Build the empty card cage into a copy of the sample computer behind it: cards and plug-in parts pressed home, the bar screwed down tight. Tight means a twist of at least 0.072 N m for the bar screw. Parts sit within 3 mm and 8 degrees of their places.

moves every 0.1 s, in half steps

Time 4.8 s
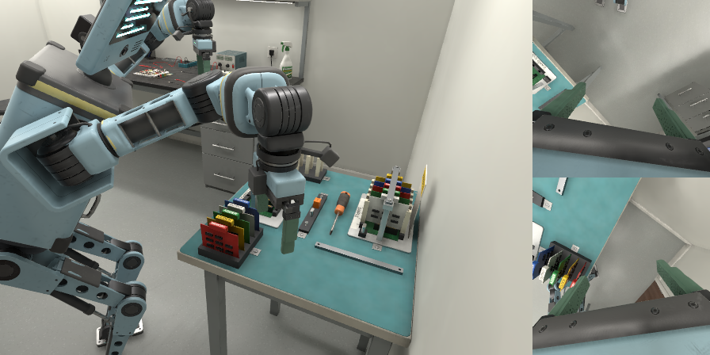C530 R508594366500600500534500406110e472555432 L448574551500600500466500594110e390546593

hold
R500494500e503504499 L500494500e511512504
R498480499e507506498 L498480499e527524508
R498464499e508496496 L498464499e532516505
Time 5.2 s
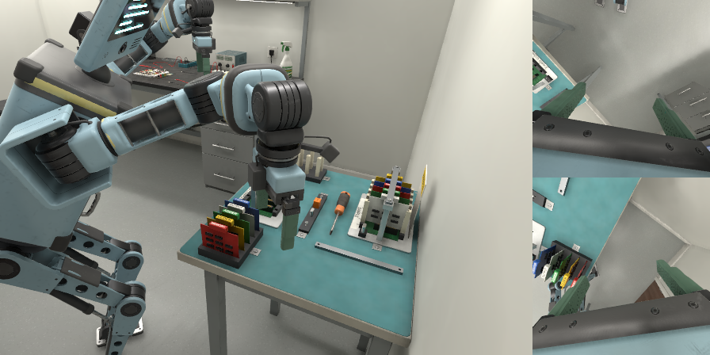C530 R508591366500600500534500406110e473556432 L448570550500600500466500594110e392548594

R500450500501500498500e505482493 L500452500501500498500e518486498
R500444500e502476490 L498444499e505462493
R498448499e500474489 L498446499e499454491
R500456500e499474491 L500456500e498458493
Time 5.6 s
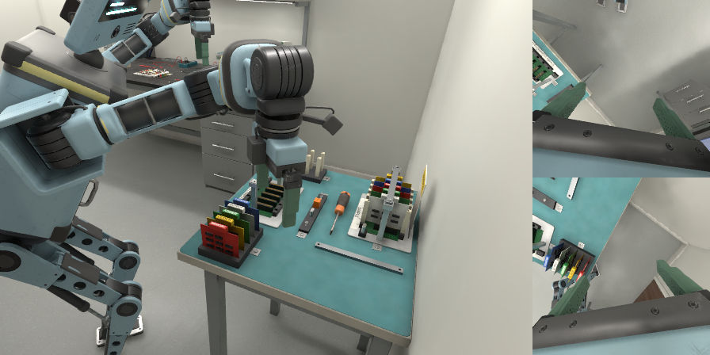C530 R508580366501600500534500406110e473551430 L448559550501600501466500594110e394542593

R502464501e498474493 L502464501e498462495
R500470500499500502500e500478496 L502468501e497464497
R500482500e501486498 L502484501499500502500e496472500
R502496501e503502499 L502498501
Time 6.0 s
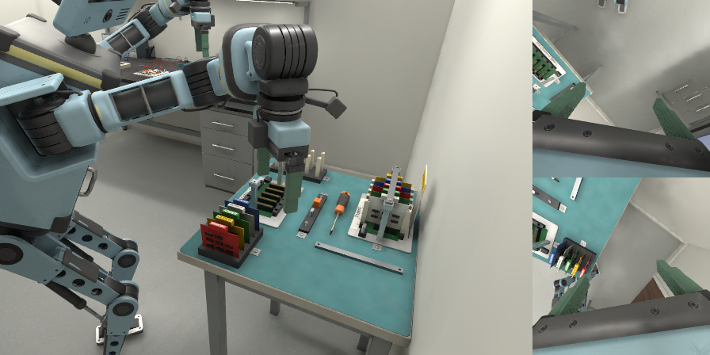C530 R508574366500600500534500406110e473547429 L448554551500600500466500594110e394535592

R502504501e503506499 Le500500500
hold
hold
hold
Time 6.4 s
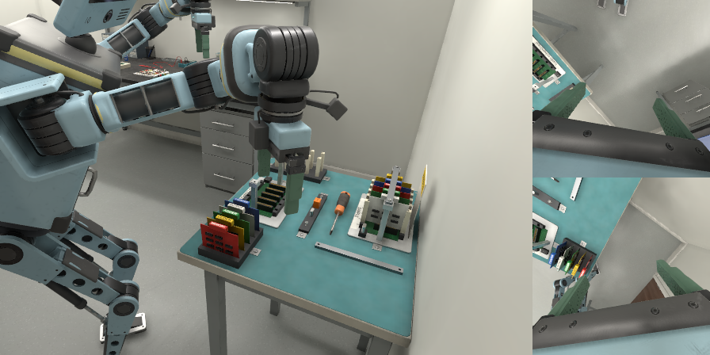C530 R508575367500600500534500406110e473547429 L448554551500600500466500594110e394535592

B501501498
B505503491
B511507480
B518512468
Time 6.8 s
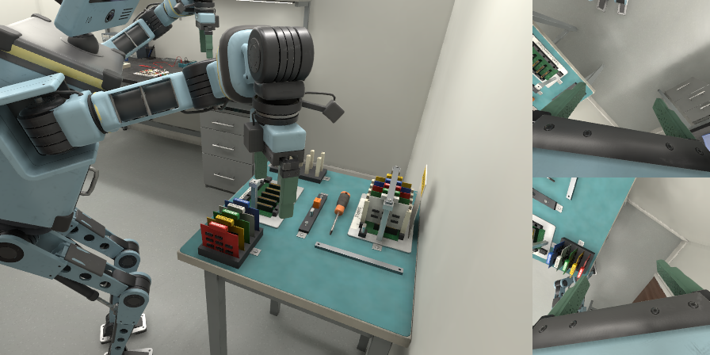C530 R506575363500600500530500405110e474547428 L454554549500600500470500595110e399535593

B524516457
B529519447
B534521439
B538523432
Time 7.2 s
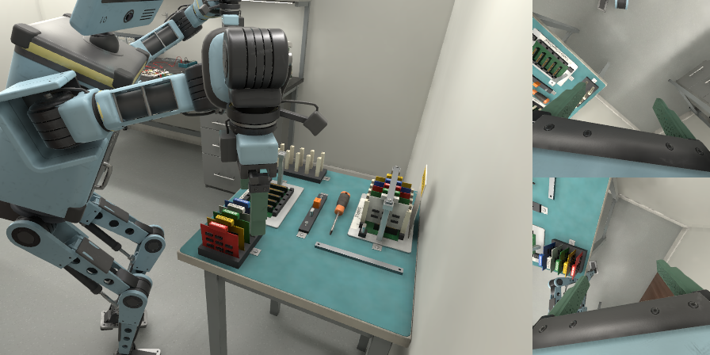C530 R497574352501600500514500401110e476547422 L476554545500600500486500599110e427535597

B541525427
B543526423
B544526421
B545526421
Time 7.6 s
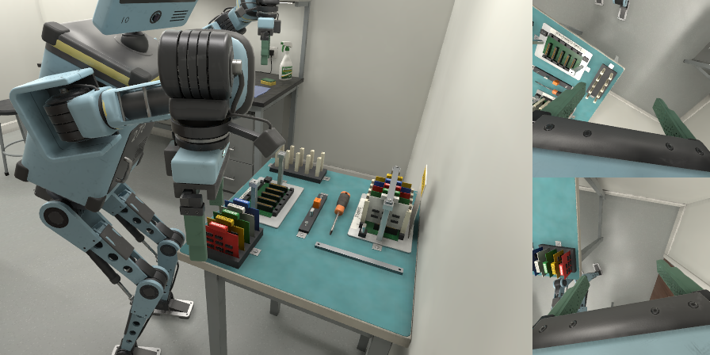C530 R482574340500600500491500400110e477547412 L506554532500600500509500600110e469535594

B544526423
B541525426
B538524431
B534522438
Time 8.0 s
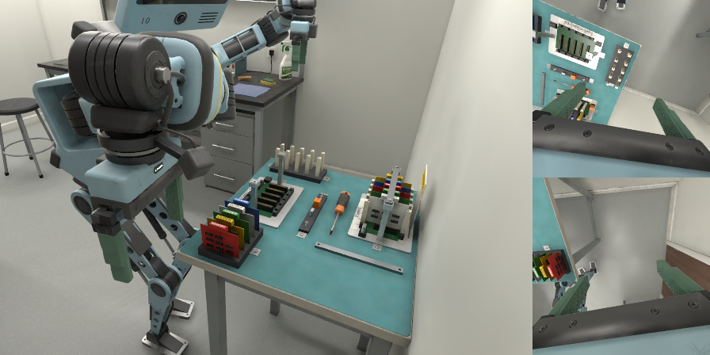C530 R466575331500600500469500405110e476547403 L531554514500600500530500595110e509535582

B530519446
B525515455
B519512466
B513508477
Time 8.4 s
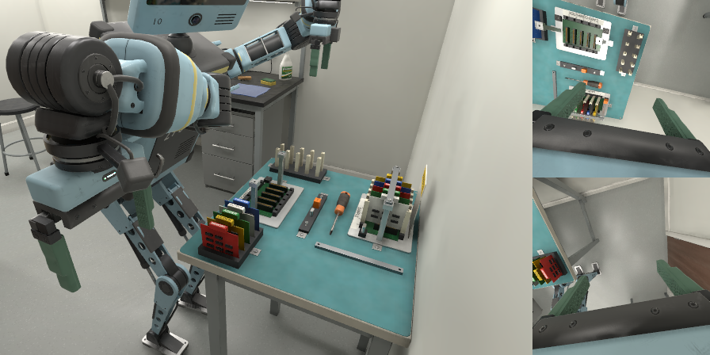C530 R456575328500600500458500409110e475547397 L543554501500600500542500591110e532535570

B506504488
hold
hold
hold
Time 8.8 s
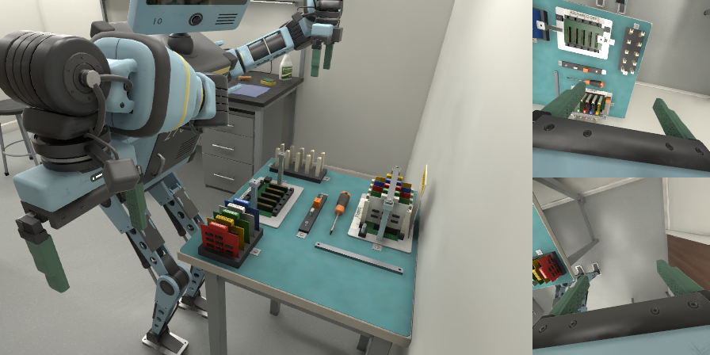C530 R454575327500600500457500410110e474547396 L543554499500600500543500590110e535535567

hold
L500504500500500500491
L490522505e495498519
L479546511500500500485e491498535
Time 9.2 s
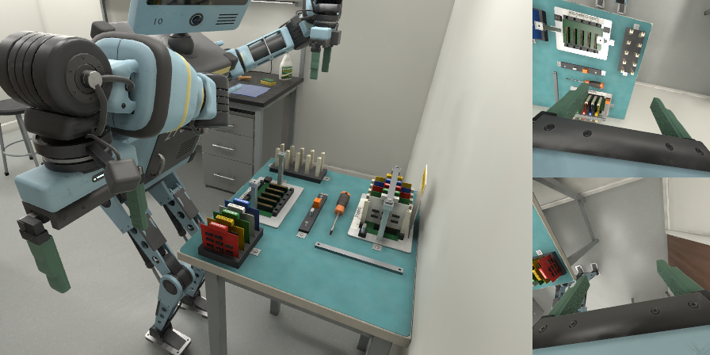C530 R455575327500600500457500410110e474547396 L542557500501600500543500590094e535535569

L467570520e493512547
L461586524500500500484e500530547
L459594523499498502500e503540544
L459592523499498502485e500536540
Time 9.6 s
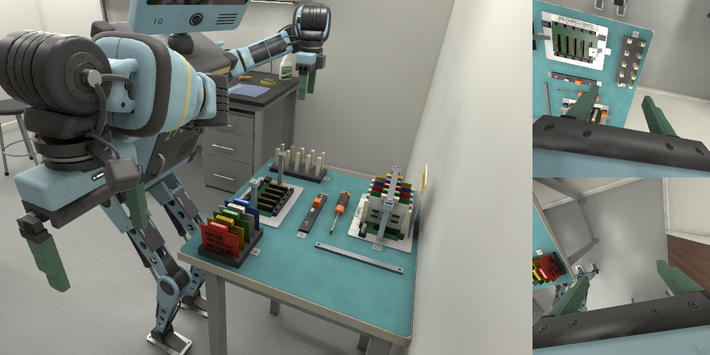C530 R455574327500600500457500410110e474547396 L534576505500600500542500591064e534540579

L457594525
L457594525500500500484
L458594523
L459592523499500502484
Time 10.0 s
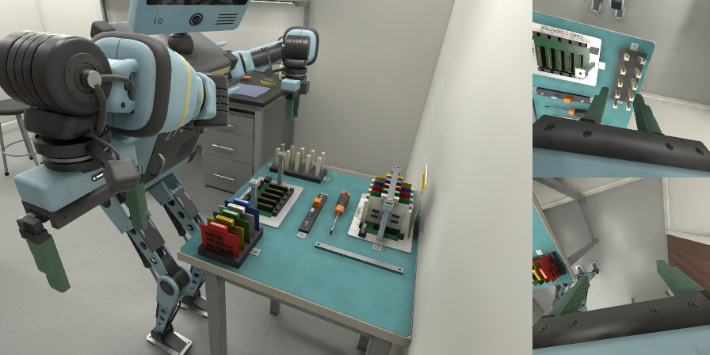C530 R455575327500600500457500410110e474547396 L525596510500600500542500591034e534549586

L459590523e497534526
L462588522500498500493
L468580518
L475570514
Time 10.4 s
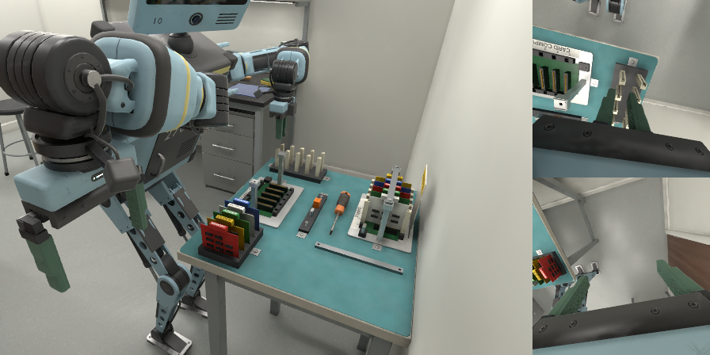C530 R455575327500600500457500410110e474547396 L518614514500600500541500591020e534557590

L486558508
L495546502
L500526500
hold
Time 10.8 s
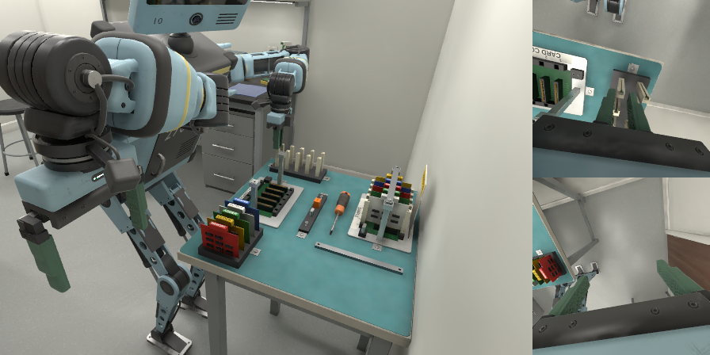C530 R455575327500600500457500410110e474547396 L516622515500600500541500591020e535562590

hold
L500500500
L500504500
L503516499
L505528498
L503534499
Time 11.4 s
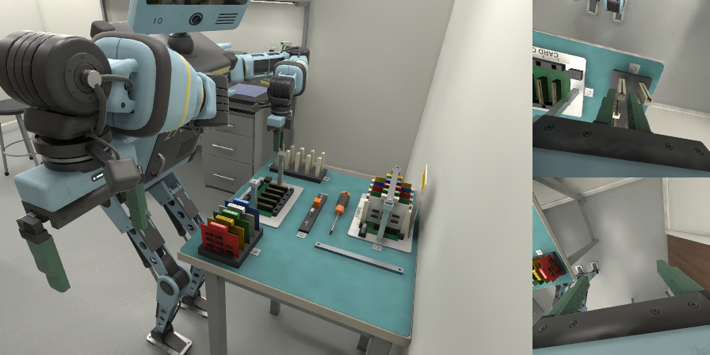C530 R455575327500600500457500410110e474547396 L517626515500600500541500591020e535564590

L500532500e502510494
L500520500
hold
hold
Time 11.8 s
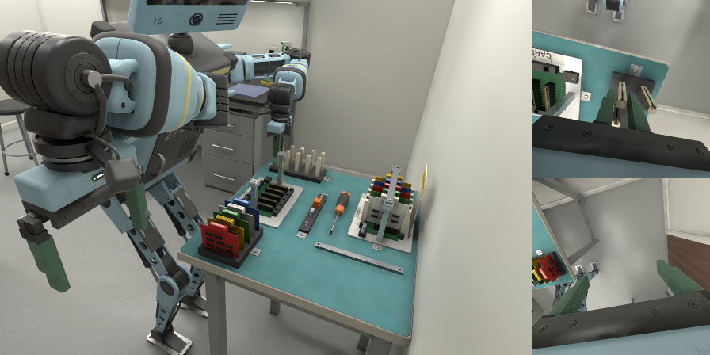C530 R455575327500600500457500410110e475547396 L517630515500600500541500591020e535565589

hold
L500500500502500501480
hold
L500500500500500500500
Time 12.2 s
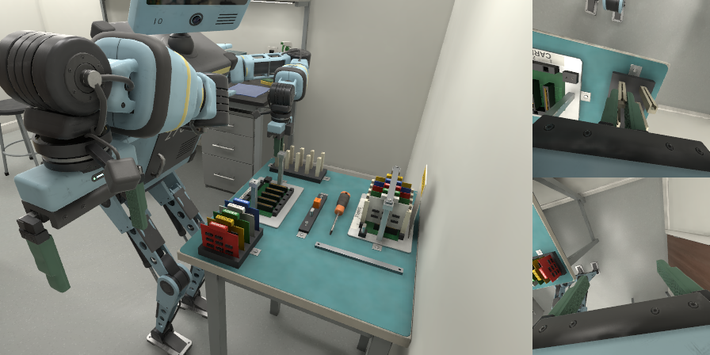C530 R455575327500600500457500410110e474547396 L517630515500600501541500591011e535565589

hold
L500484500
L500458500
L499434491
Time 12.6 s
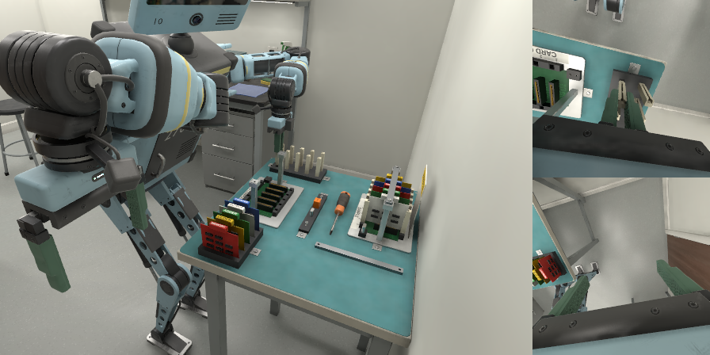C530 R455575327500600500457500410110e475547396 L517624515500600500541500591011e535563590

L500418477
L500412460e513448458
L498410442e514440439
L498418431
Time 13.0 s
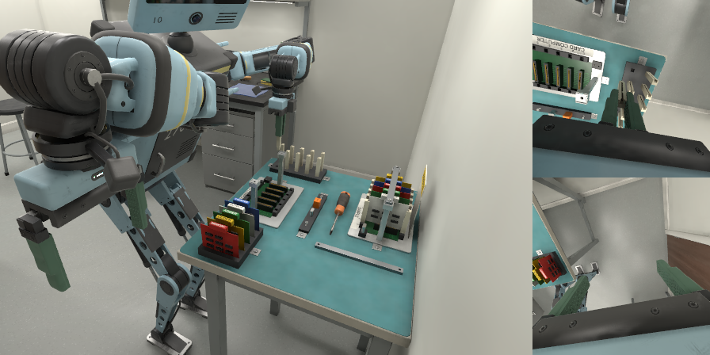C530 R455575327500600500457500410110e474547396 L517605505500600500541500591011e537553581

L498432425
L498452414
L497478405e510476404
L498502397e506486398
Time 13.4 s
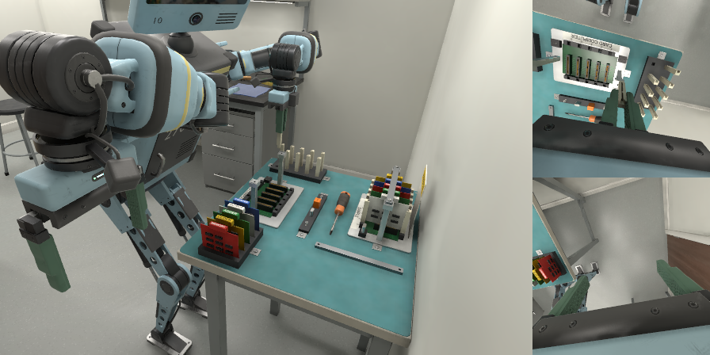C530 R455575327500600500457500410110e475547396 L516597486500600501541499591011e540545562

L497518392e503500394
L496532394e500514397
L497546399e495520404
L497558403
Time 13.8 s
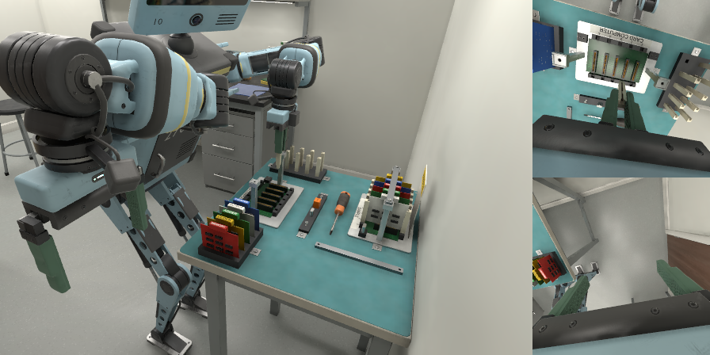C530 R455575327500600500457500410110e475548396 L515605464499600501541499591011e539547539

L497556403
L498562412
L499562427
L500560453
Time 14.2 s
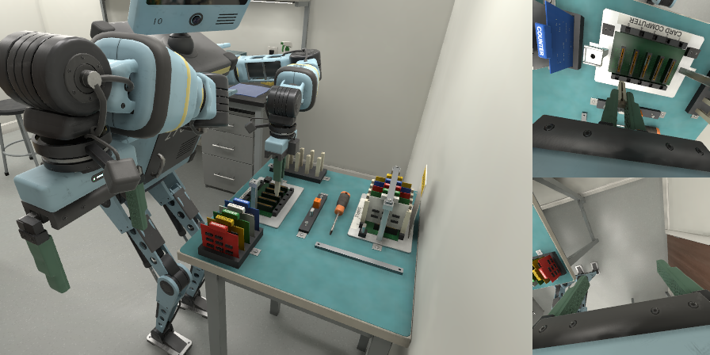C530 R455575327500600500457500410110e475547396 L514617446499600501541499591011e536555521

L501556479
L501540496
L500518500
L499504502
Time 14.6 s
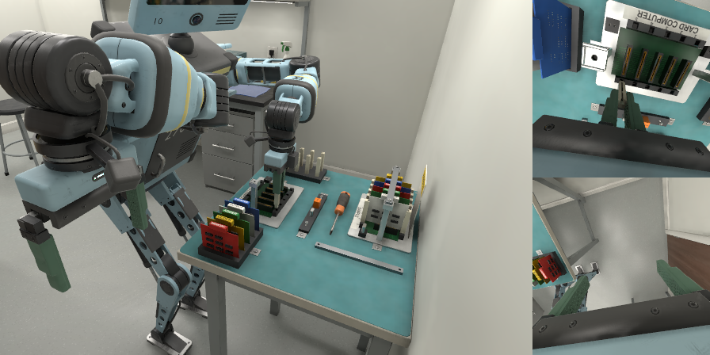C530 R455575327500600500457500410110e475547396 L514624445499600500541500591011e535560518

hold
hold
L500510500
L500520500499500502500
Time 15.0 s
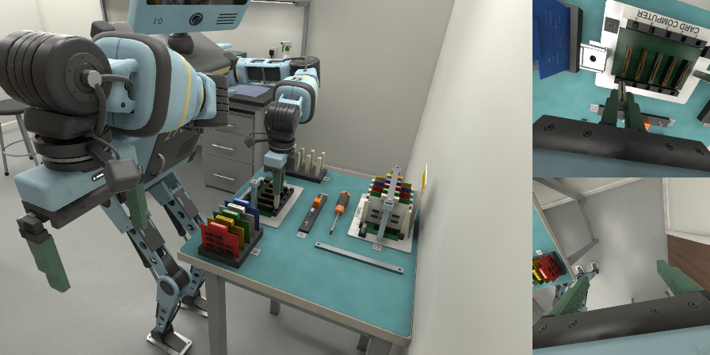C530 R455575327500600500457500410110e474547396 L514625445499600500541500591011e535560519

L500524500
L500522500
L500514500
hold
L500504500
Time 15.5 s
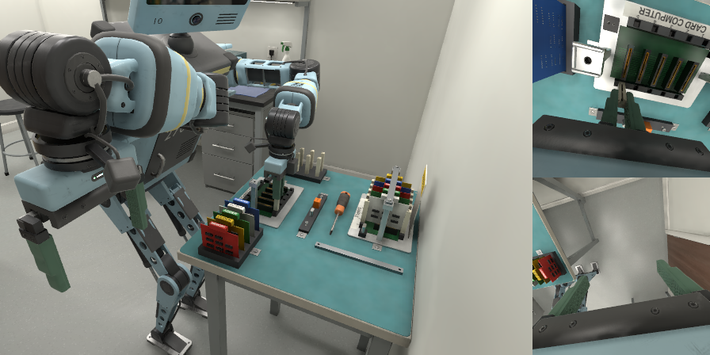C530 R455575327500600500457500410110e475547396 L514629445499600500541501591011e535562518

hold
L500500500
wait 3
L500500500500500500510
L500500500500500500509
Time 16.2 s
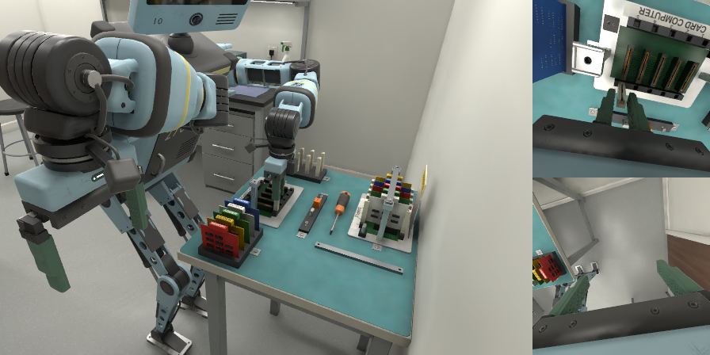C530 R455575327500600500457500410110e475547396 L514629445499600500541501591021e535563518

L500498500
L500480500
L500454500
L500438506
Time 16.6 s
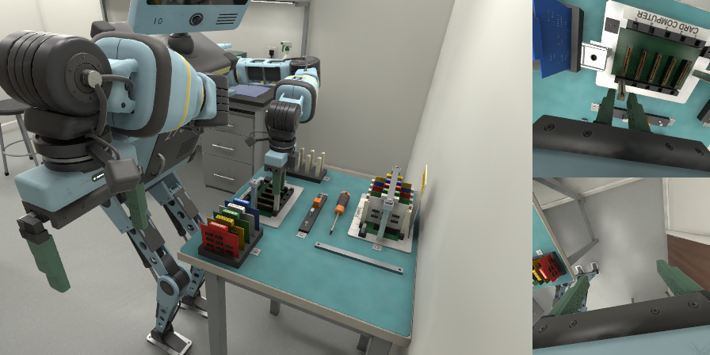C530 R455575327500600500457500410110e475547396 L514622445499600500541501591020e535560519

L502434518
L507450543
L513470569
L515484591
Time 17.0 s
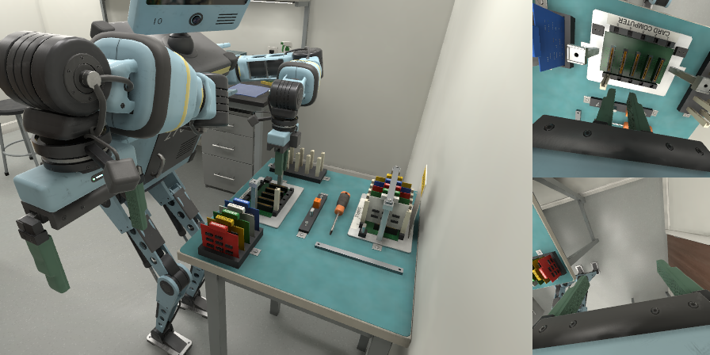C530 R455575327500600500457500410110e474547396 L516613456499600500541501591020e538555528

L516488602e522488598
L516492600e515488597
L515496593
L516500595
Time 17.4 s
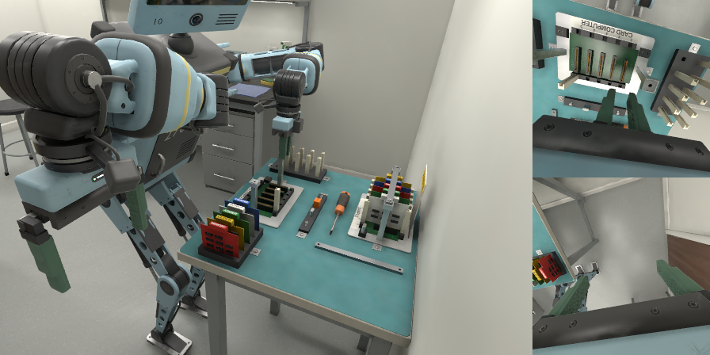C530 R455575327500600500457500410110e475547396 L520612477499600500541501591020e542553549

L518498601
L516500602
L514502595e485502599
L514508582
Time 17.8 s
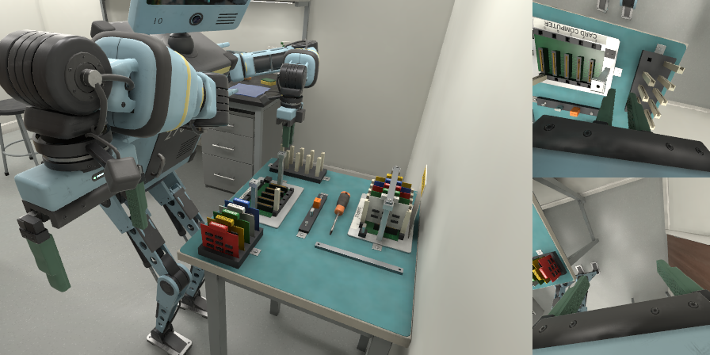C530 R455574327500600500457500410110e474547396 L523612498499600499541501591020e540554571

L512514573
L509528563
L508538552501500498500
L505550532
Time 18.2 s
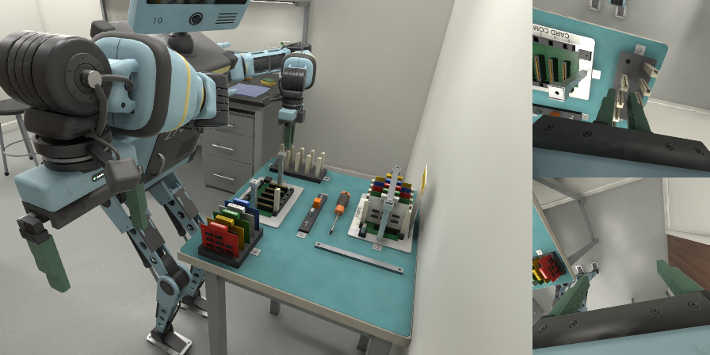C530 R455575327500600500457500410110e474547396 L525618510500600500541501591020e536558586

L502560511
L500558500
L500548500e503516497
L500528500
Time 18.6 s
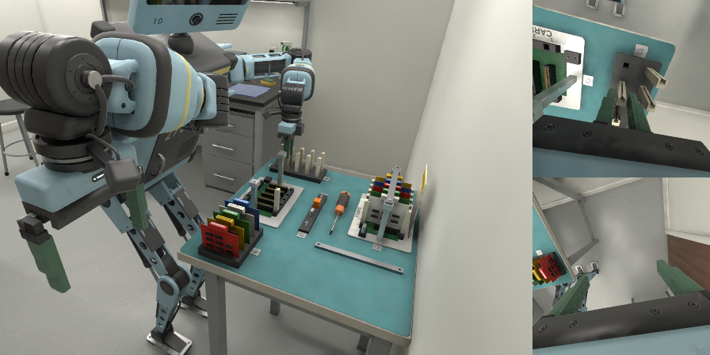C530 R455575327500600500457500410110e475547396 L525630511500600500541500591020e536564587

L500510500
hold
hold
L500500500500500500480
hold
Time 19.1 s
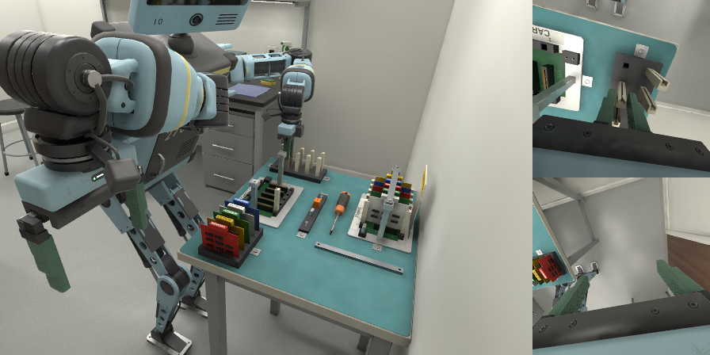C530 R455575327500600500457500410110e474547396 L526630511500600500541500591013e536564587

hold
hold
L500498500
L500478500
L500452500
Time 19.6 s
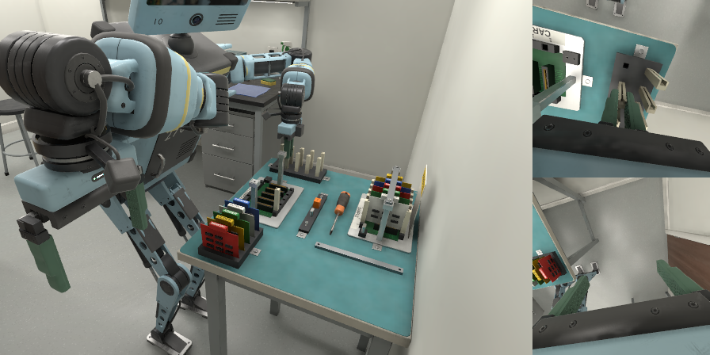C530 R455575327500600500457500410110e474547396 L526628511500600500541500591011e536564587

L495436492500488500500
L487430483502474501500
L480426467502448501500e510454461
L473426452500422500500e509444446
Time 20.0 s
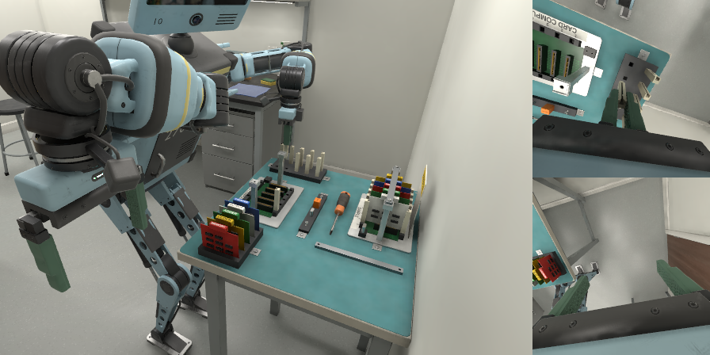C530 R455575327500600500457500410110e474547396 L523614507500600500521500598011e537556583

L467432445500410500500e510446438
L465442444500406500500e507452434
L465458444500406500500e503454433
L463480444499406502500e501460434
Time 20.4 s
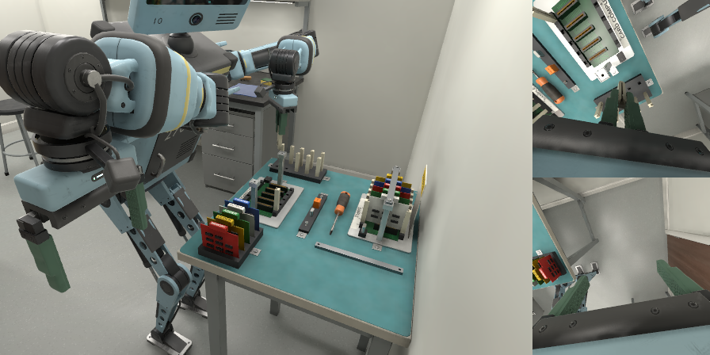C530 R455575327500600500457500410110e475547396 L516601496500600501455499589011e539545569

L468490448498420499500
L473498458500436500500
L475508463500442500500
L478514462500442500500
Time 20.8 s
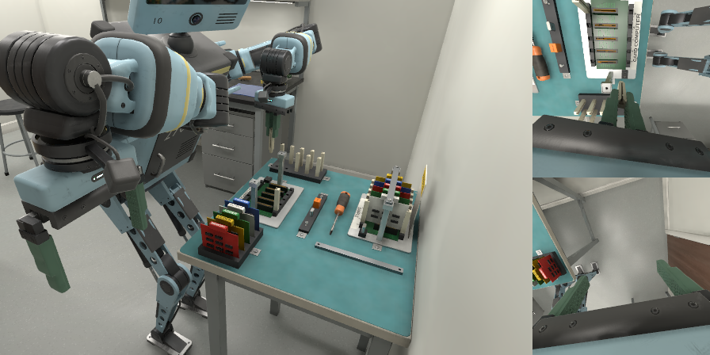C530 R455575327500600500457500410110e475547396 L509601486500600501416499555011e538540557

L474522456498430499500e494484447
L469526450500416500500e491480439
L466528447500408500500e487482431
L465530444500406500500e486488429
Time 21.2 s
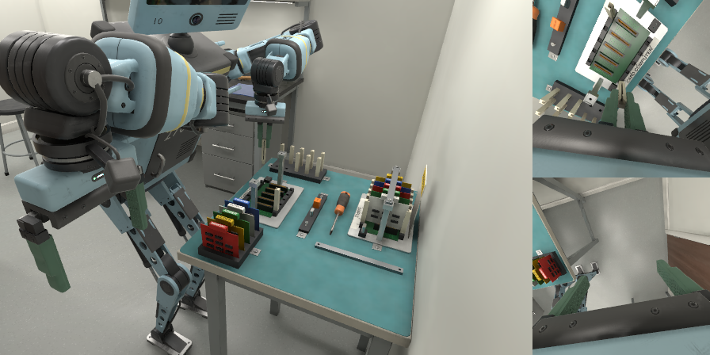C530 R455575327500600500457500410110e475547396 L503606476499600501400499499011e536536543

L464530442500404500500e479486424
L464530442500404500500e475486425
L465530444500406500500
L466530449500408500500
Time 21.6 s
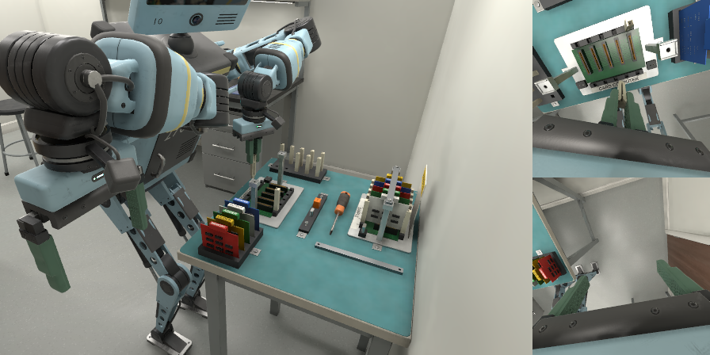C530 R455575327500600500457500410110e475547396 L495613463499600501424500435011e531534527

L471532457498424499500
L478534466498446499500
L488538481500470500500
L495540492
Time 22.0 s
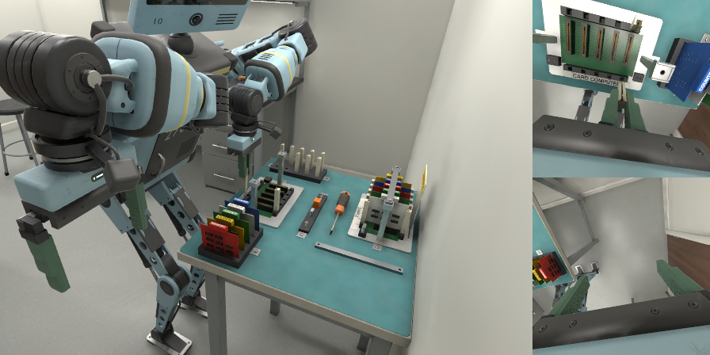C530 R455575327500600500457500410110e475547396 L490620456499600500458500409011e527535517

L499528497
hold
hold
hold
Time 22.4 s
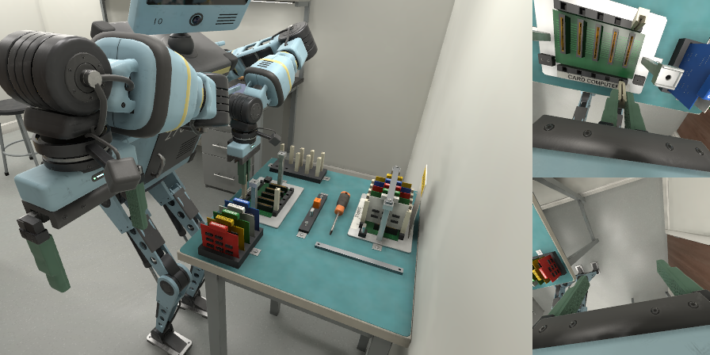C530 R455575327500600500457500410110e475547396 L490624456499600500459500409011e527537515

L499510502
L499520502
L499526502
L500524500e498504493
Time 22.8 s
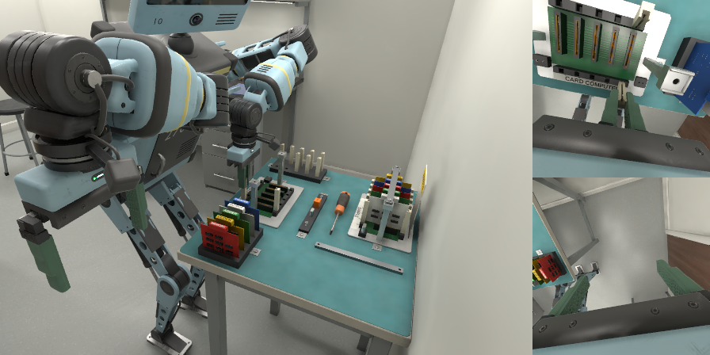C530 R455575327500600500457500410110e475547396 L490628456499600500458500409011e527539515

L500514500
hold
hold
L500502500500498500500
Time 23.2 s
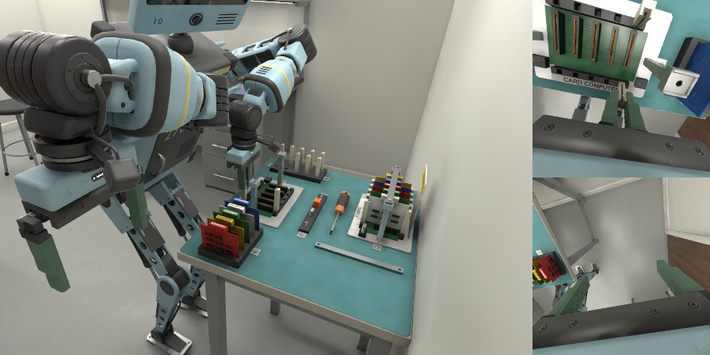C530 R455575327500600500457500410110e475547396 L490629456500600500459500409011e527539514

hold
hold
L500502500500500500510
L500502500500500500509
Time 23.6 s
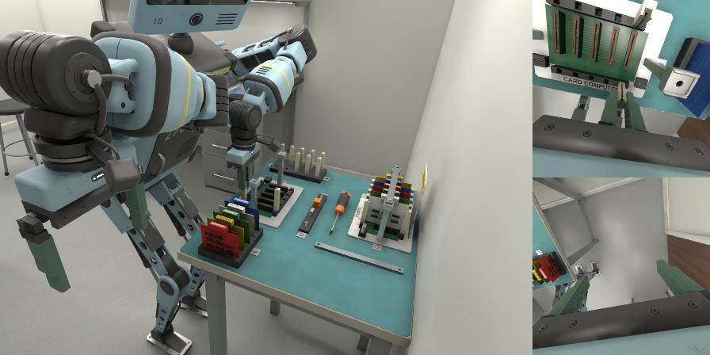C530 R455575327500600500457500410110e475547396 L490629456500600500459500409019e527538514

hold
hold
L500496500
L502474501
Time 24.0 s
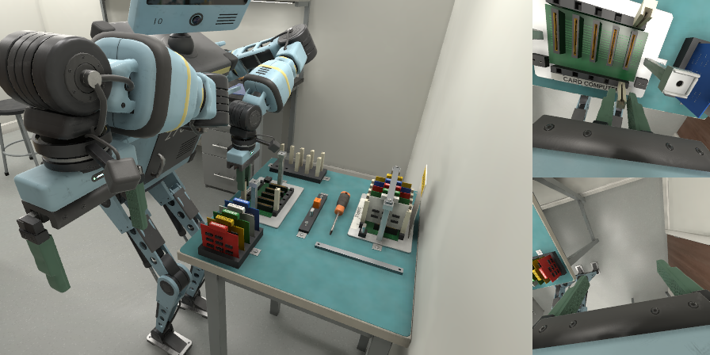C530 R455575327500600500457500410110e475547396 L490628456500600500459500409020e527538514

L502448501
L506434507
L513434517
L531452537
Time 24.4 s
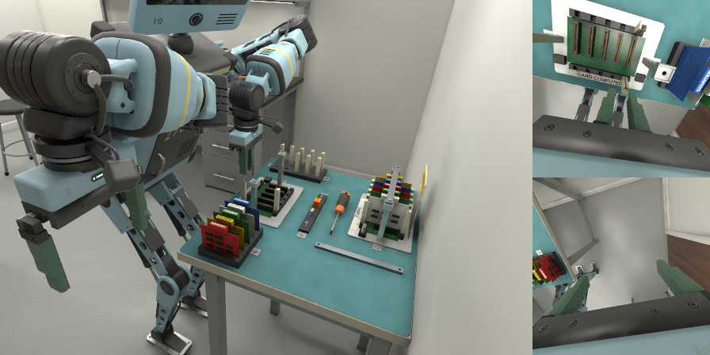C530 R455575327500600500457500410110e474547396 L492615459500600500459500409020e527532520

L549474559
L564488575
L568490581
L565494577e520502597
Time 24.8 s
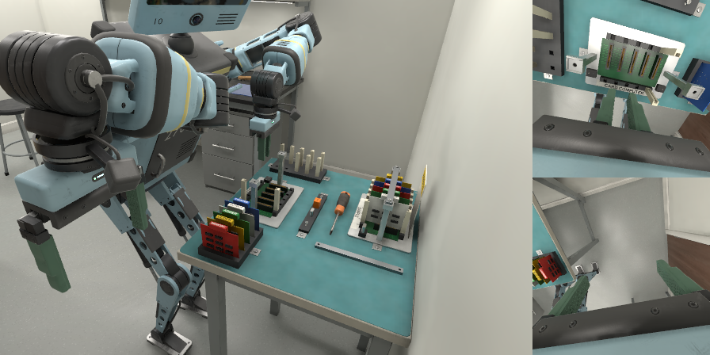C530 R455575327500600500457500410110e474547396 L505612474500600500459500409020e533531539

L561498572e512502590
L562498574e508508595
L569500579e505514602
L567500578
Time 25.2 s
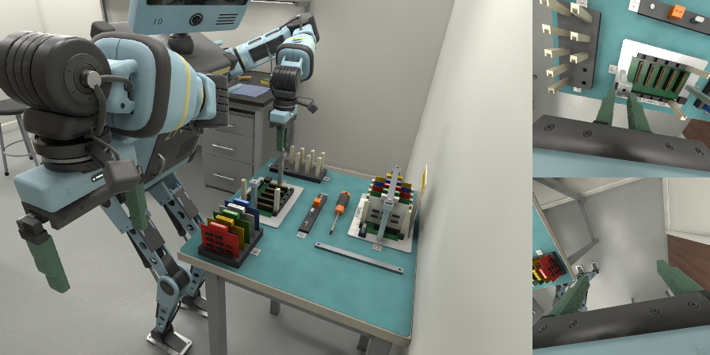C530 R455574327500600500457500410110e474547396 L520612490500600500459500409020e535533560

L561502572
L551510564
L546516555
L538530546
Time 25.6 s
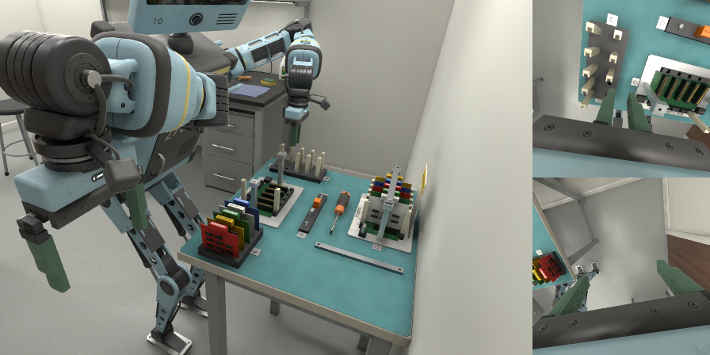C530 R455575327500600500457500410110e474547396 L531614503500600500459500409020e534538577

L533542538e497520531
L520554522
L506558507
L500556500
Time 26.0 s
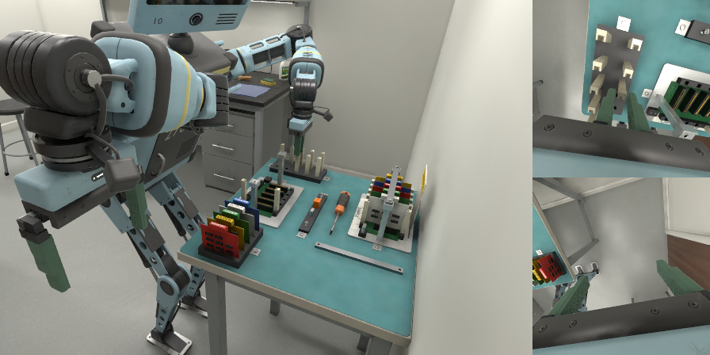C530 R455575327500600500457500410110e474547396 L534626507499600500459500409020e535544580

L501544498
L500524500
L500508500
hold
hold
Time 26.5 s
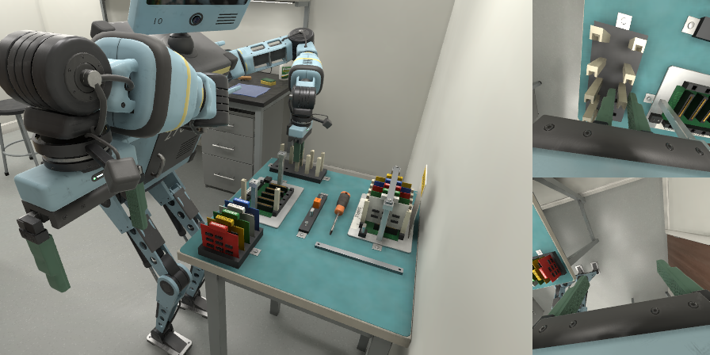C530 R455575327500600500457500410110e474547396 L534630507500600500459500409020e536547579

L500500500500500500480
hold
hold
hold
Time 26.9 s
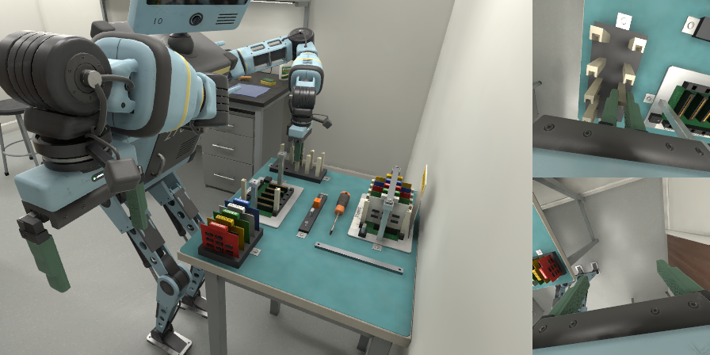C530 R455575327500600500457500410110e475547396 L534630507500600500459500409011e536547579

L500486500
L500464500
L496448492
L494448481
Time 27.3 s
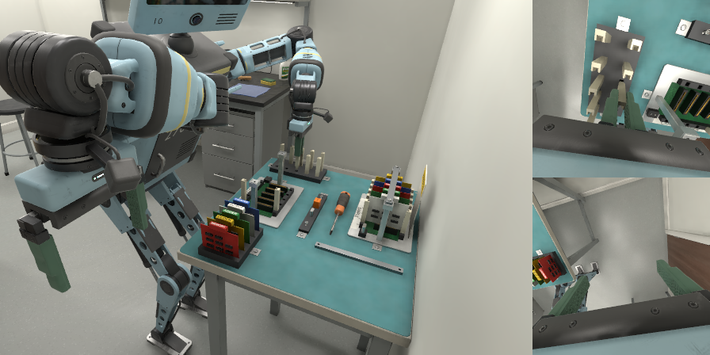C530 R455575327500600500457500410110e475547396 L534624507500600500459500409011e535544580

L489460460e501468462
L482474434
L476486414
L471492406
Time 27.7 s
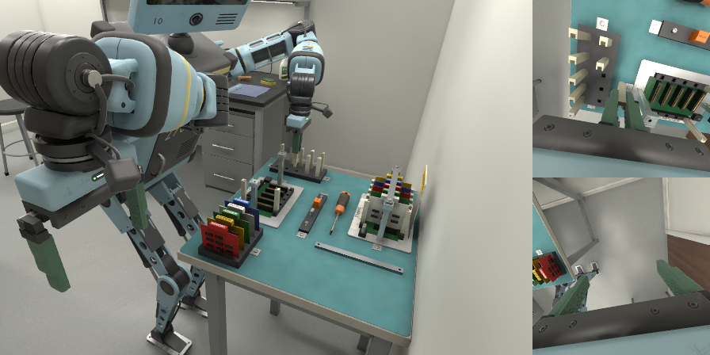C530 R455575327500600500457500410110e475547396 L530617494500600500459500409011e537539567

L470492403
L472492402e499490399
L472492402e492490401
L470492402
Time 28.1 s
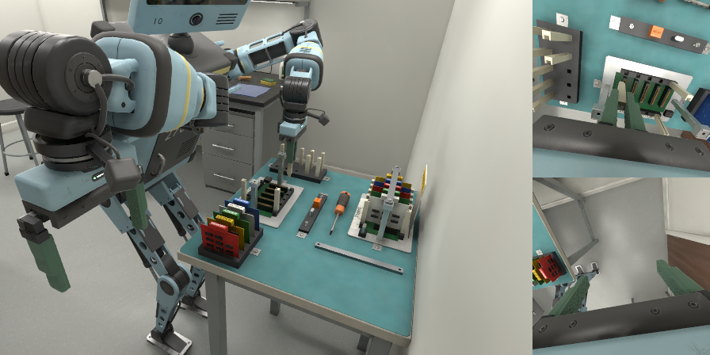C530 R455575327500600500457500410110e475547396 L524616473500600501459500409011e537537545

L471494406
L475496412
L480508428
L487526455
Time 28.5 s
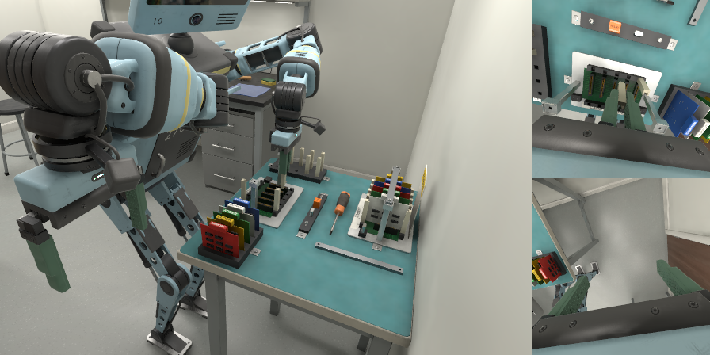C530 R455575327500600500457500410110e475547396 L518616455499600501459500409011e533539527

L494538476
L498544493
L500534500
L500516500
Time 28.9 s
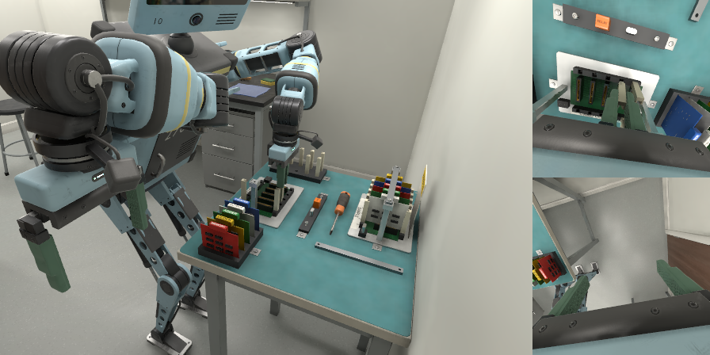C530 R455575327500600500457500410110e475547396 L517624452499600500459500409011e533543523

hold
hold
hold
L502510501
L502520501
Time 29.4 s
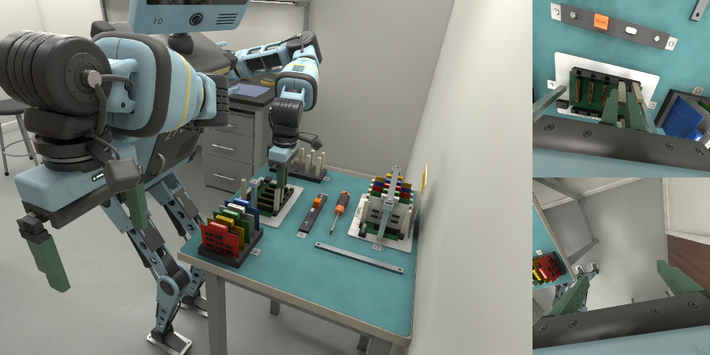C530 R455575327500600500457500410110e474547396 L517625451500600500459500409011e533544523

L502524501
L500522500
L500516500
hold
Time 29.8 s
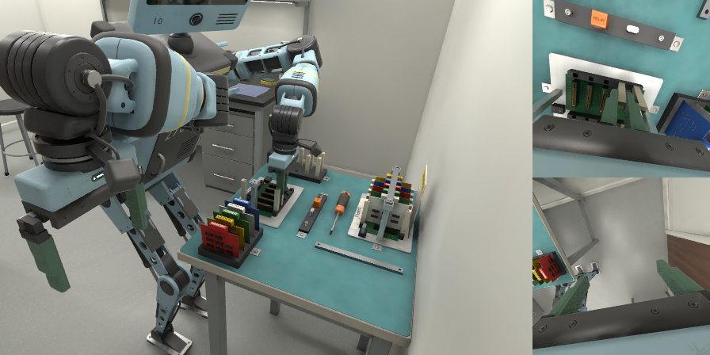C530 R455575327500600500457500410110e475547396 L517629452500600500459500409011e534546522

hold
L500500500
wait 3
L500500500500500500510
L500500500500500500509
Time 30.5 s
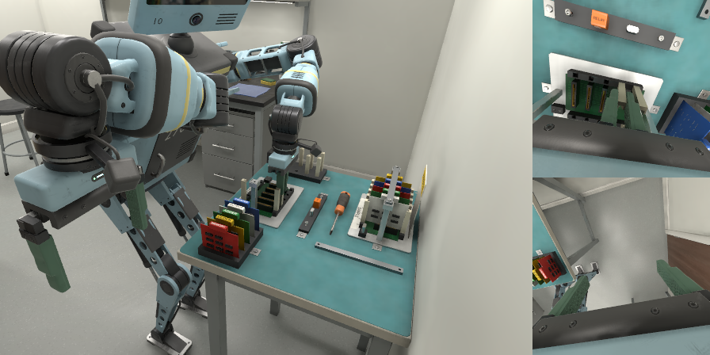C530 R455575327500600500457500410110e475547396 L517629452500600500459500409018e534546522

hold
hold
L500490500
L500468500
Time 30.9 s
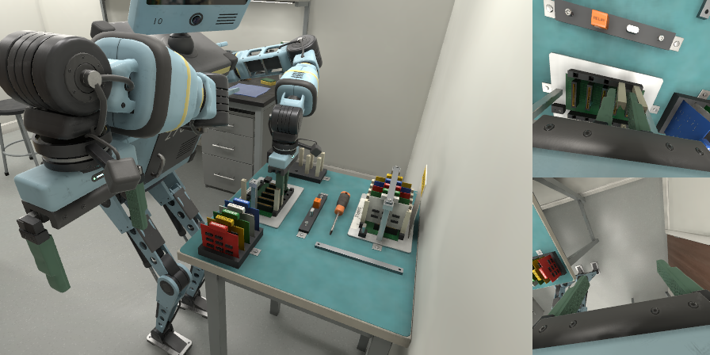C530 R455575327500600500457500410110e475547396 L517628452500600500459500409020e534546522

L501448503
L504438508
L509442521
L521464542
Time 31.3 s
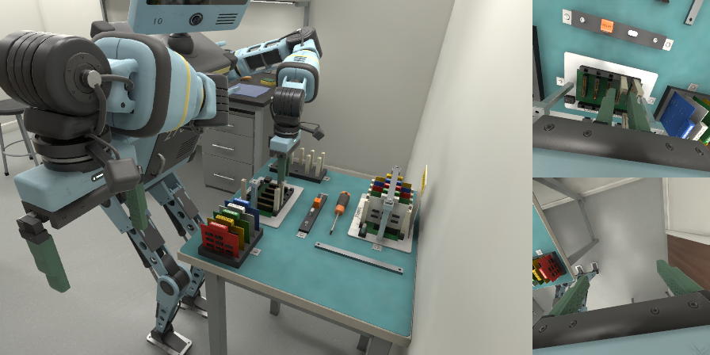C530 R455575327500600500457500410110e474547396 L518616454500600500459500409020e533540526

L532484563
L540496583
L544500593
L546504594e511498598
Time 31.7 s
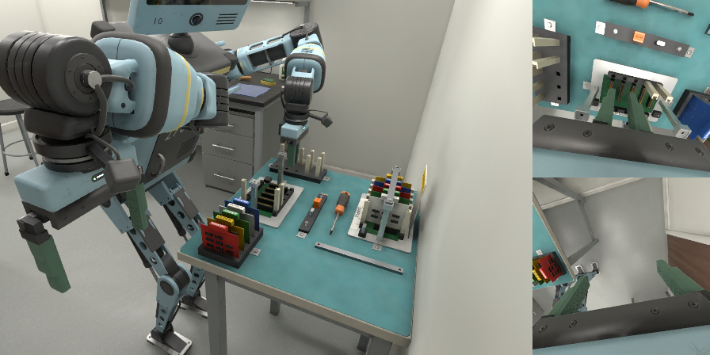C530 R455575327500600500457500410110e474547396 L526614470500600500459500409020e537539544

L544504593e505502596
L544504593e501508596
L544504593e494506596
L543504591
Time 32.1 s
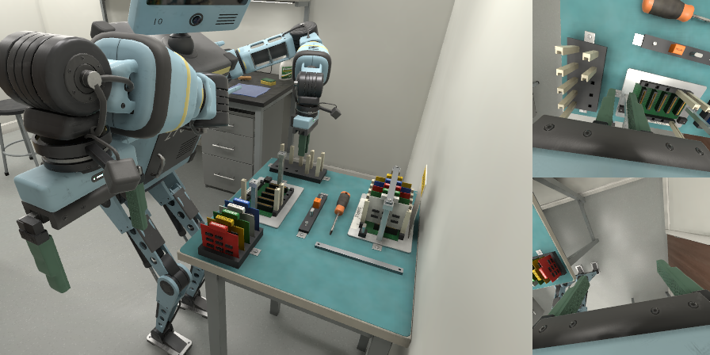C530 R455575327500600500457500410110e474547396 L536615490500600500459500409020e538540565

L539508580
L528522557
L516536532
L506548513
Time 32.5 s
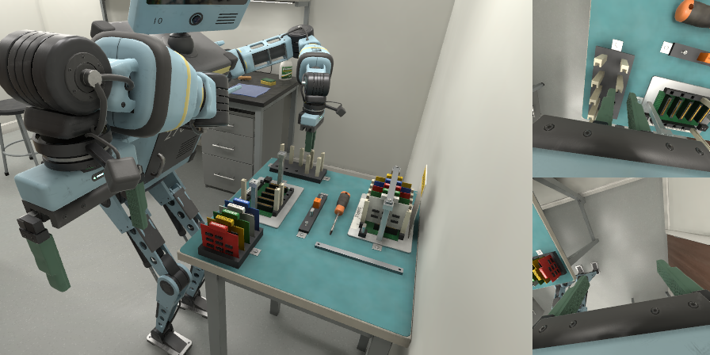C530 R455575327500600500457500410110e474547396 L543619503500600500459500409020e536544577

L501554503
L500550500
L500538500
L500518500
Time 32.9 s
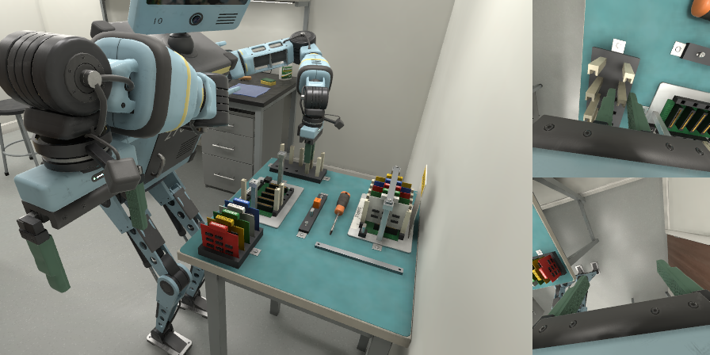C530 R455575327500600500457500410110e474547396 L543630503500600500459500409020e538549576

hold
hold
hold
L500500500500500500480
hold
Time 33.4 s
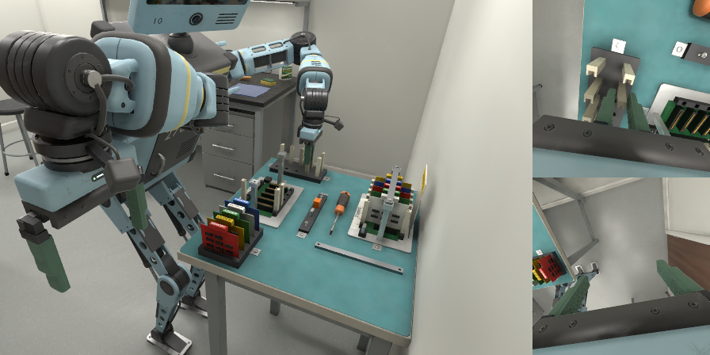C530 R455575327500600500457500410110e474547396 L543630503500600500459500409013e538549576

hold
hold
L500490500e497490501
L500466500e493476502
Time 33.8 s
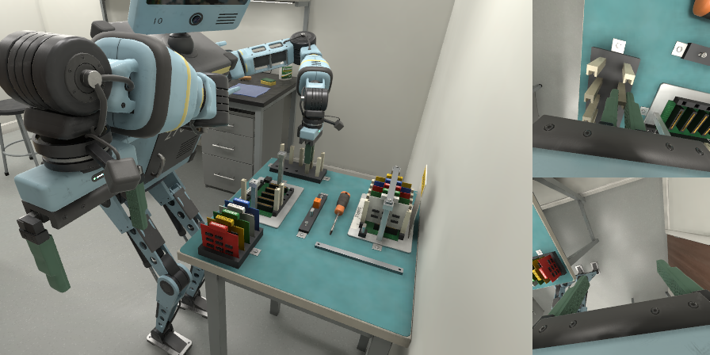C530 R455575327500600500457500410110e475547396 L543629503500600500459500409011e538548576

L497442497500506500500
L488430491500518500500
L478426483500536500500
L466420470500564500500
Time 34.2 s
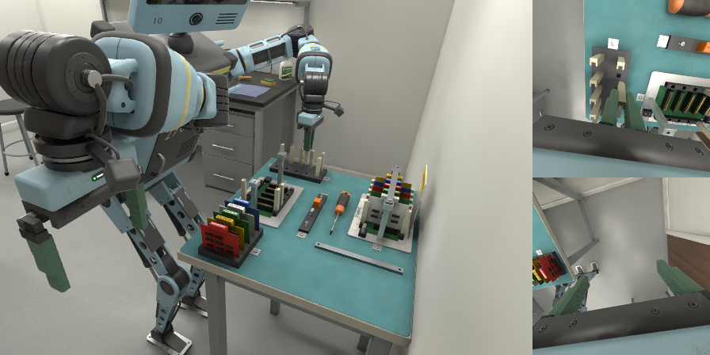C530 R455575327500600500457500410110e474547396 L540615501500600500447500415011e536542576

L456420463500584500500
L456428464502590501500e496468471
L461442468502578501500e496472471
L466460470499554502500e498482476
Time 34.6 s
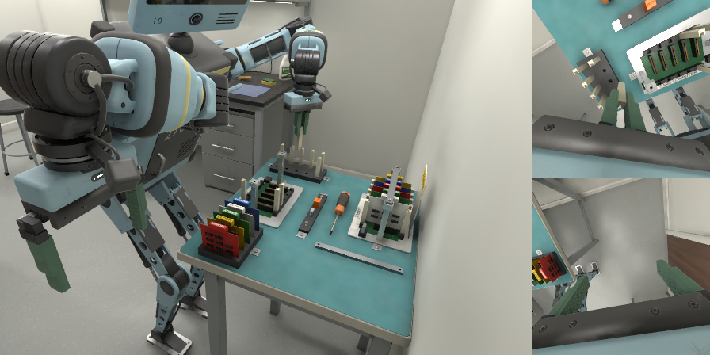C530 R455575327500600500457500410110e475547396 L531600494500600501408500461011e535536571

L467478473499544502500e501490475
L466490470500560500500e505496470
L459498466500578500500e508502462
L454502462500588500500
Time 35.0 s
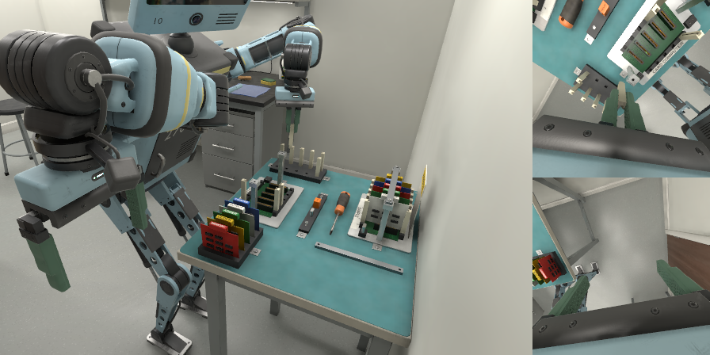C530 R455574327500600500457500410110e474547396 L523597488500600500400500505011e536534563

L453502461500592500500
L454500462500590500500
L457502465499578502500e504506455
L462508469499554502500
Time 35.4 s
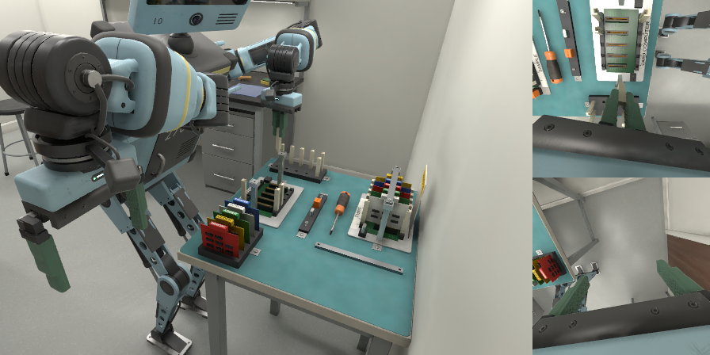C530 R455575327500600500457500410110e474547396 L514597480500600501424500564011e537537553

L465516472500544500500
L465526472500562500500
L462532469498582499500
L456540463498590499500e502530443
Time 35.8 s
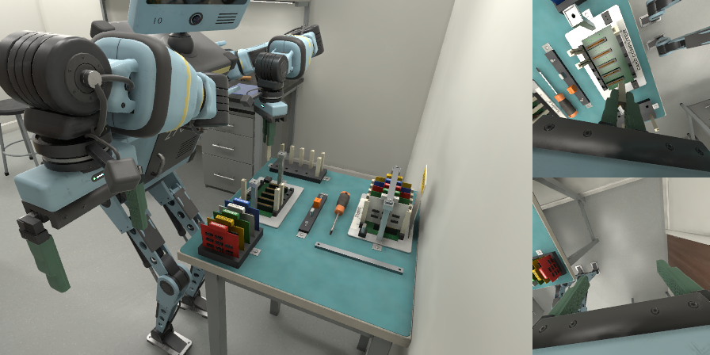C530 R455575327500600500457500410110e475547396 L506602474501600500461500592011e538541543

L451544459500594500500e498530435
L451546460500594500500e495532434
L456546464499584502500
L467554473500560500500
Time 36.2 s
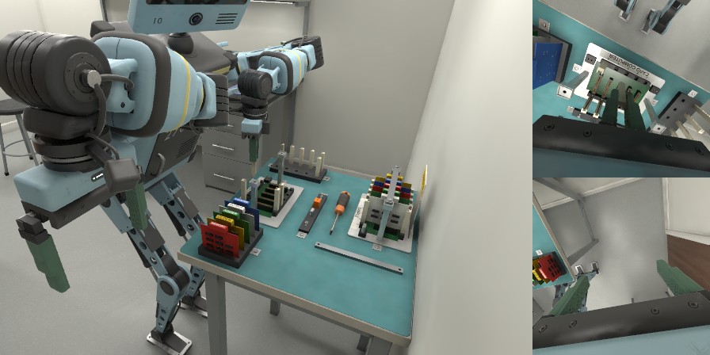C530 R455575327500600500457500410110e474547396 L495612465500600500526500596011e537548530

L479556482500534500500
L490554492498514499500
L498544499
L499522502500500500500
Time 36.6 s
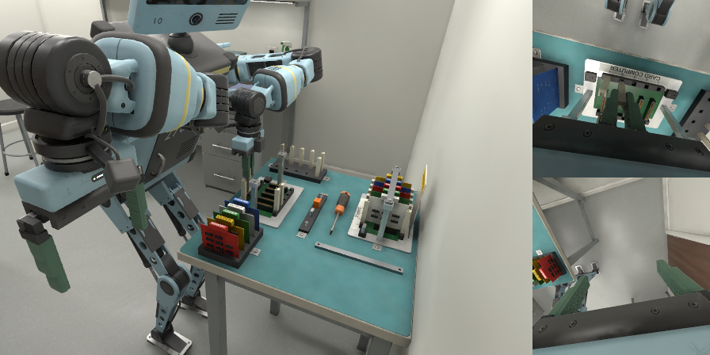C530 R455575327500600500457500410110e475547396 L493623463501600499541500591011e537555525

hold
hold
L503510499
L503520499
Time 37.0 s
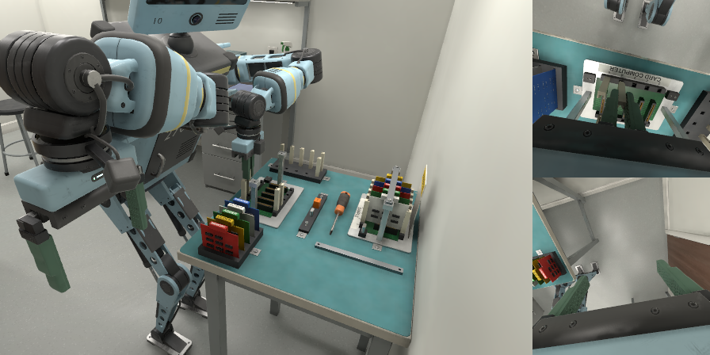C530 R455575327500600500457500410110e474547396 L493625463501600500541500591011e537555525

L500524500501500503500
L498522499
L500514500500500500500
hold
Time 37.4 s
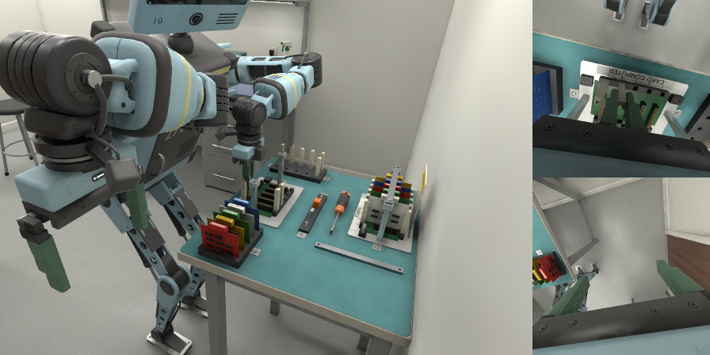C530 R455575327500600500457500410110e475547396 L493629463500600500541500591011e537558524

hold
hold
L500500500
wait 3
L500500500500500500510
L500500500500500500509
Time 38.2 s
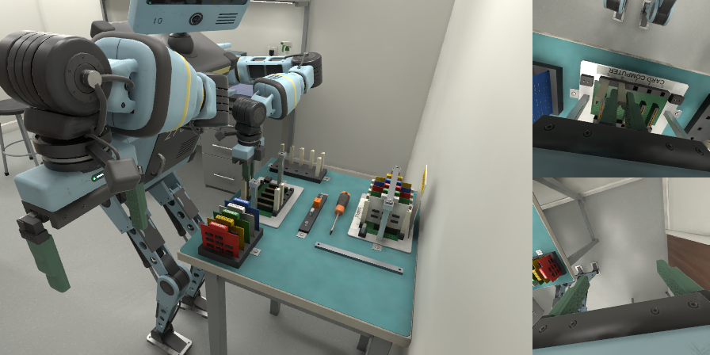C530 R455575327500600500457500410110e474547396 L493629463500600500541500591019e537558524

L500498500
L500480500
L500458500
L505442504
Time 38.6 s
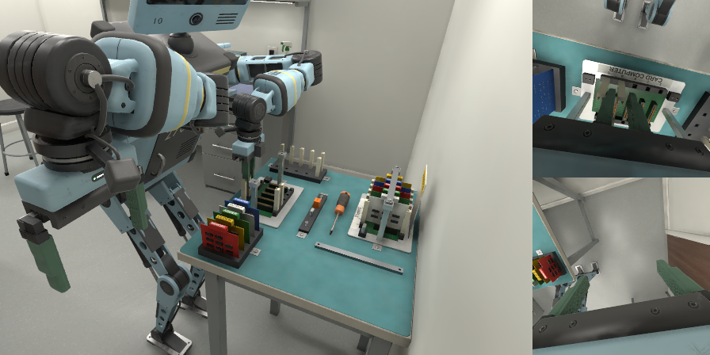C530 R455575327500600500457500410110e474547396 L493624463500600500541500591020e537556525

L512434509
L529446519
L550466531
L571482543
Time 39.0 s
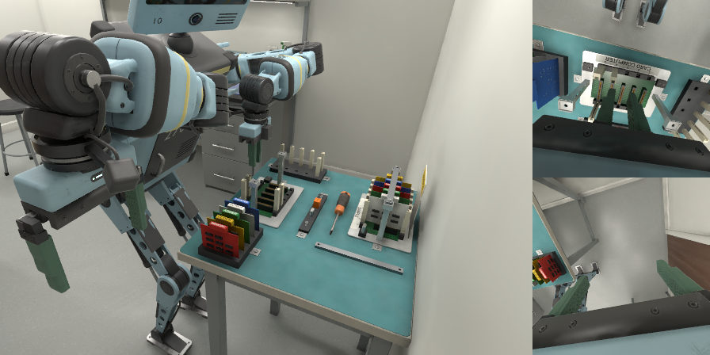C530 R455575327500600500457500410110e474547396 L499613467500600500541500591020e539551533

L583488552e517500587
L588494556e514502590
L588496556e507504586
L588500556e504510582
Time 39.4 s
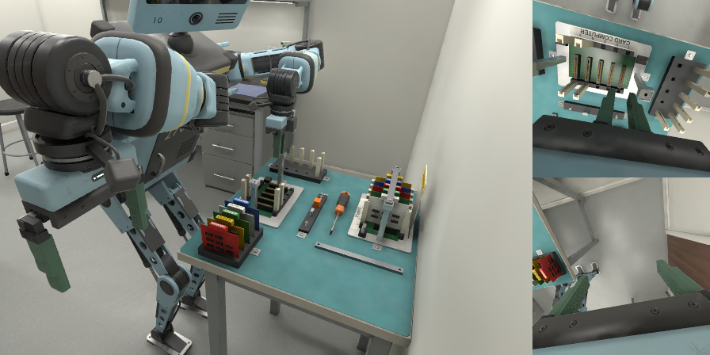C530 R455575327500600500457500410110e475547396 L517611478500600500541500591020e542551552

L588502556e499512577
L588508556e496514569
L588512556e494512564
L586514555
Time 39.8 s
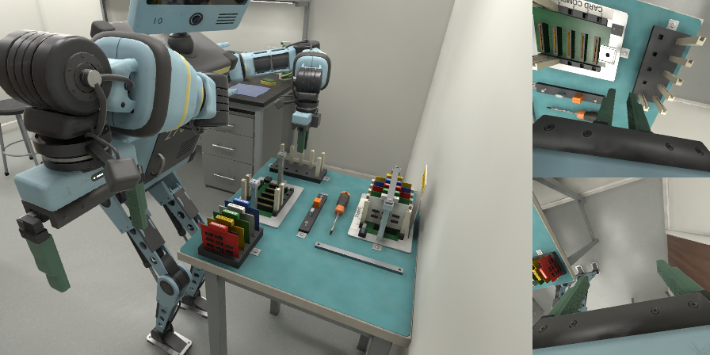C530 R455574327500600500457500410110e474547396 L537613490500600500541500591020e541554567

L581516551
L564524541
L542534526
L521544512
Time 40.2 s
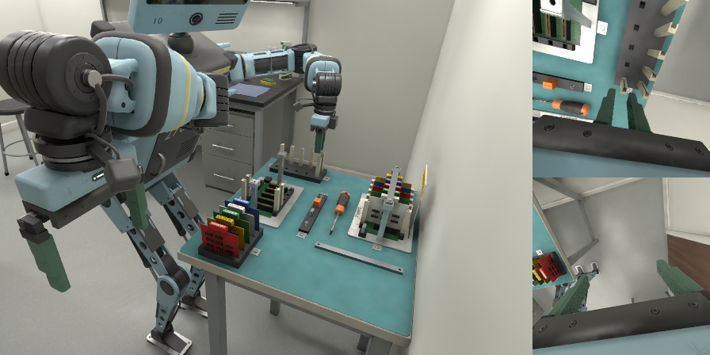C530 R455575327500600500457500410110e474547396 L550618499500600500541500591020e540558575

L508552503
L500554500
L498546499
L500528500
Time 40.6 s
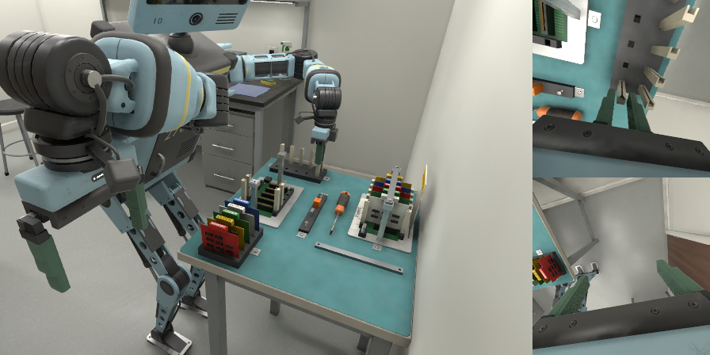C530 R455575327500600500457500410110e474547396 L551629499500600500541500591020e540564575

hold
hold
hold
L500500500500500500480
hold
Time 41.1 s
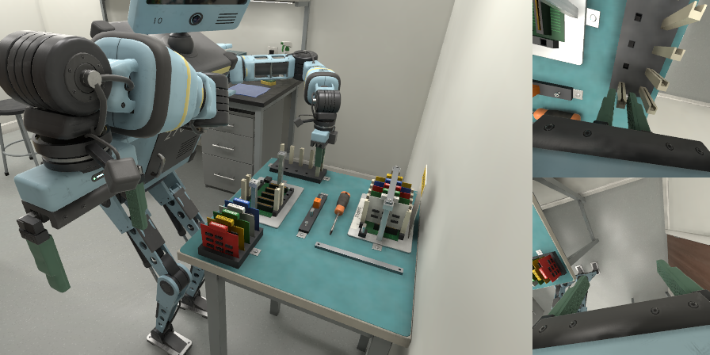C530 R455575327500600500457500410110e474547396 L551630499500600500541500591013e540564575

hold
hold
L500490500
L500466500
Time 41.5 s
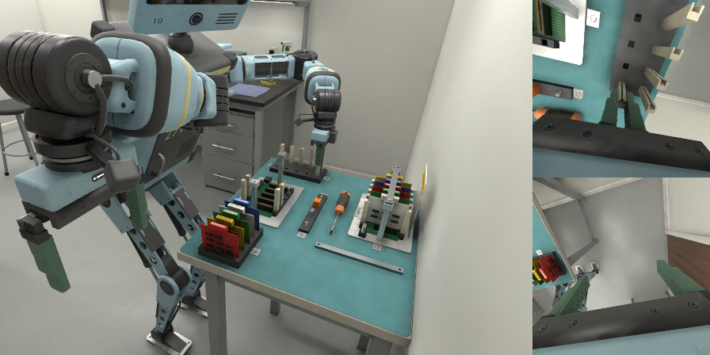C530 R455575327500600500457500410110e475547396 L551628499500600500541500591011e540564575

L496448494e498470499
L487446483
L476456466
L459472444
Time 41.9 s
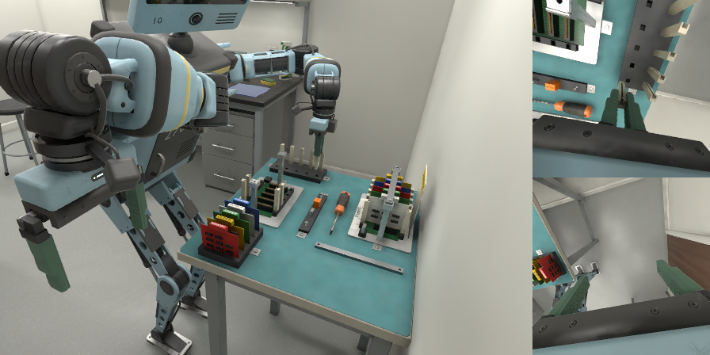C530 R455575327500600500457500410110e475547396 L548618494500600500541500591011e541558572

L444484426
L437490417e509486418
L436490414e505488412
L436490414e500490413
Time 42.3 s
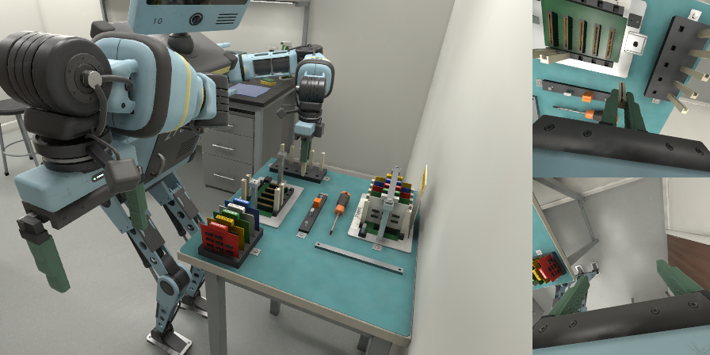C530 R455574327500600500457500410110e475547396 L534615476500600500541500591011e542556556

L437490417e495490411
L440496420e491492416
L449500430
L462518452
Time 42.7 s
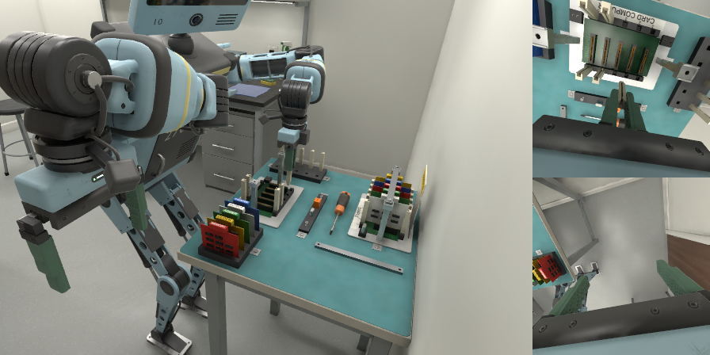C530 R455575327500600500457500410110e475547396 L522615461500600500541500591011e540554537

L478534473
L493544489
L499540497
L500522500
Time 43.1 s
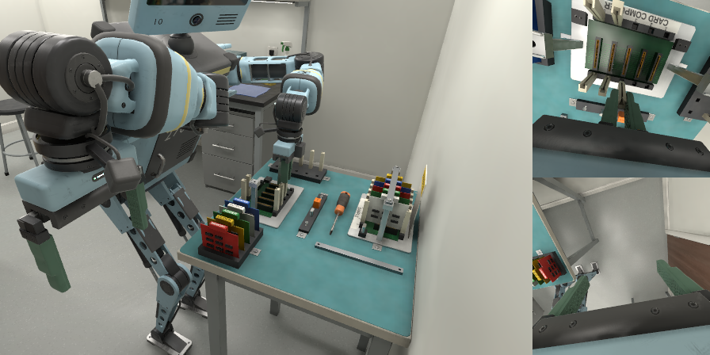C530 R455575327500600500457500410110e475547396 L520624458500600500541500591011e540559532

hold
hold
L499510502
L499520502499500502500
L500524500
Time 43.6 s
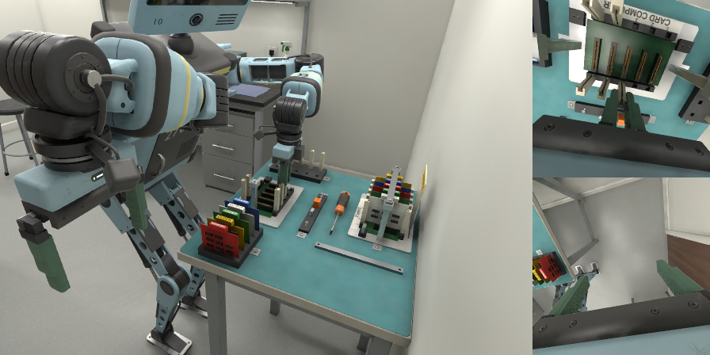C530 R455575327500600500457500410110e474547396 L520626458499600500541500591011e540560533

L502522501
L500518500
hold
hold
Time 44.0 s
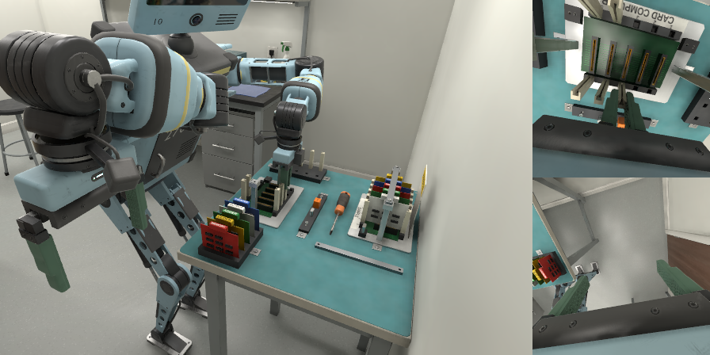C530 R455575327500600500457500410110e474547396 L520629458499600500541501591011e540562532

L500500500
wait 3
L500500500500500500510
L500500500500500500509
hold
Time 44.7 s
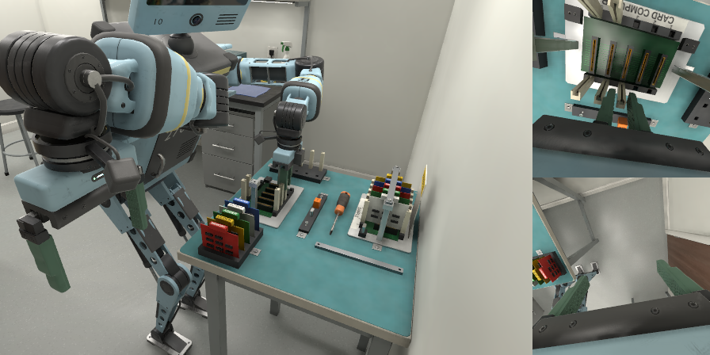C530 R455575327500600500457500410110e474547396 L520629458499600500541501591020e540562533

hold
L500490500
L500468500
L499446502
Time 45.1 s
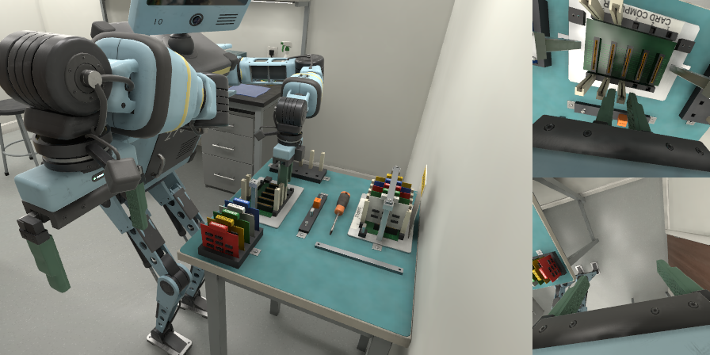C530 R455575327500600500457500410110e474547396 L520624459499600500541501591020e540561533

L501434509
L500436523
L500454547
L501474566
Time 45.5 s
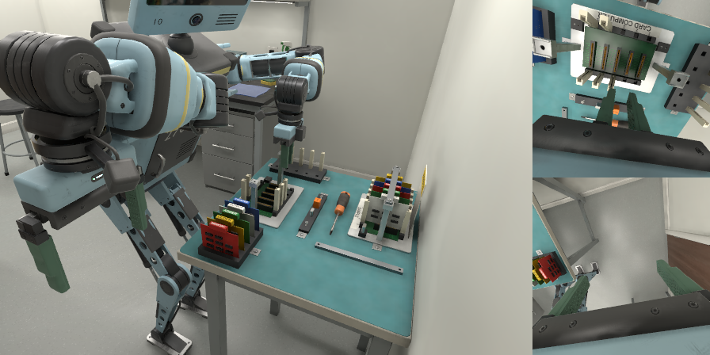C530 R455575327500600500457500410110e474547396 L520613466499600500541501591020e541554539

L502486575
L502494582e504490581
L500498594
L500500603
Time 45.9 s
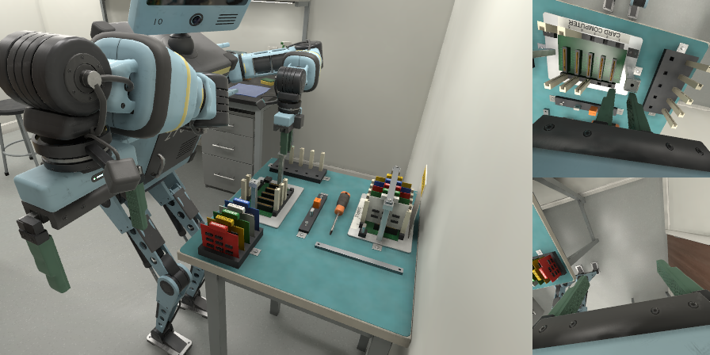C530 R455575327500600500457500410110e474547396 L520611485499600499541501591020e542553557

L501502607
L502504605
L501508601e474510605
L500512598e466512603
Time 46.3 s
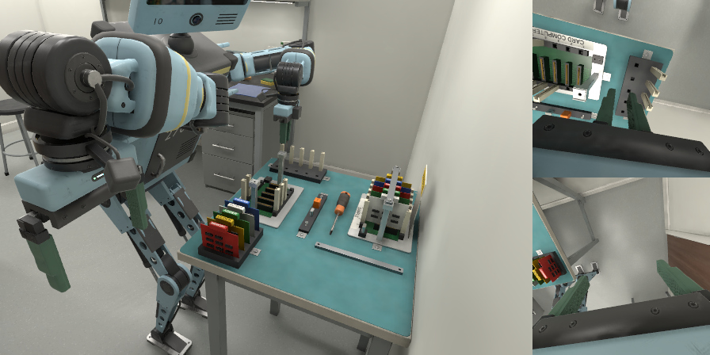C530 R455574327500600500457500410110e474547396 L521612507500600499541501591020e538555580

L499514600e457518606
L500520592e452524595
L501528566
L500540540
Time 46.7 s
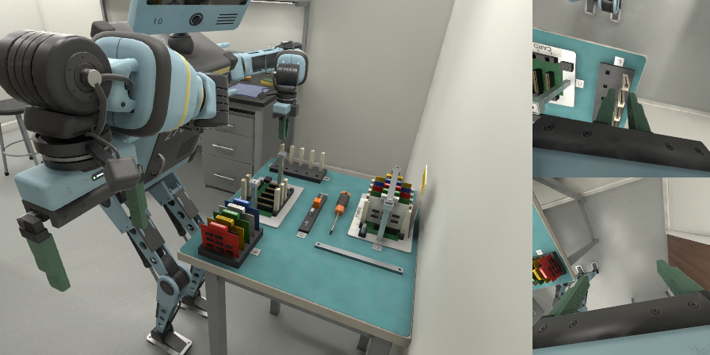C530 R455574328500600500457500410110e474547396 L521618524499600499541501591020e529560600

L500552517
L501556503
L500550500
L500538500
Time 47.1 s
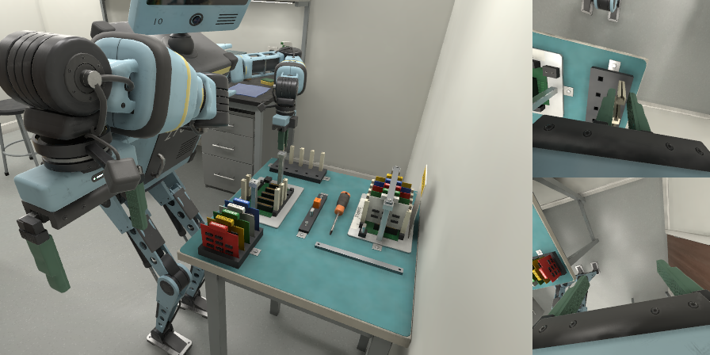C530 R455575327500600500457500410110e474547396 L521629525499600500541501591020e528565602

L500520500
hold
hold
L500498500501500498480
hold
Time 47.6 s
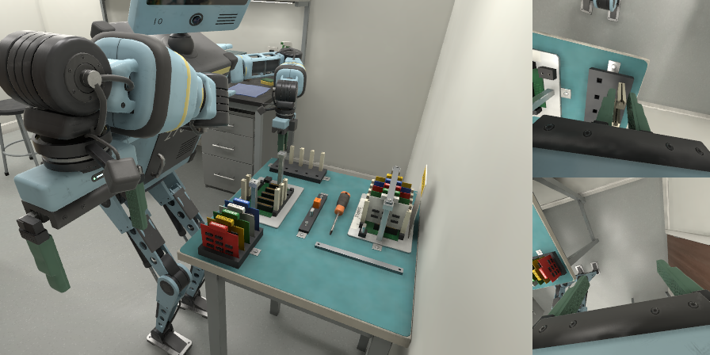C530 R455575327500600500457500410110e474547396 L521630525500600500541500591013e528566602

hold
hold
hold
L501480498
L501456498e499476504
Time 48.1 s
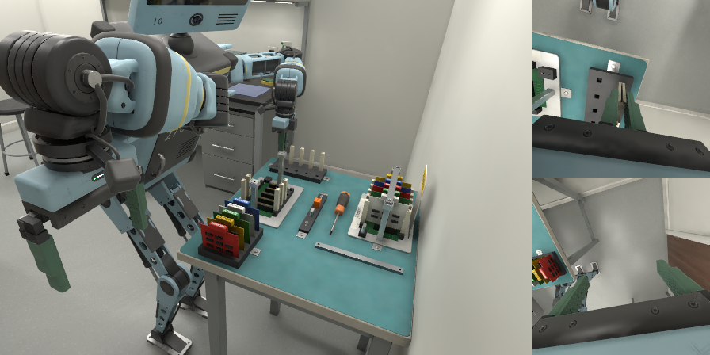C530 R455575327500600500457500410110e475547396 L521629525500600500541500591011e528566602

L496446492500494500500
L489452483500484500500
L488468470499458502500
L484484462499430502500
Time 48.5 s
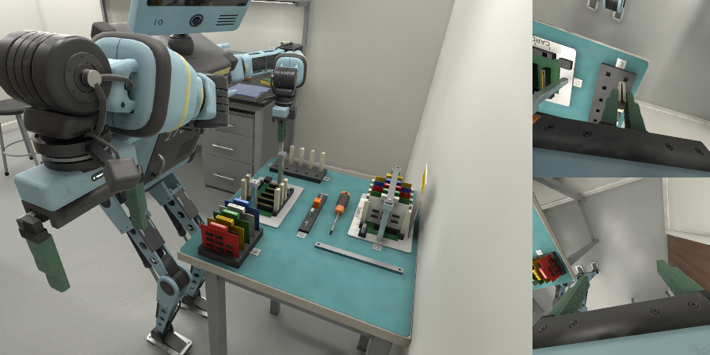C530 R455574327500600500457500410110e474548396 L519619521500600500527500596011e530561598

L481492454500414500500e529482445
L477494447500410500500e531476435
L476494444500408500500
L476496444499408502500
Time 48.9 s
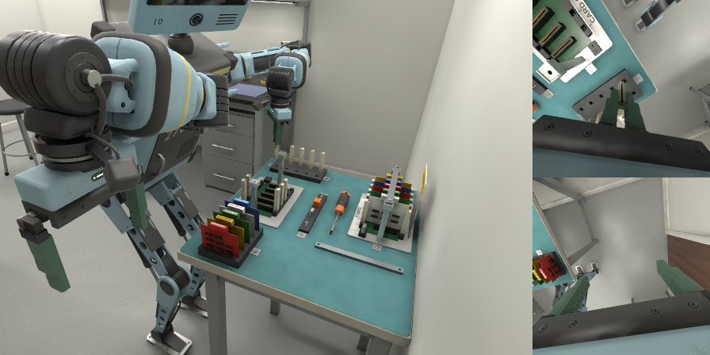C530 R455575327500600500457500410110e474547396 L515617511500600500463500593011e536557585

L476496444497408501500
L476496444498408499500e519482430
L474496443500408500500e514476428
L475494442500408500500e511478425
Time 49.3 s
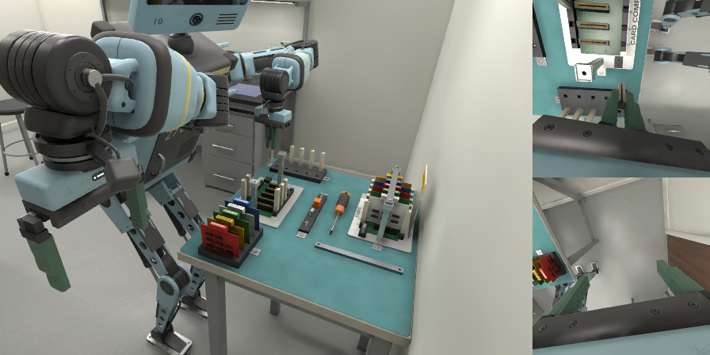C530 R455575327500600500457500410110e475547396 L509616499500600499413500549011e540553569

L476494444500408500500e507480430
L476494444498408499500e502480430
L476496444499408502500e500486432
L477494442500408500500e497480433
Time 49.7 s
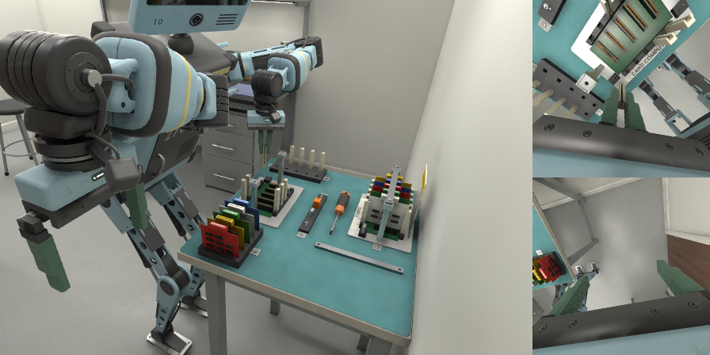C530 R455574327500600500457500410110e474547396 L505615488500600499400500492011e541549554

L476496444500406500500e493480433
L476496444498408499500e489482436
L479498452498410499500e489486445
L483502460500414500500e488484453
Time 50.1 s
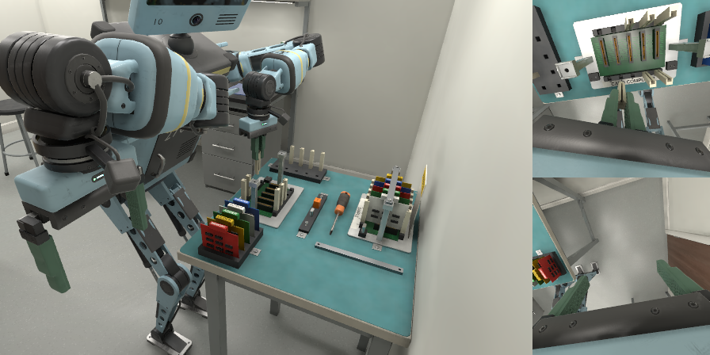C530 R455575327500600500457500410110e475547396 L499615475501600499434500425011e539546540

L487514467499440502500
L488530474500470500500
L493540485500488500500
L498544495
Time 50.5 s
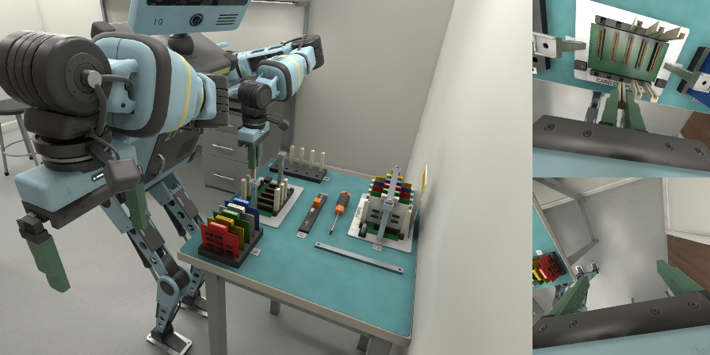C530 R455575327500600500457500410110e474547396 L496620469501600500459500409011e538547532

L500530500
L499512502
hold
hold
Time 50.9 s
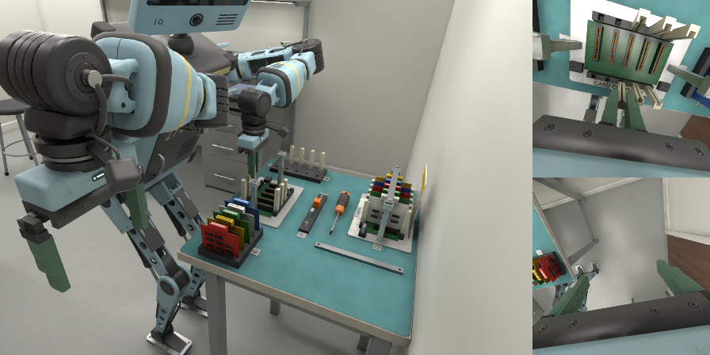C530 R455575327500600500457500410110e474547396 L496624469501600500459500409011e538549531

L500510500
L500520500
L500524500
L500522500
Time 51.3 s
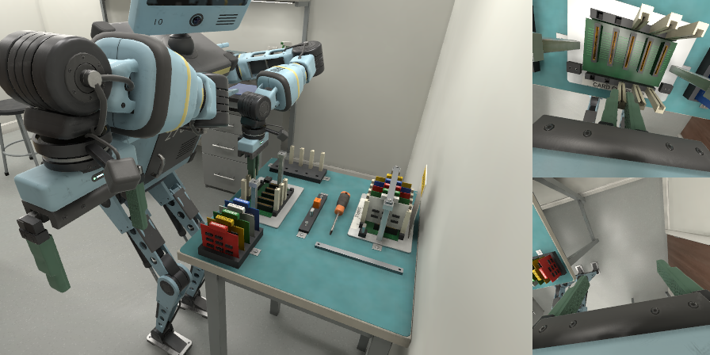C530 R455575327500600500457500410110e474547396 L496627469500600500459500409011e538551531

L500514500
hold
hold
L500504500500500500510
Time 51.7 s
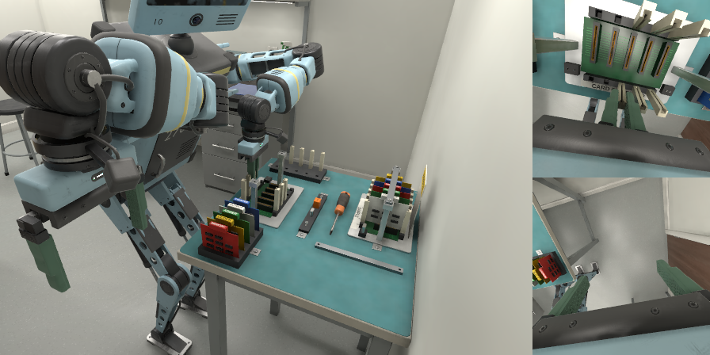C530 R455575327500600500457500410110e474547396 L496629469501600500459500409011e538552530

L500504500500500500509
hold
hold
L500484500
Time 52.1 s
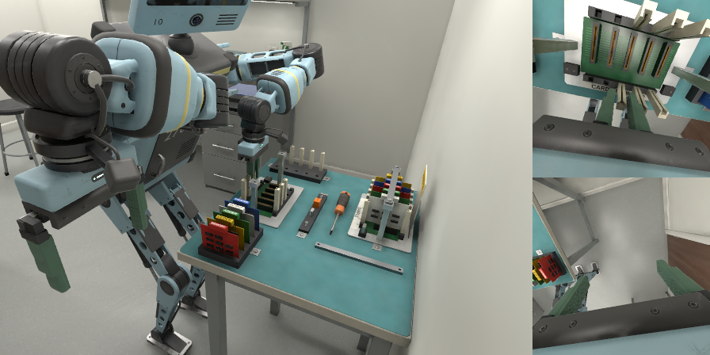C530 R455575327500600500457500410110e475547396 L496629469500600500459500409020e538552530

L500460500
L503440503
L507434511
L516446527e501466543
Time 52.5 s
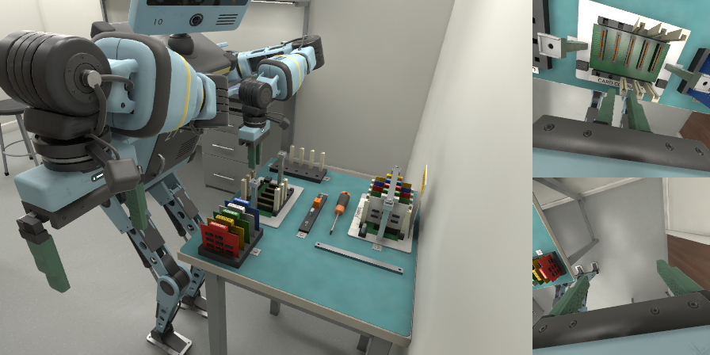C530 R455575327500600500457500410110e474547396 L497617471501600500459500409020e538547534

L531468548e507478567
L545488568
L552500583
L558502590
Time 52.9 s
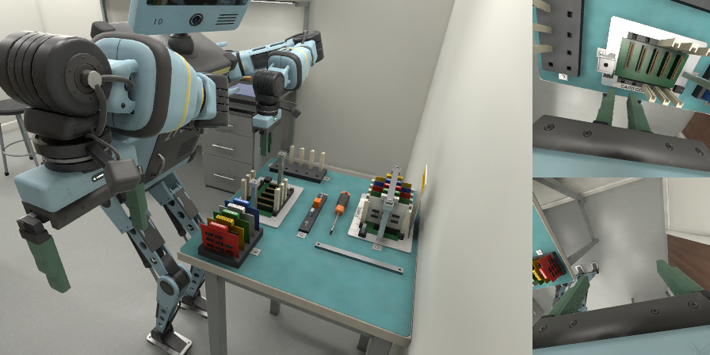C530 R455575327500600500457500410110e474547396 L507614486501600499459500409020e540545552

L560502592
L558502592e485514620
L558504592e476516617
L558504590e468520610
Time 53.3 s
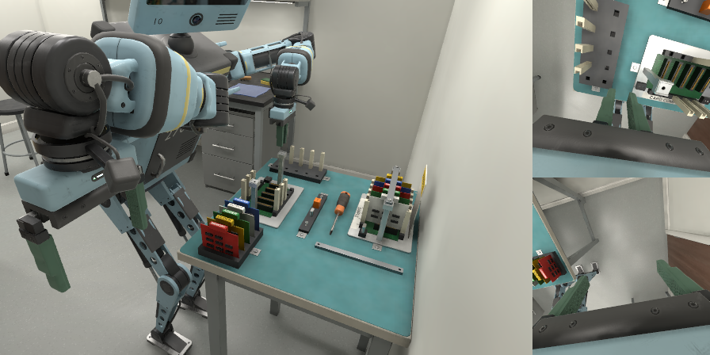C530 R455575327500600500457500410110e474547396 L520615506500600499459499409020e537549578

L557504589e462524603
L549508576
L535522556
L521538531
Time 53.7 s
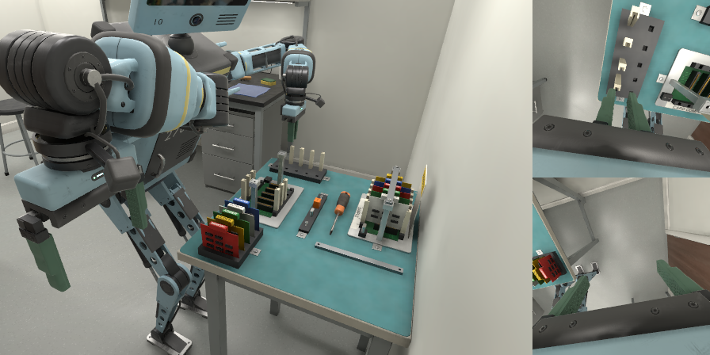C530 R455574327500600500457500410110e474547396 L529618520500600499459499409020e530554597

L508550512
L502554501
L501550498500500500500
L500536500
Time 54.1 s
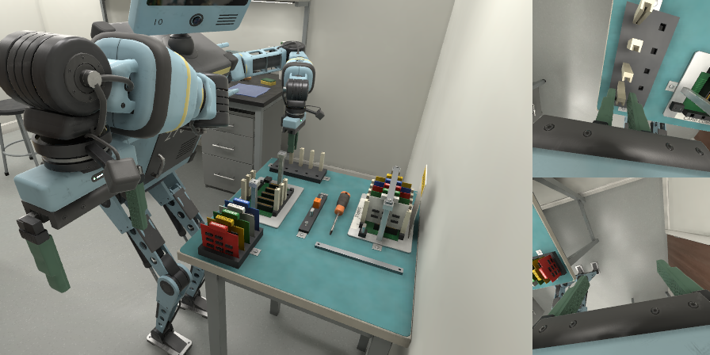C530 R455575327500600500457500410110e474547396 L530629521500600500459500409020e531559597

hold
L500502500
hold
hold
L500500500500500500480
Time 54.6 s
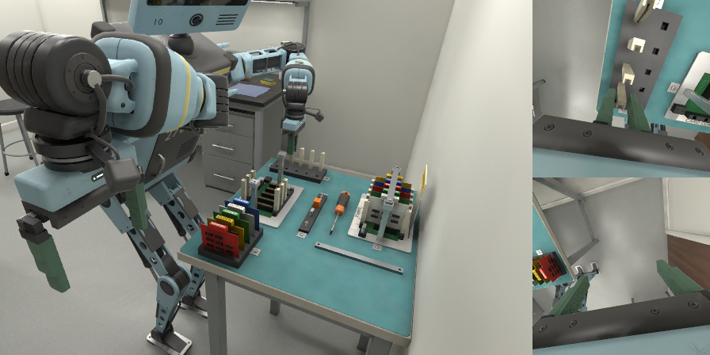C530 R455575327500600500457500410110e474547396 L530630521500600500459500409020e531560597

hold
hold
hold
L500486500
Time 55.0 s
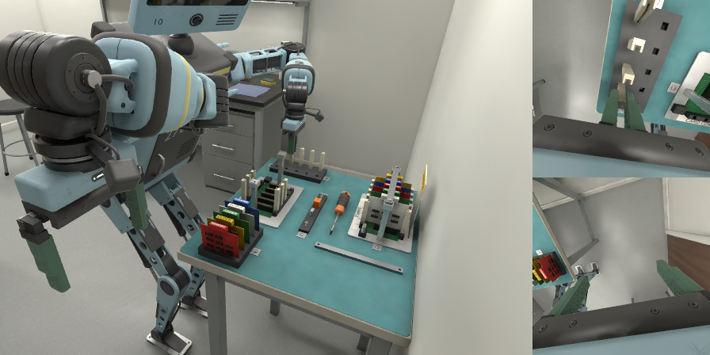C530 R455575327500600500457500410110e475547396 L530630521500600500459500409011e531560597

L500460500e497478501
L500438489e498466495
L497426473e506460477
L493426450
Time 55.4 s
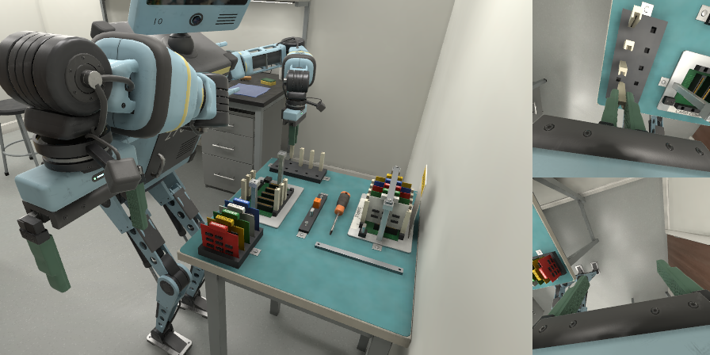C530 R455575327500600500457500410110e475548396 L530619519500600500459500409011e531554595

L493426427
L490432417
L491432414
L490442411e514452411
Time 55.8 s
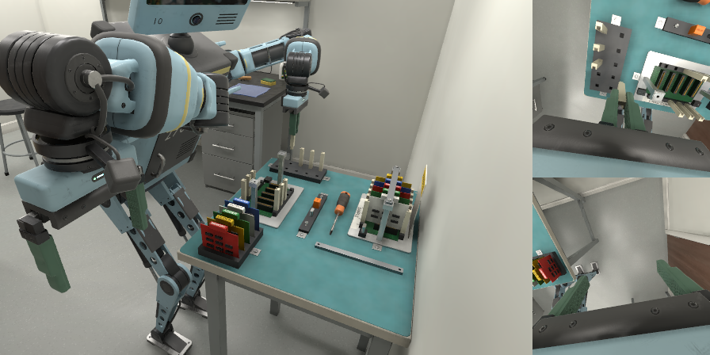C530 R455575327500600500457500410110e475547396 L528603502500600500459500409011e536545579

L490458407
L490488407
L490520407
L490548411
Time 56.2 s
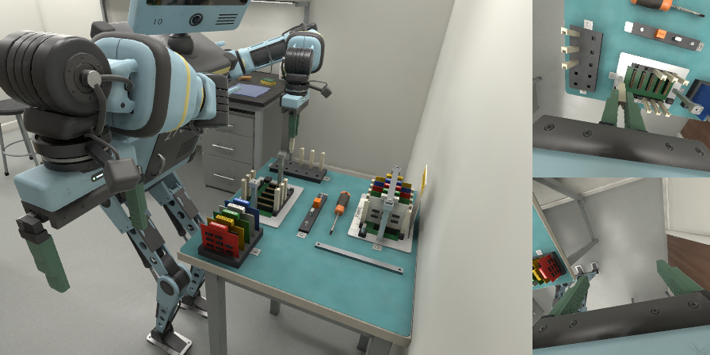C530 R455575327500600500457500410110e475547396 L525600482500600500459500409011e538540558

L492566418
L493574431
L495576449e504534444
L497572469e503532463
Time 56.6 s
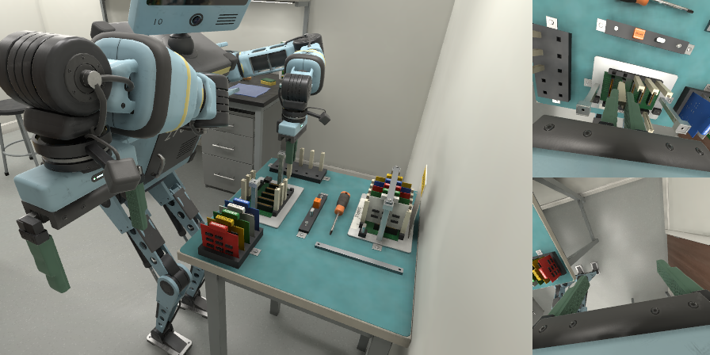C530 R455575327500600500457500410110e475547396 L523614467500600500459500409011e540547541

L499560487e504528482
L501540498e505520493
L502518501e502508501
hold
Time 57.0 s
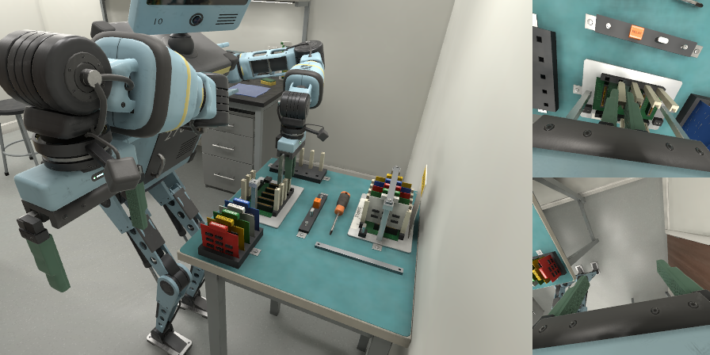C530 R455575327500600500457500410110e474547396 L523624465500600500459500409011e540551539

hold
hold
L499508502
L499518502
L500524500
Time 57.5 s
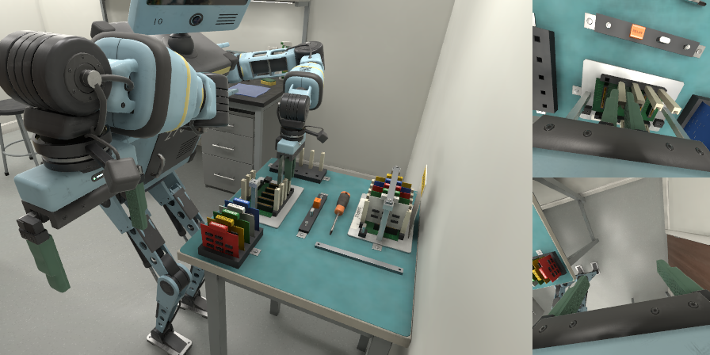C530 R455575327500600500457500410110e474547396 L523625465500600500459500409011e540552539

L500524500
L500516500
hold
hold
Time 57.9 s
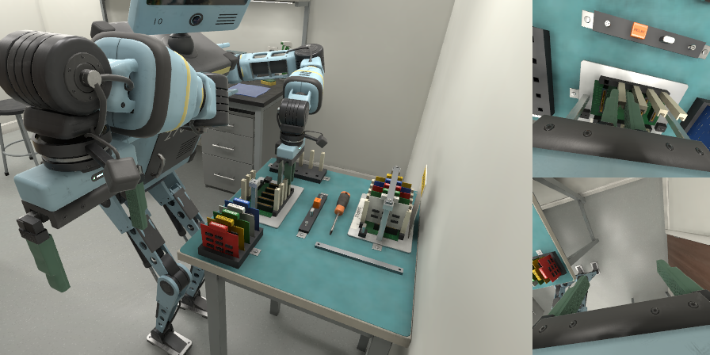C530 R455575327500600500457500410110e474547396 L523628465500600500459500409011e541554538

L500500500
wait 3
L500500500500500500510
L500500500500500500509
hold
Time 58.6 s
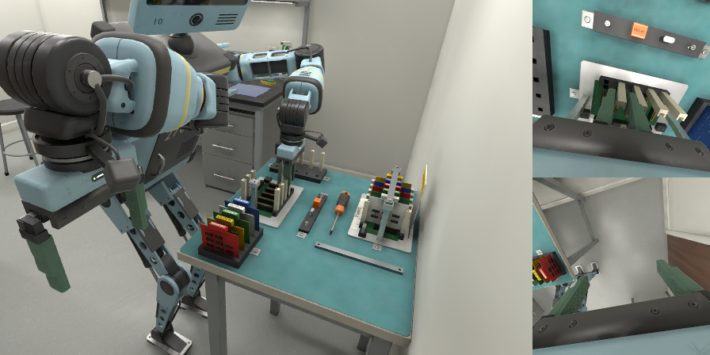C530 R455575327500600500457500410110e474547396 L523628465500600500459500409020e541554538

hold
L500490500
L500466500
L501442503
L504434512
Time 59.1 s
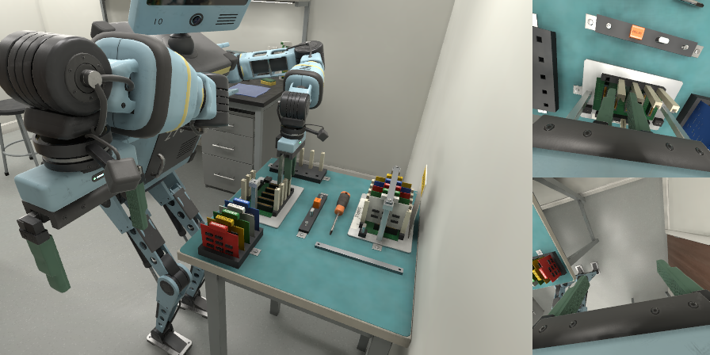C530 R455575327500600500457500410110e474547396 L523622465500600500459500409020e540551540

L509444529
L515468557
L523488581
L529500600e499500600
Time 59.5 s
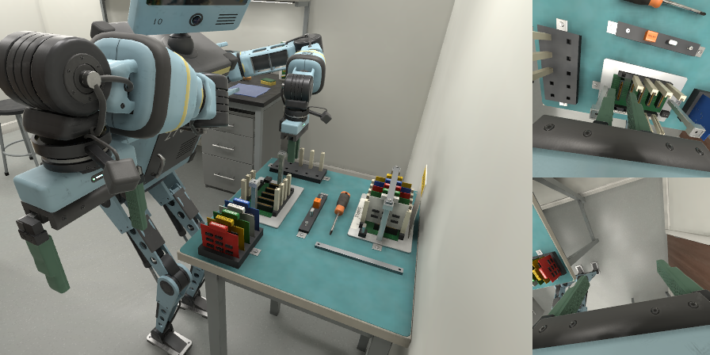C530 R455575327500600500457500410110e474547396 L527614477500600500459500409020e541547552

L531504607e493502612
L530504609e486508614
L531502607
L531504607
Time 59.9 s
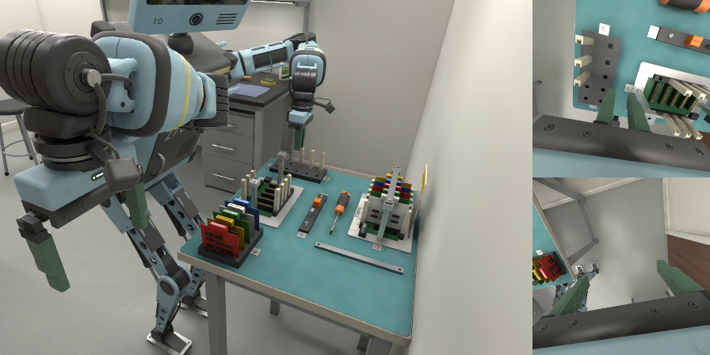C530 R455574327500600500457500410110e474547396 L534614500500600499459499409020e538549577

L528510598
L521518576
L512530547502500501500
L505548521
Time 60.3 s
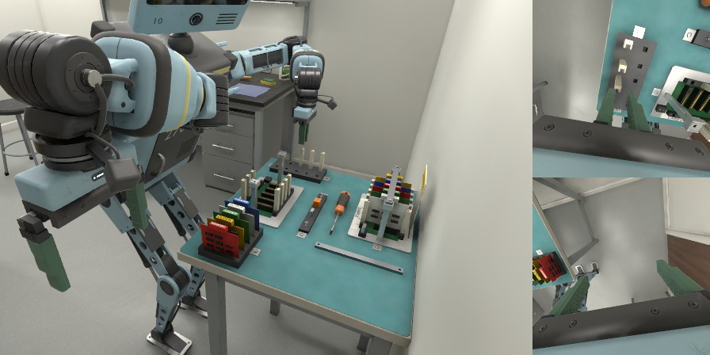C530 R455574328500600500457500410110e474547396 L538618516500600499459500409020e532554593

L502558505e504518501
L500554500e507514494
L501540498
L500520500
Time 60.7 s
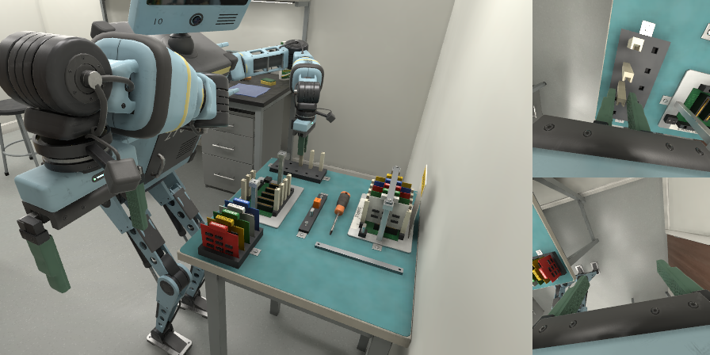C530 R455575327500600500457500410110e475547396 L538629517500600500459500409020e533558592

L500504500
hold
hold
L500500500500500500480
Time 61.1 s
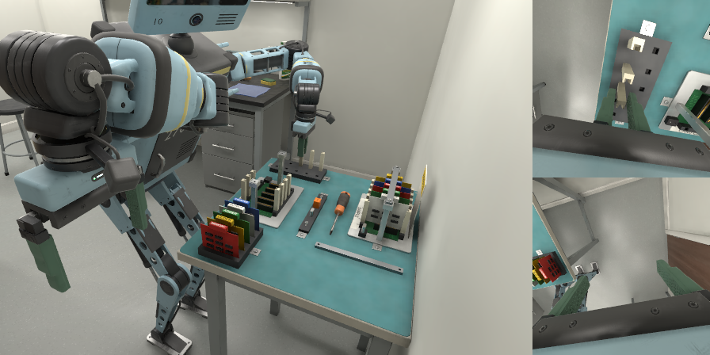C530 R455575327500600500457500410110e474547396 L538630517500600500459500409020e533558592

hold
hold
hold
L500490500
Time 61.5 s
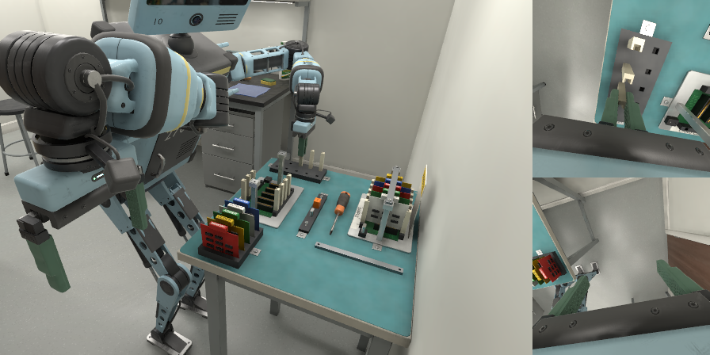C530 R455575327500600500457500410110e474547396 L538630517500600500459500409011e533558592

L500466500
L497444497500506500500
L490434488500518500500
L482438479500536500500
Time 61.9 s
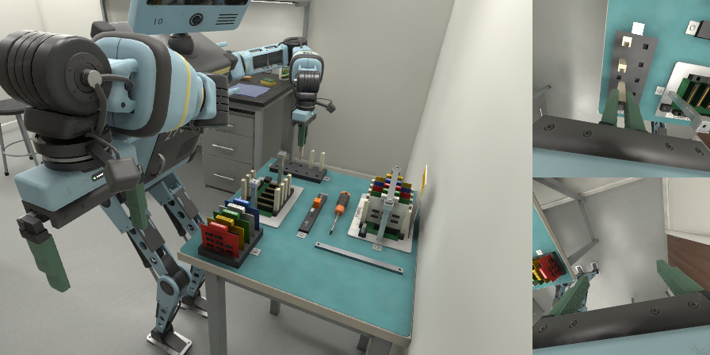C530 R455575327500600500457500410110e474547396 L537618515500600500451500413011e532555593

L474446471500564500500e506470479
L466452466499584502500e508470467
L461454460499592502500e511472459
L460454458500592500500
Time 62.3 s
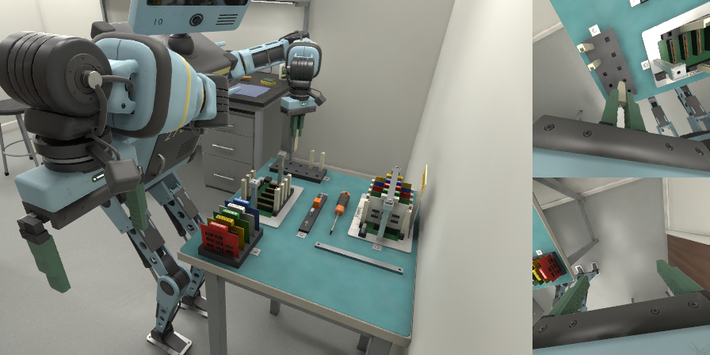C530 R455575327500600500457500410110e475548396 L530607508500600500409500458011e534549586

L460452458500592500500
L461456460500592500500
L468462465500586500500e508480462
L471472470500574500500
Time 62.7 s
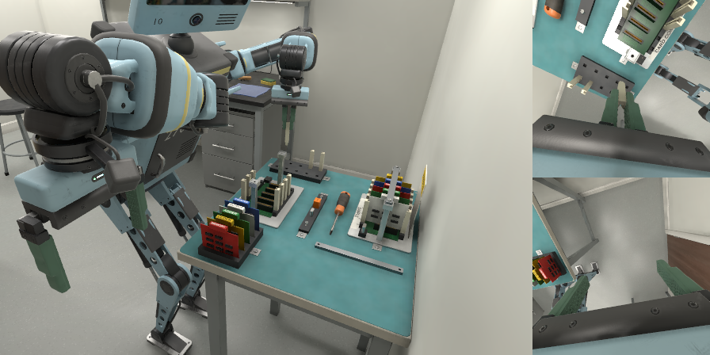C530 R455575327500600500457500410110e475547396 L522599500500600500402500521011e536544577

L472482471500556500500
L471492470499550502500
L469498467499566502500
L468500467500582500500e508500454
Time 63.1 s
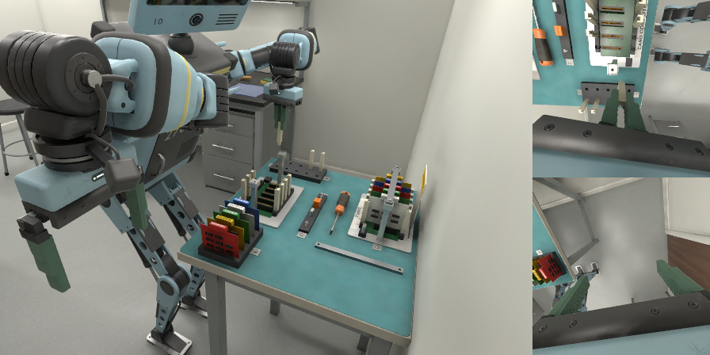C530 R455575327500600500457500410110e475547396 L515597493500600500423500563011e538544568

L468500467500588500500e507498453
L469502467500578500500
L472510471499556502500
L472522471497546501500
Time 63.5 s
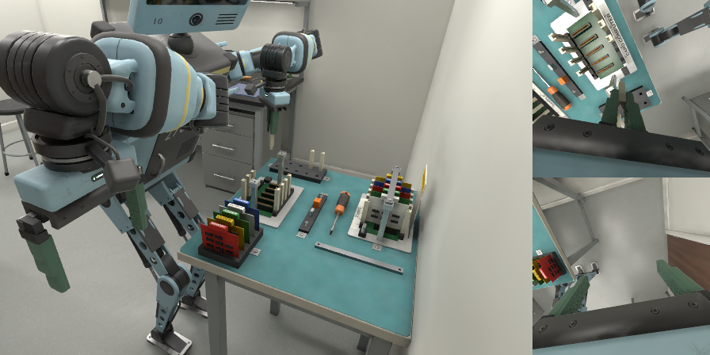C530 R455575327500600500457500410110e475547396 L509598487500600500463500593011e540544559

L471536470498560499500
L469550467500580500500e507528447
L466558464500588500500
L468564467500582500500
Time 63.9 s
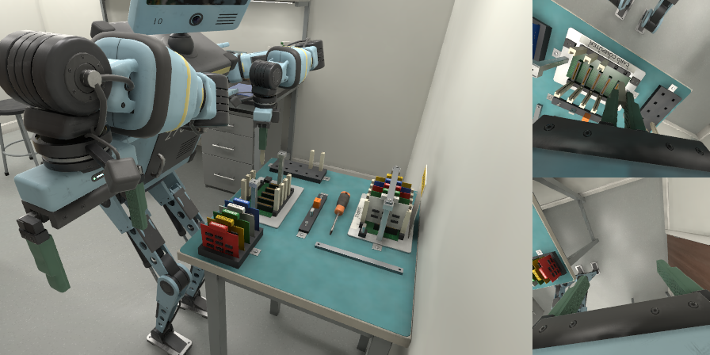C530 R455575327500600500457500410110e475547396 L502609479500600500520500598011e541551548

L474564473498558499500
L485562484498532499500
L494556493500514500500
L498542499
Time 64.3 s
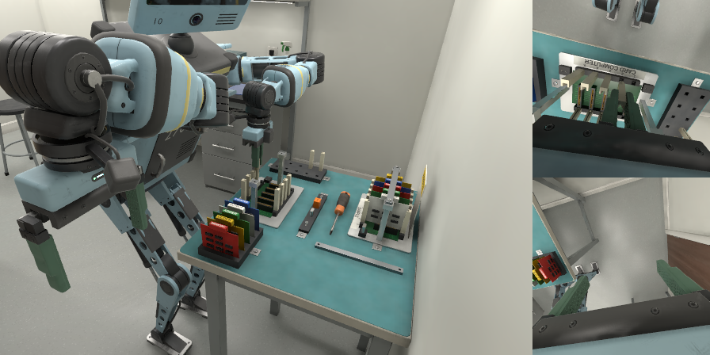C530 R455575327500600500457500410110e475547396 L499622476500600500542500591011e542560541

L500520500
L500506500
hold
hold
L502508501
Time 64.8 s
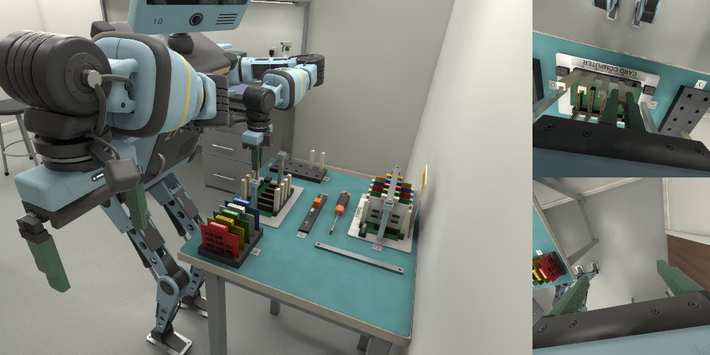C530 R455575327500600500457500410110e475547396 L499624476500600500541500591011e542561540

L502518501
L500524500
L500522500
L500514500
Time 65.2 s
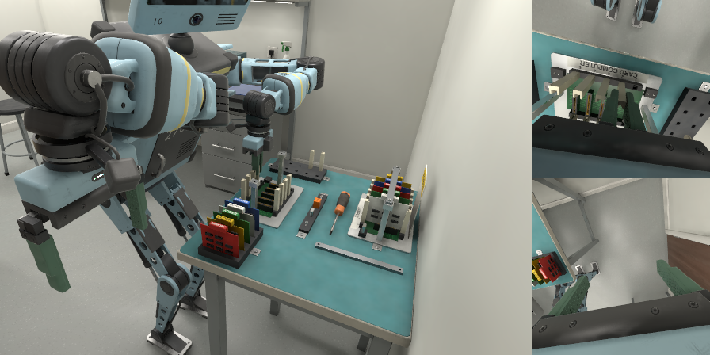C530 R455575327500600500457500410110e474547396 L499628476500600500541500591011e542564540

hold
hold
L500502500500500500510
L500502500500500500509
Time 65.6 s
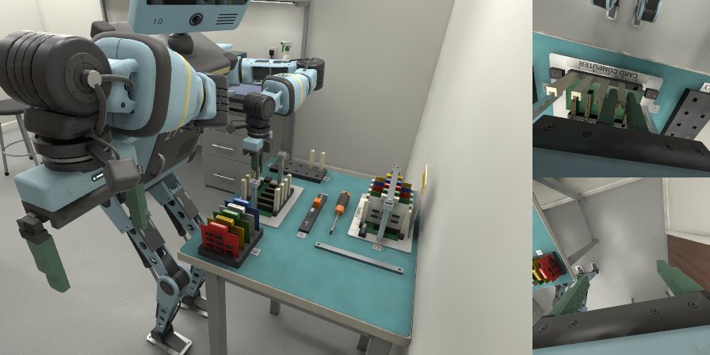C530 R455575327500600500457500410110e474547396 L499629476500600500541500591021e542564540

hold
hold
L500486500
L500462500e499470504
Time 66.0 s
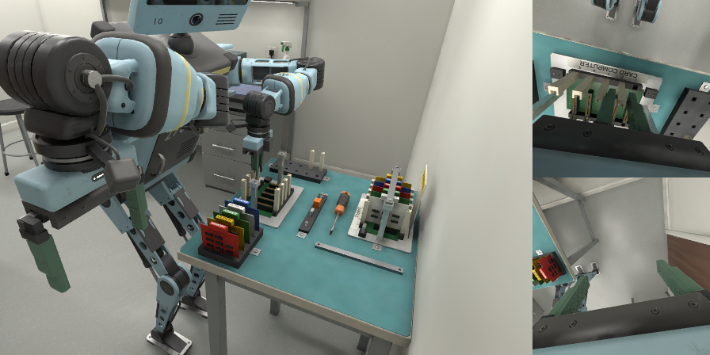C530 R455575327500600500457500410110e474547396 L499627476500600500541500591020e542564540

L501440503
L507430505
L517438513
L531456524
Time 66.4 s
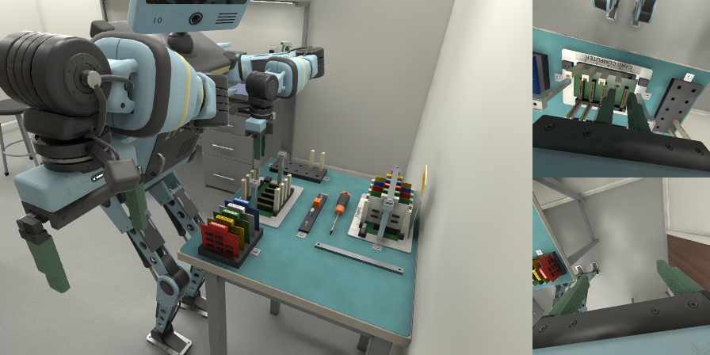C530 R455575327500600500457500410110e475547396 L502613478500600500541500591020e542556543

L544476536
L552492543
L563498549
L573500557
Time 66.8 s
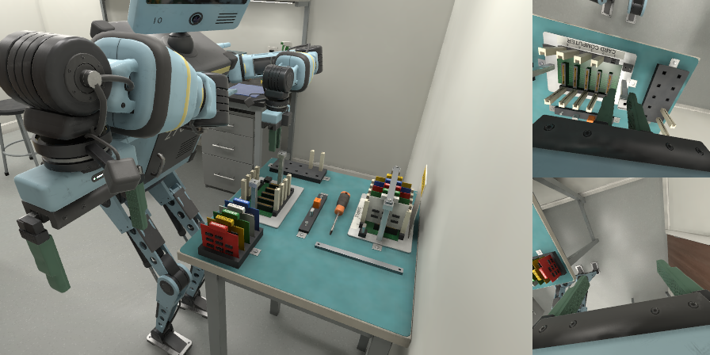C530 R455575327500600500457500410110e475547396 L514611488500600500541500591020e542556558

L578500561e491508588
L577500558e487502582
L575504557
L575508557
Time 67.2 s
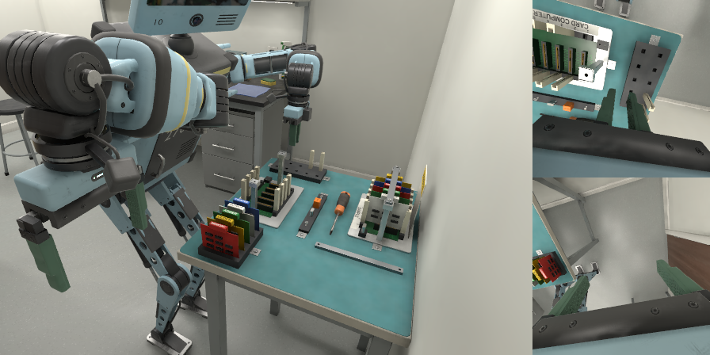C530 R455574327500600500457500410110e474547396 L530612500499600500541501591020e540558576

L574516559
L576516560
L565522550
L545530534
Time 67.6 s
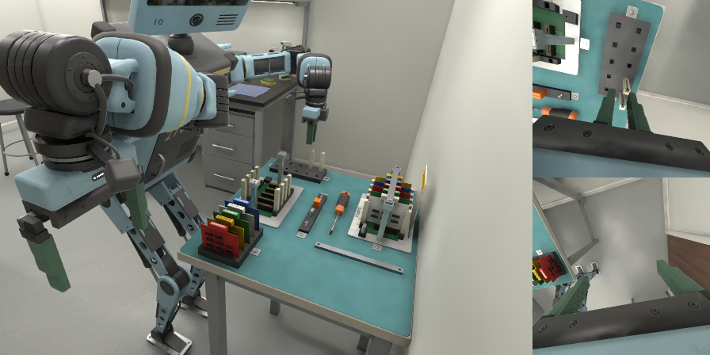C530 R455575327500600500457500410110e474547396 L545616512499600500541501591020e536562588

L523542517e494512517
L511552506
L502554501
L498550499
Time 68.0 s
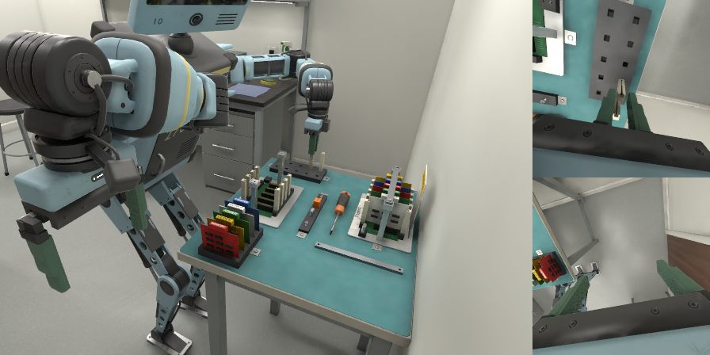C530 R455575327500600500457500410110e474547396 L547627513500600500541500591020e535566589

L498532499
L500514500
L500504500
hold
hold
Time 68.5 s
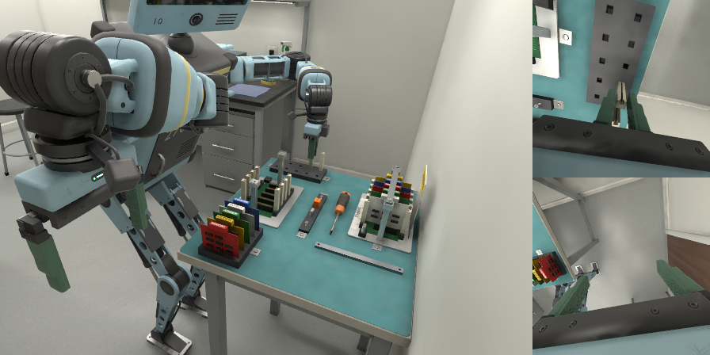C530 R455575327500600500457500410110e474547396 L547630513500600500541500591020e535568589

L500500500500500500480
hold
hold
hold
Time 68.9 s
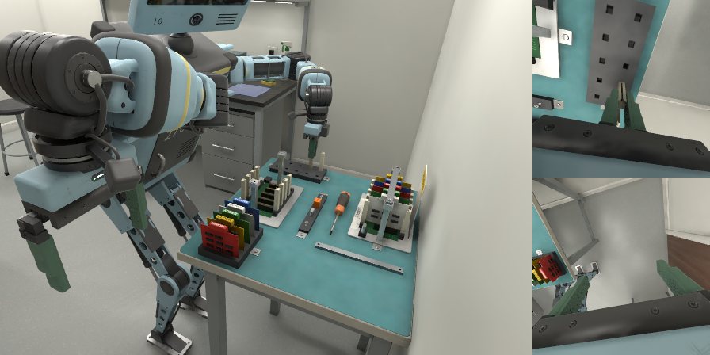C530 R455575327500600500457500410110e475547396 L547630513500600500541500591011e535568589

L500486500
L500464500
L498448495
L491446484
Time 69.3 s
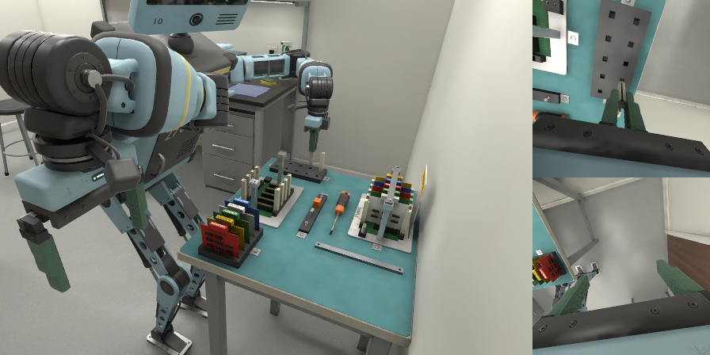C530 R455575327500600500457500410110e475547396 L547622512500600500541500591011e535565589

L482456463e512476473
L473472441e521478450
L463486422e525484426
L457490414
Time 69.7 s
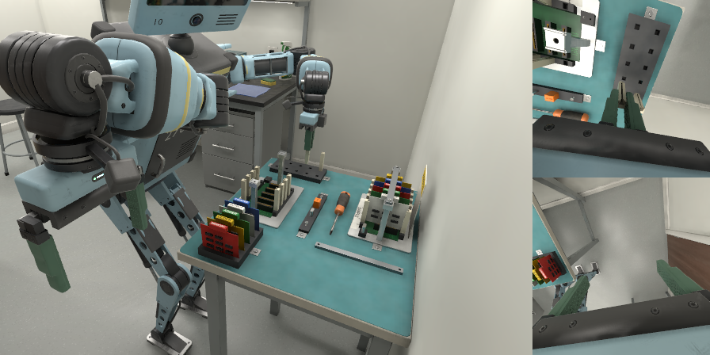C530 R455574327500600500457500410110e475548396 L540616499500600500541500591011e539561579

L457490409
L454494411
L458492412
L460494419e504488414
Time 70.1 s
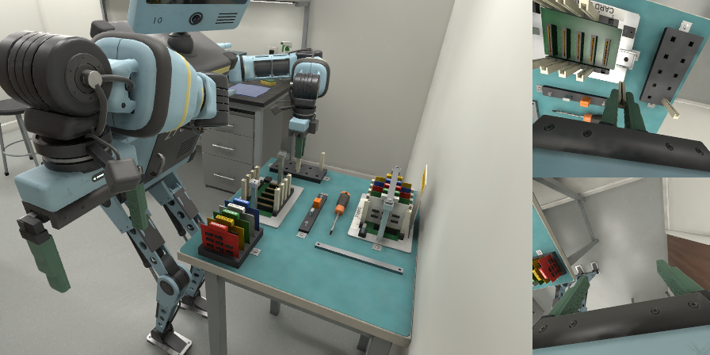C530 R455575327500600500457500410110e475547396 L531615480500600500541500591011e543560559

L467506434
L478524456
L489538479
L496542494
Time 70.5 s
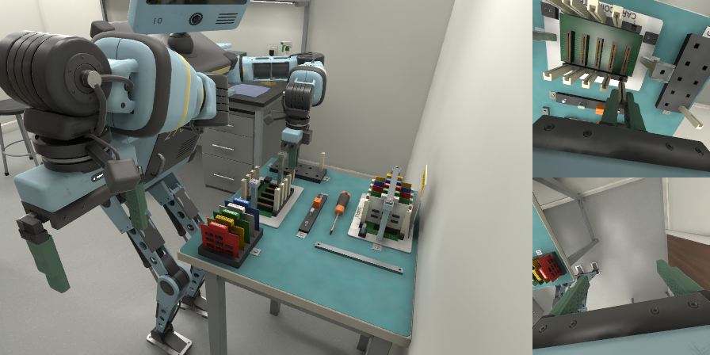C530 R455575327500600500457500410110e475547396 L526620472500600500541500591011e543561548

L500532500
L500516500
hold
hold
hold
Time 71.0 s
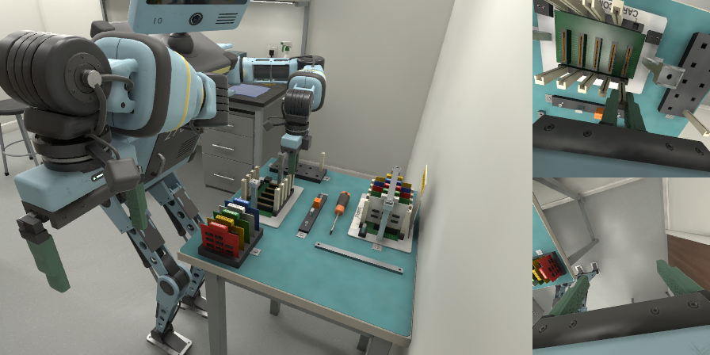C530 R455575327500600500457500410110e474547396 L526623472500600500541500591011e543563547

L500508500
L499518502
L499524502
L500524500
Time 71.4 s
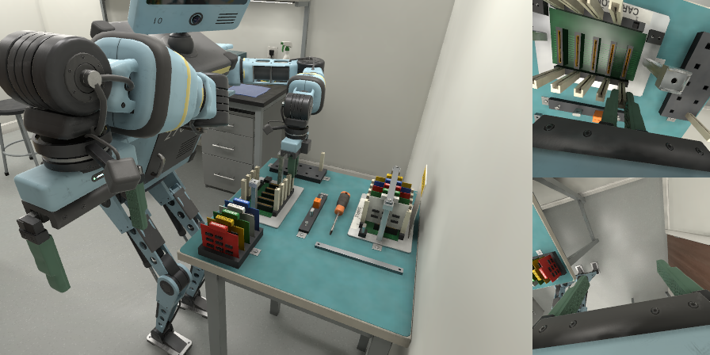C530 R455575327500600500457500410110e474547396 L526627472500600500541500591011e543565548

L500516500
hold
hold
L500500500499498502510
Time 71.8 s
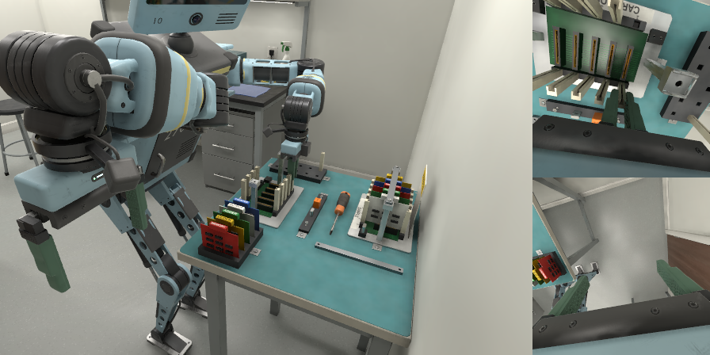C530 R455575327500600500457500410110e474547396 L526628472500600500541500591013e543566547

L500500500500498500509
L500500500500500500500
hold
L500486500
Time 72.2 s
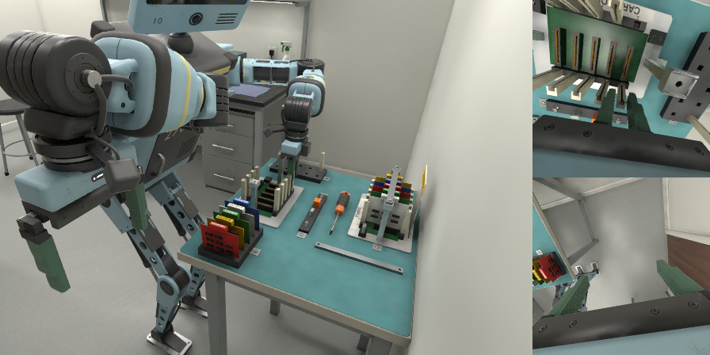C530 R455575327500600500457500410110e474547396 L526628472499600500541500591020e543566548

L500462500
L503442503
L507436509
L519448524e498468527
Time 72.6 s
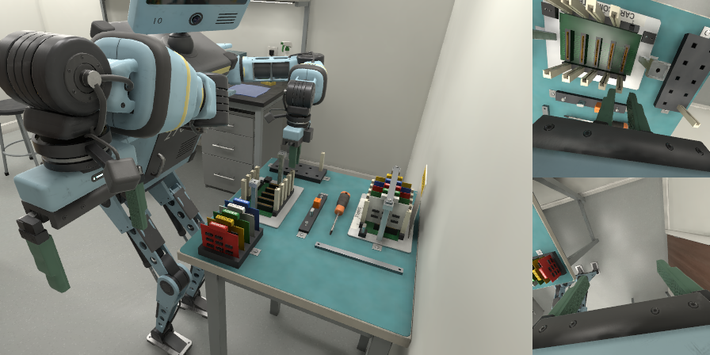C530 R455575327500600500457500410110e474547396 L527616473499600500541501591020e543561549

L533470542
L548488560
L560498575
L563504583
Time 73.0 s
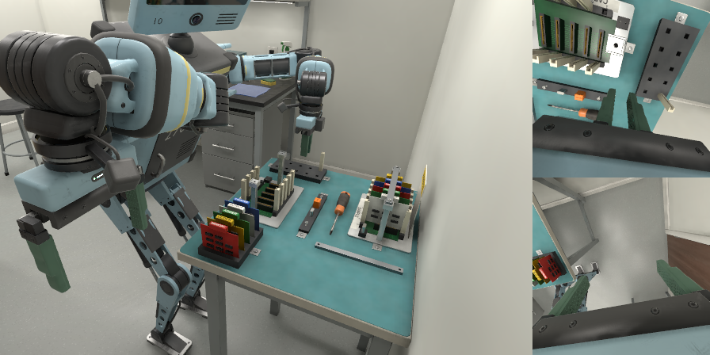C530 R455575327500600500457500410110e474547396 L538614487499600500541501591020e542560562

L565504584
L564504581501500498500e483502575
L564506581e480500571
L553512569
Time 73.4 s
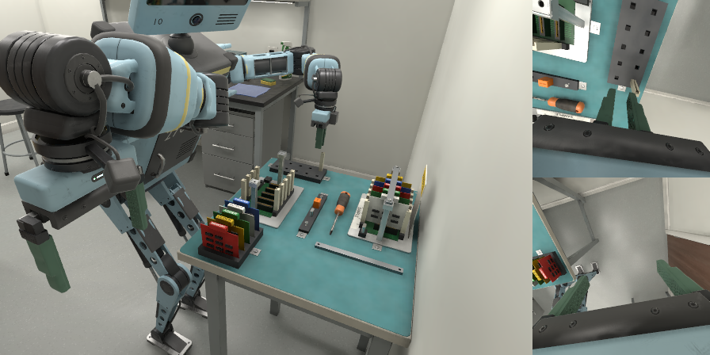C530 R455575327500600500457500410110e474547396 L552615505500600499541501591020e539561579

L536524547
L519538524
L508550507
L502554501
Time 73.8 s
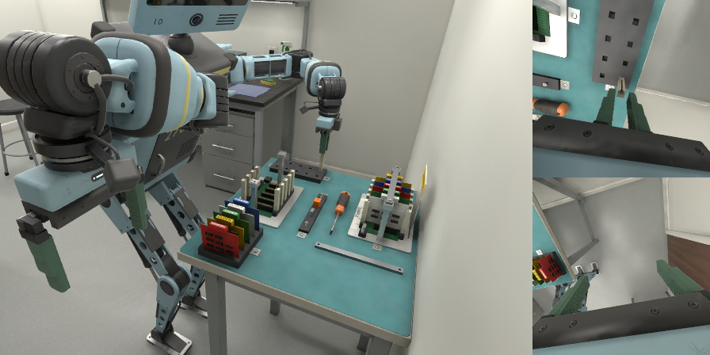C530 R455575327500600500457500410110e474547396 L556624509500600500541500591020e537565584

L500548500
L500534500
hold
L500504500
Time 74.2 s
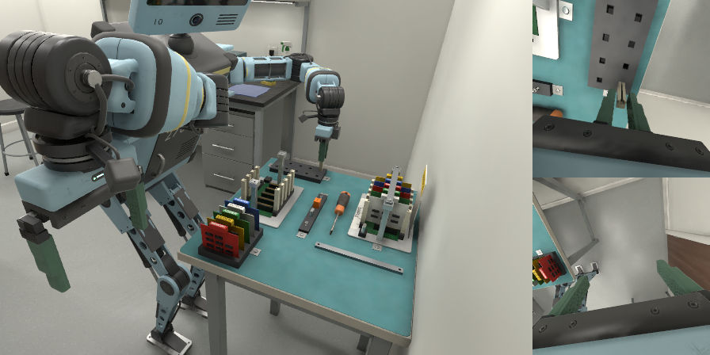C530 R455575327500600500457500410110e474547396 L556630509500600500541500591020e538568584

L500500500
hold
L500500500500500500480
hold
hold
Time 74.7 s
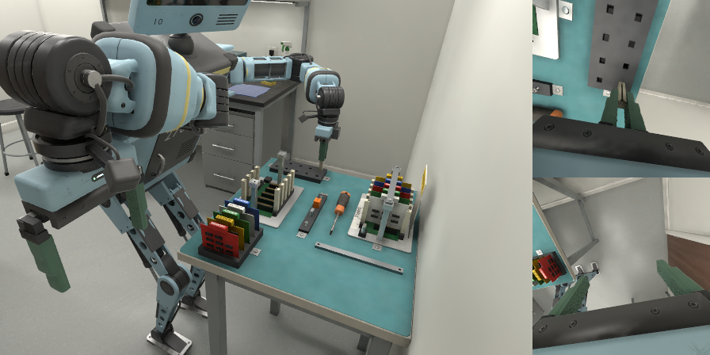C530 R455575327500600500457500410110e474547396 L556630509500600500541500591011e538568584

hold
L500484500
L500458500
L493440495500492500500
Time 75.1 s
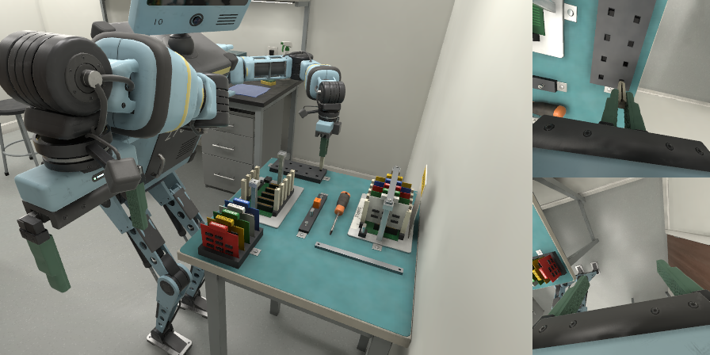C530 R455575327500600500457500410110e475547396 L556624509500600500540500592011e537567584

L482438491500480500500e500466496
L471444485500456500500
L460454481500428500500
L450462475499410502500
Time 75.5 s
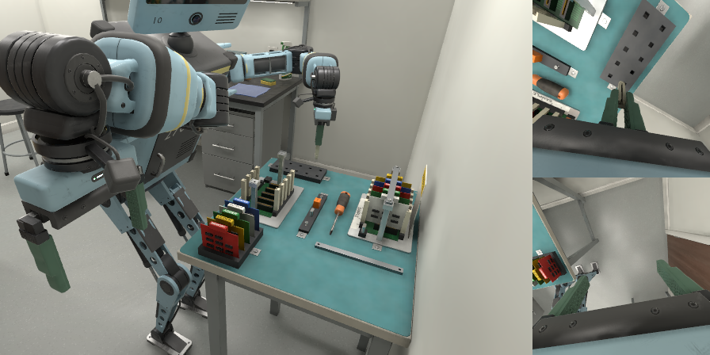C530 R455575327500600500457500410110e475547396 L549613506501600500501500600011e538561583

L446460472500404500500e505474481
L445460471500404500500e505468474
L442460472499404502500e505470474
L444460473499402502500e502466473
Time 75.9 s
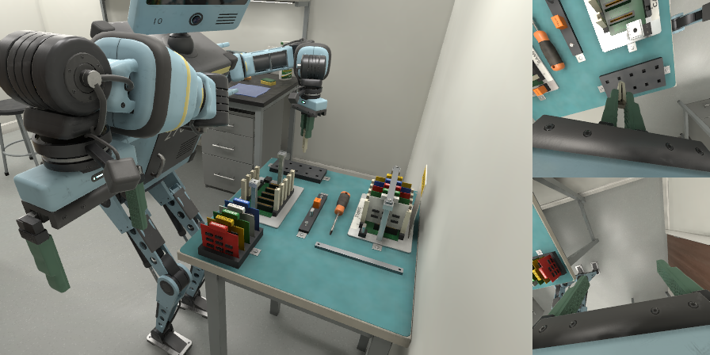C530 R455574327500600500457500410110e474547396 L536604500500600500436501577011e539555578

L446462472500402500500e502462473
L450466475500410500500e500464472
L455470477499424502500
L460480481499434502500
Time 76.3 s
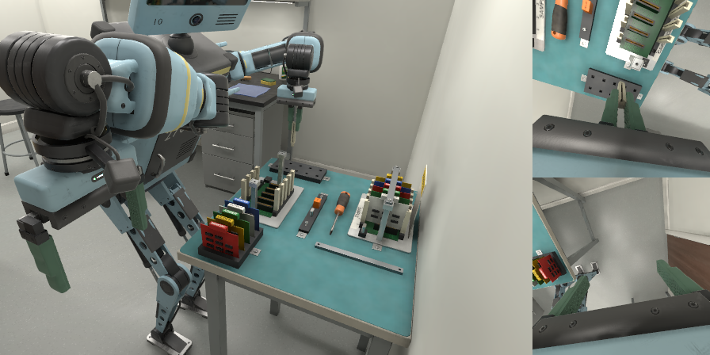C530 R455575327500600500457500410110e475547396 L526597495500600500403500525011e538547572

L462490482500436500500
L459498478500430500500
L453500476499422502500e497472469
L450500475500414500500e494464466
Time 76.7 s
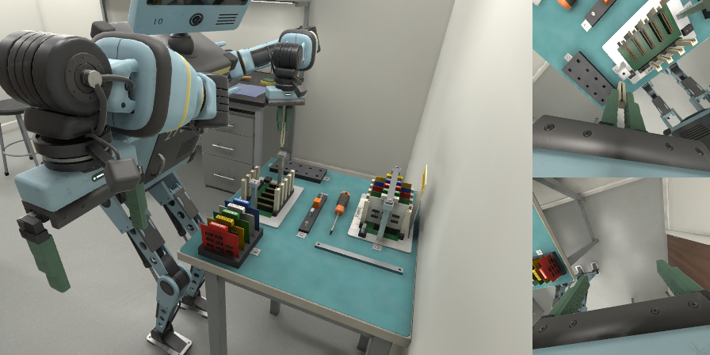C530 R455575327500600500457500410110e474547396 L517597490500600500404500471011e538542566

L450500475500410500500e491464460
L453504476500418500500
L461510479500436500500
L468534484499448502500
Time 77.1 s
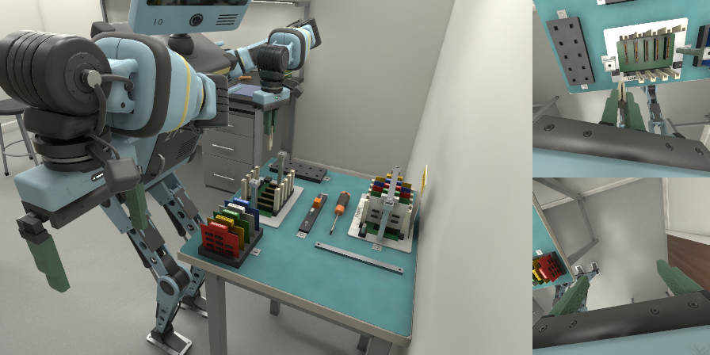C530 R455575327500600500457500410110e474547396 L507599486500600500433500426011e537536557

L471566485499448502500
L475586487500454500500
L480588490500468500500e509526463
L489578494498482499500
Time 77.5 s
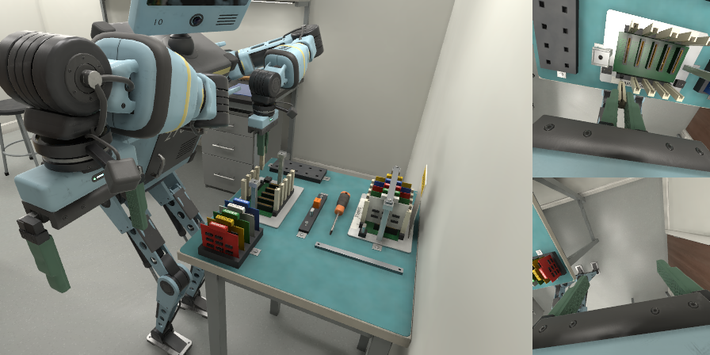C530 R455575327500600500457500410110e475548396 L502616483500600500457500410011e538540549

L496562499498492499500
L498542499
L500518500
hold
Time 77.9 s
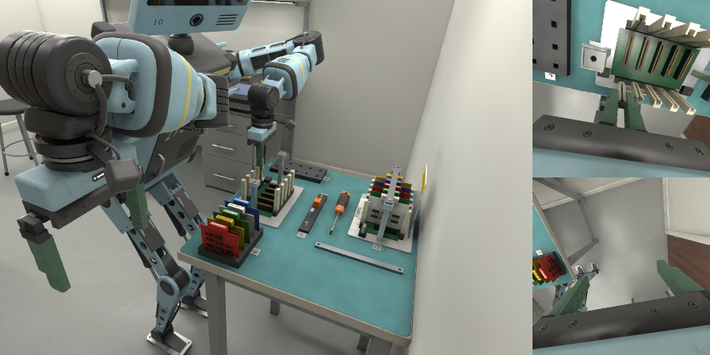C530 R455575327500600500457500410110e475547396 L502624483500600500459500409011e540545546

hold
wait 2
L500510500
L500520500501500498500
L500524500
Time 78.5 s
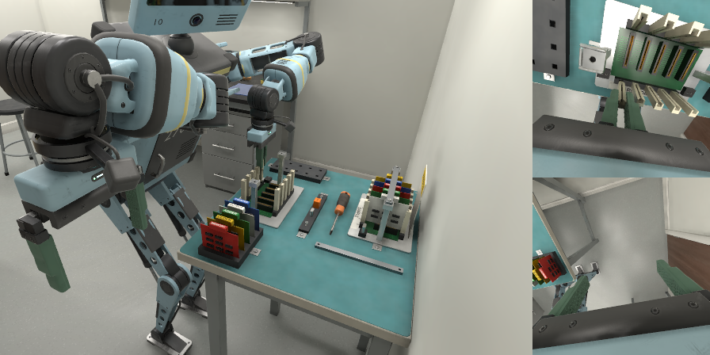C530 R455575327500600500457500410110e475547396 L502626483501600500459500409011e540546546

L500522500
L500516500
hold
hold
L500500500
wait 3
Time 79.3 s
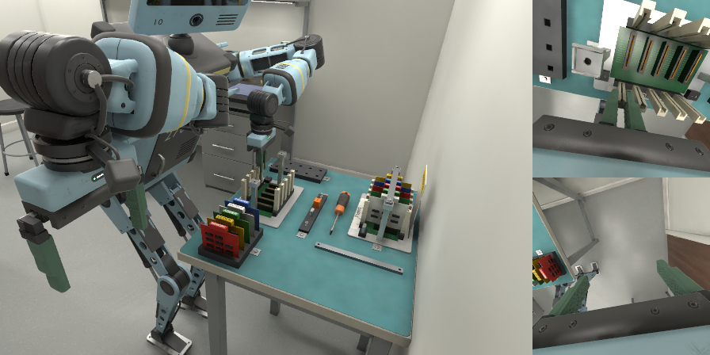C530 R455575327500600500457500410110e475548396 L502629483501600500459500409011e540548545

L500500500500500500510
L500500500500500500509
hold
hold
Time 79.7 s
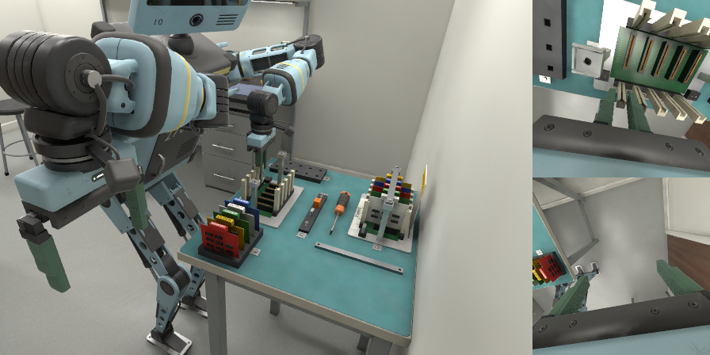C530 R455575327500600500457500410110e475547396 L502629483501600500459500409020e540548545

R504504508500500500493 L500490500
R509512527e515484533 L500466500
R519522552501500498489e526472563 L503446503
R528530574e533474585 L507434509
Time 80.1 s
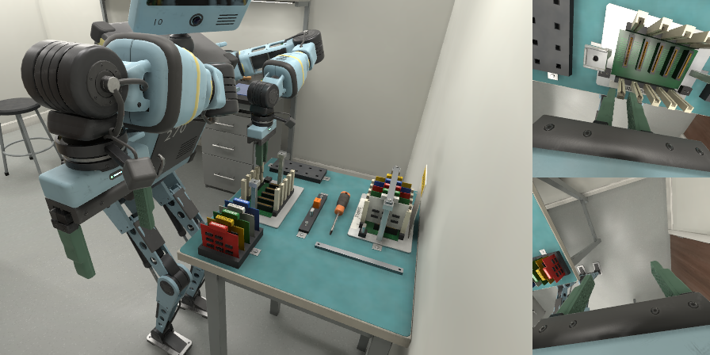C530 R457578335501600500457501410092e478545403 L502621483501600500459500409020e539544547

R526532574502500501500e528484579 L510440514
R514516542e508468552 L506466507
Re490452526 L502492501
Re479444509
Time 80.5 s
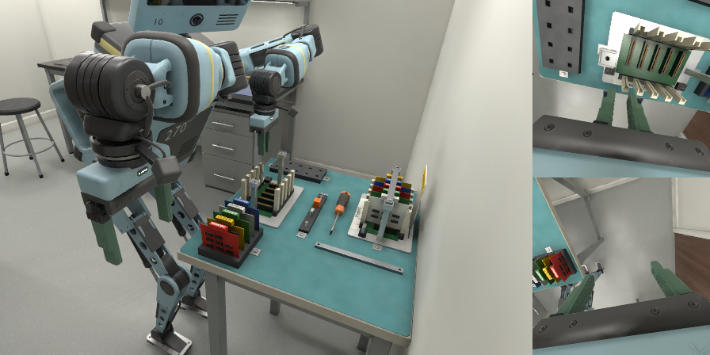C530 R460582343501600501457501410092e480538415 L504614485501600500459500409020e538540551

R501500498e477444511
Re472442507
Re468442505
R501500503501500498488e467446507 L502500501
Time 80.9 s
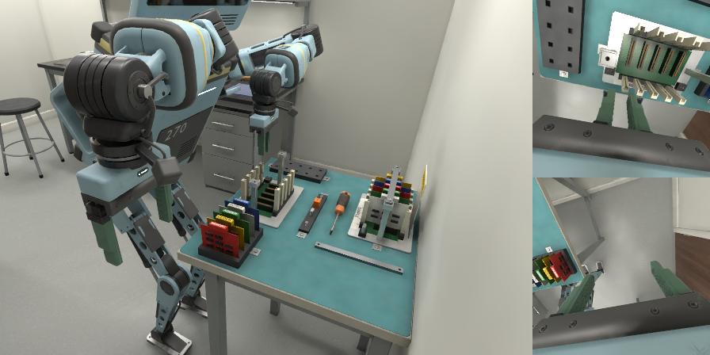C530 R460582343501600501457501410091e474526417 L504614485501600500459500409020e538540551

R512512530e486466531 L516490519500516500500
R525528565e499476559 L535480543500536500500
R523524560e489468552 L532482542500532500500
R510508529500500500500e474460518
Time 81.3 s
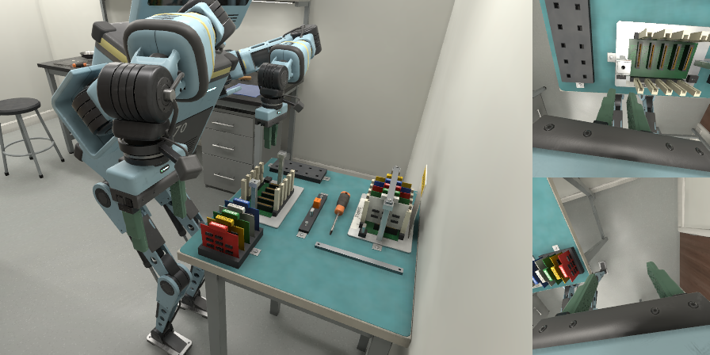C530 R464585353501600501457501410080e472518426 L509611492501600499443500418020e538541561

R499502502e465460496 L500498500
R498502495503500499500e464462489
R505506510503500499489e465464498 L509498510500506500500
R519518547e481474529 L535488543500526500500
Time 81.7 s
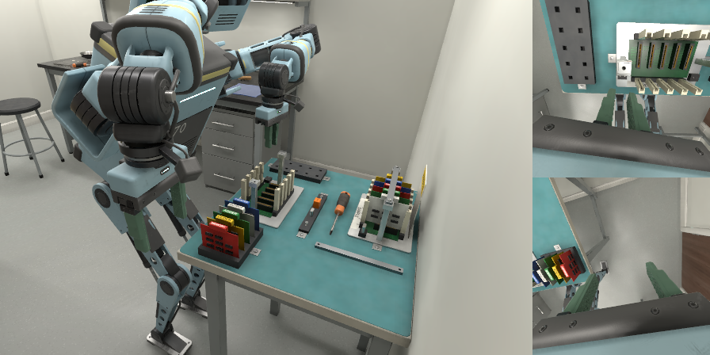C530 R464587354502600502457503410071e464510425 L510611493501600500439501421020e538541562

R527528572500500500480e494486551 L557480570500544500500
R520520554e498492540 L566474582499552502500
Re500498513 L557478572500546500500
L533486538500528500500
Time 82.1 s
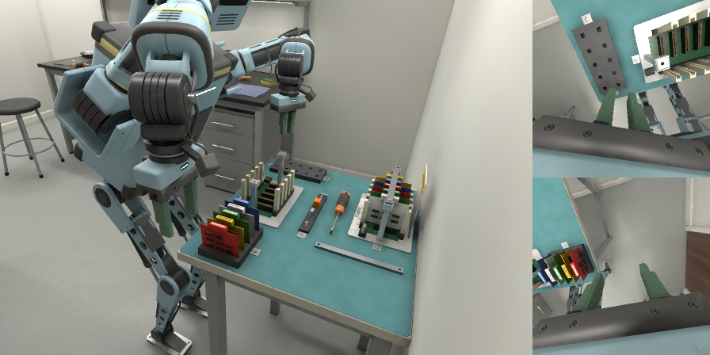C530 R468590363501600502457502410058e463508433 L523606509500600499417500445020e534545584

L509496510
hold
hold
hold
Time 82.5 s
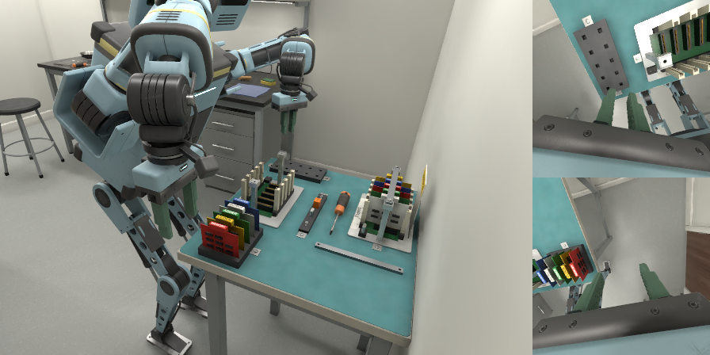C530 R468591363502600502457503410058e463508433 L523606509500600499415500447020e534546586

R496500500501496503500
R487498501504492508500
R476494502506486513500
R464490504510480519500
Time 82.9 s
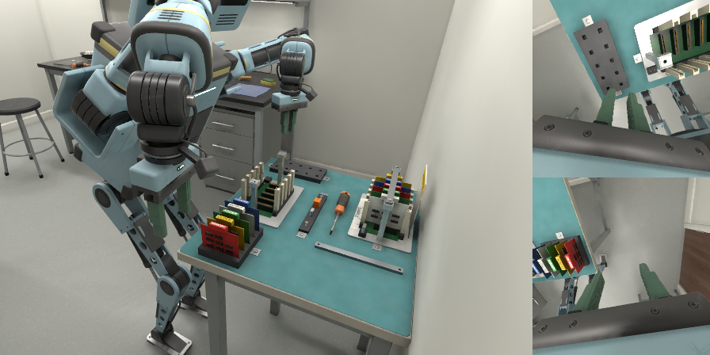C530 R464590363494600505464503407058e464508432 L523606509500600499416500446020e534546586

R452484504514474526500
R442478502515470533500
R432468500518470539500e505508487
R423456499521470542500e504506484
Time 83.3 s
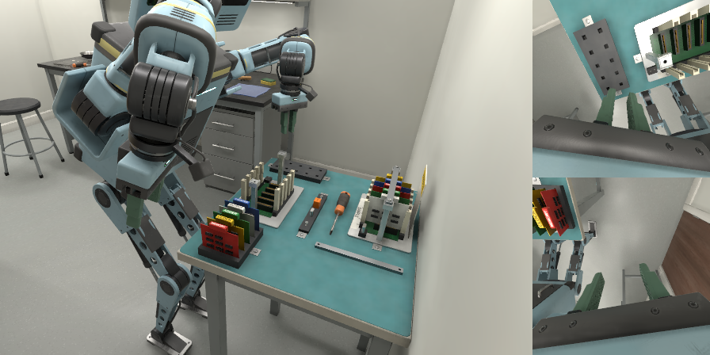C530 R451584364467594514484509402058e465510429 L523606509500600499416500446020e534546586

R420444496523470547500e506510483
R421432494526472550500e509512482
R426422494527478553500e510514480
R432412494527482553500e509514482
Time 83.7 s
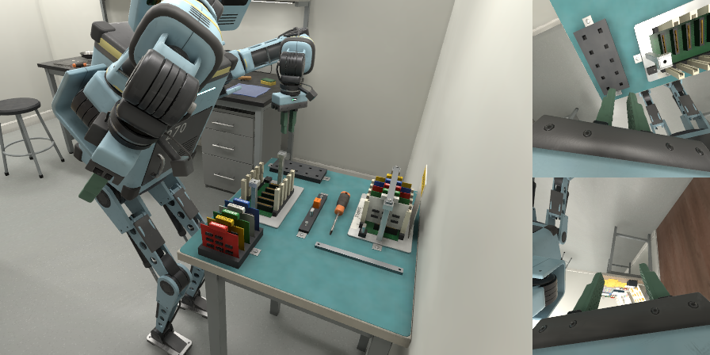C530 R434568363433572521496524403058e466512426 L523606509500600499416500446020e534546586

R441406493526488550500e509514482
R453404495525492548500e508514484
R465408498522496544500e507512486
R475418499519500541500e507512488
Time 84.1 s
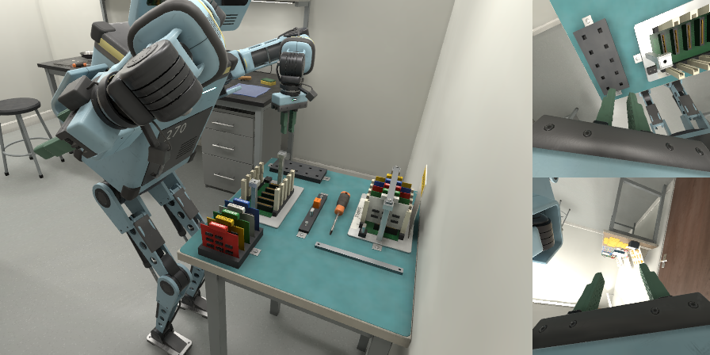C530 R425548362413541527490539408058e468514422 L523606509500600499416500446020e534546586

R483428500515502535500e504510489
R491444501511502528500e505508491
R496458500508502520500e504506495
R499474502504502512500
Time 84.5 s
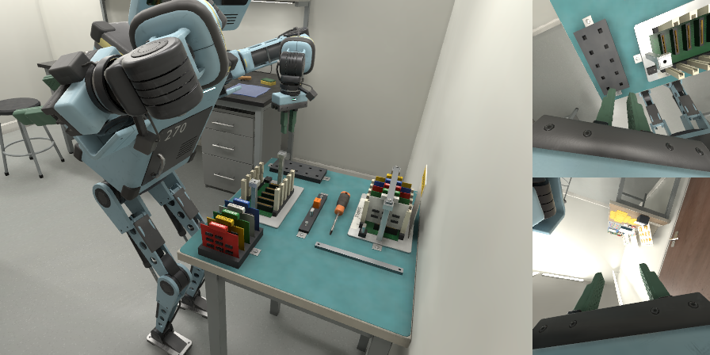C530 R423537362408522531481543412058e468516420 L523606509500600499416500446020e534546586

R500490500
hold
hold
L512494513501508498500
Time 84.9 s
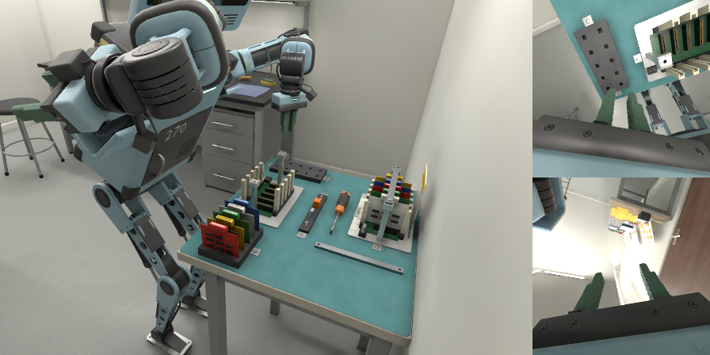C530 R423536362408521532480543412058e468516420 L523606509500600499415500447020e534546586

L527490531503520499500
L541484549502532501500
L550482561500540500500
L551480564500542500500
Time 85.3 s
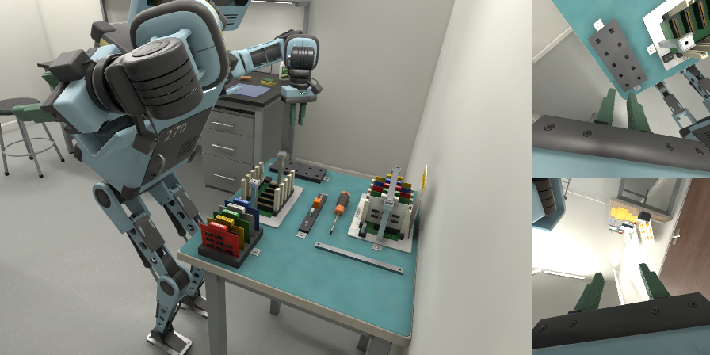C530 R423536362408521532480543412058e468516420 L533602520501600500405500469020e530549595

L548482560502538501500
L538486546502530501500
L527490531501522498500e483500522
L513494516e490494511
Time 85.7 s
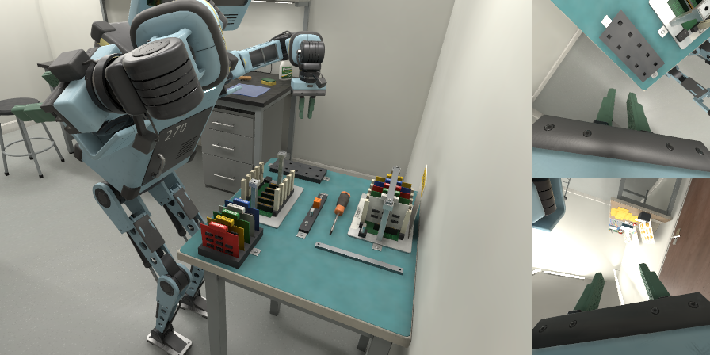C530 R423536362408521532480543412058e468516420 L540599529501600500401501489020e525552604

Le497498501
hold
L500500500
R499500497501500503500
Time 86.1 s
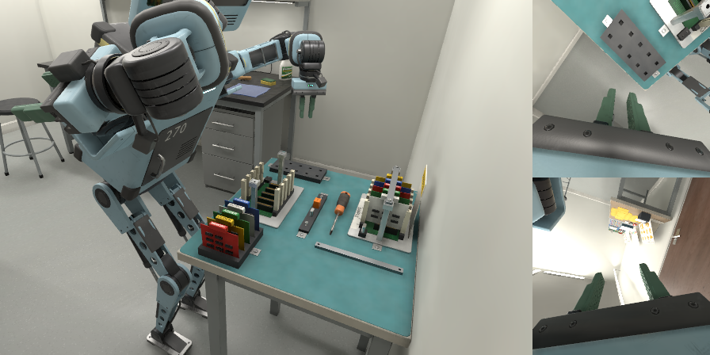C530 R423536362408521532480543412058e468516420 L540599529501600500401501489020e524552604

R494504476505502508500e514528473
R488508451513506517495e526562441
R479502424520510533500e526594407
R471490410525516548491e514622386
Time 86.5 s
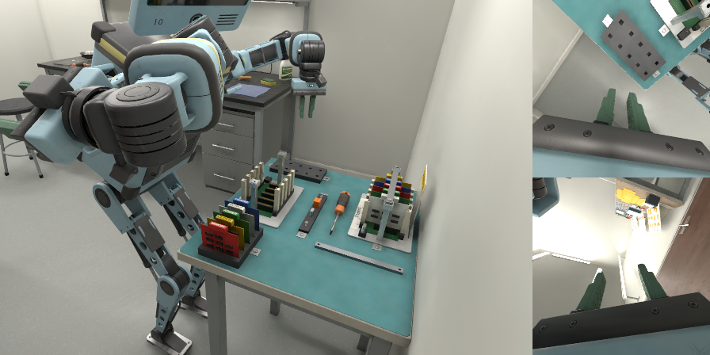C530 R420536350408501538467548419049e472528408 L540599529501600500401501489020e524552604

R474464420528522557500e500634389
R489440438528526564496e488638400
R519416465527534565500e476632421
R550406486524542567496e467618434
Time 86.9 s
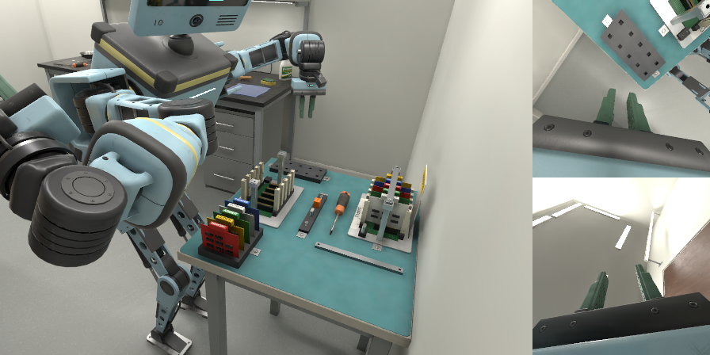C530 R421522339429454553430539440041e470556387 L540599529501600500401501489020e524552604

R578412508516546559500e464594448
R598426523508548552497e465580462
R609442538499548544500e467566473
R612458548492548538500e469556476
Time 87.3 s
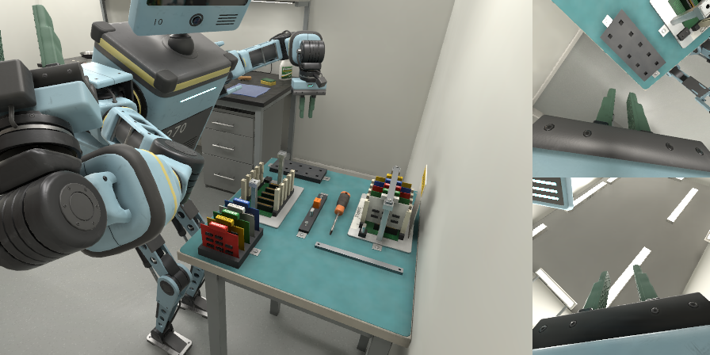C530 R442508345472434569405511471038e462574378 L540599529501600500401501489020e524552604

R610474554484546531500e468546477
R609488557478544524495e465540479
R608500561472540517500e463532478
R604510564468538516500e465526479
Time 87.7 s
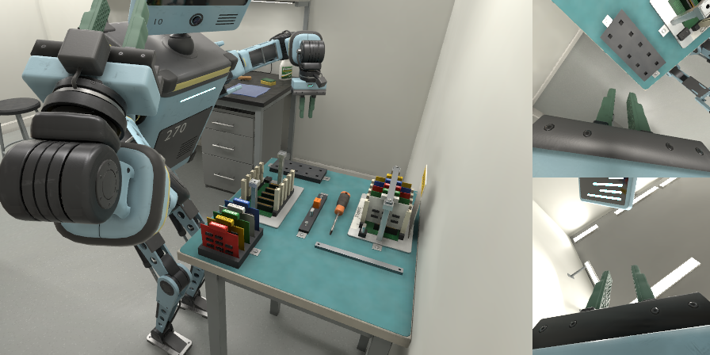C530 R465507357505445583400493502033e455582373 L540599529501600500401501489020e524552604

R598522568464536512500e465522481
R593532571459532506496e463514478
R588542573454528502500e467506479
R582552573449524500500e472502483
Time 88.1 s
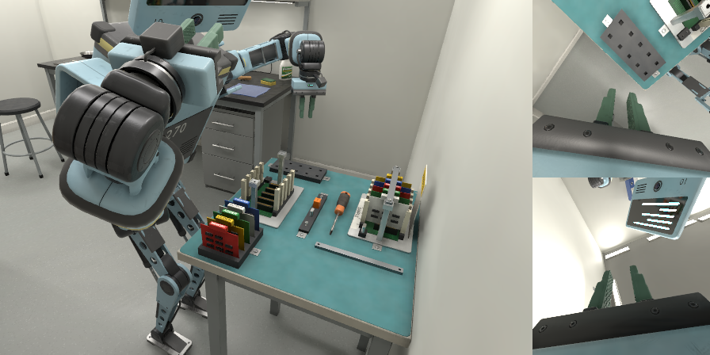C530 R485515372527473592404493526029e448586369 L540599529501600500401501489020e524552604

R573560574446518497500e471494481
R565566573442514496496e468492482
R557574572439508492500e474488484
R548582571436502489497e474484484
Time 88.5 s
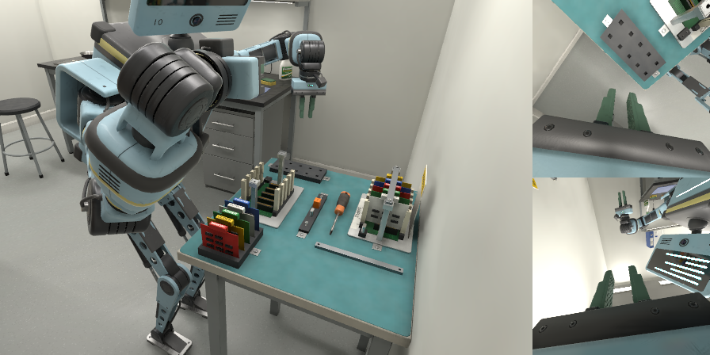C530 R498530387534512593406511533022e442585366 L540599529501600500401501489020e524552604

R537590567433494486500e474480484
R526594563430488483500e478478485
R515600559428480482500e474472484
R502604552427472484496e471470485
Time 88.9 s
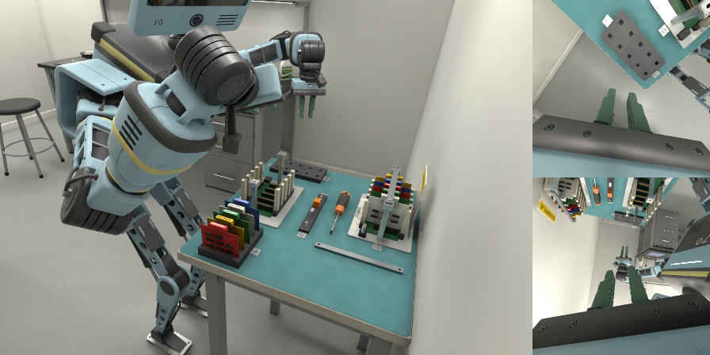C530 R503552400529554579407535510018e436581362 L540599529501600500401501489020e524552604

R488606543427464484500e479468488
R479606535429456484500e476474489
R468602524433450486500e474468488
R457594514437444487500e470464489
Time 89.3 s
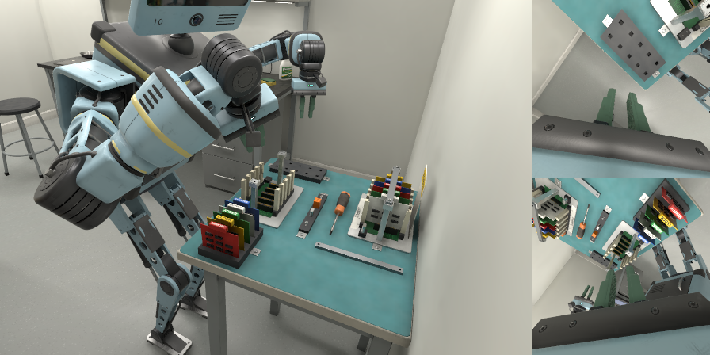C530 R498574406515586549416537460018e431574360 L540599529501600500401501489020e524552604

R447588506440440490500e470466489
R442580502443438494500e475464493
R439574497448438498500e475478493
R445566493458442499500e476480495
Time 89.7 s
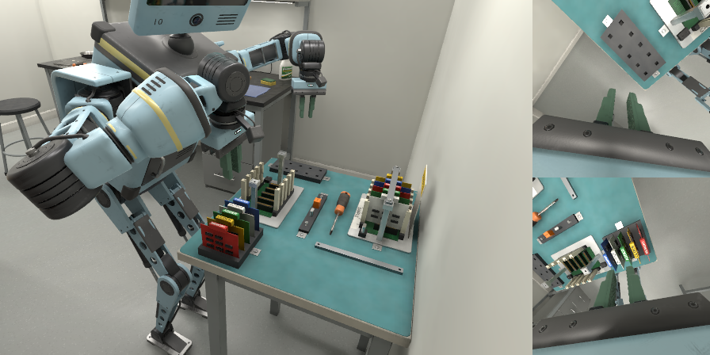C530 R486592406504599514447514416018e425568358 L540599529501600500401501489020e524552604

R460572492473460503500e478496496
R481572495487482501500
R492576497
R498574499
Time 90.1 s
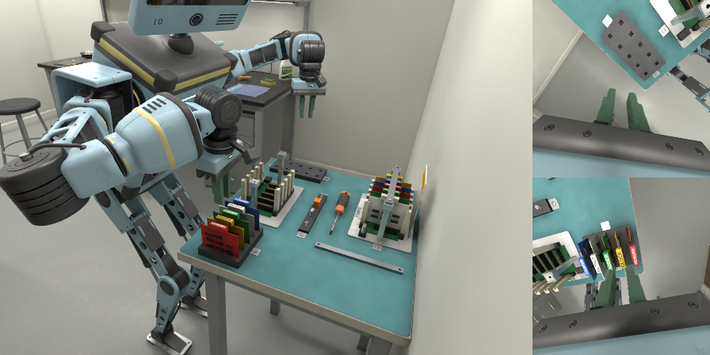C530 R482607405502600505458505409018e420570357 L540599529501600500401501489020e524552604

R498564499
R498550499
R500528500
hold
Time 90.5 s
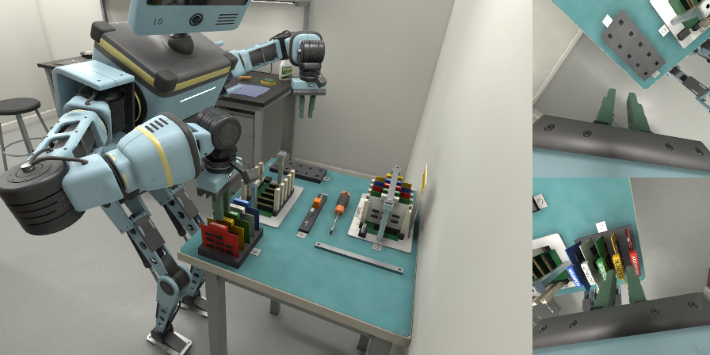C530 R482616405502600505458506409018e418575357 L540599529501600500401501489020e524552604

R500502500
R500500500
R500502500
R505512504499498497500
R508526507500496496500
R506534507499496497500
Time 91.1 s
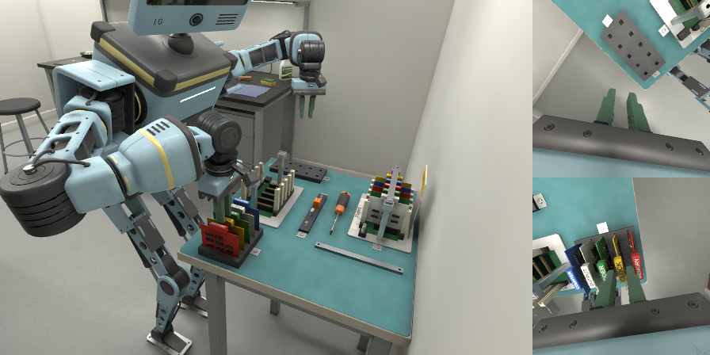C530 R483619406503600505460506409018e419576357 L540599529501600500401501489020e524552604

R503532503
R502520501
hold
hold
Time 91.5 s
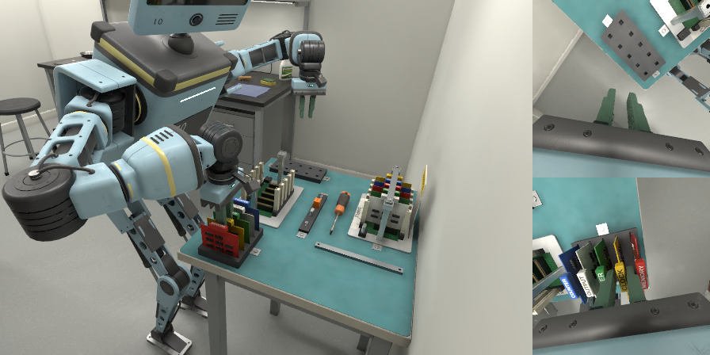C530 R483624406504600505460506408018e419578358 L540599529501600500401501489020e524552604

hold
R498500499500500500482
hold
hold
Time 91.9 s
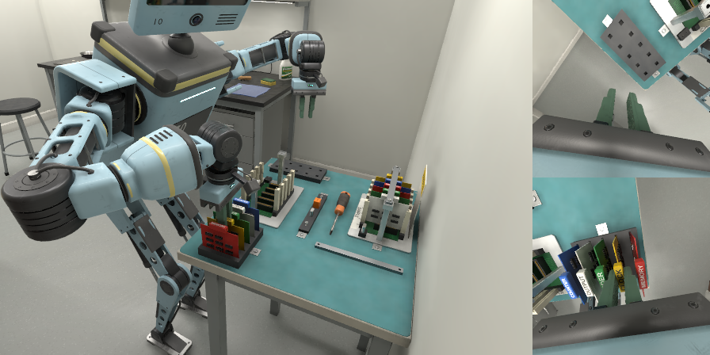C530 R483624406504600505460506408011e419578357 L540599529501600500401501489020e524552604

hold
R500490500
R500470500
R500448500e505474498
R501430498e509466499
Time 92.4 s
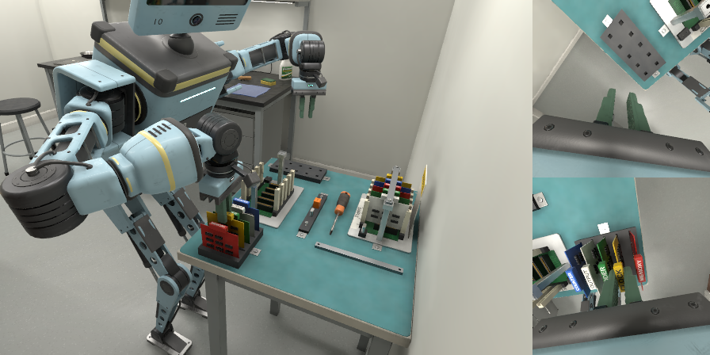C530 R483618406504600505460506408011e419575357 L540599529501600500401501489020e524552604

R501418498e511466500
R500410500e515464501
R505418510
R511432528
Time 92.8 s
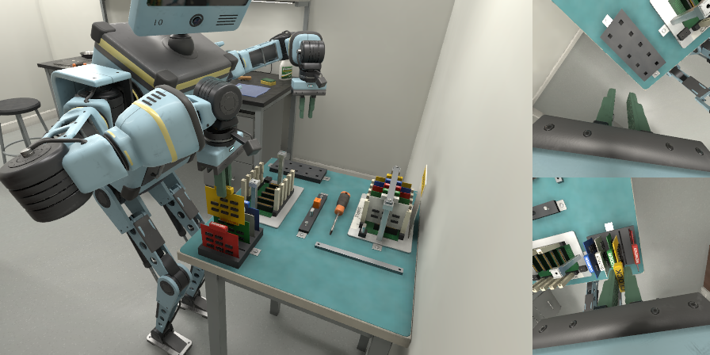C530 R483600407504600504460506408011e423568358 L540599529501600500401501489020e524552604

R524452551e558466515
R535470577497500501500e576456524
R541482592e594460539
R543484597
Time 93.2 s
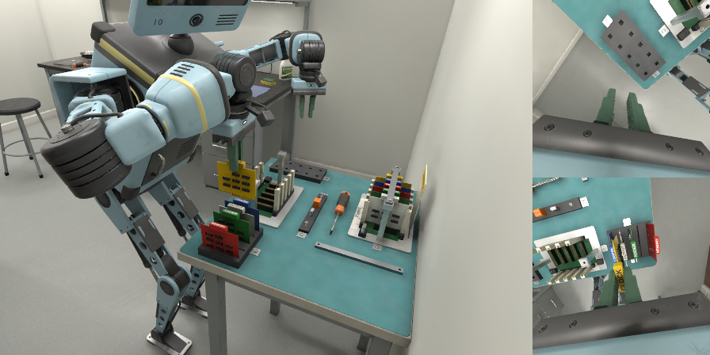C530 R489592421503600503460504408011e439560363 L540599529501600500401501489020e524552604

R539490591500500500500
R534492581
R535498579497500501500
R541500590e578478567
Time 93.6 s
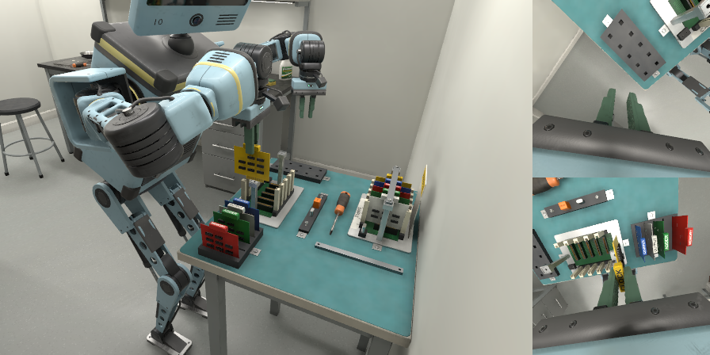C530 R497590440502600502460503408011e457556374 L540599529501600501401501489020e524552604

R546504600
R547508605498500499500
R545514602
R544514601498500499500
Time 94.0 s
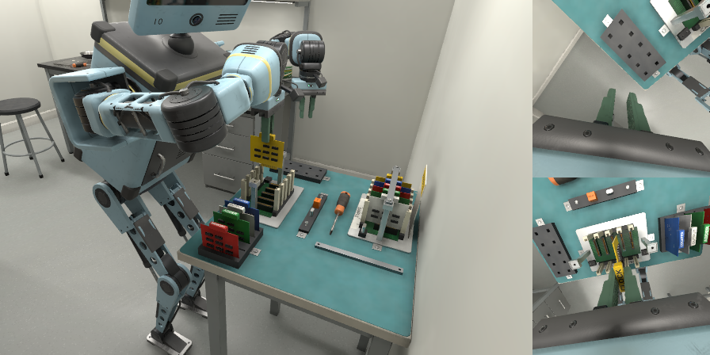C530 R507592462502600500460501408011e474554393 L540599529501600500401501489020e524551604

R541518592
R534524576500500500500
R524532551
R511538523
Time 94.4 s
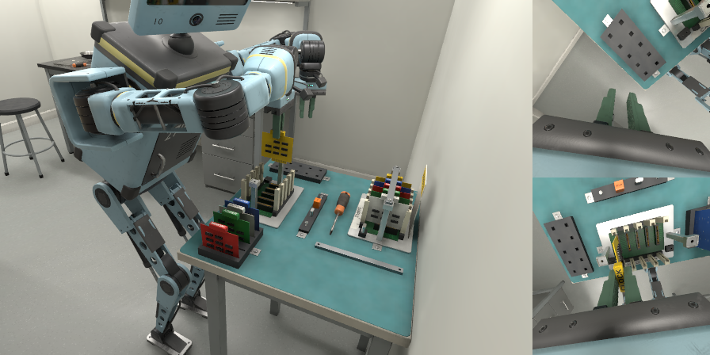C530 R514597478501600499460500408011e483555408 L540599529501600500401501489020e524551604

R503532503
R499516497
hold
hold
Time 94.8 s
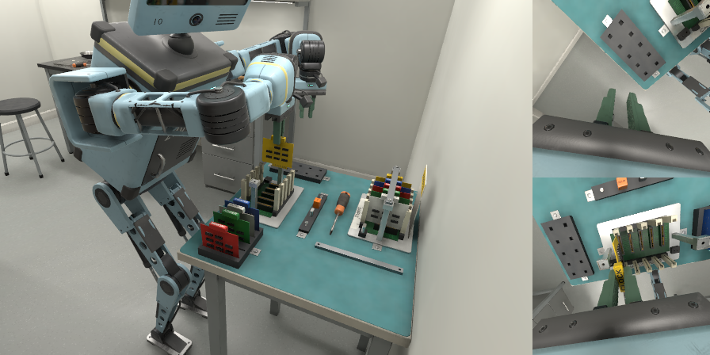C530 R514602479502600500460500408011e483557408 L540599529501600500401501489020e524551604

R500510500
R500522500498500499500
R500530500
R500534500
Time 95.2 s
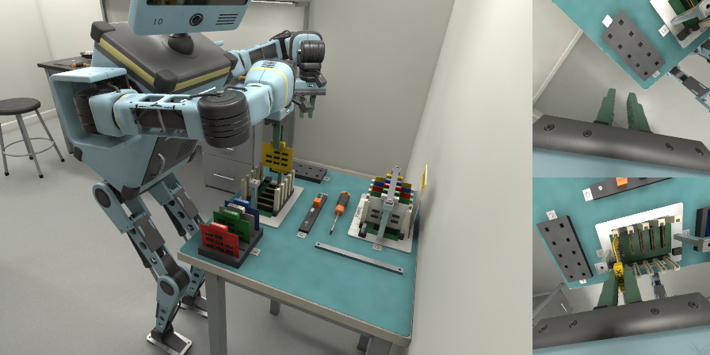C530 R514606479502600499460500408011e483559408 L540599529501600500401501489020e524552604

R501544498
R501552498e501518498
R500544500e501516498
R500530500
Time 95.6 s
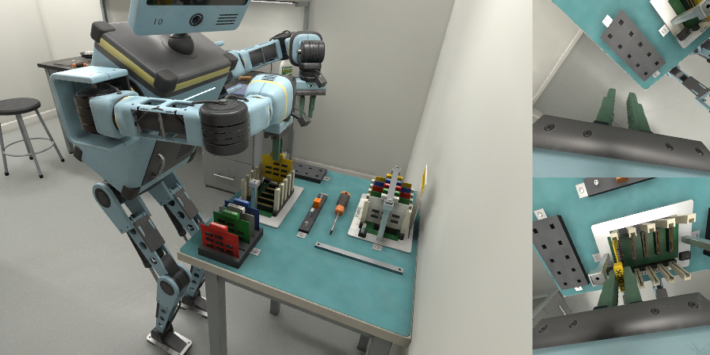C530 R514616479502600499460500408011e483564408 L540599529501600500401501489020e524552604

R500522500
R500518500
R500518500
R500520500
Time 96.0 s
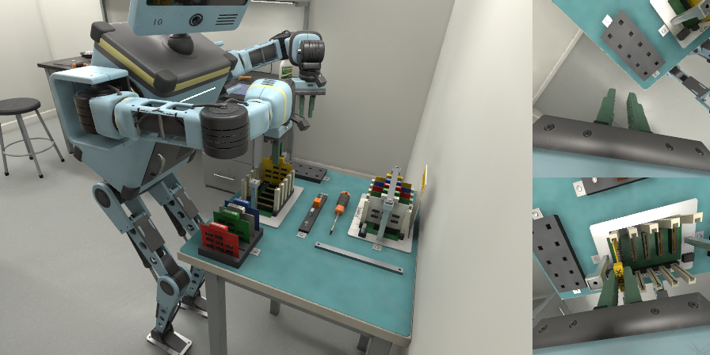C530 R514619479502600499460500408011e484566408 L540599529501600500401501489020e524552604

R500528500
R500528500
R500524500
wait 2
R500516500
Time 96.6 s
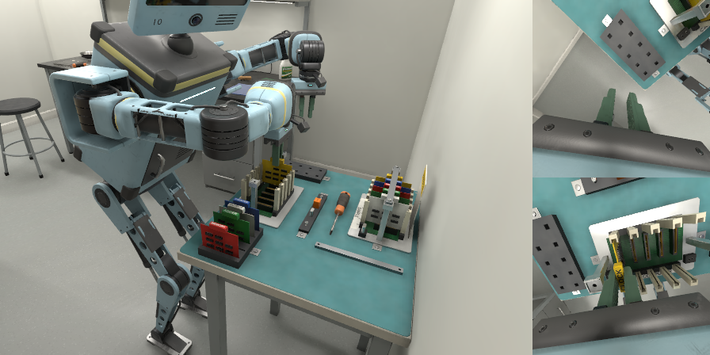C530 R515620479502600499460500408011e484566408 L540599529501600500401501489020e524552604

R500508500
R500500500
R500494500
hold
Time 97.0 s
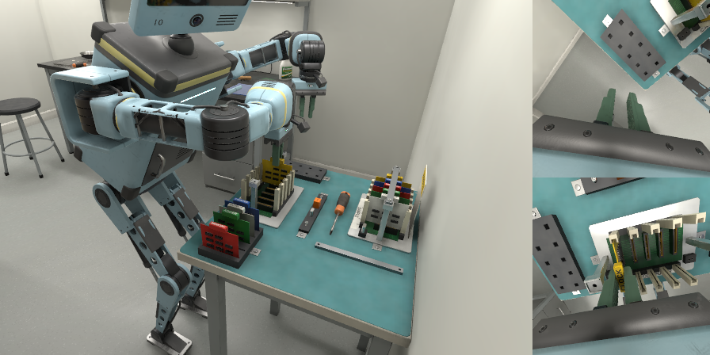C530 R515620479502600499460500408011e484566407 L540599529501600500401501489020e524552604

hold
R500500500
hold
hold
hold
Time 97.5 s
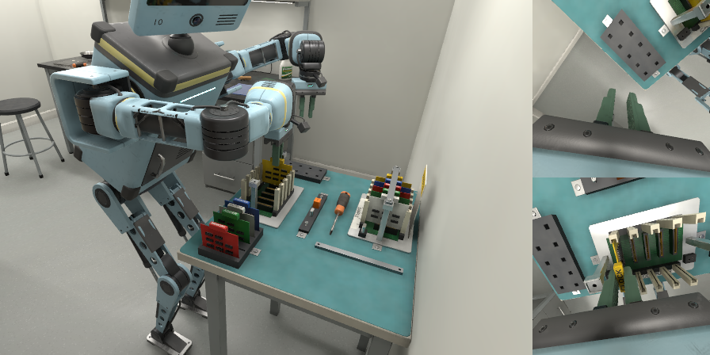C530 R515620479502600499460500408011e483566407 L540599529501600500401501489020e524552604

R500500500500500500510
R500500500500500500508
hold
hold
R500498500
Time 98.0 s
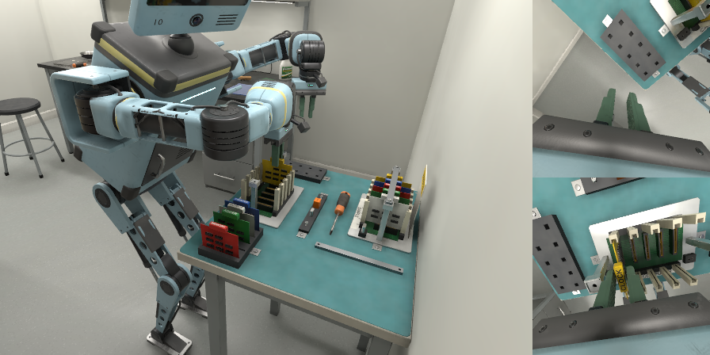C530 R515620479502600499460500408019e483566407 L540599529501600500401501489020e524552604

R500478500
R498450499
R496440492
R492444482
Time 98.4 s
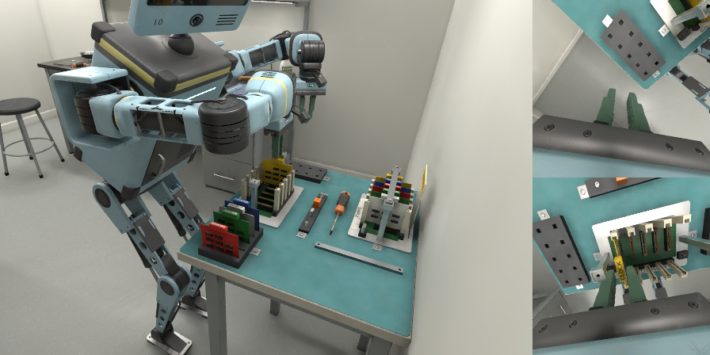C530 R514611478502600499460500408019e483562407 L540599529501600500401501489020e524552604

R481464459
R472484438502500501500
R466500419503500499500
R461506409503500499500
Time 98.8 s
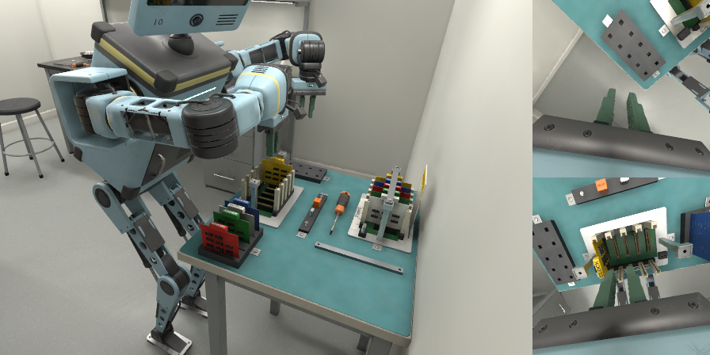C530 R509607466503600500460501408019e477561395 L540599529501600500401501489020e524552604

R458508406503500499500
R457508408502500501500
R457506408502500501500e421508420
R458506406503500499500e416506428
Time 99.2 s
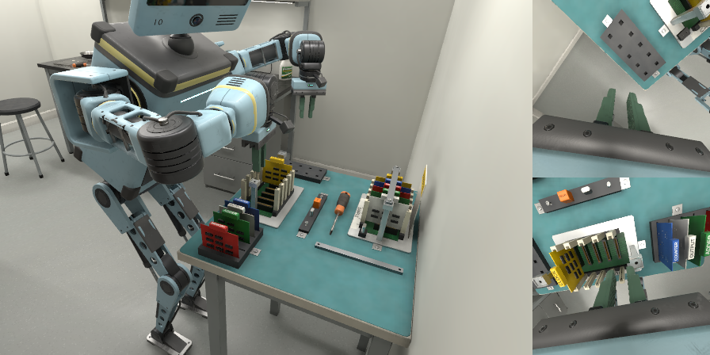C530 R500608446503600502460503408019e461563377 L540599529501600500401501489020e524552604

R460508406503500499500e410510433
R460510411e412514444
R470516431502500501500e426514458
R481524454
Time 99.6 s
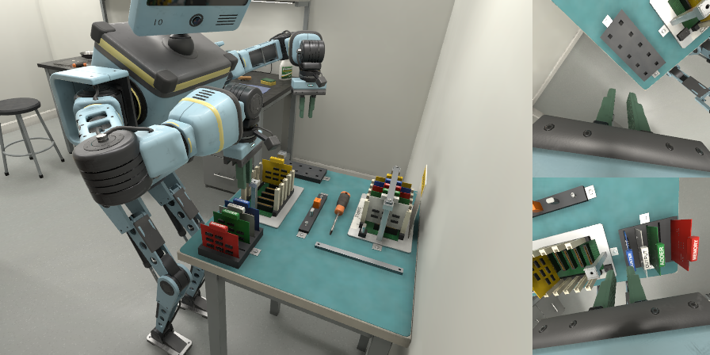C530 R492610428504600504460506408019e443566364 L540599529501600500401501489020e524552604

R489540477
R498550493
R501552503
R501544503
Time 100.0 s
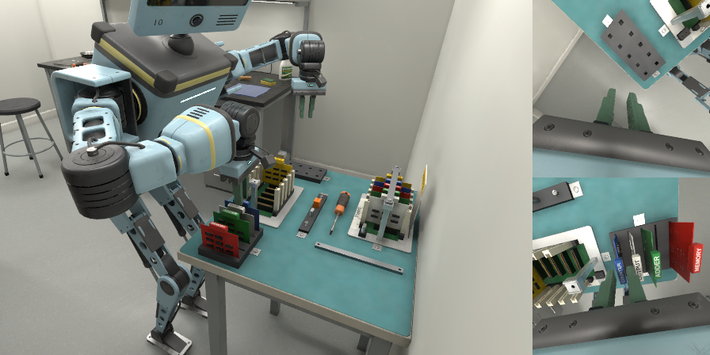C530 R491620425504600504460505408019e439571363 L540599529501600500401501489020e524552604

R501528503
hold
hold
hold
R500500500500500500481
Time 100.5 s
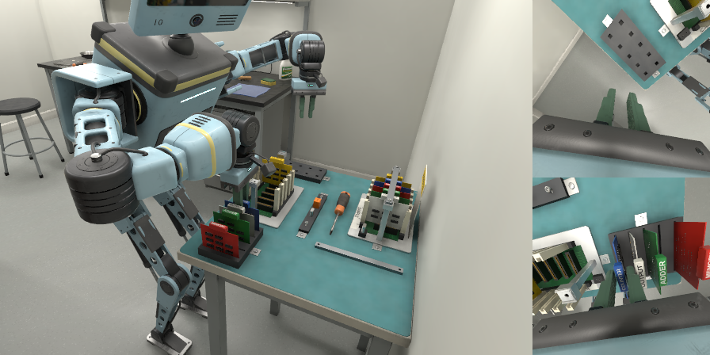C530 R491623425504600504460505408019e439573363 L540599529501600500401501489020e524552604

hold
hold
hold
R500492500
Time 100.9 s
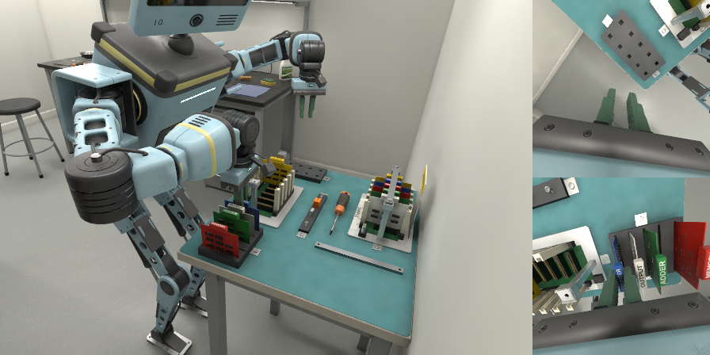C530 R491623425504600504460506408011e439573363 L540599529501600500401501489020e524552604

R499474497
R501454498
R499438502
R504422508e514456507
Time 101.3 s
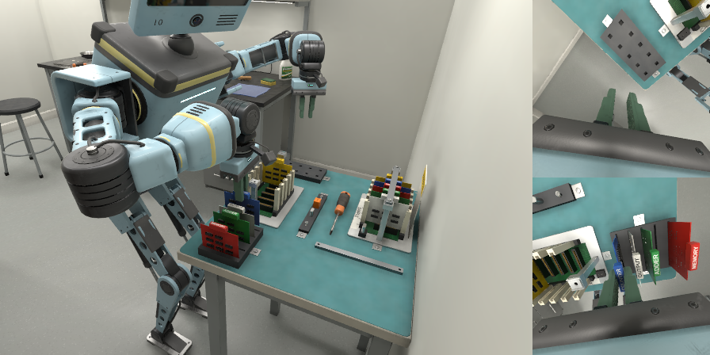C530 R491615425504600504460505408011e440569363 L540599529501600500401501489020e524552604

R508410518e523446513
R511406528
R512414530
R512432530497500501500
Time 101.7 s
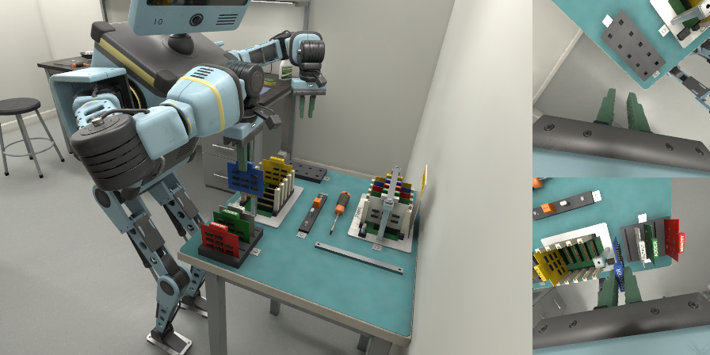C530 R493596430504600504460505408011e446558367 L540599529501600500401501489020e524552604

R515460533
R520484544
R529498566
R539502585497500501500e575482562
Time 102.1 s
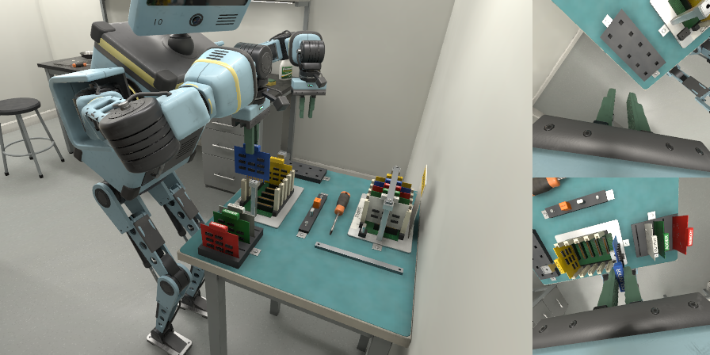C530 R497590440503600503460504408011e456554374 L540599529501600501401501489020e524552604

R544506595e578478578
R542510599497500501500
R541514596497500501500
R540520589498500499500
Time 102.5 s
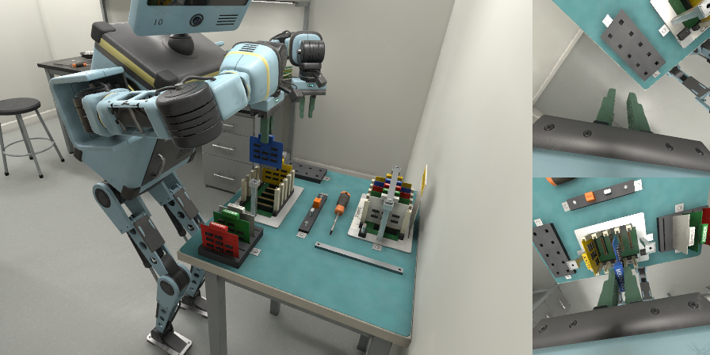C530 R506592461501600500460500408011e472551391 L540599529501600500401501489020e524552604

R533526572498500499500
R522532549
R511538523
R502534505
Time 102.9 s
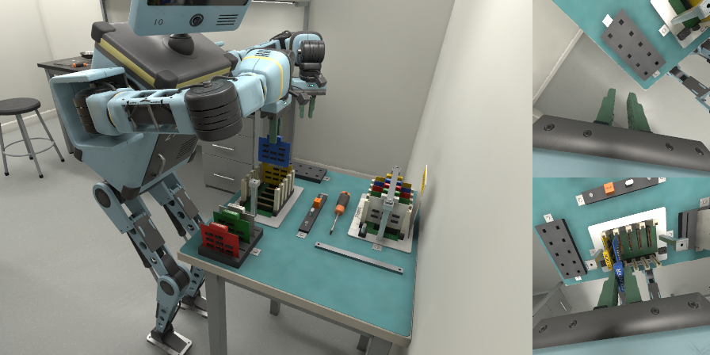C530 R511599472501600499460500408011e479554402 L540599529501600500401501489020e524552604

R500520500
hold
hold
hold
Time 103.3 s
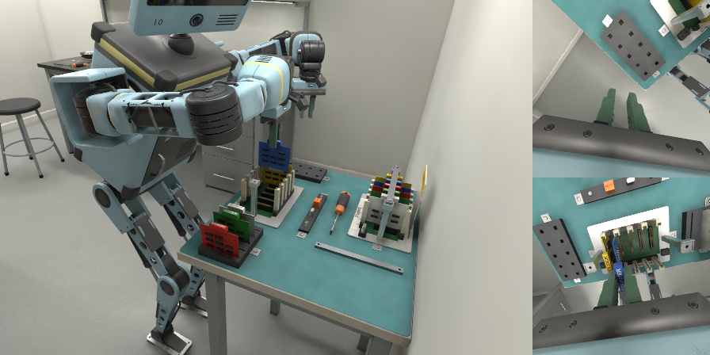C530 R511602472502600499460500408011e480555401 L540599529501600500401501489020e524552604

R498510499498500499500
R499520497
R500530500
R500534500
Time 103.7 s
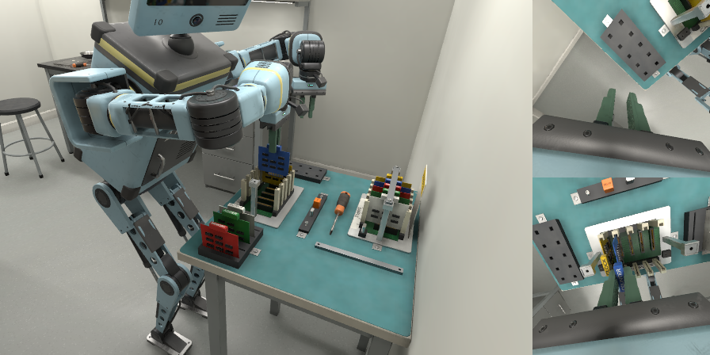C530 R511607472502600498460499408011e480557401 L540599529501600500401501489020e524552604

R500544500
R500550500e501524496
R500544500e501516498
R500532500
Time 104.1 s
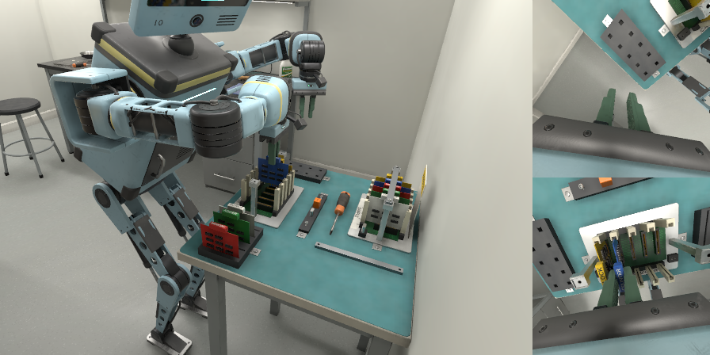C530 R511616472502600499460499408011e480562401 L540599529501600500401501489020e524552604

R500522500
R500520500
R500516500
R500520500
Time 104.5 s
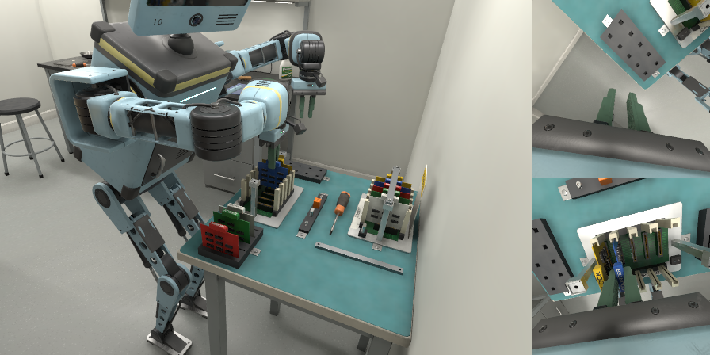C530 R511619472502600498460500408011e480564401 L540599529501600500401501489020e524552604

R500526500
R500528500
hold
hold
R498516499
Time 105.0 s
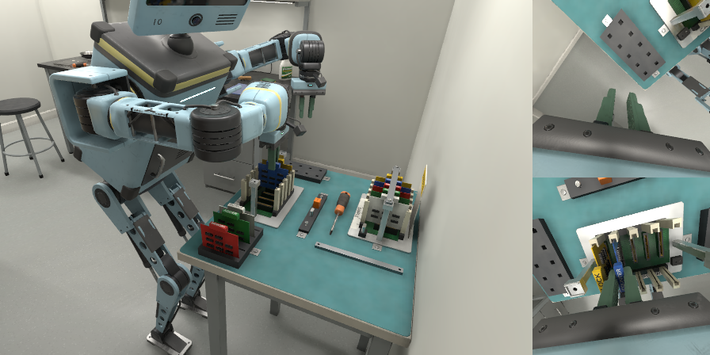C530 R512620472502600499460500408011e480564401 L540599529501600500401501489020e524552604

R498508499
R498500499
R500494500
R500492500
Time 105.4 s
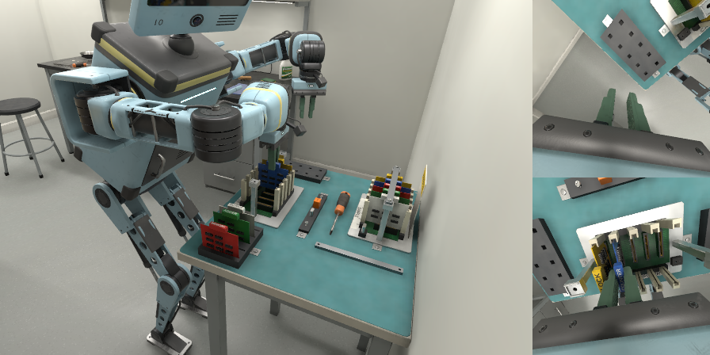C530 R512620472502600499460500408011e480564401 L540599529501600500401501489020e524552604

hold
hold
R500500500
hold
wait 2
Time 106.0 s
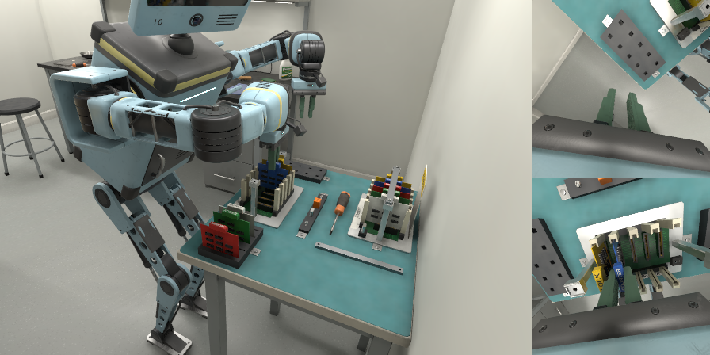C530 R512620472502600499460500408011e480564401 L540599529501600500401501489020e524552604

R500500500500500500510
R500500500500500500508
hold
hold
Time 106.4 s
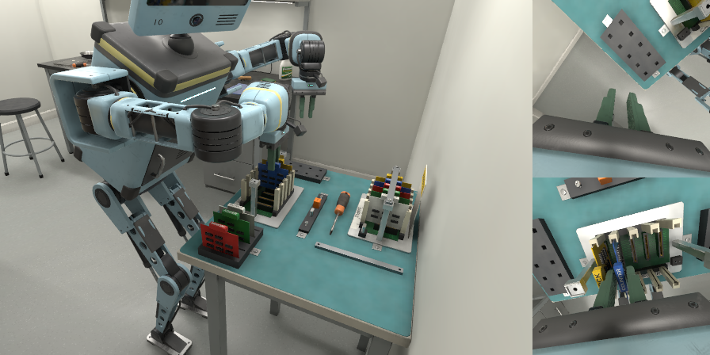C530 R512620472502600499460500408019e480564401 L540599529501600500401501489020e524552604

R498488499
R498460499
R498440495
R492442482
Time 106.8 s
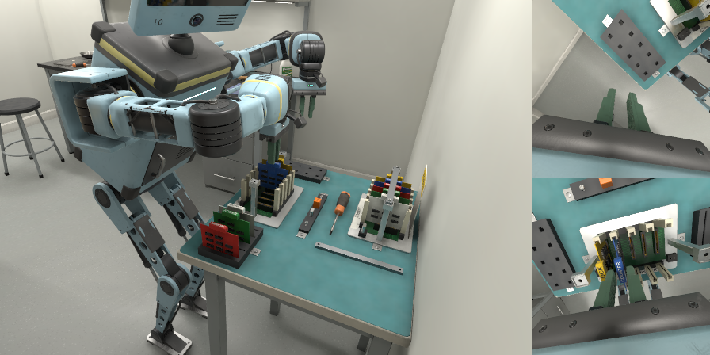C530 R511612472502600499460500408019e480561400 L540599529501600500401501489020e524552604

R482460461
R471480434502500501500
R462496413
R457504403502500501500
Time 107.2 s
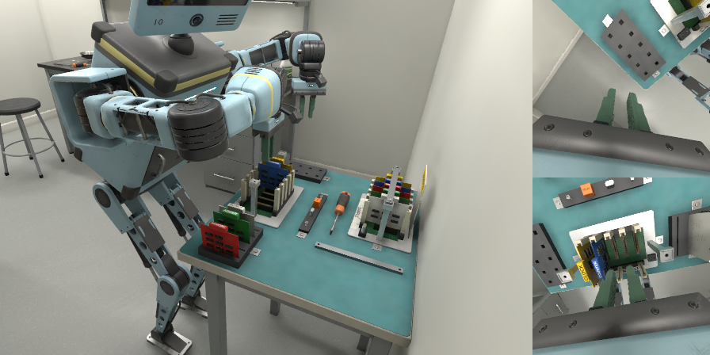C530 R506607459502600500460500408019e472559388 L540599529501600500401501489020e524552604

R456504400503500499500e421508413
R456504399e412508416
R455504398502500501500e406510425
R456504399502500501500e403512434
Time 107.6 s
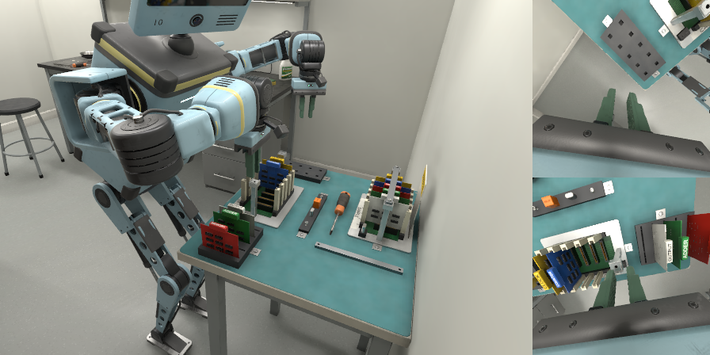C530 R496608437503600501460502408019e453561371 L540599529501600500401501489020e524552604

R456506400e398512441
R456504400503500499500e391512449
R456504400e386512456
R456504399e392510469
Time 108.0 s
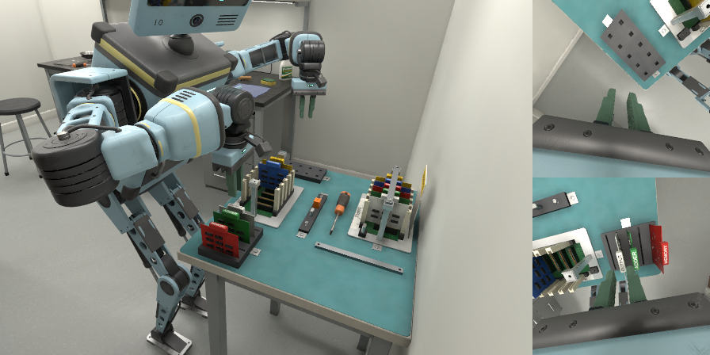C530 R487609415504600503460505408019e429564359 L540599529501600500401501489020e524552604

R459508408500500500500
R469516429
R481530454
R492544480500500500500
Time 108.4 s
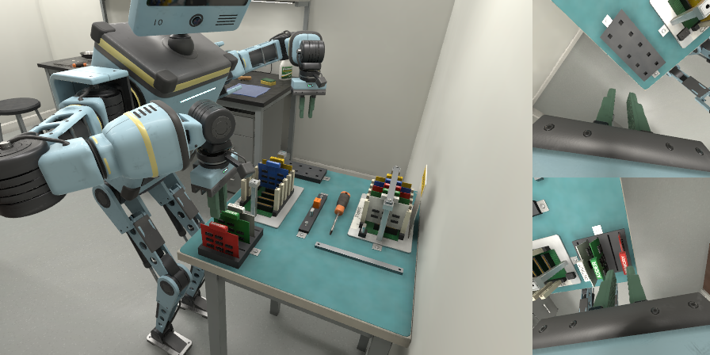C530 R480612400504600504460505408019e413567356 L540599529501600500401501489020e524552604

R498554495
R501552503
R501538503
R501520503
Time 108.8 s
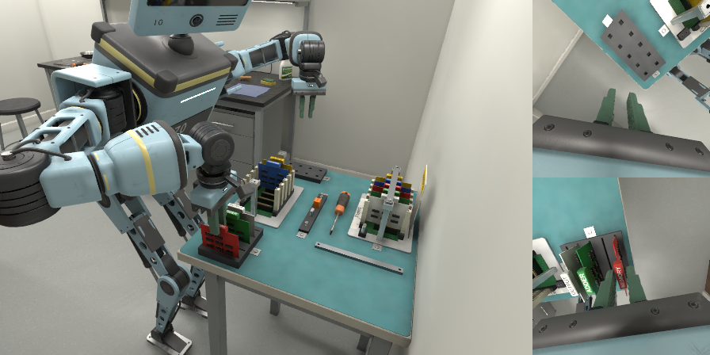C530 R480623399503600504460505408019e412571356 L540599529501600500401501489020e524552604

hold
hold
hold
R500500500500500500481
hold
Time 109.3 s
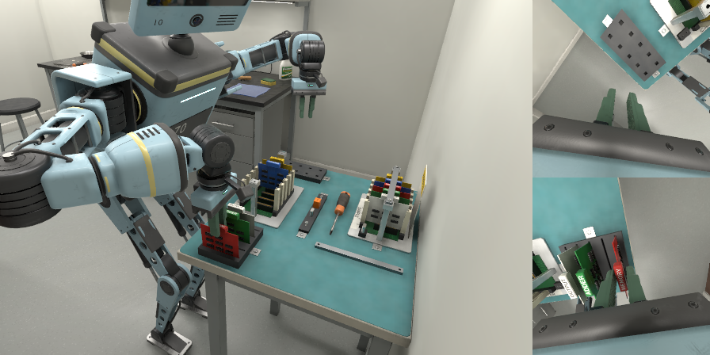C530 R480623399504600504460505408012e412571356 L540599529501600500401501489020e524552604

hold
hold
R501492498
R499474497
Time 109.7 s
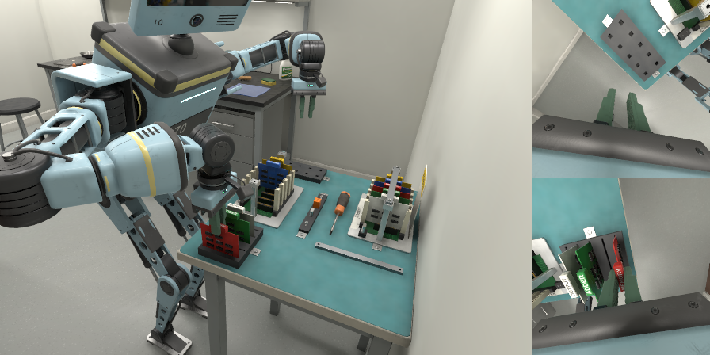C530 R480622399504600504460505408011e412571356 L540599529501600500401501489020e524552604

R499452497
R499434502e503474499
R504420508e513466500
R507410515e526460505
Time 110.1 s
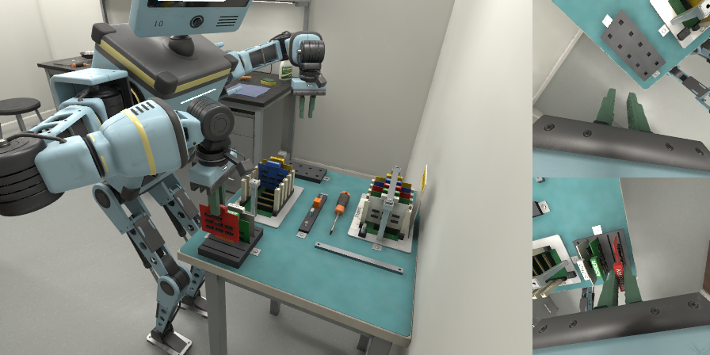C530 R480607400504600504460505408011e413566356 L540599529501600501401501489020e524552604

R513410528
R521428546
R529456566499500502500
R537470584497500501500
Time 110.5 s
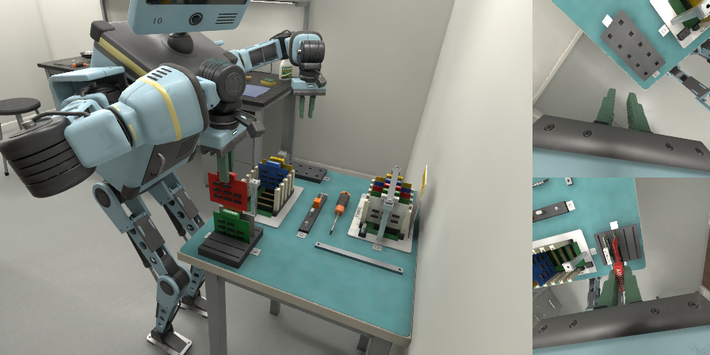C530 R485593411503600503460504409011e424559359 L540599529501600500401501489020e524551604

R544480595497500501500e601468537 Le500502500
R543484597497500501500e600468546
R541486592e591474548
R535492579e576482547
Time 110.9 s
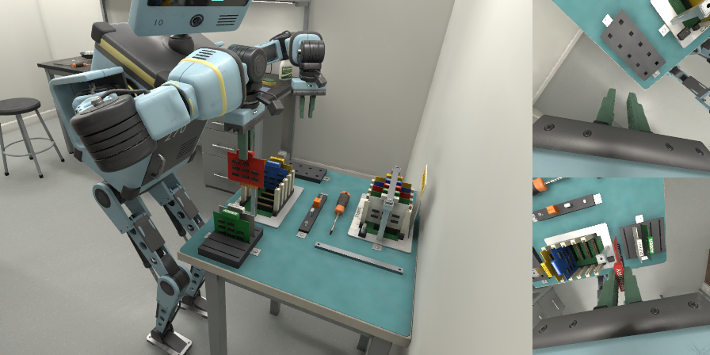C530 R494590432502600501460502408011e446552368 L540599529501600500401501489020e524552604

R532496574500500500500e567482548
R537500584498500499500e574482559
R542504594498500499500e580484572
R544512600497500501500e578490578
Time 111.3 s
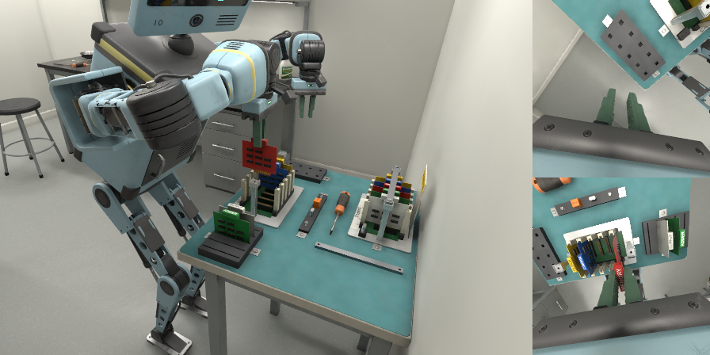C530 R502591450502600500460500408011e462549380 L540599529501600500401501489020e524552604

R541522592e569496579
R534532576
R525536554
R512540526
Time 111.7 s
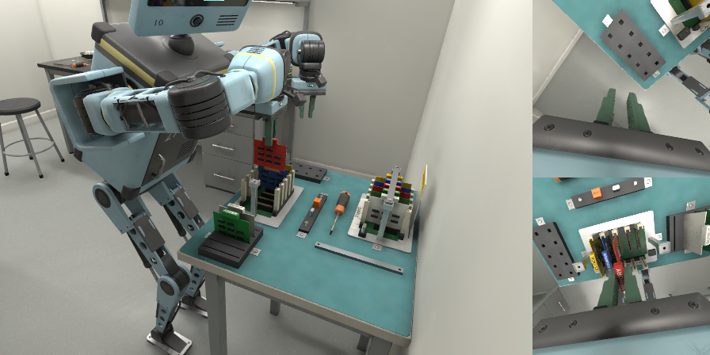C530 R508598465502600499460500408011e474550394 L540599529501600500401501489020e524552604

R504536508500500500500
R500520500
hold
hold
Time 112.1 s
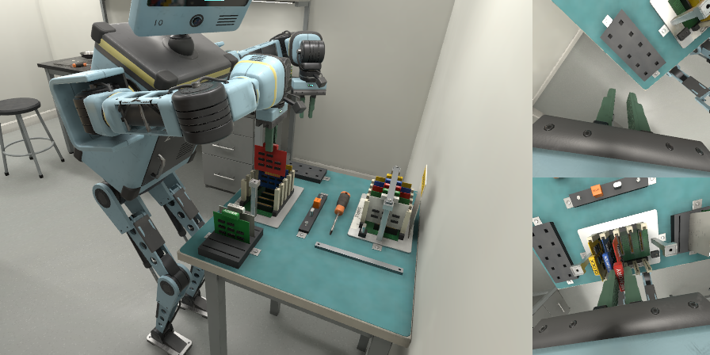C530 R509601465501600499460500408011e475552395 L540599529501600500401501489020e524552604

R498510499498500499500
R498522499
R500530500
R500534500
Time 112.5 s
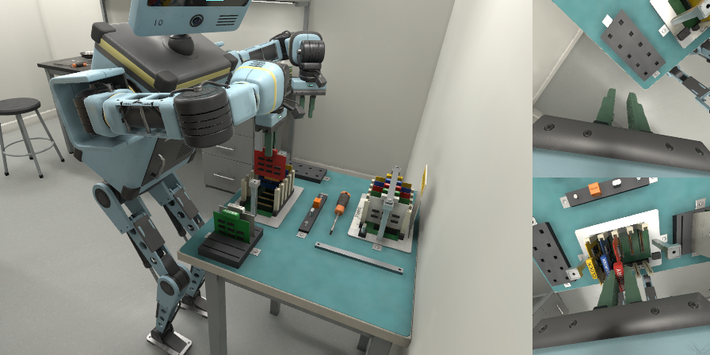C530 R508606465502600498460499408011e476554395 L540599529501600500401501489020e524552604

R500544500
R501550498
R500544500
R500532500
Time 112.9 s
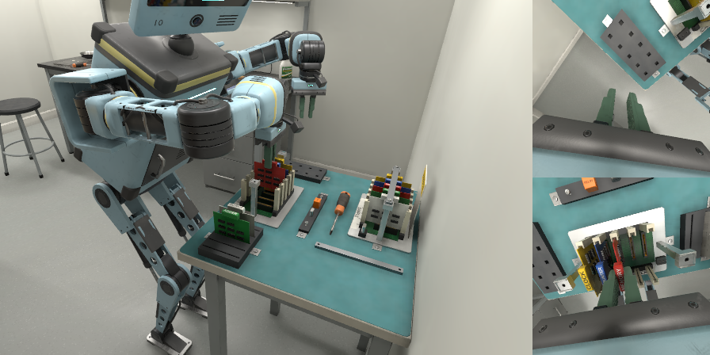C530 R509616465502600498460499408011e476560394 L540599529501600500401501489020e524552604

R500524500
R500518500
R500516500
R500522500
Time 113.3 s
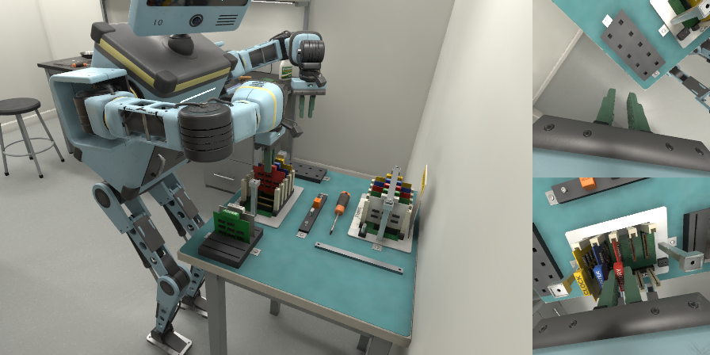C530 R508618465502600498460499408011e476561394 L540599529501600500401501489020e524552604

R500528500
R501528498
R500524500
hold
hold
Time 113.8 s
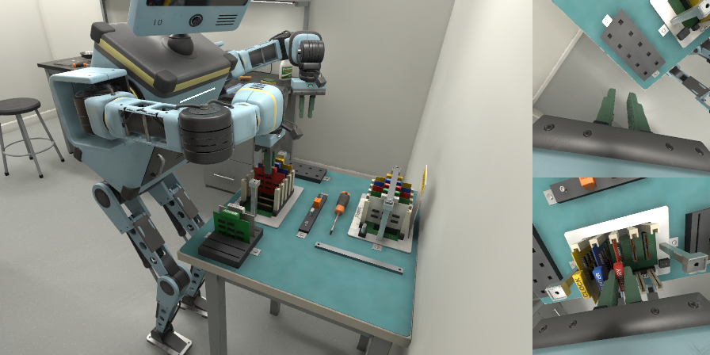C530 R509620465502600498460499408011e477562395 L540599529501600500401501489020e524552604

hold
R499516497
R499508497
R498500499
R498492499
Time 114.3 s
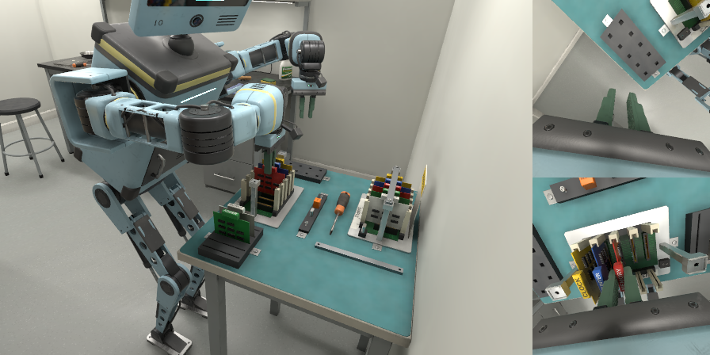C530 R509620465502600499460500408011e476562394 L540599529501600500401501489020e524552604

hold
R500490500
hold
hold
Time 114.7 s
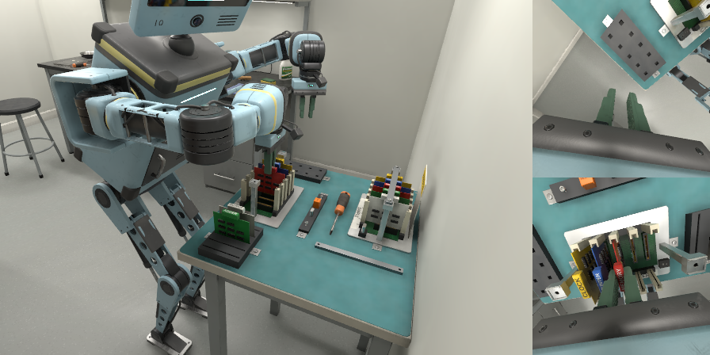C530 R509619465502600499460499408011e476562394 L540599529501600500401501489020e524552604

R500500500
hold
hold
hold
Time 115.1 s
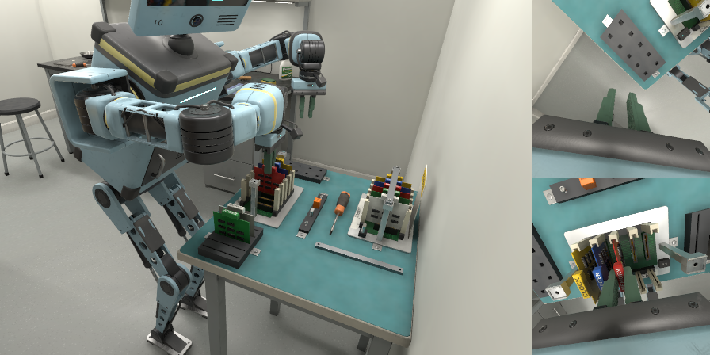C530 R509619465502600498460499408011e476562394 L540599529501600500401501489020e524552604

R500500500500500500510
R500500500500500500508
R498498499
R498476499
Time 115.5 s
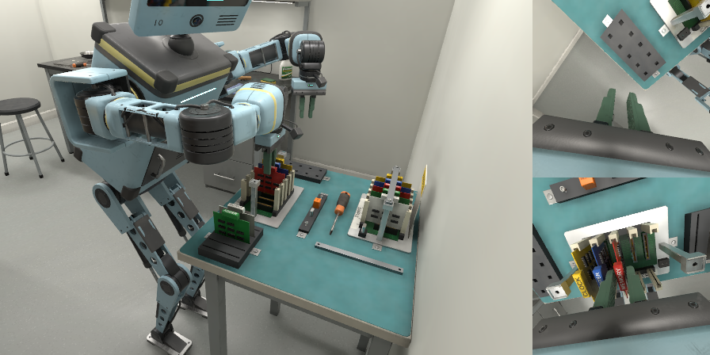C530 R508619465502600498460499408019e476562394 L540599529501600500401501489020e524552604

R498446499
R496438488
R488452470
R475474442503500499500
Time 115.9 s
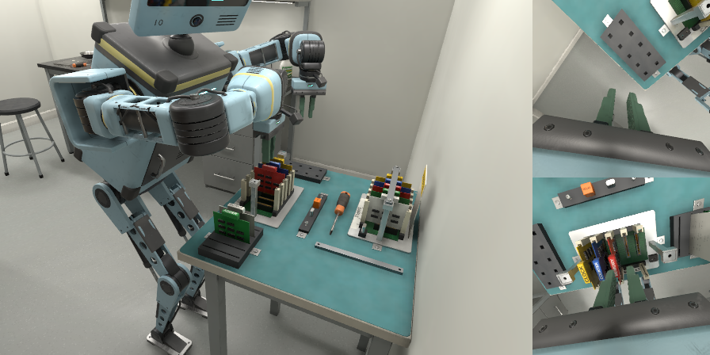C530 R507607461502600499460499408019e474557392 L540599529501600500401501489020e524552604

R464492418
R457504403503500499500
R455506398504500500500e410510415
R455506398e403512422
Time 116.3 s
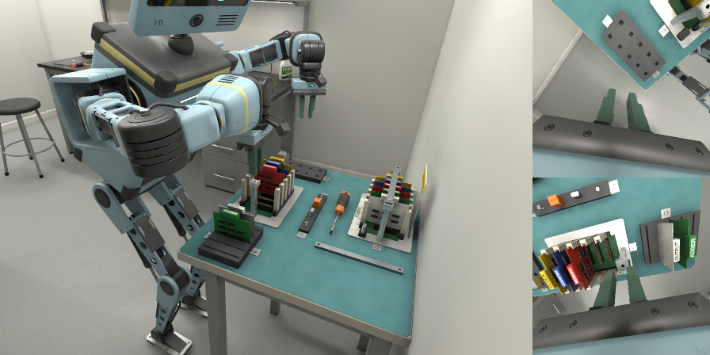C530 R498608440503600502460503408019e458559375 L540599529501600500401501489020e524552604

R455506398502500501500e398510430
R455508398502500501500
R456506400503500499500
R463512416503500499500
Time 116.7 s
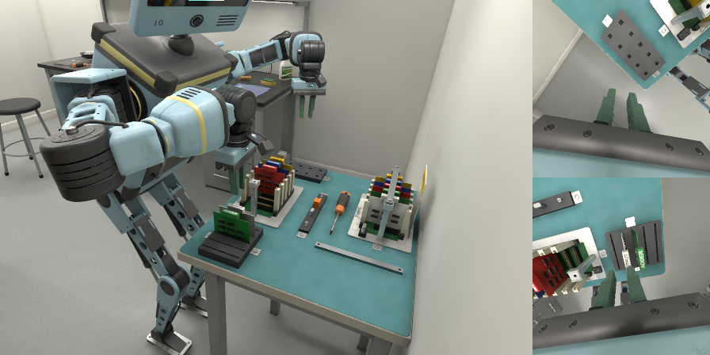C530 R488609418504600504460505409019e435562361 L540599529501600500401501489020e524552604

R472522436
R485538465
R496552488
R500554500
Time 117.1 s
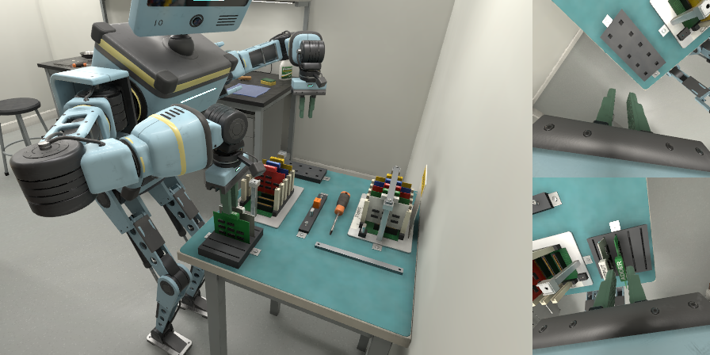C530 R485618412504600504460505408019e425567358 L540599529501600500401501489020e524552604

R501548503e499514497
R501530503
hold
hold
R500500500
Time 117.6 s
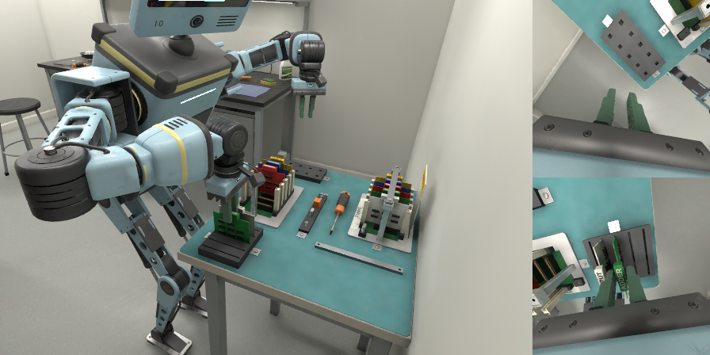C530 R485623412504600504460505408019e425569358 L540599529501600500401501489020e524552604

R501500498500500500481
hold
R500500500
hold
hold
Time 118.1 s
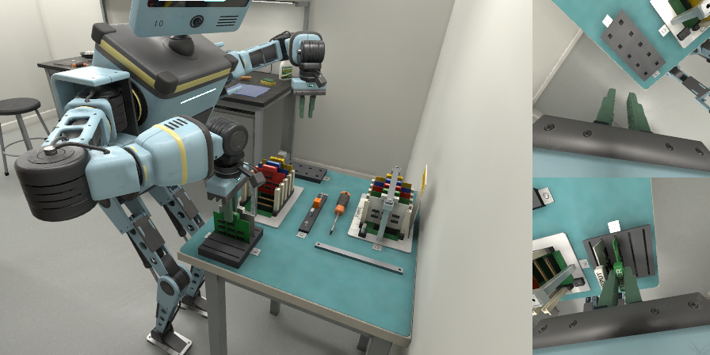C530 R486623412504600504460505408011e425569358 L540599529501600500401501489020e524552604

R499486497
R499466497
R499446497
R500432500
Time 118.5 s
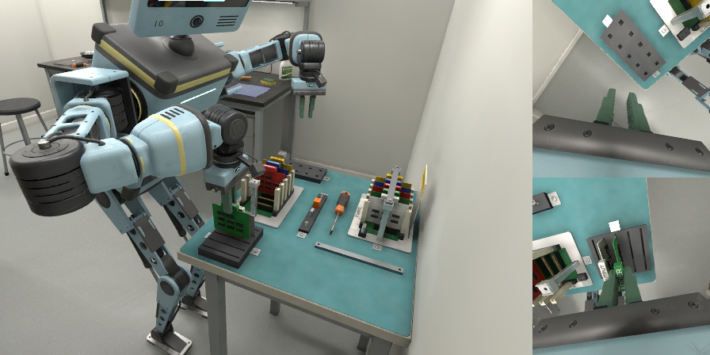C530 R485615412504600504460505409011e425566358 L540599529501600500401501489020e524552604

R502420501
R502416501e505460504
R503422510e514460507
R508432520e526466512
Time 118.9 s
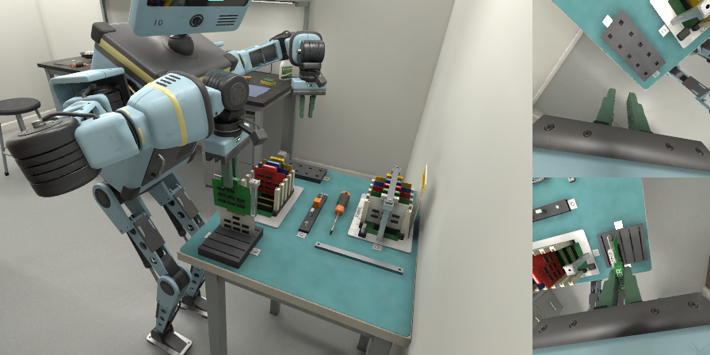C530 R486598413504600503460505409011e426559359 L540599529501600500401501489020e524552604

R519450546499500502500e552468521
R533466567497500501500e576466532
R537480580e582470539
R535482579498500499500
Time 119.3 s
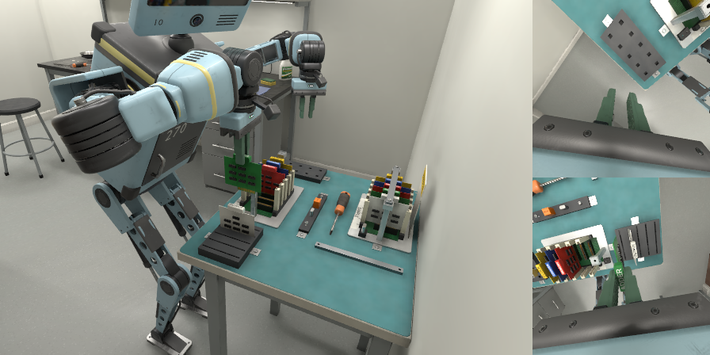C530 R492591427503600502460503408011e441552365 L540599529501600500401501489020e524552604

R532490576497500501500
R531494571
R532500574498500499500
R535500579498500499500
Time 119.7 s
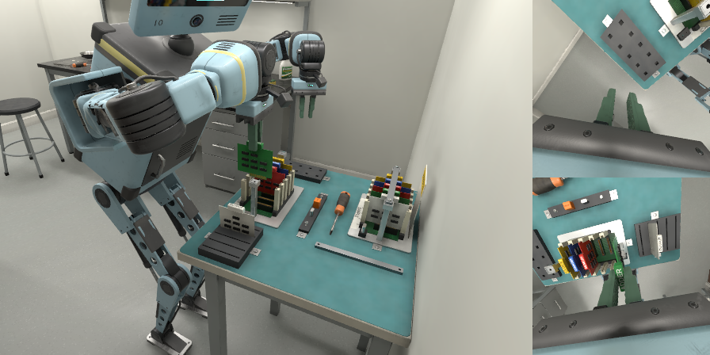C530 R499590443503600500460501408011e456548376 L540599529501600500401501489020e524552604

R531504571e556482557
R525508554498500499500e538486542
R518522543
R517538540500500500500
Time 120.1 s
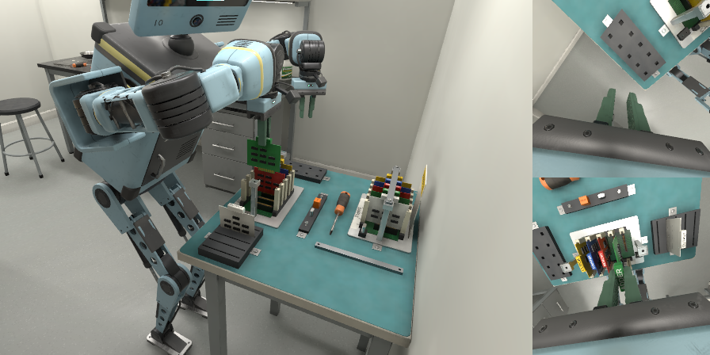C530 R504593455503600499460500408011e466546386 L540599529501600500401501489020e524552604

R512548530
R506546513
R501530503500500500500
hold
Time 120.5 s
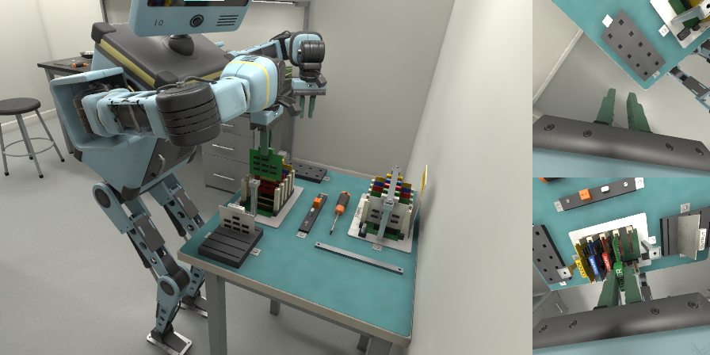C530 R505601458502600499460500408011e470551389 L540599529501600500401501489020e524552604

hold
hold
R500510500
R500522500
R500530500499500502500
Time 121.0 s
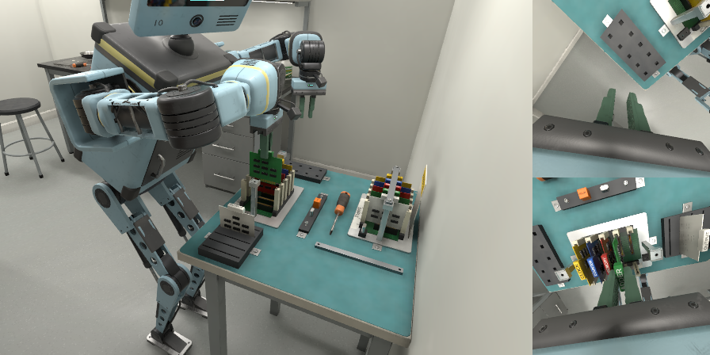C530 R505604458502600499460500408011e470552388 L540599529501600500401501489020e524552604

R500534500
R500544500
R500552500
R501542498
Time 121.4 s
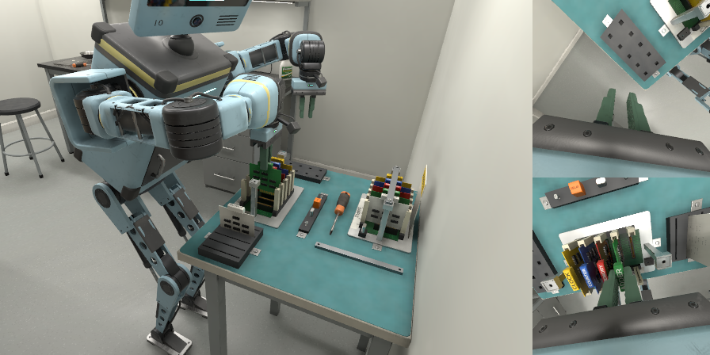C530 R505614458501600498460499408011e472557388 L540599529501600500401501489020e524552604

R500530500
R500522500
R500520500
R500518500
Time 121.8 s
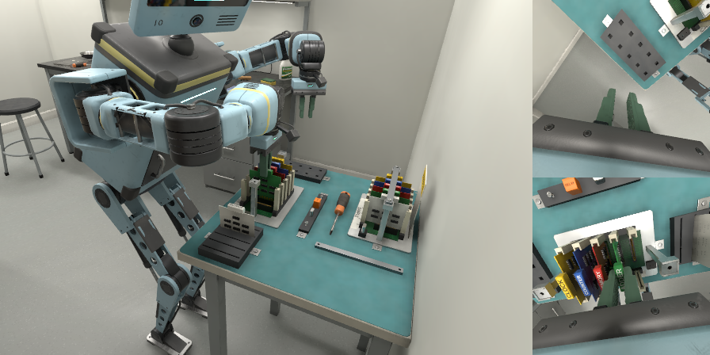C530 R506618458502600498460499408011e472560388 L540599529501600500401501489020e524552604

R500520500
R500526500e500504500
R500530500e502510501
hold
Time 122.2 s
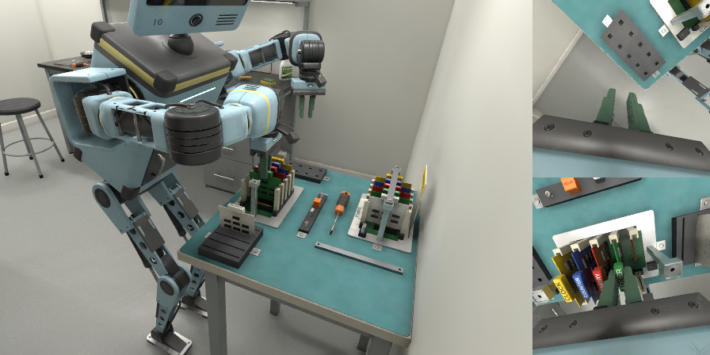C530 R506619458502600499460499408011e472560388 L540599529501600500401501489020e524552604

hold
hold
hold
R498514499
R498508499
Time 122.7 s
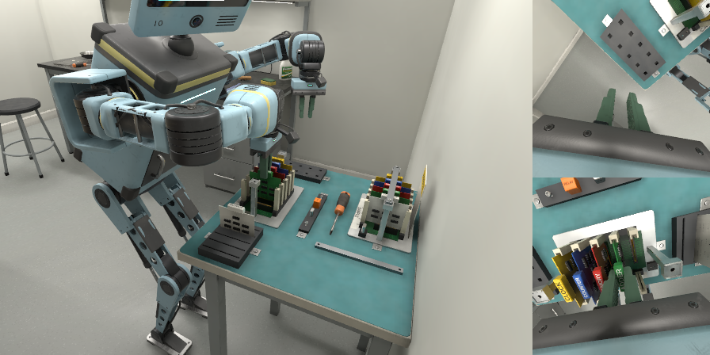C530 R506619458502600499460499408011e472561388 L540599529501600500401501489020e524552604

R498500499
R498494499
R498492499
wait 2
R500500500500500500500
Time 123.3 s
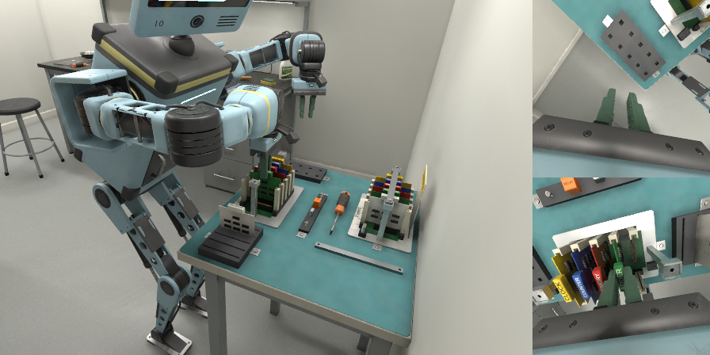C530 R506619458502600499460500408011e472561388 L540599529501600500401501489020e524552604

hold
hold
hold
R500500500500500500510
R500500500500500500508
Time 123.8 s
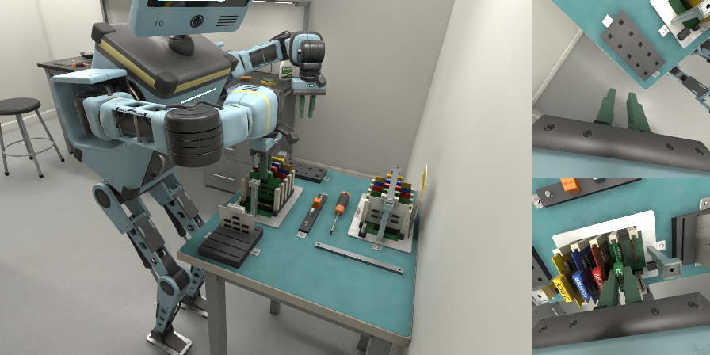C530 R506619458502600499460500408016e472561388 L540599529501600500401501489020e524552604

hold
hold
R498488499
R498460499
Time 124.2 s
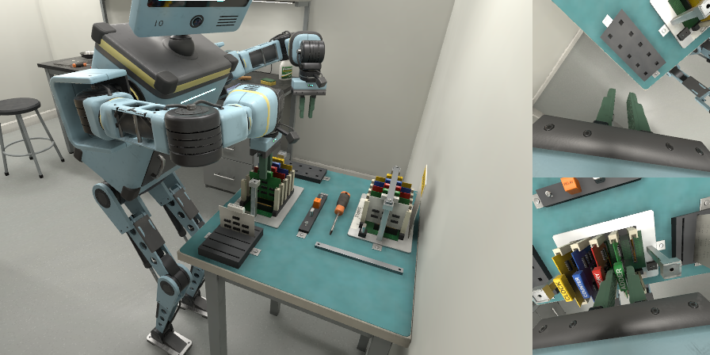C530 R506619458502600499460500408019e472560388 L540599529501600500401501489020e524552604

R498442495
R492444482
R482460461
R471484434502500501500
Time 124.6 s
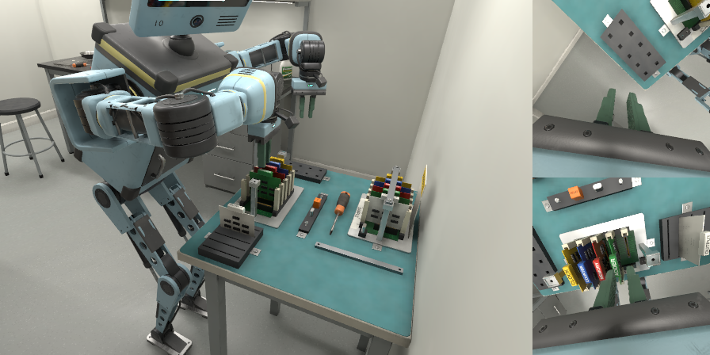C530 R504608454502600499460500408019e468555385 L540599529501600500401501489020e524552604

R464500414504500500500
R457508403504500500500e411514422
R456508400505500498500e400508429
R456508400
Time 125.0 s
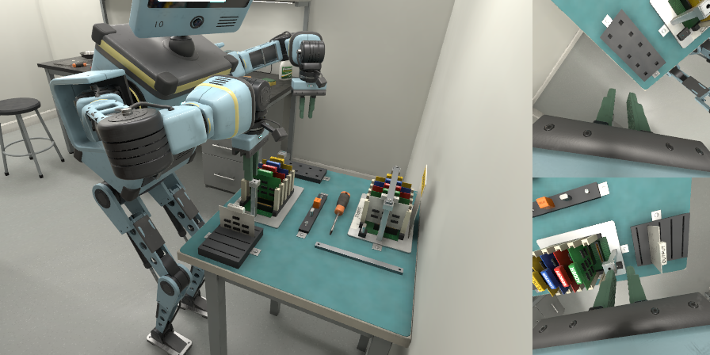C530 R495608434503600502460503408019e449558369 L540599529501600500401501489020e524552604

R460510411503500499500
R468520431
R481530454502500501500
R492546480
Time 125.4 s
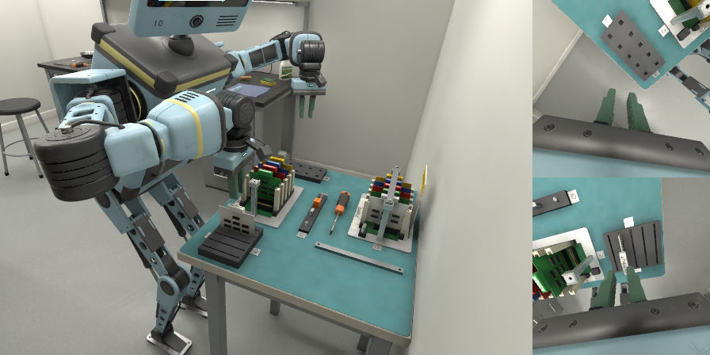C530 R488612419504600504460505408019e432562360 L540599529501600500401501489020e524552604

R500554496
R501552503
R501540503
R499520502
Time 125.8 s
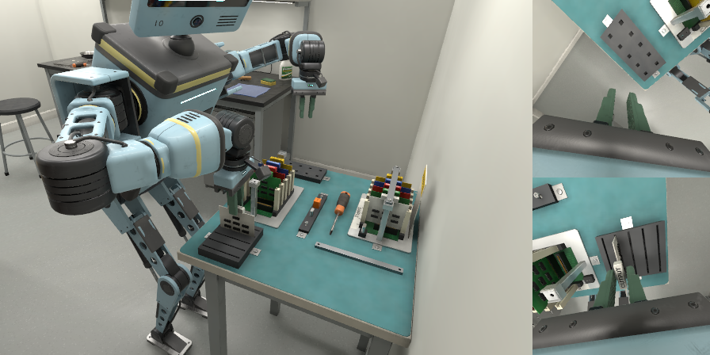C530 R488623418503600505460506408019e432568360 L540599529501600500401501489020e524552604

hold
hold
hold
R500500500500500500481
hold
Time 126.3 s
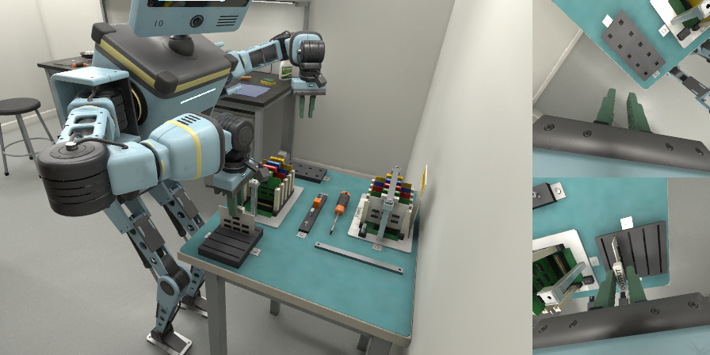C530 R488623418504600504460506408017e432568360 L540599529501600500401501489020e524552604

hold
hold
R501492498
R499474497
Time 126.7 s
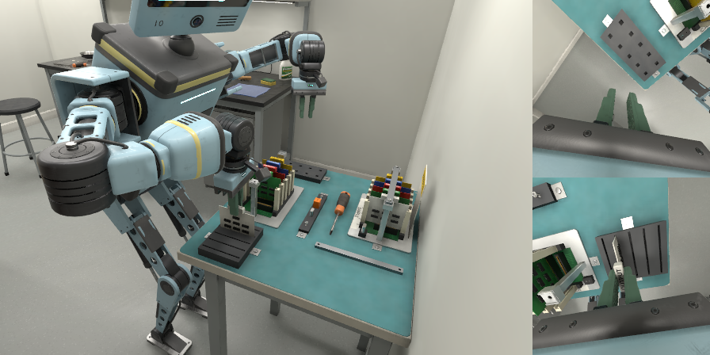C530 R488623418504600505460506408011e432568360 L540599529501600500401501489020e524552604

R500454500e498472499
R503436503e505462504
R507422515
R515414533497500501500
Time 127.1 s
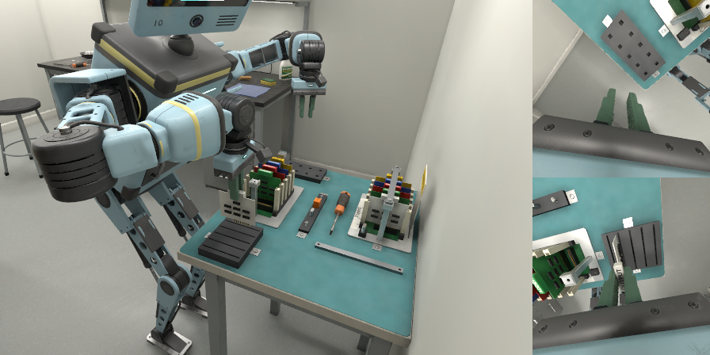C530 R489610420504600504460505408011e433561361 L540599529501600500401501489020e524552604

R522414549
R524418556497500501500
R523432553497500501500e556452540
R519456546497500501500e543462533
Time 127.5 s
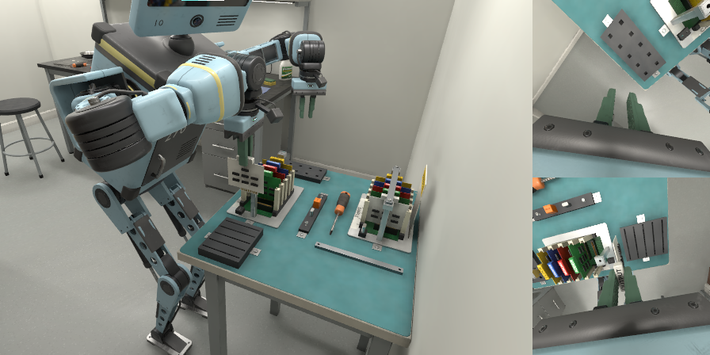C530 R493593430503600502460503408011e446551368 L540599529501600500401501489020e524552604

R519478546e541474532
R527492561497500501500
R532500574
R533502572497500501500
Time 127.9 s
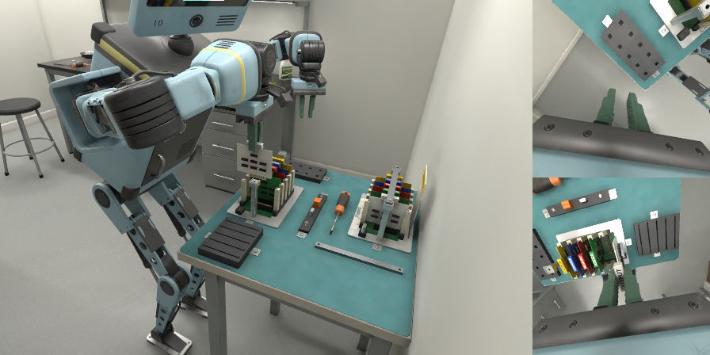C530 R499590443501600500460500408011e458546377 L540599529501600500401501489020e524552604

R526508557
R514528531498500499500
R505546510e512516507
R501552503e505520498
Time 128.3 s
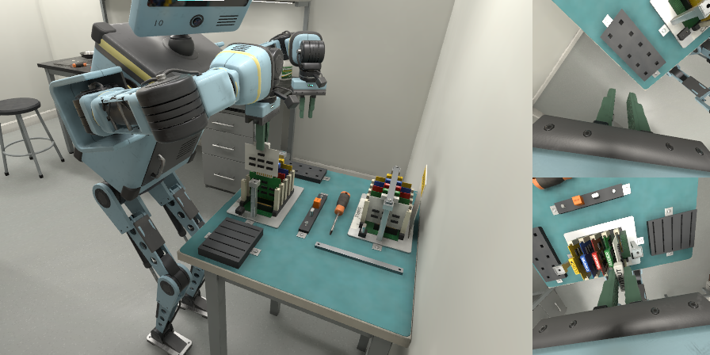C530 R502596451501600498460499408011e465547384 L540599529501600500401501489020e524552604

R500544500
R500522500
R500506500
hold
hold
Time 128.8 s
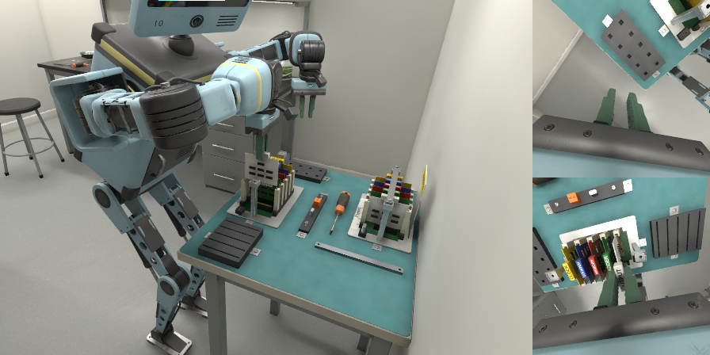C530 R503601451502600499460499408011e465550383 L540599529501600500401501489020e524552604

R498510499
R498522499
R500530500
R500534500
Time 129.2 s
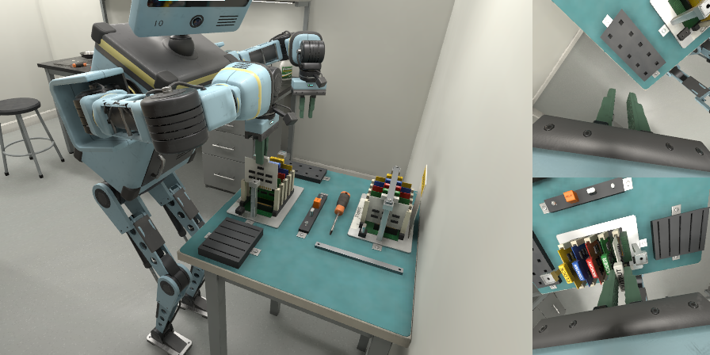C530 R502605451501600499460499408011e466552383 L540599529501600500401501489020e524552604

R500544500
R500552500
R500544500
R500530500
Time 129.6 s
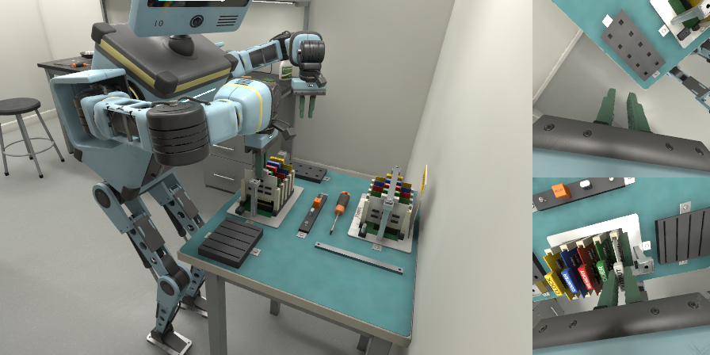C530 R502615451501600499460500408011e466558382 L540599529501600500401501489020e524552604

R500522500
R500518500
R500516500e500500500
R500520500
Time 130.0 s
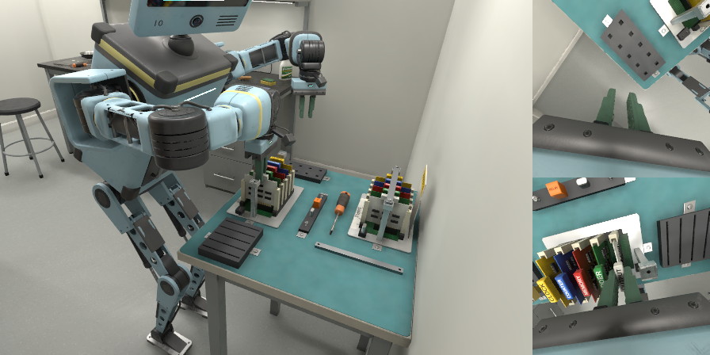C530 R502618451502600499460499408011e467559382 L540599529501600500401501489020e524552604

R500526500501500503500
R500530500
hold
hold
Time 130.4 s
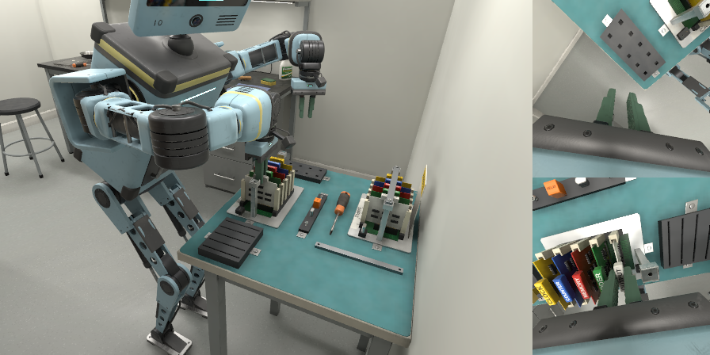C530 R503619451501600499460499408011e467560382 L540599529501600500401501489020e524552604

hold
R498516499
R498508499
R498500499
R498494499
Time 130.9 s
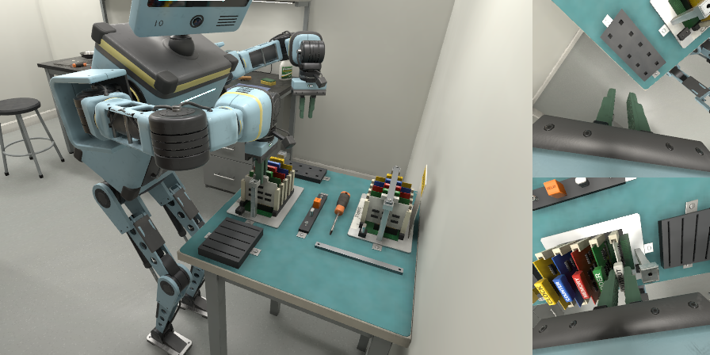C530 R503619451501600499460500408011e467560382 L540599529501600500401501489020e524552604

hold
hold
R500500500500500500500
hold
hold
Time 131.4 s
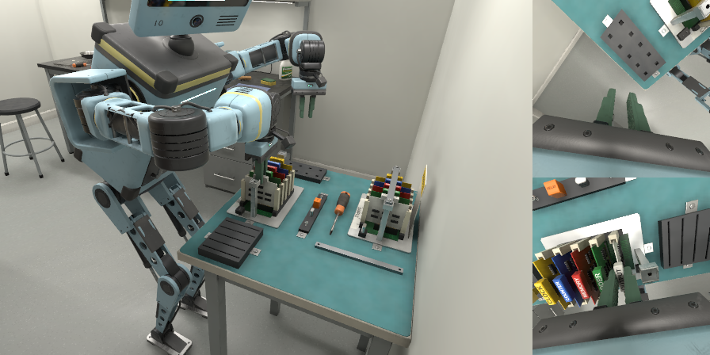C530 R503619451501600499460500408011e467560382 L540599529501600500401501489020e524552604

hold
R500500500500500500510
R500500500500500500508
R500498500
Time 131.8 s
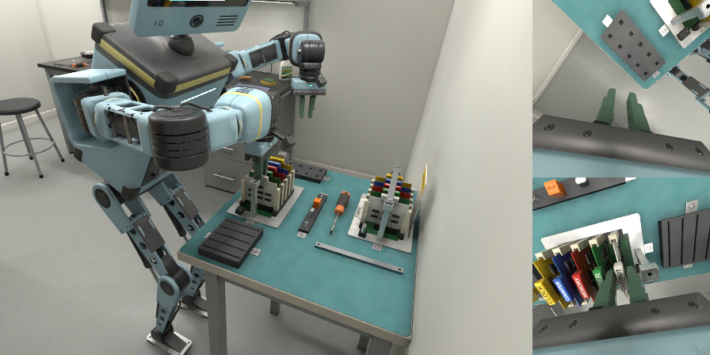C530 R503619451501600499460500408019e467560382 L540599529501600500401501489020e524552604

R500476500
R500448500499500502500
R507440498499506502500
R515452499500514500500
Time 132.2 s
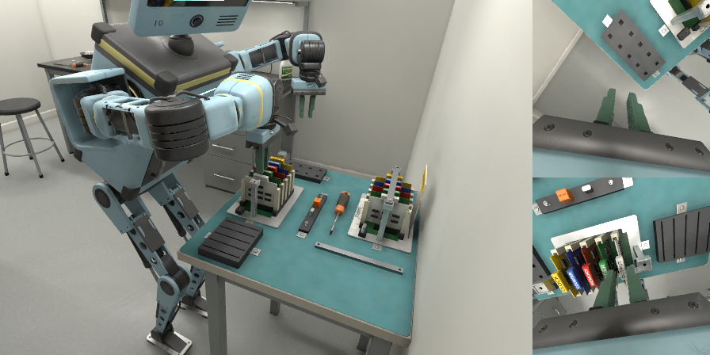C530 R503610451501600499457499410019e466555383 L540599529501600500401501489020e524552604

R520474497502540501500
R522492498504570501503
R527502495504588501500e501490503
R534508495504594500500e502490505
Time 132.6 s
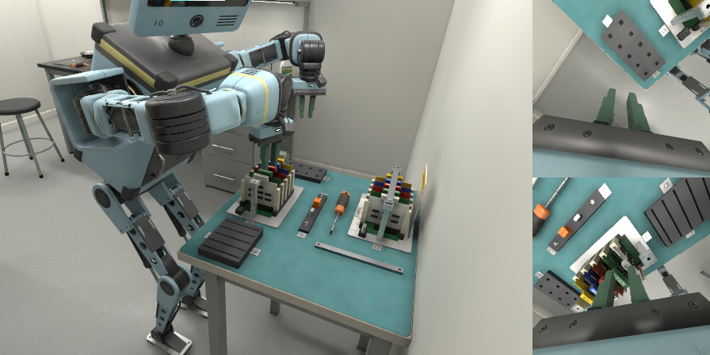C530 R509608450501600502418501443022e466553384 L540599529501600500401501489020e524552604

R538510495504596500500e504496506
R538514495506596502503e506502507
R538512495506596502500
R536514494504596500500
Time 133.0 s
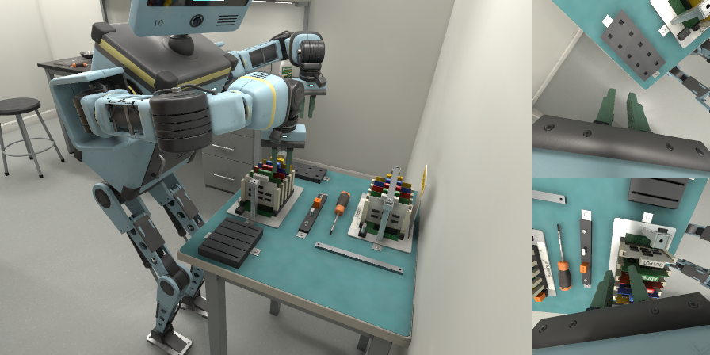C530 R517610449503600505401502511025e468553385 L540599529501600500401501489020e524552604

R536512494504598500500
R536512494504600500500
R541516494504598500500e510496512
R546520491503596497503e515494518
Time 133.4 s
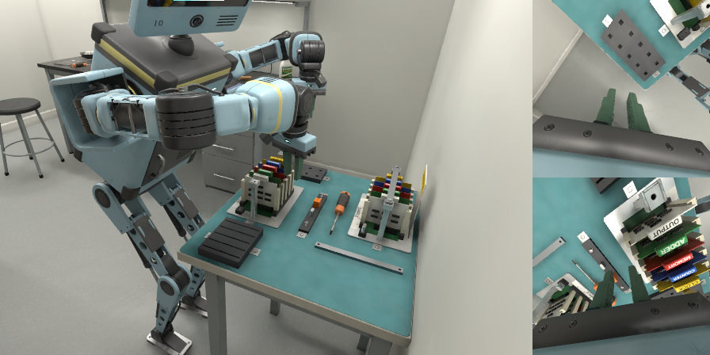C530 R526614448508600505434501575025e469553387 L540599529501600500401501489020e524552604

R546526491501596496500
R542530490501594496500
R538536490500594496500
R538540490500594496500
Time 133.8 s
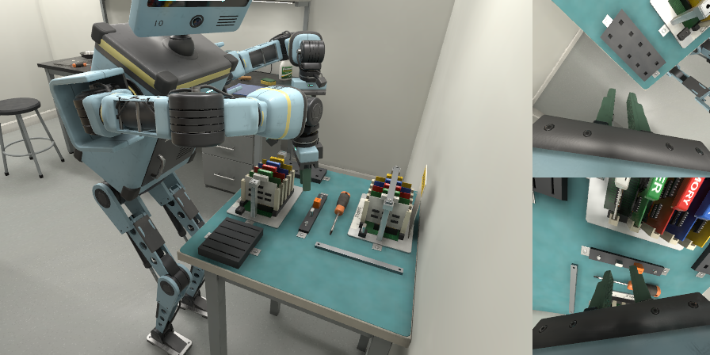C530 R535620446513599499498502600028e473554391 L540599529501600500401501489020e524552604

R533542493500586494500
R526546493500570496500
R517554495499544497500
R510560497
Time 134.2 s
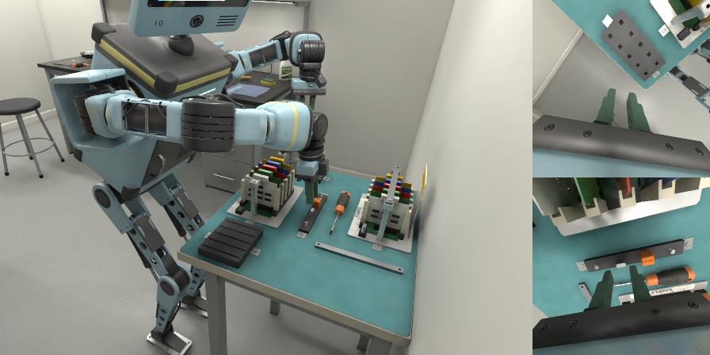C530 R540631445514599493540501592028e477559396 L540599529501600500401501489020e524552604

R507556498
R505548498
R503530499e501508503
hold
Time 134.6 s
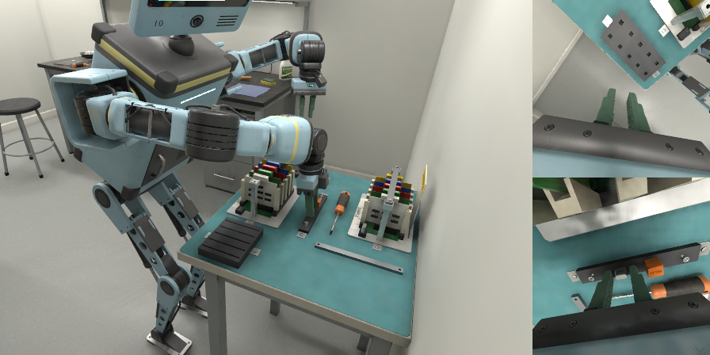C530 R541640444514599493540501592028e478564397 L540599529501600500401501489020e524552604

hold
R500500500
R500500500500500500472
R500500500
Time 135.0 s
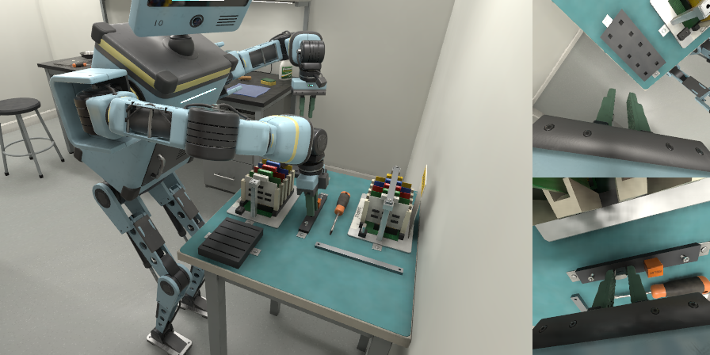C530 R541640444514599493540501592018e478563397 L540599529501600500401501489020e524552604

hold
hold
R500498500 L501500498
R500478500 L501508481500494500500
R498452499 L503516458498484499503
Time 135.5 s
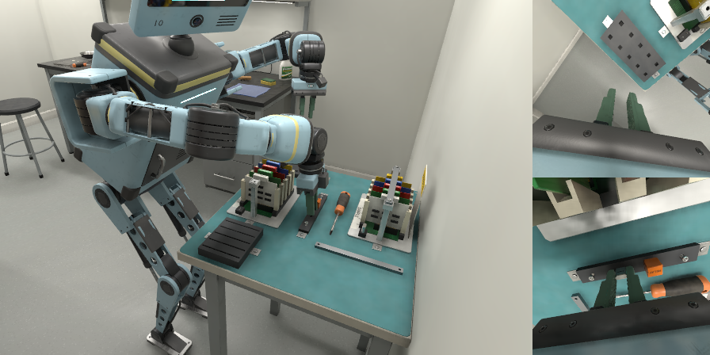C530 R541638444514599493540501592018e478563397 L540600527501600500401501487020e525552603

R483430500 L504524431496472499500
R463422501 L505532412495464496500
R442422502 L504536401495462496500
R424426504 L503536399495460496500e538486408
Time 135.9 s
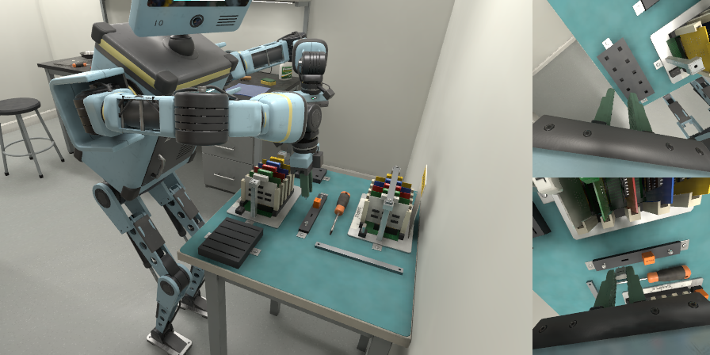C530 R533622445514599493540501592018e473553392 L541606510503600498407502464023e534550588

R416430503 L505536400495460496500
R413434504 L505536400495460496503
R419448504e459458472 L507538400495460496500
R428466503e465466479 L507538400493460495504
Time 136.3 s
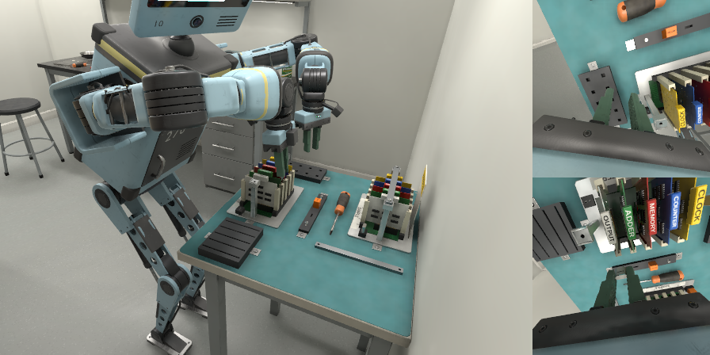C530 R515609445515599493540501592018e464543385 L542614488506600497422503438026e540549567

R433484503 L507536400493460495500
R428494503 L505536400495460496500
R418500504 L506536402495458496500
R411502505 L507536407493458495500e493516404
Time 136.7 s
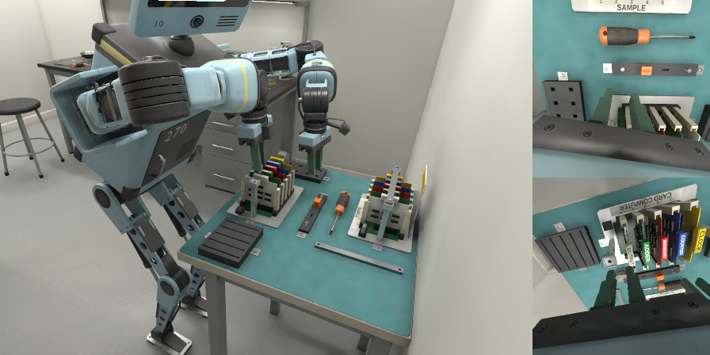C530 R499607446515599493540501592018e458540380 L543622467510599495444502417028e541553545

R428514503 L504536425495468496500
R456526503 L504540448497480497500
R482550502 L506548472
R495570502 L505554491498498499500
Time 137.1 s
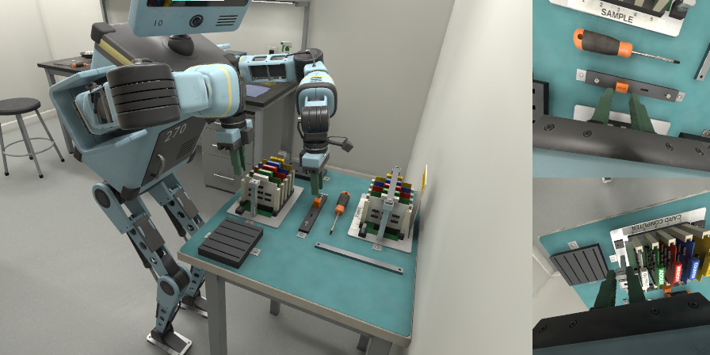C530 R489612446514599493540501592018e456542378 L544631454513599495459501409028e540558532

R499580502e522540499 L504552500
R500580500e521542501 L504544500
R500570500e518538502 L503526497
R500558500
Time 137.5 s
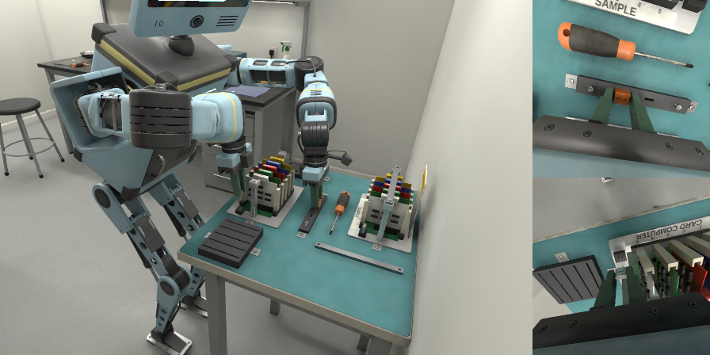C530 R488629446514599493540500592018e461551379 L545640454513599495459500409028e540563531

R500534500 L502500501
R500512500
hold
hold
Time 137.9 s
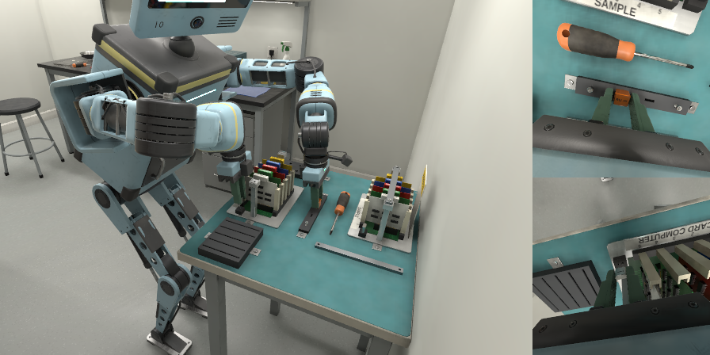C530 R488633446514599493540500592018e462554379 L545640454513599494459500409028e540563531

R500508500e501498503 Le497494497
R500516500e505502504
R500518500
R498518499
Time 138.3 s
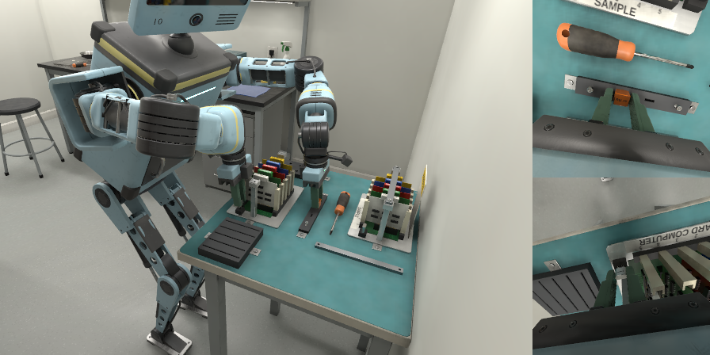C530 R488636446514599494540500592018e463555380 L545641454513599495459500409028e540563531

R500512500
R500520500
R500526500 L500502500
R500528500502500501500
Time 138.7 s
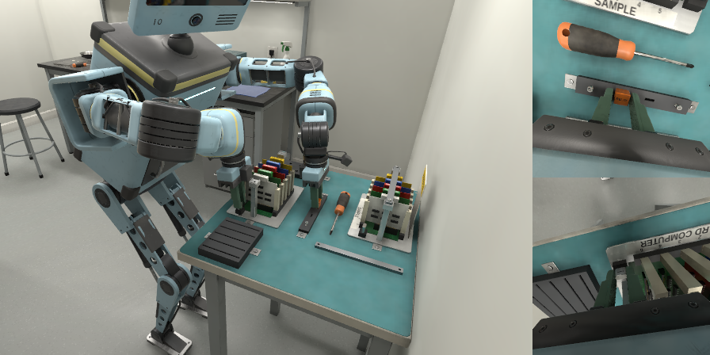C530 R488638446515599493540500592018e463556380 L545640454513599494459500409028e540563531

R500520500
R500520500
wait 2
R500506500
R500496500
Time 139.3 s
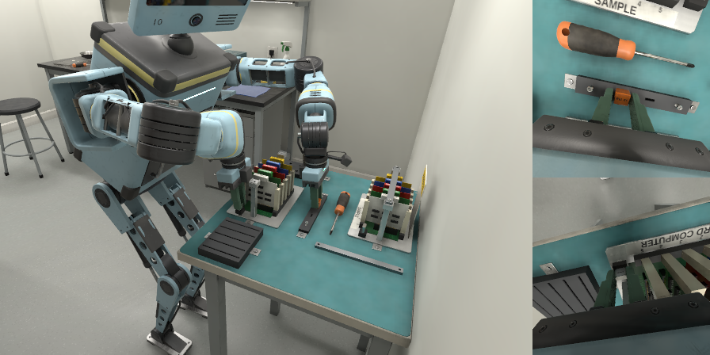C530 R489638446515599494540500592018e463557379 L545640454513599494459500409028e540563531

R500494500
hold
hold
R500492500
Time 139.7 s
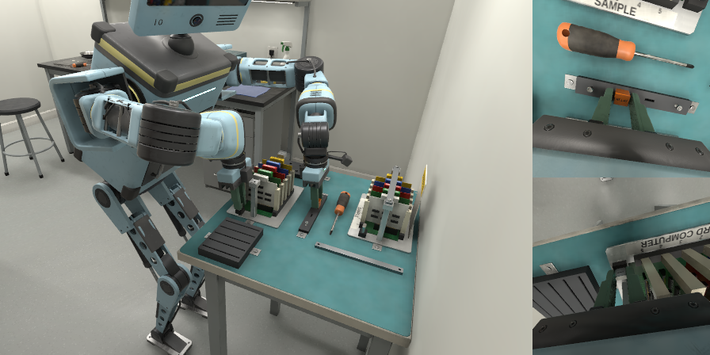C530 R489638446514599494540500592018e463557379 L545640454513599494459500409028e540563531

R500500500
hold
hold
hold
R500500500500500500510 L500500500500500500472
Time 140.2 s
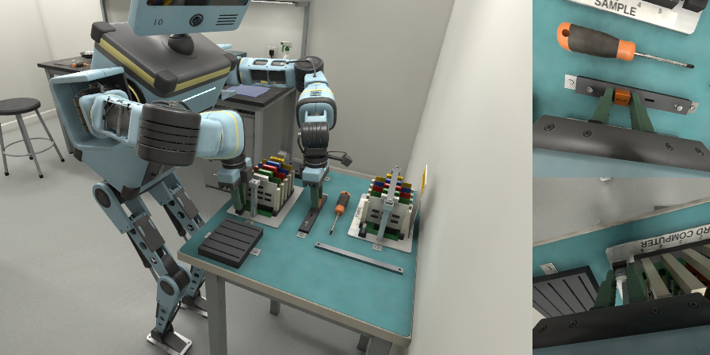C530 R489638446514599494540500592019e463557379 L545640454513599494459500409028e540563531

hold
hold
hold
R500498500
R500476500 L500478500
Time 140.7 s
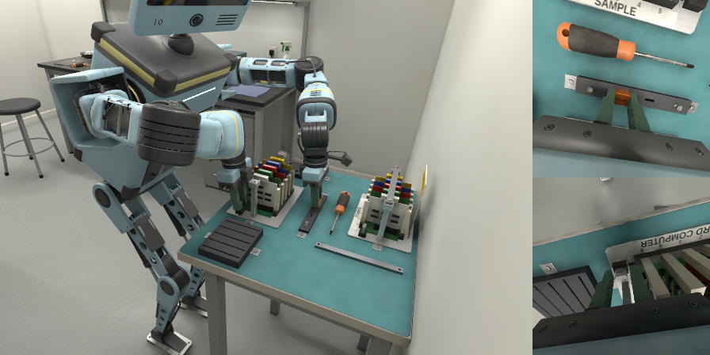C530 R489638446515599494540500592028e463557379 L545640454513599494459500409021e540563531

R500446500 L499452502
R499424502 L488430510
R499414502e479446499 L474422524
R500414500e477444500 L461420541
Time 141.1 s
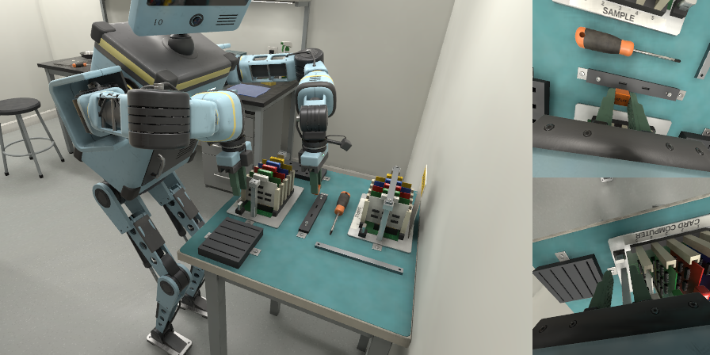C530 R489624446515599494540500592028e459548378 L542627457513599494459500409021e540556535

R503420499499496502500e475450497 L450422550
R514444492499484502500 L443428556
R525472486501470503500 L439434561
R538492478501450503500 L439452561
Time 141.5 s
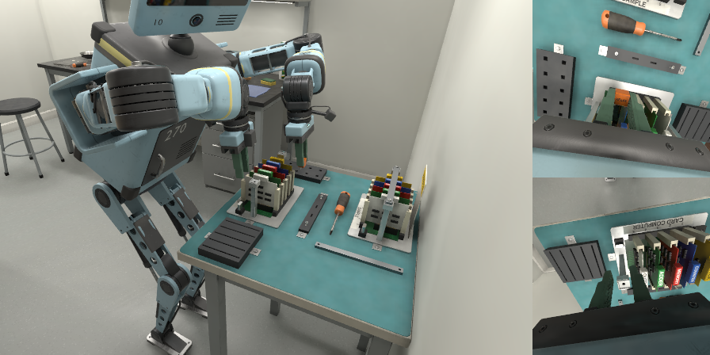C530 R491611445514599495529501596028e455542377 L531611469514599494459500409021e540545547

R553498473501430503500 L441468557e492468544
R561500467499420502500 L442484558
R562500465499416504500e499522491 L440494559
R557502468499420504500e503516497 L442500558
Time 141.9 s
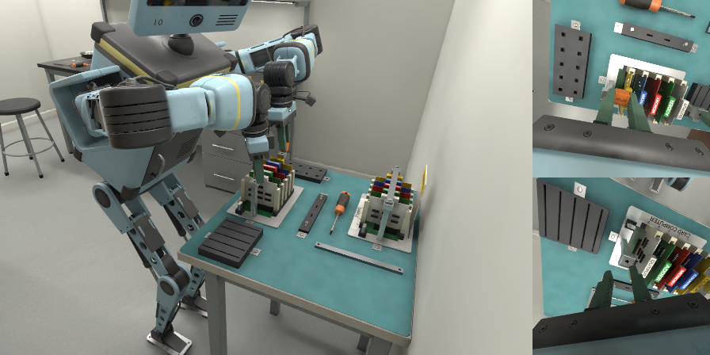C530 R503611438511599502474501597028e453547374 L518607481514599494459501409021e538540556

R552502470499430502500 L446500553
R546508472497440501500 L457510542
R546512474498446499500 L473524526
R548520473498440499500 L486546514
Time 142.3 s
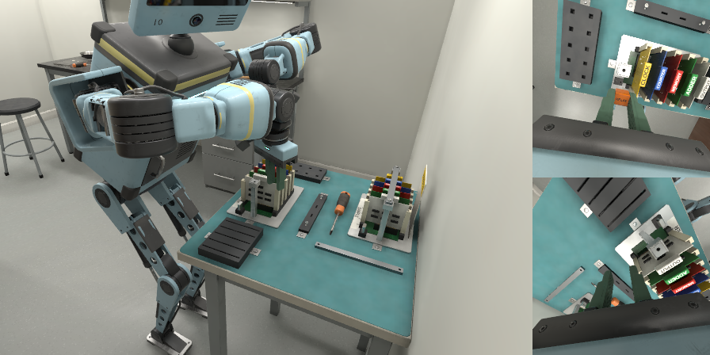C530 R514612432508600505433501575028e455552374 L509609491514599494459501409021e538540560

R554526469496426499500 L495562507
R560530465494414498500e528524517 L499574502e513538483
R565532462494410498500e530522522 L500578500e511538481
R568532461494408498500 L500572500
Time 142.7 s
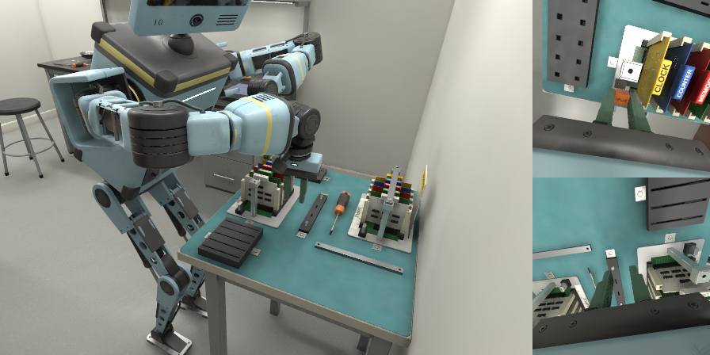C530 R526618425504600505403503524028e461557377 L509624491513599495459501409021e541548557

R566532460496410499500 L500558500
R565532462496412499500 L500544500
R565530462494414498500 L500524500
R565530462494414498503
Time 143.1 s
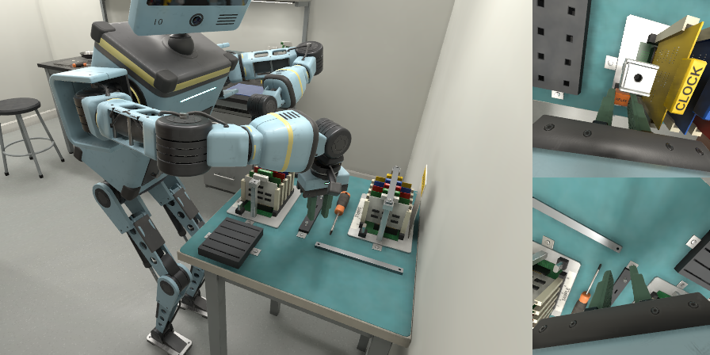C530 R541625417501600503408502460028e469564384 L509634491513599495459501409021e542555555

R563530463494414498500
R560530465494416498500
R552528468497428497500
R541530475497444497500
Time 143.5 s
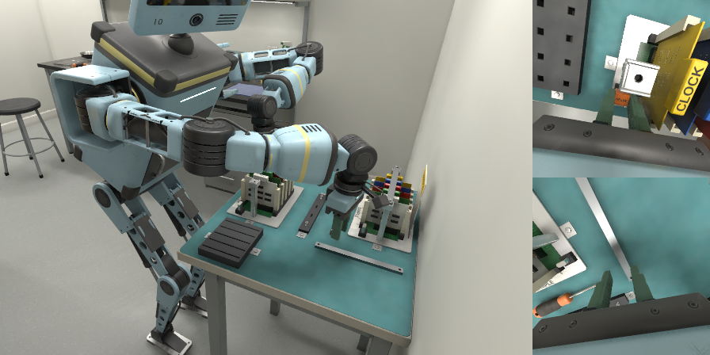C530 R554631410500600501446500416031e477570396 L509634491513599495459501409021e542555555

R527536484496464499500
R514540492
R505530498
hold
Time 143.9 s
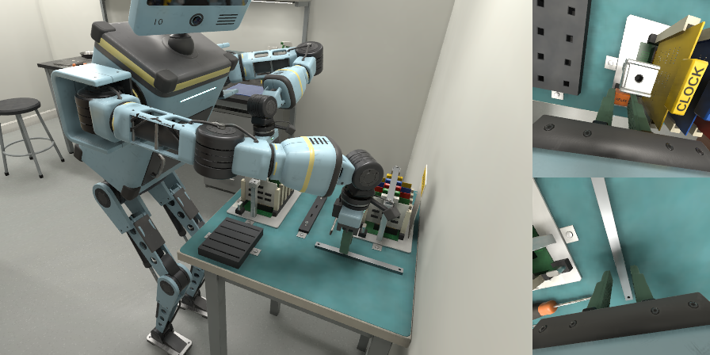C530 R557639407500600499460499408031e481574402 L509634491513599495459501409021e542555555

R500502500
hold
hold
R502508501 L500506500
R502518501 L498512499
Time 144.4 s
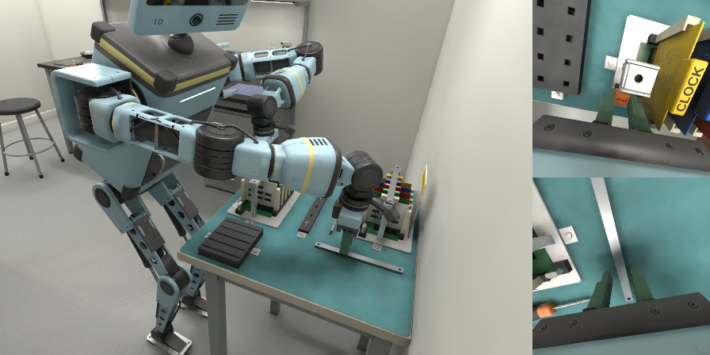C530 R557639407500600499460499408031e481575402 L509634491513599495459501409021e542555555

R502524501 L498516499
R500524500 L500514500
R500516500 L502514501498500499500
L500518500
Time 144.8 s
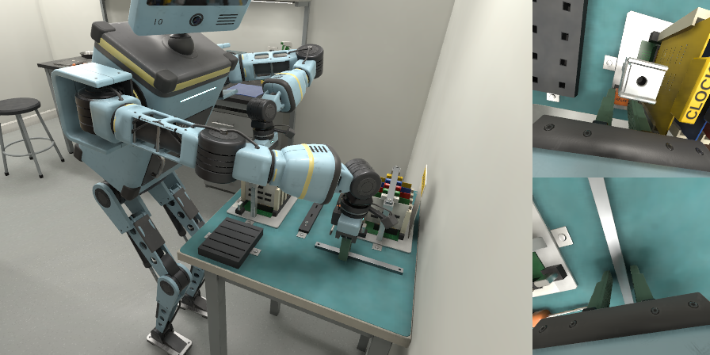C530 R558644407500600499460499408031e481577403 L508637491513599494459500409021e543557554

R500502500 L500522500e502506494
L500526500e501512492
L500524500e501514496
hold
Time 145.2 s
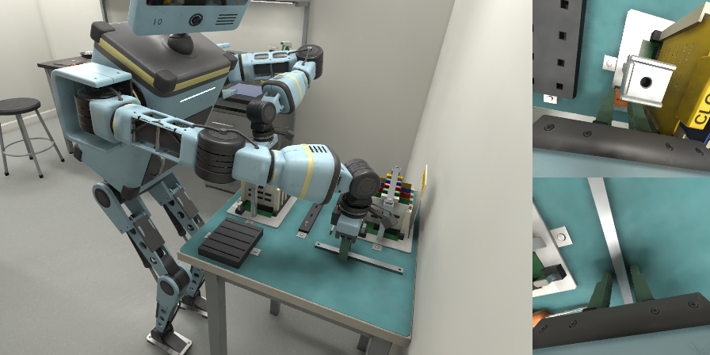C530 R557644407501600499460499408031e481577403 L508639491514599494459500409021e543557554

L500522500
hold
hold
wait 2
R503500497
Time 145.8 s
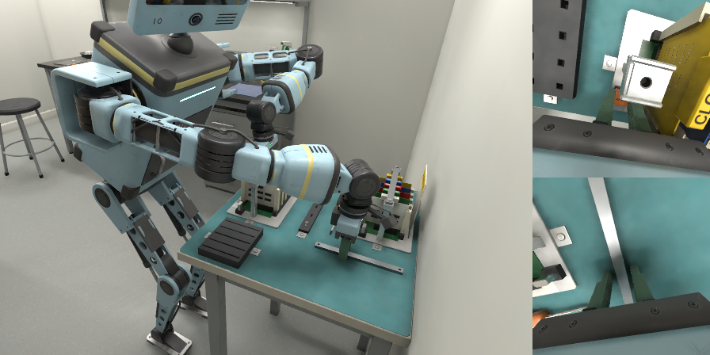C530 R557644408500600499460499408031e481578403 L508639491514599494459500409021e543557554

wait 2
L500520500
L500514500
L500508500
L500502500
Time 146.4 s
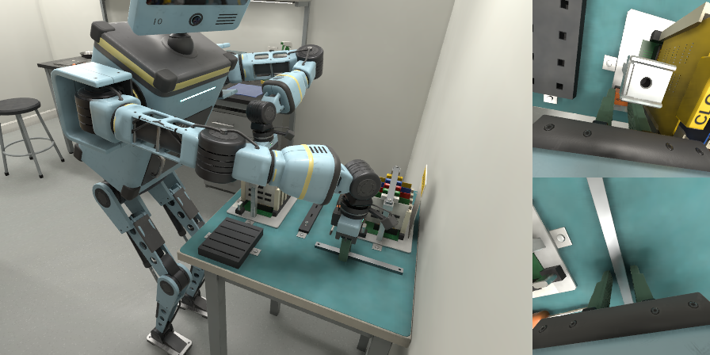C530 R558644407500600499460499408031e481578403 L508639491514599494459500409021e543557554

L500496500
L500494500
hold
R500500500
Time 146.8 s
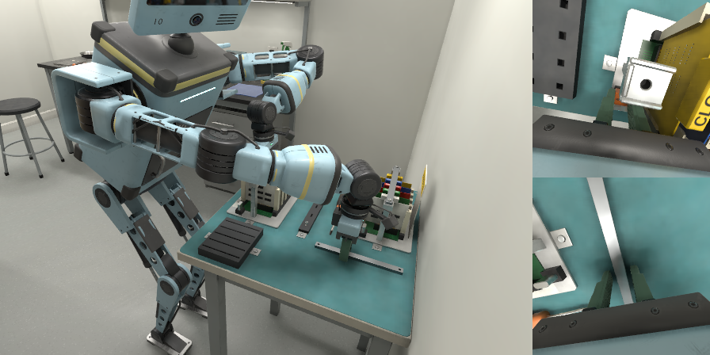C530 R558644407500600499460499408031e481577403 L508639491513599494459500409021e543557554

hold
hold
L500500500
hold
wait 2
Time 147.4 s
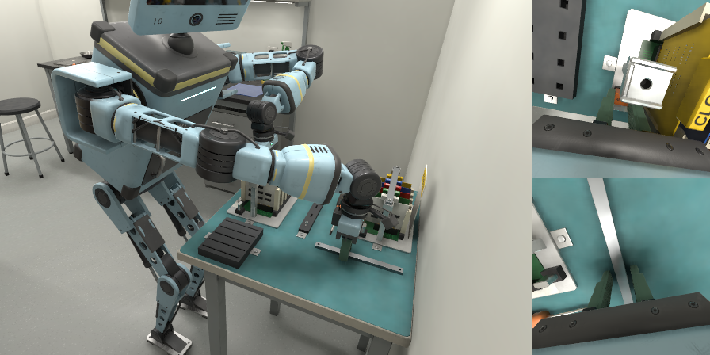C530 R558644407500600499460499408031e481577404 L508639491513599494459500409021e543558554

R500500500500500500469 L500500500500500500510
L500500500500500500509
R500500500
hold
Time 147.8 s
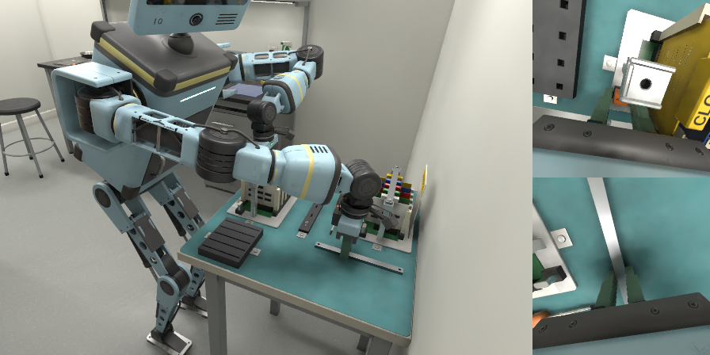C530 R558644407500600499460499408015e481577403 L509638491513599494459500409030e543557554

L500498500
R499482502 L499476502
R499460504 L499446502
R491446514500508500500 L500424500
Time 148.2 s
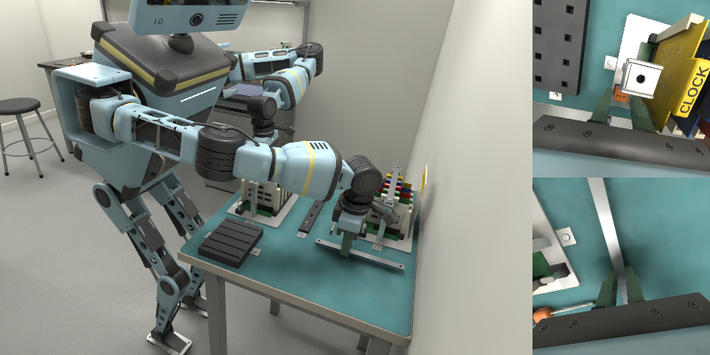C530 R558640408500600499460499408015e481575402 L509633491513599494459500409030e542554556

R479446528500520500500 L500414500
R466450547499534502500 L502416505502498501500e487446525
R453452564497546503500 L508426512501496503500e484452532
R447454574496552505500 L522448527501492503500
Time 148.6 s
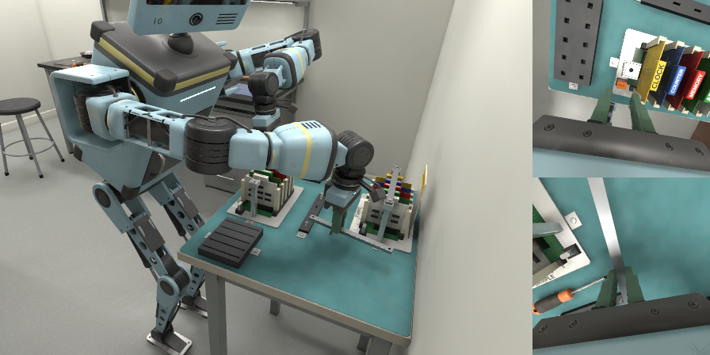C530 R551629417500600498440498420015e477568395 L509615492513599494460500408030e539543561

R444454577496554505500 L538466546502486505500
R446454578498556506500 L553474564502480507500
R446454578499556504500 L564472575501474509500
R446456578497554503500 L568470581501472509500e463512606
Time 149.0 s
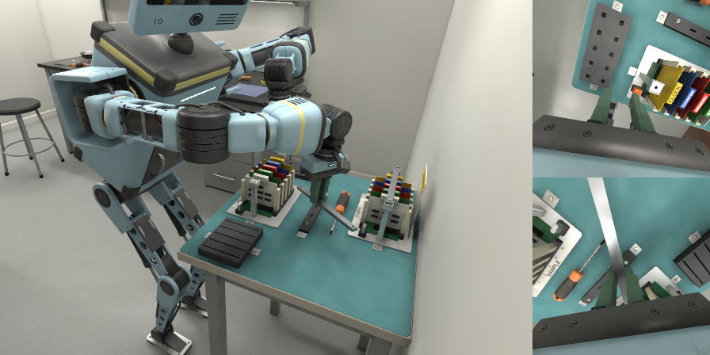C530 R539620433496600496413495451015e475561393 L520608505509600497473499404030e535545581

R446458576496554505500 L568470583504472508500
R446462578498552506500 L568470583504472508500
R445466580500552506500 L566472580503474510500
R444468582500554506500e509472522 L554476567502478507500
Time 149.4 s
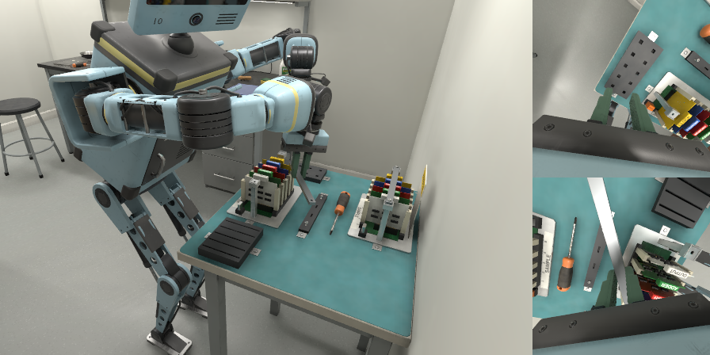C530 R527612450492600497401492488015e476555396 L535602522502600499494499400030e527549600

R444472584500558506500e508468524 L540482549502484505500
R445474580500560504500 L523490525
R450476573502556505500
R463490554502540505500 L500500500501498498500
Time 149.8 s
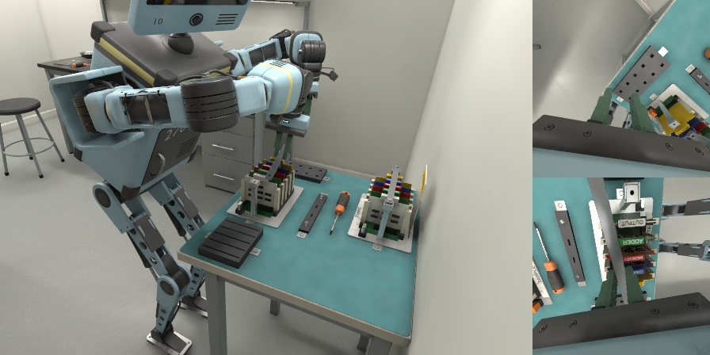C530 R515606467489599502405489529015e478549401 L540599529500600500501500400030e524551604

R476508536501524503500
R487526519 L500500500500500500500
R495536507500504500500
R500528500
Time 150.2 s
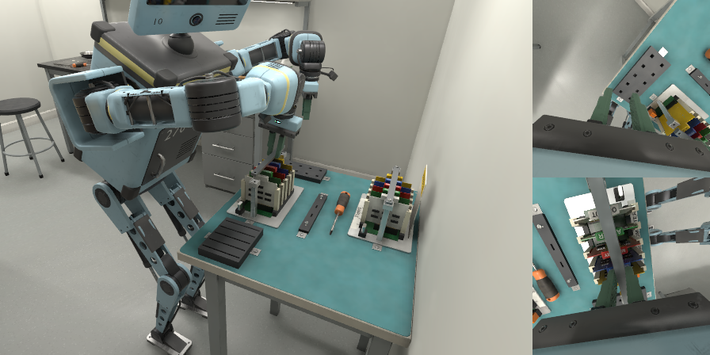C530 R511611472488599503409488540015e479551402 L540599529500600500501500400030e524551604

hold
hold
hold
hold
R500506500
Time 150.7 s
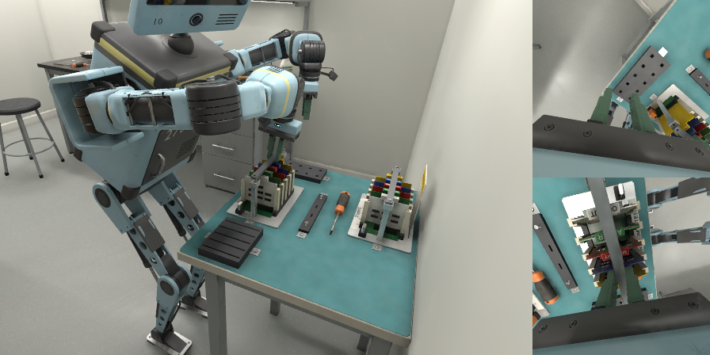C530 R511612472488599504409488540015e479552402 L540599529500600500501500400030e524551604

R500510500
R501508503
R502504505
hold
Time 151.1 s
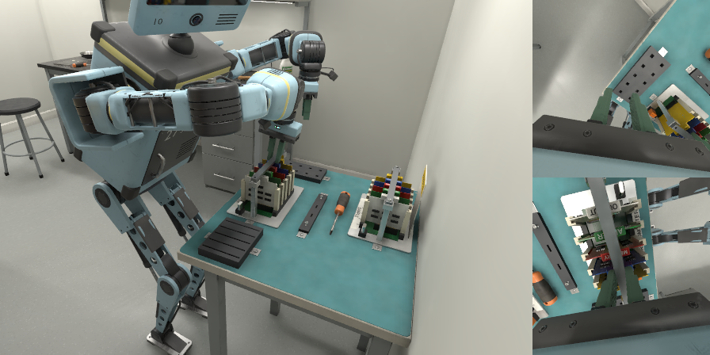C530 R511614472488599503409488540015e480553403 L540599529500600500501500400030e524551604

R501502503503500499500
R504504500
R505502498501500498500
R505502498495500490500
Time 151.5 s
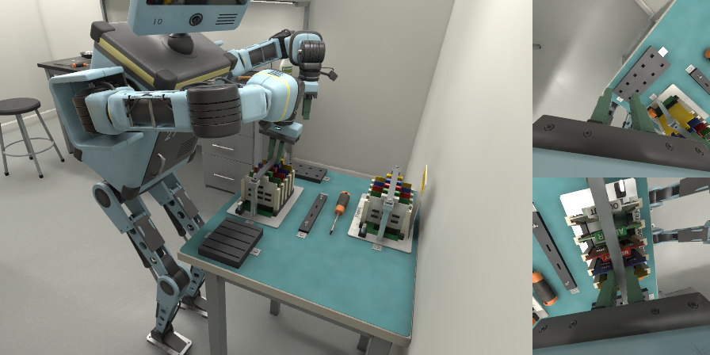C530 R512614472489599504409488540015e479553402 L540599529500600500501500400030e524551604

R503502499492500480500
R501504498492500480500
R500504500494500487500
hold
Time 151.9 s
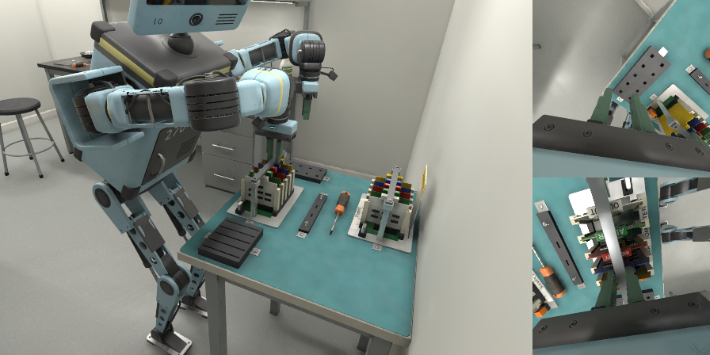C530 R512615472501600499408501540015e479550402 L540599529500600500501500400030e524551604

hold
hold
R500500500
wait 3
R500500500500500500511
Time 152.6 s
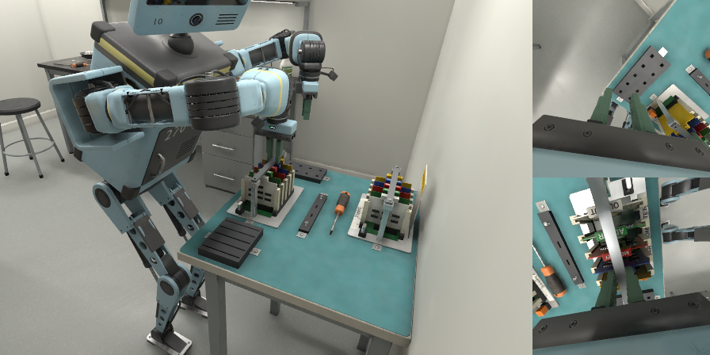C530 R512615472501600499408501540015e479550402 L540599529500600500501500400030e524551604

hold
hold
hold
R500492500 L502504490500496500500
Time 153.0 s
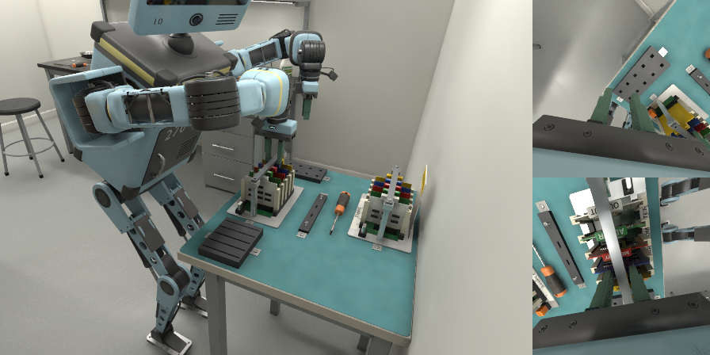C530 R512614472501600499408501540026e479550402 L540599529500600500502500400030e524551604

R500470500 L505514470500488500500
R502456494500498500500 L510524444500478500497
R507460488500492500500 L514534422500468500500
R513476475500476500497 L516540406500462500500
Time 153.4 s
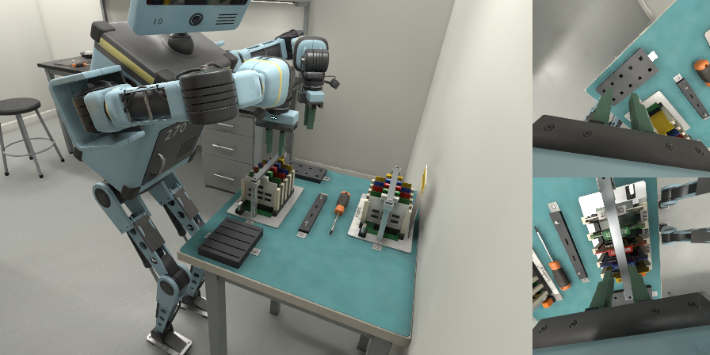C530 R513607470501600499407502536026e477547401 L542605516500600500520500402027e530549594

R523494462500450500500 L515544401500462500500e544492403
R531512450500428500497 L515544401500462500496e537492399
R537524441500416500500 L517542402498460499500
R538530437500410500500 L517542402498460499497
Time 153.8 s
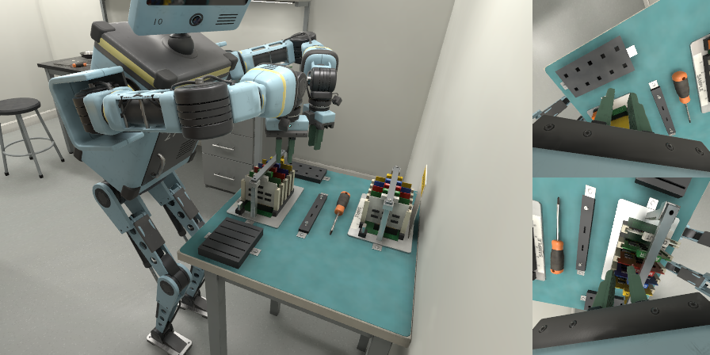C530 R519609459501600499402501483021e475551396 L546614494499600500548500412020e538548573

R540534432500408500500e489532472 L517542402499460497500
R541538430500408500496e489526477 L515544401501460498500
R540542432500410500500 L516542404500460500500
R539546435500410500500 L515542412498464499497
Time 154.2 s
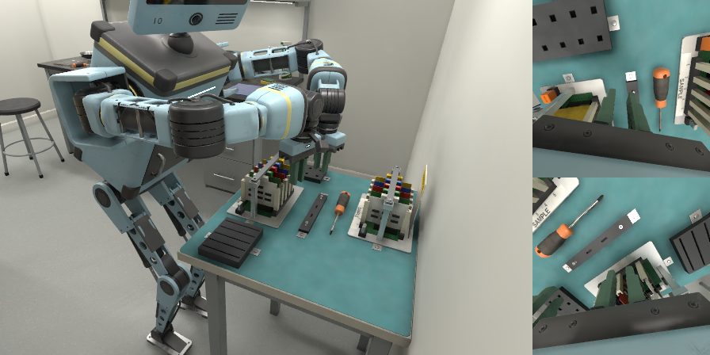C530 R528618444500600499434500425017e473558390 L549624473499600501571501430017e542552551

R541550436499410497500 L512544432498472499500
R536550443499418497500 L508546456498482499500
R525550456500440500500 L504552482
R516550474500464500500 L501554496
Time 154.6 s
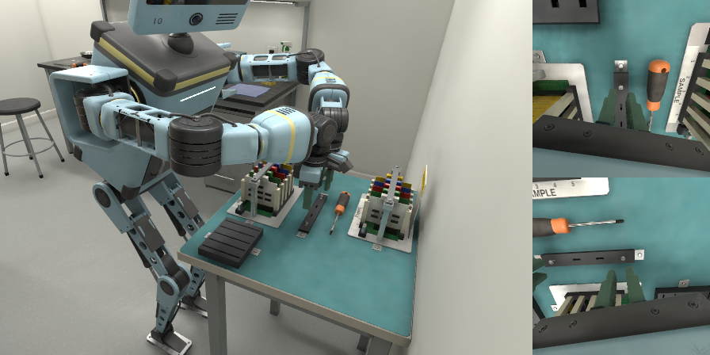C530 R535628434500600499479499402017e472566388 L550634465499600500579500438017e541558540

R508552490498484499500 L499552502
R503554499 L500538500
R500550500 L500520500
R500538500501500498500
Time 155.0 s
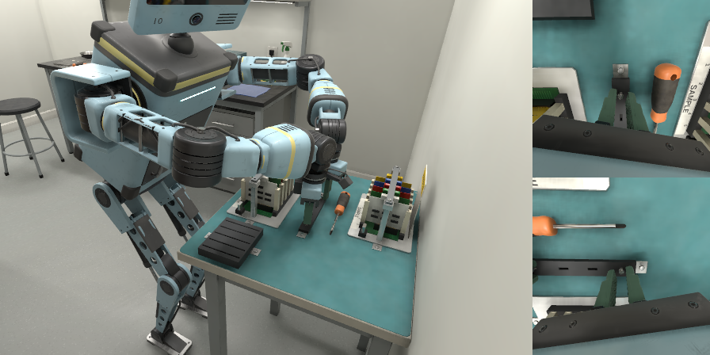C530 R536639433501600499484499401017e473572389 L550641465500600500579500438017e542563539

R499518502
R500504500500500500500
hold
hold
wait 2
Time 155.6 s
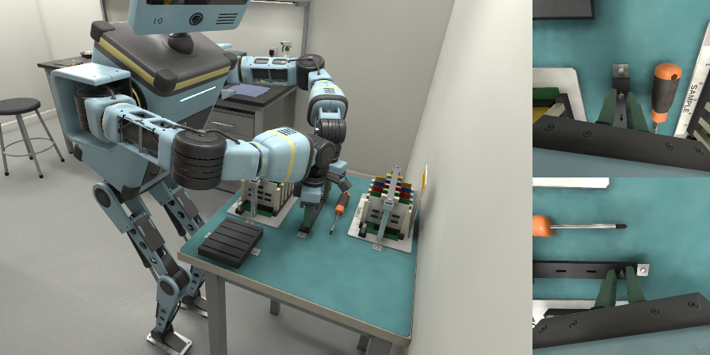C530 R536640433501600499484499401017e473573389 L550641465500600500579500438017e542563539

R497500501
hold
hold
hold
R500500500500500500483 L500500500500500500483
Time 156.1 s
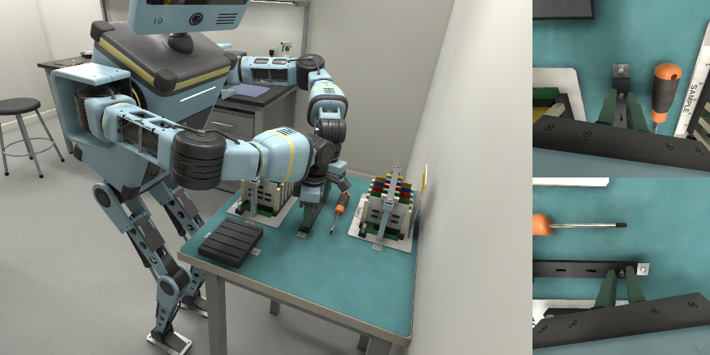C530 R536640433501600499484499401017e473573389 L550641465500600500579500438017e542563539

hold
hold
hold
R500488500 L500490500
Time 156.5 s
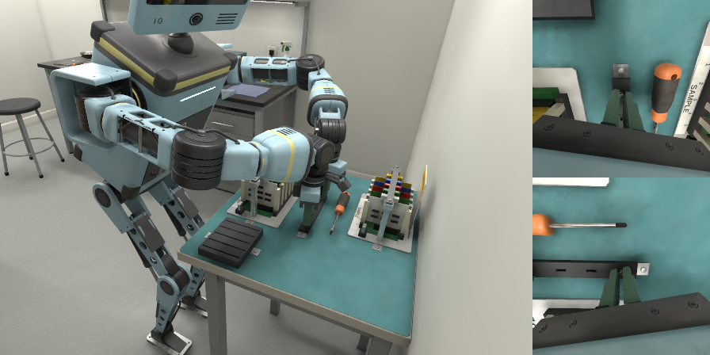C530 R536640433501600499484499401008e473573389 L550641465500600500579500438008e542563539

R500464500 L500464500
R491438501 L493438506
R471426509e485454482 L475424516
R448422513e479452475 L455424528e498444535
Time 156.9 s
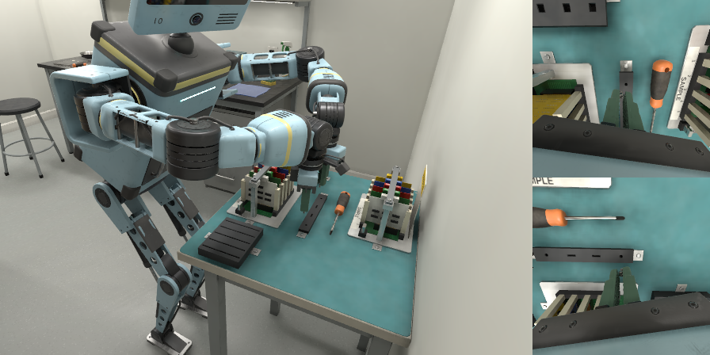C530 R532627434501600499484499401008e471567387 L546628468500600499579500438008e542556542

R430424517e469456467 L440424540
R420426520e467458469 L432426545
R417426523e467458473 L427426548
R417428523e467460475 L427430548
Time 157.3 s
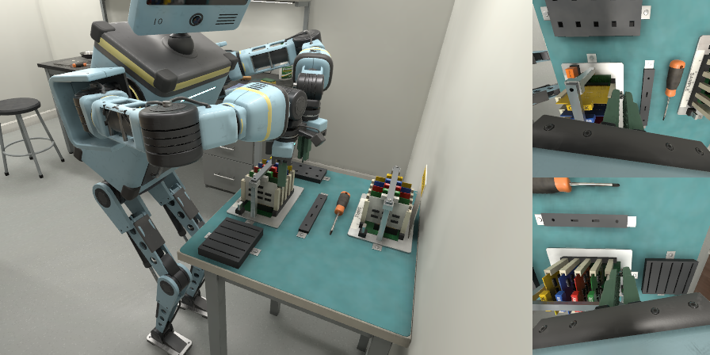C530 R514611438502600498484499401008e464557380 L532612477500600499579499438008e540545552

R416434520e470460478 L427436548
R423448518 L433446542
R439474514 L449472534
R462500511 L468500522
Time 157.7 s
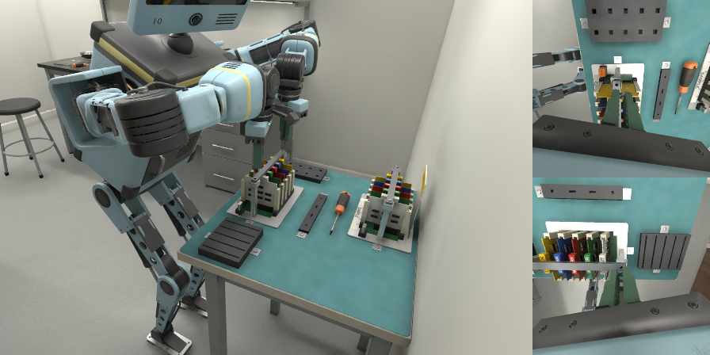C530 R500603441502600498484499401008e458551376 L519603486500600500579500438008e537538560

R483524506 L486526510
R497534501 L496532500
R500522500 L500522500
L500506500
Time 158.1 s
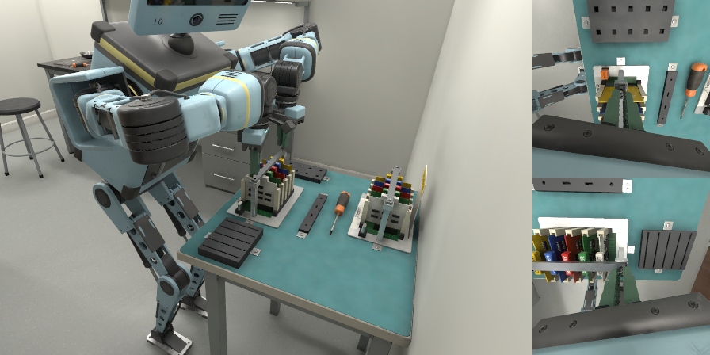C530 R498608442501600499484499401008e458553376 L518608487500600500579500438008e538540560

hold
hold
R500506500 L501508498
R500512500 L500516500
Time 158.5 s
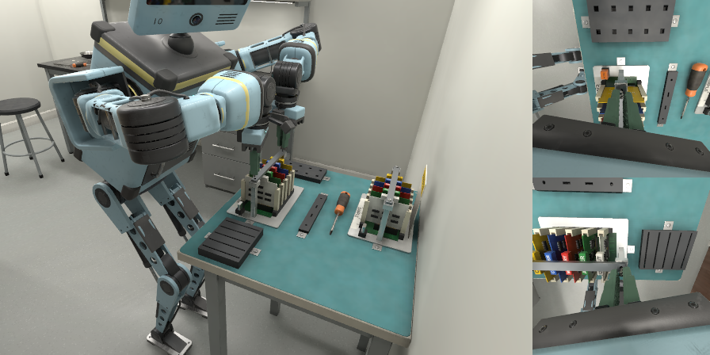C530 R498608442501600499484499401008e458553376 L518609487500600500579500438008e538540560

R500514500 L500520500
R500514500 L500518500
R500514500 L500512500
R500512500
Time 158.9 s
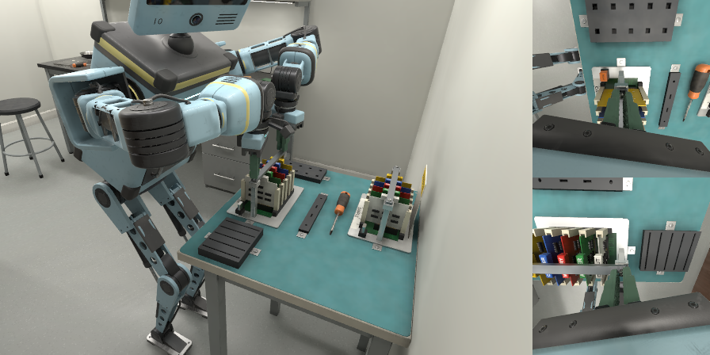C530 R498611442501600498484499401008e458555376 L518612487500600500579500438008e539542560

hold
hold
R502500501502546501500e499492502 L500502500500548500500
R502500501502594501500 L500502500500596500500
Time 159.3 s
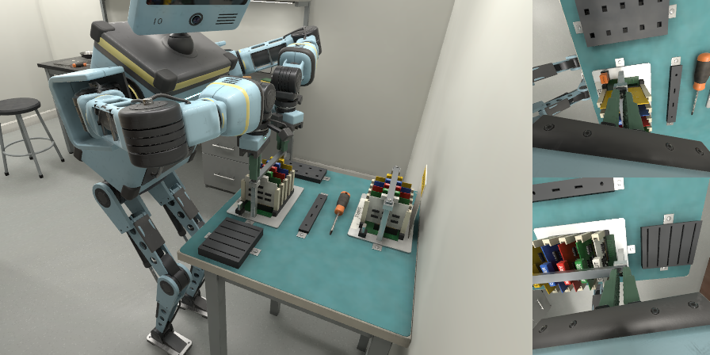C530 R498612442501600499462499408008e458555376 L518612487500600500562500422008e539542560

R502500501500614500500 L502502501500614500500
R502500501500614500500e497484501 L502502501500616500500e504514501
R502500501500616500500 L502502501500616500500
R502500501500616500500 L503502499500616500500
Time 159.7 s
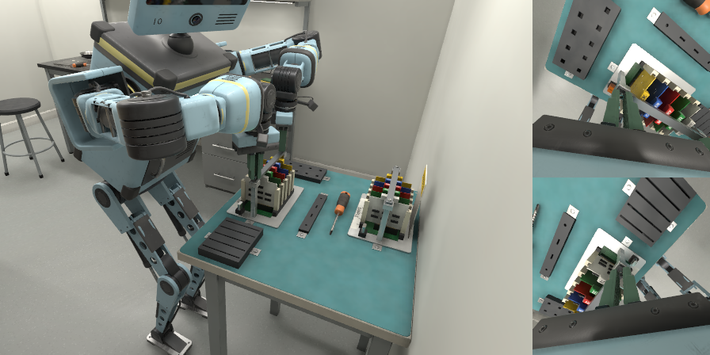C530 R498612442501600499405500468008e458552376 L518612487500600500482500402008e540546560

R502500501500616500500 L503502499500616500500
R502500501500616500500e497482503 L501502498500616500500e505512504
R502500501500616500500 L501502498498616499500
R502500501500616500500 L501502498498616499500
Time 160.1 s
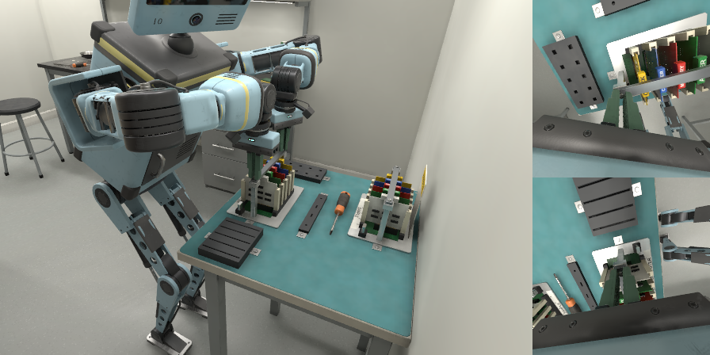C530 R498612442501600499414501551008e458549376 L518612487500600500414501450008e541549560

R502500501500616500500 L501502498499616502500e503512503
R502500501500616500500 L501502498499616502500
R502500501500616500500e498478506 L501502498500616500500
R501500503500616500500 L501502498500616500500
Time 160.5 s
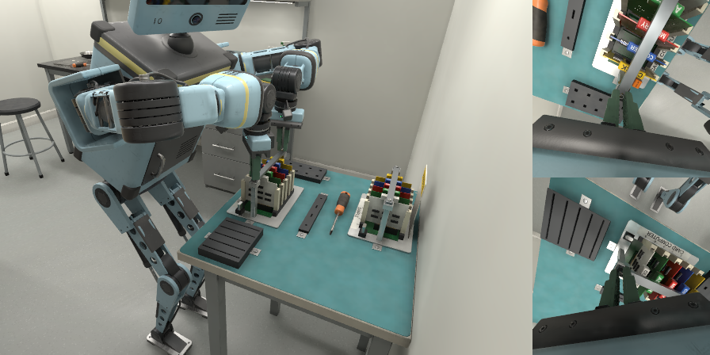C530 R498612442501600499482501598008e457546377 L518612487501600501405500532008e541552560

R501500503500616500500 L499502497499616502500
R501500503500616500500 L499502497499616502500
R501500503500614500500e497478508 L499502497499616502500e499510502
R501498503500614500500 L499502497499616502500
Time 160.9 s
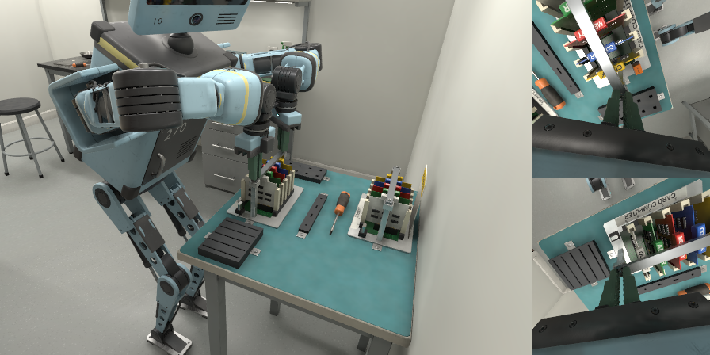C530 R498612442501600499563500578008e457542378 L519612487500600501462500593008e542555560

R501498503500616500500 L498502499499616502500
R501498503501616498500 L498502499499616502500e502512501
R501498503501616498500e497476509 L498502499499616502500
R501498503502608501500 L498502499500608500500
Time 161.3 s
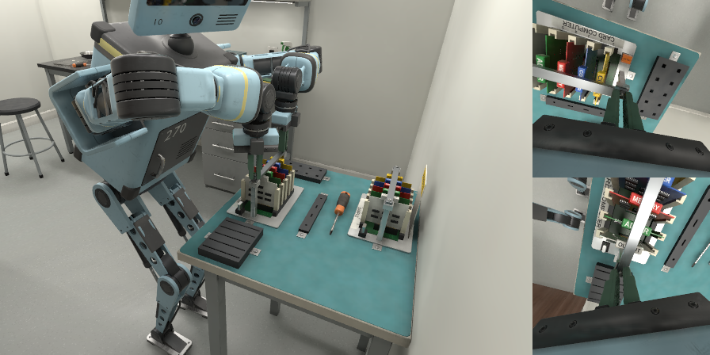C530 R498612442501600499600499504008e456538380 L519612487500600500545500590008e542557560

R501498503502568501500 L498502499500568500500
hold
R503498503501504498500 L498502499499504502500
hold
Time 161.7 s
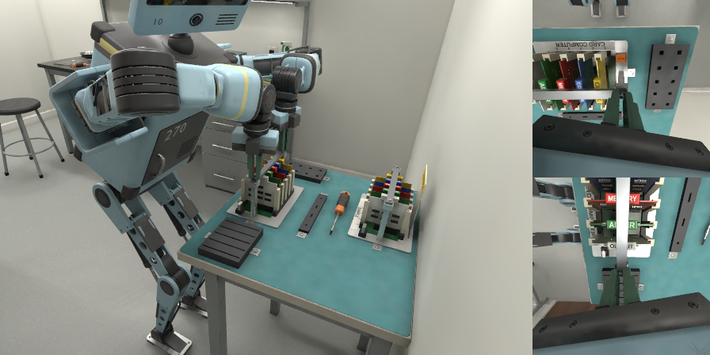C530 R498612442501600499599499483008e456537380 L519612487500600500562500578008e542558560

hold
R501498503500450500510 L498500499500452500510
R500498500500402500507e502514494 L498498499500404500507e500488500
R500498500500382500500 L500498500500384500500
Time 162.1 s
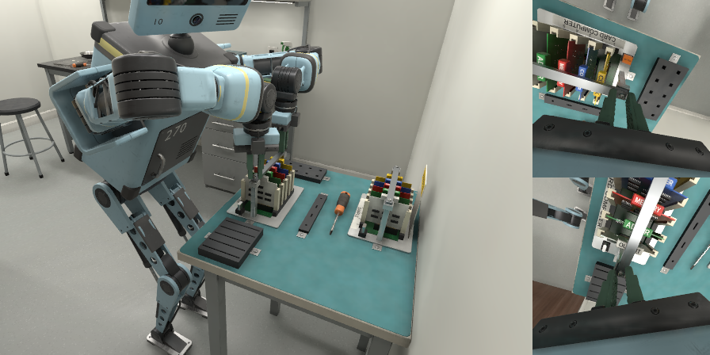C530 R498612442501600498596500528015e456538380 L518612487500600500522500597015e542557560

R498500499500382500500 L500498500500384500500
R498502499502384501500e501520492 L500500500500384500500e499486504
R500502500502384501500 L500500500498384499500
R500500500500384500500 L500500500498384499500
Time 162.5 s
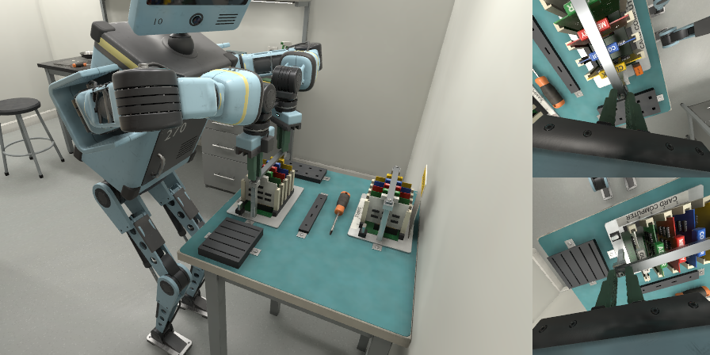C530 R498612442500600499541501591015e457542378 L518612487500600500441500581015e542554560

R500500500500386500500 L500500500500384500500e499488502
R500500500500386500500e501512496 L500500500500384500500
R501500498500384500500 L500500500500384500500
R500500500500384500500 L500500500500384500500e497486501
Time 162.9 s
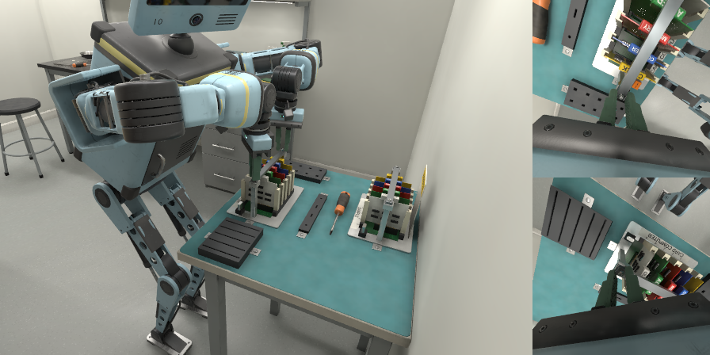C530 R498612442501600498458502591015e457546377 L518612487500600500400500508015e541552560

R500500500502386501500 L500500500500384500500
R500500500502384501500e500514496 L500500500500386500500e497484501
R501500498500384500500 L500500500500386500500
R500502500500384500500 L500498500500384500500e496480500
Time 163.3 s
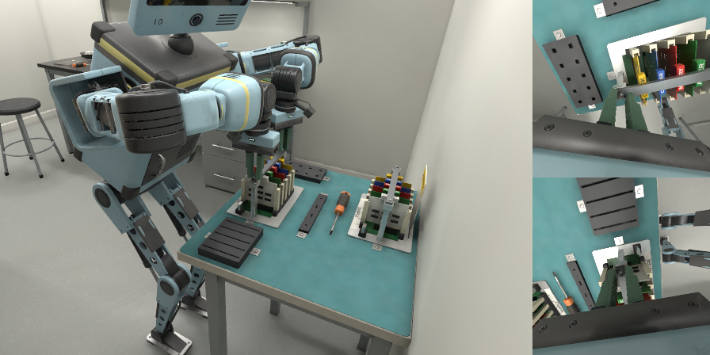C530 R498612442501600499404501528015e458550376 L518612487500600500429500430015e541549560

R500502500500386500500 L500500500500384500500
R500500500500386500500e501510498 L500500500500384500500
R500500500502384501500 L500502500500384500500
R500500500502384501500 L500500500500384500500e494480498
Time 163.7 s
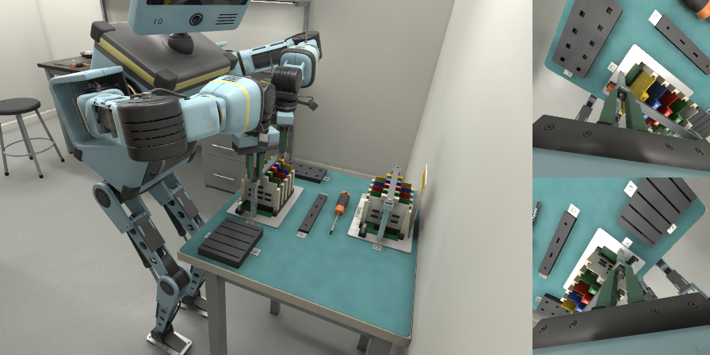C530 R498612442501600499416500446015e458553376 L518612487500600500507500400015e540546560

R500500500500384500500 L500498500500384500500
R500500500500384500500e501506498 L500498500500384500500
R497502501500392500485 L500500500500392500485
R500500500500434500500 L500500500500434500500
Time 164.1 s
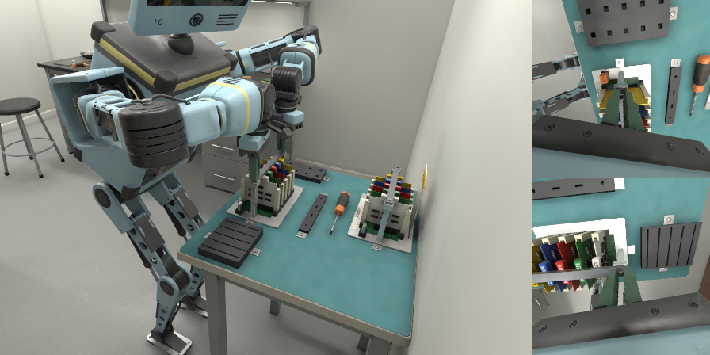C530 R498612442501600499479499402009e458555375 L518612487500600500576500435008e539542560

R500500500500484500500 L501500498500486500500
R501500498500544500500 L500500500500544500500e500500500
R501500498500592500500 L500500500500590500500
R501500498499614502500e499488502 L500500500500612500500
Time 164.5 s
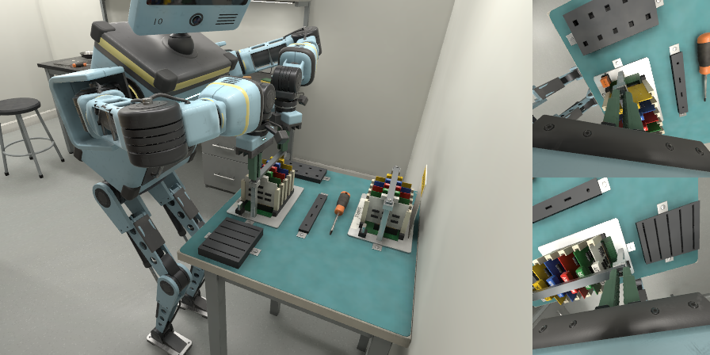C530 R498612442501600499443500418008e458555375 L518612487500600500544500410007e539543560

R501500498499616502500 L500500500500616500500
R501500498498616499500e499484502 L501500498500616500500
R501500498498618499500 L501500498500614500500
R499500497498618499500e499482504 L501500498500614500500e504514501
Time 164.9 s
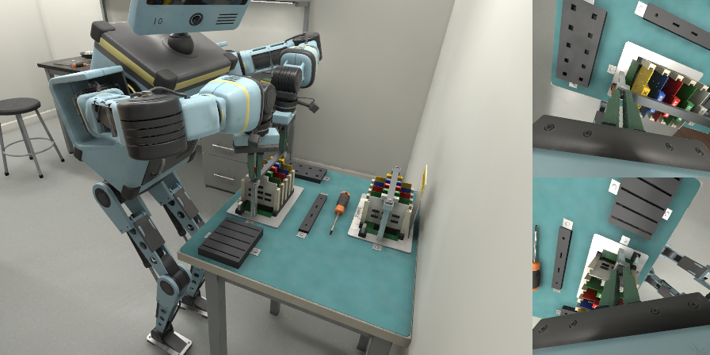C530 R498612442501600499400501490008e458552376 L518612487500600500461500408007e540547560

R499500497498616499500 L501500498500616500500
R499500497497616501500 L500502500498616499500
R499500497499616502500e499482504 L500502500498616499500e501512503
R499500497500616500500 L500502500500616500500
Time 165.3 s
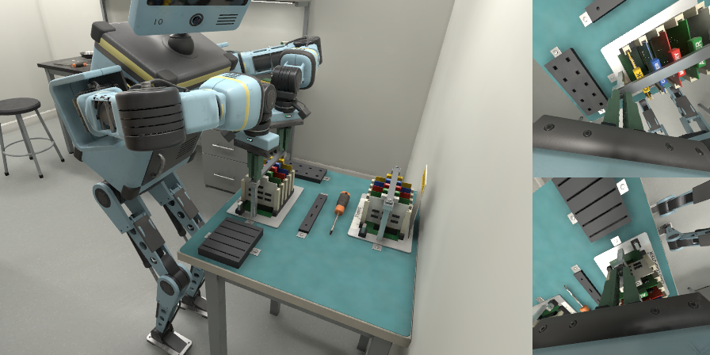C530 R498612442501600499427501569008e458549376 L518612487500600500405500470007e541550561

R499500497498616499500 L501502498500614500500
R498500499497616501500 L501502498500614500500
R498500499499616502500e498478506 L501502498500616500500e503510499
R498500499500616500500 L500502500500616500500
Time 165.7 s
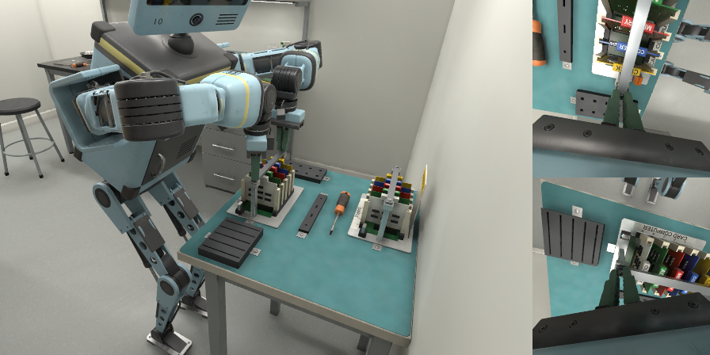C530 R498612442501600499504501600008e457546377 L518612487500600500414500552007e542553561

R498500499500616500500 L501502498500616500500
R498500499500614500500 L501502498500616500500
R497500501499614502500e496478505 L501502498500616500500e500508500
R497500501499616502500 L500502500500614500500
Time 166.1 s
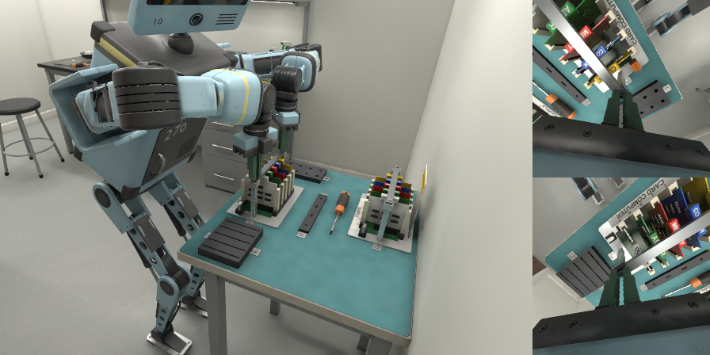C530 R498612442501600499571500571008e457542378 L518612487500600500473500596007e542555560

R499500502500616500500 L500502500500614500500
R499500502500614500500e497478508 L500502500500616500500
R499500502500606500500 L500502500500608500500
R499500502500568500500 L500502500500568500500
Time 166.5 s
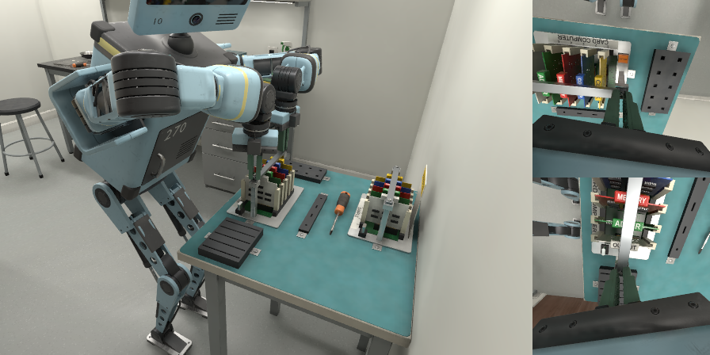C530 R498612442501600498599499489008e456537380 L518612487500600500558500582007e542558560

R499500502502526501500 L500502500500526500500
hold
hold
R499498502500450500510 L500502500500452500510e498486499
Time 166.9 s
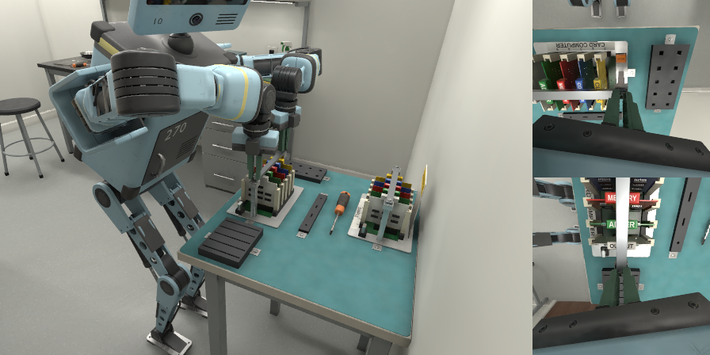C530 R498612442501600498599499487008e456537380 L518612487500600500559500581008e542559560

R499498502500402500507 L500502500500404500508
R500500500500384500500e502516494 L500500500500384500500
R501502498500384500500 L501500498500384500500
R500500500500384500500 L500500500500384500500
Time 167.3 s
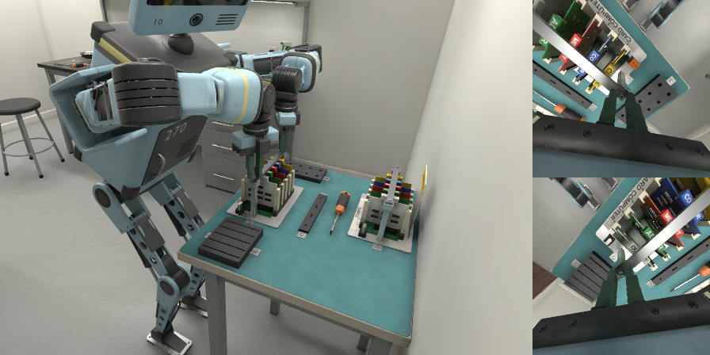C530 R498612442501600498575500566015e456540379 L518612487500600500479500598015e542556560

R500500500502384501500 L500500500500384500500e499486504
R500500500500384500500 L500498500500384500500
R500500500500384500500e503514497 L500498500500386500500
R500500500500384500500 L500500500500386500500
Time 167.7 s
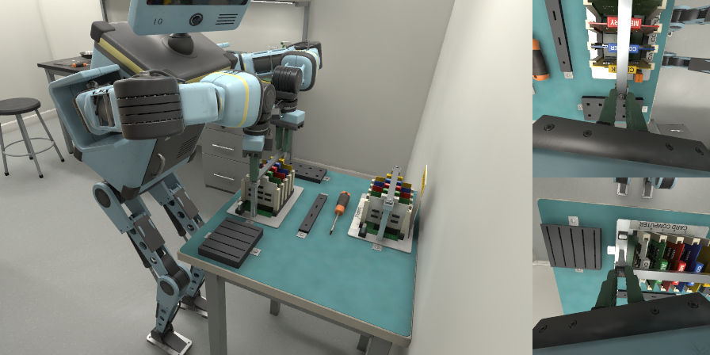C530 R498612442501600499499501600015e457545377 L518612487500600500413500549015e542553560

R501500498500386500500 L500500500500384500500e496484500
R501502498500386500500e501516496 L500502500500384500500
R500500500500384500500 L500498500500384500500
R499498502500384500500e503510499 L500498500500384500500
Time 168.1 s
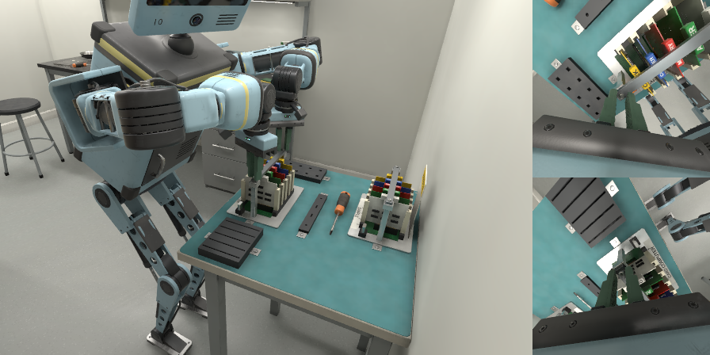C530 R498612442501600498424502565015e457548377 L518612487500600500406500466015e541550561

R500502500500384500500 L500500500500384500500
R500500500502384501500 L500500500500384500500
R498502499501386503500e503512499 L500502500500384500500e496486499
R500500500500386500500 L500500500500386500500
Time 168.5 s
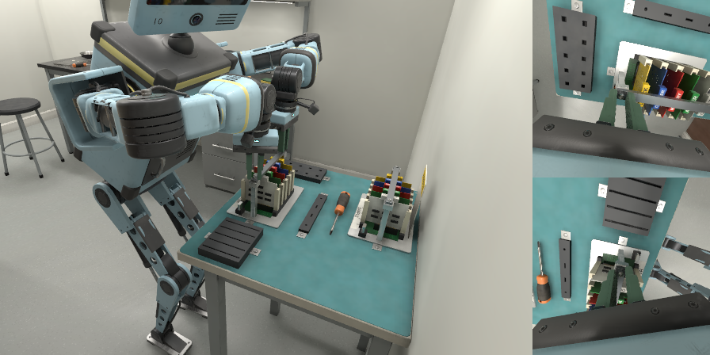C530 R498612442500600499401500486015e458552376 L519612487500600500465500406015e540548561

R500500500500384500500 L498500499500386500500e495482496
R500500500500384500500 L500500500502384501500
R500500500500384500500e501508498 L500500500500384500500
R500500500502384501500 L500500500500384500500e494482498
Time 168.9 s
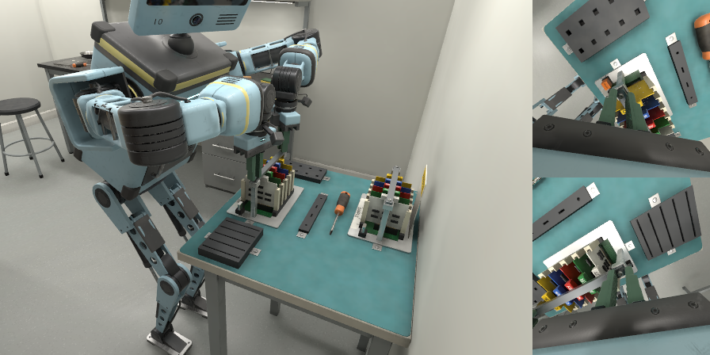C530 R498612442501600499446499416015e458554376 L518612487500600500547500412015e540544560

R500500500502394501485 L500500500500392500485
R500500500500434500500 L500500500500432500500
R500500500498484499500 L500500500500484500500
R501500498498544499500 L500500500500546500500e500500500
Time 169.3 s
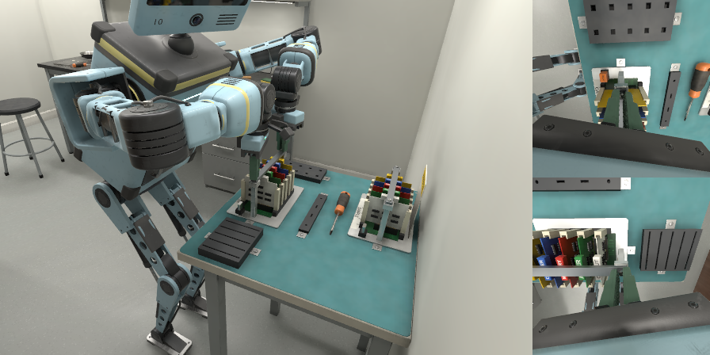C530 R498612442501600499477499403008e458556375 L518612487500600500574500433008e539542560

R501500498500592500500 L500500500500592500500
R501500498500612500500e497484501 L500500500500612500500
R501500498500616500500 L500500500500614500500
R501500498498616499500 L500500500500614500500
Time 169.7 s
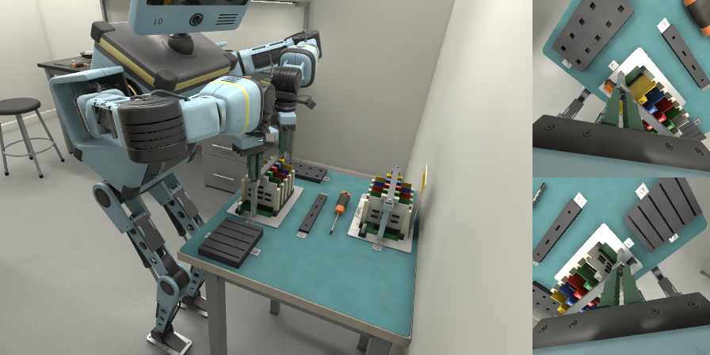C530 R498612442501600499414500449008e458553376 L518612487500600500503500400008e540545560

R501500498497618501500e499486504 L501500498500616500500e504516500
R499500497500618500500 L501500498500616500500
R499500497500616500500 L501500498500616500500
R499500497500616500500e499482504 L501500498500616500500e502510501
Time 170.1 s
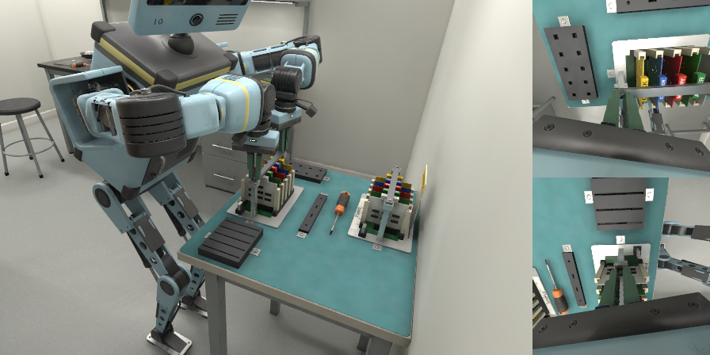C530 R498612442501600499405501532008e458551376 L518612487500600500426500433008e541549560

R499500497497616501500 L501500498500614500500
R499500497497616501500 L501500498498614499500
R498500499499616502500e499484504 L501500498498616499500
R498500499500618500500 L501500498500616500500
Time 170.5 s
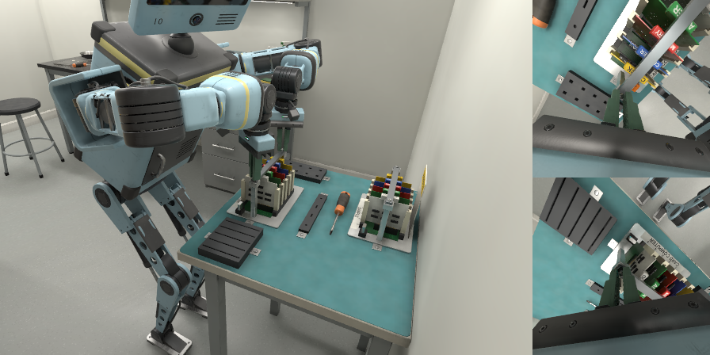C530 R498612442501600499462501592008e457548377 L518612487500600500401500511008e541552560

R498500499500618500500 L501500498500616500500e503510499
R498500499499616502500 L501500498500616500500
R498500499499616502500e499478508 L501500498498616499500
R498500499500616500500 L501500498498616499500
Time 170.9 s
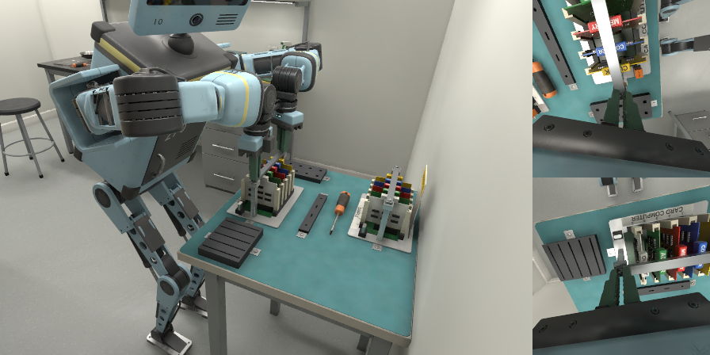C530 R498612442501600499545501589008e457544378 L518612487500600500444500583008e542555560

R498500499500616500500 L501500498500614500500e502508501
R497500501499614502500 L501500498500614500500
R499500502499614502500 L500500500500616500500
R499500502500616500500e498478510 L500500500500616500500e502508501
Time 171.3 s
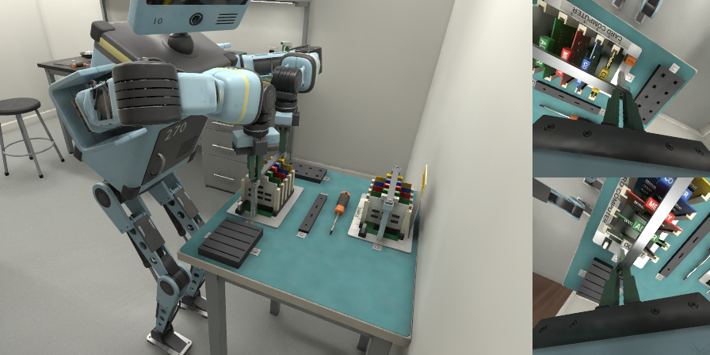C530 R498612442501600499597500525008e456540379 L518612487500600500525500597008e542557560

R499500502500608500500 L500500500500608500500
R499500502500568500500 L500500500500568500500
L500500500500526500500
hold
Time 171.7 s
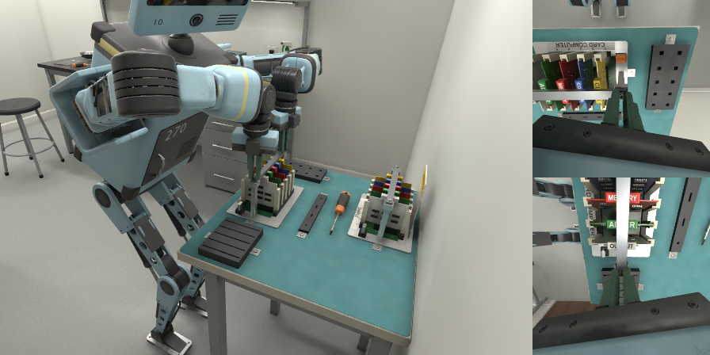C530 R498612442501600498599499484008e456537380 L518612487500600500562500578008e542558560

hold
R499500502502452501510 L500500500500452500510
R499500502502402501507e503516492 L500500500500404500507e501488498
R500500500500382500500 L500500500500386500500
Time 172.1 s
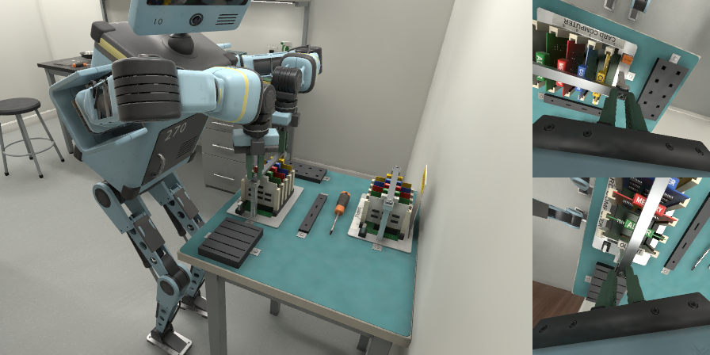C530 R498612442501600499596500529015e456539379 L519612487500600500522500598015e542557560

R501500498500384500500 L500500500500386500500
R500502500500384500500 L500502500500384500500e498488499
R502500501500384500500 L501500498500384500500
R500500500500384500500e501512496 L500498500500384500500
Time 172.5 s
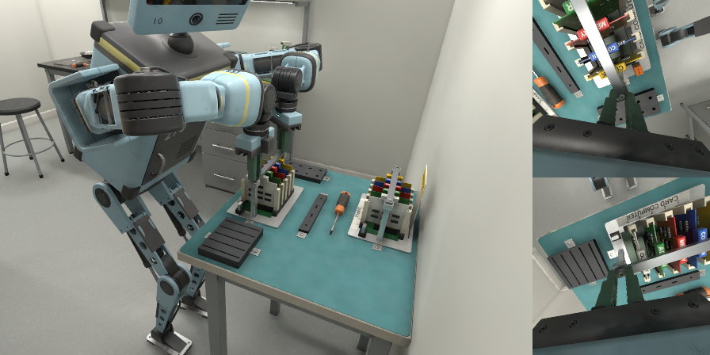C530 R498612442501600498541501591015e457544378 L519612487500600500441500581015e542555560

R500500500500386500500 L499500502500384500500e498484499
R500500500500386500500 L500500500500384500500
R500500500502384501500 L498500499498384499500
R501500498502384501500e500516494 L500500500500384500500e495486502
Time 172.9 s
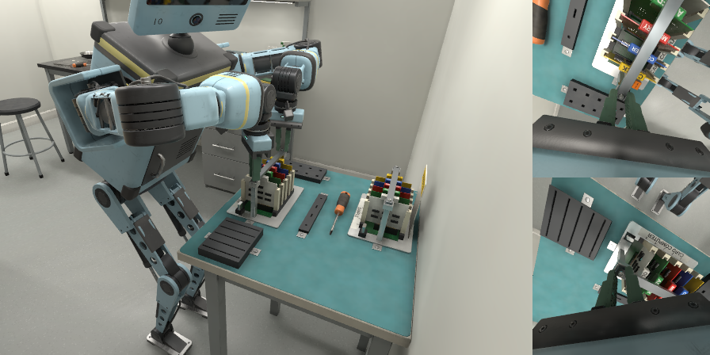C530 R498612442500600499458501591015e457547377 L518612487500600500400500508015e541552560

R501500498500384500500 L500500500500384500500
R500500500500386500500 L500498500500384500500
R498500499500386500500e500510496 L500500500500386500500
R500500500502384501500 L500500500500386500500
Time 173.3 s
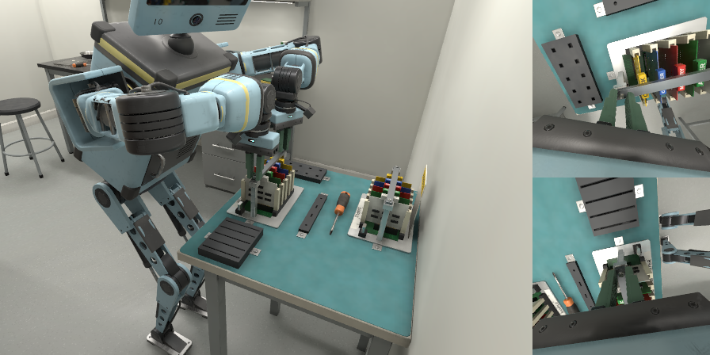C530 R498612442501600498404501528015e458550376 L518612487500600500429500430015e541549561

R500500500502384501500 L500500500500384500500
R500504500500384500500e503514499 L500502500500384500500e496486499
R500500500500384500500 L500500500500384500500
R499500502500384500500 L500498500500384500500e494480498
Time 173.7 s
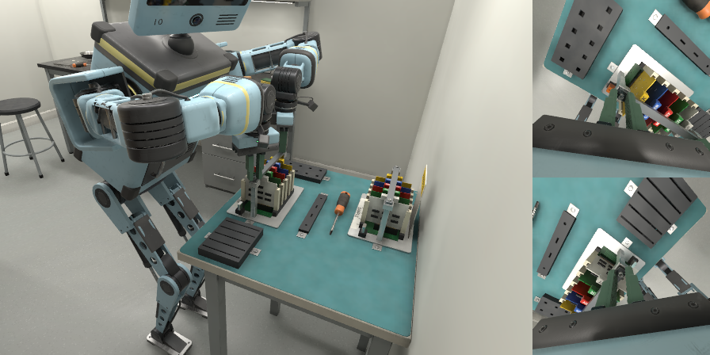C530 R498612442501600499416500446015e458553376 L518612487500600500507500400015e540546560

R500500500500386500500 L500498500500384500500
R500500500500386500500e501508498 L500500500500384500500
R500500500502392501485 L500500500500392500485e495484496
R500500500500432500500 L500500500500434500500
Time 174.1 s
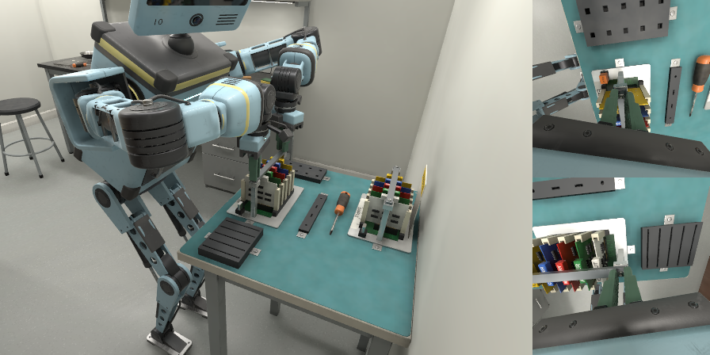C530 R498612442501600499479499402009e458555375 L518612487500600500576500435008e539543560

R500500500500484500500 L500500500500484500500
R498500499500546500500 L501500498500544500500
R498500499500592500500 L500500500500592500500e504514501
R498500499499612502500 L500502500500612500500
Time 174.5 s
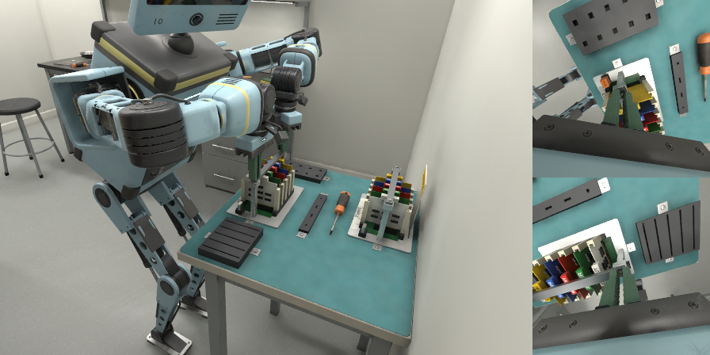C530 R498612442501600499443500418008e458555375 L518612487500600500544500410007e539544560

R499500497499616502500e499486502 L500502500500616500500e504514501
R499500497498616499500 L500502500500616500500
R499500497498616499500 L500502500500614500500
R499500497499618502500e499484504 L500502500500614500500
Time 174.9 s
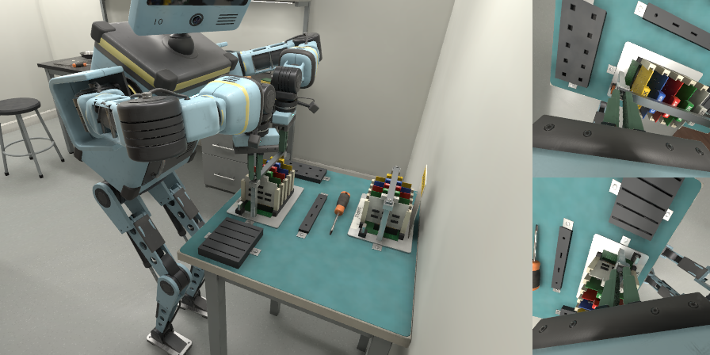C530 R498612442501600499401501489008e458553376 L518612487500600500461500408007e540547560

R499500497499618502500 L500502500500616500500
R499500497497616501500 L500502500500616500500e503514499
R498500499498616499500 L500502500500616500500
R498500499498618499500e499482504 L500502500500616500500e502512501
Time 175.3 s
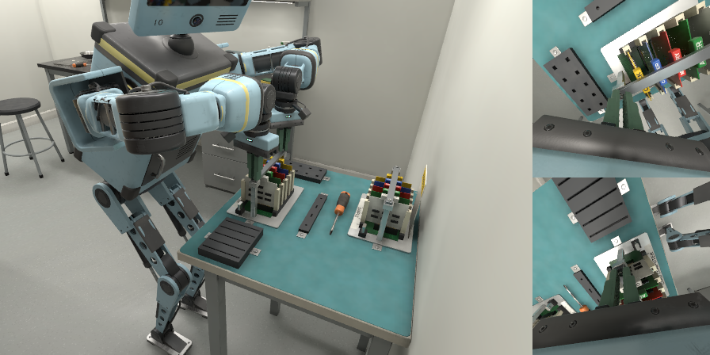C530 R498612442501600499427502568008e458550376 L518612487500600500405500469007e541551561

R498500499500618500500 L500502500500616500500
R498500499499616502500e500482506 L501502498500614500500
R498500499499616502500 L501502498500614500500
R498500499500616500500 L500502500500616500500e502508501
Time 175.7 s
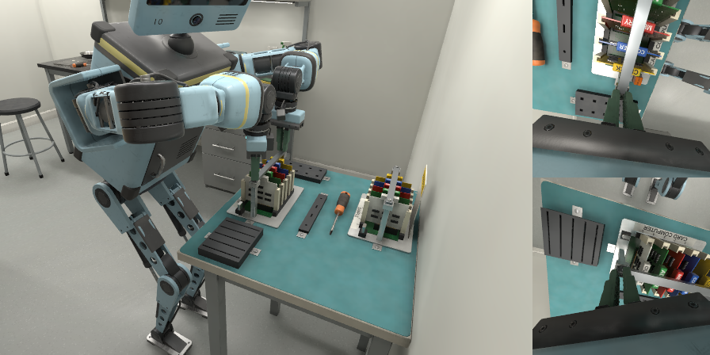C530 R498612442501600499504501600008e457546377 L518612487500600500414500551007e542553560

R498500499500616500500 L500502500500616500500
R500500500499616502500e498478506 L500502500500616500500
R500500500499616502500 L500502500500616500500
R500500500500616500500 L500502500500616500500
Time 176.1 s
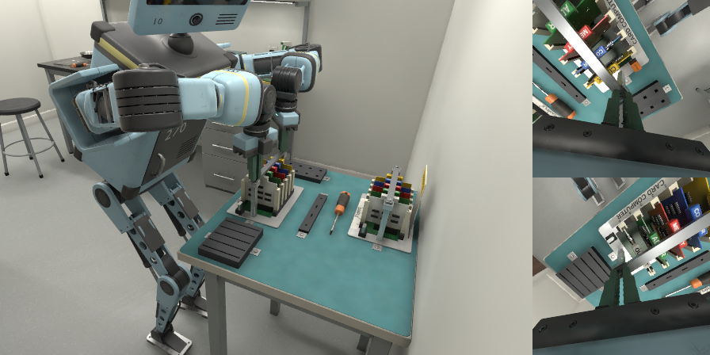C530 R498612442501600499578500563008e457543378 L518612487500600500483500599007e542556560

R500500500500616500500e497478508 L500502500500616500500e502510501
R500500500500616500500 L500502500500614500500
R500500500500608500500 L500502500500606500500
R500500500500568500500 L500502500500568500500
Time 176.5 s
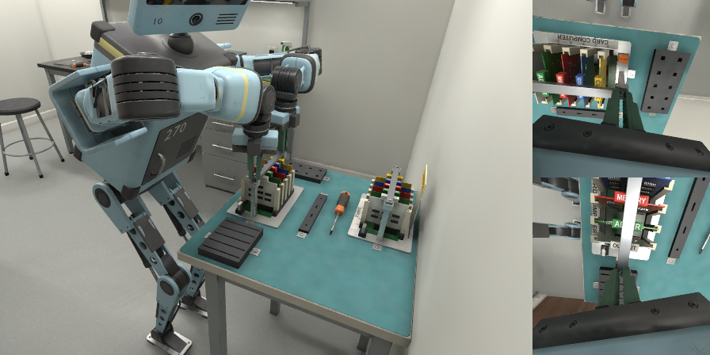C530 R498612442501600499599499488008e456539379 L518612487500600500558500582007e542558560

L500502500500526500500
hold
hold
R500500500500452500510 L500502500500452500510e499490502
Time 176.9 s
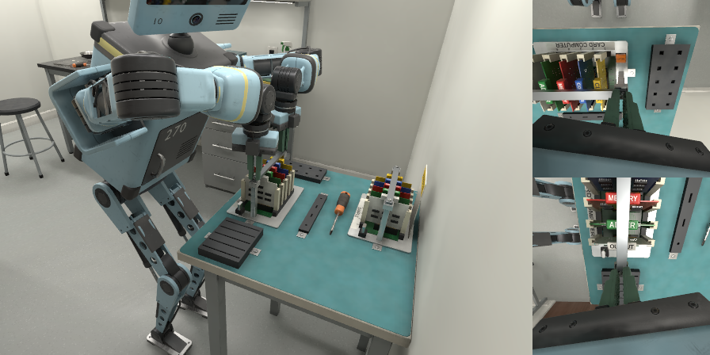C530 R498612442501600499599499488009e456538380 L518612487500600500559500581008e542559560

R500500500500404500507e503514497 L500502500500404500508
R500500500500384500500 L500502500500384500500
R500498500500384500500 L501498498500384500500
R500502500500384500500e504518495 L500500500500384500500e501488498
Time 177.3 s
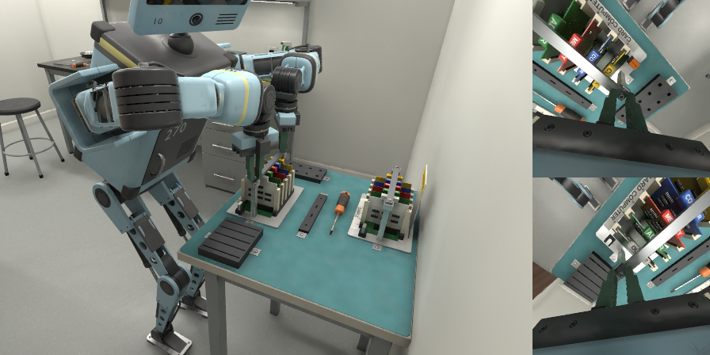C530 R498612442501600499575500566015e457542378 L518612487500600500479500598015e542557560

R500500500500384500500 L500500500500384500500
R500500500500384500500 L500500500500386500500e499486504
R500500500500386500500 L500500500500386500500
R501500498500386500500e501514496 L500498500500384500500
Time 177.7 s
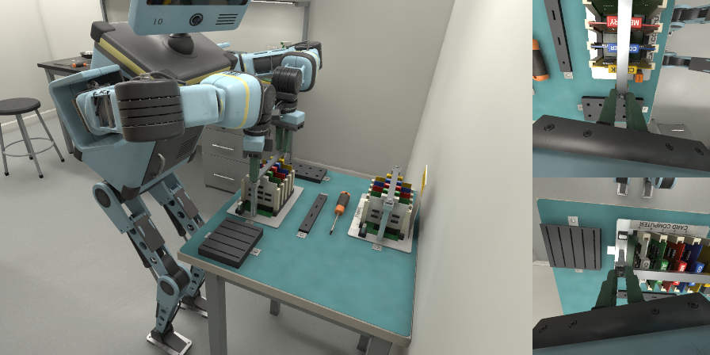C530 R498612442501600499500501600015e457546377 L518612487500600500413500549015e542554560

R500500500500384500500 L500500500500384500500
R500500500500384500500 L500500500500384500500e497482503
R500502500502384501500 L500500500500384500500
R500500500502386501500e500512496 L500498500501384498500
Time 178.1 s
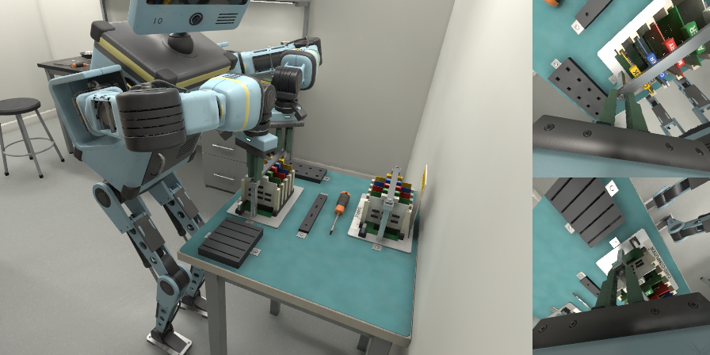C530 R498612442500600499424501565015e458549376 L518612487500600500406500466015e541551560

R498502499500386500500 L500502500500384500500
R500500500500384500500 L498500499498384499500e496488499
R500500500500384500500e501514496 L500500500500384500500
R500500500500384500500 L500500500500386500500
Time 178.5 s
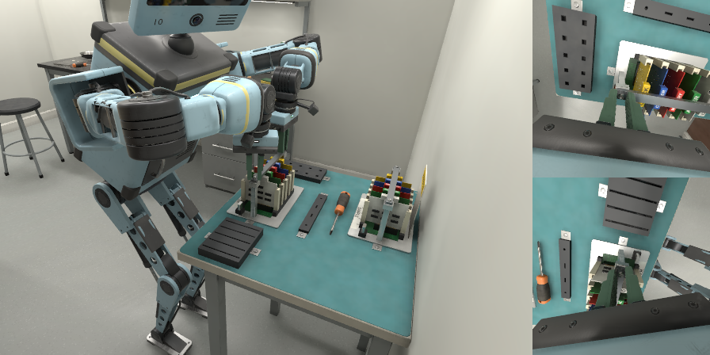C530 R498612442501600498401501486015e458552376 L518612487500600500465500406015e541548560

R500500500502384501500e501508498 L501498498500384500500e496484499
R500502500502386501500 L500500500500384500500
R500498500500386500500 L500500500500384500500e494480498
R500500500500384500500 L500500500500384500500
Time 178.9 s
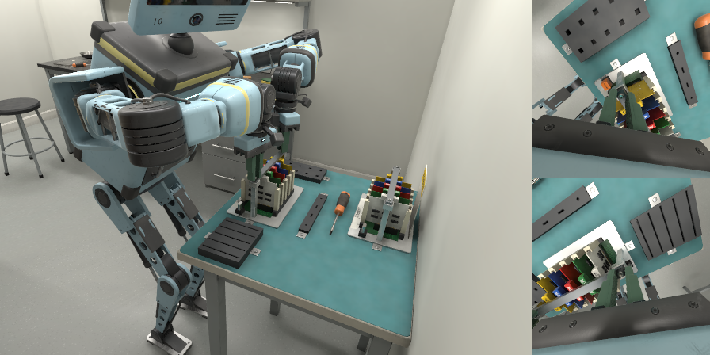C530 R498612442501600499446499416015e458555375 L518612487500600500548500412015e540545560

R500502500500392500485e502506501 L500500500500392500485
R500500500500432500500 L500500500500434500500
R499500497500484500500 L500500500500486500500
R498500499500546500500 L500500500500544500500
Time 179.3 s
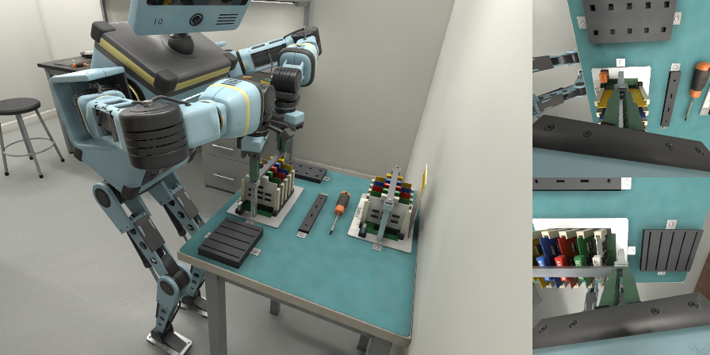C530 R498612442501600499477499403008e458556375 L518612487500600500574500433008e539543560

R498500499499592502500 L500500500500590500500e503510503
R500500500499612502500 L500500500500612500500
R499500497498616499500e497482501 L500500500500616500500
R499500497498618499500 L501500498500616500500
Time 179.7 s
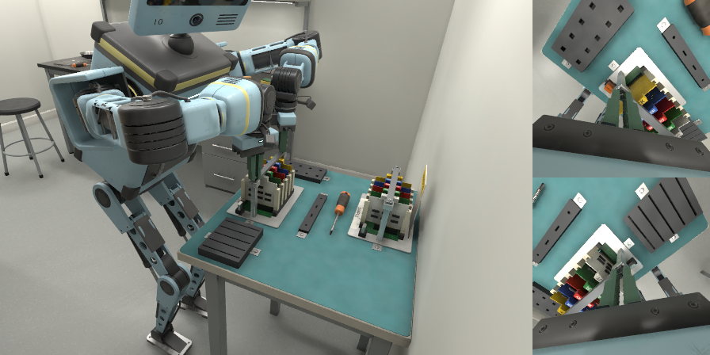C530 R498612442501600499414500449008e458554376 L518612487500600500502500400008e540546560

R499500497498616499500 L501500498500614500500
R499500497500616500500 L501500498500614500500e504514501
R499500497500616500500 L501500498500616500500
R498500499499616502500e499482504 L501500498500616500500e503510499
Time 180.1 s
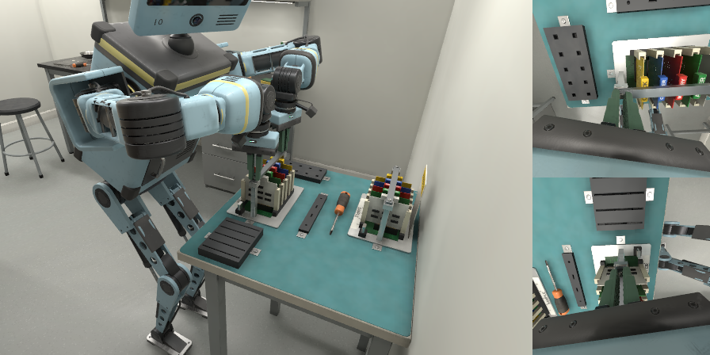C530 R498612442501600499405501532008e458552376 L518612487500600500426500433008e541549560

R498500499499616502500 L501500498500616500500
R498500499499616502500 L501500498498616499500
R498500499500616500500e498482506 L501500498498614499500e506512502
R498500499498616499500 L501500498500614500500
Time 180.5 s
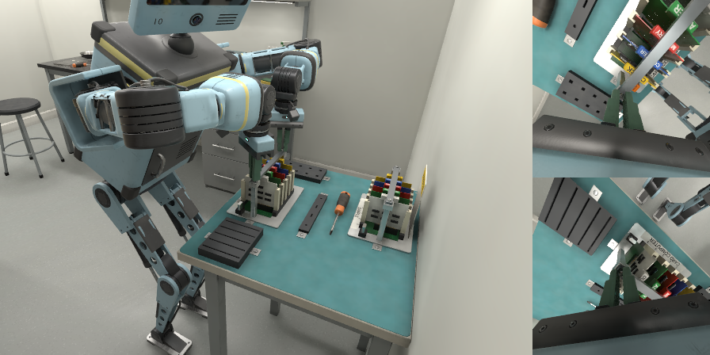C530 R498613442501600499462501593008e457548376 L518612487500600500401500511008e541552560

R498500499499614502500 L501500498500616500500
R498500499499614502500 L501500498500616500500e503510503
R498500499500616500500 L501500498500616500500
R498500499500616500500e497476508 L501500498500616500500
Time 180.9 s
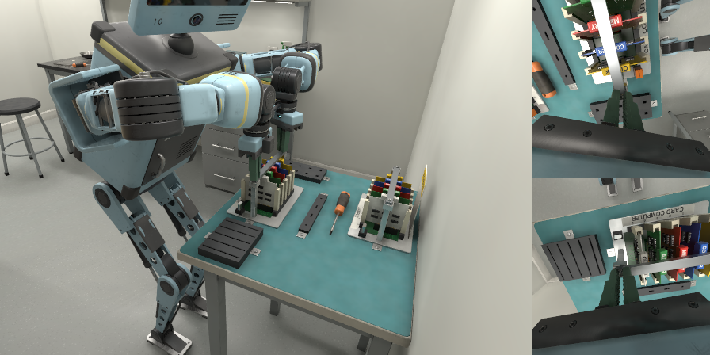C530 R498613442501600499545500589008e457545377 L518612487500600501444500583008e542555560

R500500500499616502500 L501500498499616502500
R500500500499616502500 L500500500499616502500e501508503
R500498500500614500500 L500500500498614499500
R500498500500614500500 L500502500498614499500
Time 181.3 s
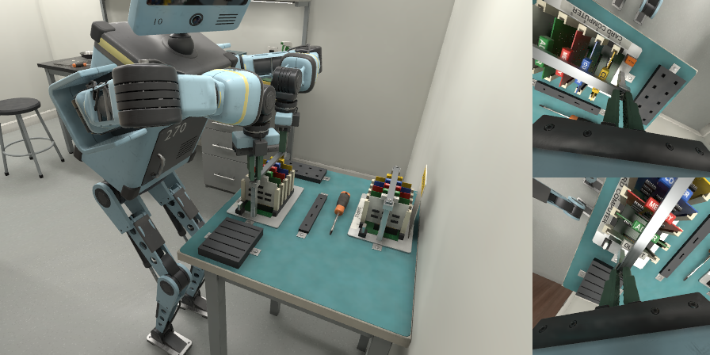C530 R498613442501600499597499525008e457541379 L518612487500600500525500597008e542557560

R500498500500608500500e497480508 L500502500500608500500
R500498500500570500500 L500502500500568500500
L500500500500526500500
hold
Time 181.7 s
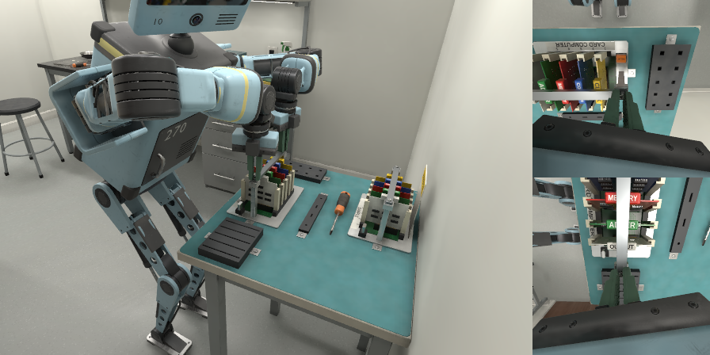C530 R498613442501600499599499484008e456538380 L518612487500600500562500578008e542559560

hold
R500498500500452500510 L500500500500452500510e498488499
R500498500500402500507 L500500500500404500507
R500498500500384500500 L500500500500386500500
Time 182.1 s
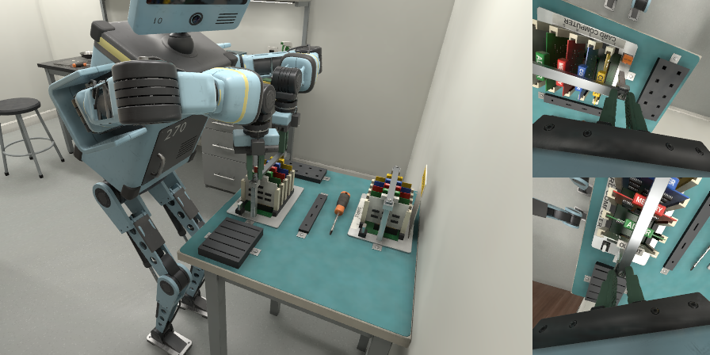C530 R498612442501600499596499529015e456540379 L518612487500600500522500598015e542557560

R500502500500384500500e502518494 L500500500500386500500e498490499
R500500500500384500500 L500500500500384500500
R500500500500384500500 L500500500500384500500
R500500500500386500500e502516494 L500498500500384500500e500484500
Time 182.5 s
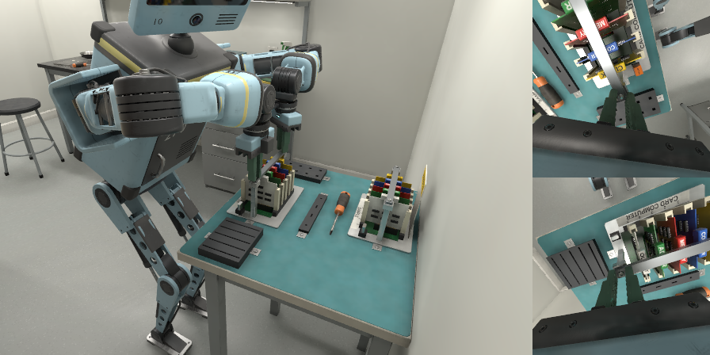C530 R498612442501600499541501591015e457544378 L518612487500600500441500581015e542556560

R500502500500386500500 L501500498500384500500
R498500499500384500500 L498500499500384500500
R498500499500384500500e500514496 L500500500500386500500e500486500
R500500500500386500500 L500500500500386500500
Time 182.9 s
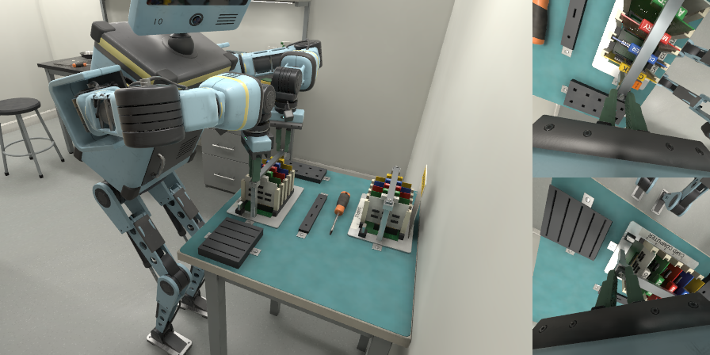C530 R498612442501600499458502591015e457548377 L519612487500600500400500508015e542553560

R500500500500386500500 L500500500500384500500
R500500500500384500500e501512498 L500500500500384500500e497484501
R500500500500384500500 L500500500500384500500
R500500500502384501500 L500498500500384500500
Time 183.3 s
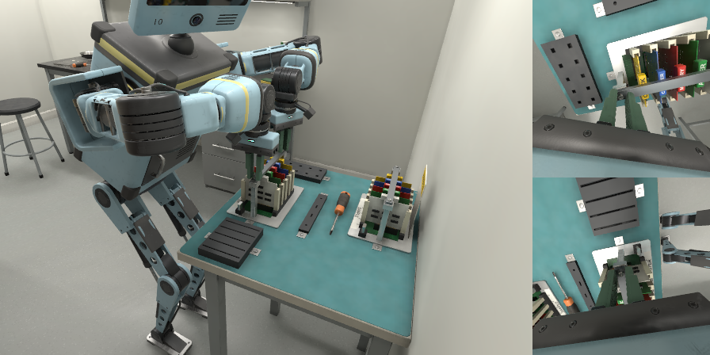C530 R498612442501600499404502528015e458551376 L518612487500600500429500430015e541550560

R500502500501384503500e503512497 L500500500500384500500e496484499
R500500500500384500500 L500500500500384500500
R500500500500386500500 L500500500500384500500
R500502500500386500500e501512498 L500500500500384500500e496484500
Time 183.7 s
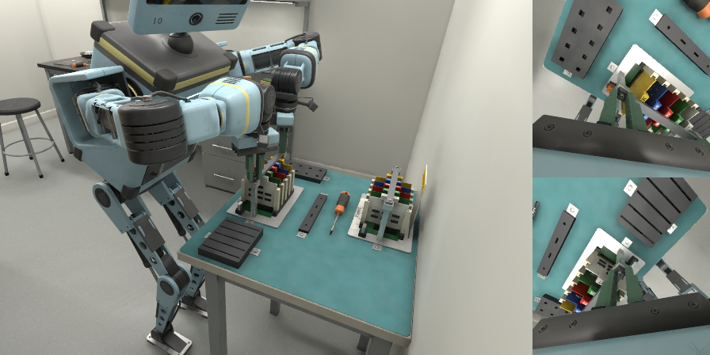C530 R498612442501600499416500446015e458554376 L518612487500600500507500400015e540547560

R500500500500384500500 L500500500500384500500
R500500500500384500500 L500500500500384500500
R500500500502392501485e501508498 L500498500500394500485e495482496
R500500500500434500500 L500500500500434500500
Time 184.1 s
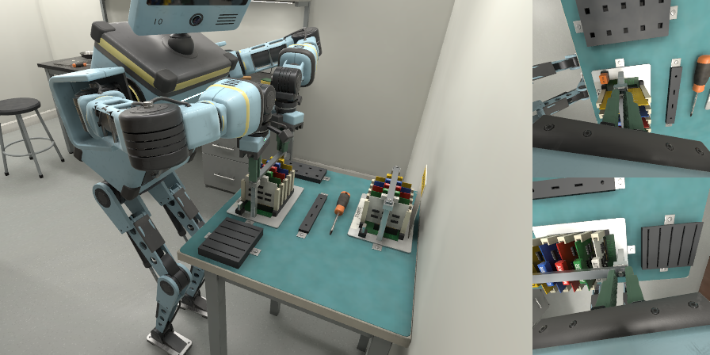C530 R498612442501600499479499402015e458556375 L518612487500600500575500434008e539543560

R500500500500484500500 L501500498500484500500
R500502500500544500500 L500500500500544500500
R501500498500592500500 L500500500500592500500
R500500500500612500500e499486502 L500500500500612500500e504514501
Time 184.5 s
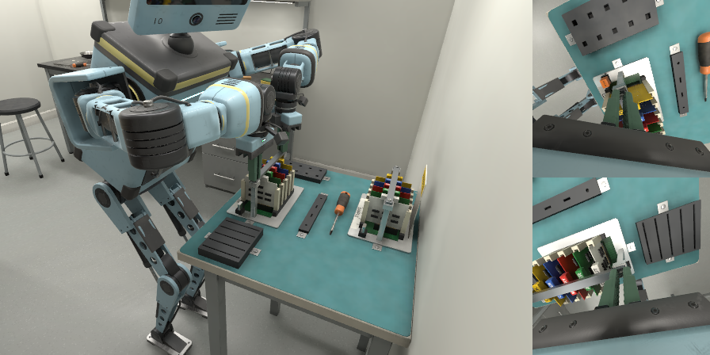C530 R498612442501600499442500418008e458556375 L518612487500600500543500410008e540544560

R501500498497614501500 L500500500500614500500
R501500498498616499500 L500500500500614500500
R499500497498616499500e497486501 L500500500500616500500e504514501
R499500497500616500500 L500500500500616500500
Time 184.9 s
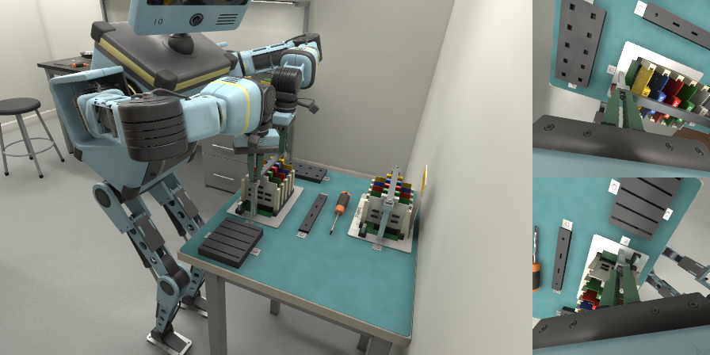C530 R498613442501600499401501490008e458553376 L518612487500600500461500408008e540548560

R499500497500616500500 L500500500500616500500
R499500497500616500500e499484504 L500500500500616500500e502510501
R499500497499614502500 L500500500500614500500
R499500497499614502500 L500500500500614500500
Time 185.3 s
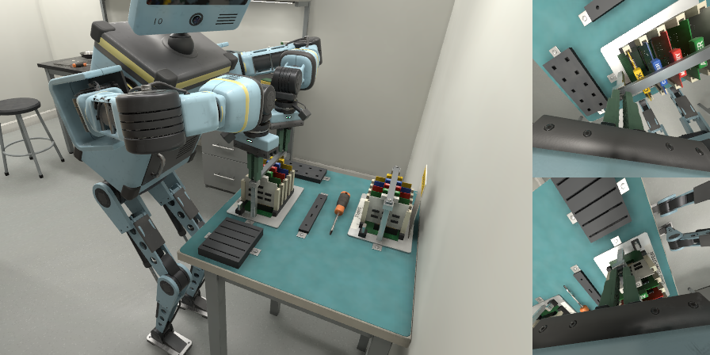C530 R498613442501600499427501568008e458550376 L518612487500600500405500469008e541550560

R498500499499616502500e499484504 L500500500500616500500
R498500499499616502500 L500500500500616500500
R498500499500616500500 L500500500500616500500e502508501
R498500499500616500500 L501502498500616500500
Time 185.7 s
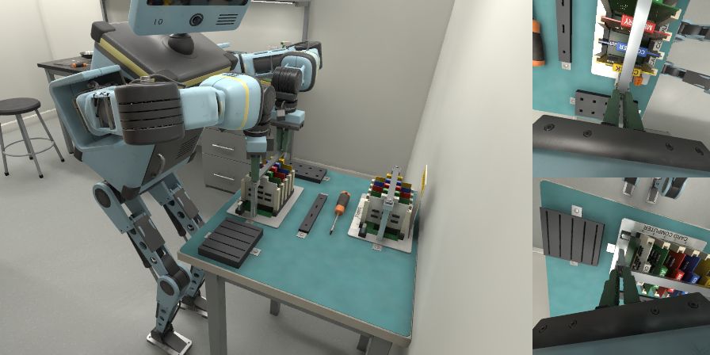C530 R498613442501600499504501600008e457547377 L518612487500600500414500552008e542554560

R498500499499616502500 L501502498500616500500
R498500499499616502500e500480506 L500502500500614500500e504510500
R498500499500616500500 L500502500498614499500
R500500500500616500500 L500502500498616499500
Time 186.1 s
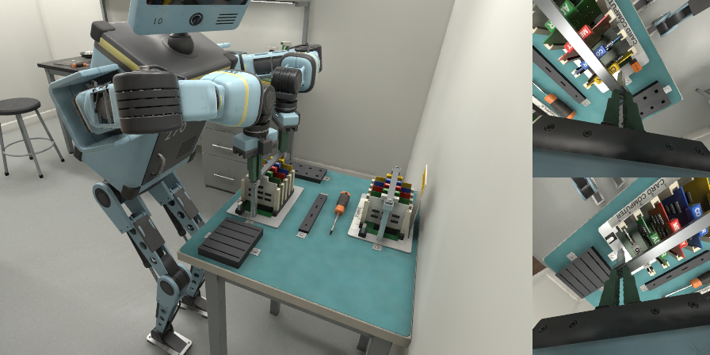C530 R498613442501600499578500562008e457543378 L518612487500600500483500598008e542556560

R500500500500616500500e499480508 L500502500500616500500e503510499
R499500502500614500500 L500502500500616500500
R499500502500606500500 L500502500500608500500
R499500502500568500500 L500502500500568500500
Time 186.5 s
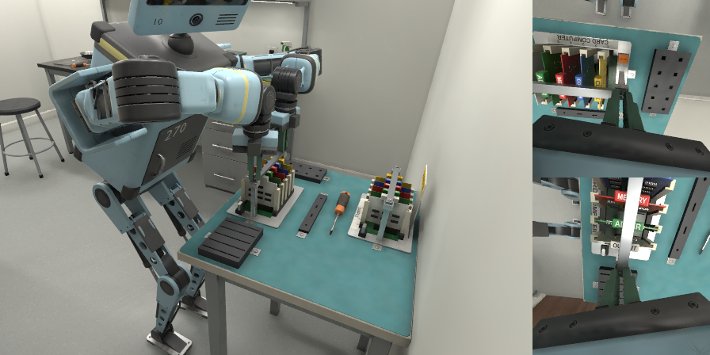C530 R498613442501600499599499489008e456539379 L518612487500600500558500581008e542559561

R500500500500526500500
L500502500500504500500
hold
hold
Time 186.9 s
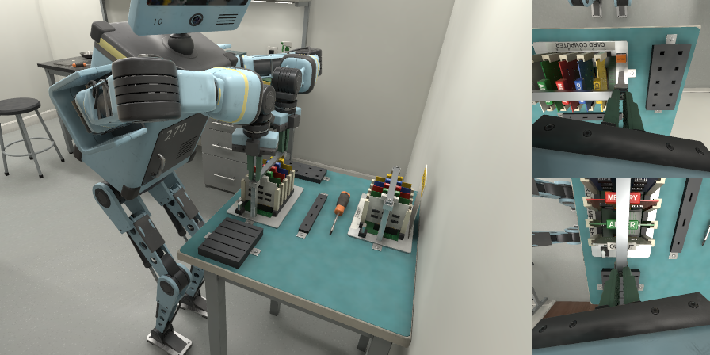C530 R498613442501600499599499484008e456539379 L518612487500600500562500578008e542559561

R499500502500450500510e502502501 L500500500500452500510e499490497
R499500502500402500507 L500500500500404500507
R500500500500384500500 L500500500500386500500
R501500498500384500500 L500498500500386500500e498488499
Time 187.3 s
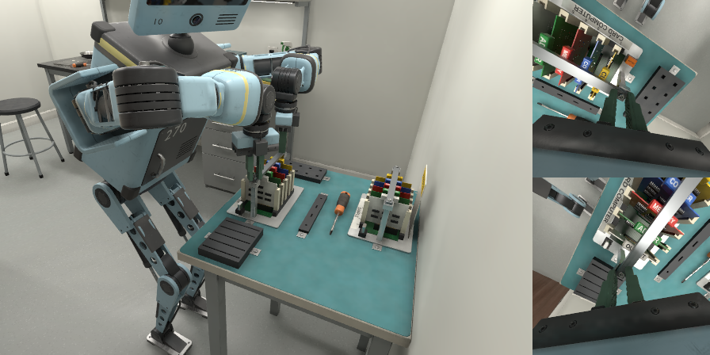C530 R498613442501600499587500549015e457542378 L518613487500600500501500600015e542558560

R500500500500386500500 L501498498500384500500
R500500500500386500500e501514496 L501500498500384500500e496486499
R500500500500384500500 L500500500500384500500
R500500500500384500500 L500500500500384500500e499484504
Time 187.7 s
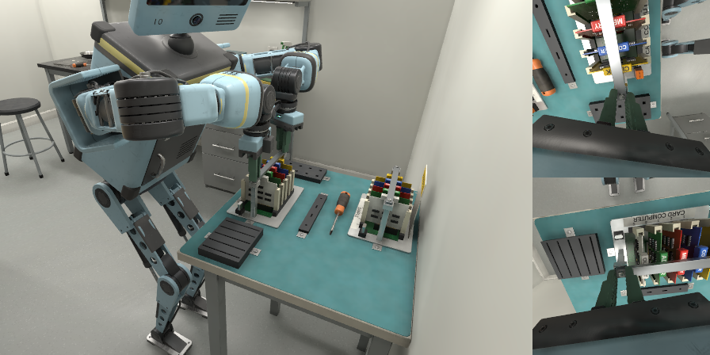C530 R498613442501600499521501598015e457545377 L518612487500600500425500566015e542555560

R500500500500384500500 L500500500500384500500
R500500500500386500500e501514496 L500500500500384500500
R501502498500386500500 L500500500500384500500
R500500500500384500500e501510498 L500500500500386500500e497482501
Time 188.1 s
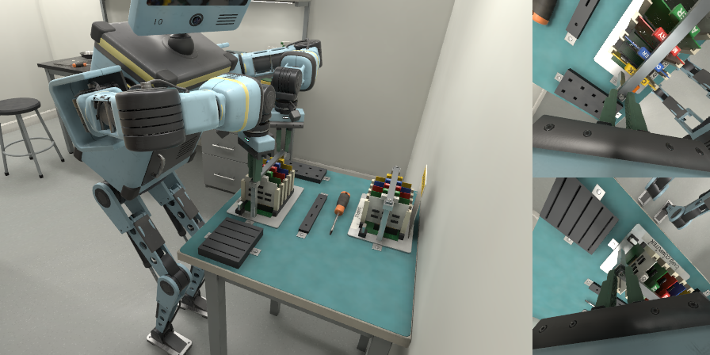C530 R498613442501600499440502580015e458549376 L518612487500600500401500486015e541552560

R500500500500384500500 L500500500500386500500
R500500500500384500500 L500500500500384500500
R500502500501384503500e503514497 L500500500500384500500
R500500500500384500500 L500500500500384500500
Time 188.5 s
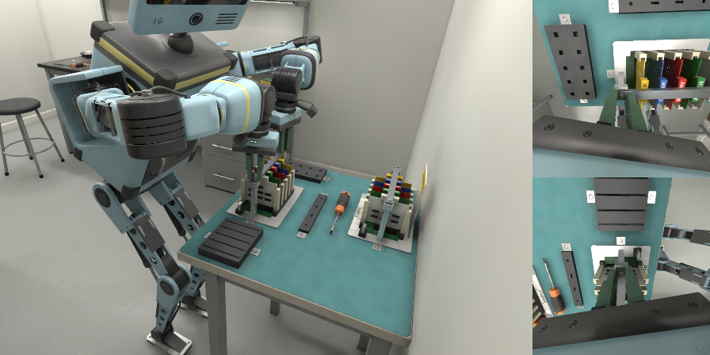C530 R498612442501600499400501507015e458552376 L519612487500600500445500416015e541549560

R500500500500386500500 L500500500500384500500e496482500
R498502499500386500500e501512498 L498500499500384500500
R498500499500384500500 L500498500500384500500
R500500500500384500500e502506501 L500498500500384500500
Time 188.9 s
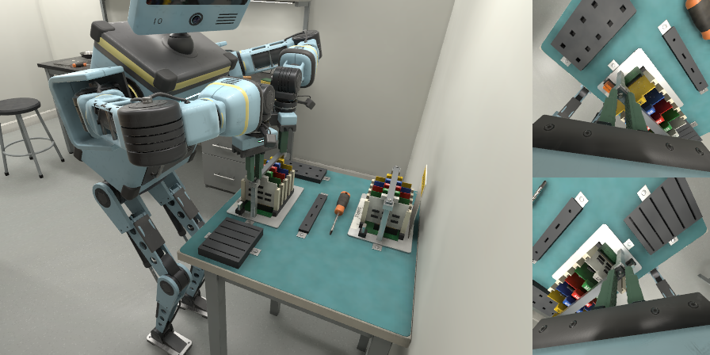C530 R498612442501600499429500429015e458554375 L518612487500600500528500404015e540545560

R500502500501384503500 L499502502500384500500
R500502500501392503485 L500500500500392500485e494480498
R500502500500434500500 L500500500500434500500
R498502499498484499500 L500500500500484500500
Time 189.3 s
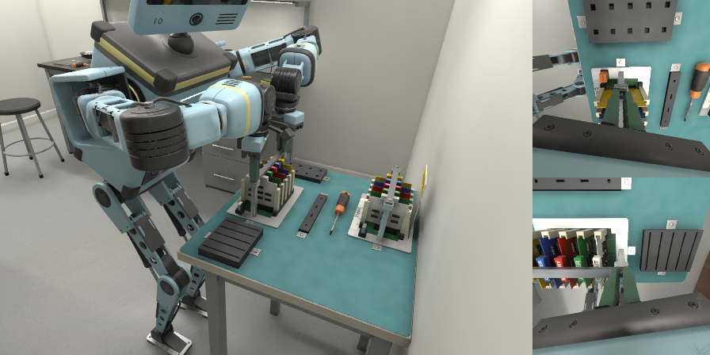C530 R498612442501600499482499402008e458556375 L518612487500600500578500437008e539542560

R498502499500544500500 L500500500500544500500
R498500499500592500500e499492502 L500500500500592500500
R498500499499614502500 L500500500500612500500
R498500499499616502500e499486502 L500500500500614500500
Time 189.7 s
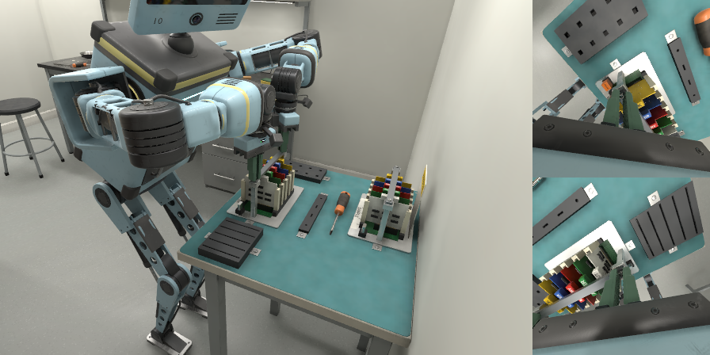C530 R498612442501600499434500425008e458555375 L518612487500600500534500406008e540545560

R498500499500616500500 L501500498500616500500
R498500499498616499500 L501500498500616500500e503510499
R498500499499616502500 L501500498500616500500
R498500499500618500500e499484504 L501500498500616500500
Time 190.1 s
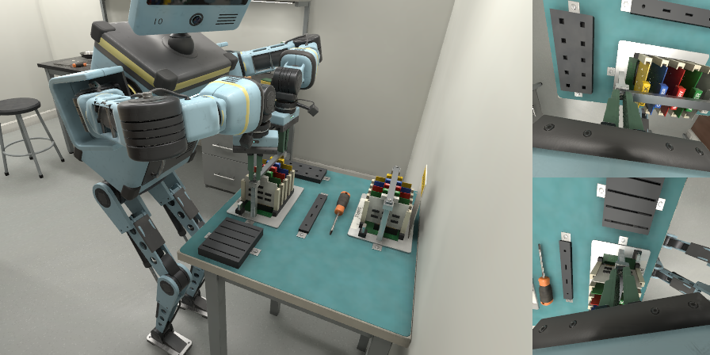C530 R498613442501600499401501511008e458553376 L518612487500600500442500419008e541548560

R498500499500618500500 L501500498498614499500
R498500499500616500500 L501500498498614499500
R500500500499616502500e499482504 L501498498498616499500e503512499
R500500500499616502500 L501498498500616500500
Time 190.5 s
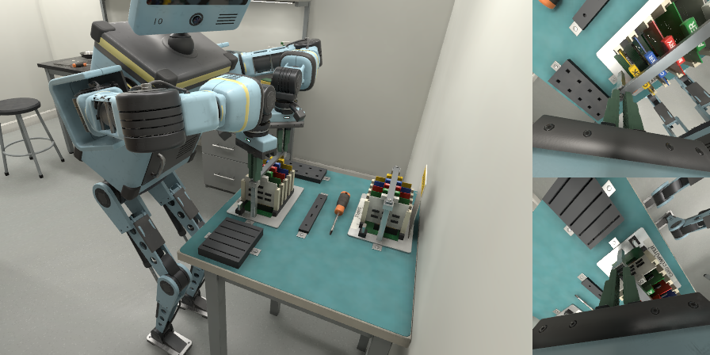C530 R498613442501600499443501582008e458549376 L518612487500600500400500490008e541552560

R500500500500616500500 L501498498500616500500
R500500500500616500500e499486504 L501498498498616499500e504508501
R500500500500616500500 L501498498498616499500
R500500500500616500500 L501498498500614500500
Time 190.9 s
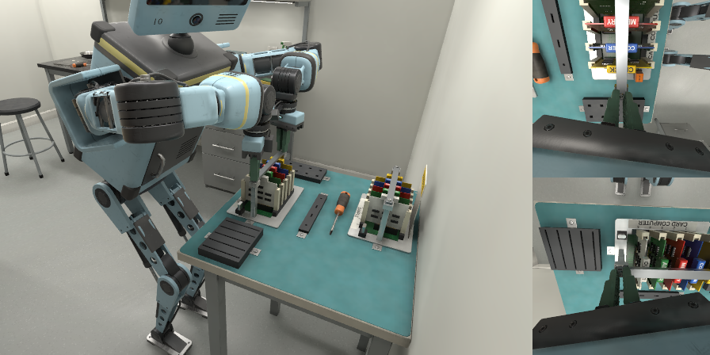C530 R498613442501600499525501597008e457546377 L518613487500600500427500569008e542554560

R500500500500616500500e498480506 L501498498500614500500e503510499
R500500500500614500500 L501498498500616500500
R500500500500614500500 L500498500500616500500
R500500500500616500500e497480508 L500498500500616500500e499508502
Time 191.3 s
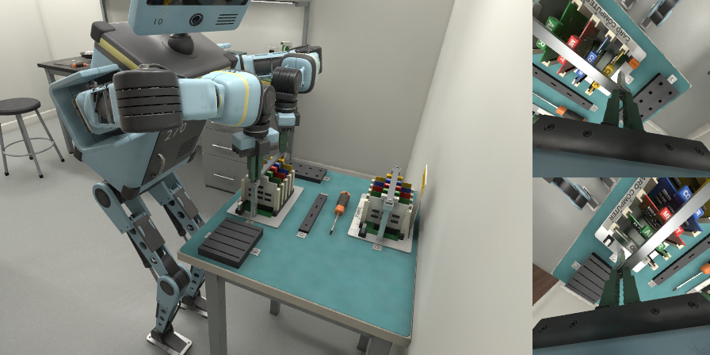C530 R498613442501600499589500545008e457543378 L518613487500600500504500600008e542557560

R500500500500616500500 L500498500500616500500
R500500500500608500500 L500498500500608500500
R500500500500568500500 L500498500500568500500
R500500500500526500500 L500498500500526500500
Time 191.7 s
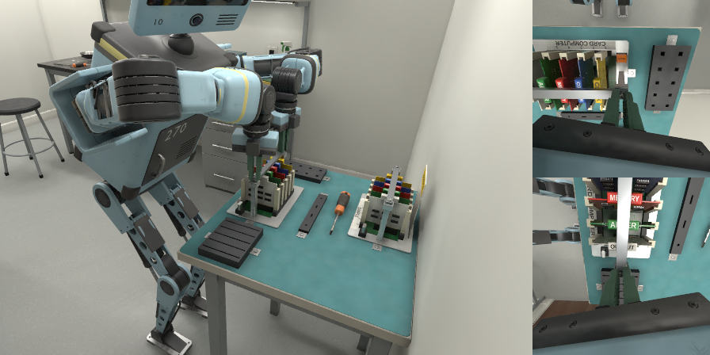C530 R498613442501600499599499484008e456539379 L519613487500600500561500579008e543559560

hold
hold
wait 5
R500500500500450500510e501504498 L500496500500452500510e498486499
R500500500500402500507 L500496500500404500507
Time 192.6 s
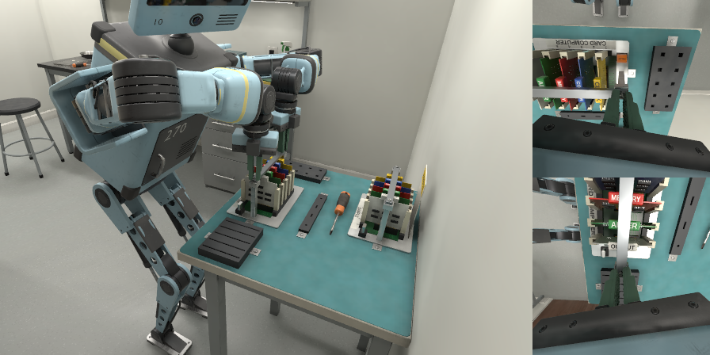C530 R498613442501600499600499497012e456540379 L519612487500600500551500586009e542558560

R500500500500382500500 L500496500500384500500
R500500500500382500500e502518494 L498500499500382500500e498488499
R500500500500382500500 L500500500500382500500
R498500499500384500500 L500500500500382500500e498486499
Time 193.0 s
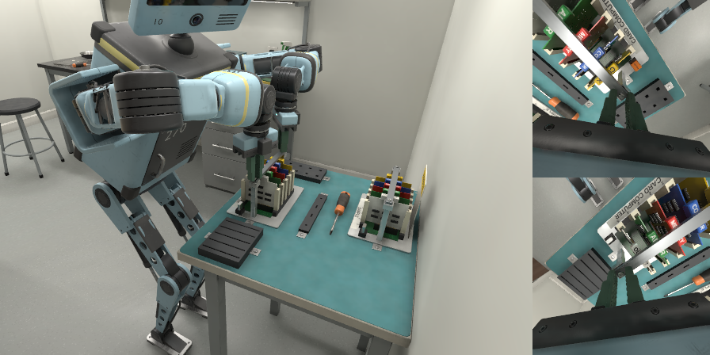C530 R498613442501600499566500575015e457544378 L518612487501600500468500595015e542556560

R500500500500384500500 L500500500499382502500
R500500500500392500485e501512496 L500500500499390502485
R500500500500432500500 L500500500500430500500
R500500500500484500500 L500500500501484498500
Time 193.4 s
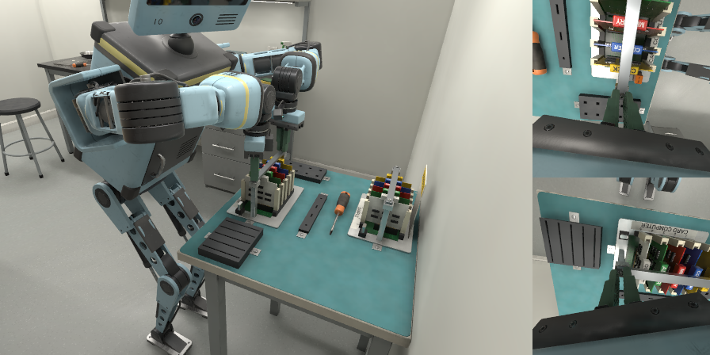C530 R498612442501600499501501600008e457546377 L518612487500600500413500549008e542554560

R500502500500544500500 L500500500500546500500
R500502500500592500500 L500500500500592500500e501504503
R500502500500614500500 L500500500500614500500
R500502500500620500500e498480506 L500500500500618500500
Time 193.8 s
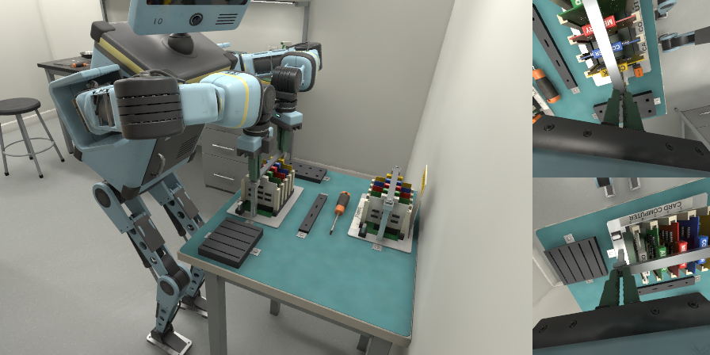C530 R498612442501600499552500585008e457545377 L518612487500600500451500587007e542555560

R500502500500620500500 L500500500500618500500
R500502500500618500500 L502500501500618500500
R500502500500616500500e499478508 L503500499500616500500e503508497
R500502500499610502500 L500500500500608500500
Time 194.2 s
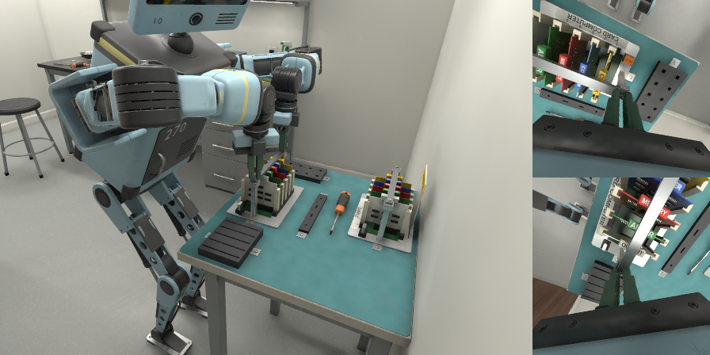C530 R498612442501600499599499515008e456540379 L518612487500600500535500594007e542558560

R499502502500570500500 L500500500500570500500
R500502500500526500500 L500500500500528500500
hold
hold
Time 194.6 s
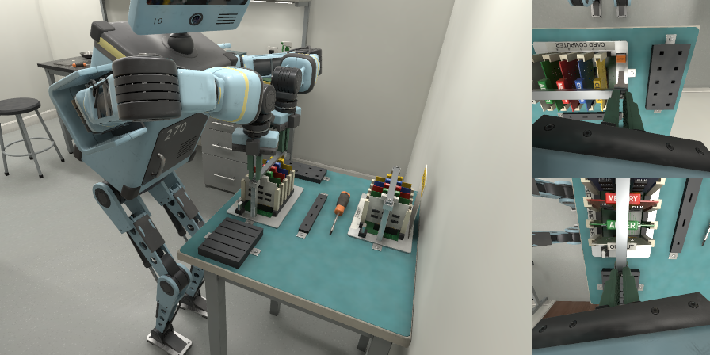C530 R498612442501600499599499484007e456539379 L518612487500600500562500578008e542558560

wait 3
L500502500
hold
hold
R500502500500450500510 L500502500500452500510
R500502500500400500508 L500502500500402500507e499490502
R500502500500382500500e502518494 L501502498500384500500
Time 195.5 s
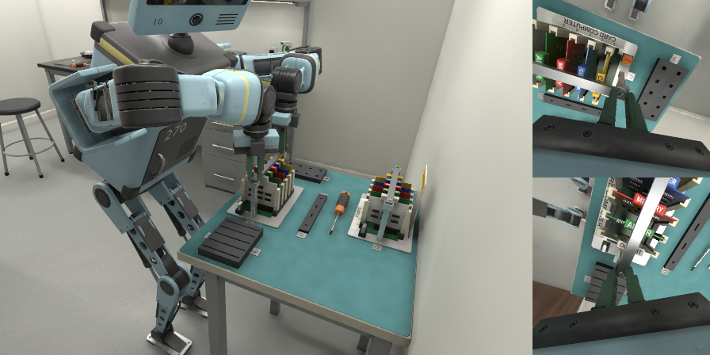C530 R498613442501600499596500529015e457541379 L518612487500600500521500598015e542558560

R500500500500382500500 L501500498500382500500
R500500500500382500500 L500500500500382500500e498488499
R500500500500382500500 L500500500500382500500
R500500500500382500500 L500498500500382500500
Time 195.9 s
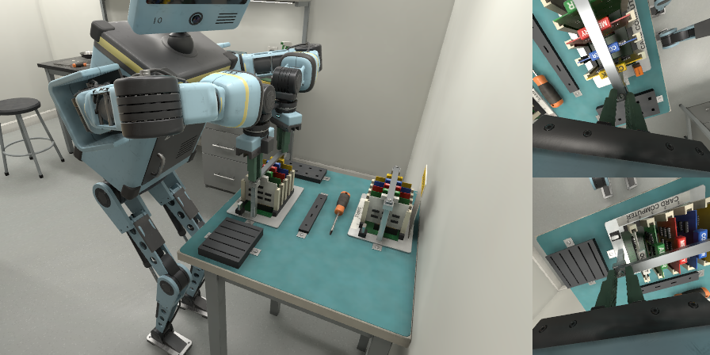C530 R498613442501600499539501592015e457545377 L518612487500600500439500579015e542555560

R498502499499392502485e501514496 L500500500500390500485e497486503
R500500500500432500500 L500500500500432500500
R500500500500484500500 L500500500500484500500
R500500500500546500500 L501500498500544500500
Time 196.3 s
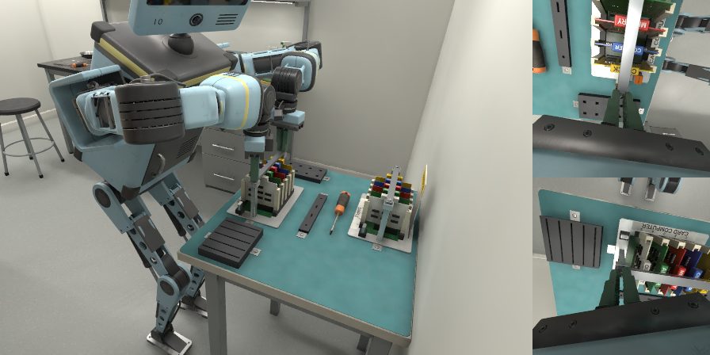C530 R498613442501600498506501600008e457547377 L518612487500600500415500553007e542553560

R500500500500592500500 L500500500498592499500
R500500500500612500500e496478505 L500500500498614499500e499512502
R500500500500618500500 L500500500500618500500
R500500500500618500500 L501500498502618501500
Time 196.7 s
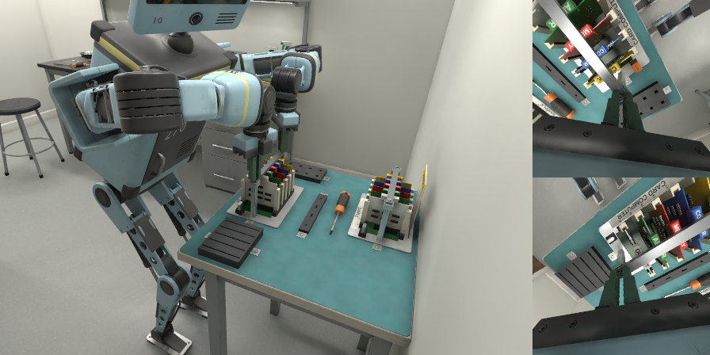C530 R498613442501600499577500564008e457543378 L518612487500600500481500598007e542556560

R500500500500618500500 L500500500500618500500e502512501
R500500500500618500500e497478508 L501500498500618500500
R500500500500610500500 L501500498500610500500
R500500500500570500500 L500500500500570500500
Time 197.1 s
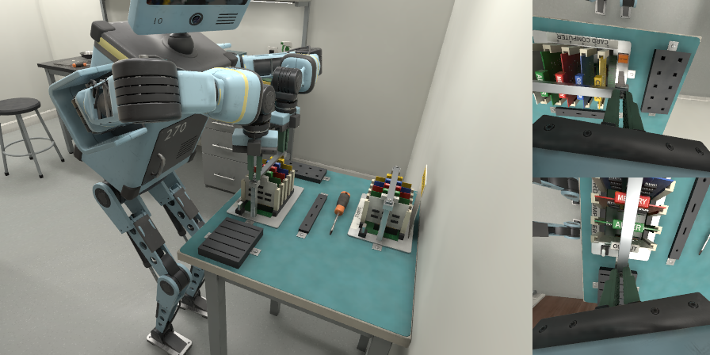C530 R498613442501600499599499489008e456539379 L519612487500600500558500582008e542558560

L500500500500526500500
L500500500500506500500
hold
hold
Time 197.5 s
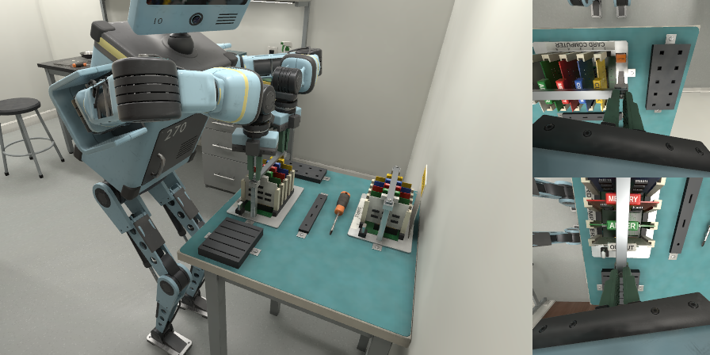C530 R498613442501600499599499484008e456539379 L519612487500600500562500578008e542559560

R500500500499452502510
R500500500499402502507
R501500498500382500500e500514494
R501500498500382500500
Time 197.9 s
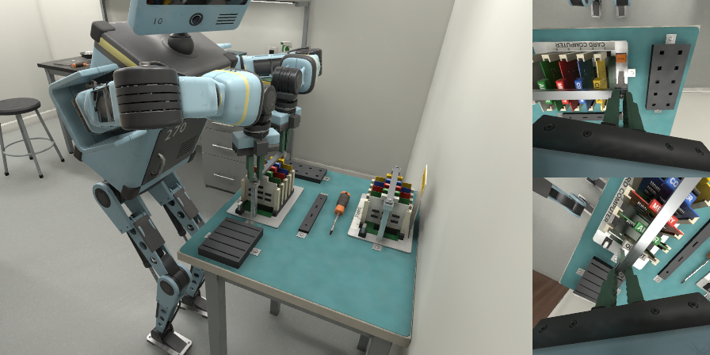C530 R498613442501600498587500550015e457542378 L519612487500600500562500578008e543559560

R498500499500384500500
R500500500500384500500
R500500500500382500500e500514494
R500500500502390501485
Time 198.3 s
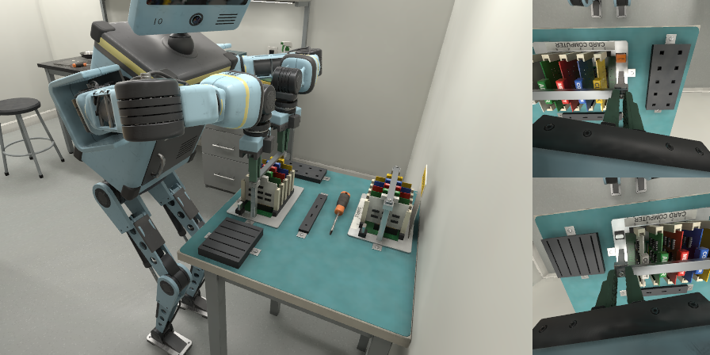C530 R498613442501600498519501598015e457546377 L519612487500600500562500578008e542559560

R500500500502432501500
R500500500500484500500
R500500500498546499500
R500500500500592500500e497484503
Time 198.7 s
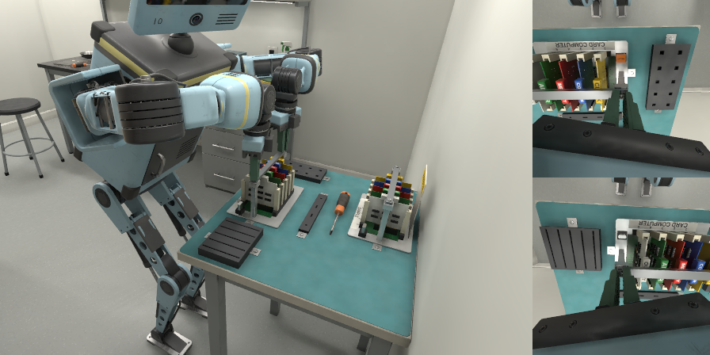C530 R498612442501600499523501597008e457547377 L519612487500600500562500578008e543559560

R500500500500614500500
R500502500500618500500
R500502500500618500500e499480508
R500500500500618500500
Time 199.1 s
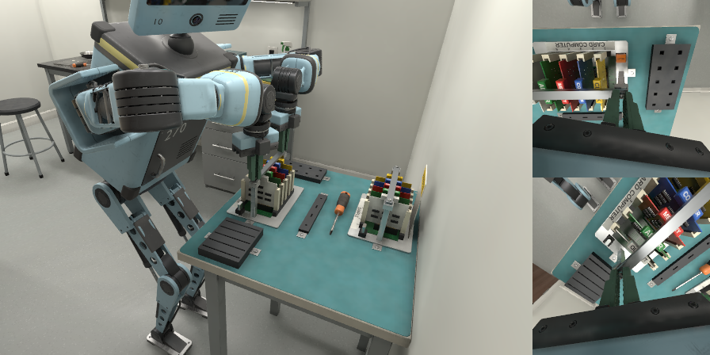C530 R498612442501600499589500546008e457543378 L519612487500600500562500578008e543559560

R500500500500618500500
R500500500500610500500
R500500500500570500500
R500500500500526500500
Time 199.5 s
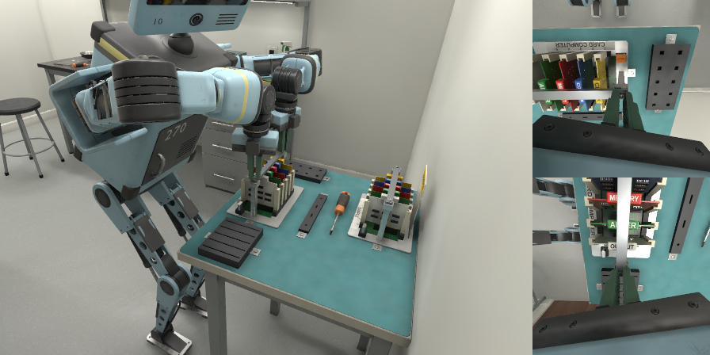C530 R498612442501600499599499484007e456540379 L519612487500600500562500578008e543559560

hold
hold
R500500500500500500510 L500500500500500500510
hold
hold
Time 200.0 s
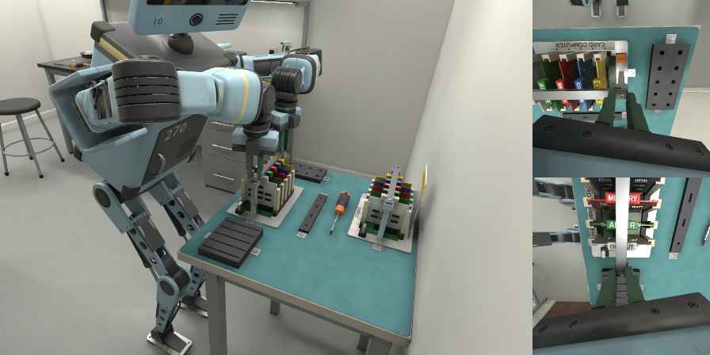C530 R498612442501600499599499484017e456540379 L519612487500600500562500578018e543559560

hold
R500498500 L500498500
R500478500 L500478500
R499458497e487476501 L503460499499498502500
R492454482e473474492 L512466492498492506500
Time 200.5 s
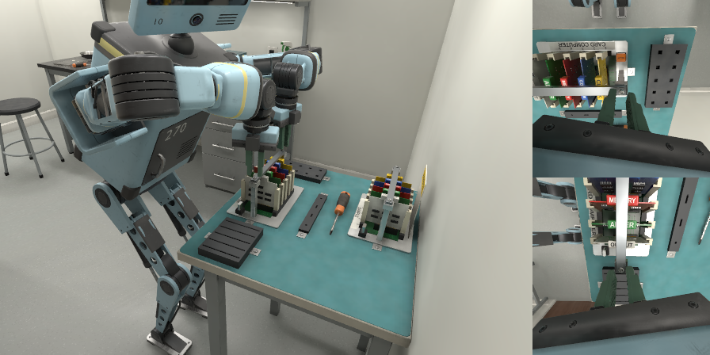C530 R498608441501600499599499484017e455537379 L519608487500600500562500579018e542557560

R483464464 L522486487497480514505
R474478437 L537510475493458531500e501524513
R465490417 L549526465487438546506e502542524
R460494406 L560532458487428553500
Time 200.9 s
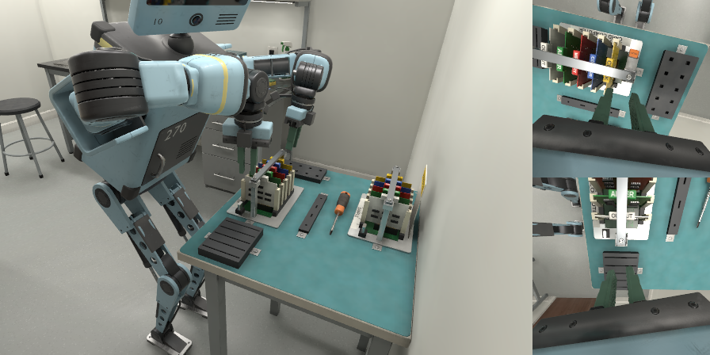C530 R493603429501600499599499484017e442537371 L526609481479597491535516592027e542561563

R458494406 L566534454486424555505
R456494405499498502500 L571536452484422556500
R458494406 L574536450484422556505
R458494406e408528472 L576534449484422556500
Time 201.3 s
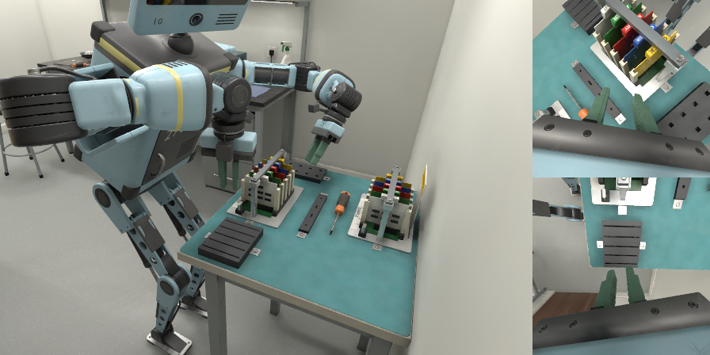C530 R484601409501600499599499484017e422543361 L541616471454580462470527592037e542575566

R458494406e410528479 L579534448486422556504
R460494406e416534484 L581532449486424556500
R462496411e427532490 L577532452485426552500
R469496429 L563532462487440540500
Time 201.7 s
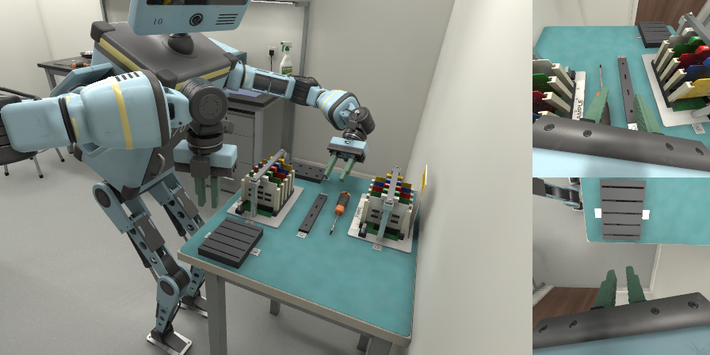C530 R475600389500600499599499484017e404550358 L558623460457555428419510557041e540587565

R478496451 L546534474491458529500
R489498477 L525536484494478515500
R498500493 L509538493498492506503
L501524498
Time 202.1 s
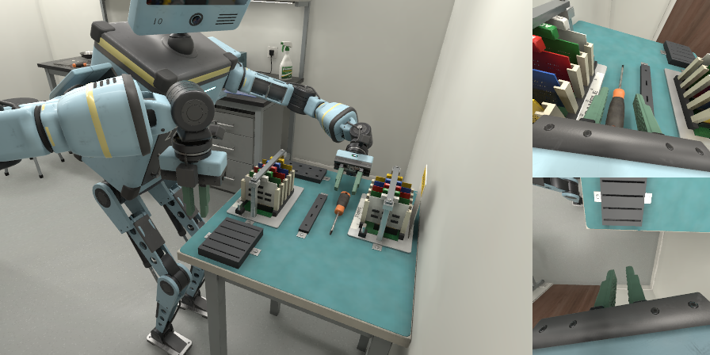C530 R472599382500600498599500484017e399553358 L565630456465546419408499539044e539594563

hold
L498500499
hold
hold
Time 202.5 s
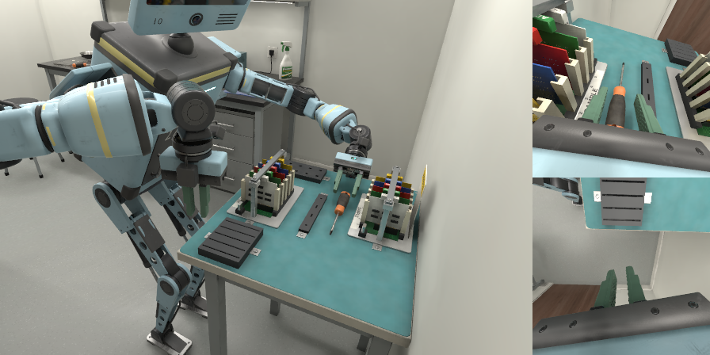C530 R472599382500600498599500484017e399553358 L565631456465546419408500539044e538595563

hold
L500514500
L500528500
L497536501
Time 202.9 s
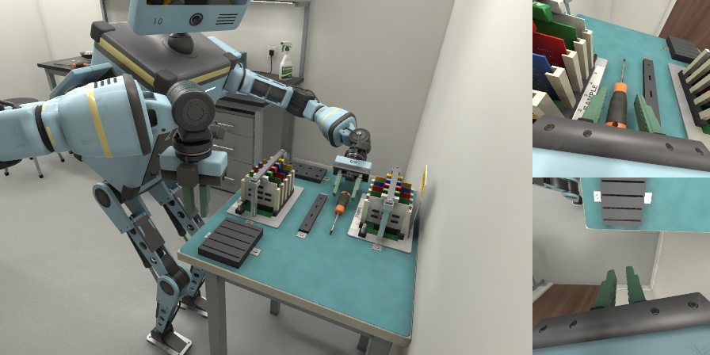C530 R472599382500600498599500484017e399553358 L565635456465546419408500539044e538596562

L498534499e496512492
L500532500e497510490
L500528500e496510492
L500518500
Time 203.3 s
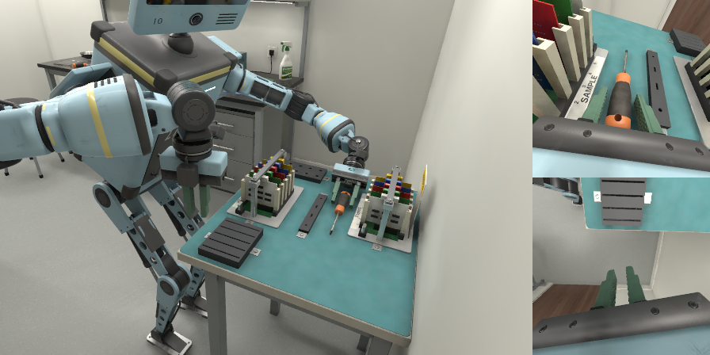C530 R472599382500600498599500484017e399552358 L564642456465546419408500539044e537599561

hold
hold
L500498500500500500460
L500498500500500500460
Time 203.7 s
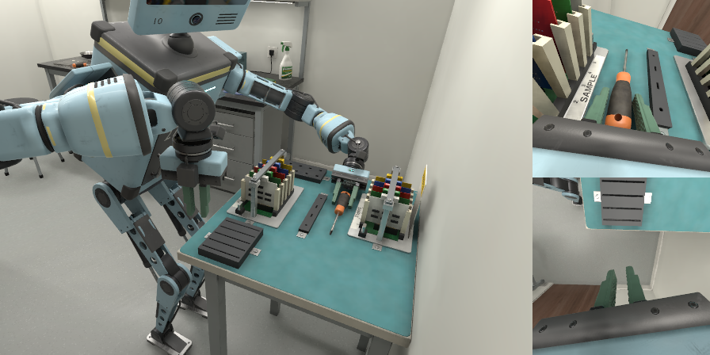C530 R472599382500600498599500484017e399552358 L564642456465546419408500539033e537599560

L502500501500500500461
hold
L500496500
L496474499
L491450497501502498500
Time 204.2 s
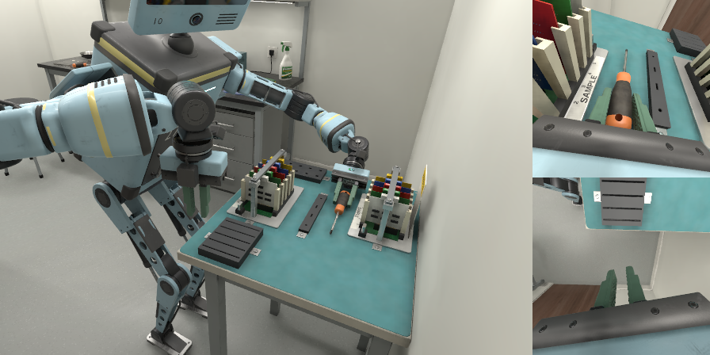C530 R472599382500600498599500484017e399552358 L564640456465546419408500539033e537598561

L470432493511508493500
L450424490521516489500
R498500499 L438420488528524481500
L438424490533528474500
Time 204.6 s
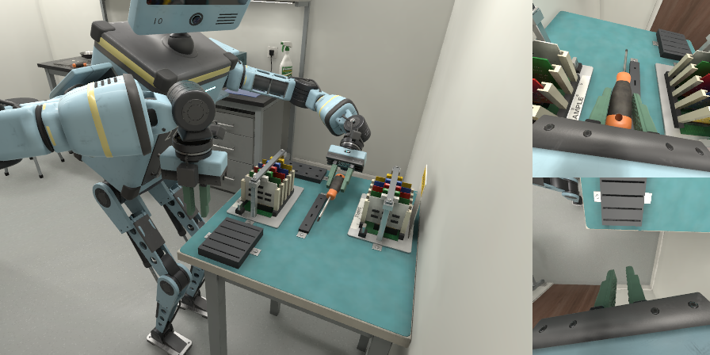C530 R472599382500600498599500484017e399552358 L555625455462560430413502549033e541585562

L438424488532526471500e516398463
L438420488532524471500e508400460
L436418489529524472500e502404449
L437418487529524474500
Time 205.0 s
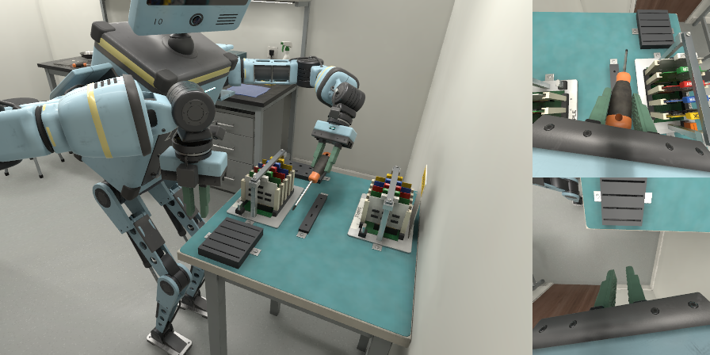C530 R472599382500600498599500484017e399553358 L541608452467582454425506565033e543563553

L438418488529524474500
L438418488529524472500
L438416488529524472500
L441416487529524474500
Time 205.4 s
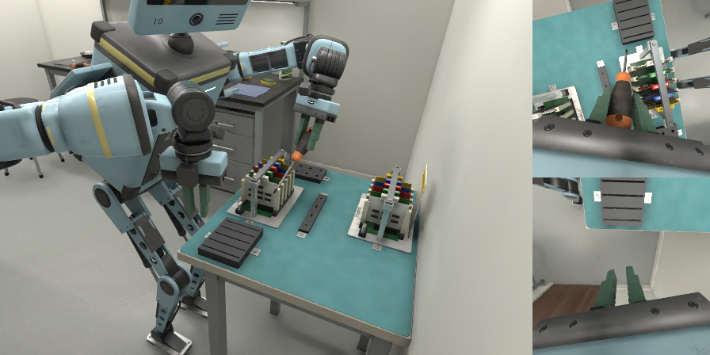C530 R472599382500600498599500484017e399553358 L528590450479595478439504579033e539545539

L445424488526522476500
L449434488522520476500
L444448486520524469500
L435460480519528460500e433434433
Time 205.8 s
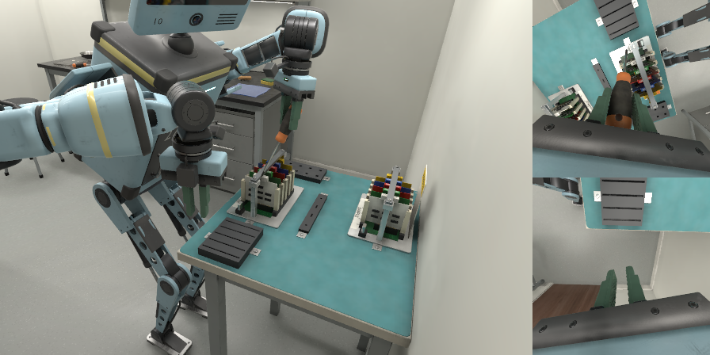C530 R472599382500600498599500484017e399553358 L516576448497600498454501589033e528530525

L426464475518532451500e419432432
L424466474519534449500e410438431
L437476479516530457500
L457490484510522467500
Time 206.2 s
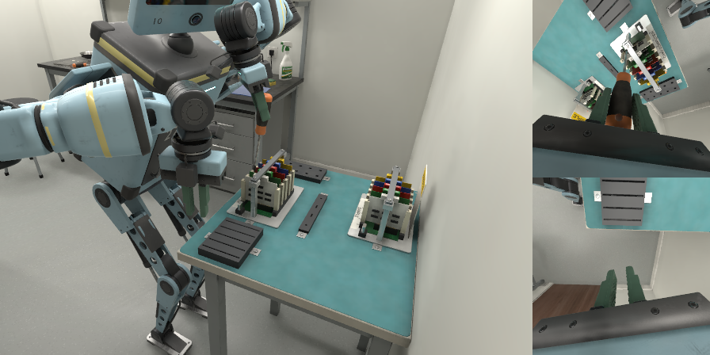C530 R472599382500600498599500484017e399552358 L501570443533594507476501597033e511518511

L477512492506512485500
L491522497501504496500
L498518499
hold
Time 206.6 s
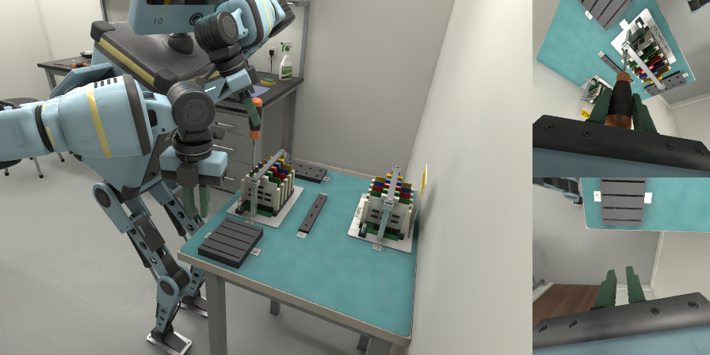C530 R472599382500600498599500484017e399552358 L498573441540591507481500598033e508517508

L500500500
hold
hold
L500506500503500497500
L500512500504500495500
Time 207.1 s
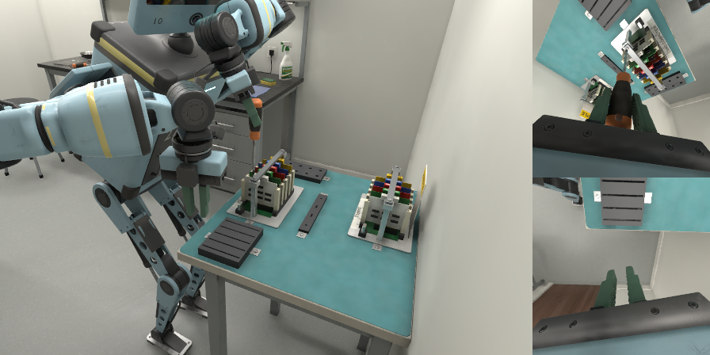C530 R472599382500600498599500484017e399552358 L498573441541591508481500598033e507518507

L500514500
L500510500
L500510500
L500510500500504500500
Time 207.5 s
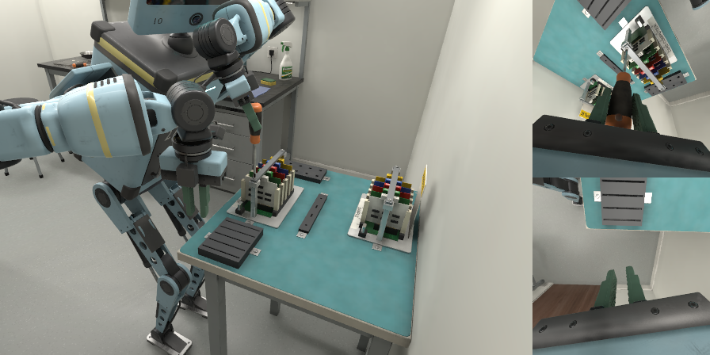C530 R472599382500600498599500484017e399552358 L498576441542590509481499598033e507518506

L500510500500524500500
L500512500502548501500
L501512498501560503500
L503514499501562503500
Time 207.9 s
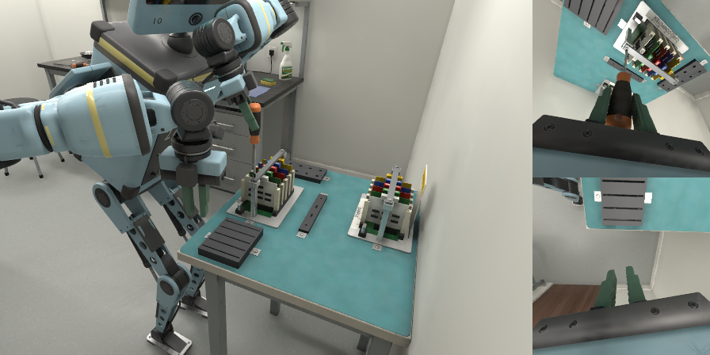C530 R472599382500600498599500484017e399552358 L498576441544590496510499600032e511519511

L501514498501562503500
L500514500502558501500e532512533
L500514500502538501500
hold
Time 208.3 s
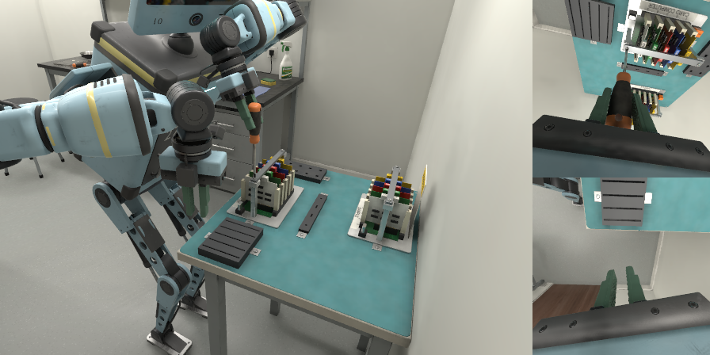C530 R472599382500600498599500484017e399553358 L498576441539590480546499589032e517520517

hold
hold
L503514499501526503500
L503514499501550503500
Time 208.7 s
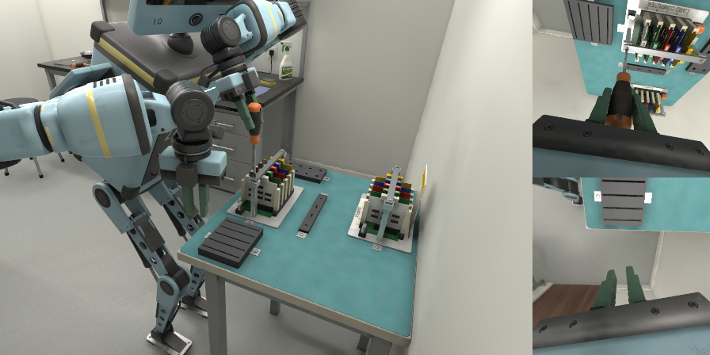C530 R472599382500600498599500484017e399553358 L498576441538590478553499585032e519521519

L502514501501560503500
L500512500502562501500
L501510498504562501500
L501510498504558501500
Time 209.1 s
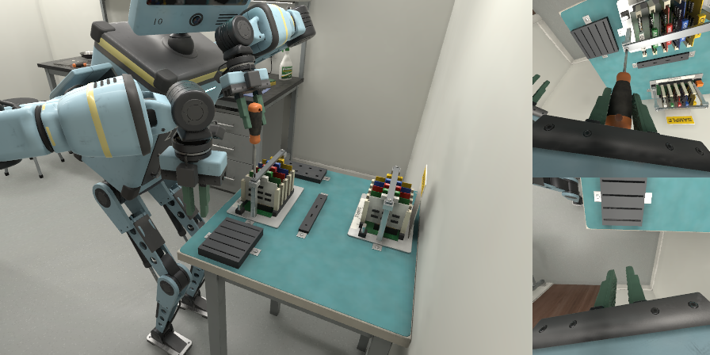C530 R472599382500600498599500484017e399553358 L498576441524590464584499554032e527527526

L500510500502538501500
hold
hold
hold
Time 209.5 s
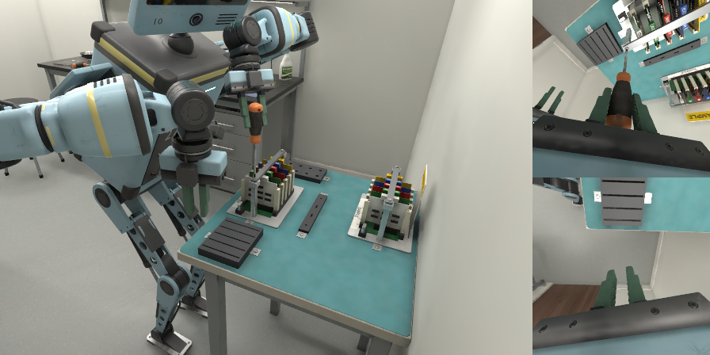C530 R472599382500600498599500484017e399553358 L498576441518590460592499540032e530530528

L500506500502496501500
L500502500502490501500
L500488500502490501500e489482496
L499474502
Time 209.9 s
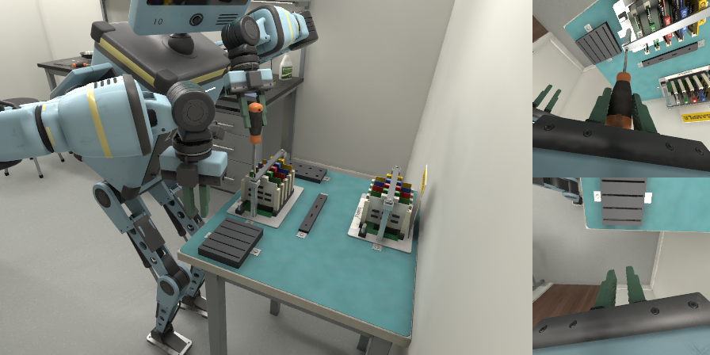C530 R472599382500600498599500484017e399553358 L498575441520590462589499545032e528529527

L502466507
L506472513500496500500
L514482525500474500500
L523492541500450500500
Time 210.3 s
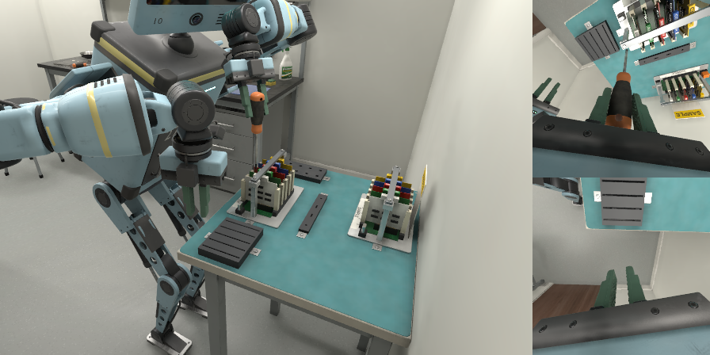C530 R472599382500600498599500484017e399552358 L499570444523590464585499552032e527525530

L531496560500430500500
L538496576500418500500e495482526
L541498585500414500500e502496522
L541498585500412500500e505500521
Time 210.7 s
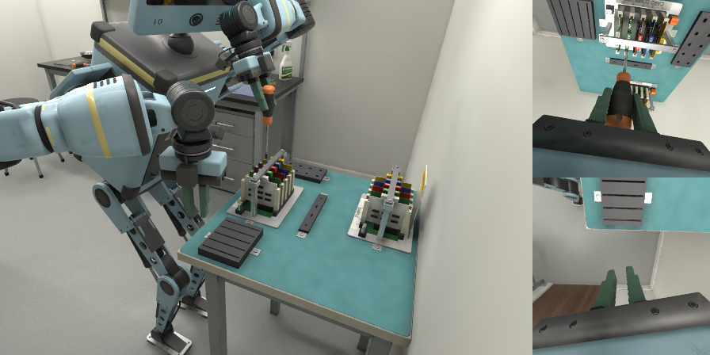C530 R472599382500600498599500484017e399553358 L507569459539590482544500590032e526521535

L538498587502412501500e499490525
L536498586502412501500e494480534
L533498585501414498500e493480536
L530500579501418498500e496486535
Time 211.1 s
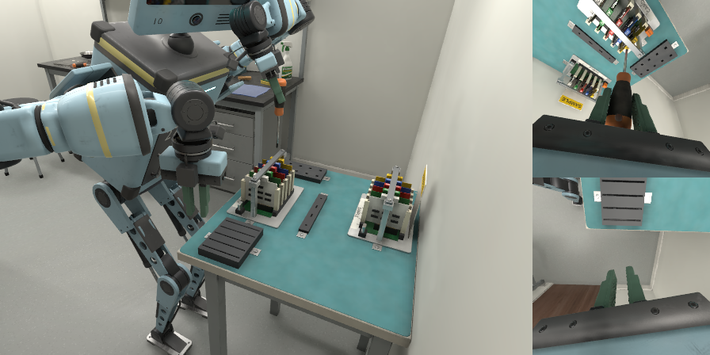C530 R472599382500600498599500484017e399553358 L515568477542590509480499598032e526518542

L523504560500436500500e500494530
L515510540500458500500
L508520520500480500500
L502526507
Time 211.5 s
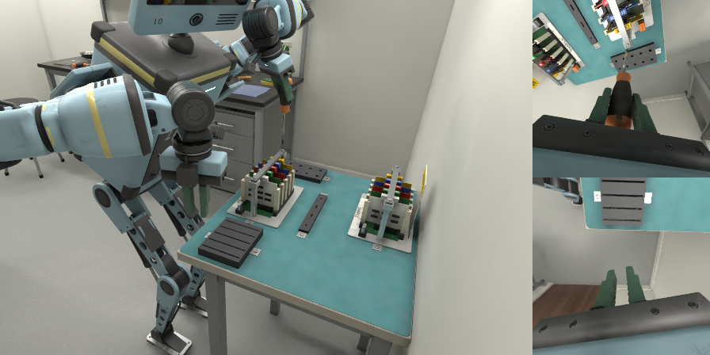C530 R472599382500600498599500484017e399553358 L519571487537590523448500586032e526518547

L500518500
hold
hold
hold
L500506500
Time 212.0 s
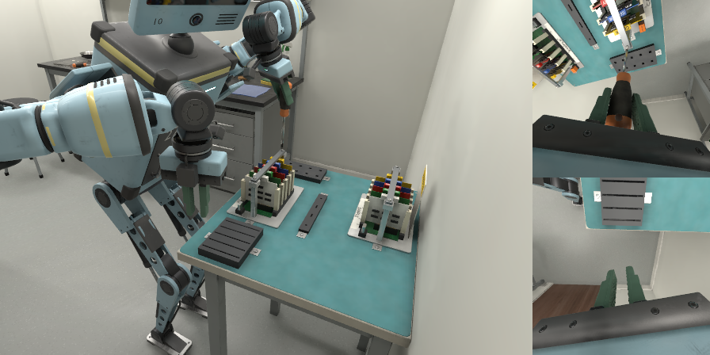C530 R472599382500600498599500484017e399553358 L519573487537590523449500586032e527519546

L500510500503500499500
L500512500
L500510500
L500510500
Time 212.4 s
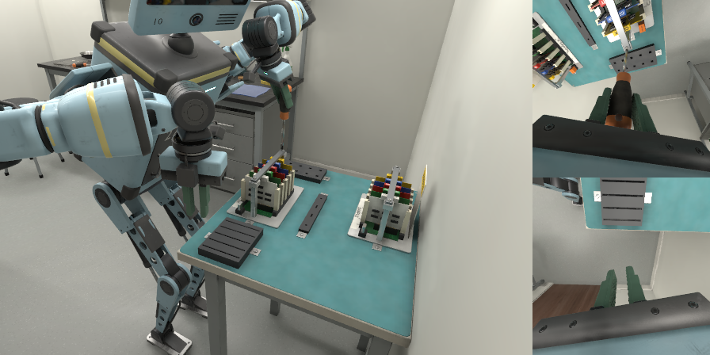C530 R472599382500600498599500484017e399553358 L519575487537590523449499586032e528520545

L500510500500504500500
L500510500500526500500
L502512501501548503500e510512525
L502514501501560503500e513516535
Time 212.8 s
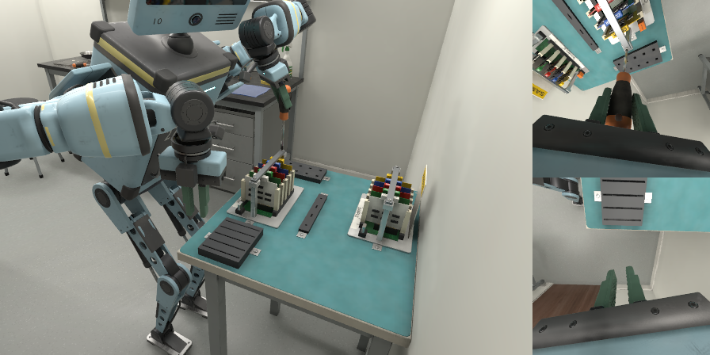C530 R472599382500600498599500484017e399553358 L518576487541590516464499593032e528521548

L502514501501562503500e515520540
L502514501501562503500e518526543
L503514499501558503500e517528540
L502512501501536503500
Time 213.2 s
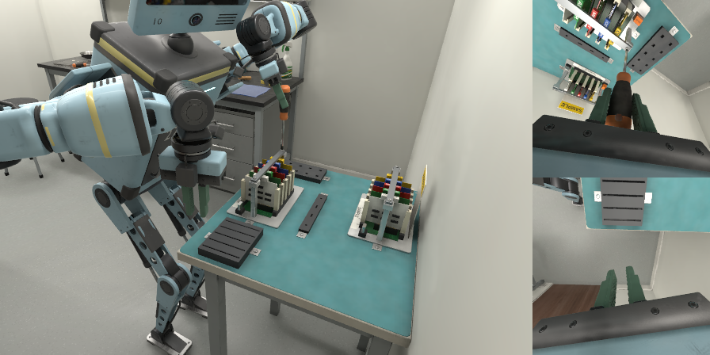C530 R472599382500600498599500484017e399553358 L518576487544590497508499600032e531524556

L502512501501514503500
hold
hold
L502512501501526503500
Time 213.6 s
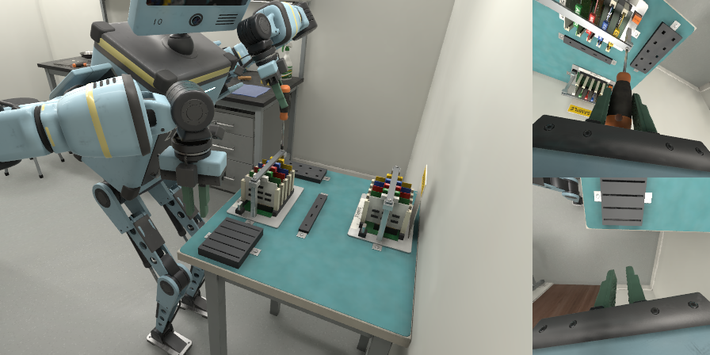C530 R472599382500600498599500484017e399553358 L518576487544590495514499599032e531525558

L502512501501550503500
L502512501499560502500
L502512501501562503500e511536551
L501512498502562501500
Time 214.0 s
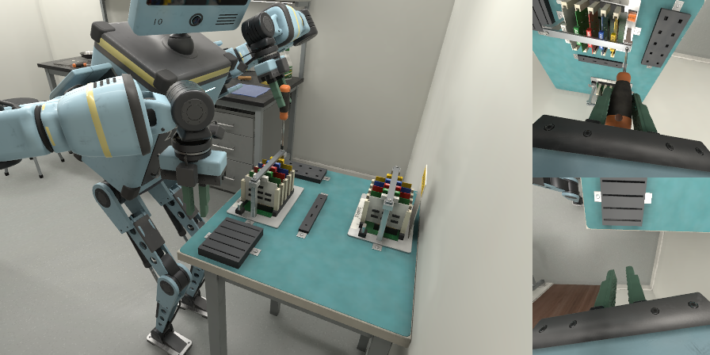C530 R472599382500600498599500484017e399553358 L518576487538590478552499586032e534532567

L501512498502558501500
L503512499502538501500
hold
hold
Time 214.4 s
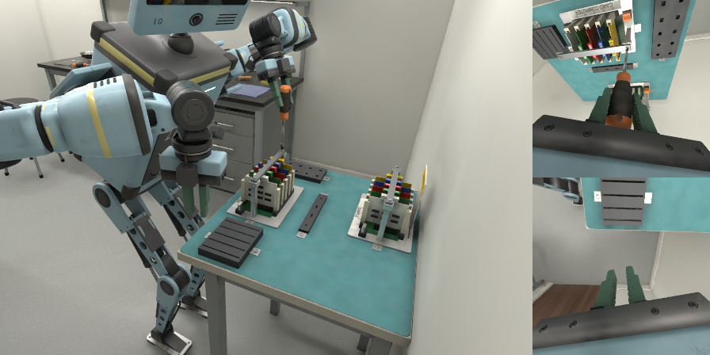C530 R472599382500600498599500484017e399553358 L518576486531590468573499568032e535537573

L500510500
L500510500500504500500
L502510501500522500500
L502510501502540501500
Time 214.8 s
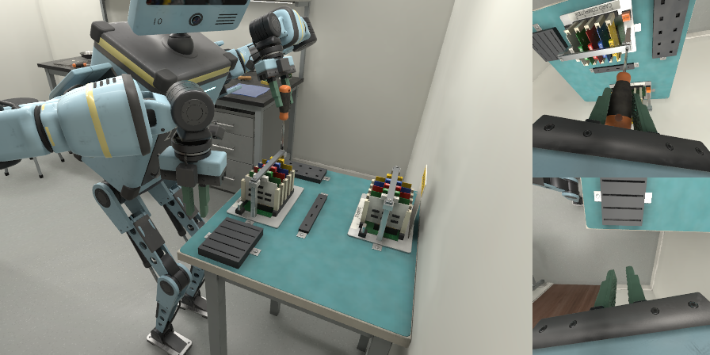C530 R472599382500600498599500484017e399553358 L518576486529590467577499563032e535538574

L503510499502548501500
L501510498502552501500e502530529
L500510500500552500500e500530528
L500510500500550500500e502530518
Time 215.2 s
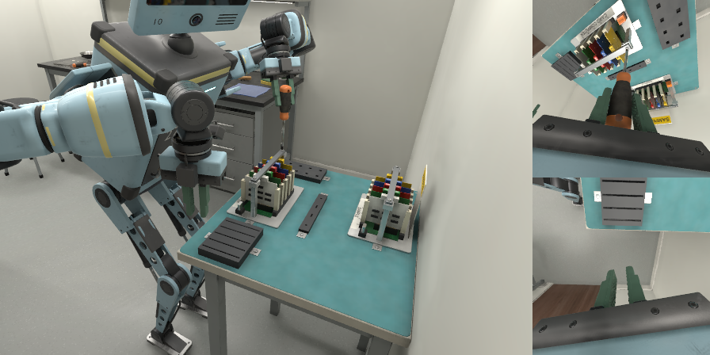C530 R472599382500600498599500484017e399553358 L518576487515590459594499533032e535544580

L501510498500532500500e502520511
L501510498502514501500
hold
hold
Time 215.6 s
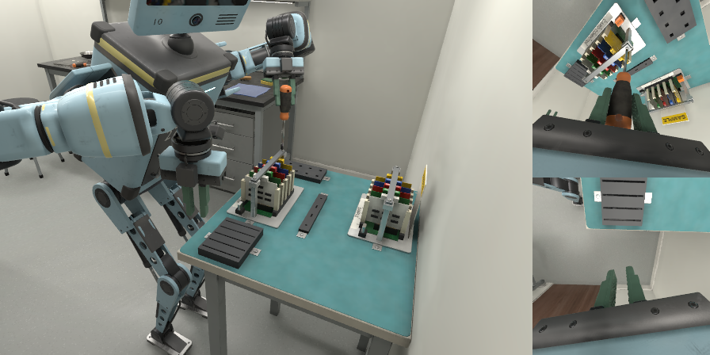C530 R472599382500600498599500484017e399553358 L518576486510590458598499520032e535546581

L500506500500496500500
L500500500500488500500
L500486500
L503470499
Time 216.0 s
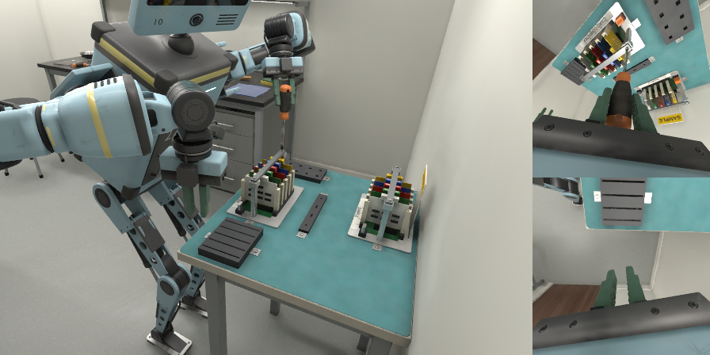C530 R472599382500600498599500484017e399553358 L518575486512590458597499525032e535544581

L508470496502496501500
L514480492505490504500
L525498490515468516500
L534512489526442529500e507476447
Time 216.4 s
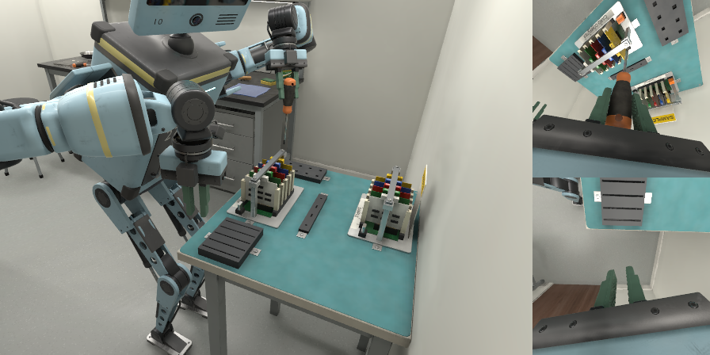C530 R472599382500600498599500484017e399553358 L521571485511593464593503536032e536541576

L544520484534426536500e508476433
L549522482535422538500e508484426
L548524479535422538500e507492428
L546524479535422538500e506498426
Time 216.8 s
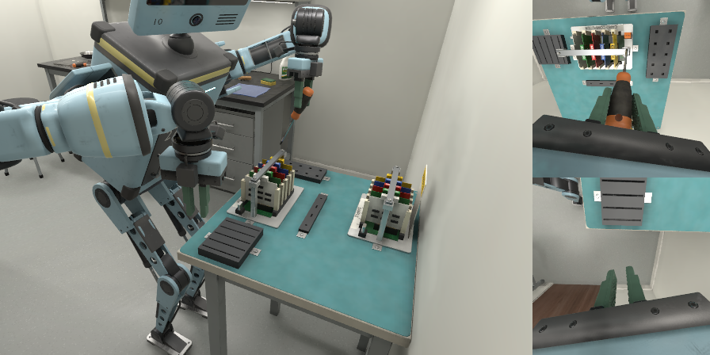C530 R472599382500600498599500484017e399553358 L531575481495600492557509582032e537538561

L542520479532428535500
L539520480524436532500
L536524477513442533500
L535530475504442536500
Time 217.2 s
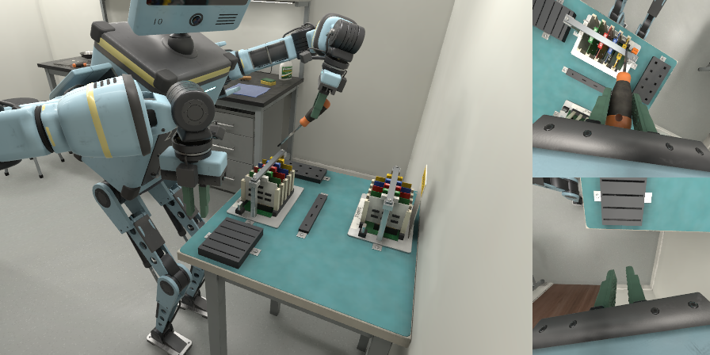C530 R472599382500600498599500484017e399553358 L539580476470595503510500600032e539541549

L536536471496438539500
L538540467494436540500e513550505
L535548468491440535500e512548515
L535560470487446529500e509550527
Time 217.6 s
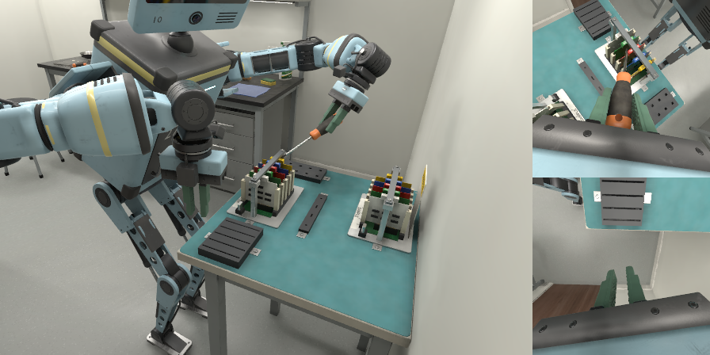C530 R472599382500600498599500484017e399552358 L547588469448583480464500593032e541551549

L534580472484450526500e512570532
L536584471478450524500e510576538
L536598473477450521500e507580539
L536596473476452519500
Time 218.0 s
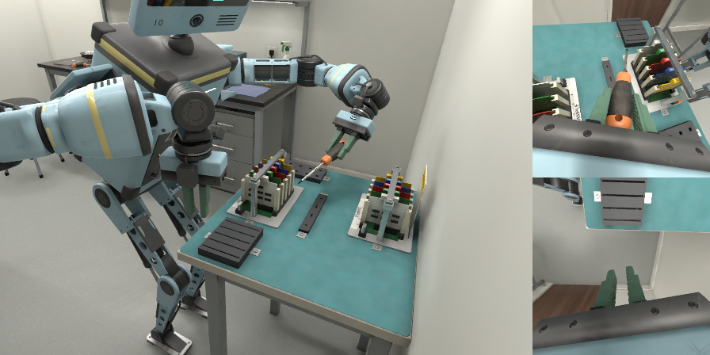C530 R472599382500600498599500484017e399553358 L555607463446568449432501573032e543567557

L533600474477456517500
L534600476477458515500
L532590478480460514500
L526582482483466513500
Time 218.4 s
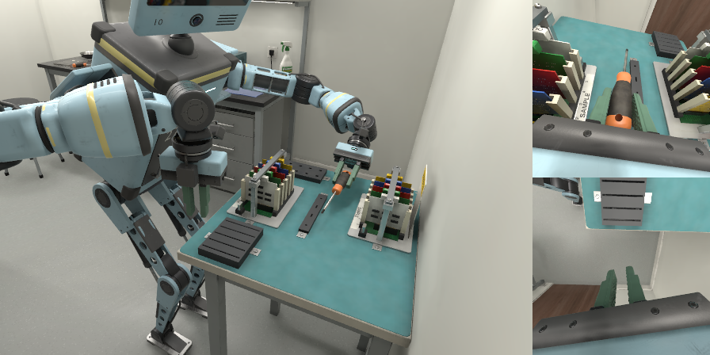C530 R472599382500600498599500484017e399553358 L562627458459551425412500548032e541585562

L514570490489480507500
L506558496
L501542498
L498530499e497510490
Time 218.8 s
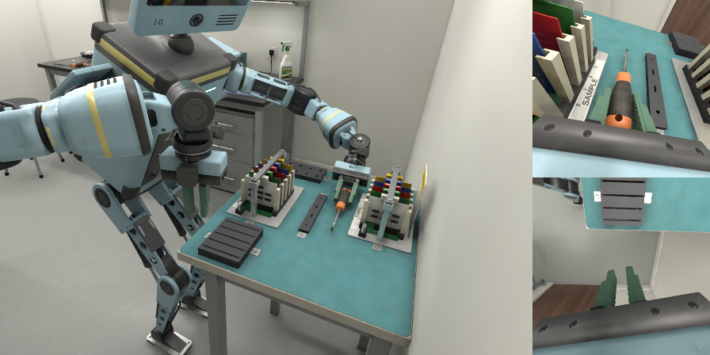C530 R472599382500600498599500484017e399553358 L565640456465546419408500540032e539594561

hold
L500502500
hold
hold
L500500500500500500511
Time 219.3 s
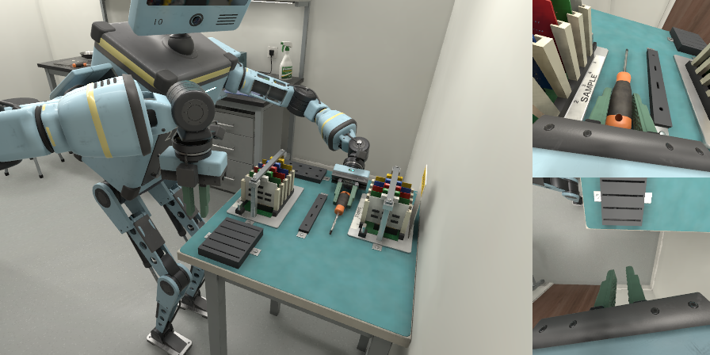C530 R472599382500600498599500484017e399553358 L564642456465547419408500540032e539594560

hold
hold
hold
L500496500
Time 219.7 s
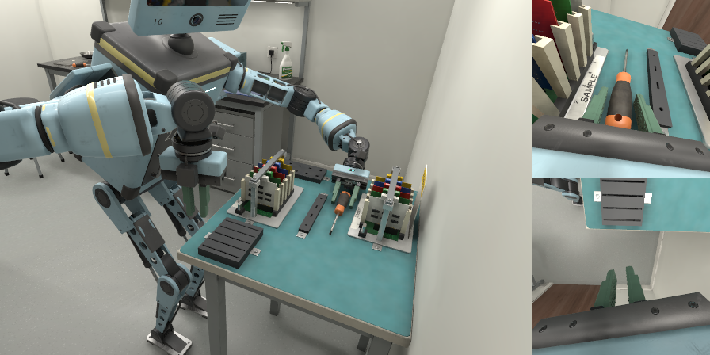C530 R472599382500600498599500484017e399553358 L564642456465546419408500540043e539594560

L499472502
L498444506
L492422516
L484410531
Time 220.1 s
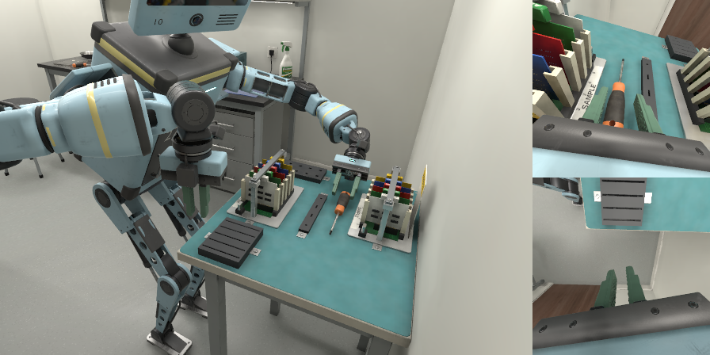C530 R472599382500600498599500484017e399553358 L564632458465547419408500540043e540589565

L480404544
L476402549e495442566
L476402549e489444564
L476406547e485454558
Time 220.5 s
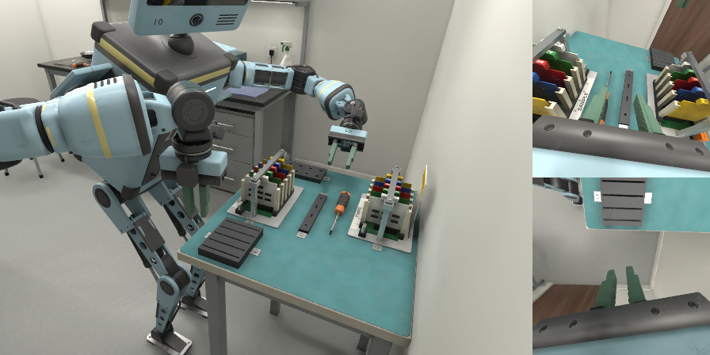C530 R472599382500600498599500484017e399553358 L559611468465547419408500540043e539577579

L482426538e485466546
L486448527e488474532
L493472514
hold
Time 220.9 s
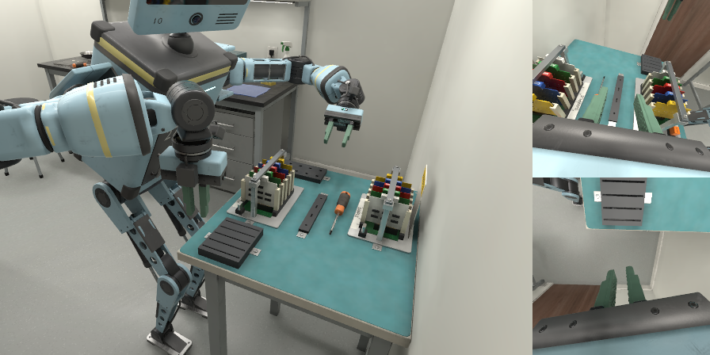C530 R472599382500600498599500484017e399552358 L556599474465547419408500540043e537571586

hold
hold
hold
hold
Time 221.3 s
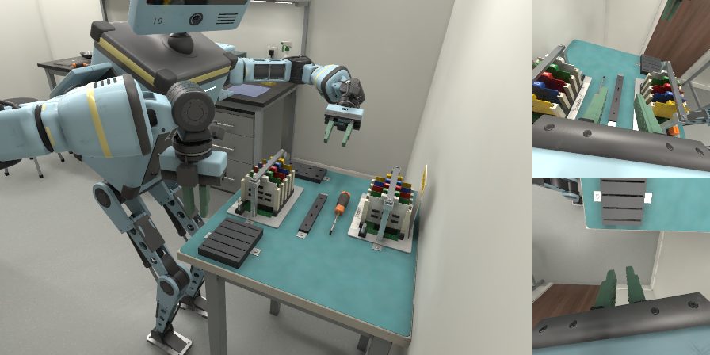C530 R472599382500600498599500484017e399552358 L556599474465547419408500540043e537571586

hold
hold
hold
hold
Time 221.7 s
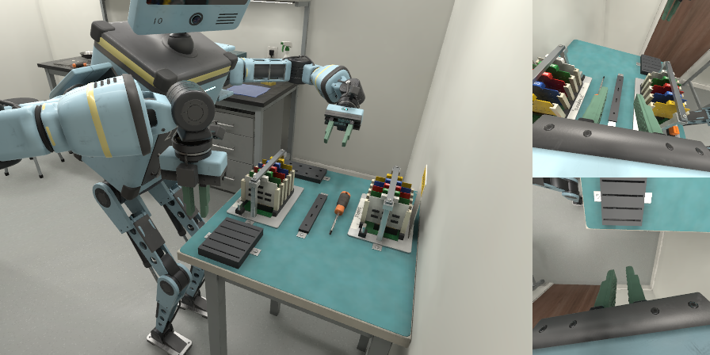C530 R472599382500600498599500484017e399552358 L556599474465547419408500540043e537571586

done
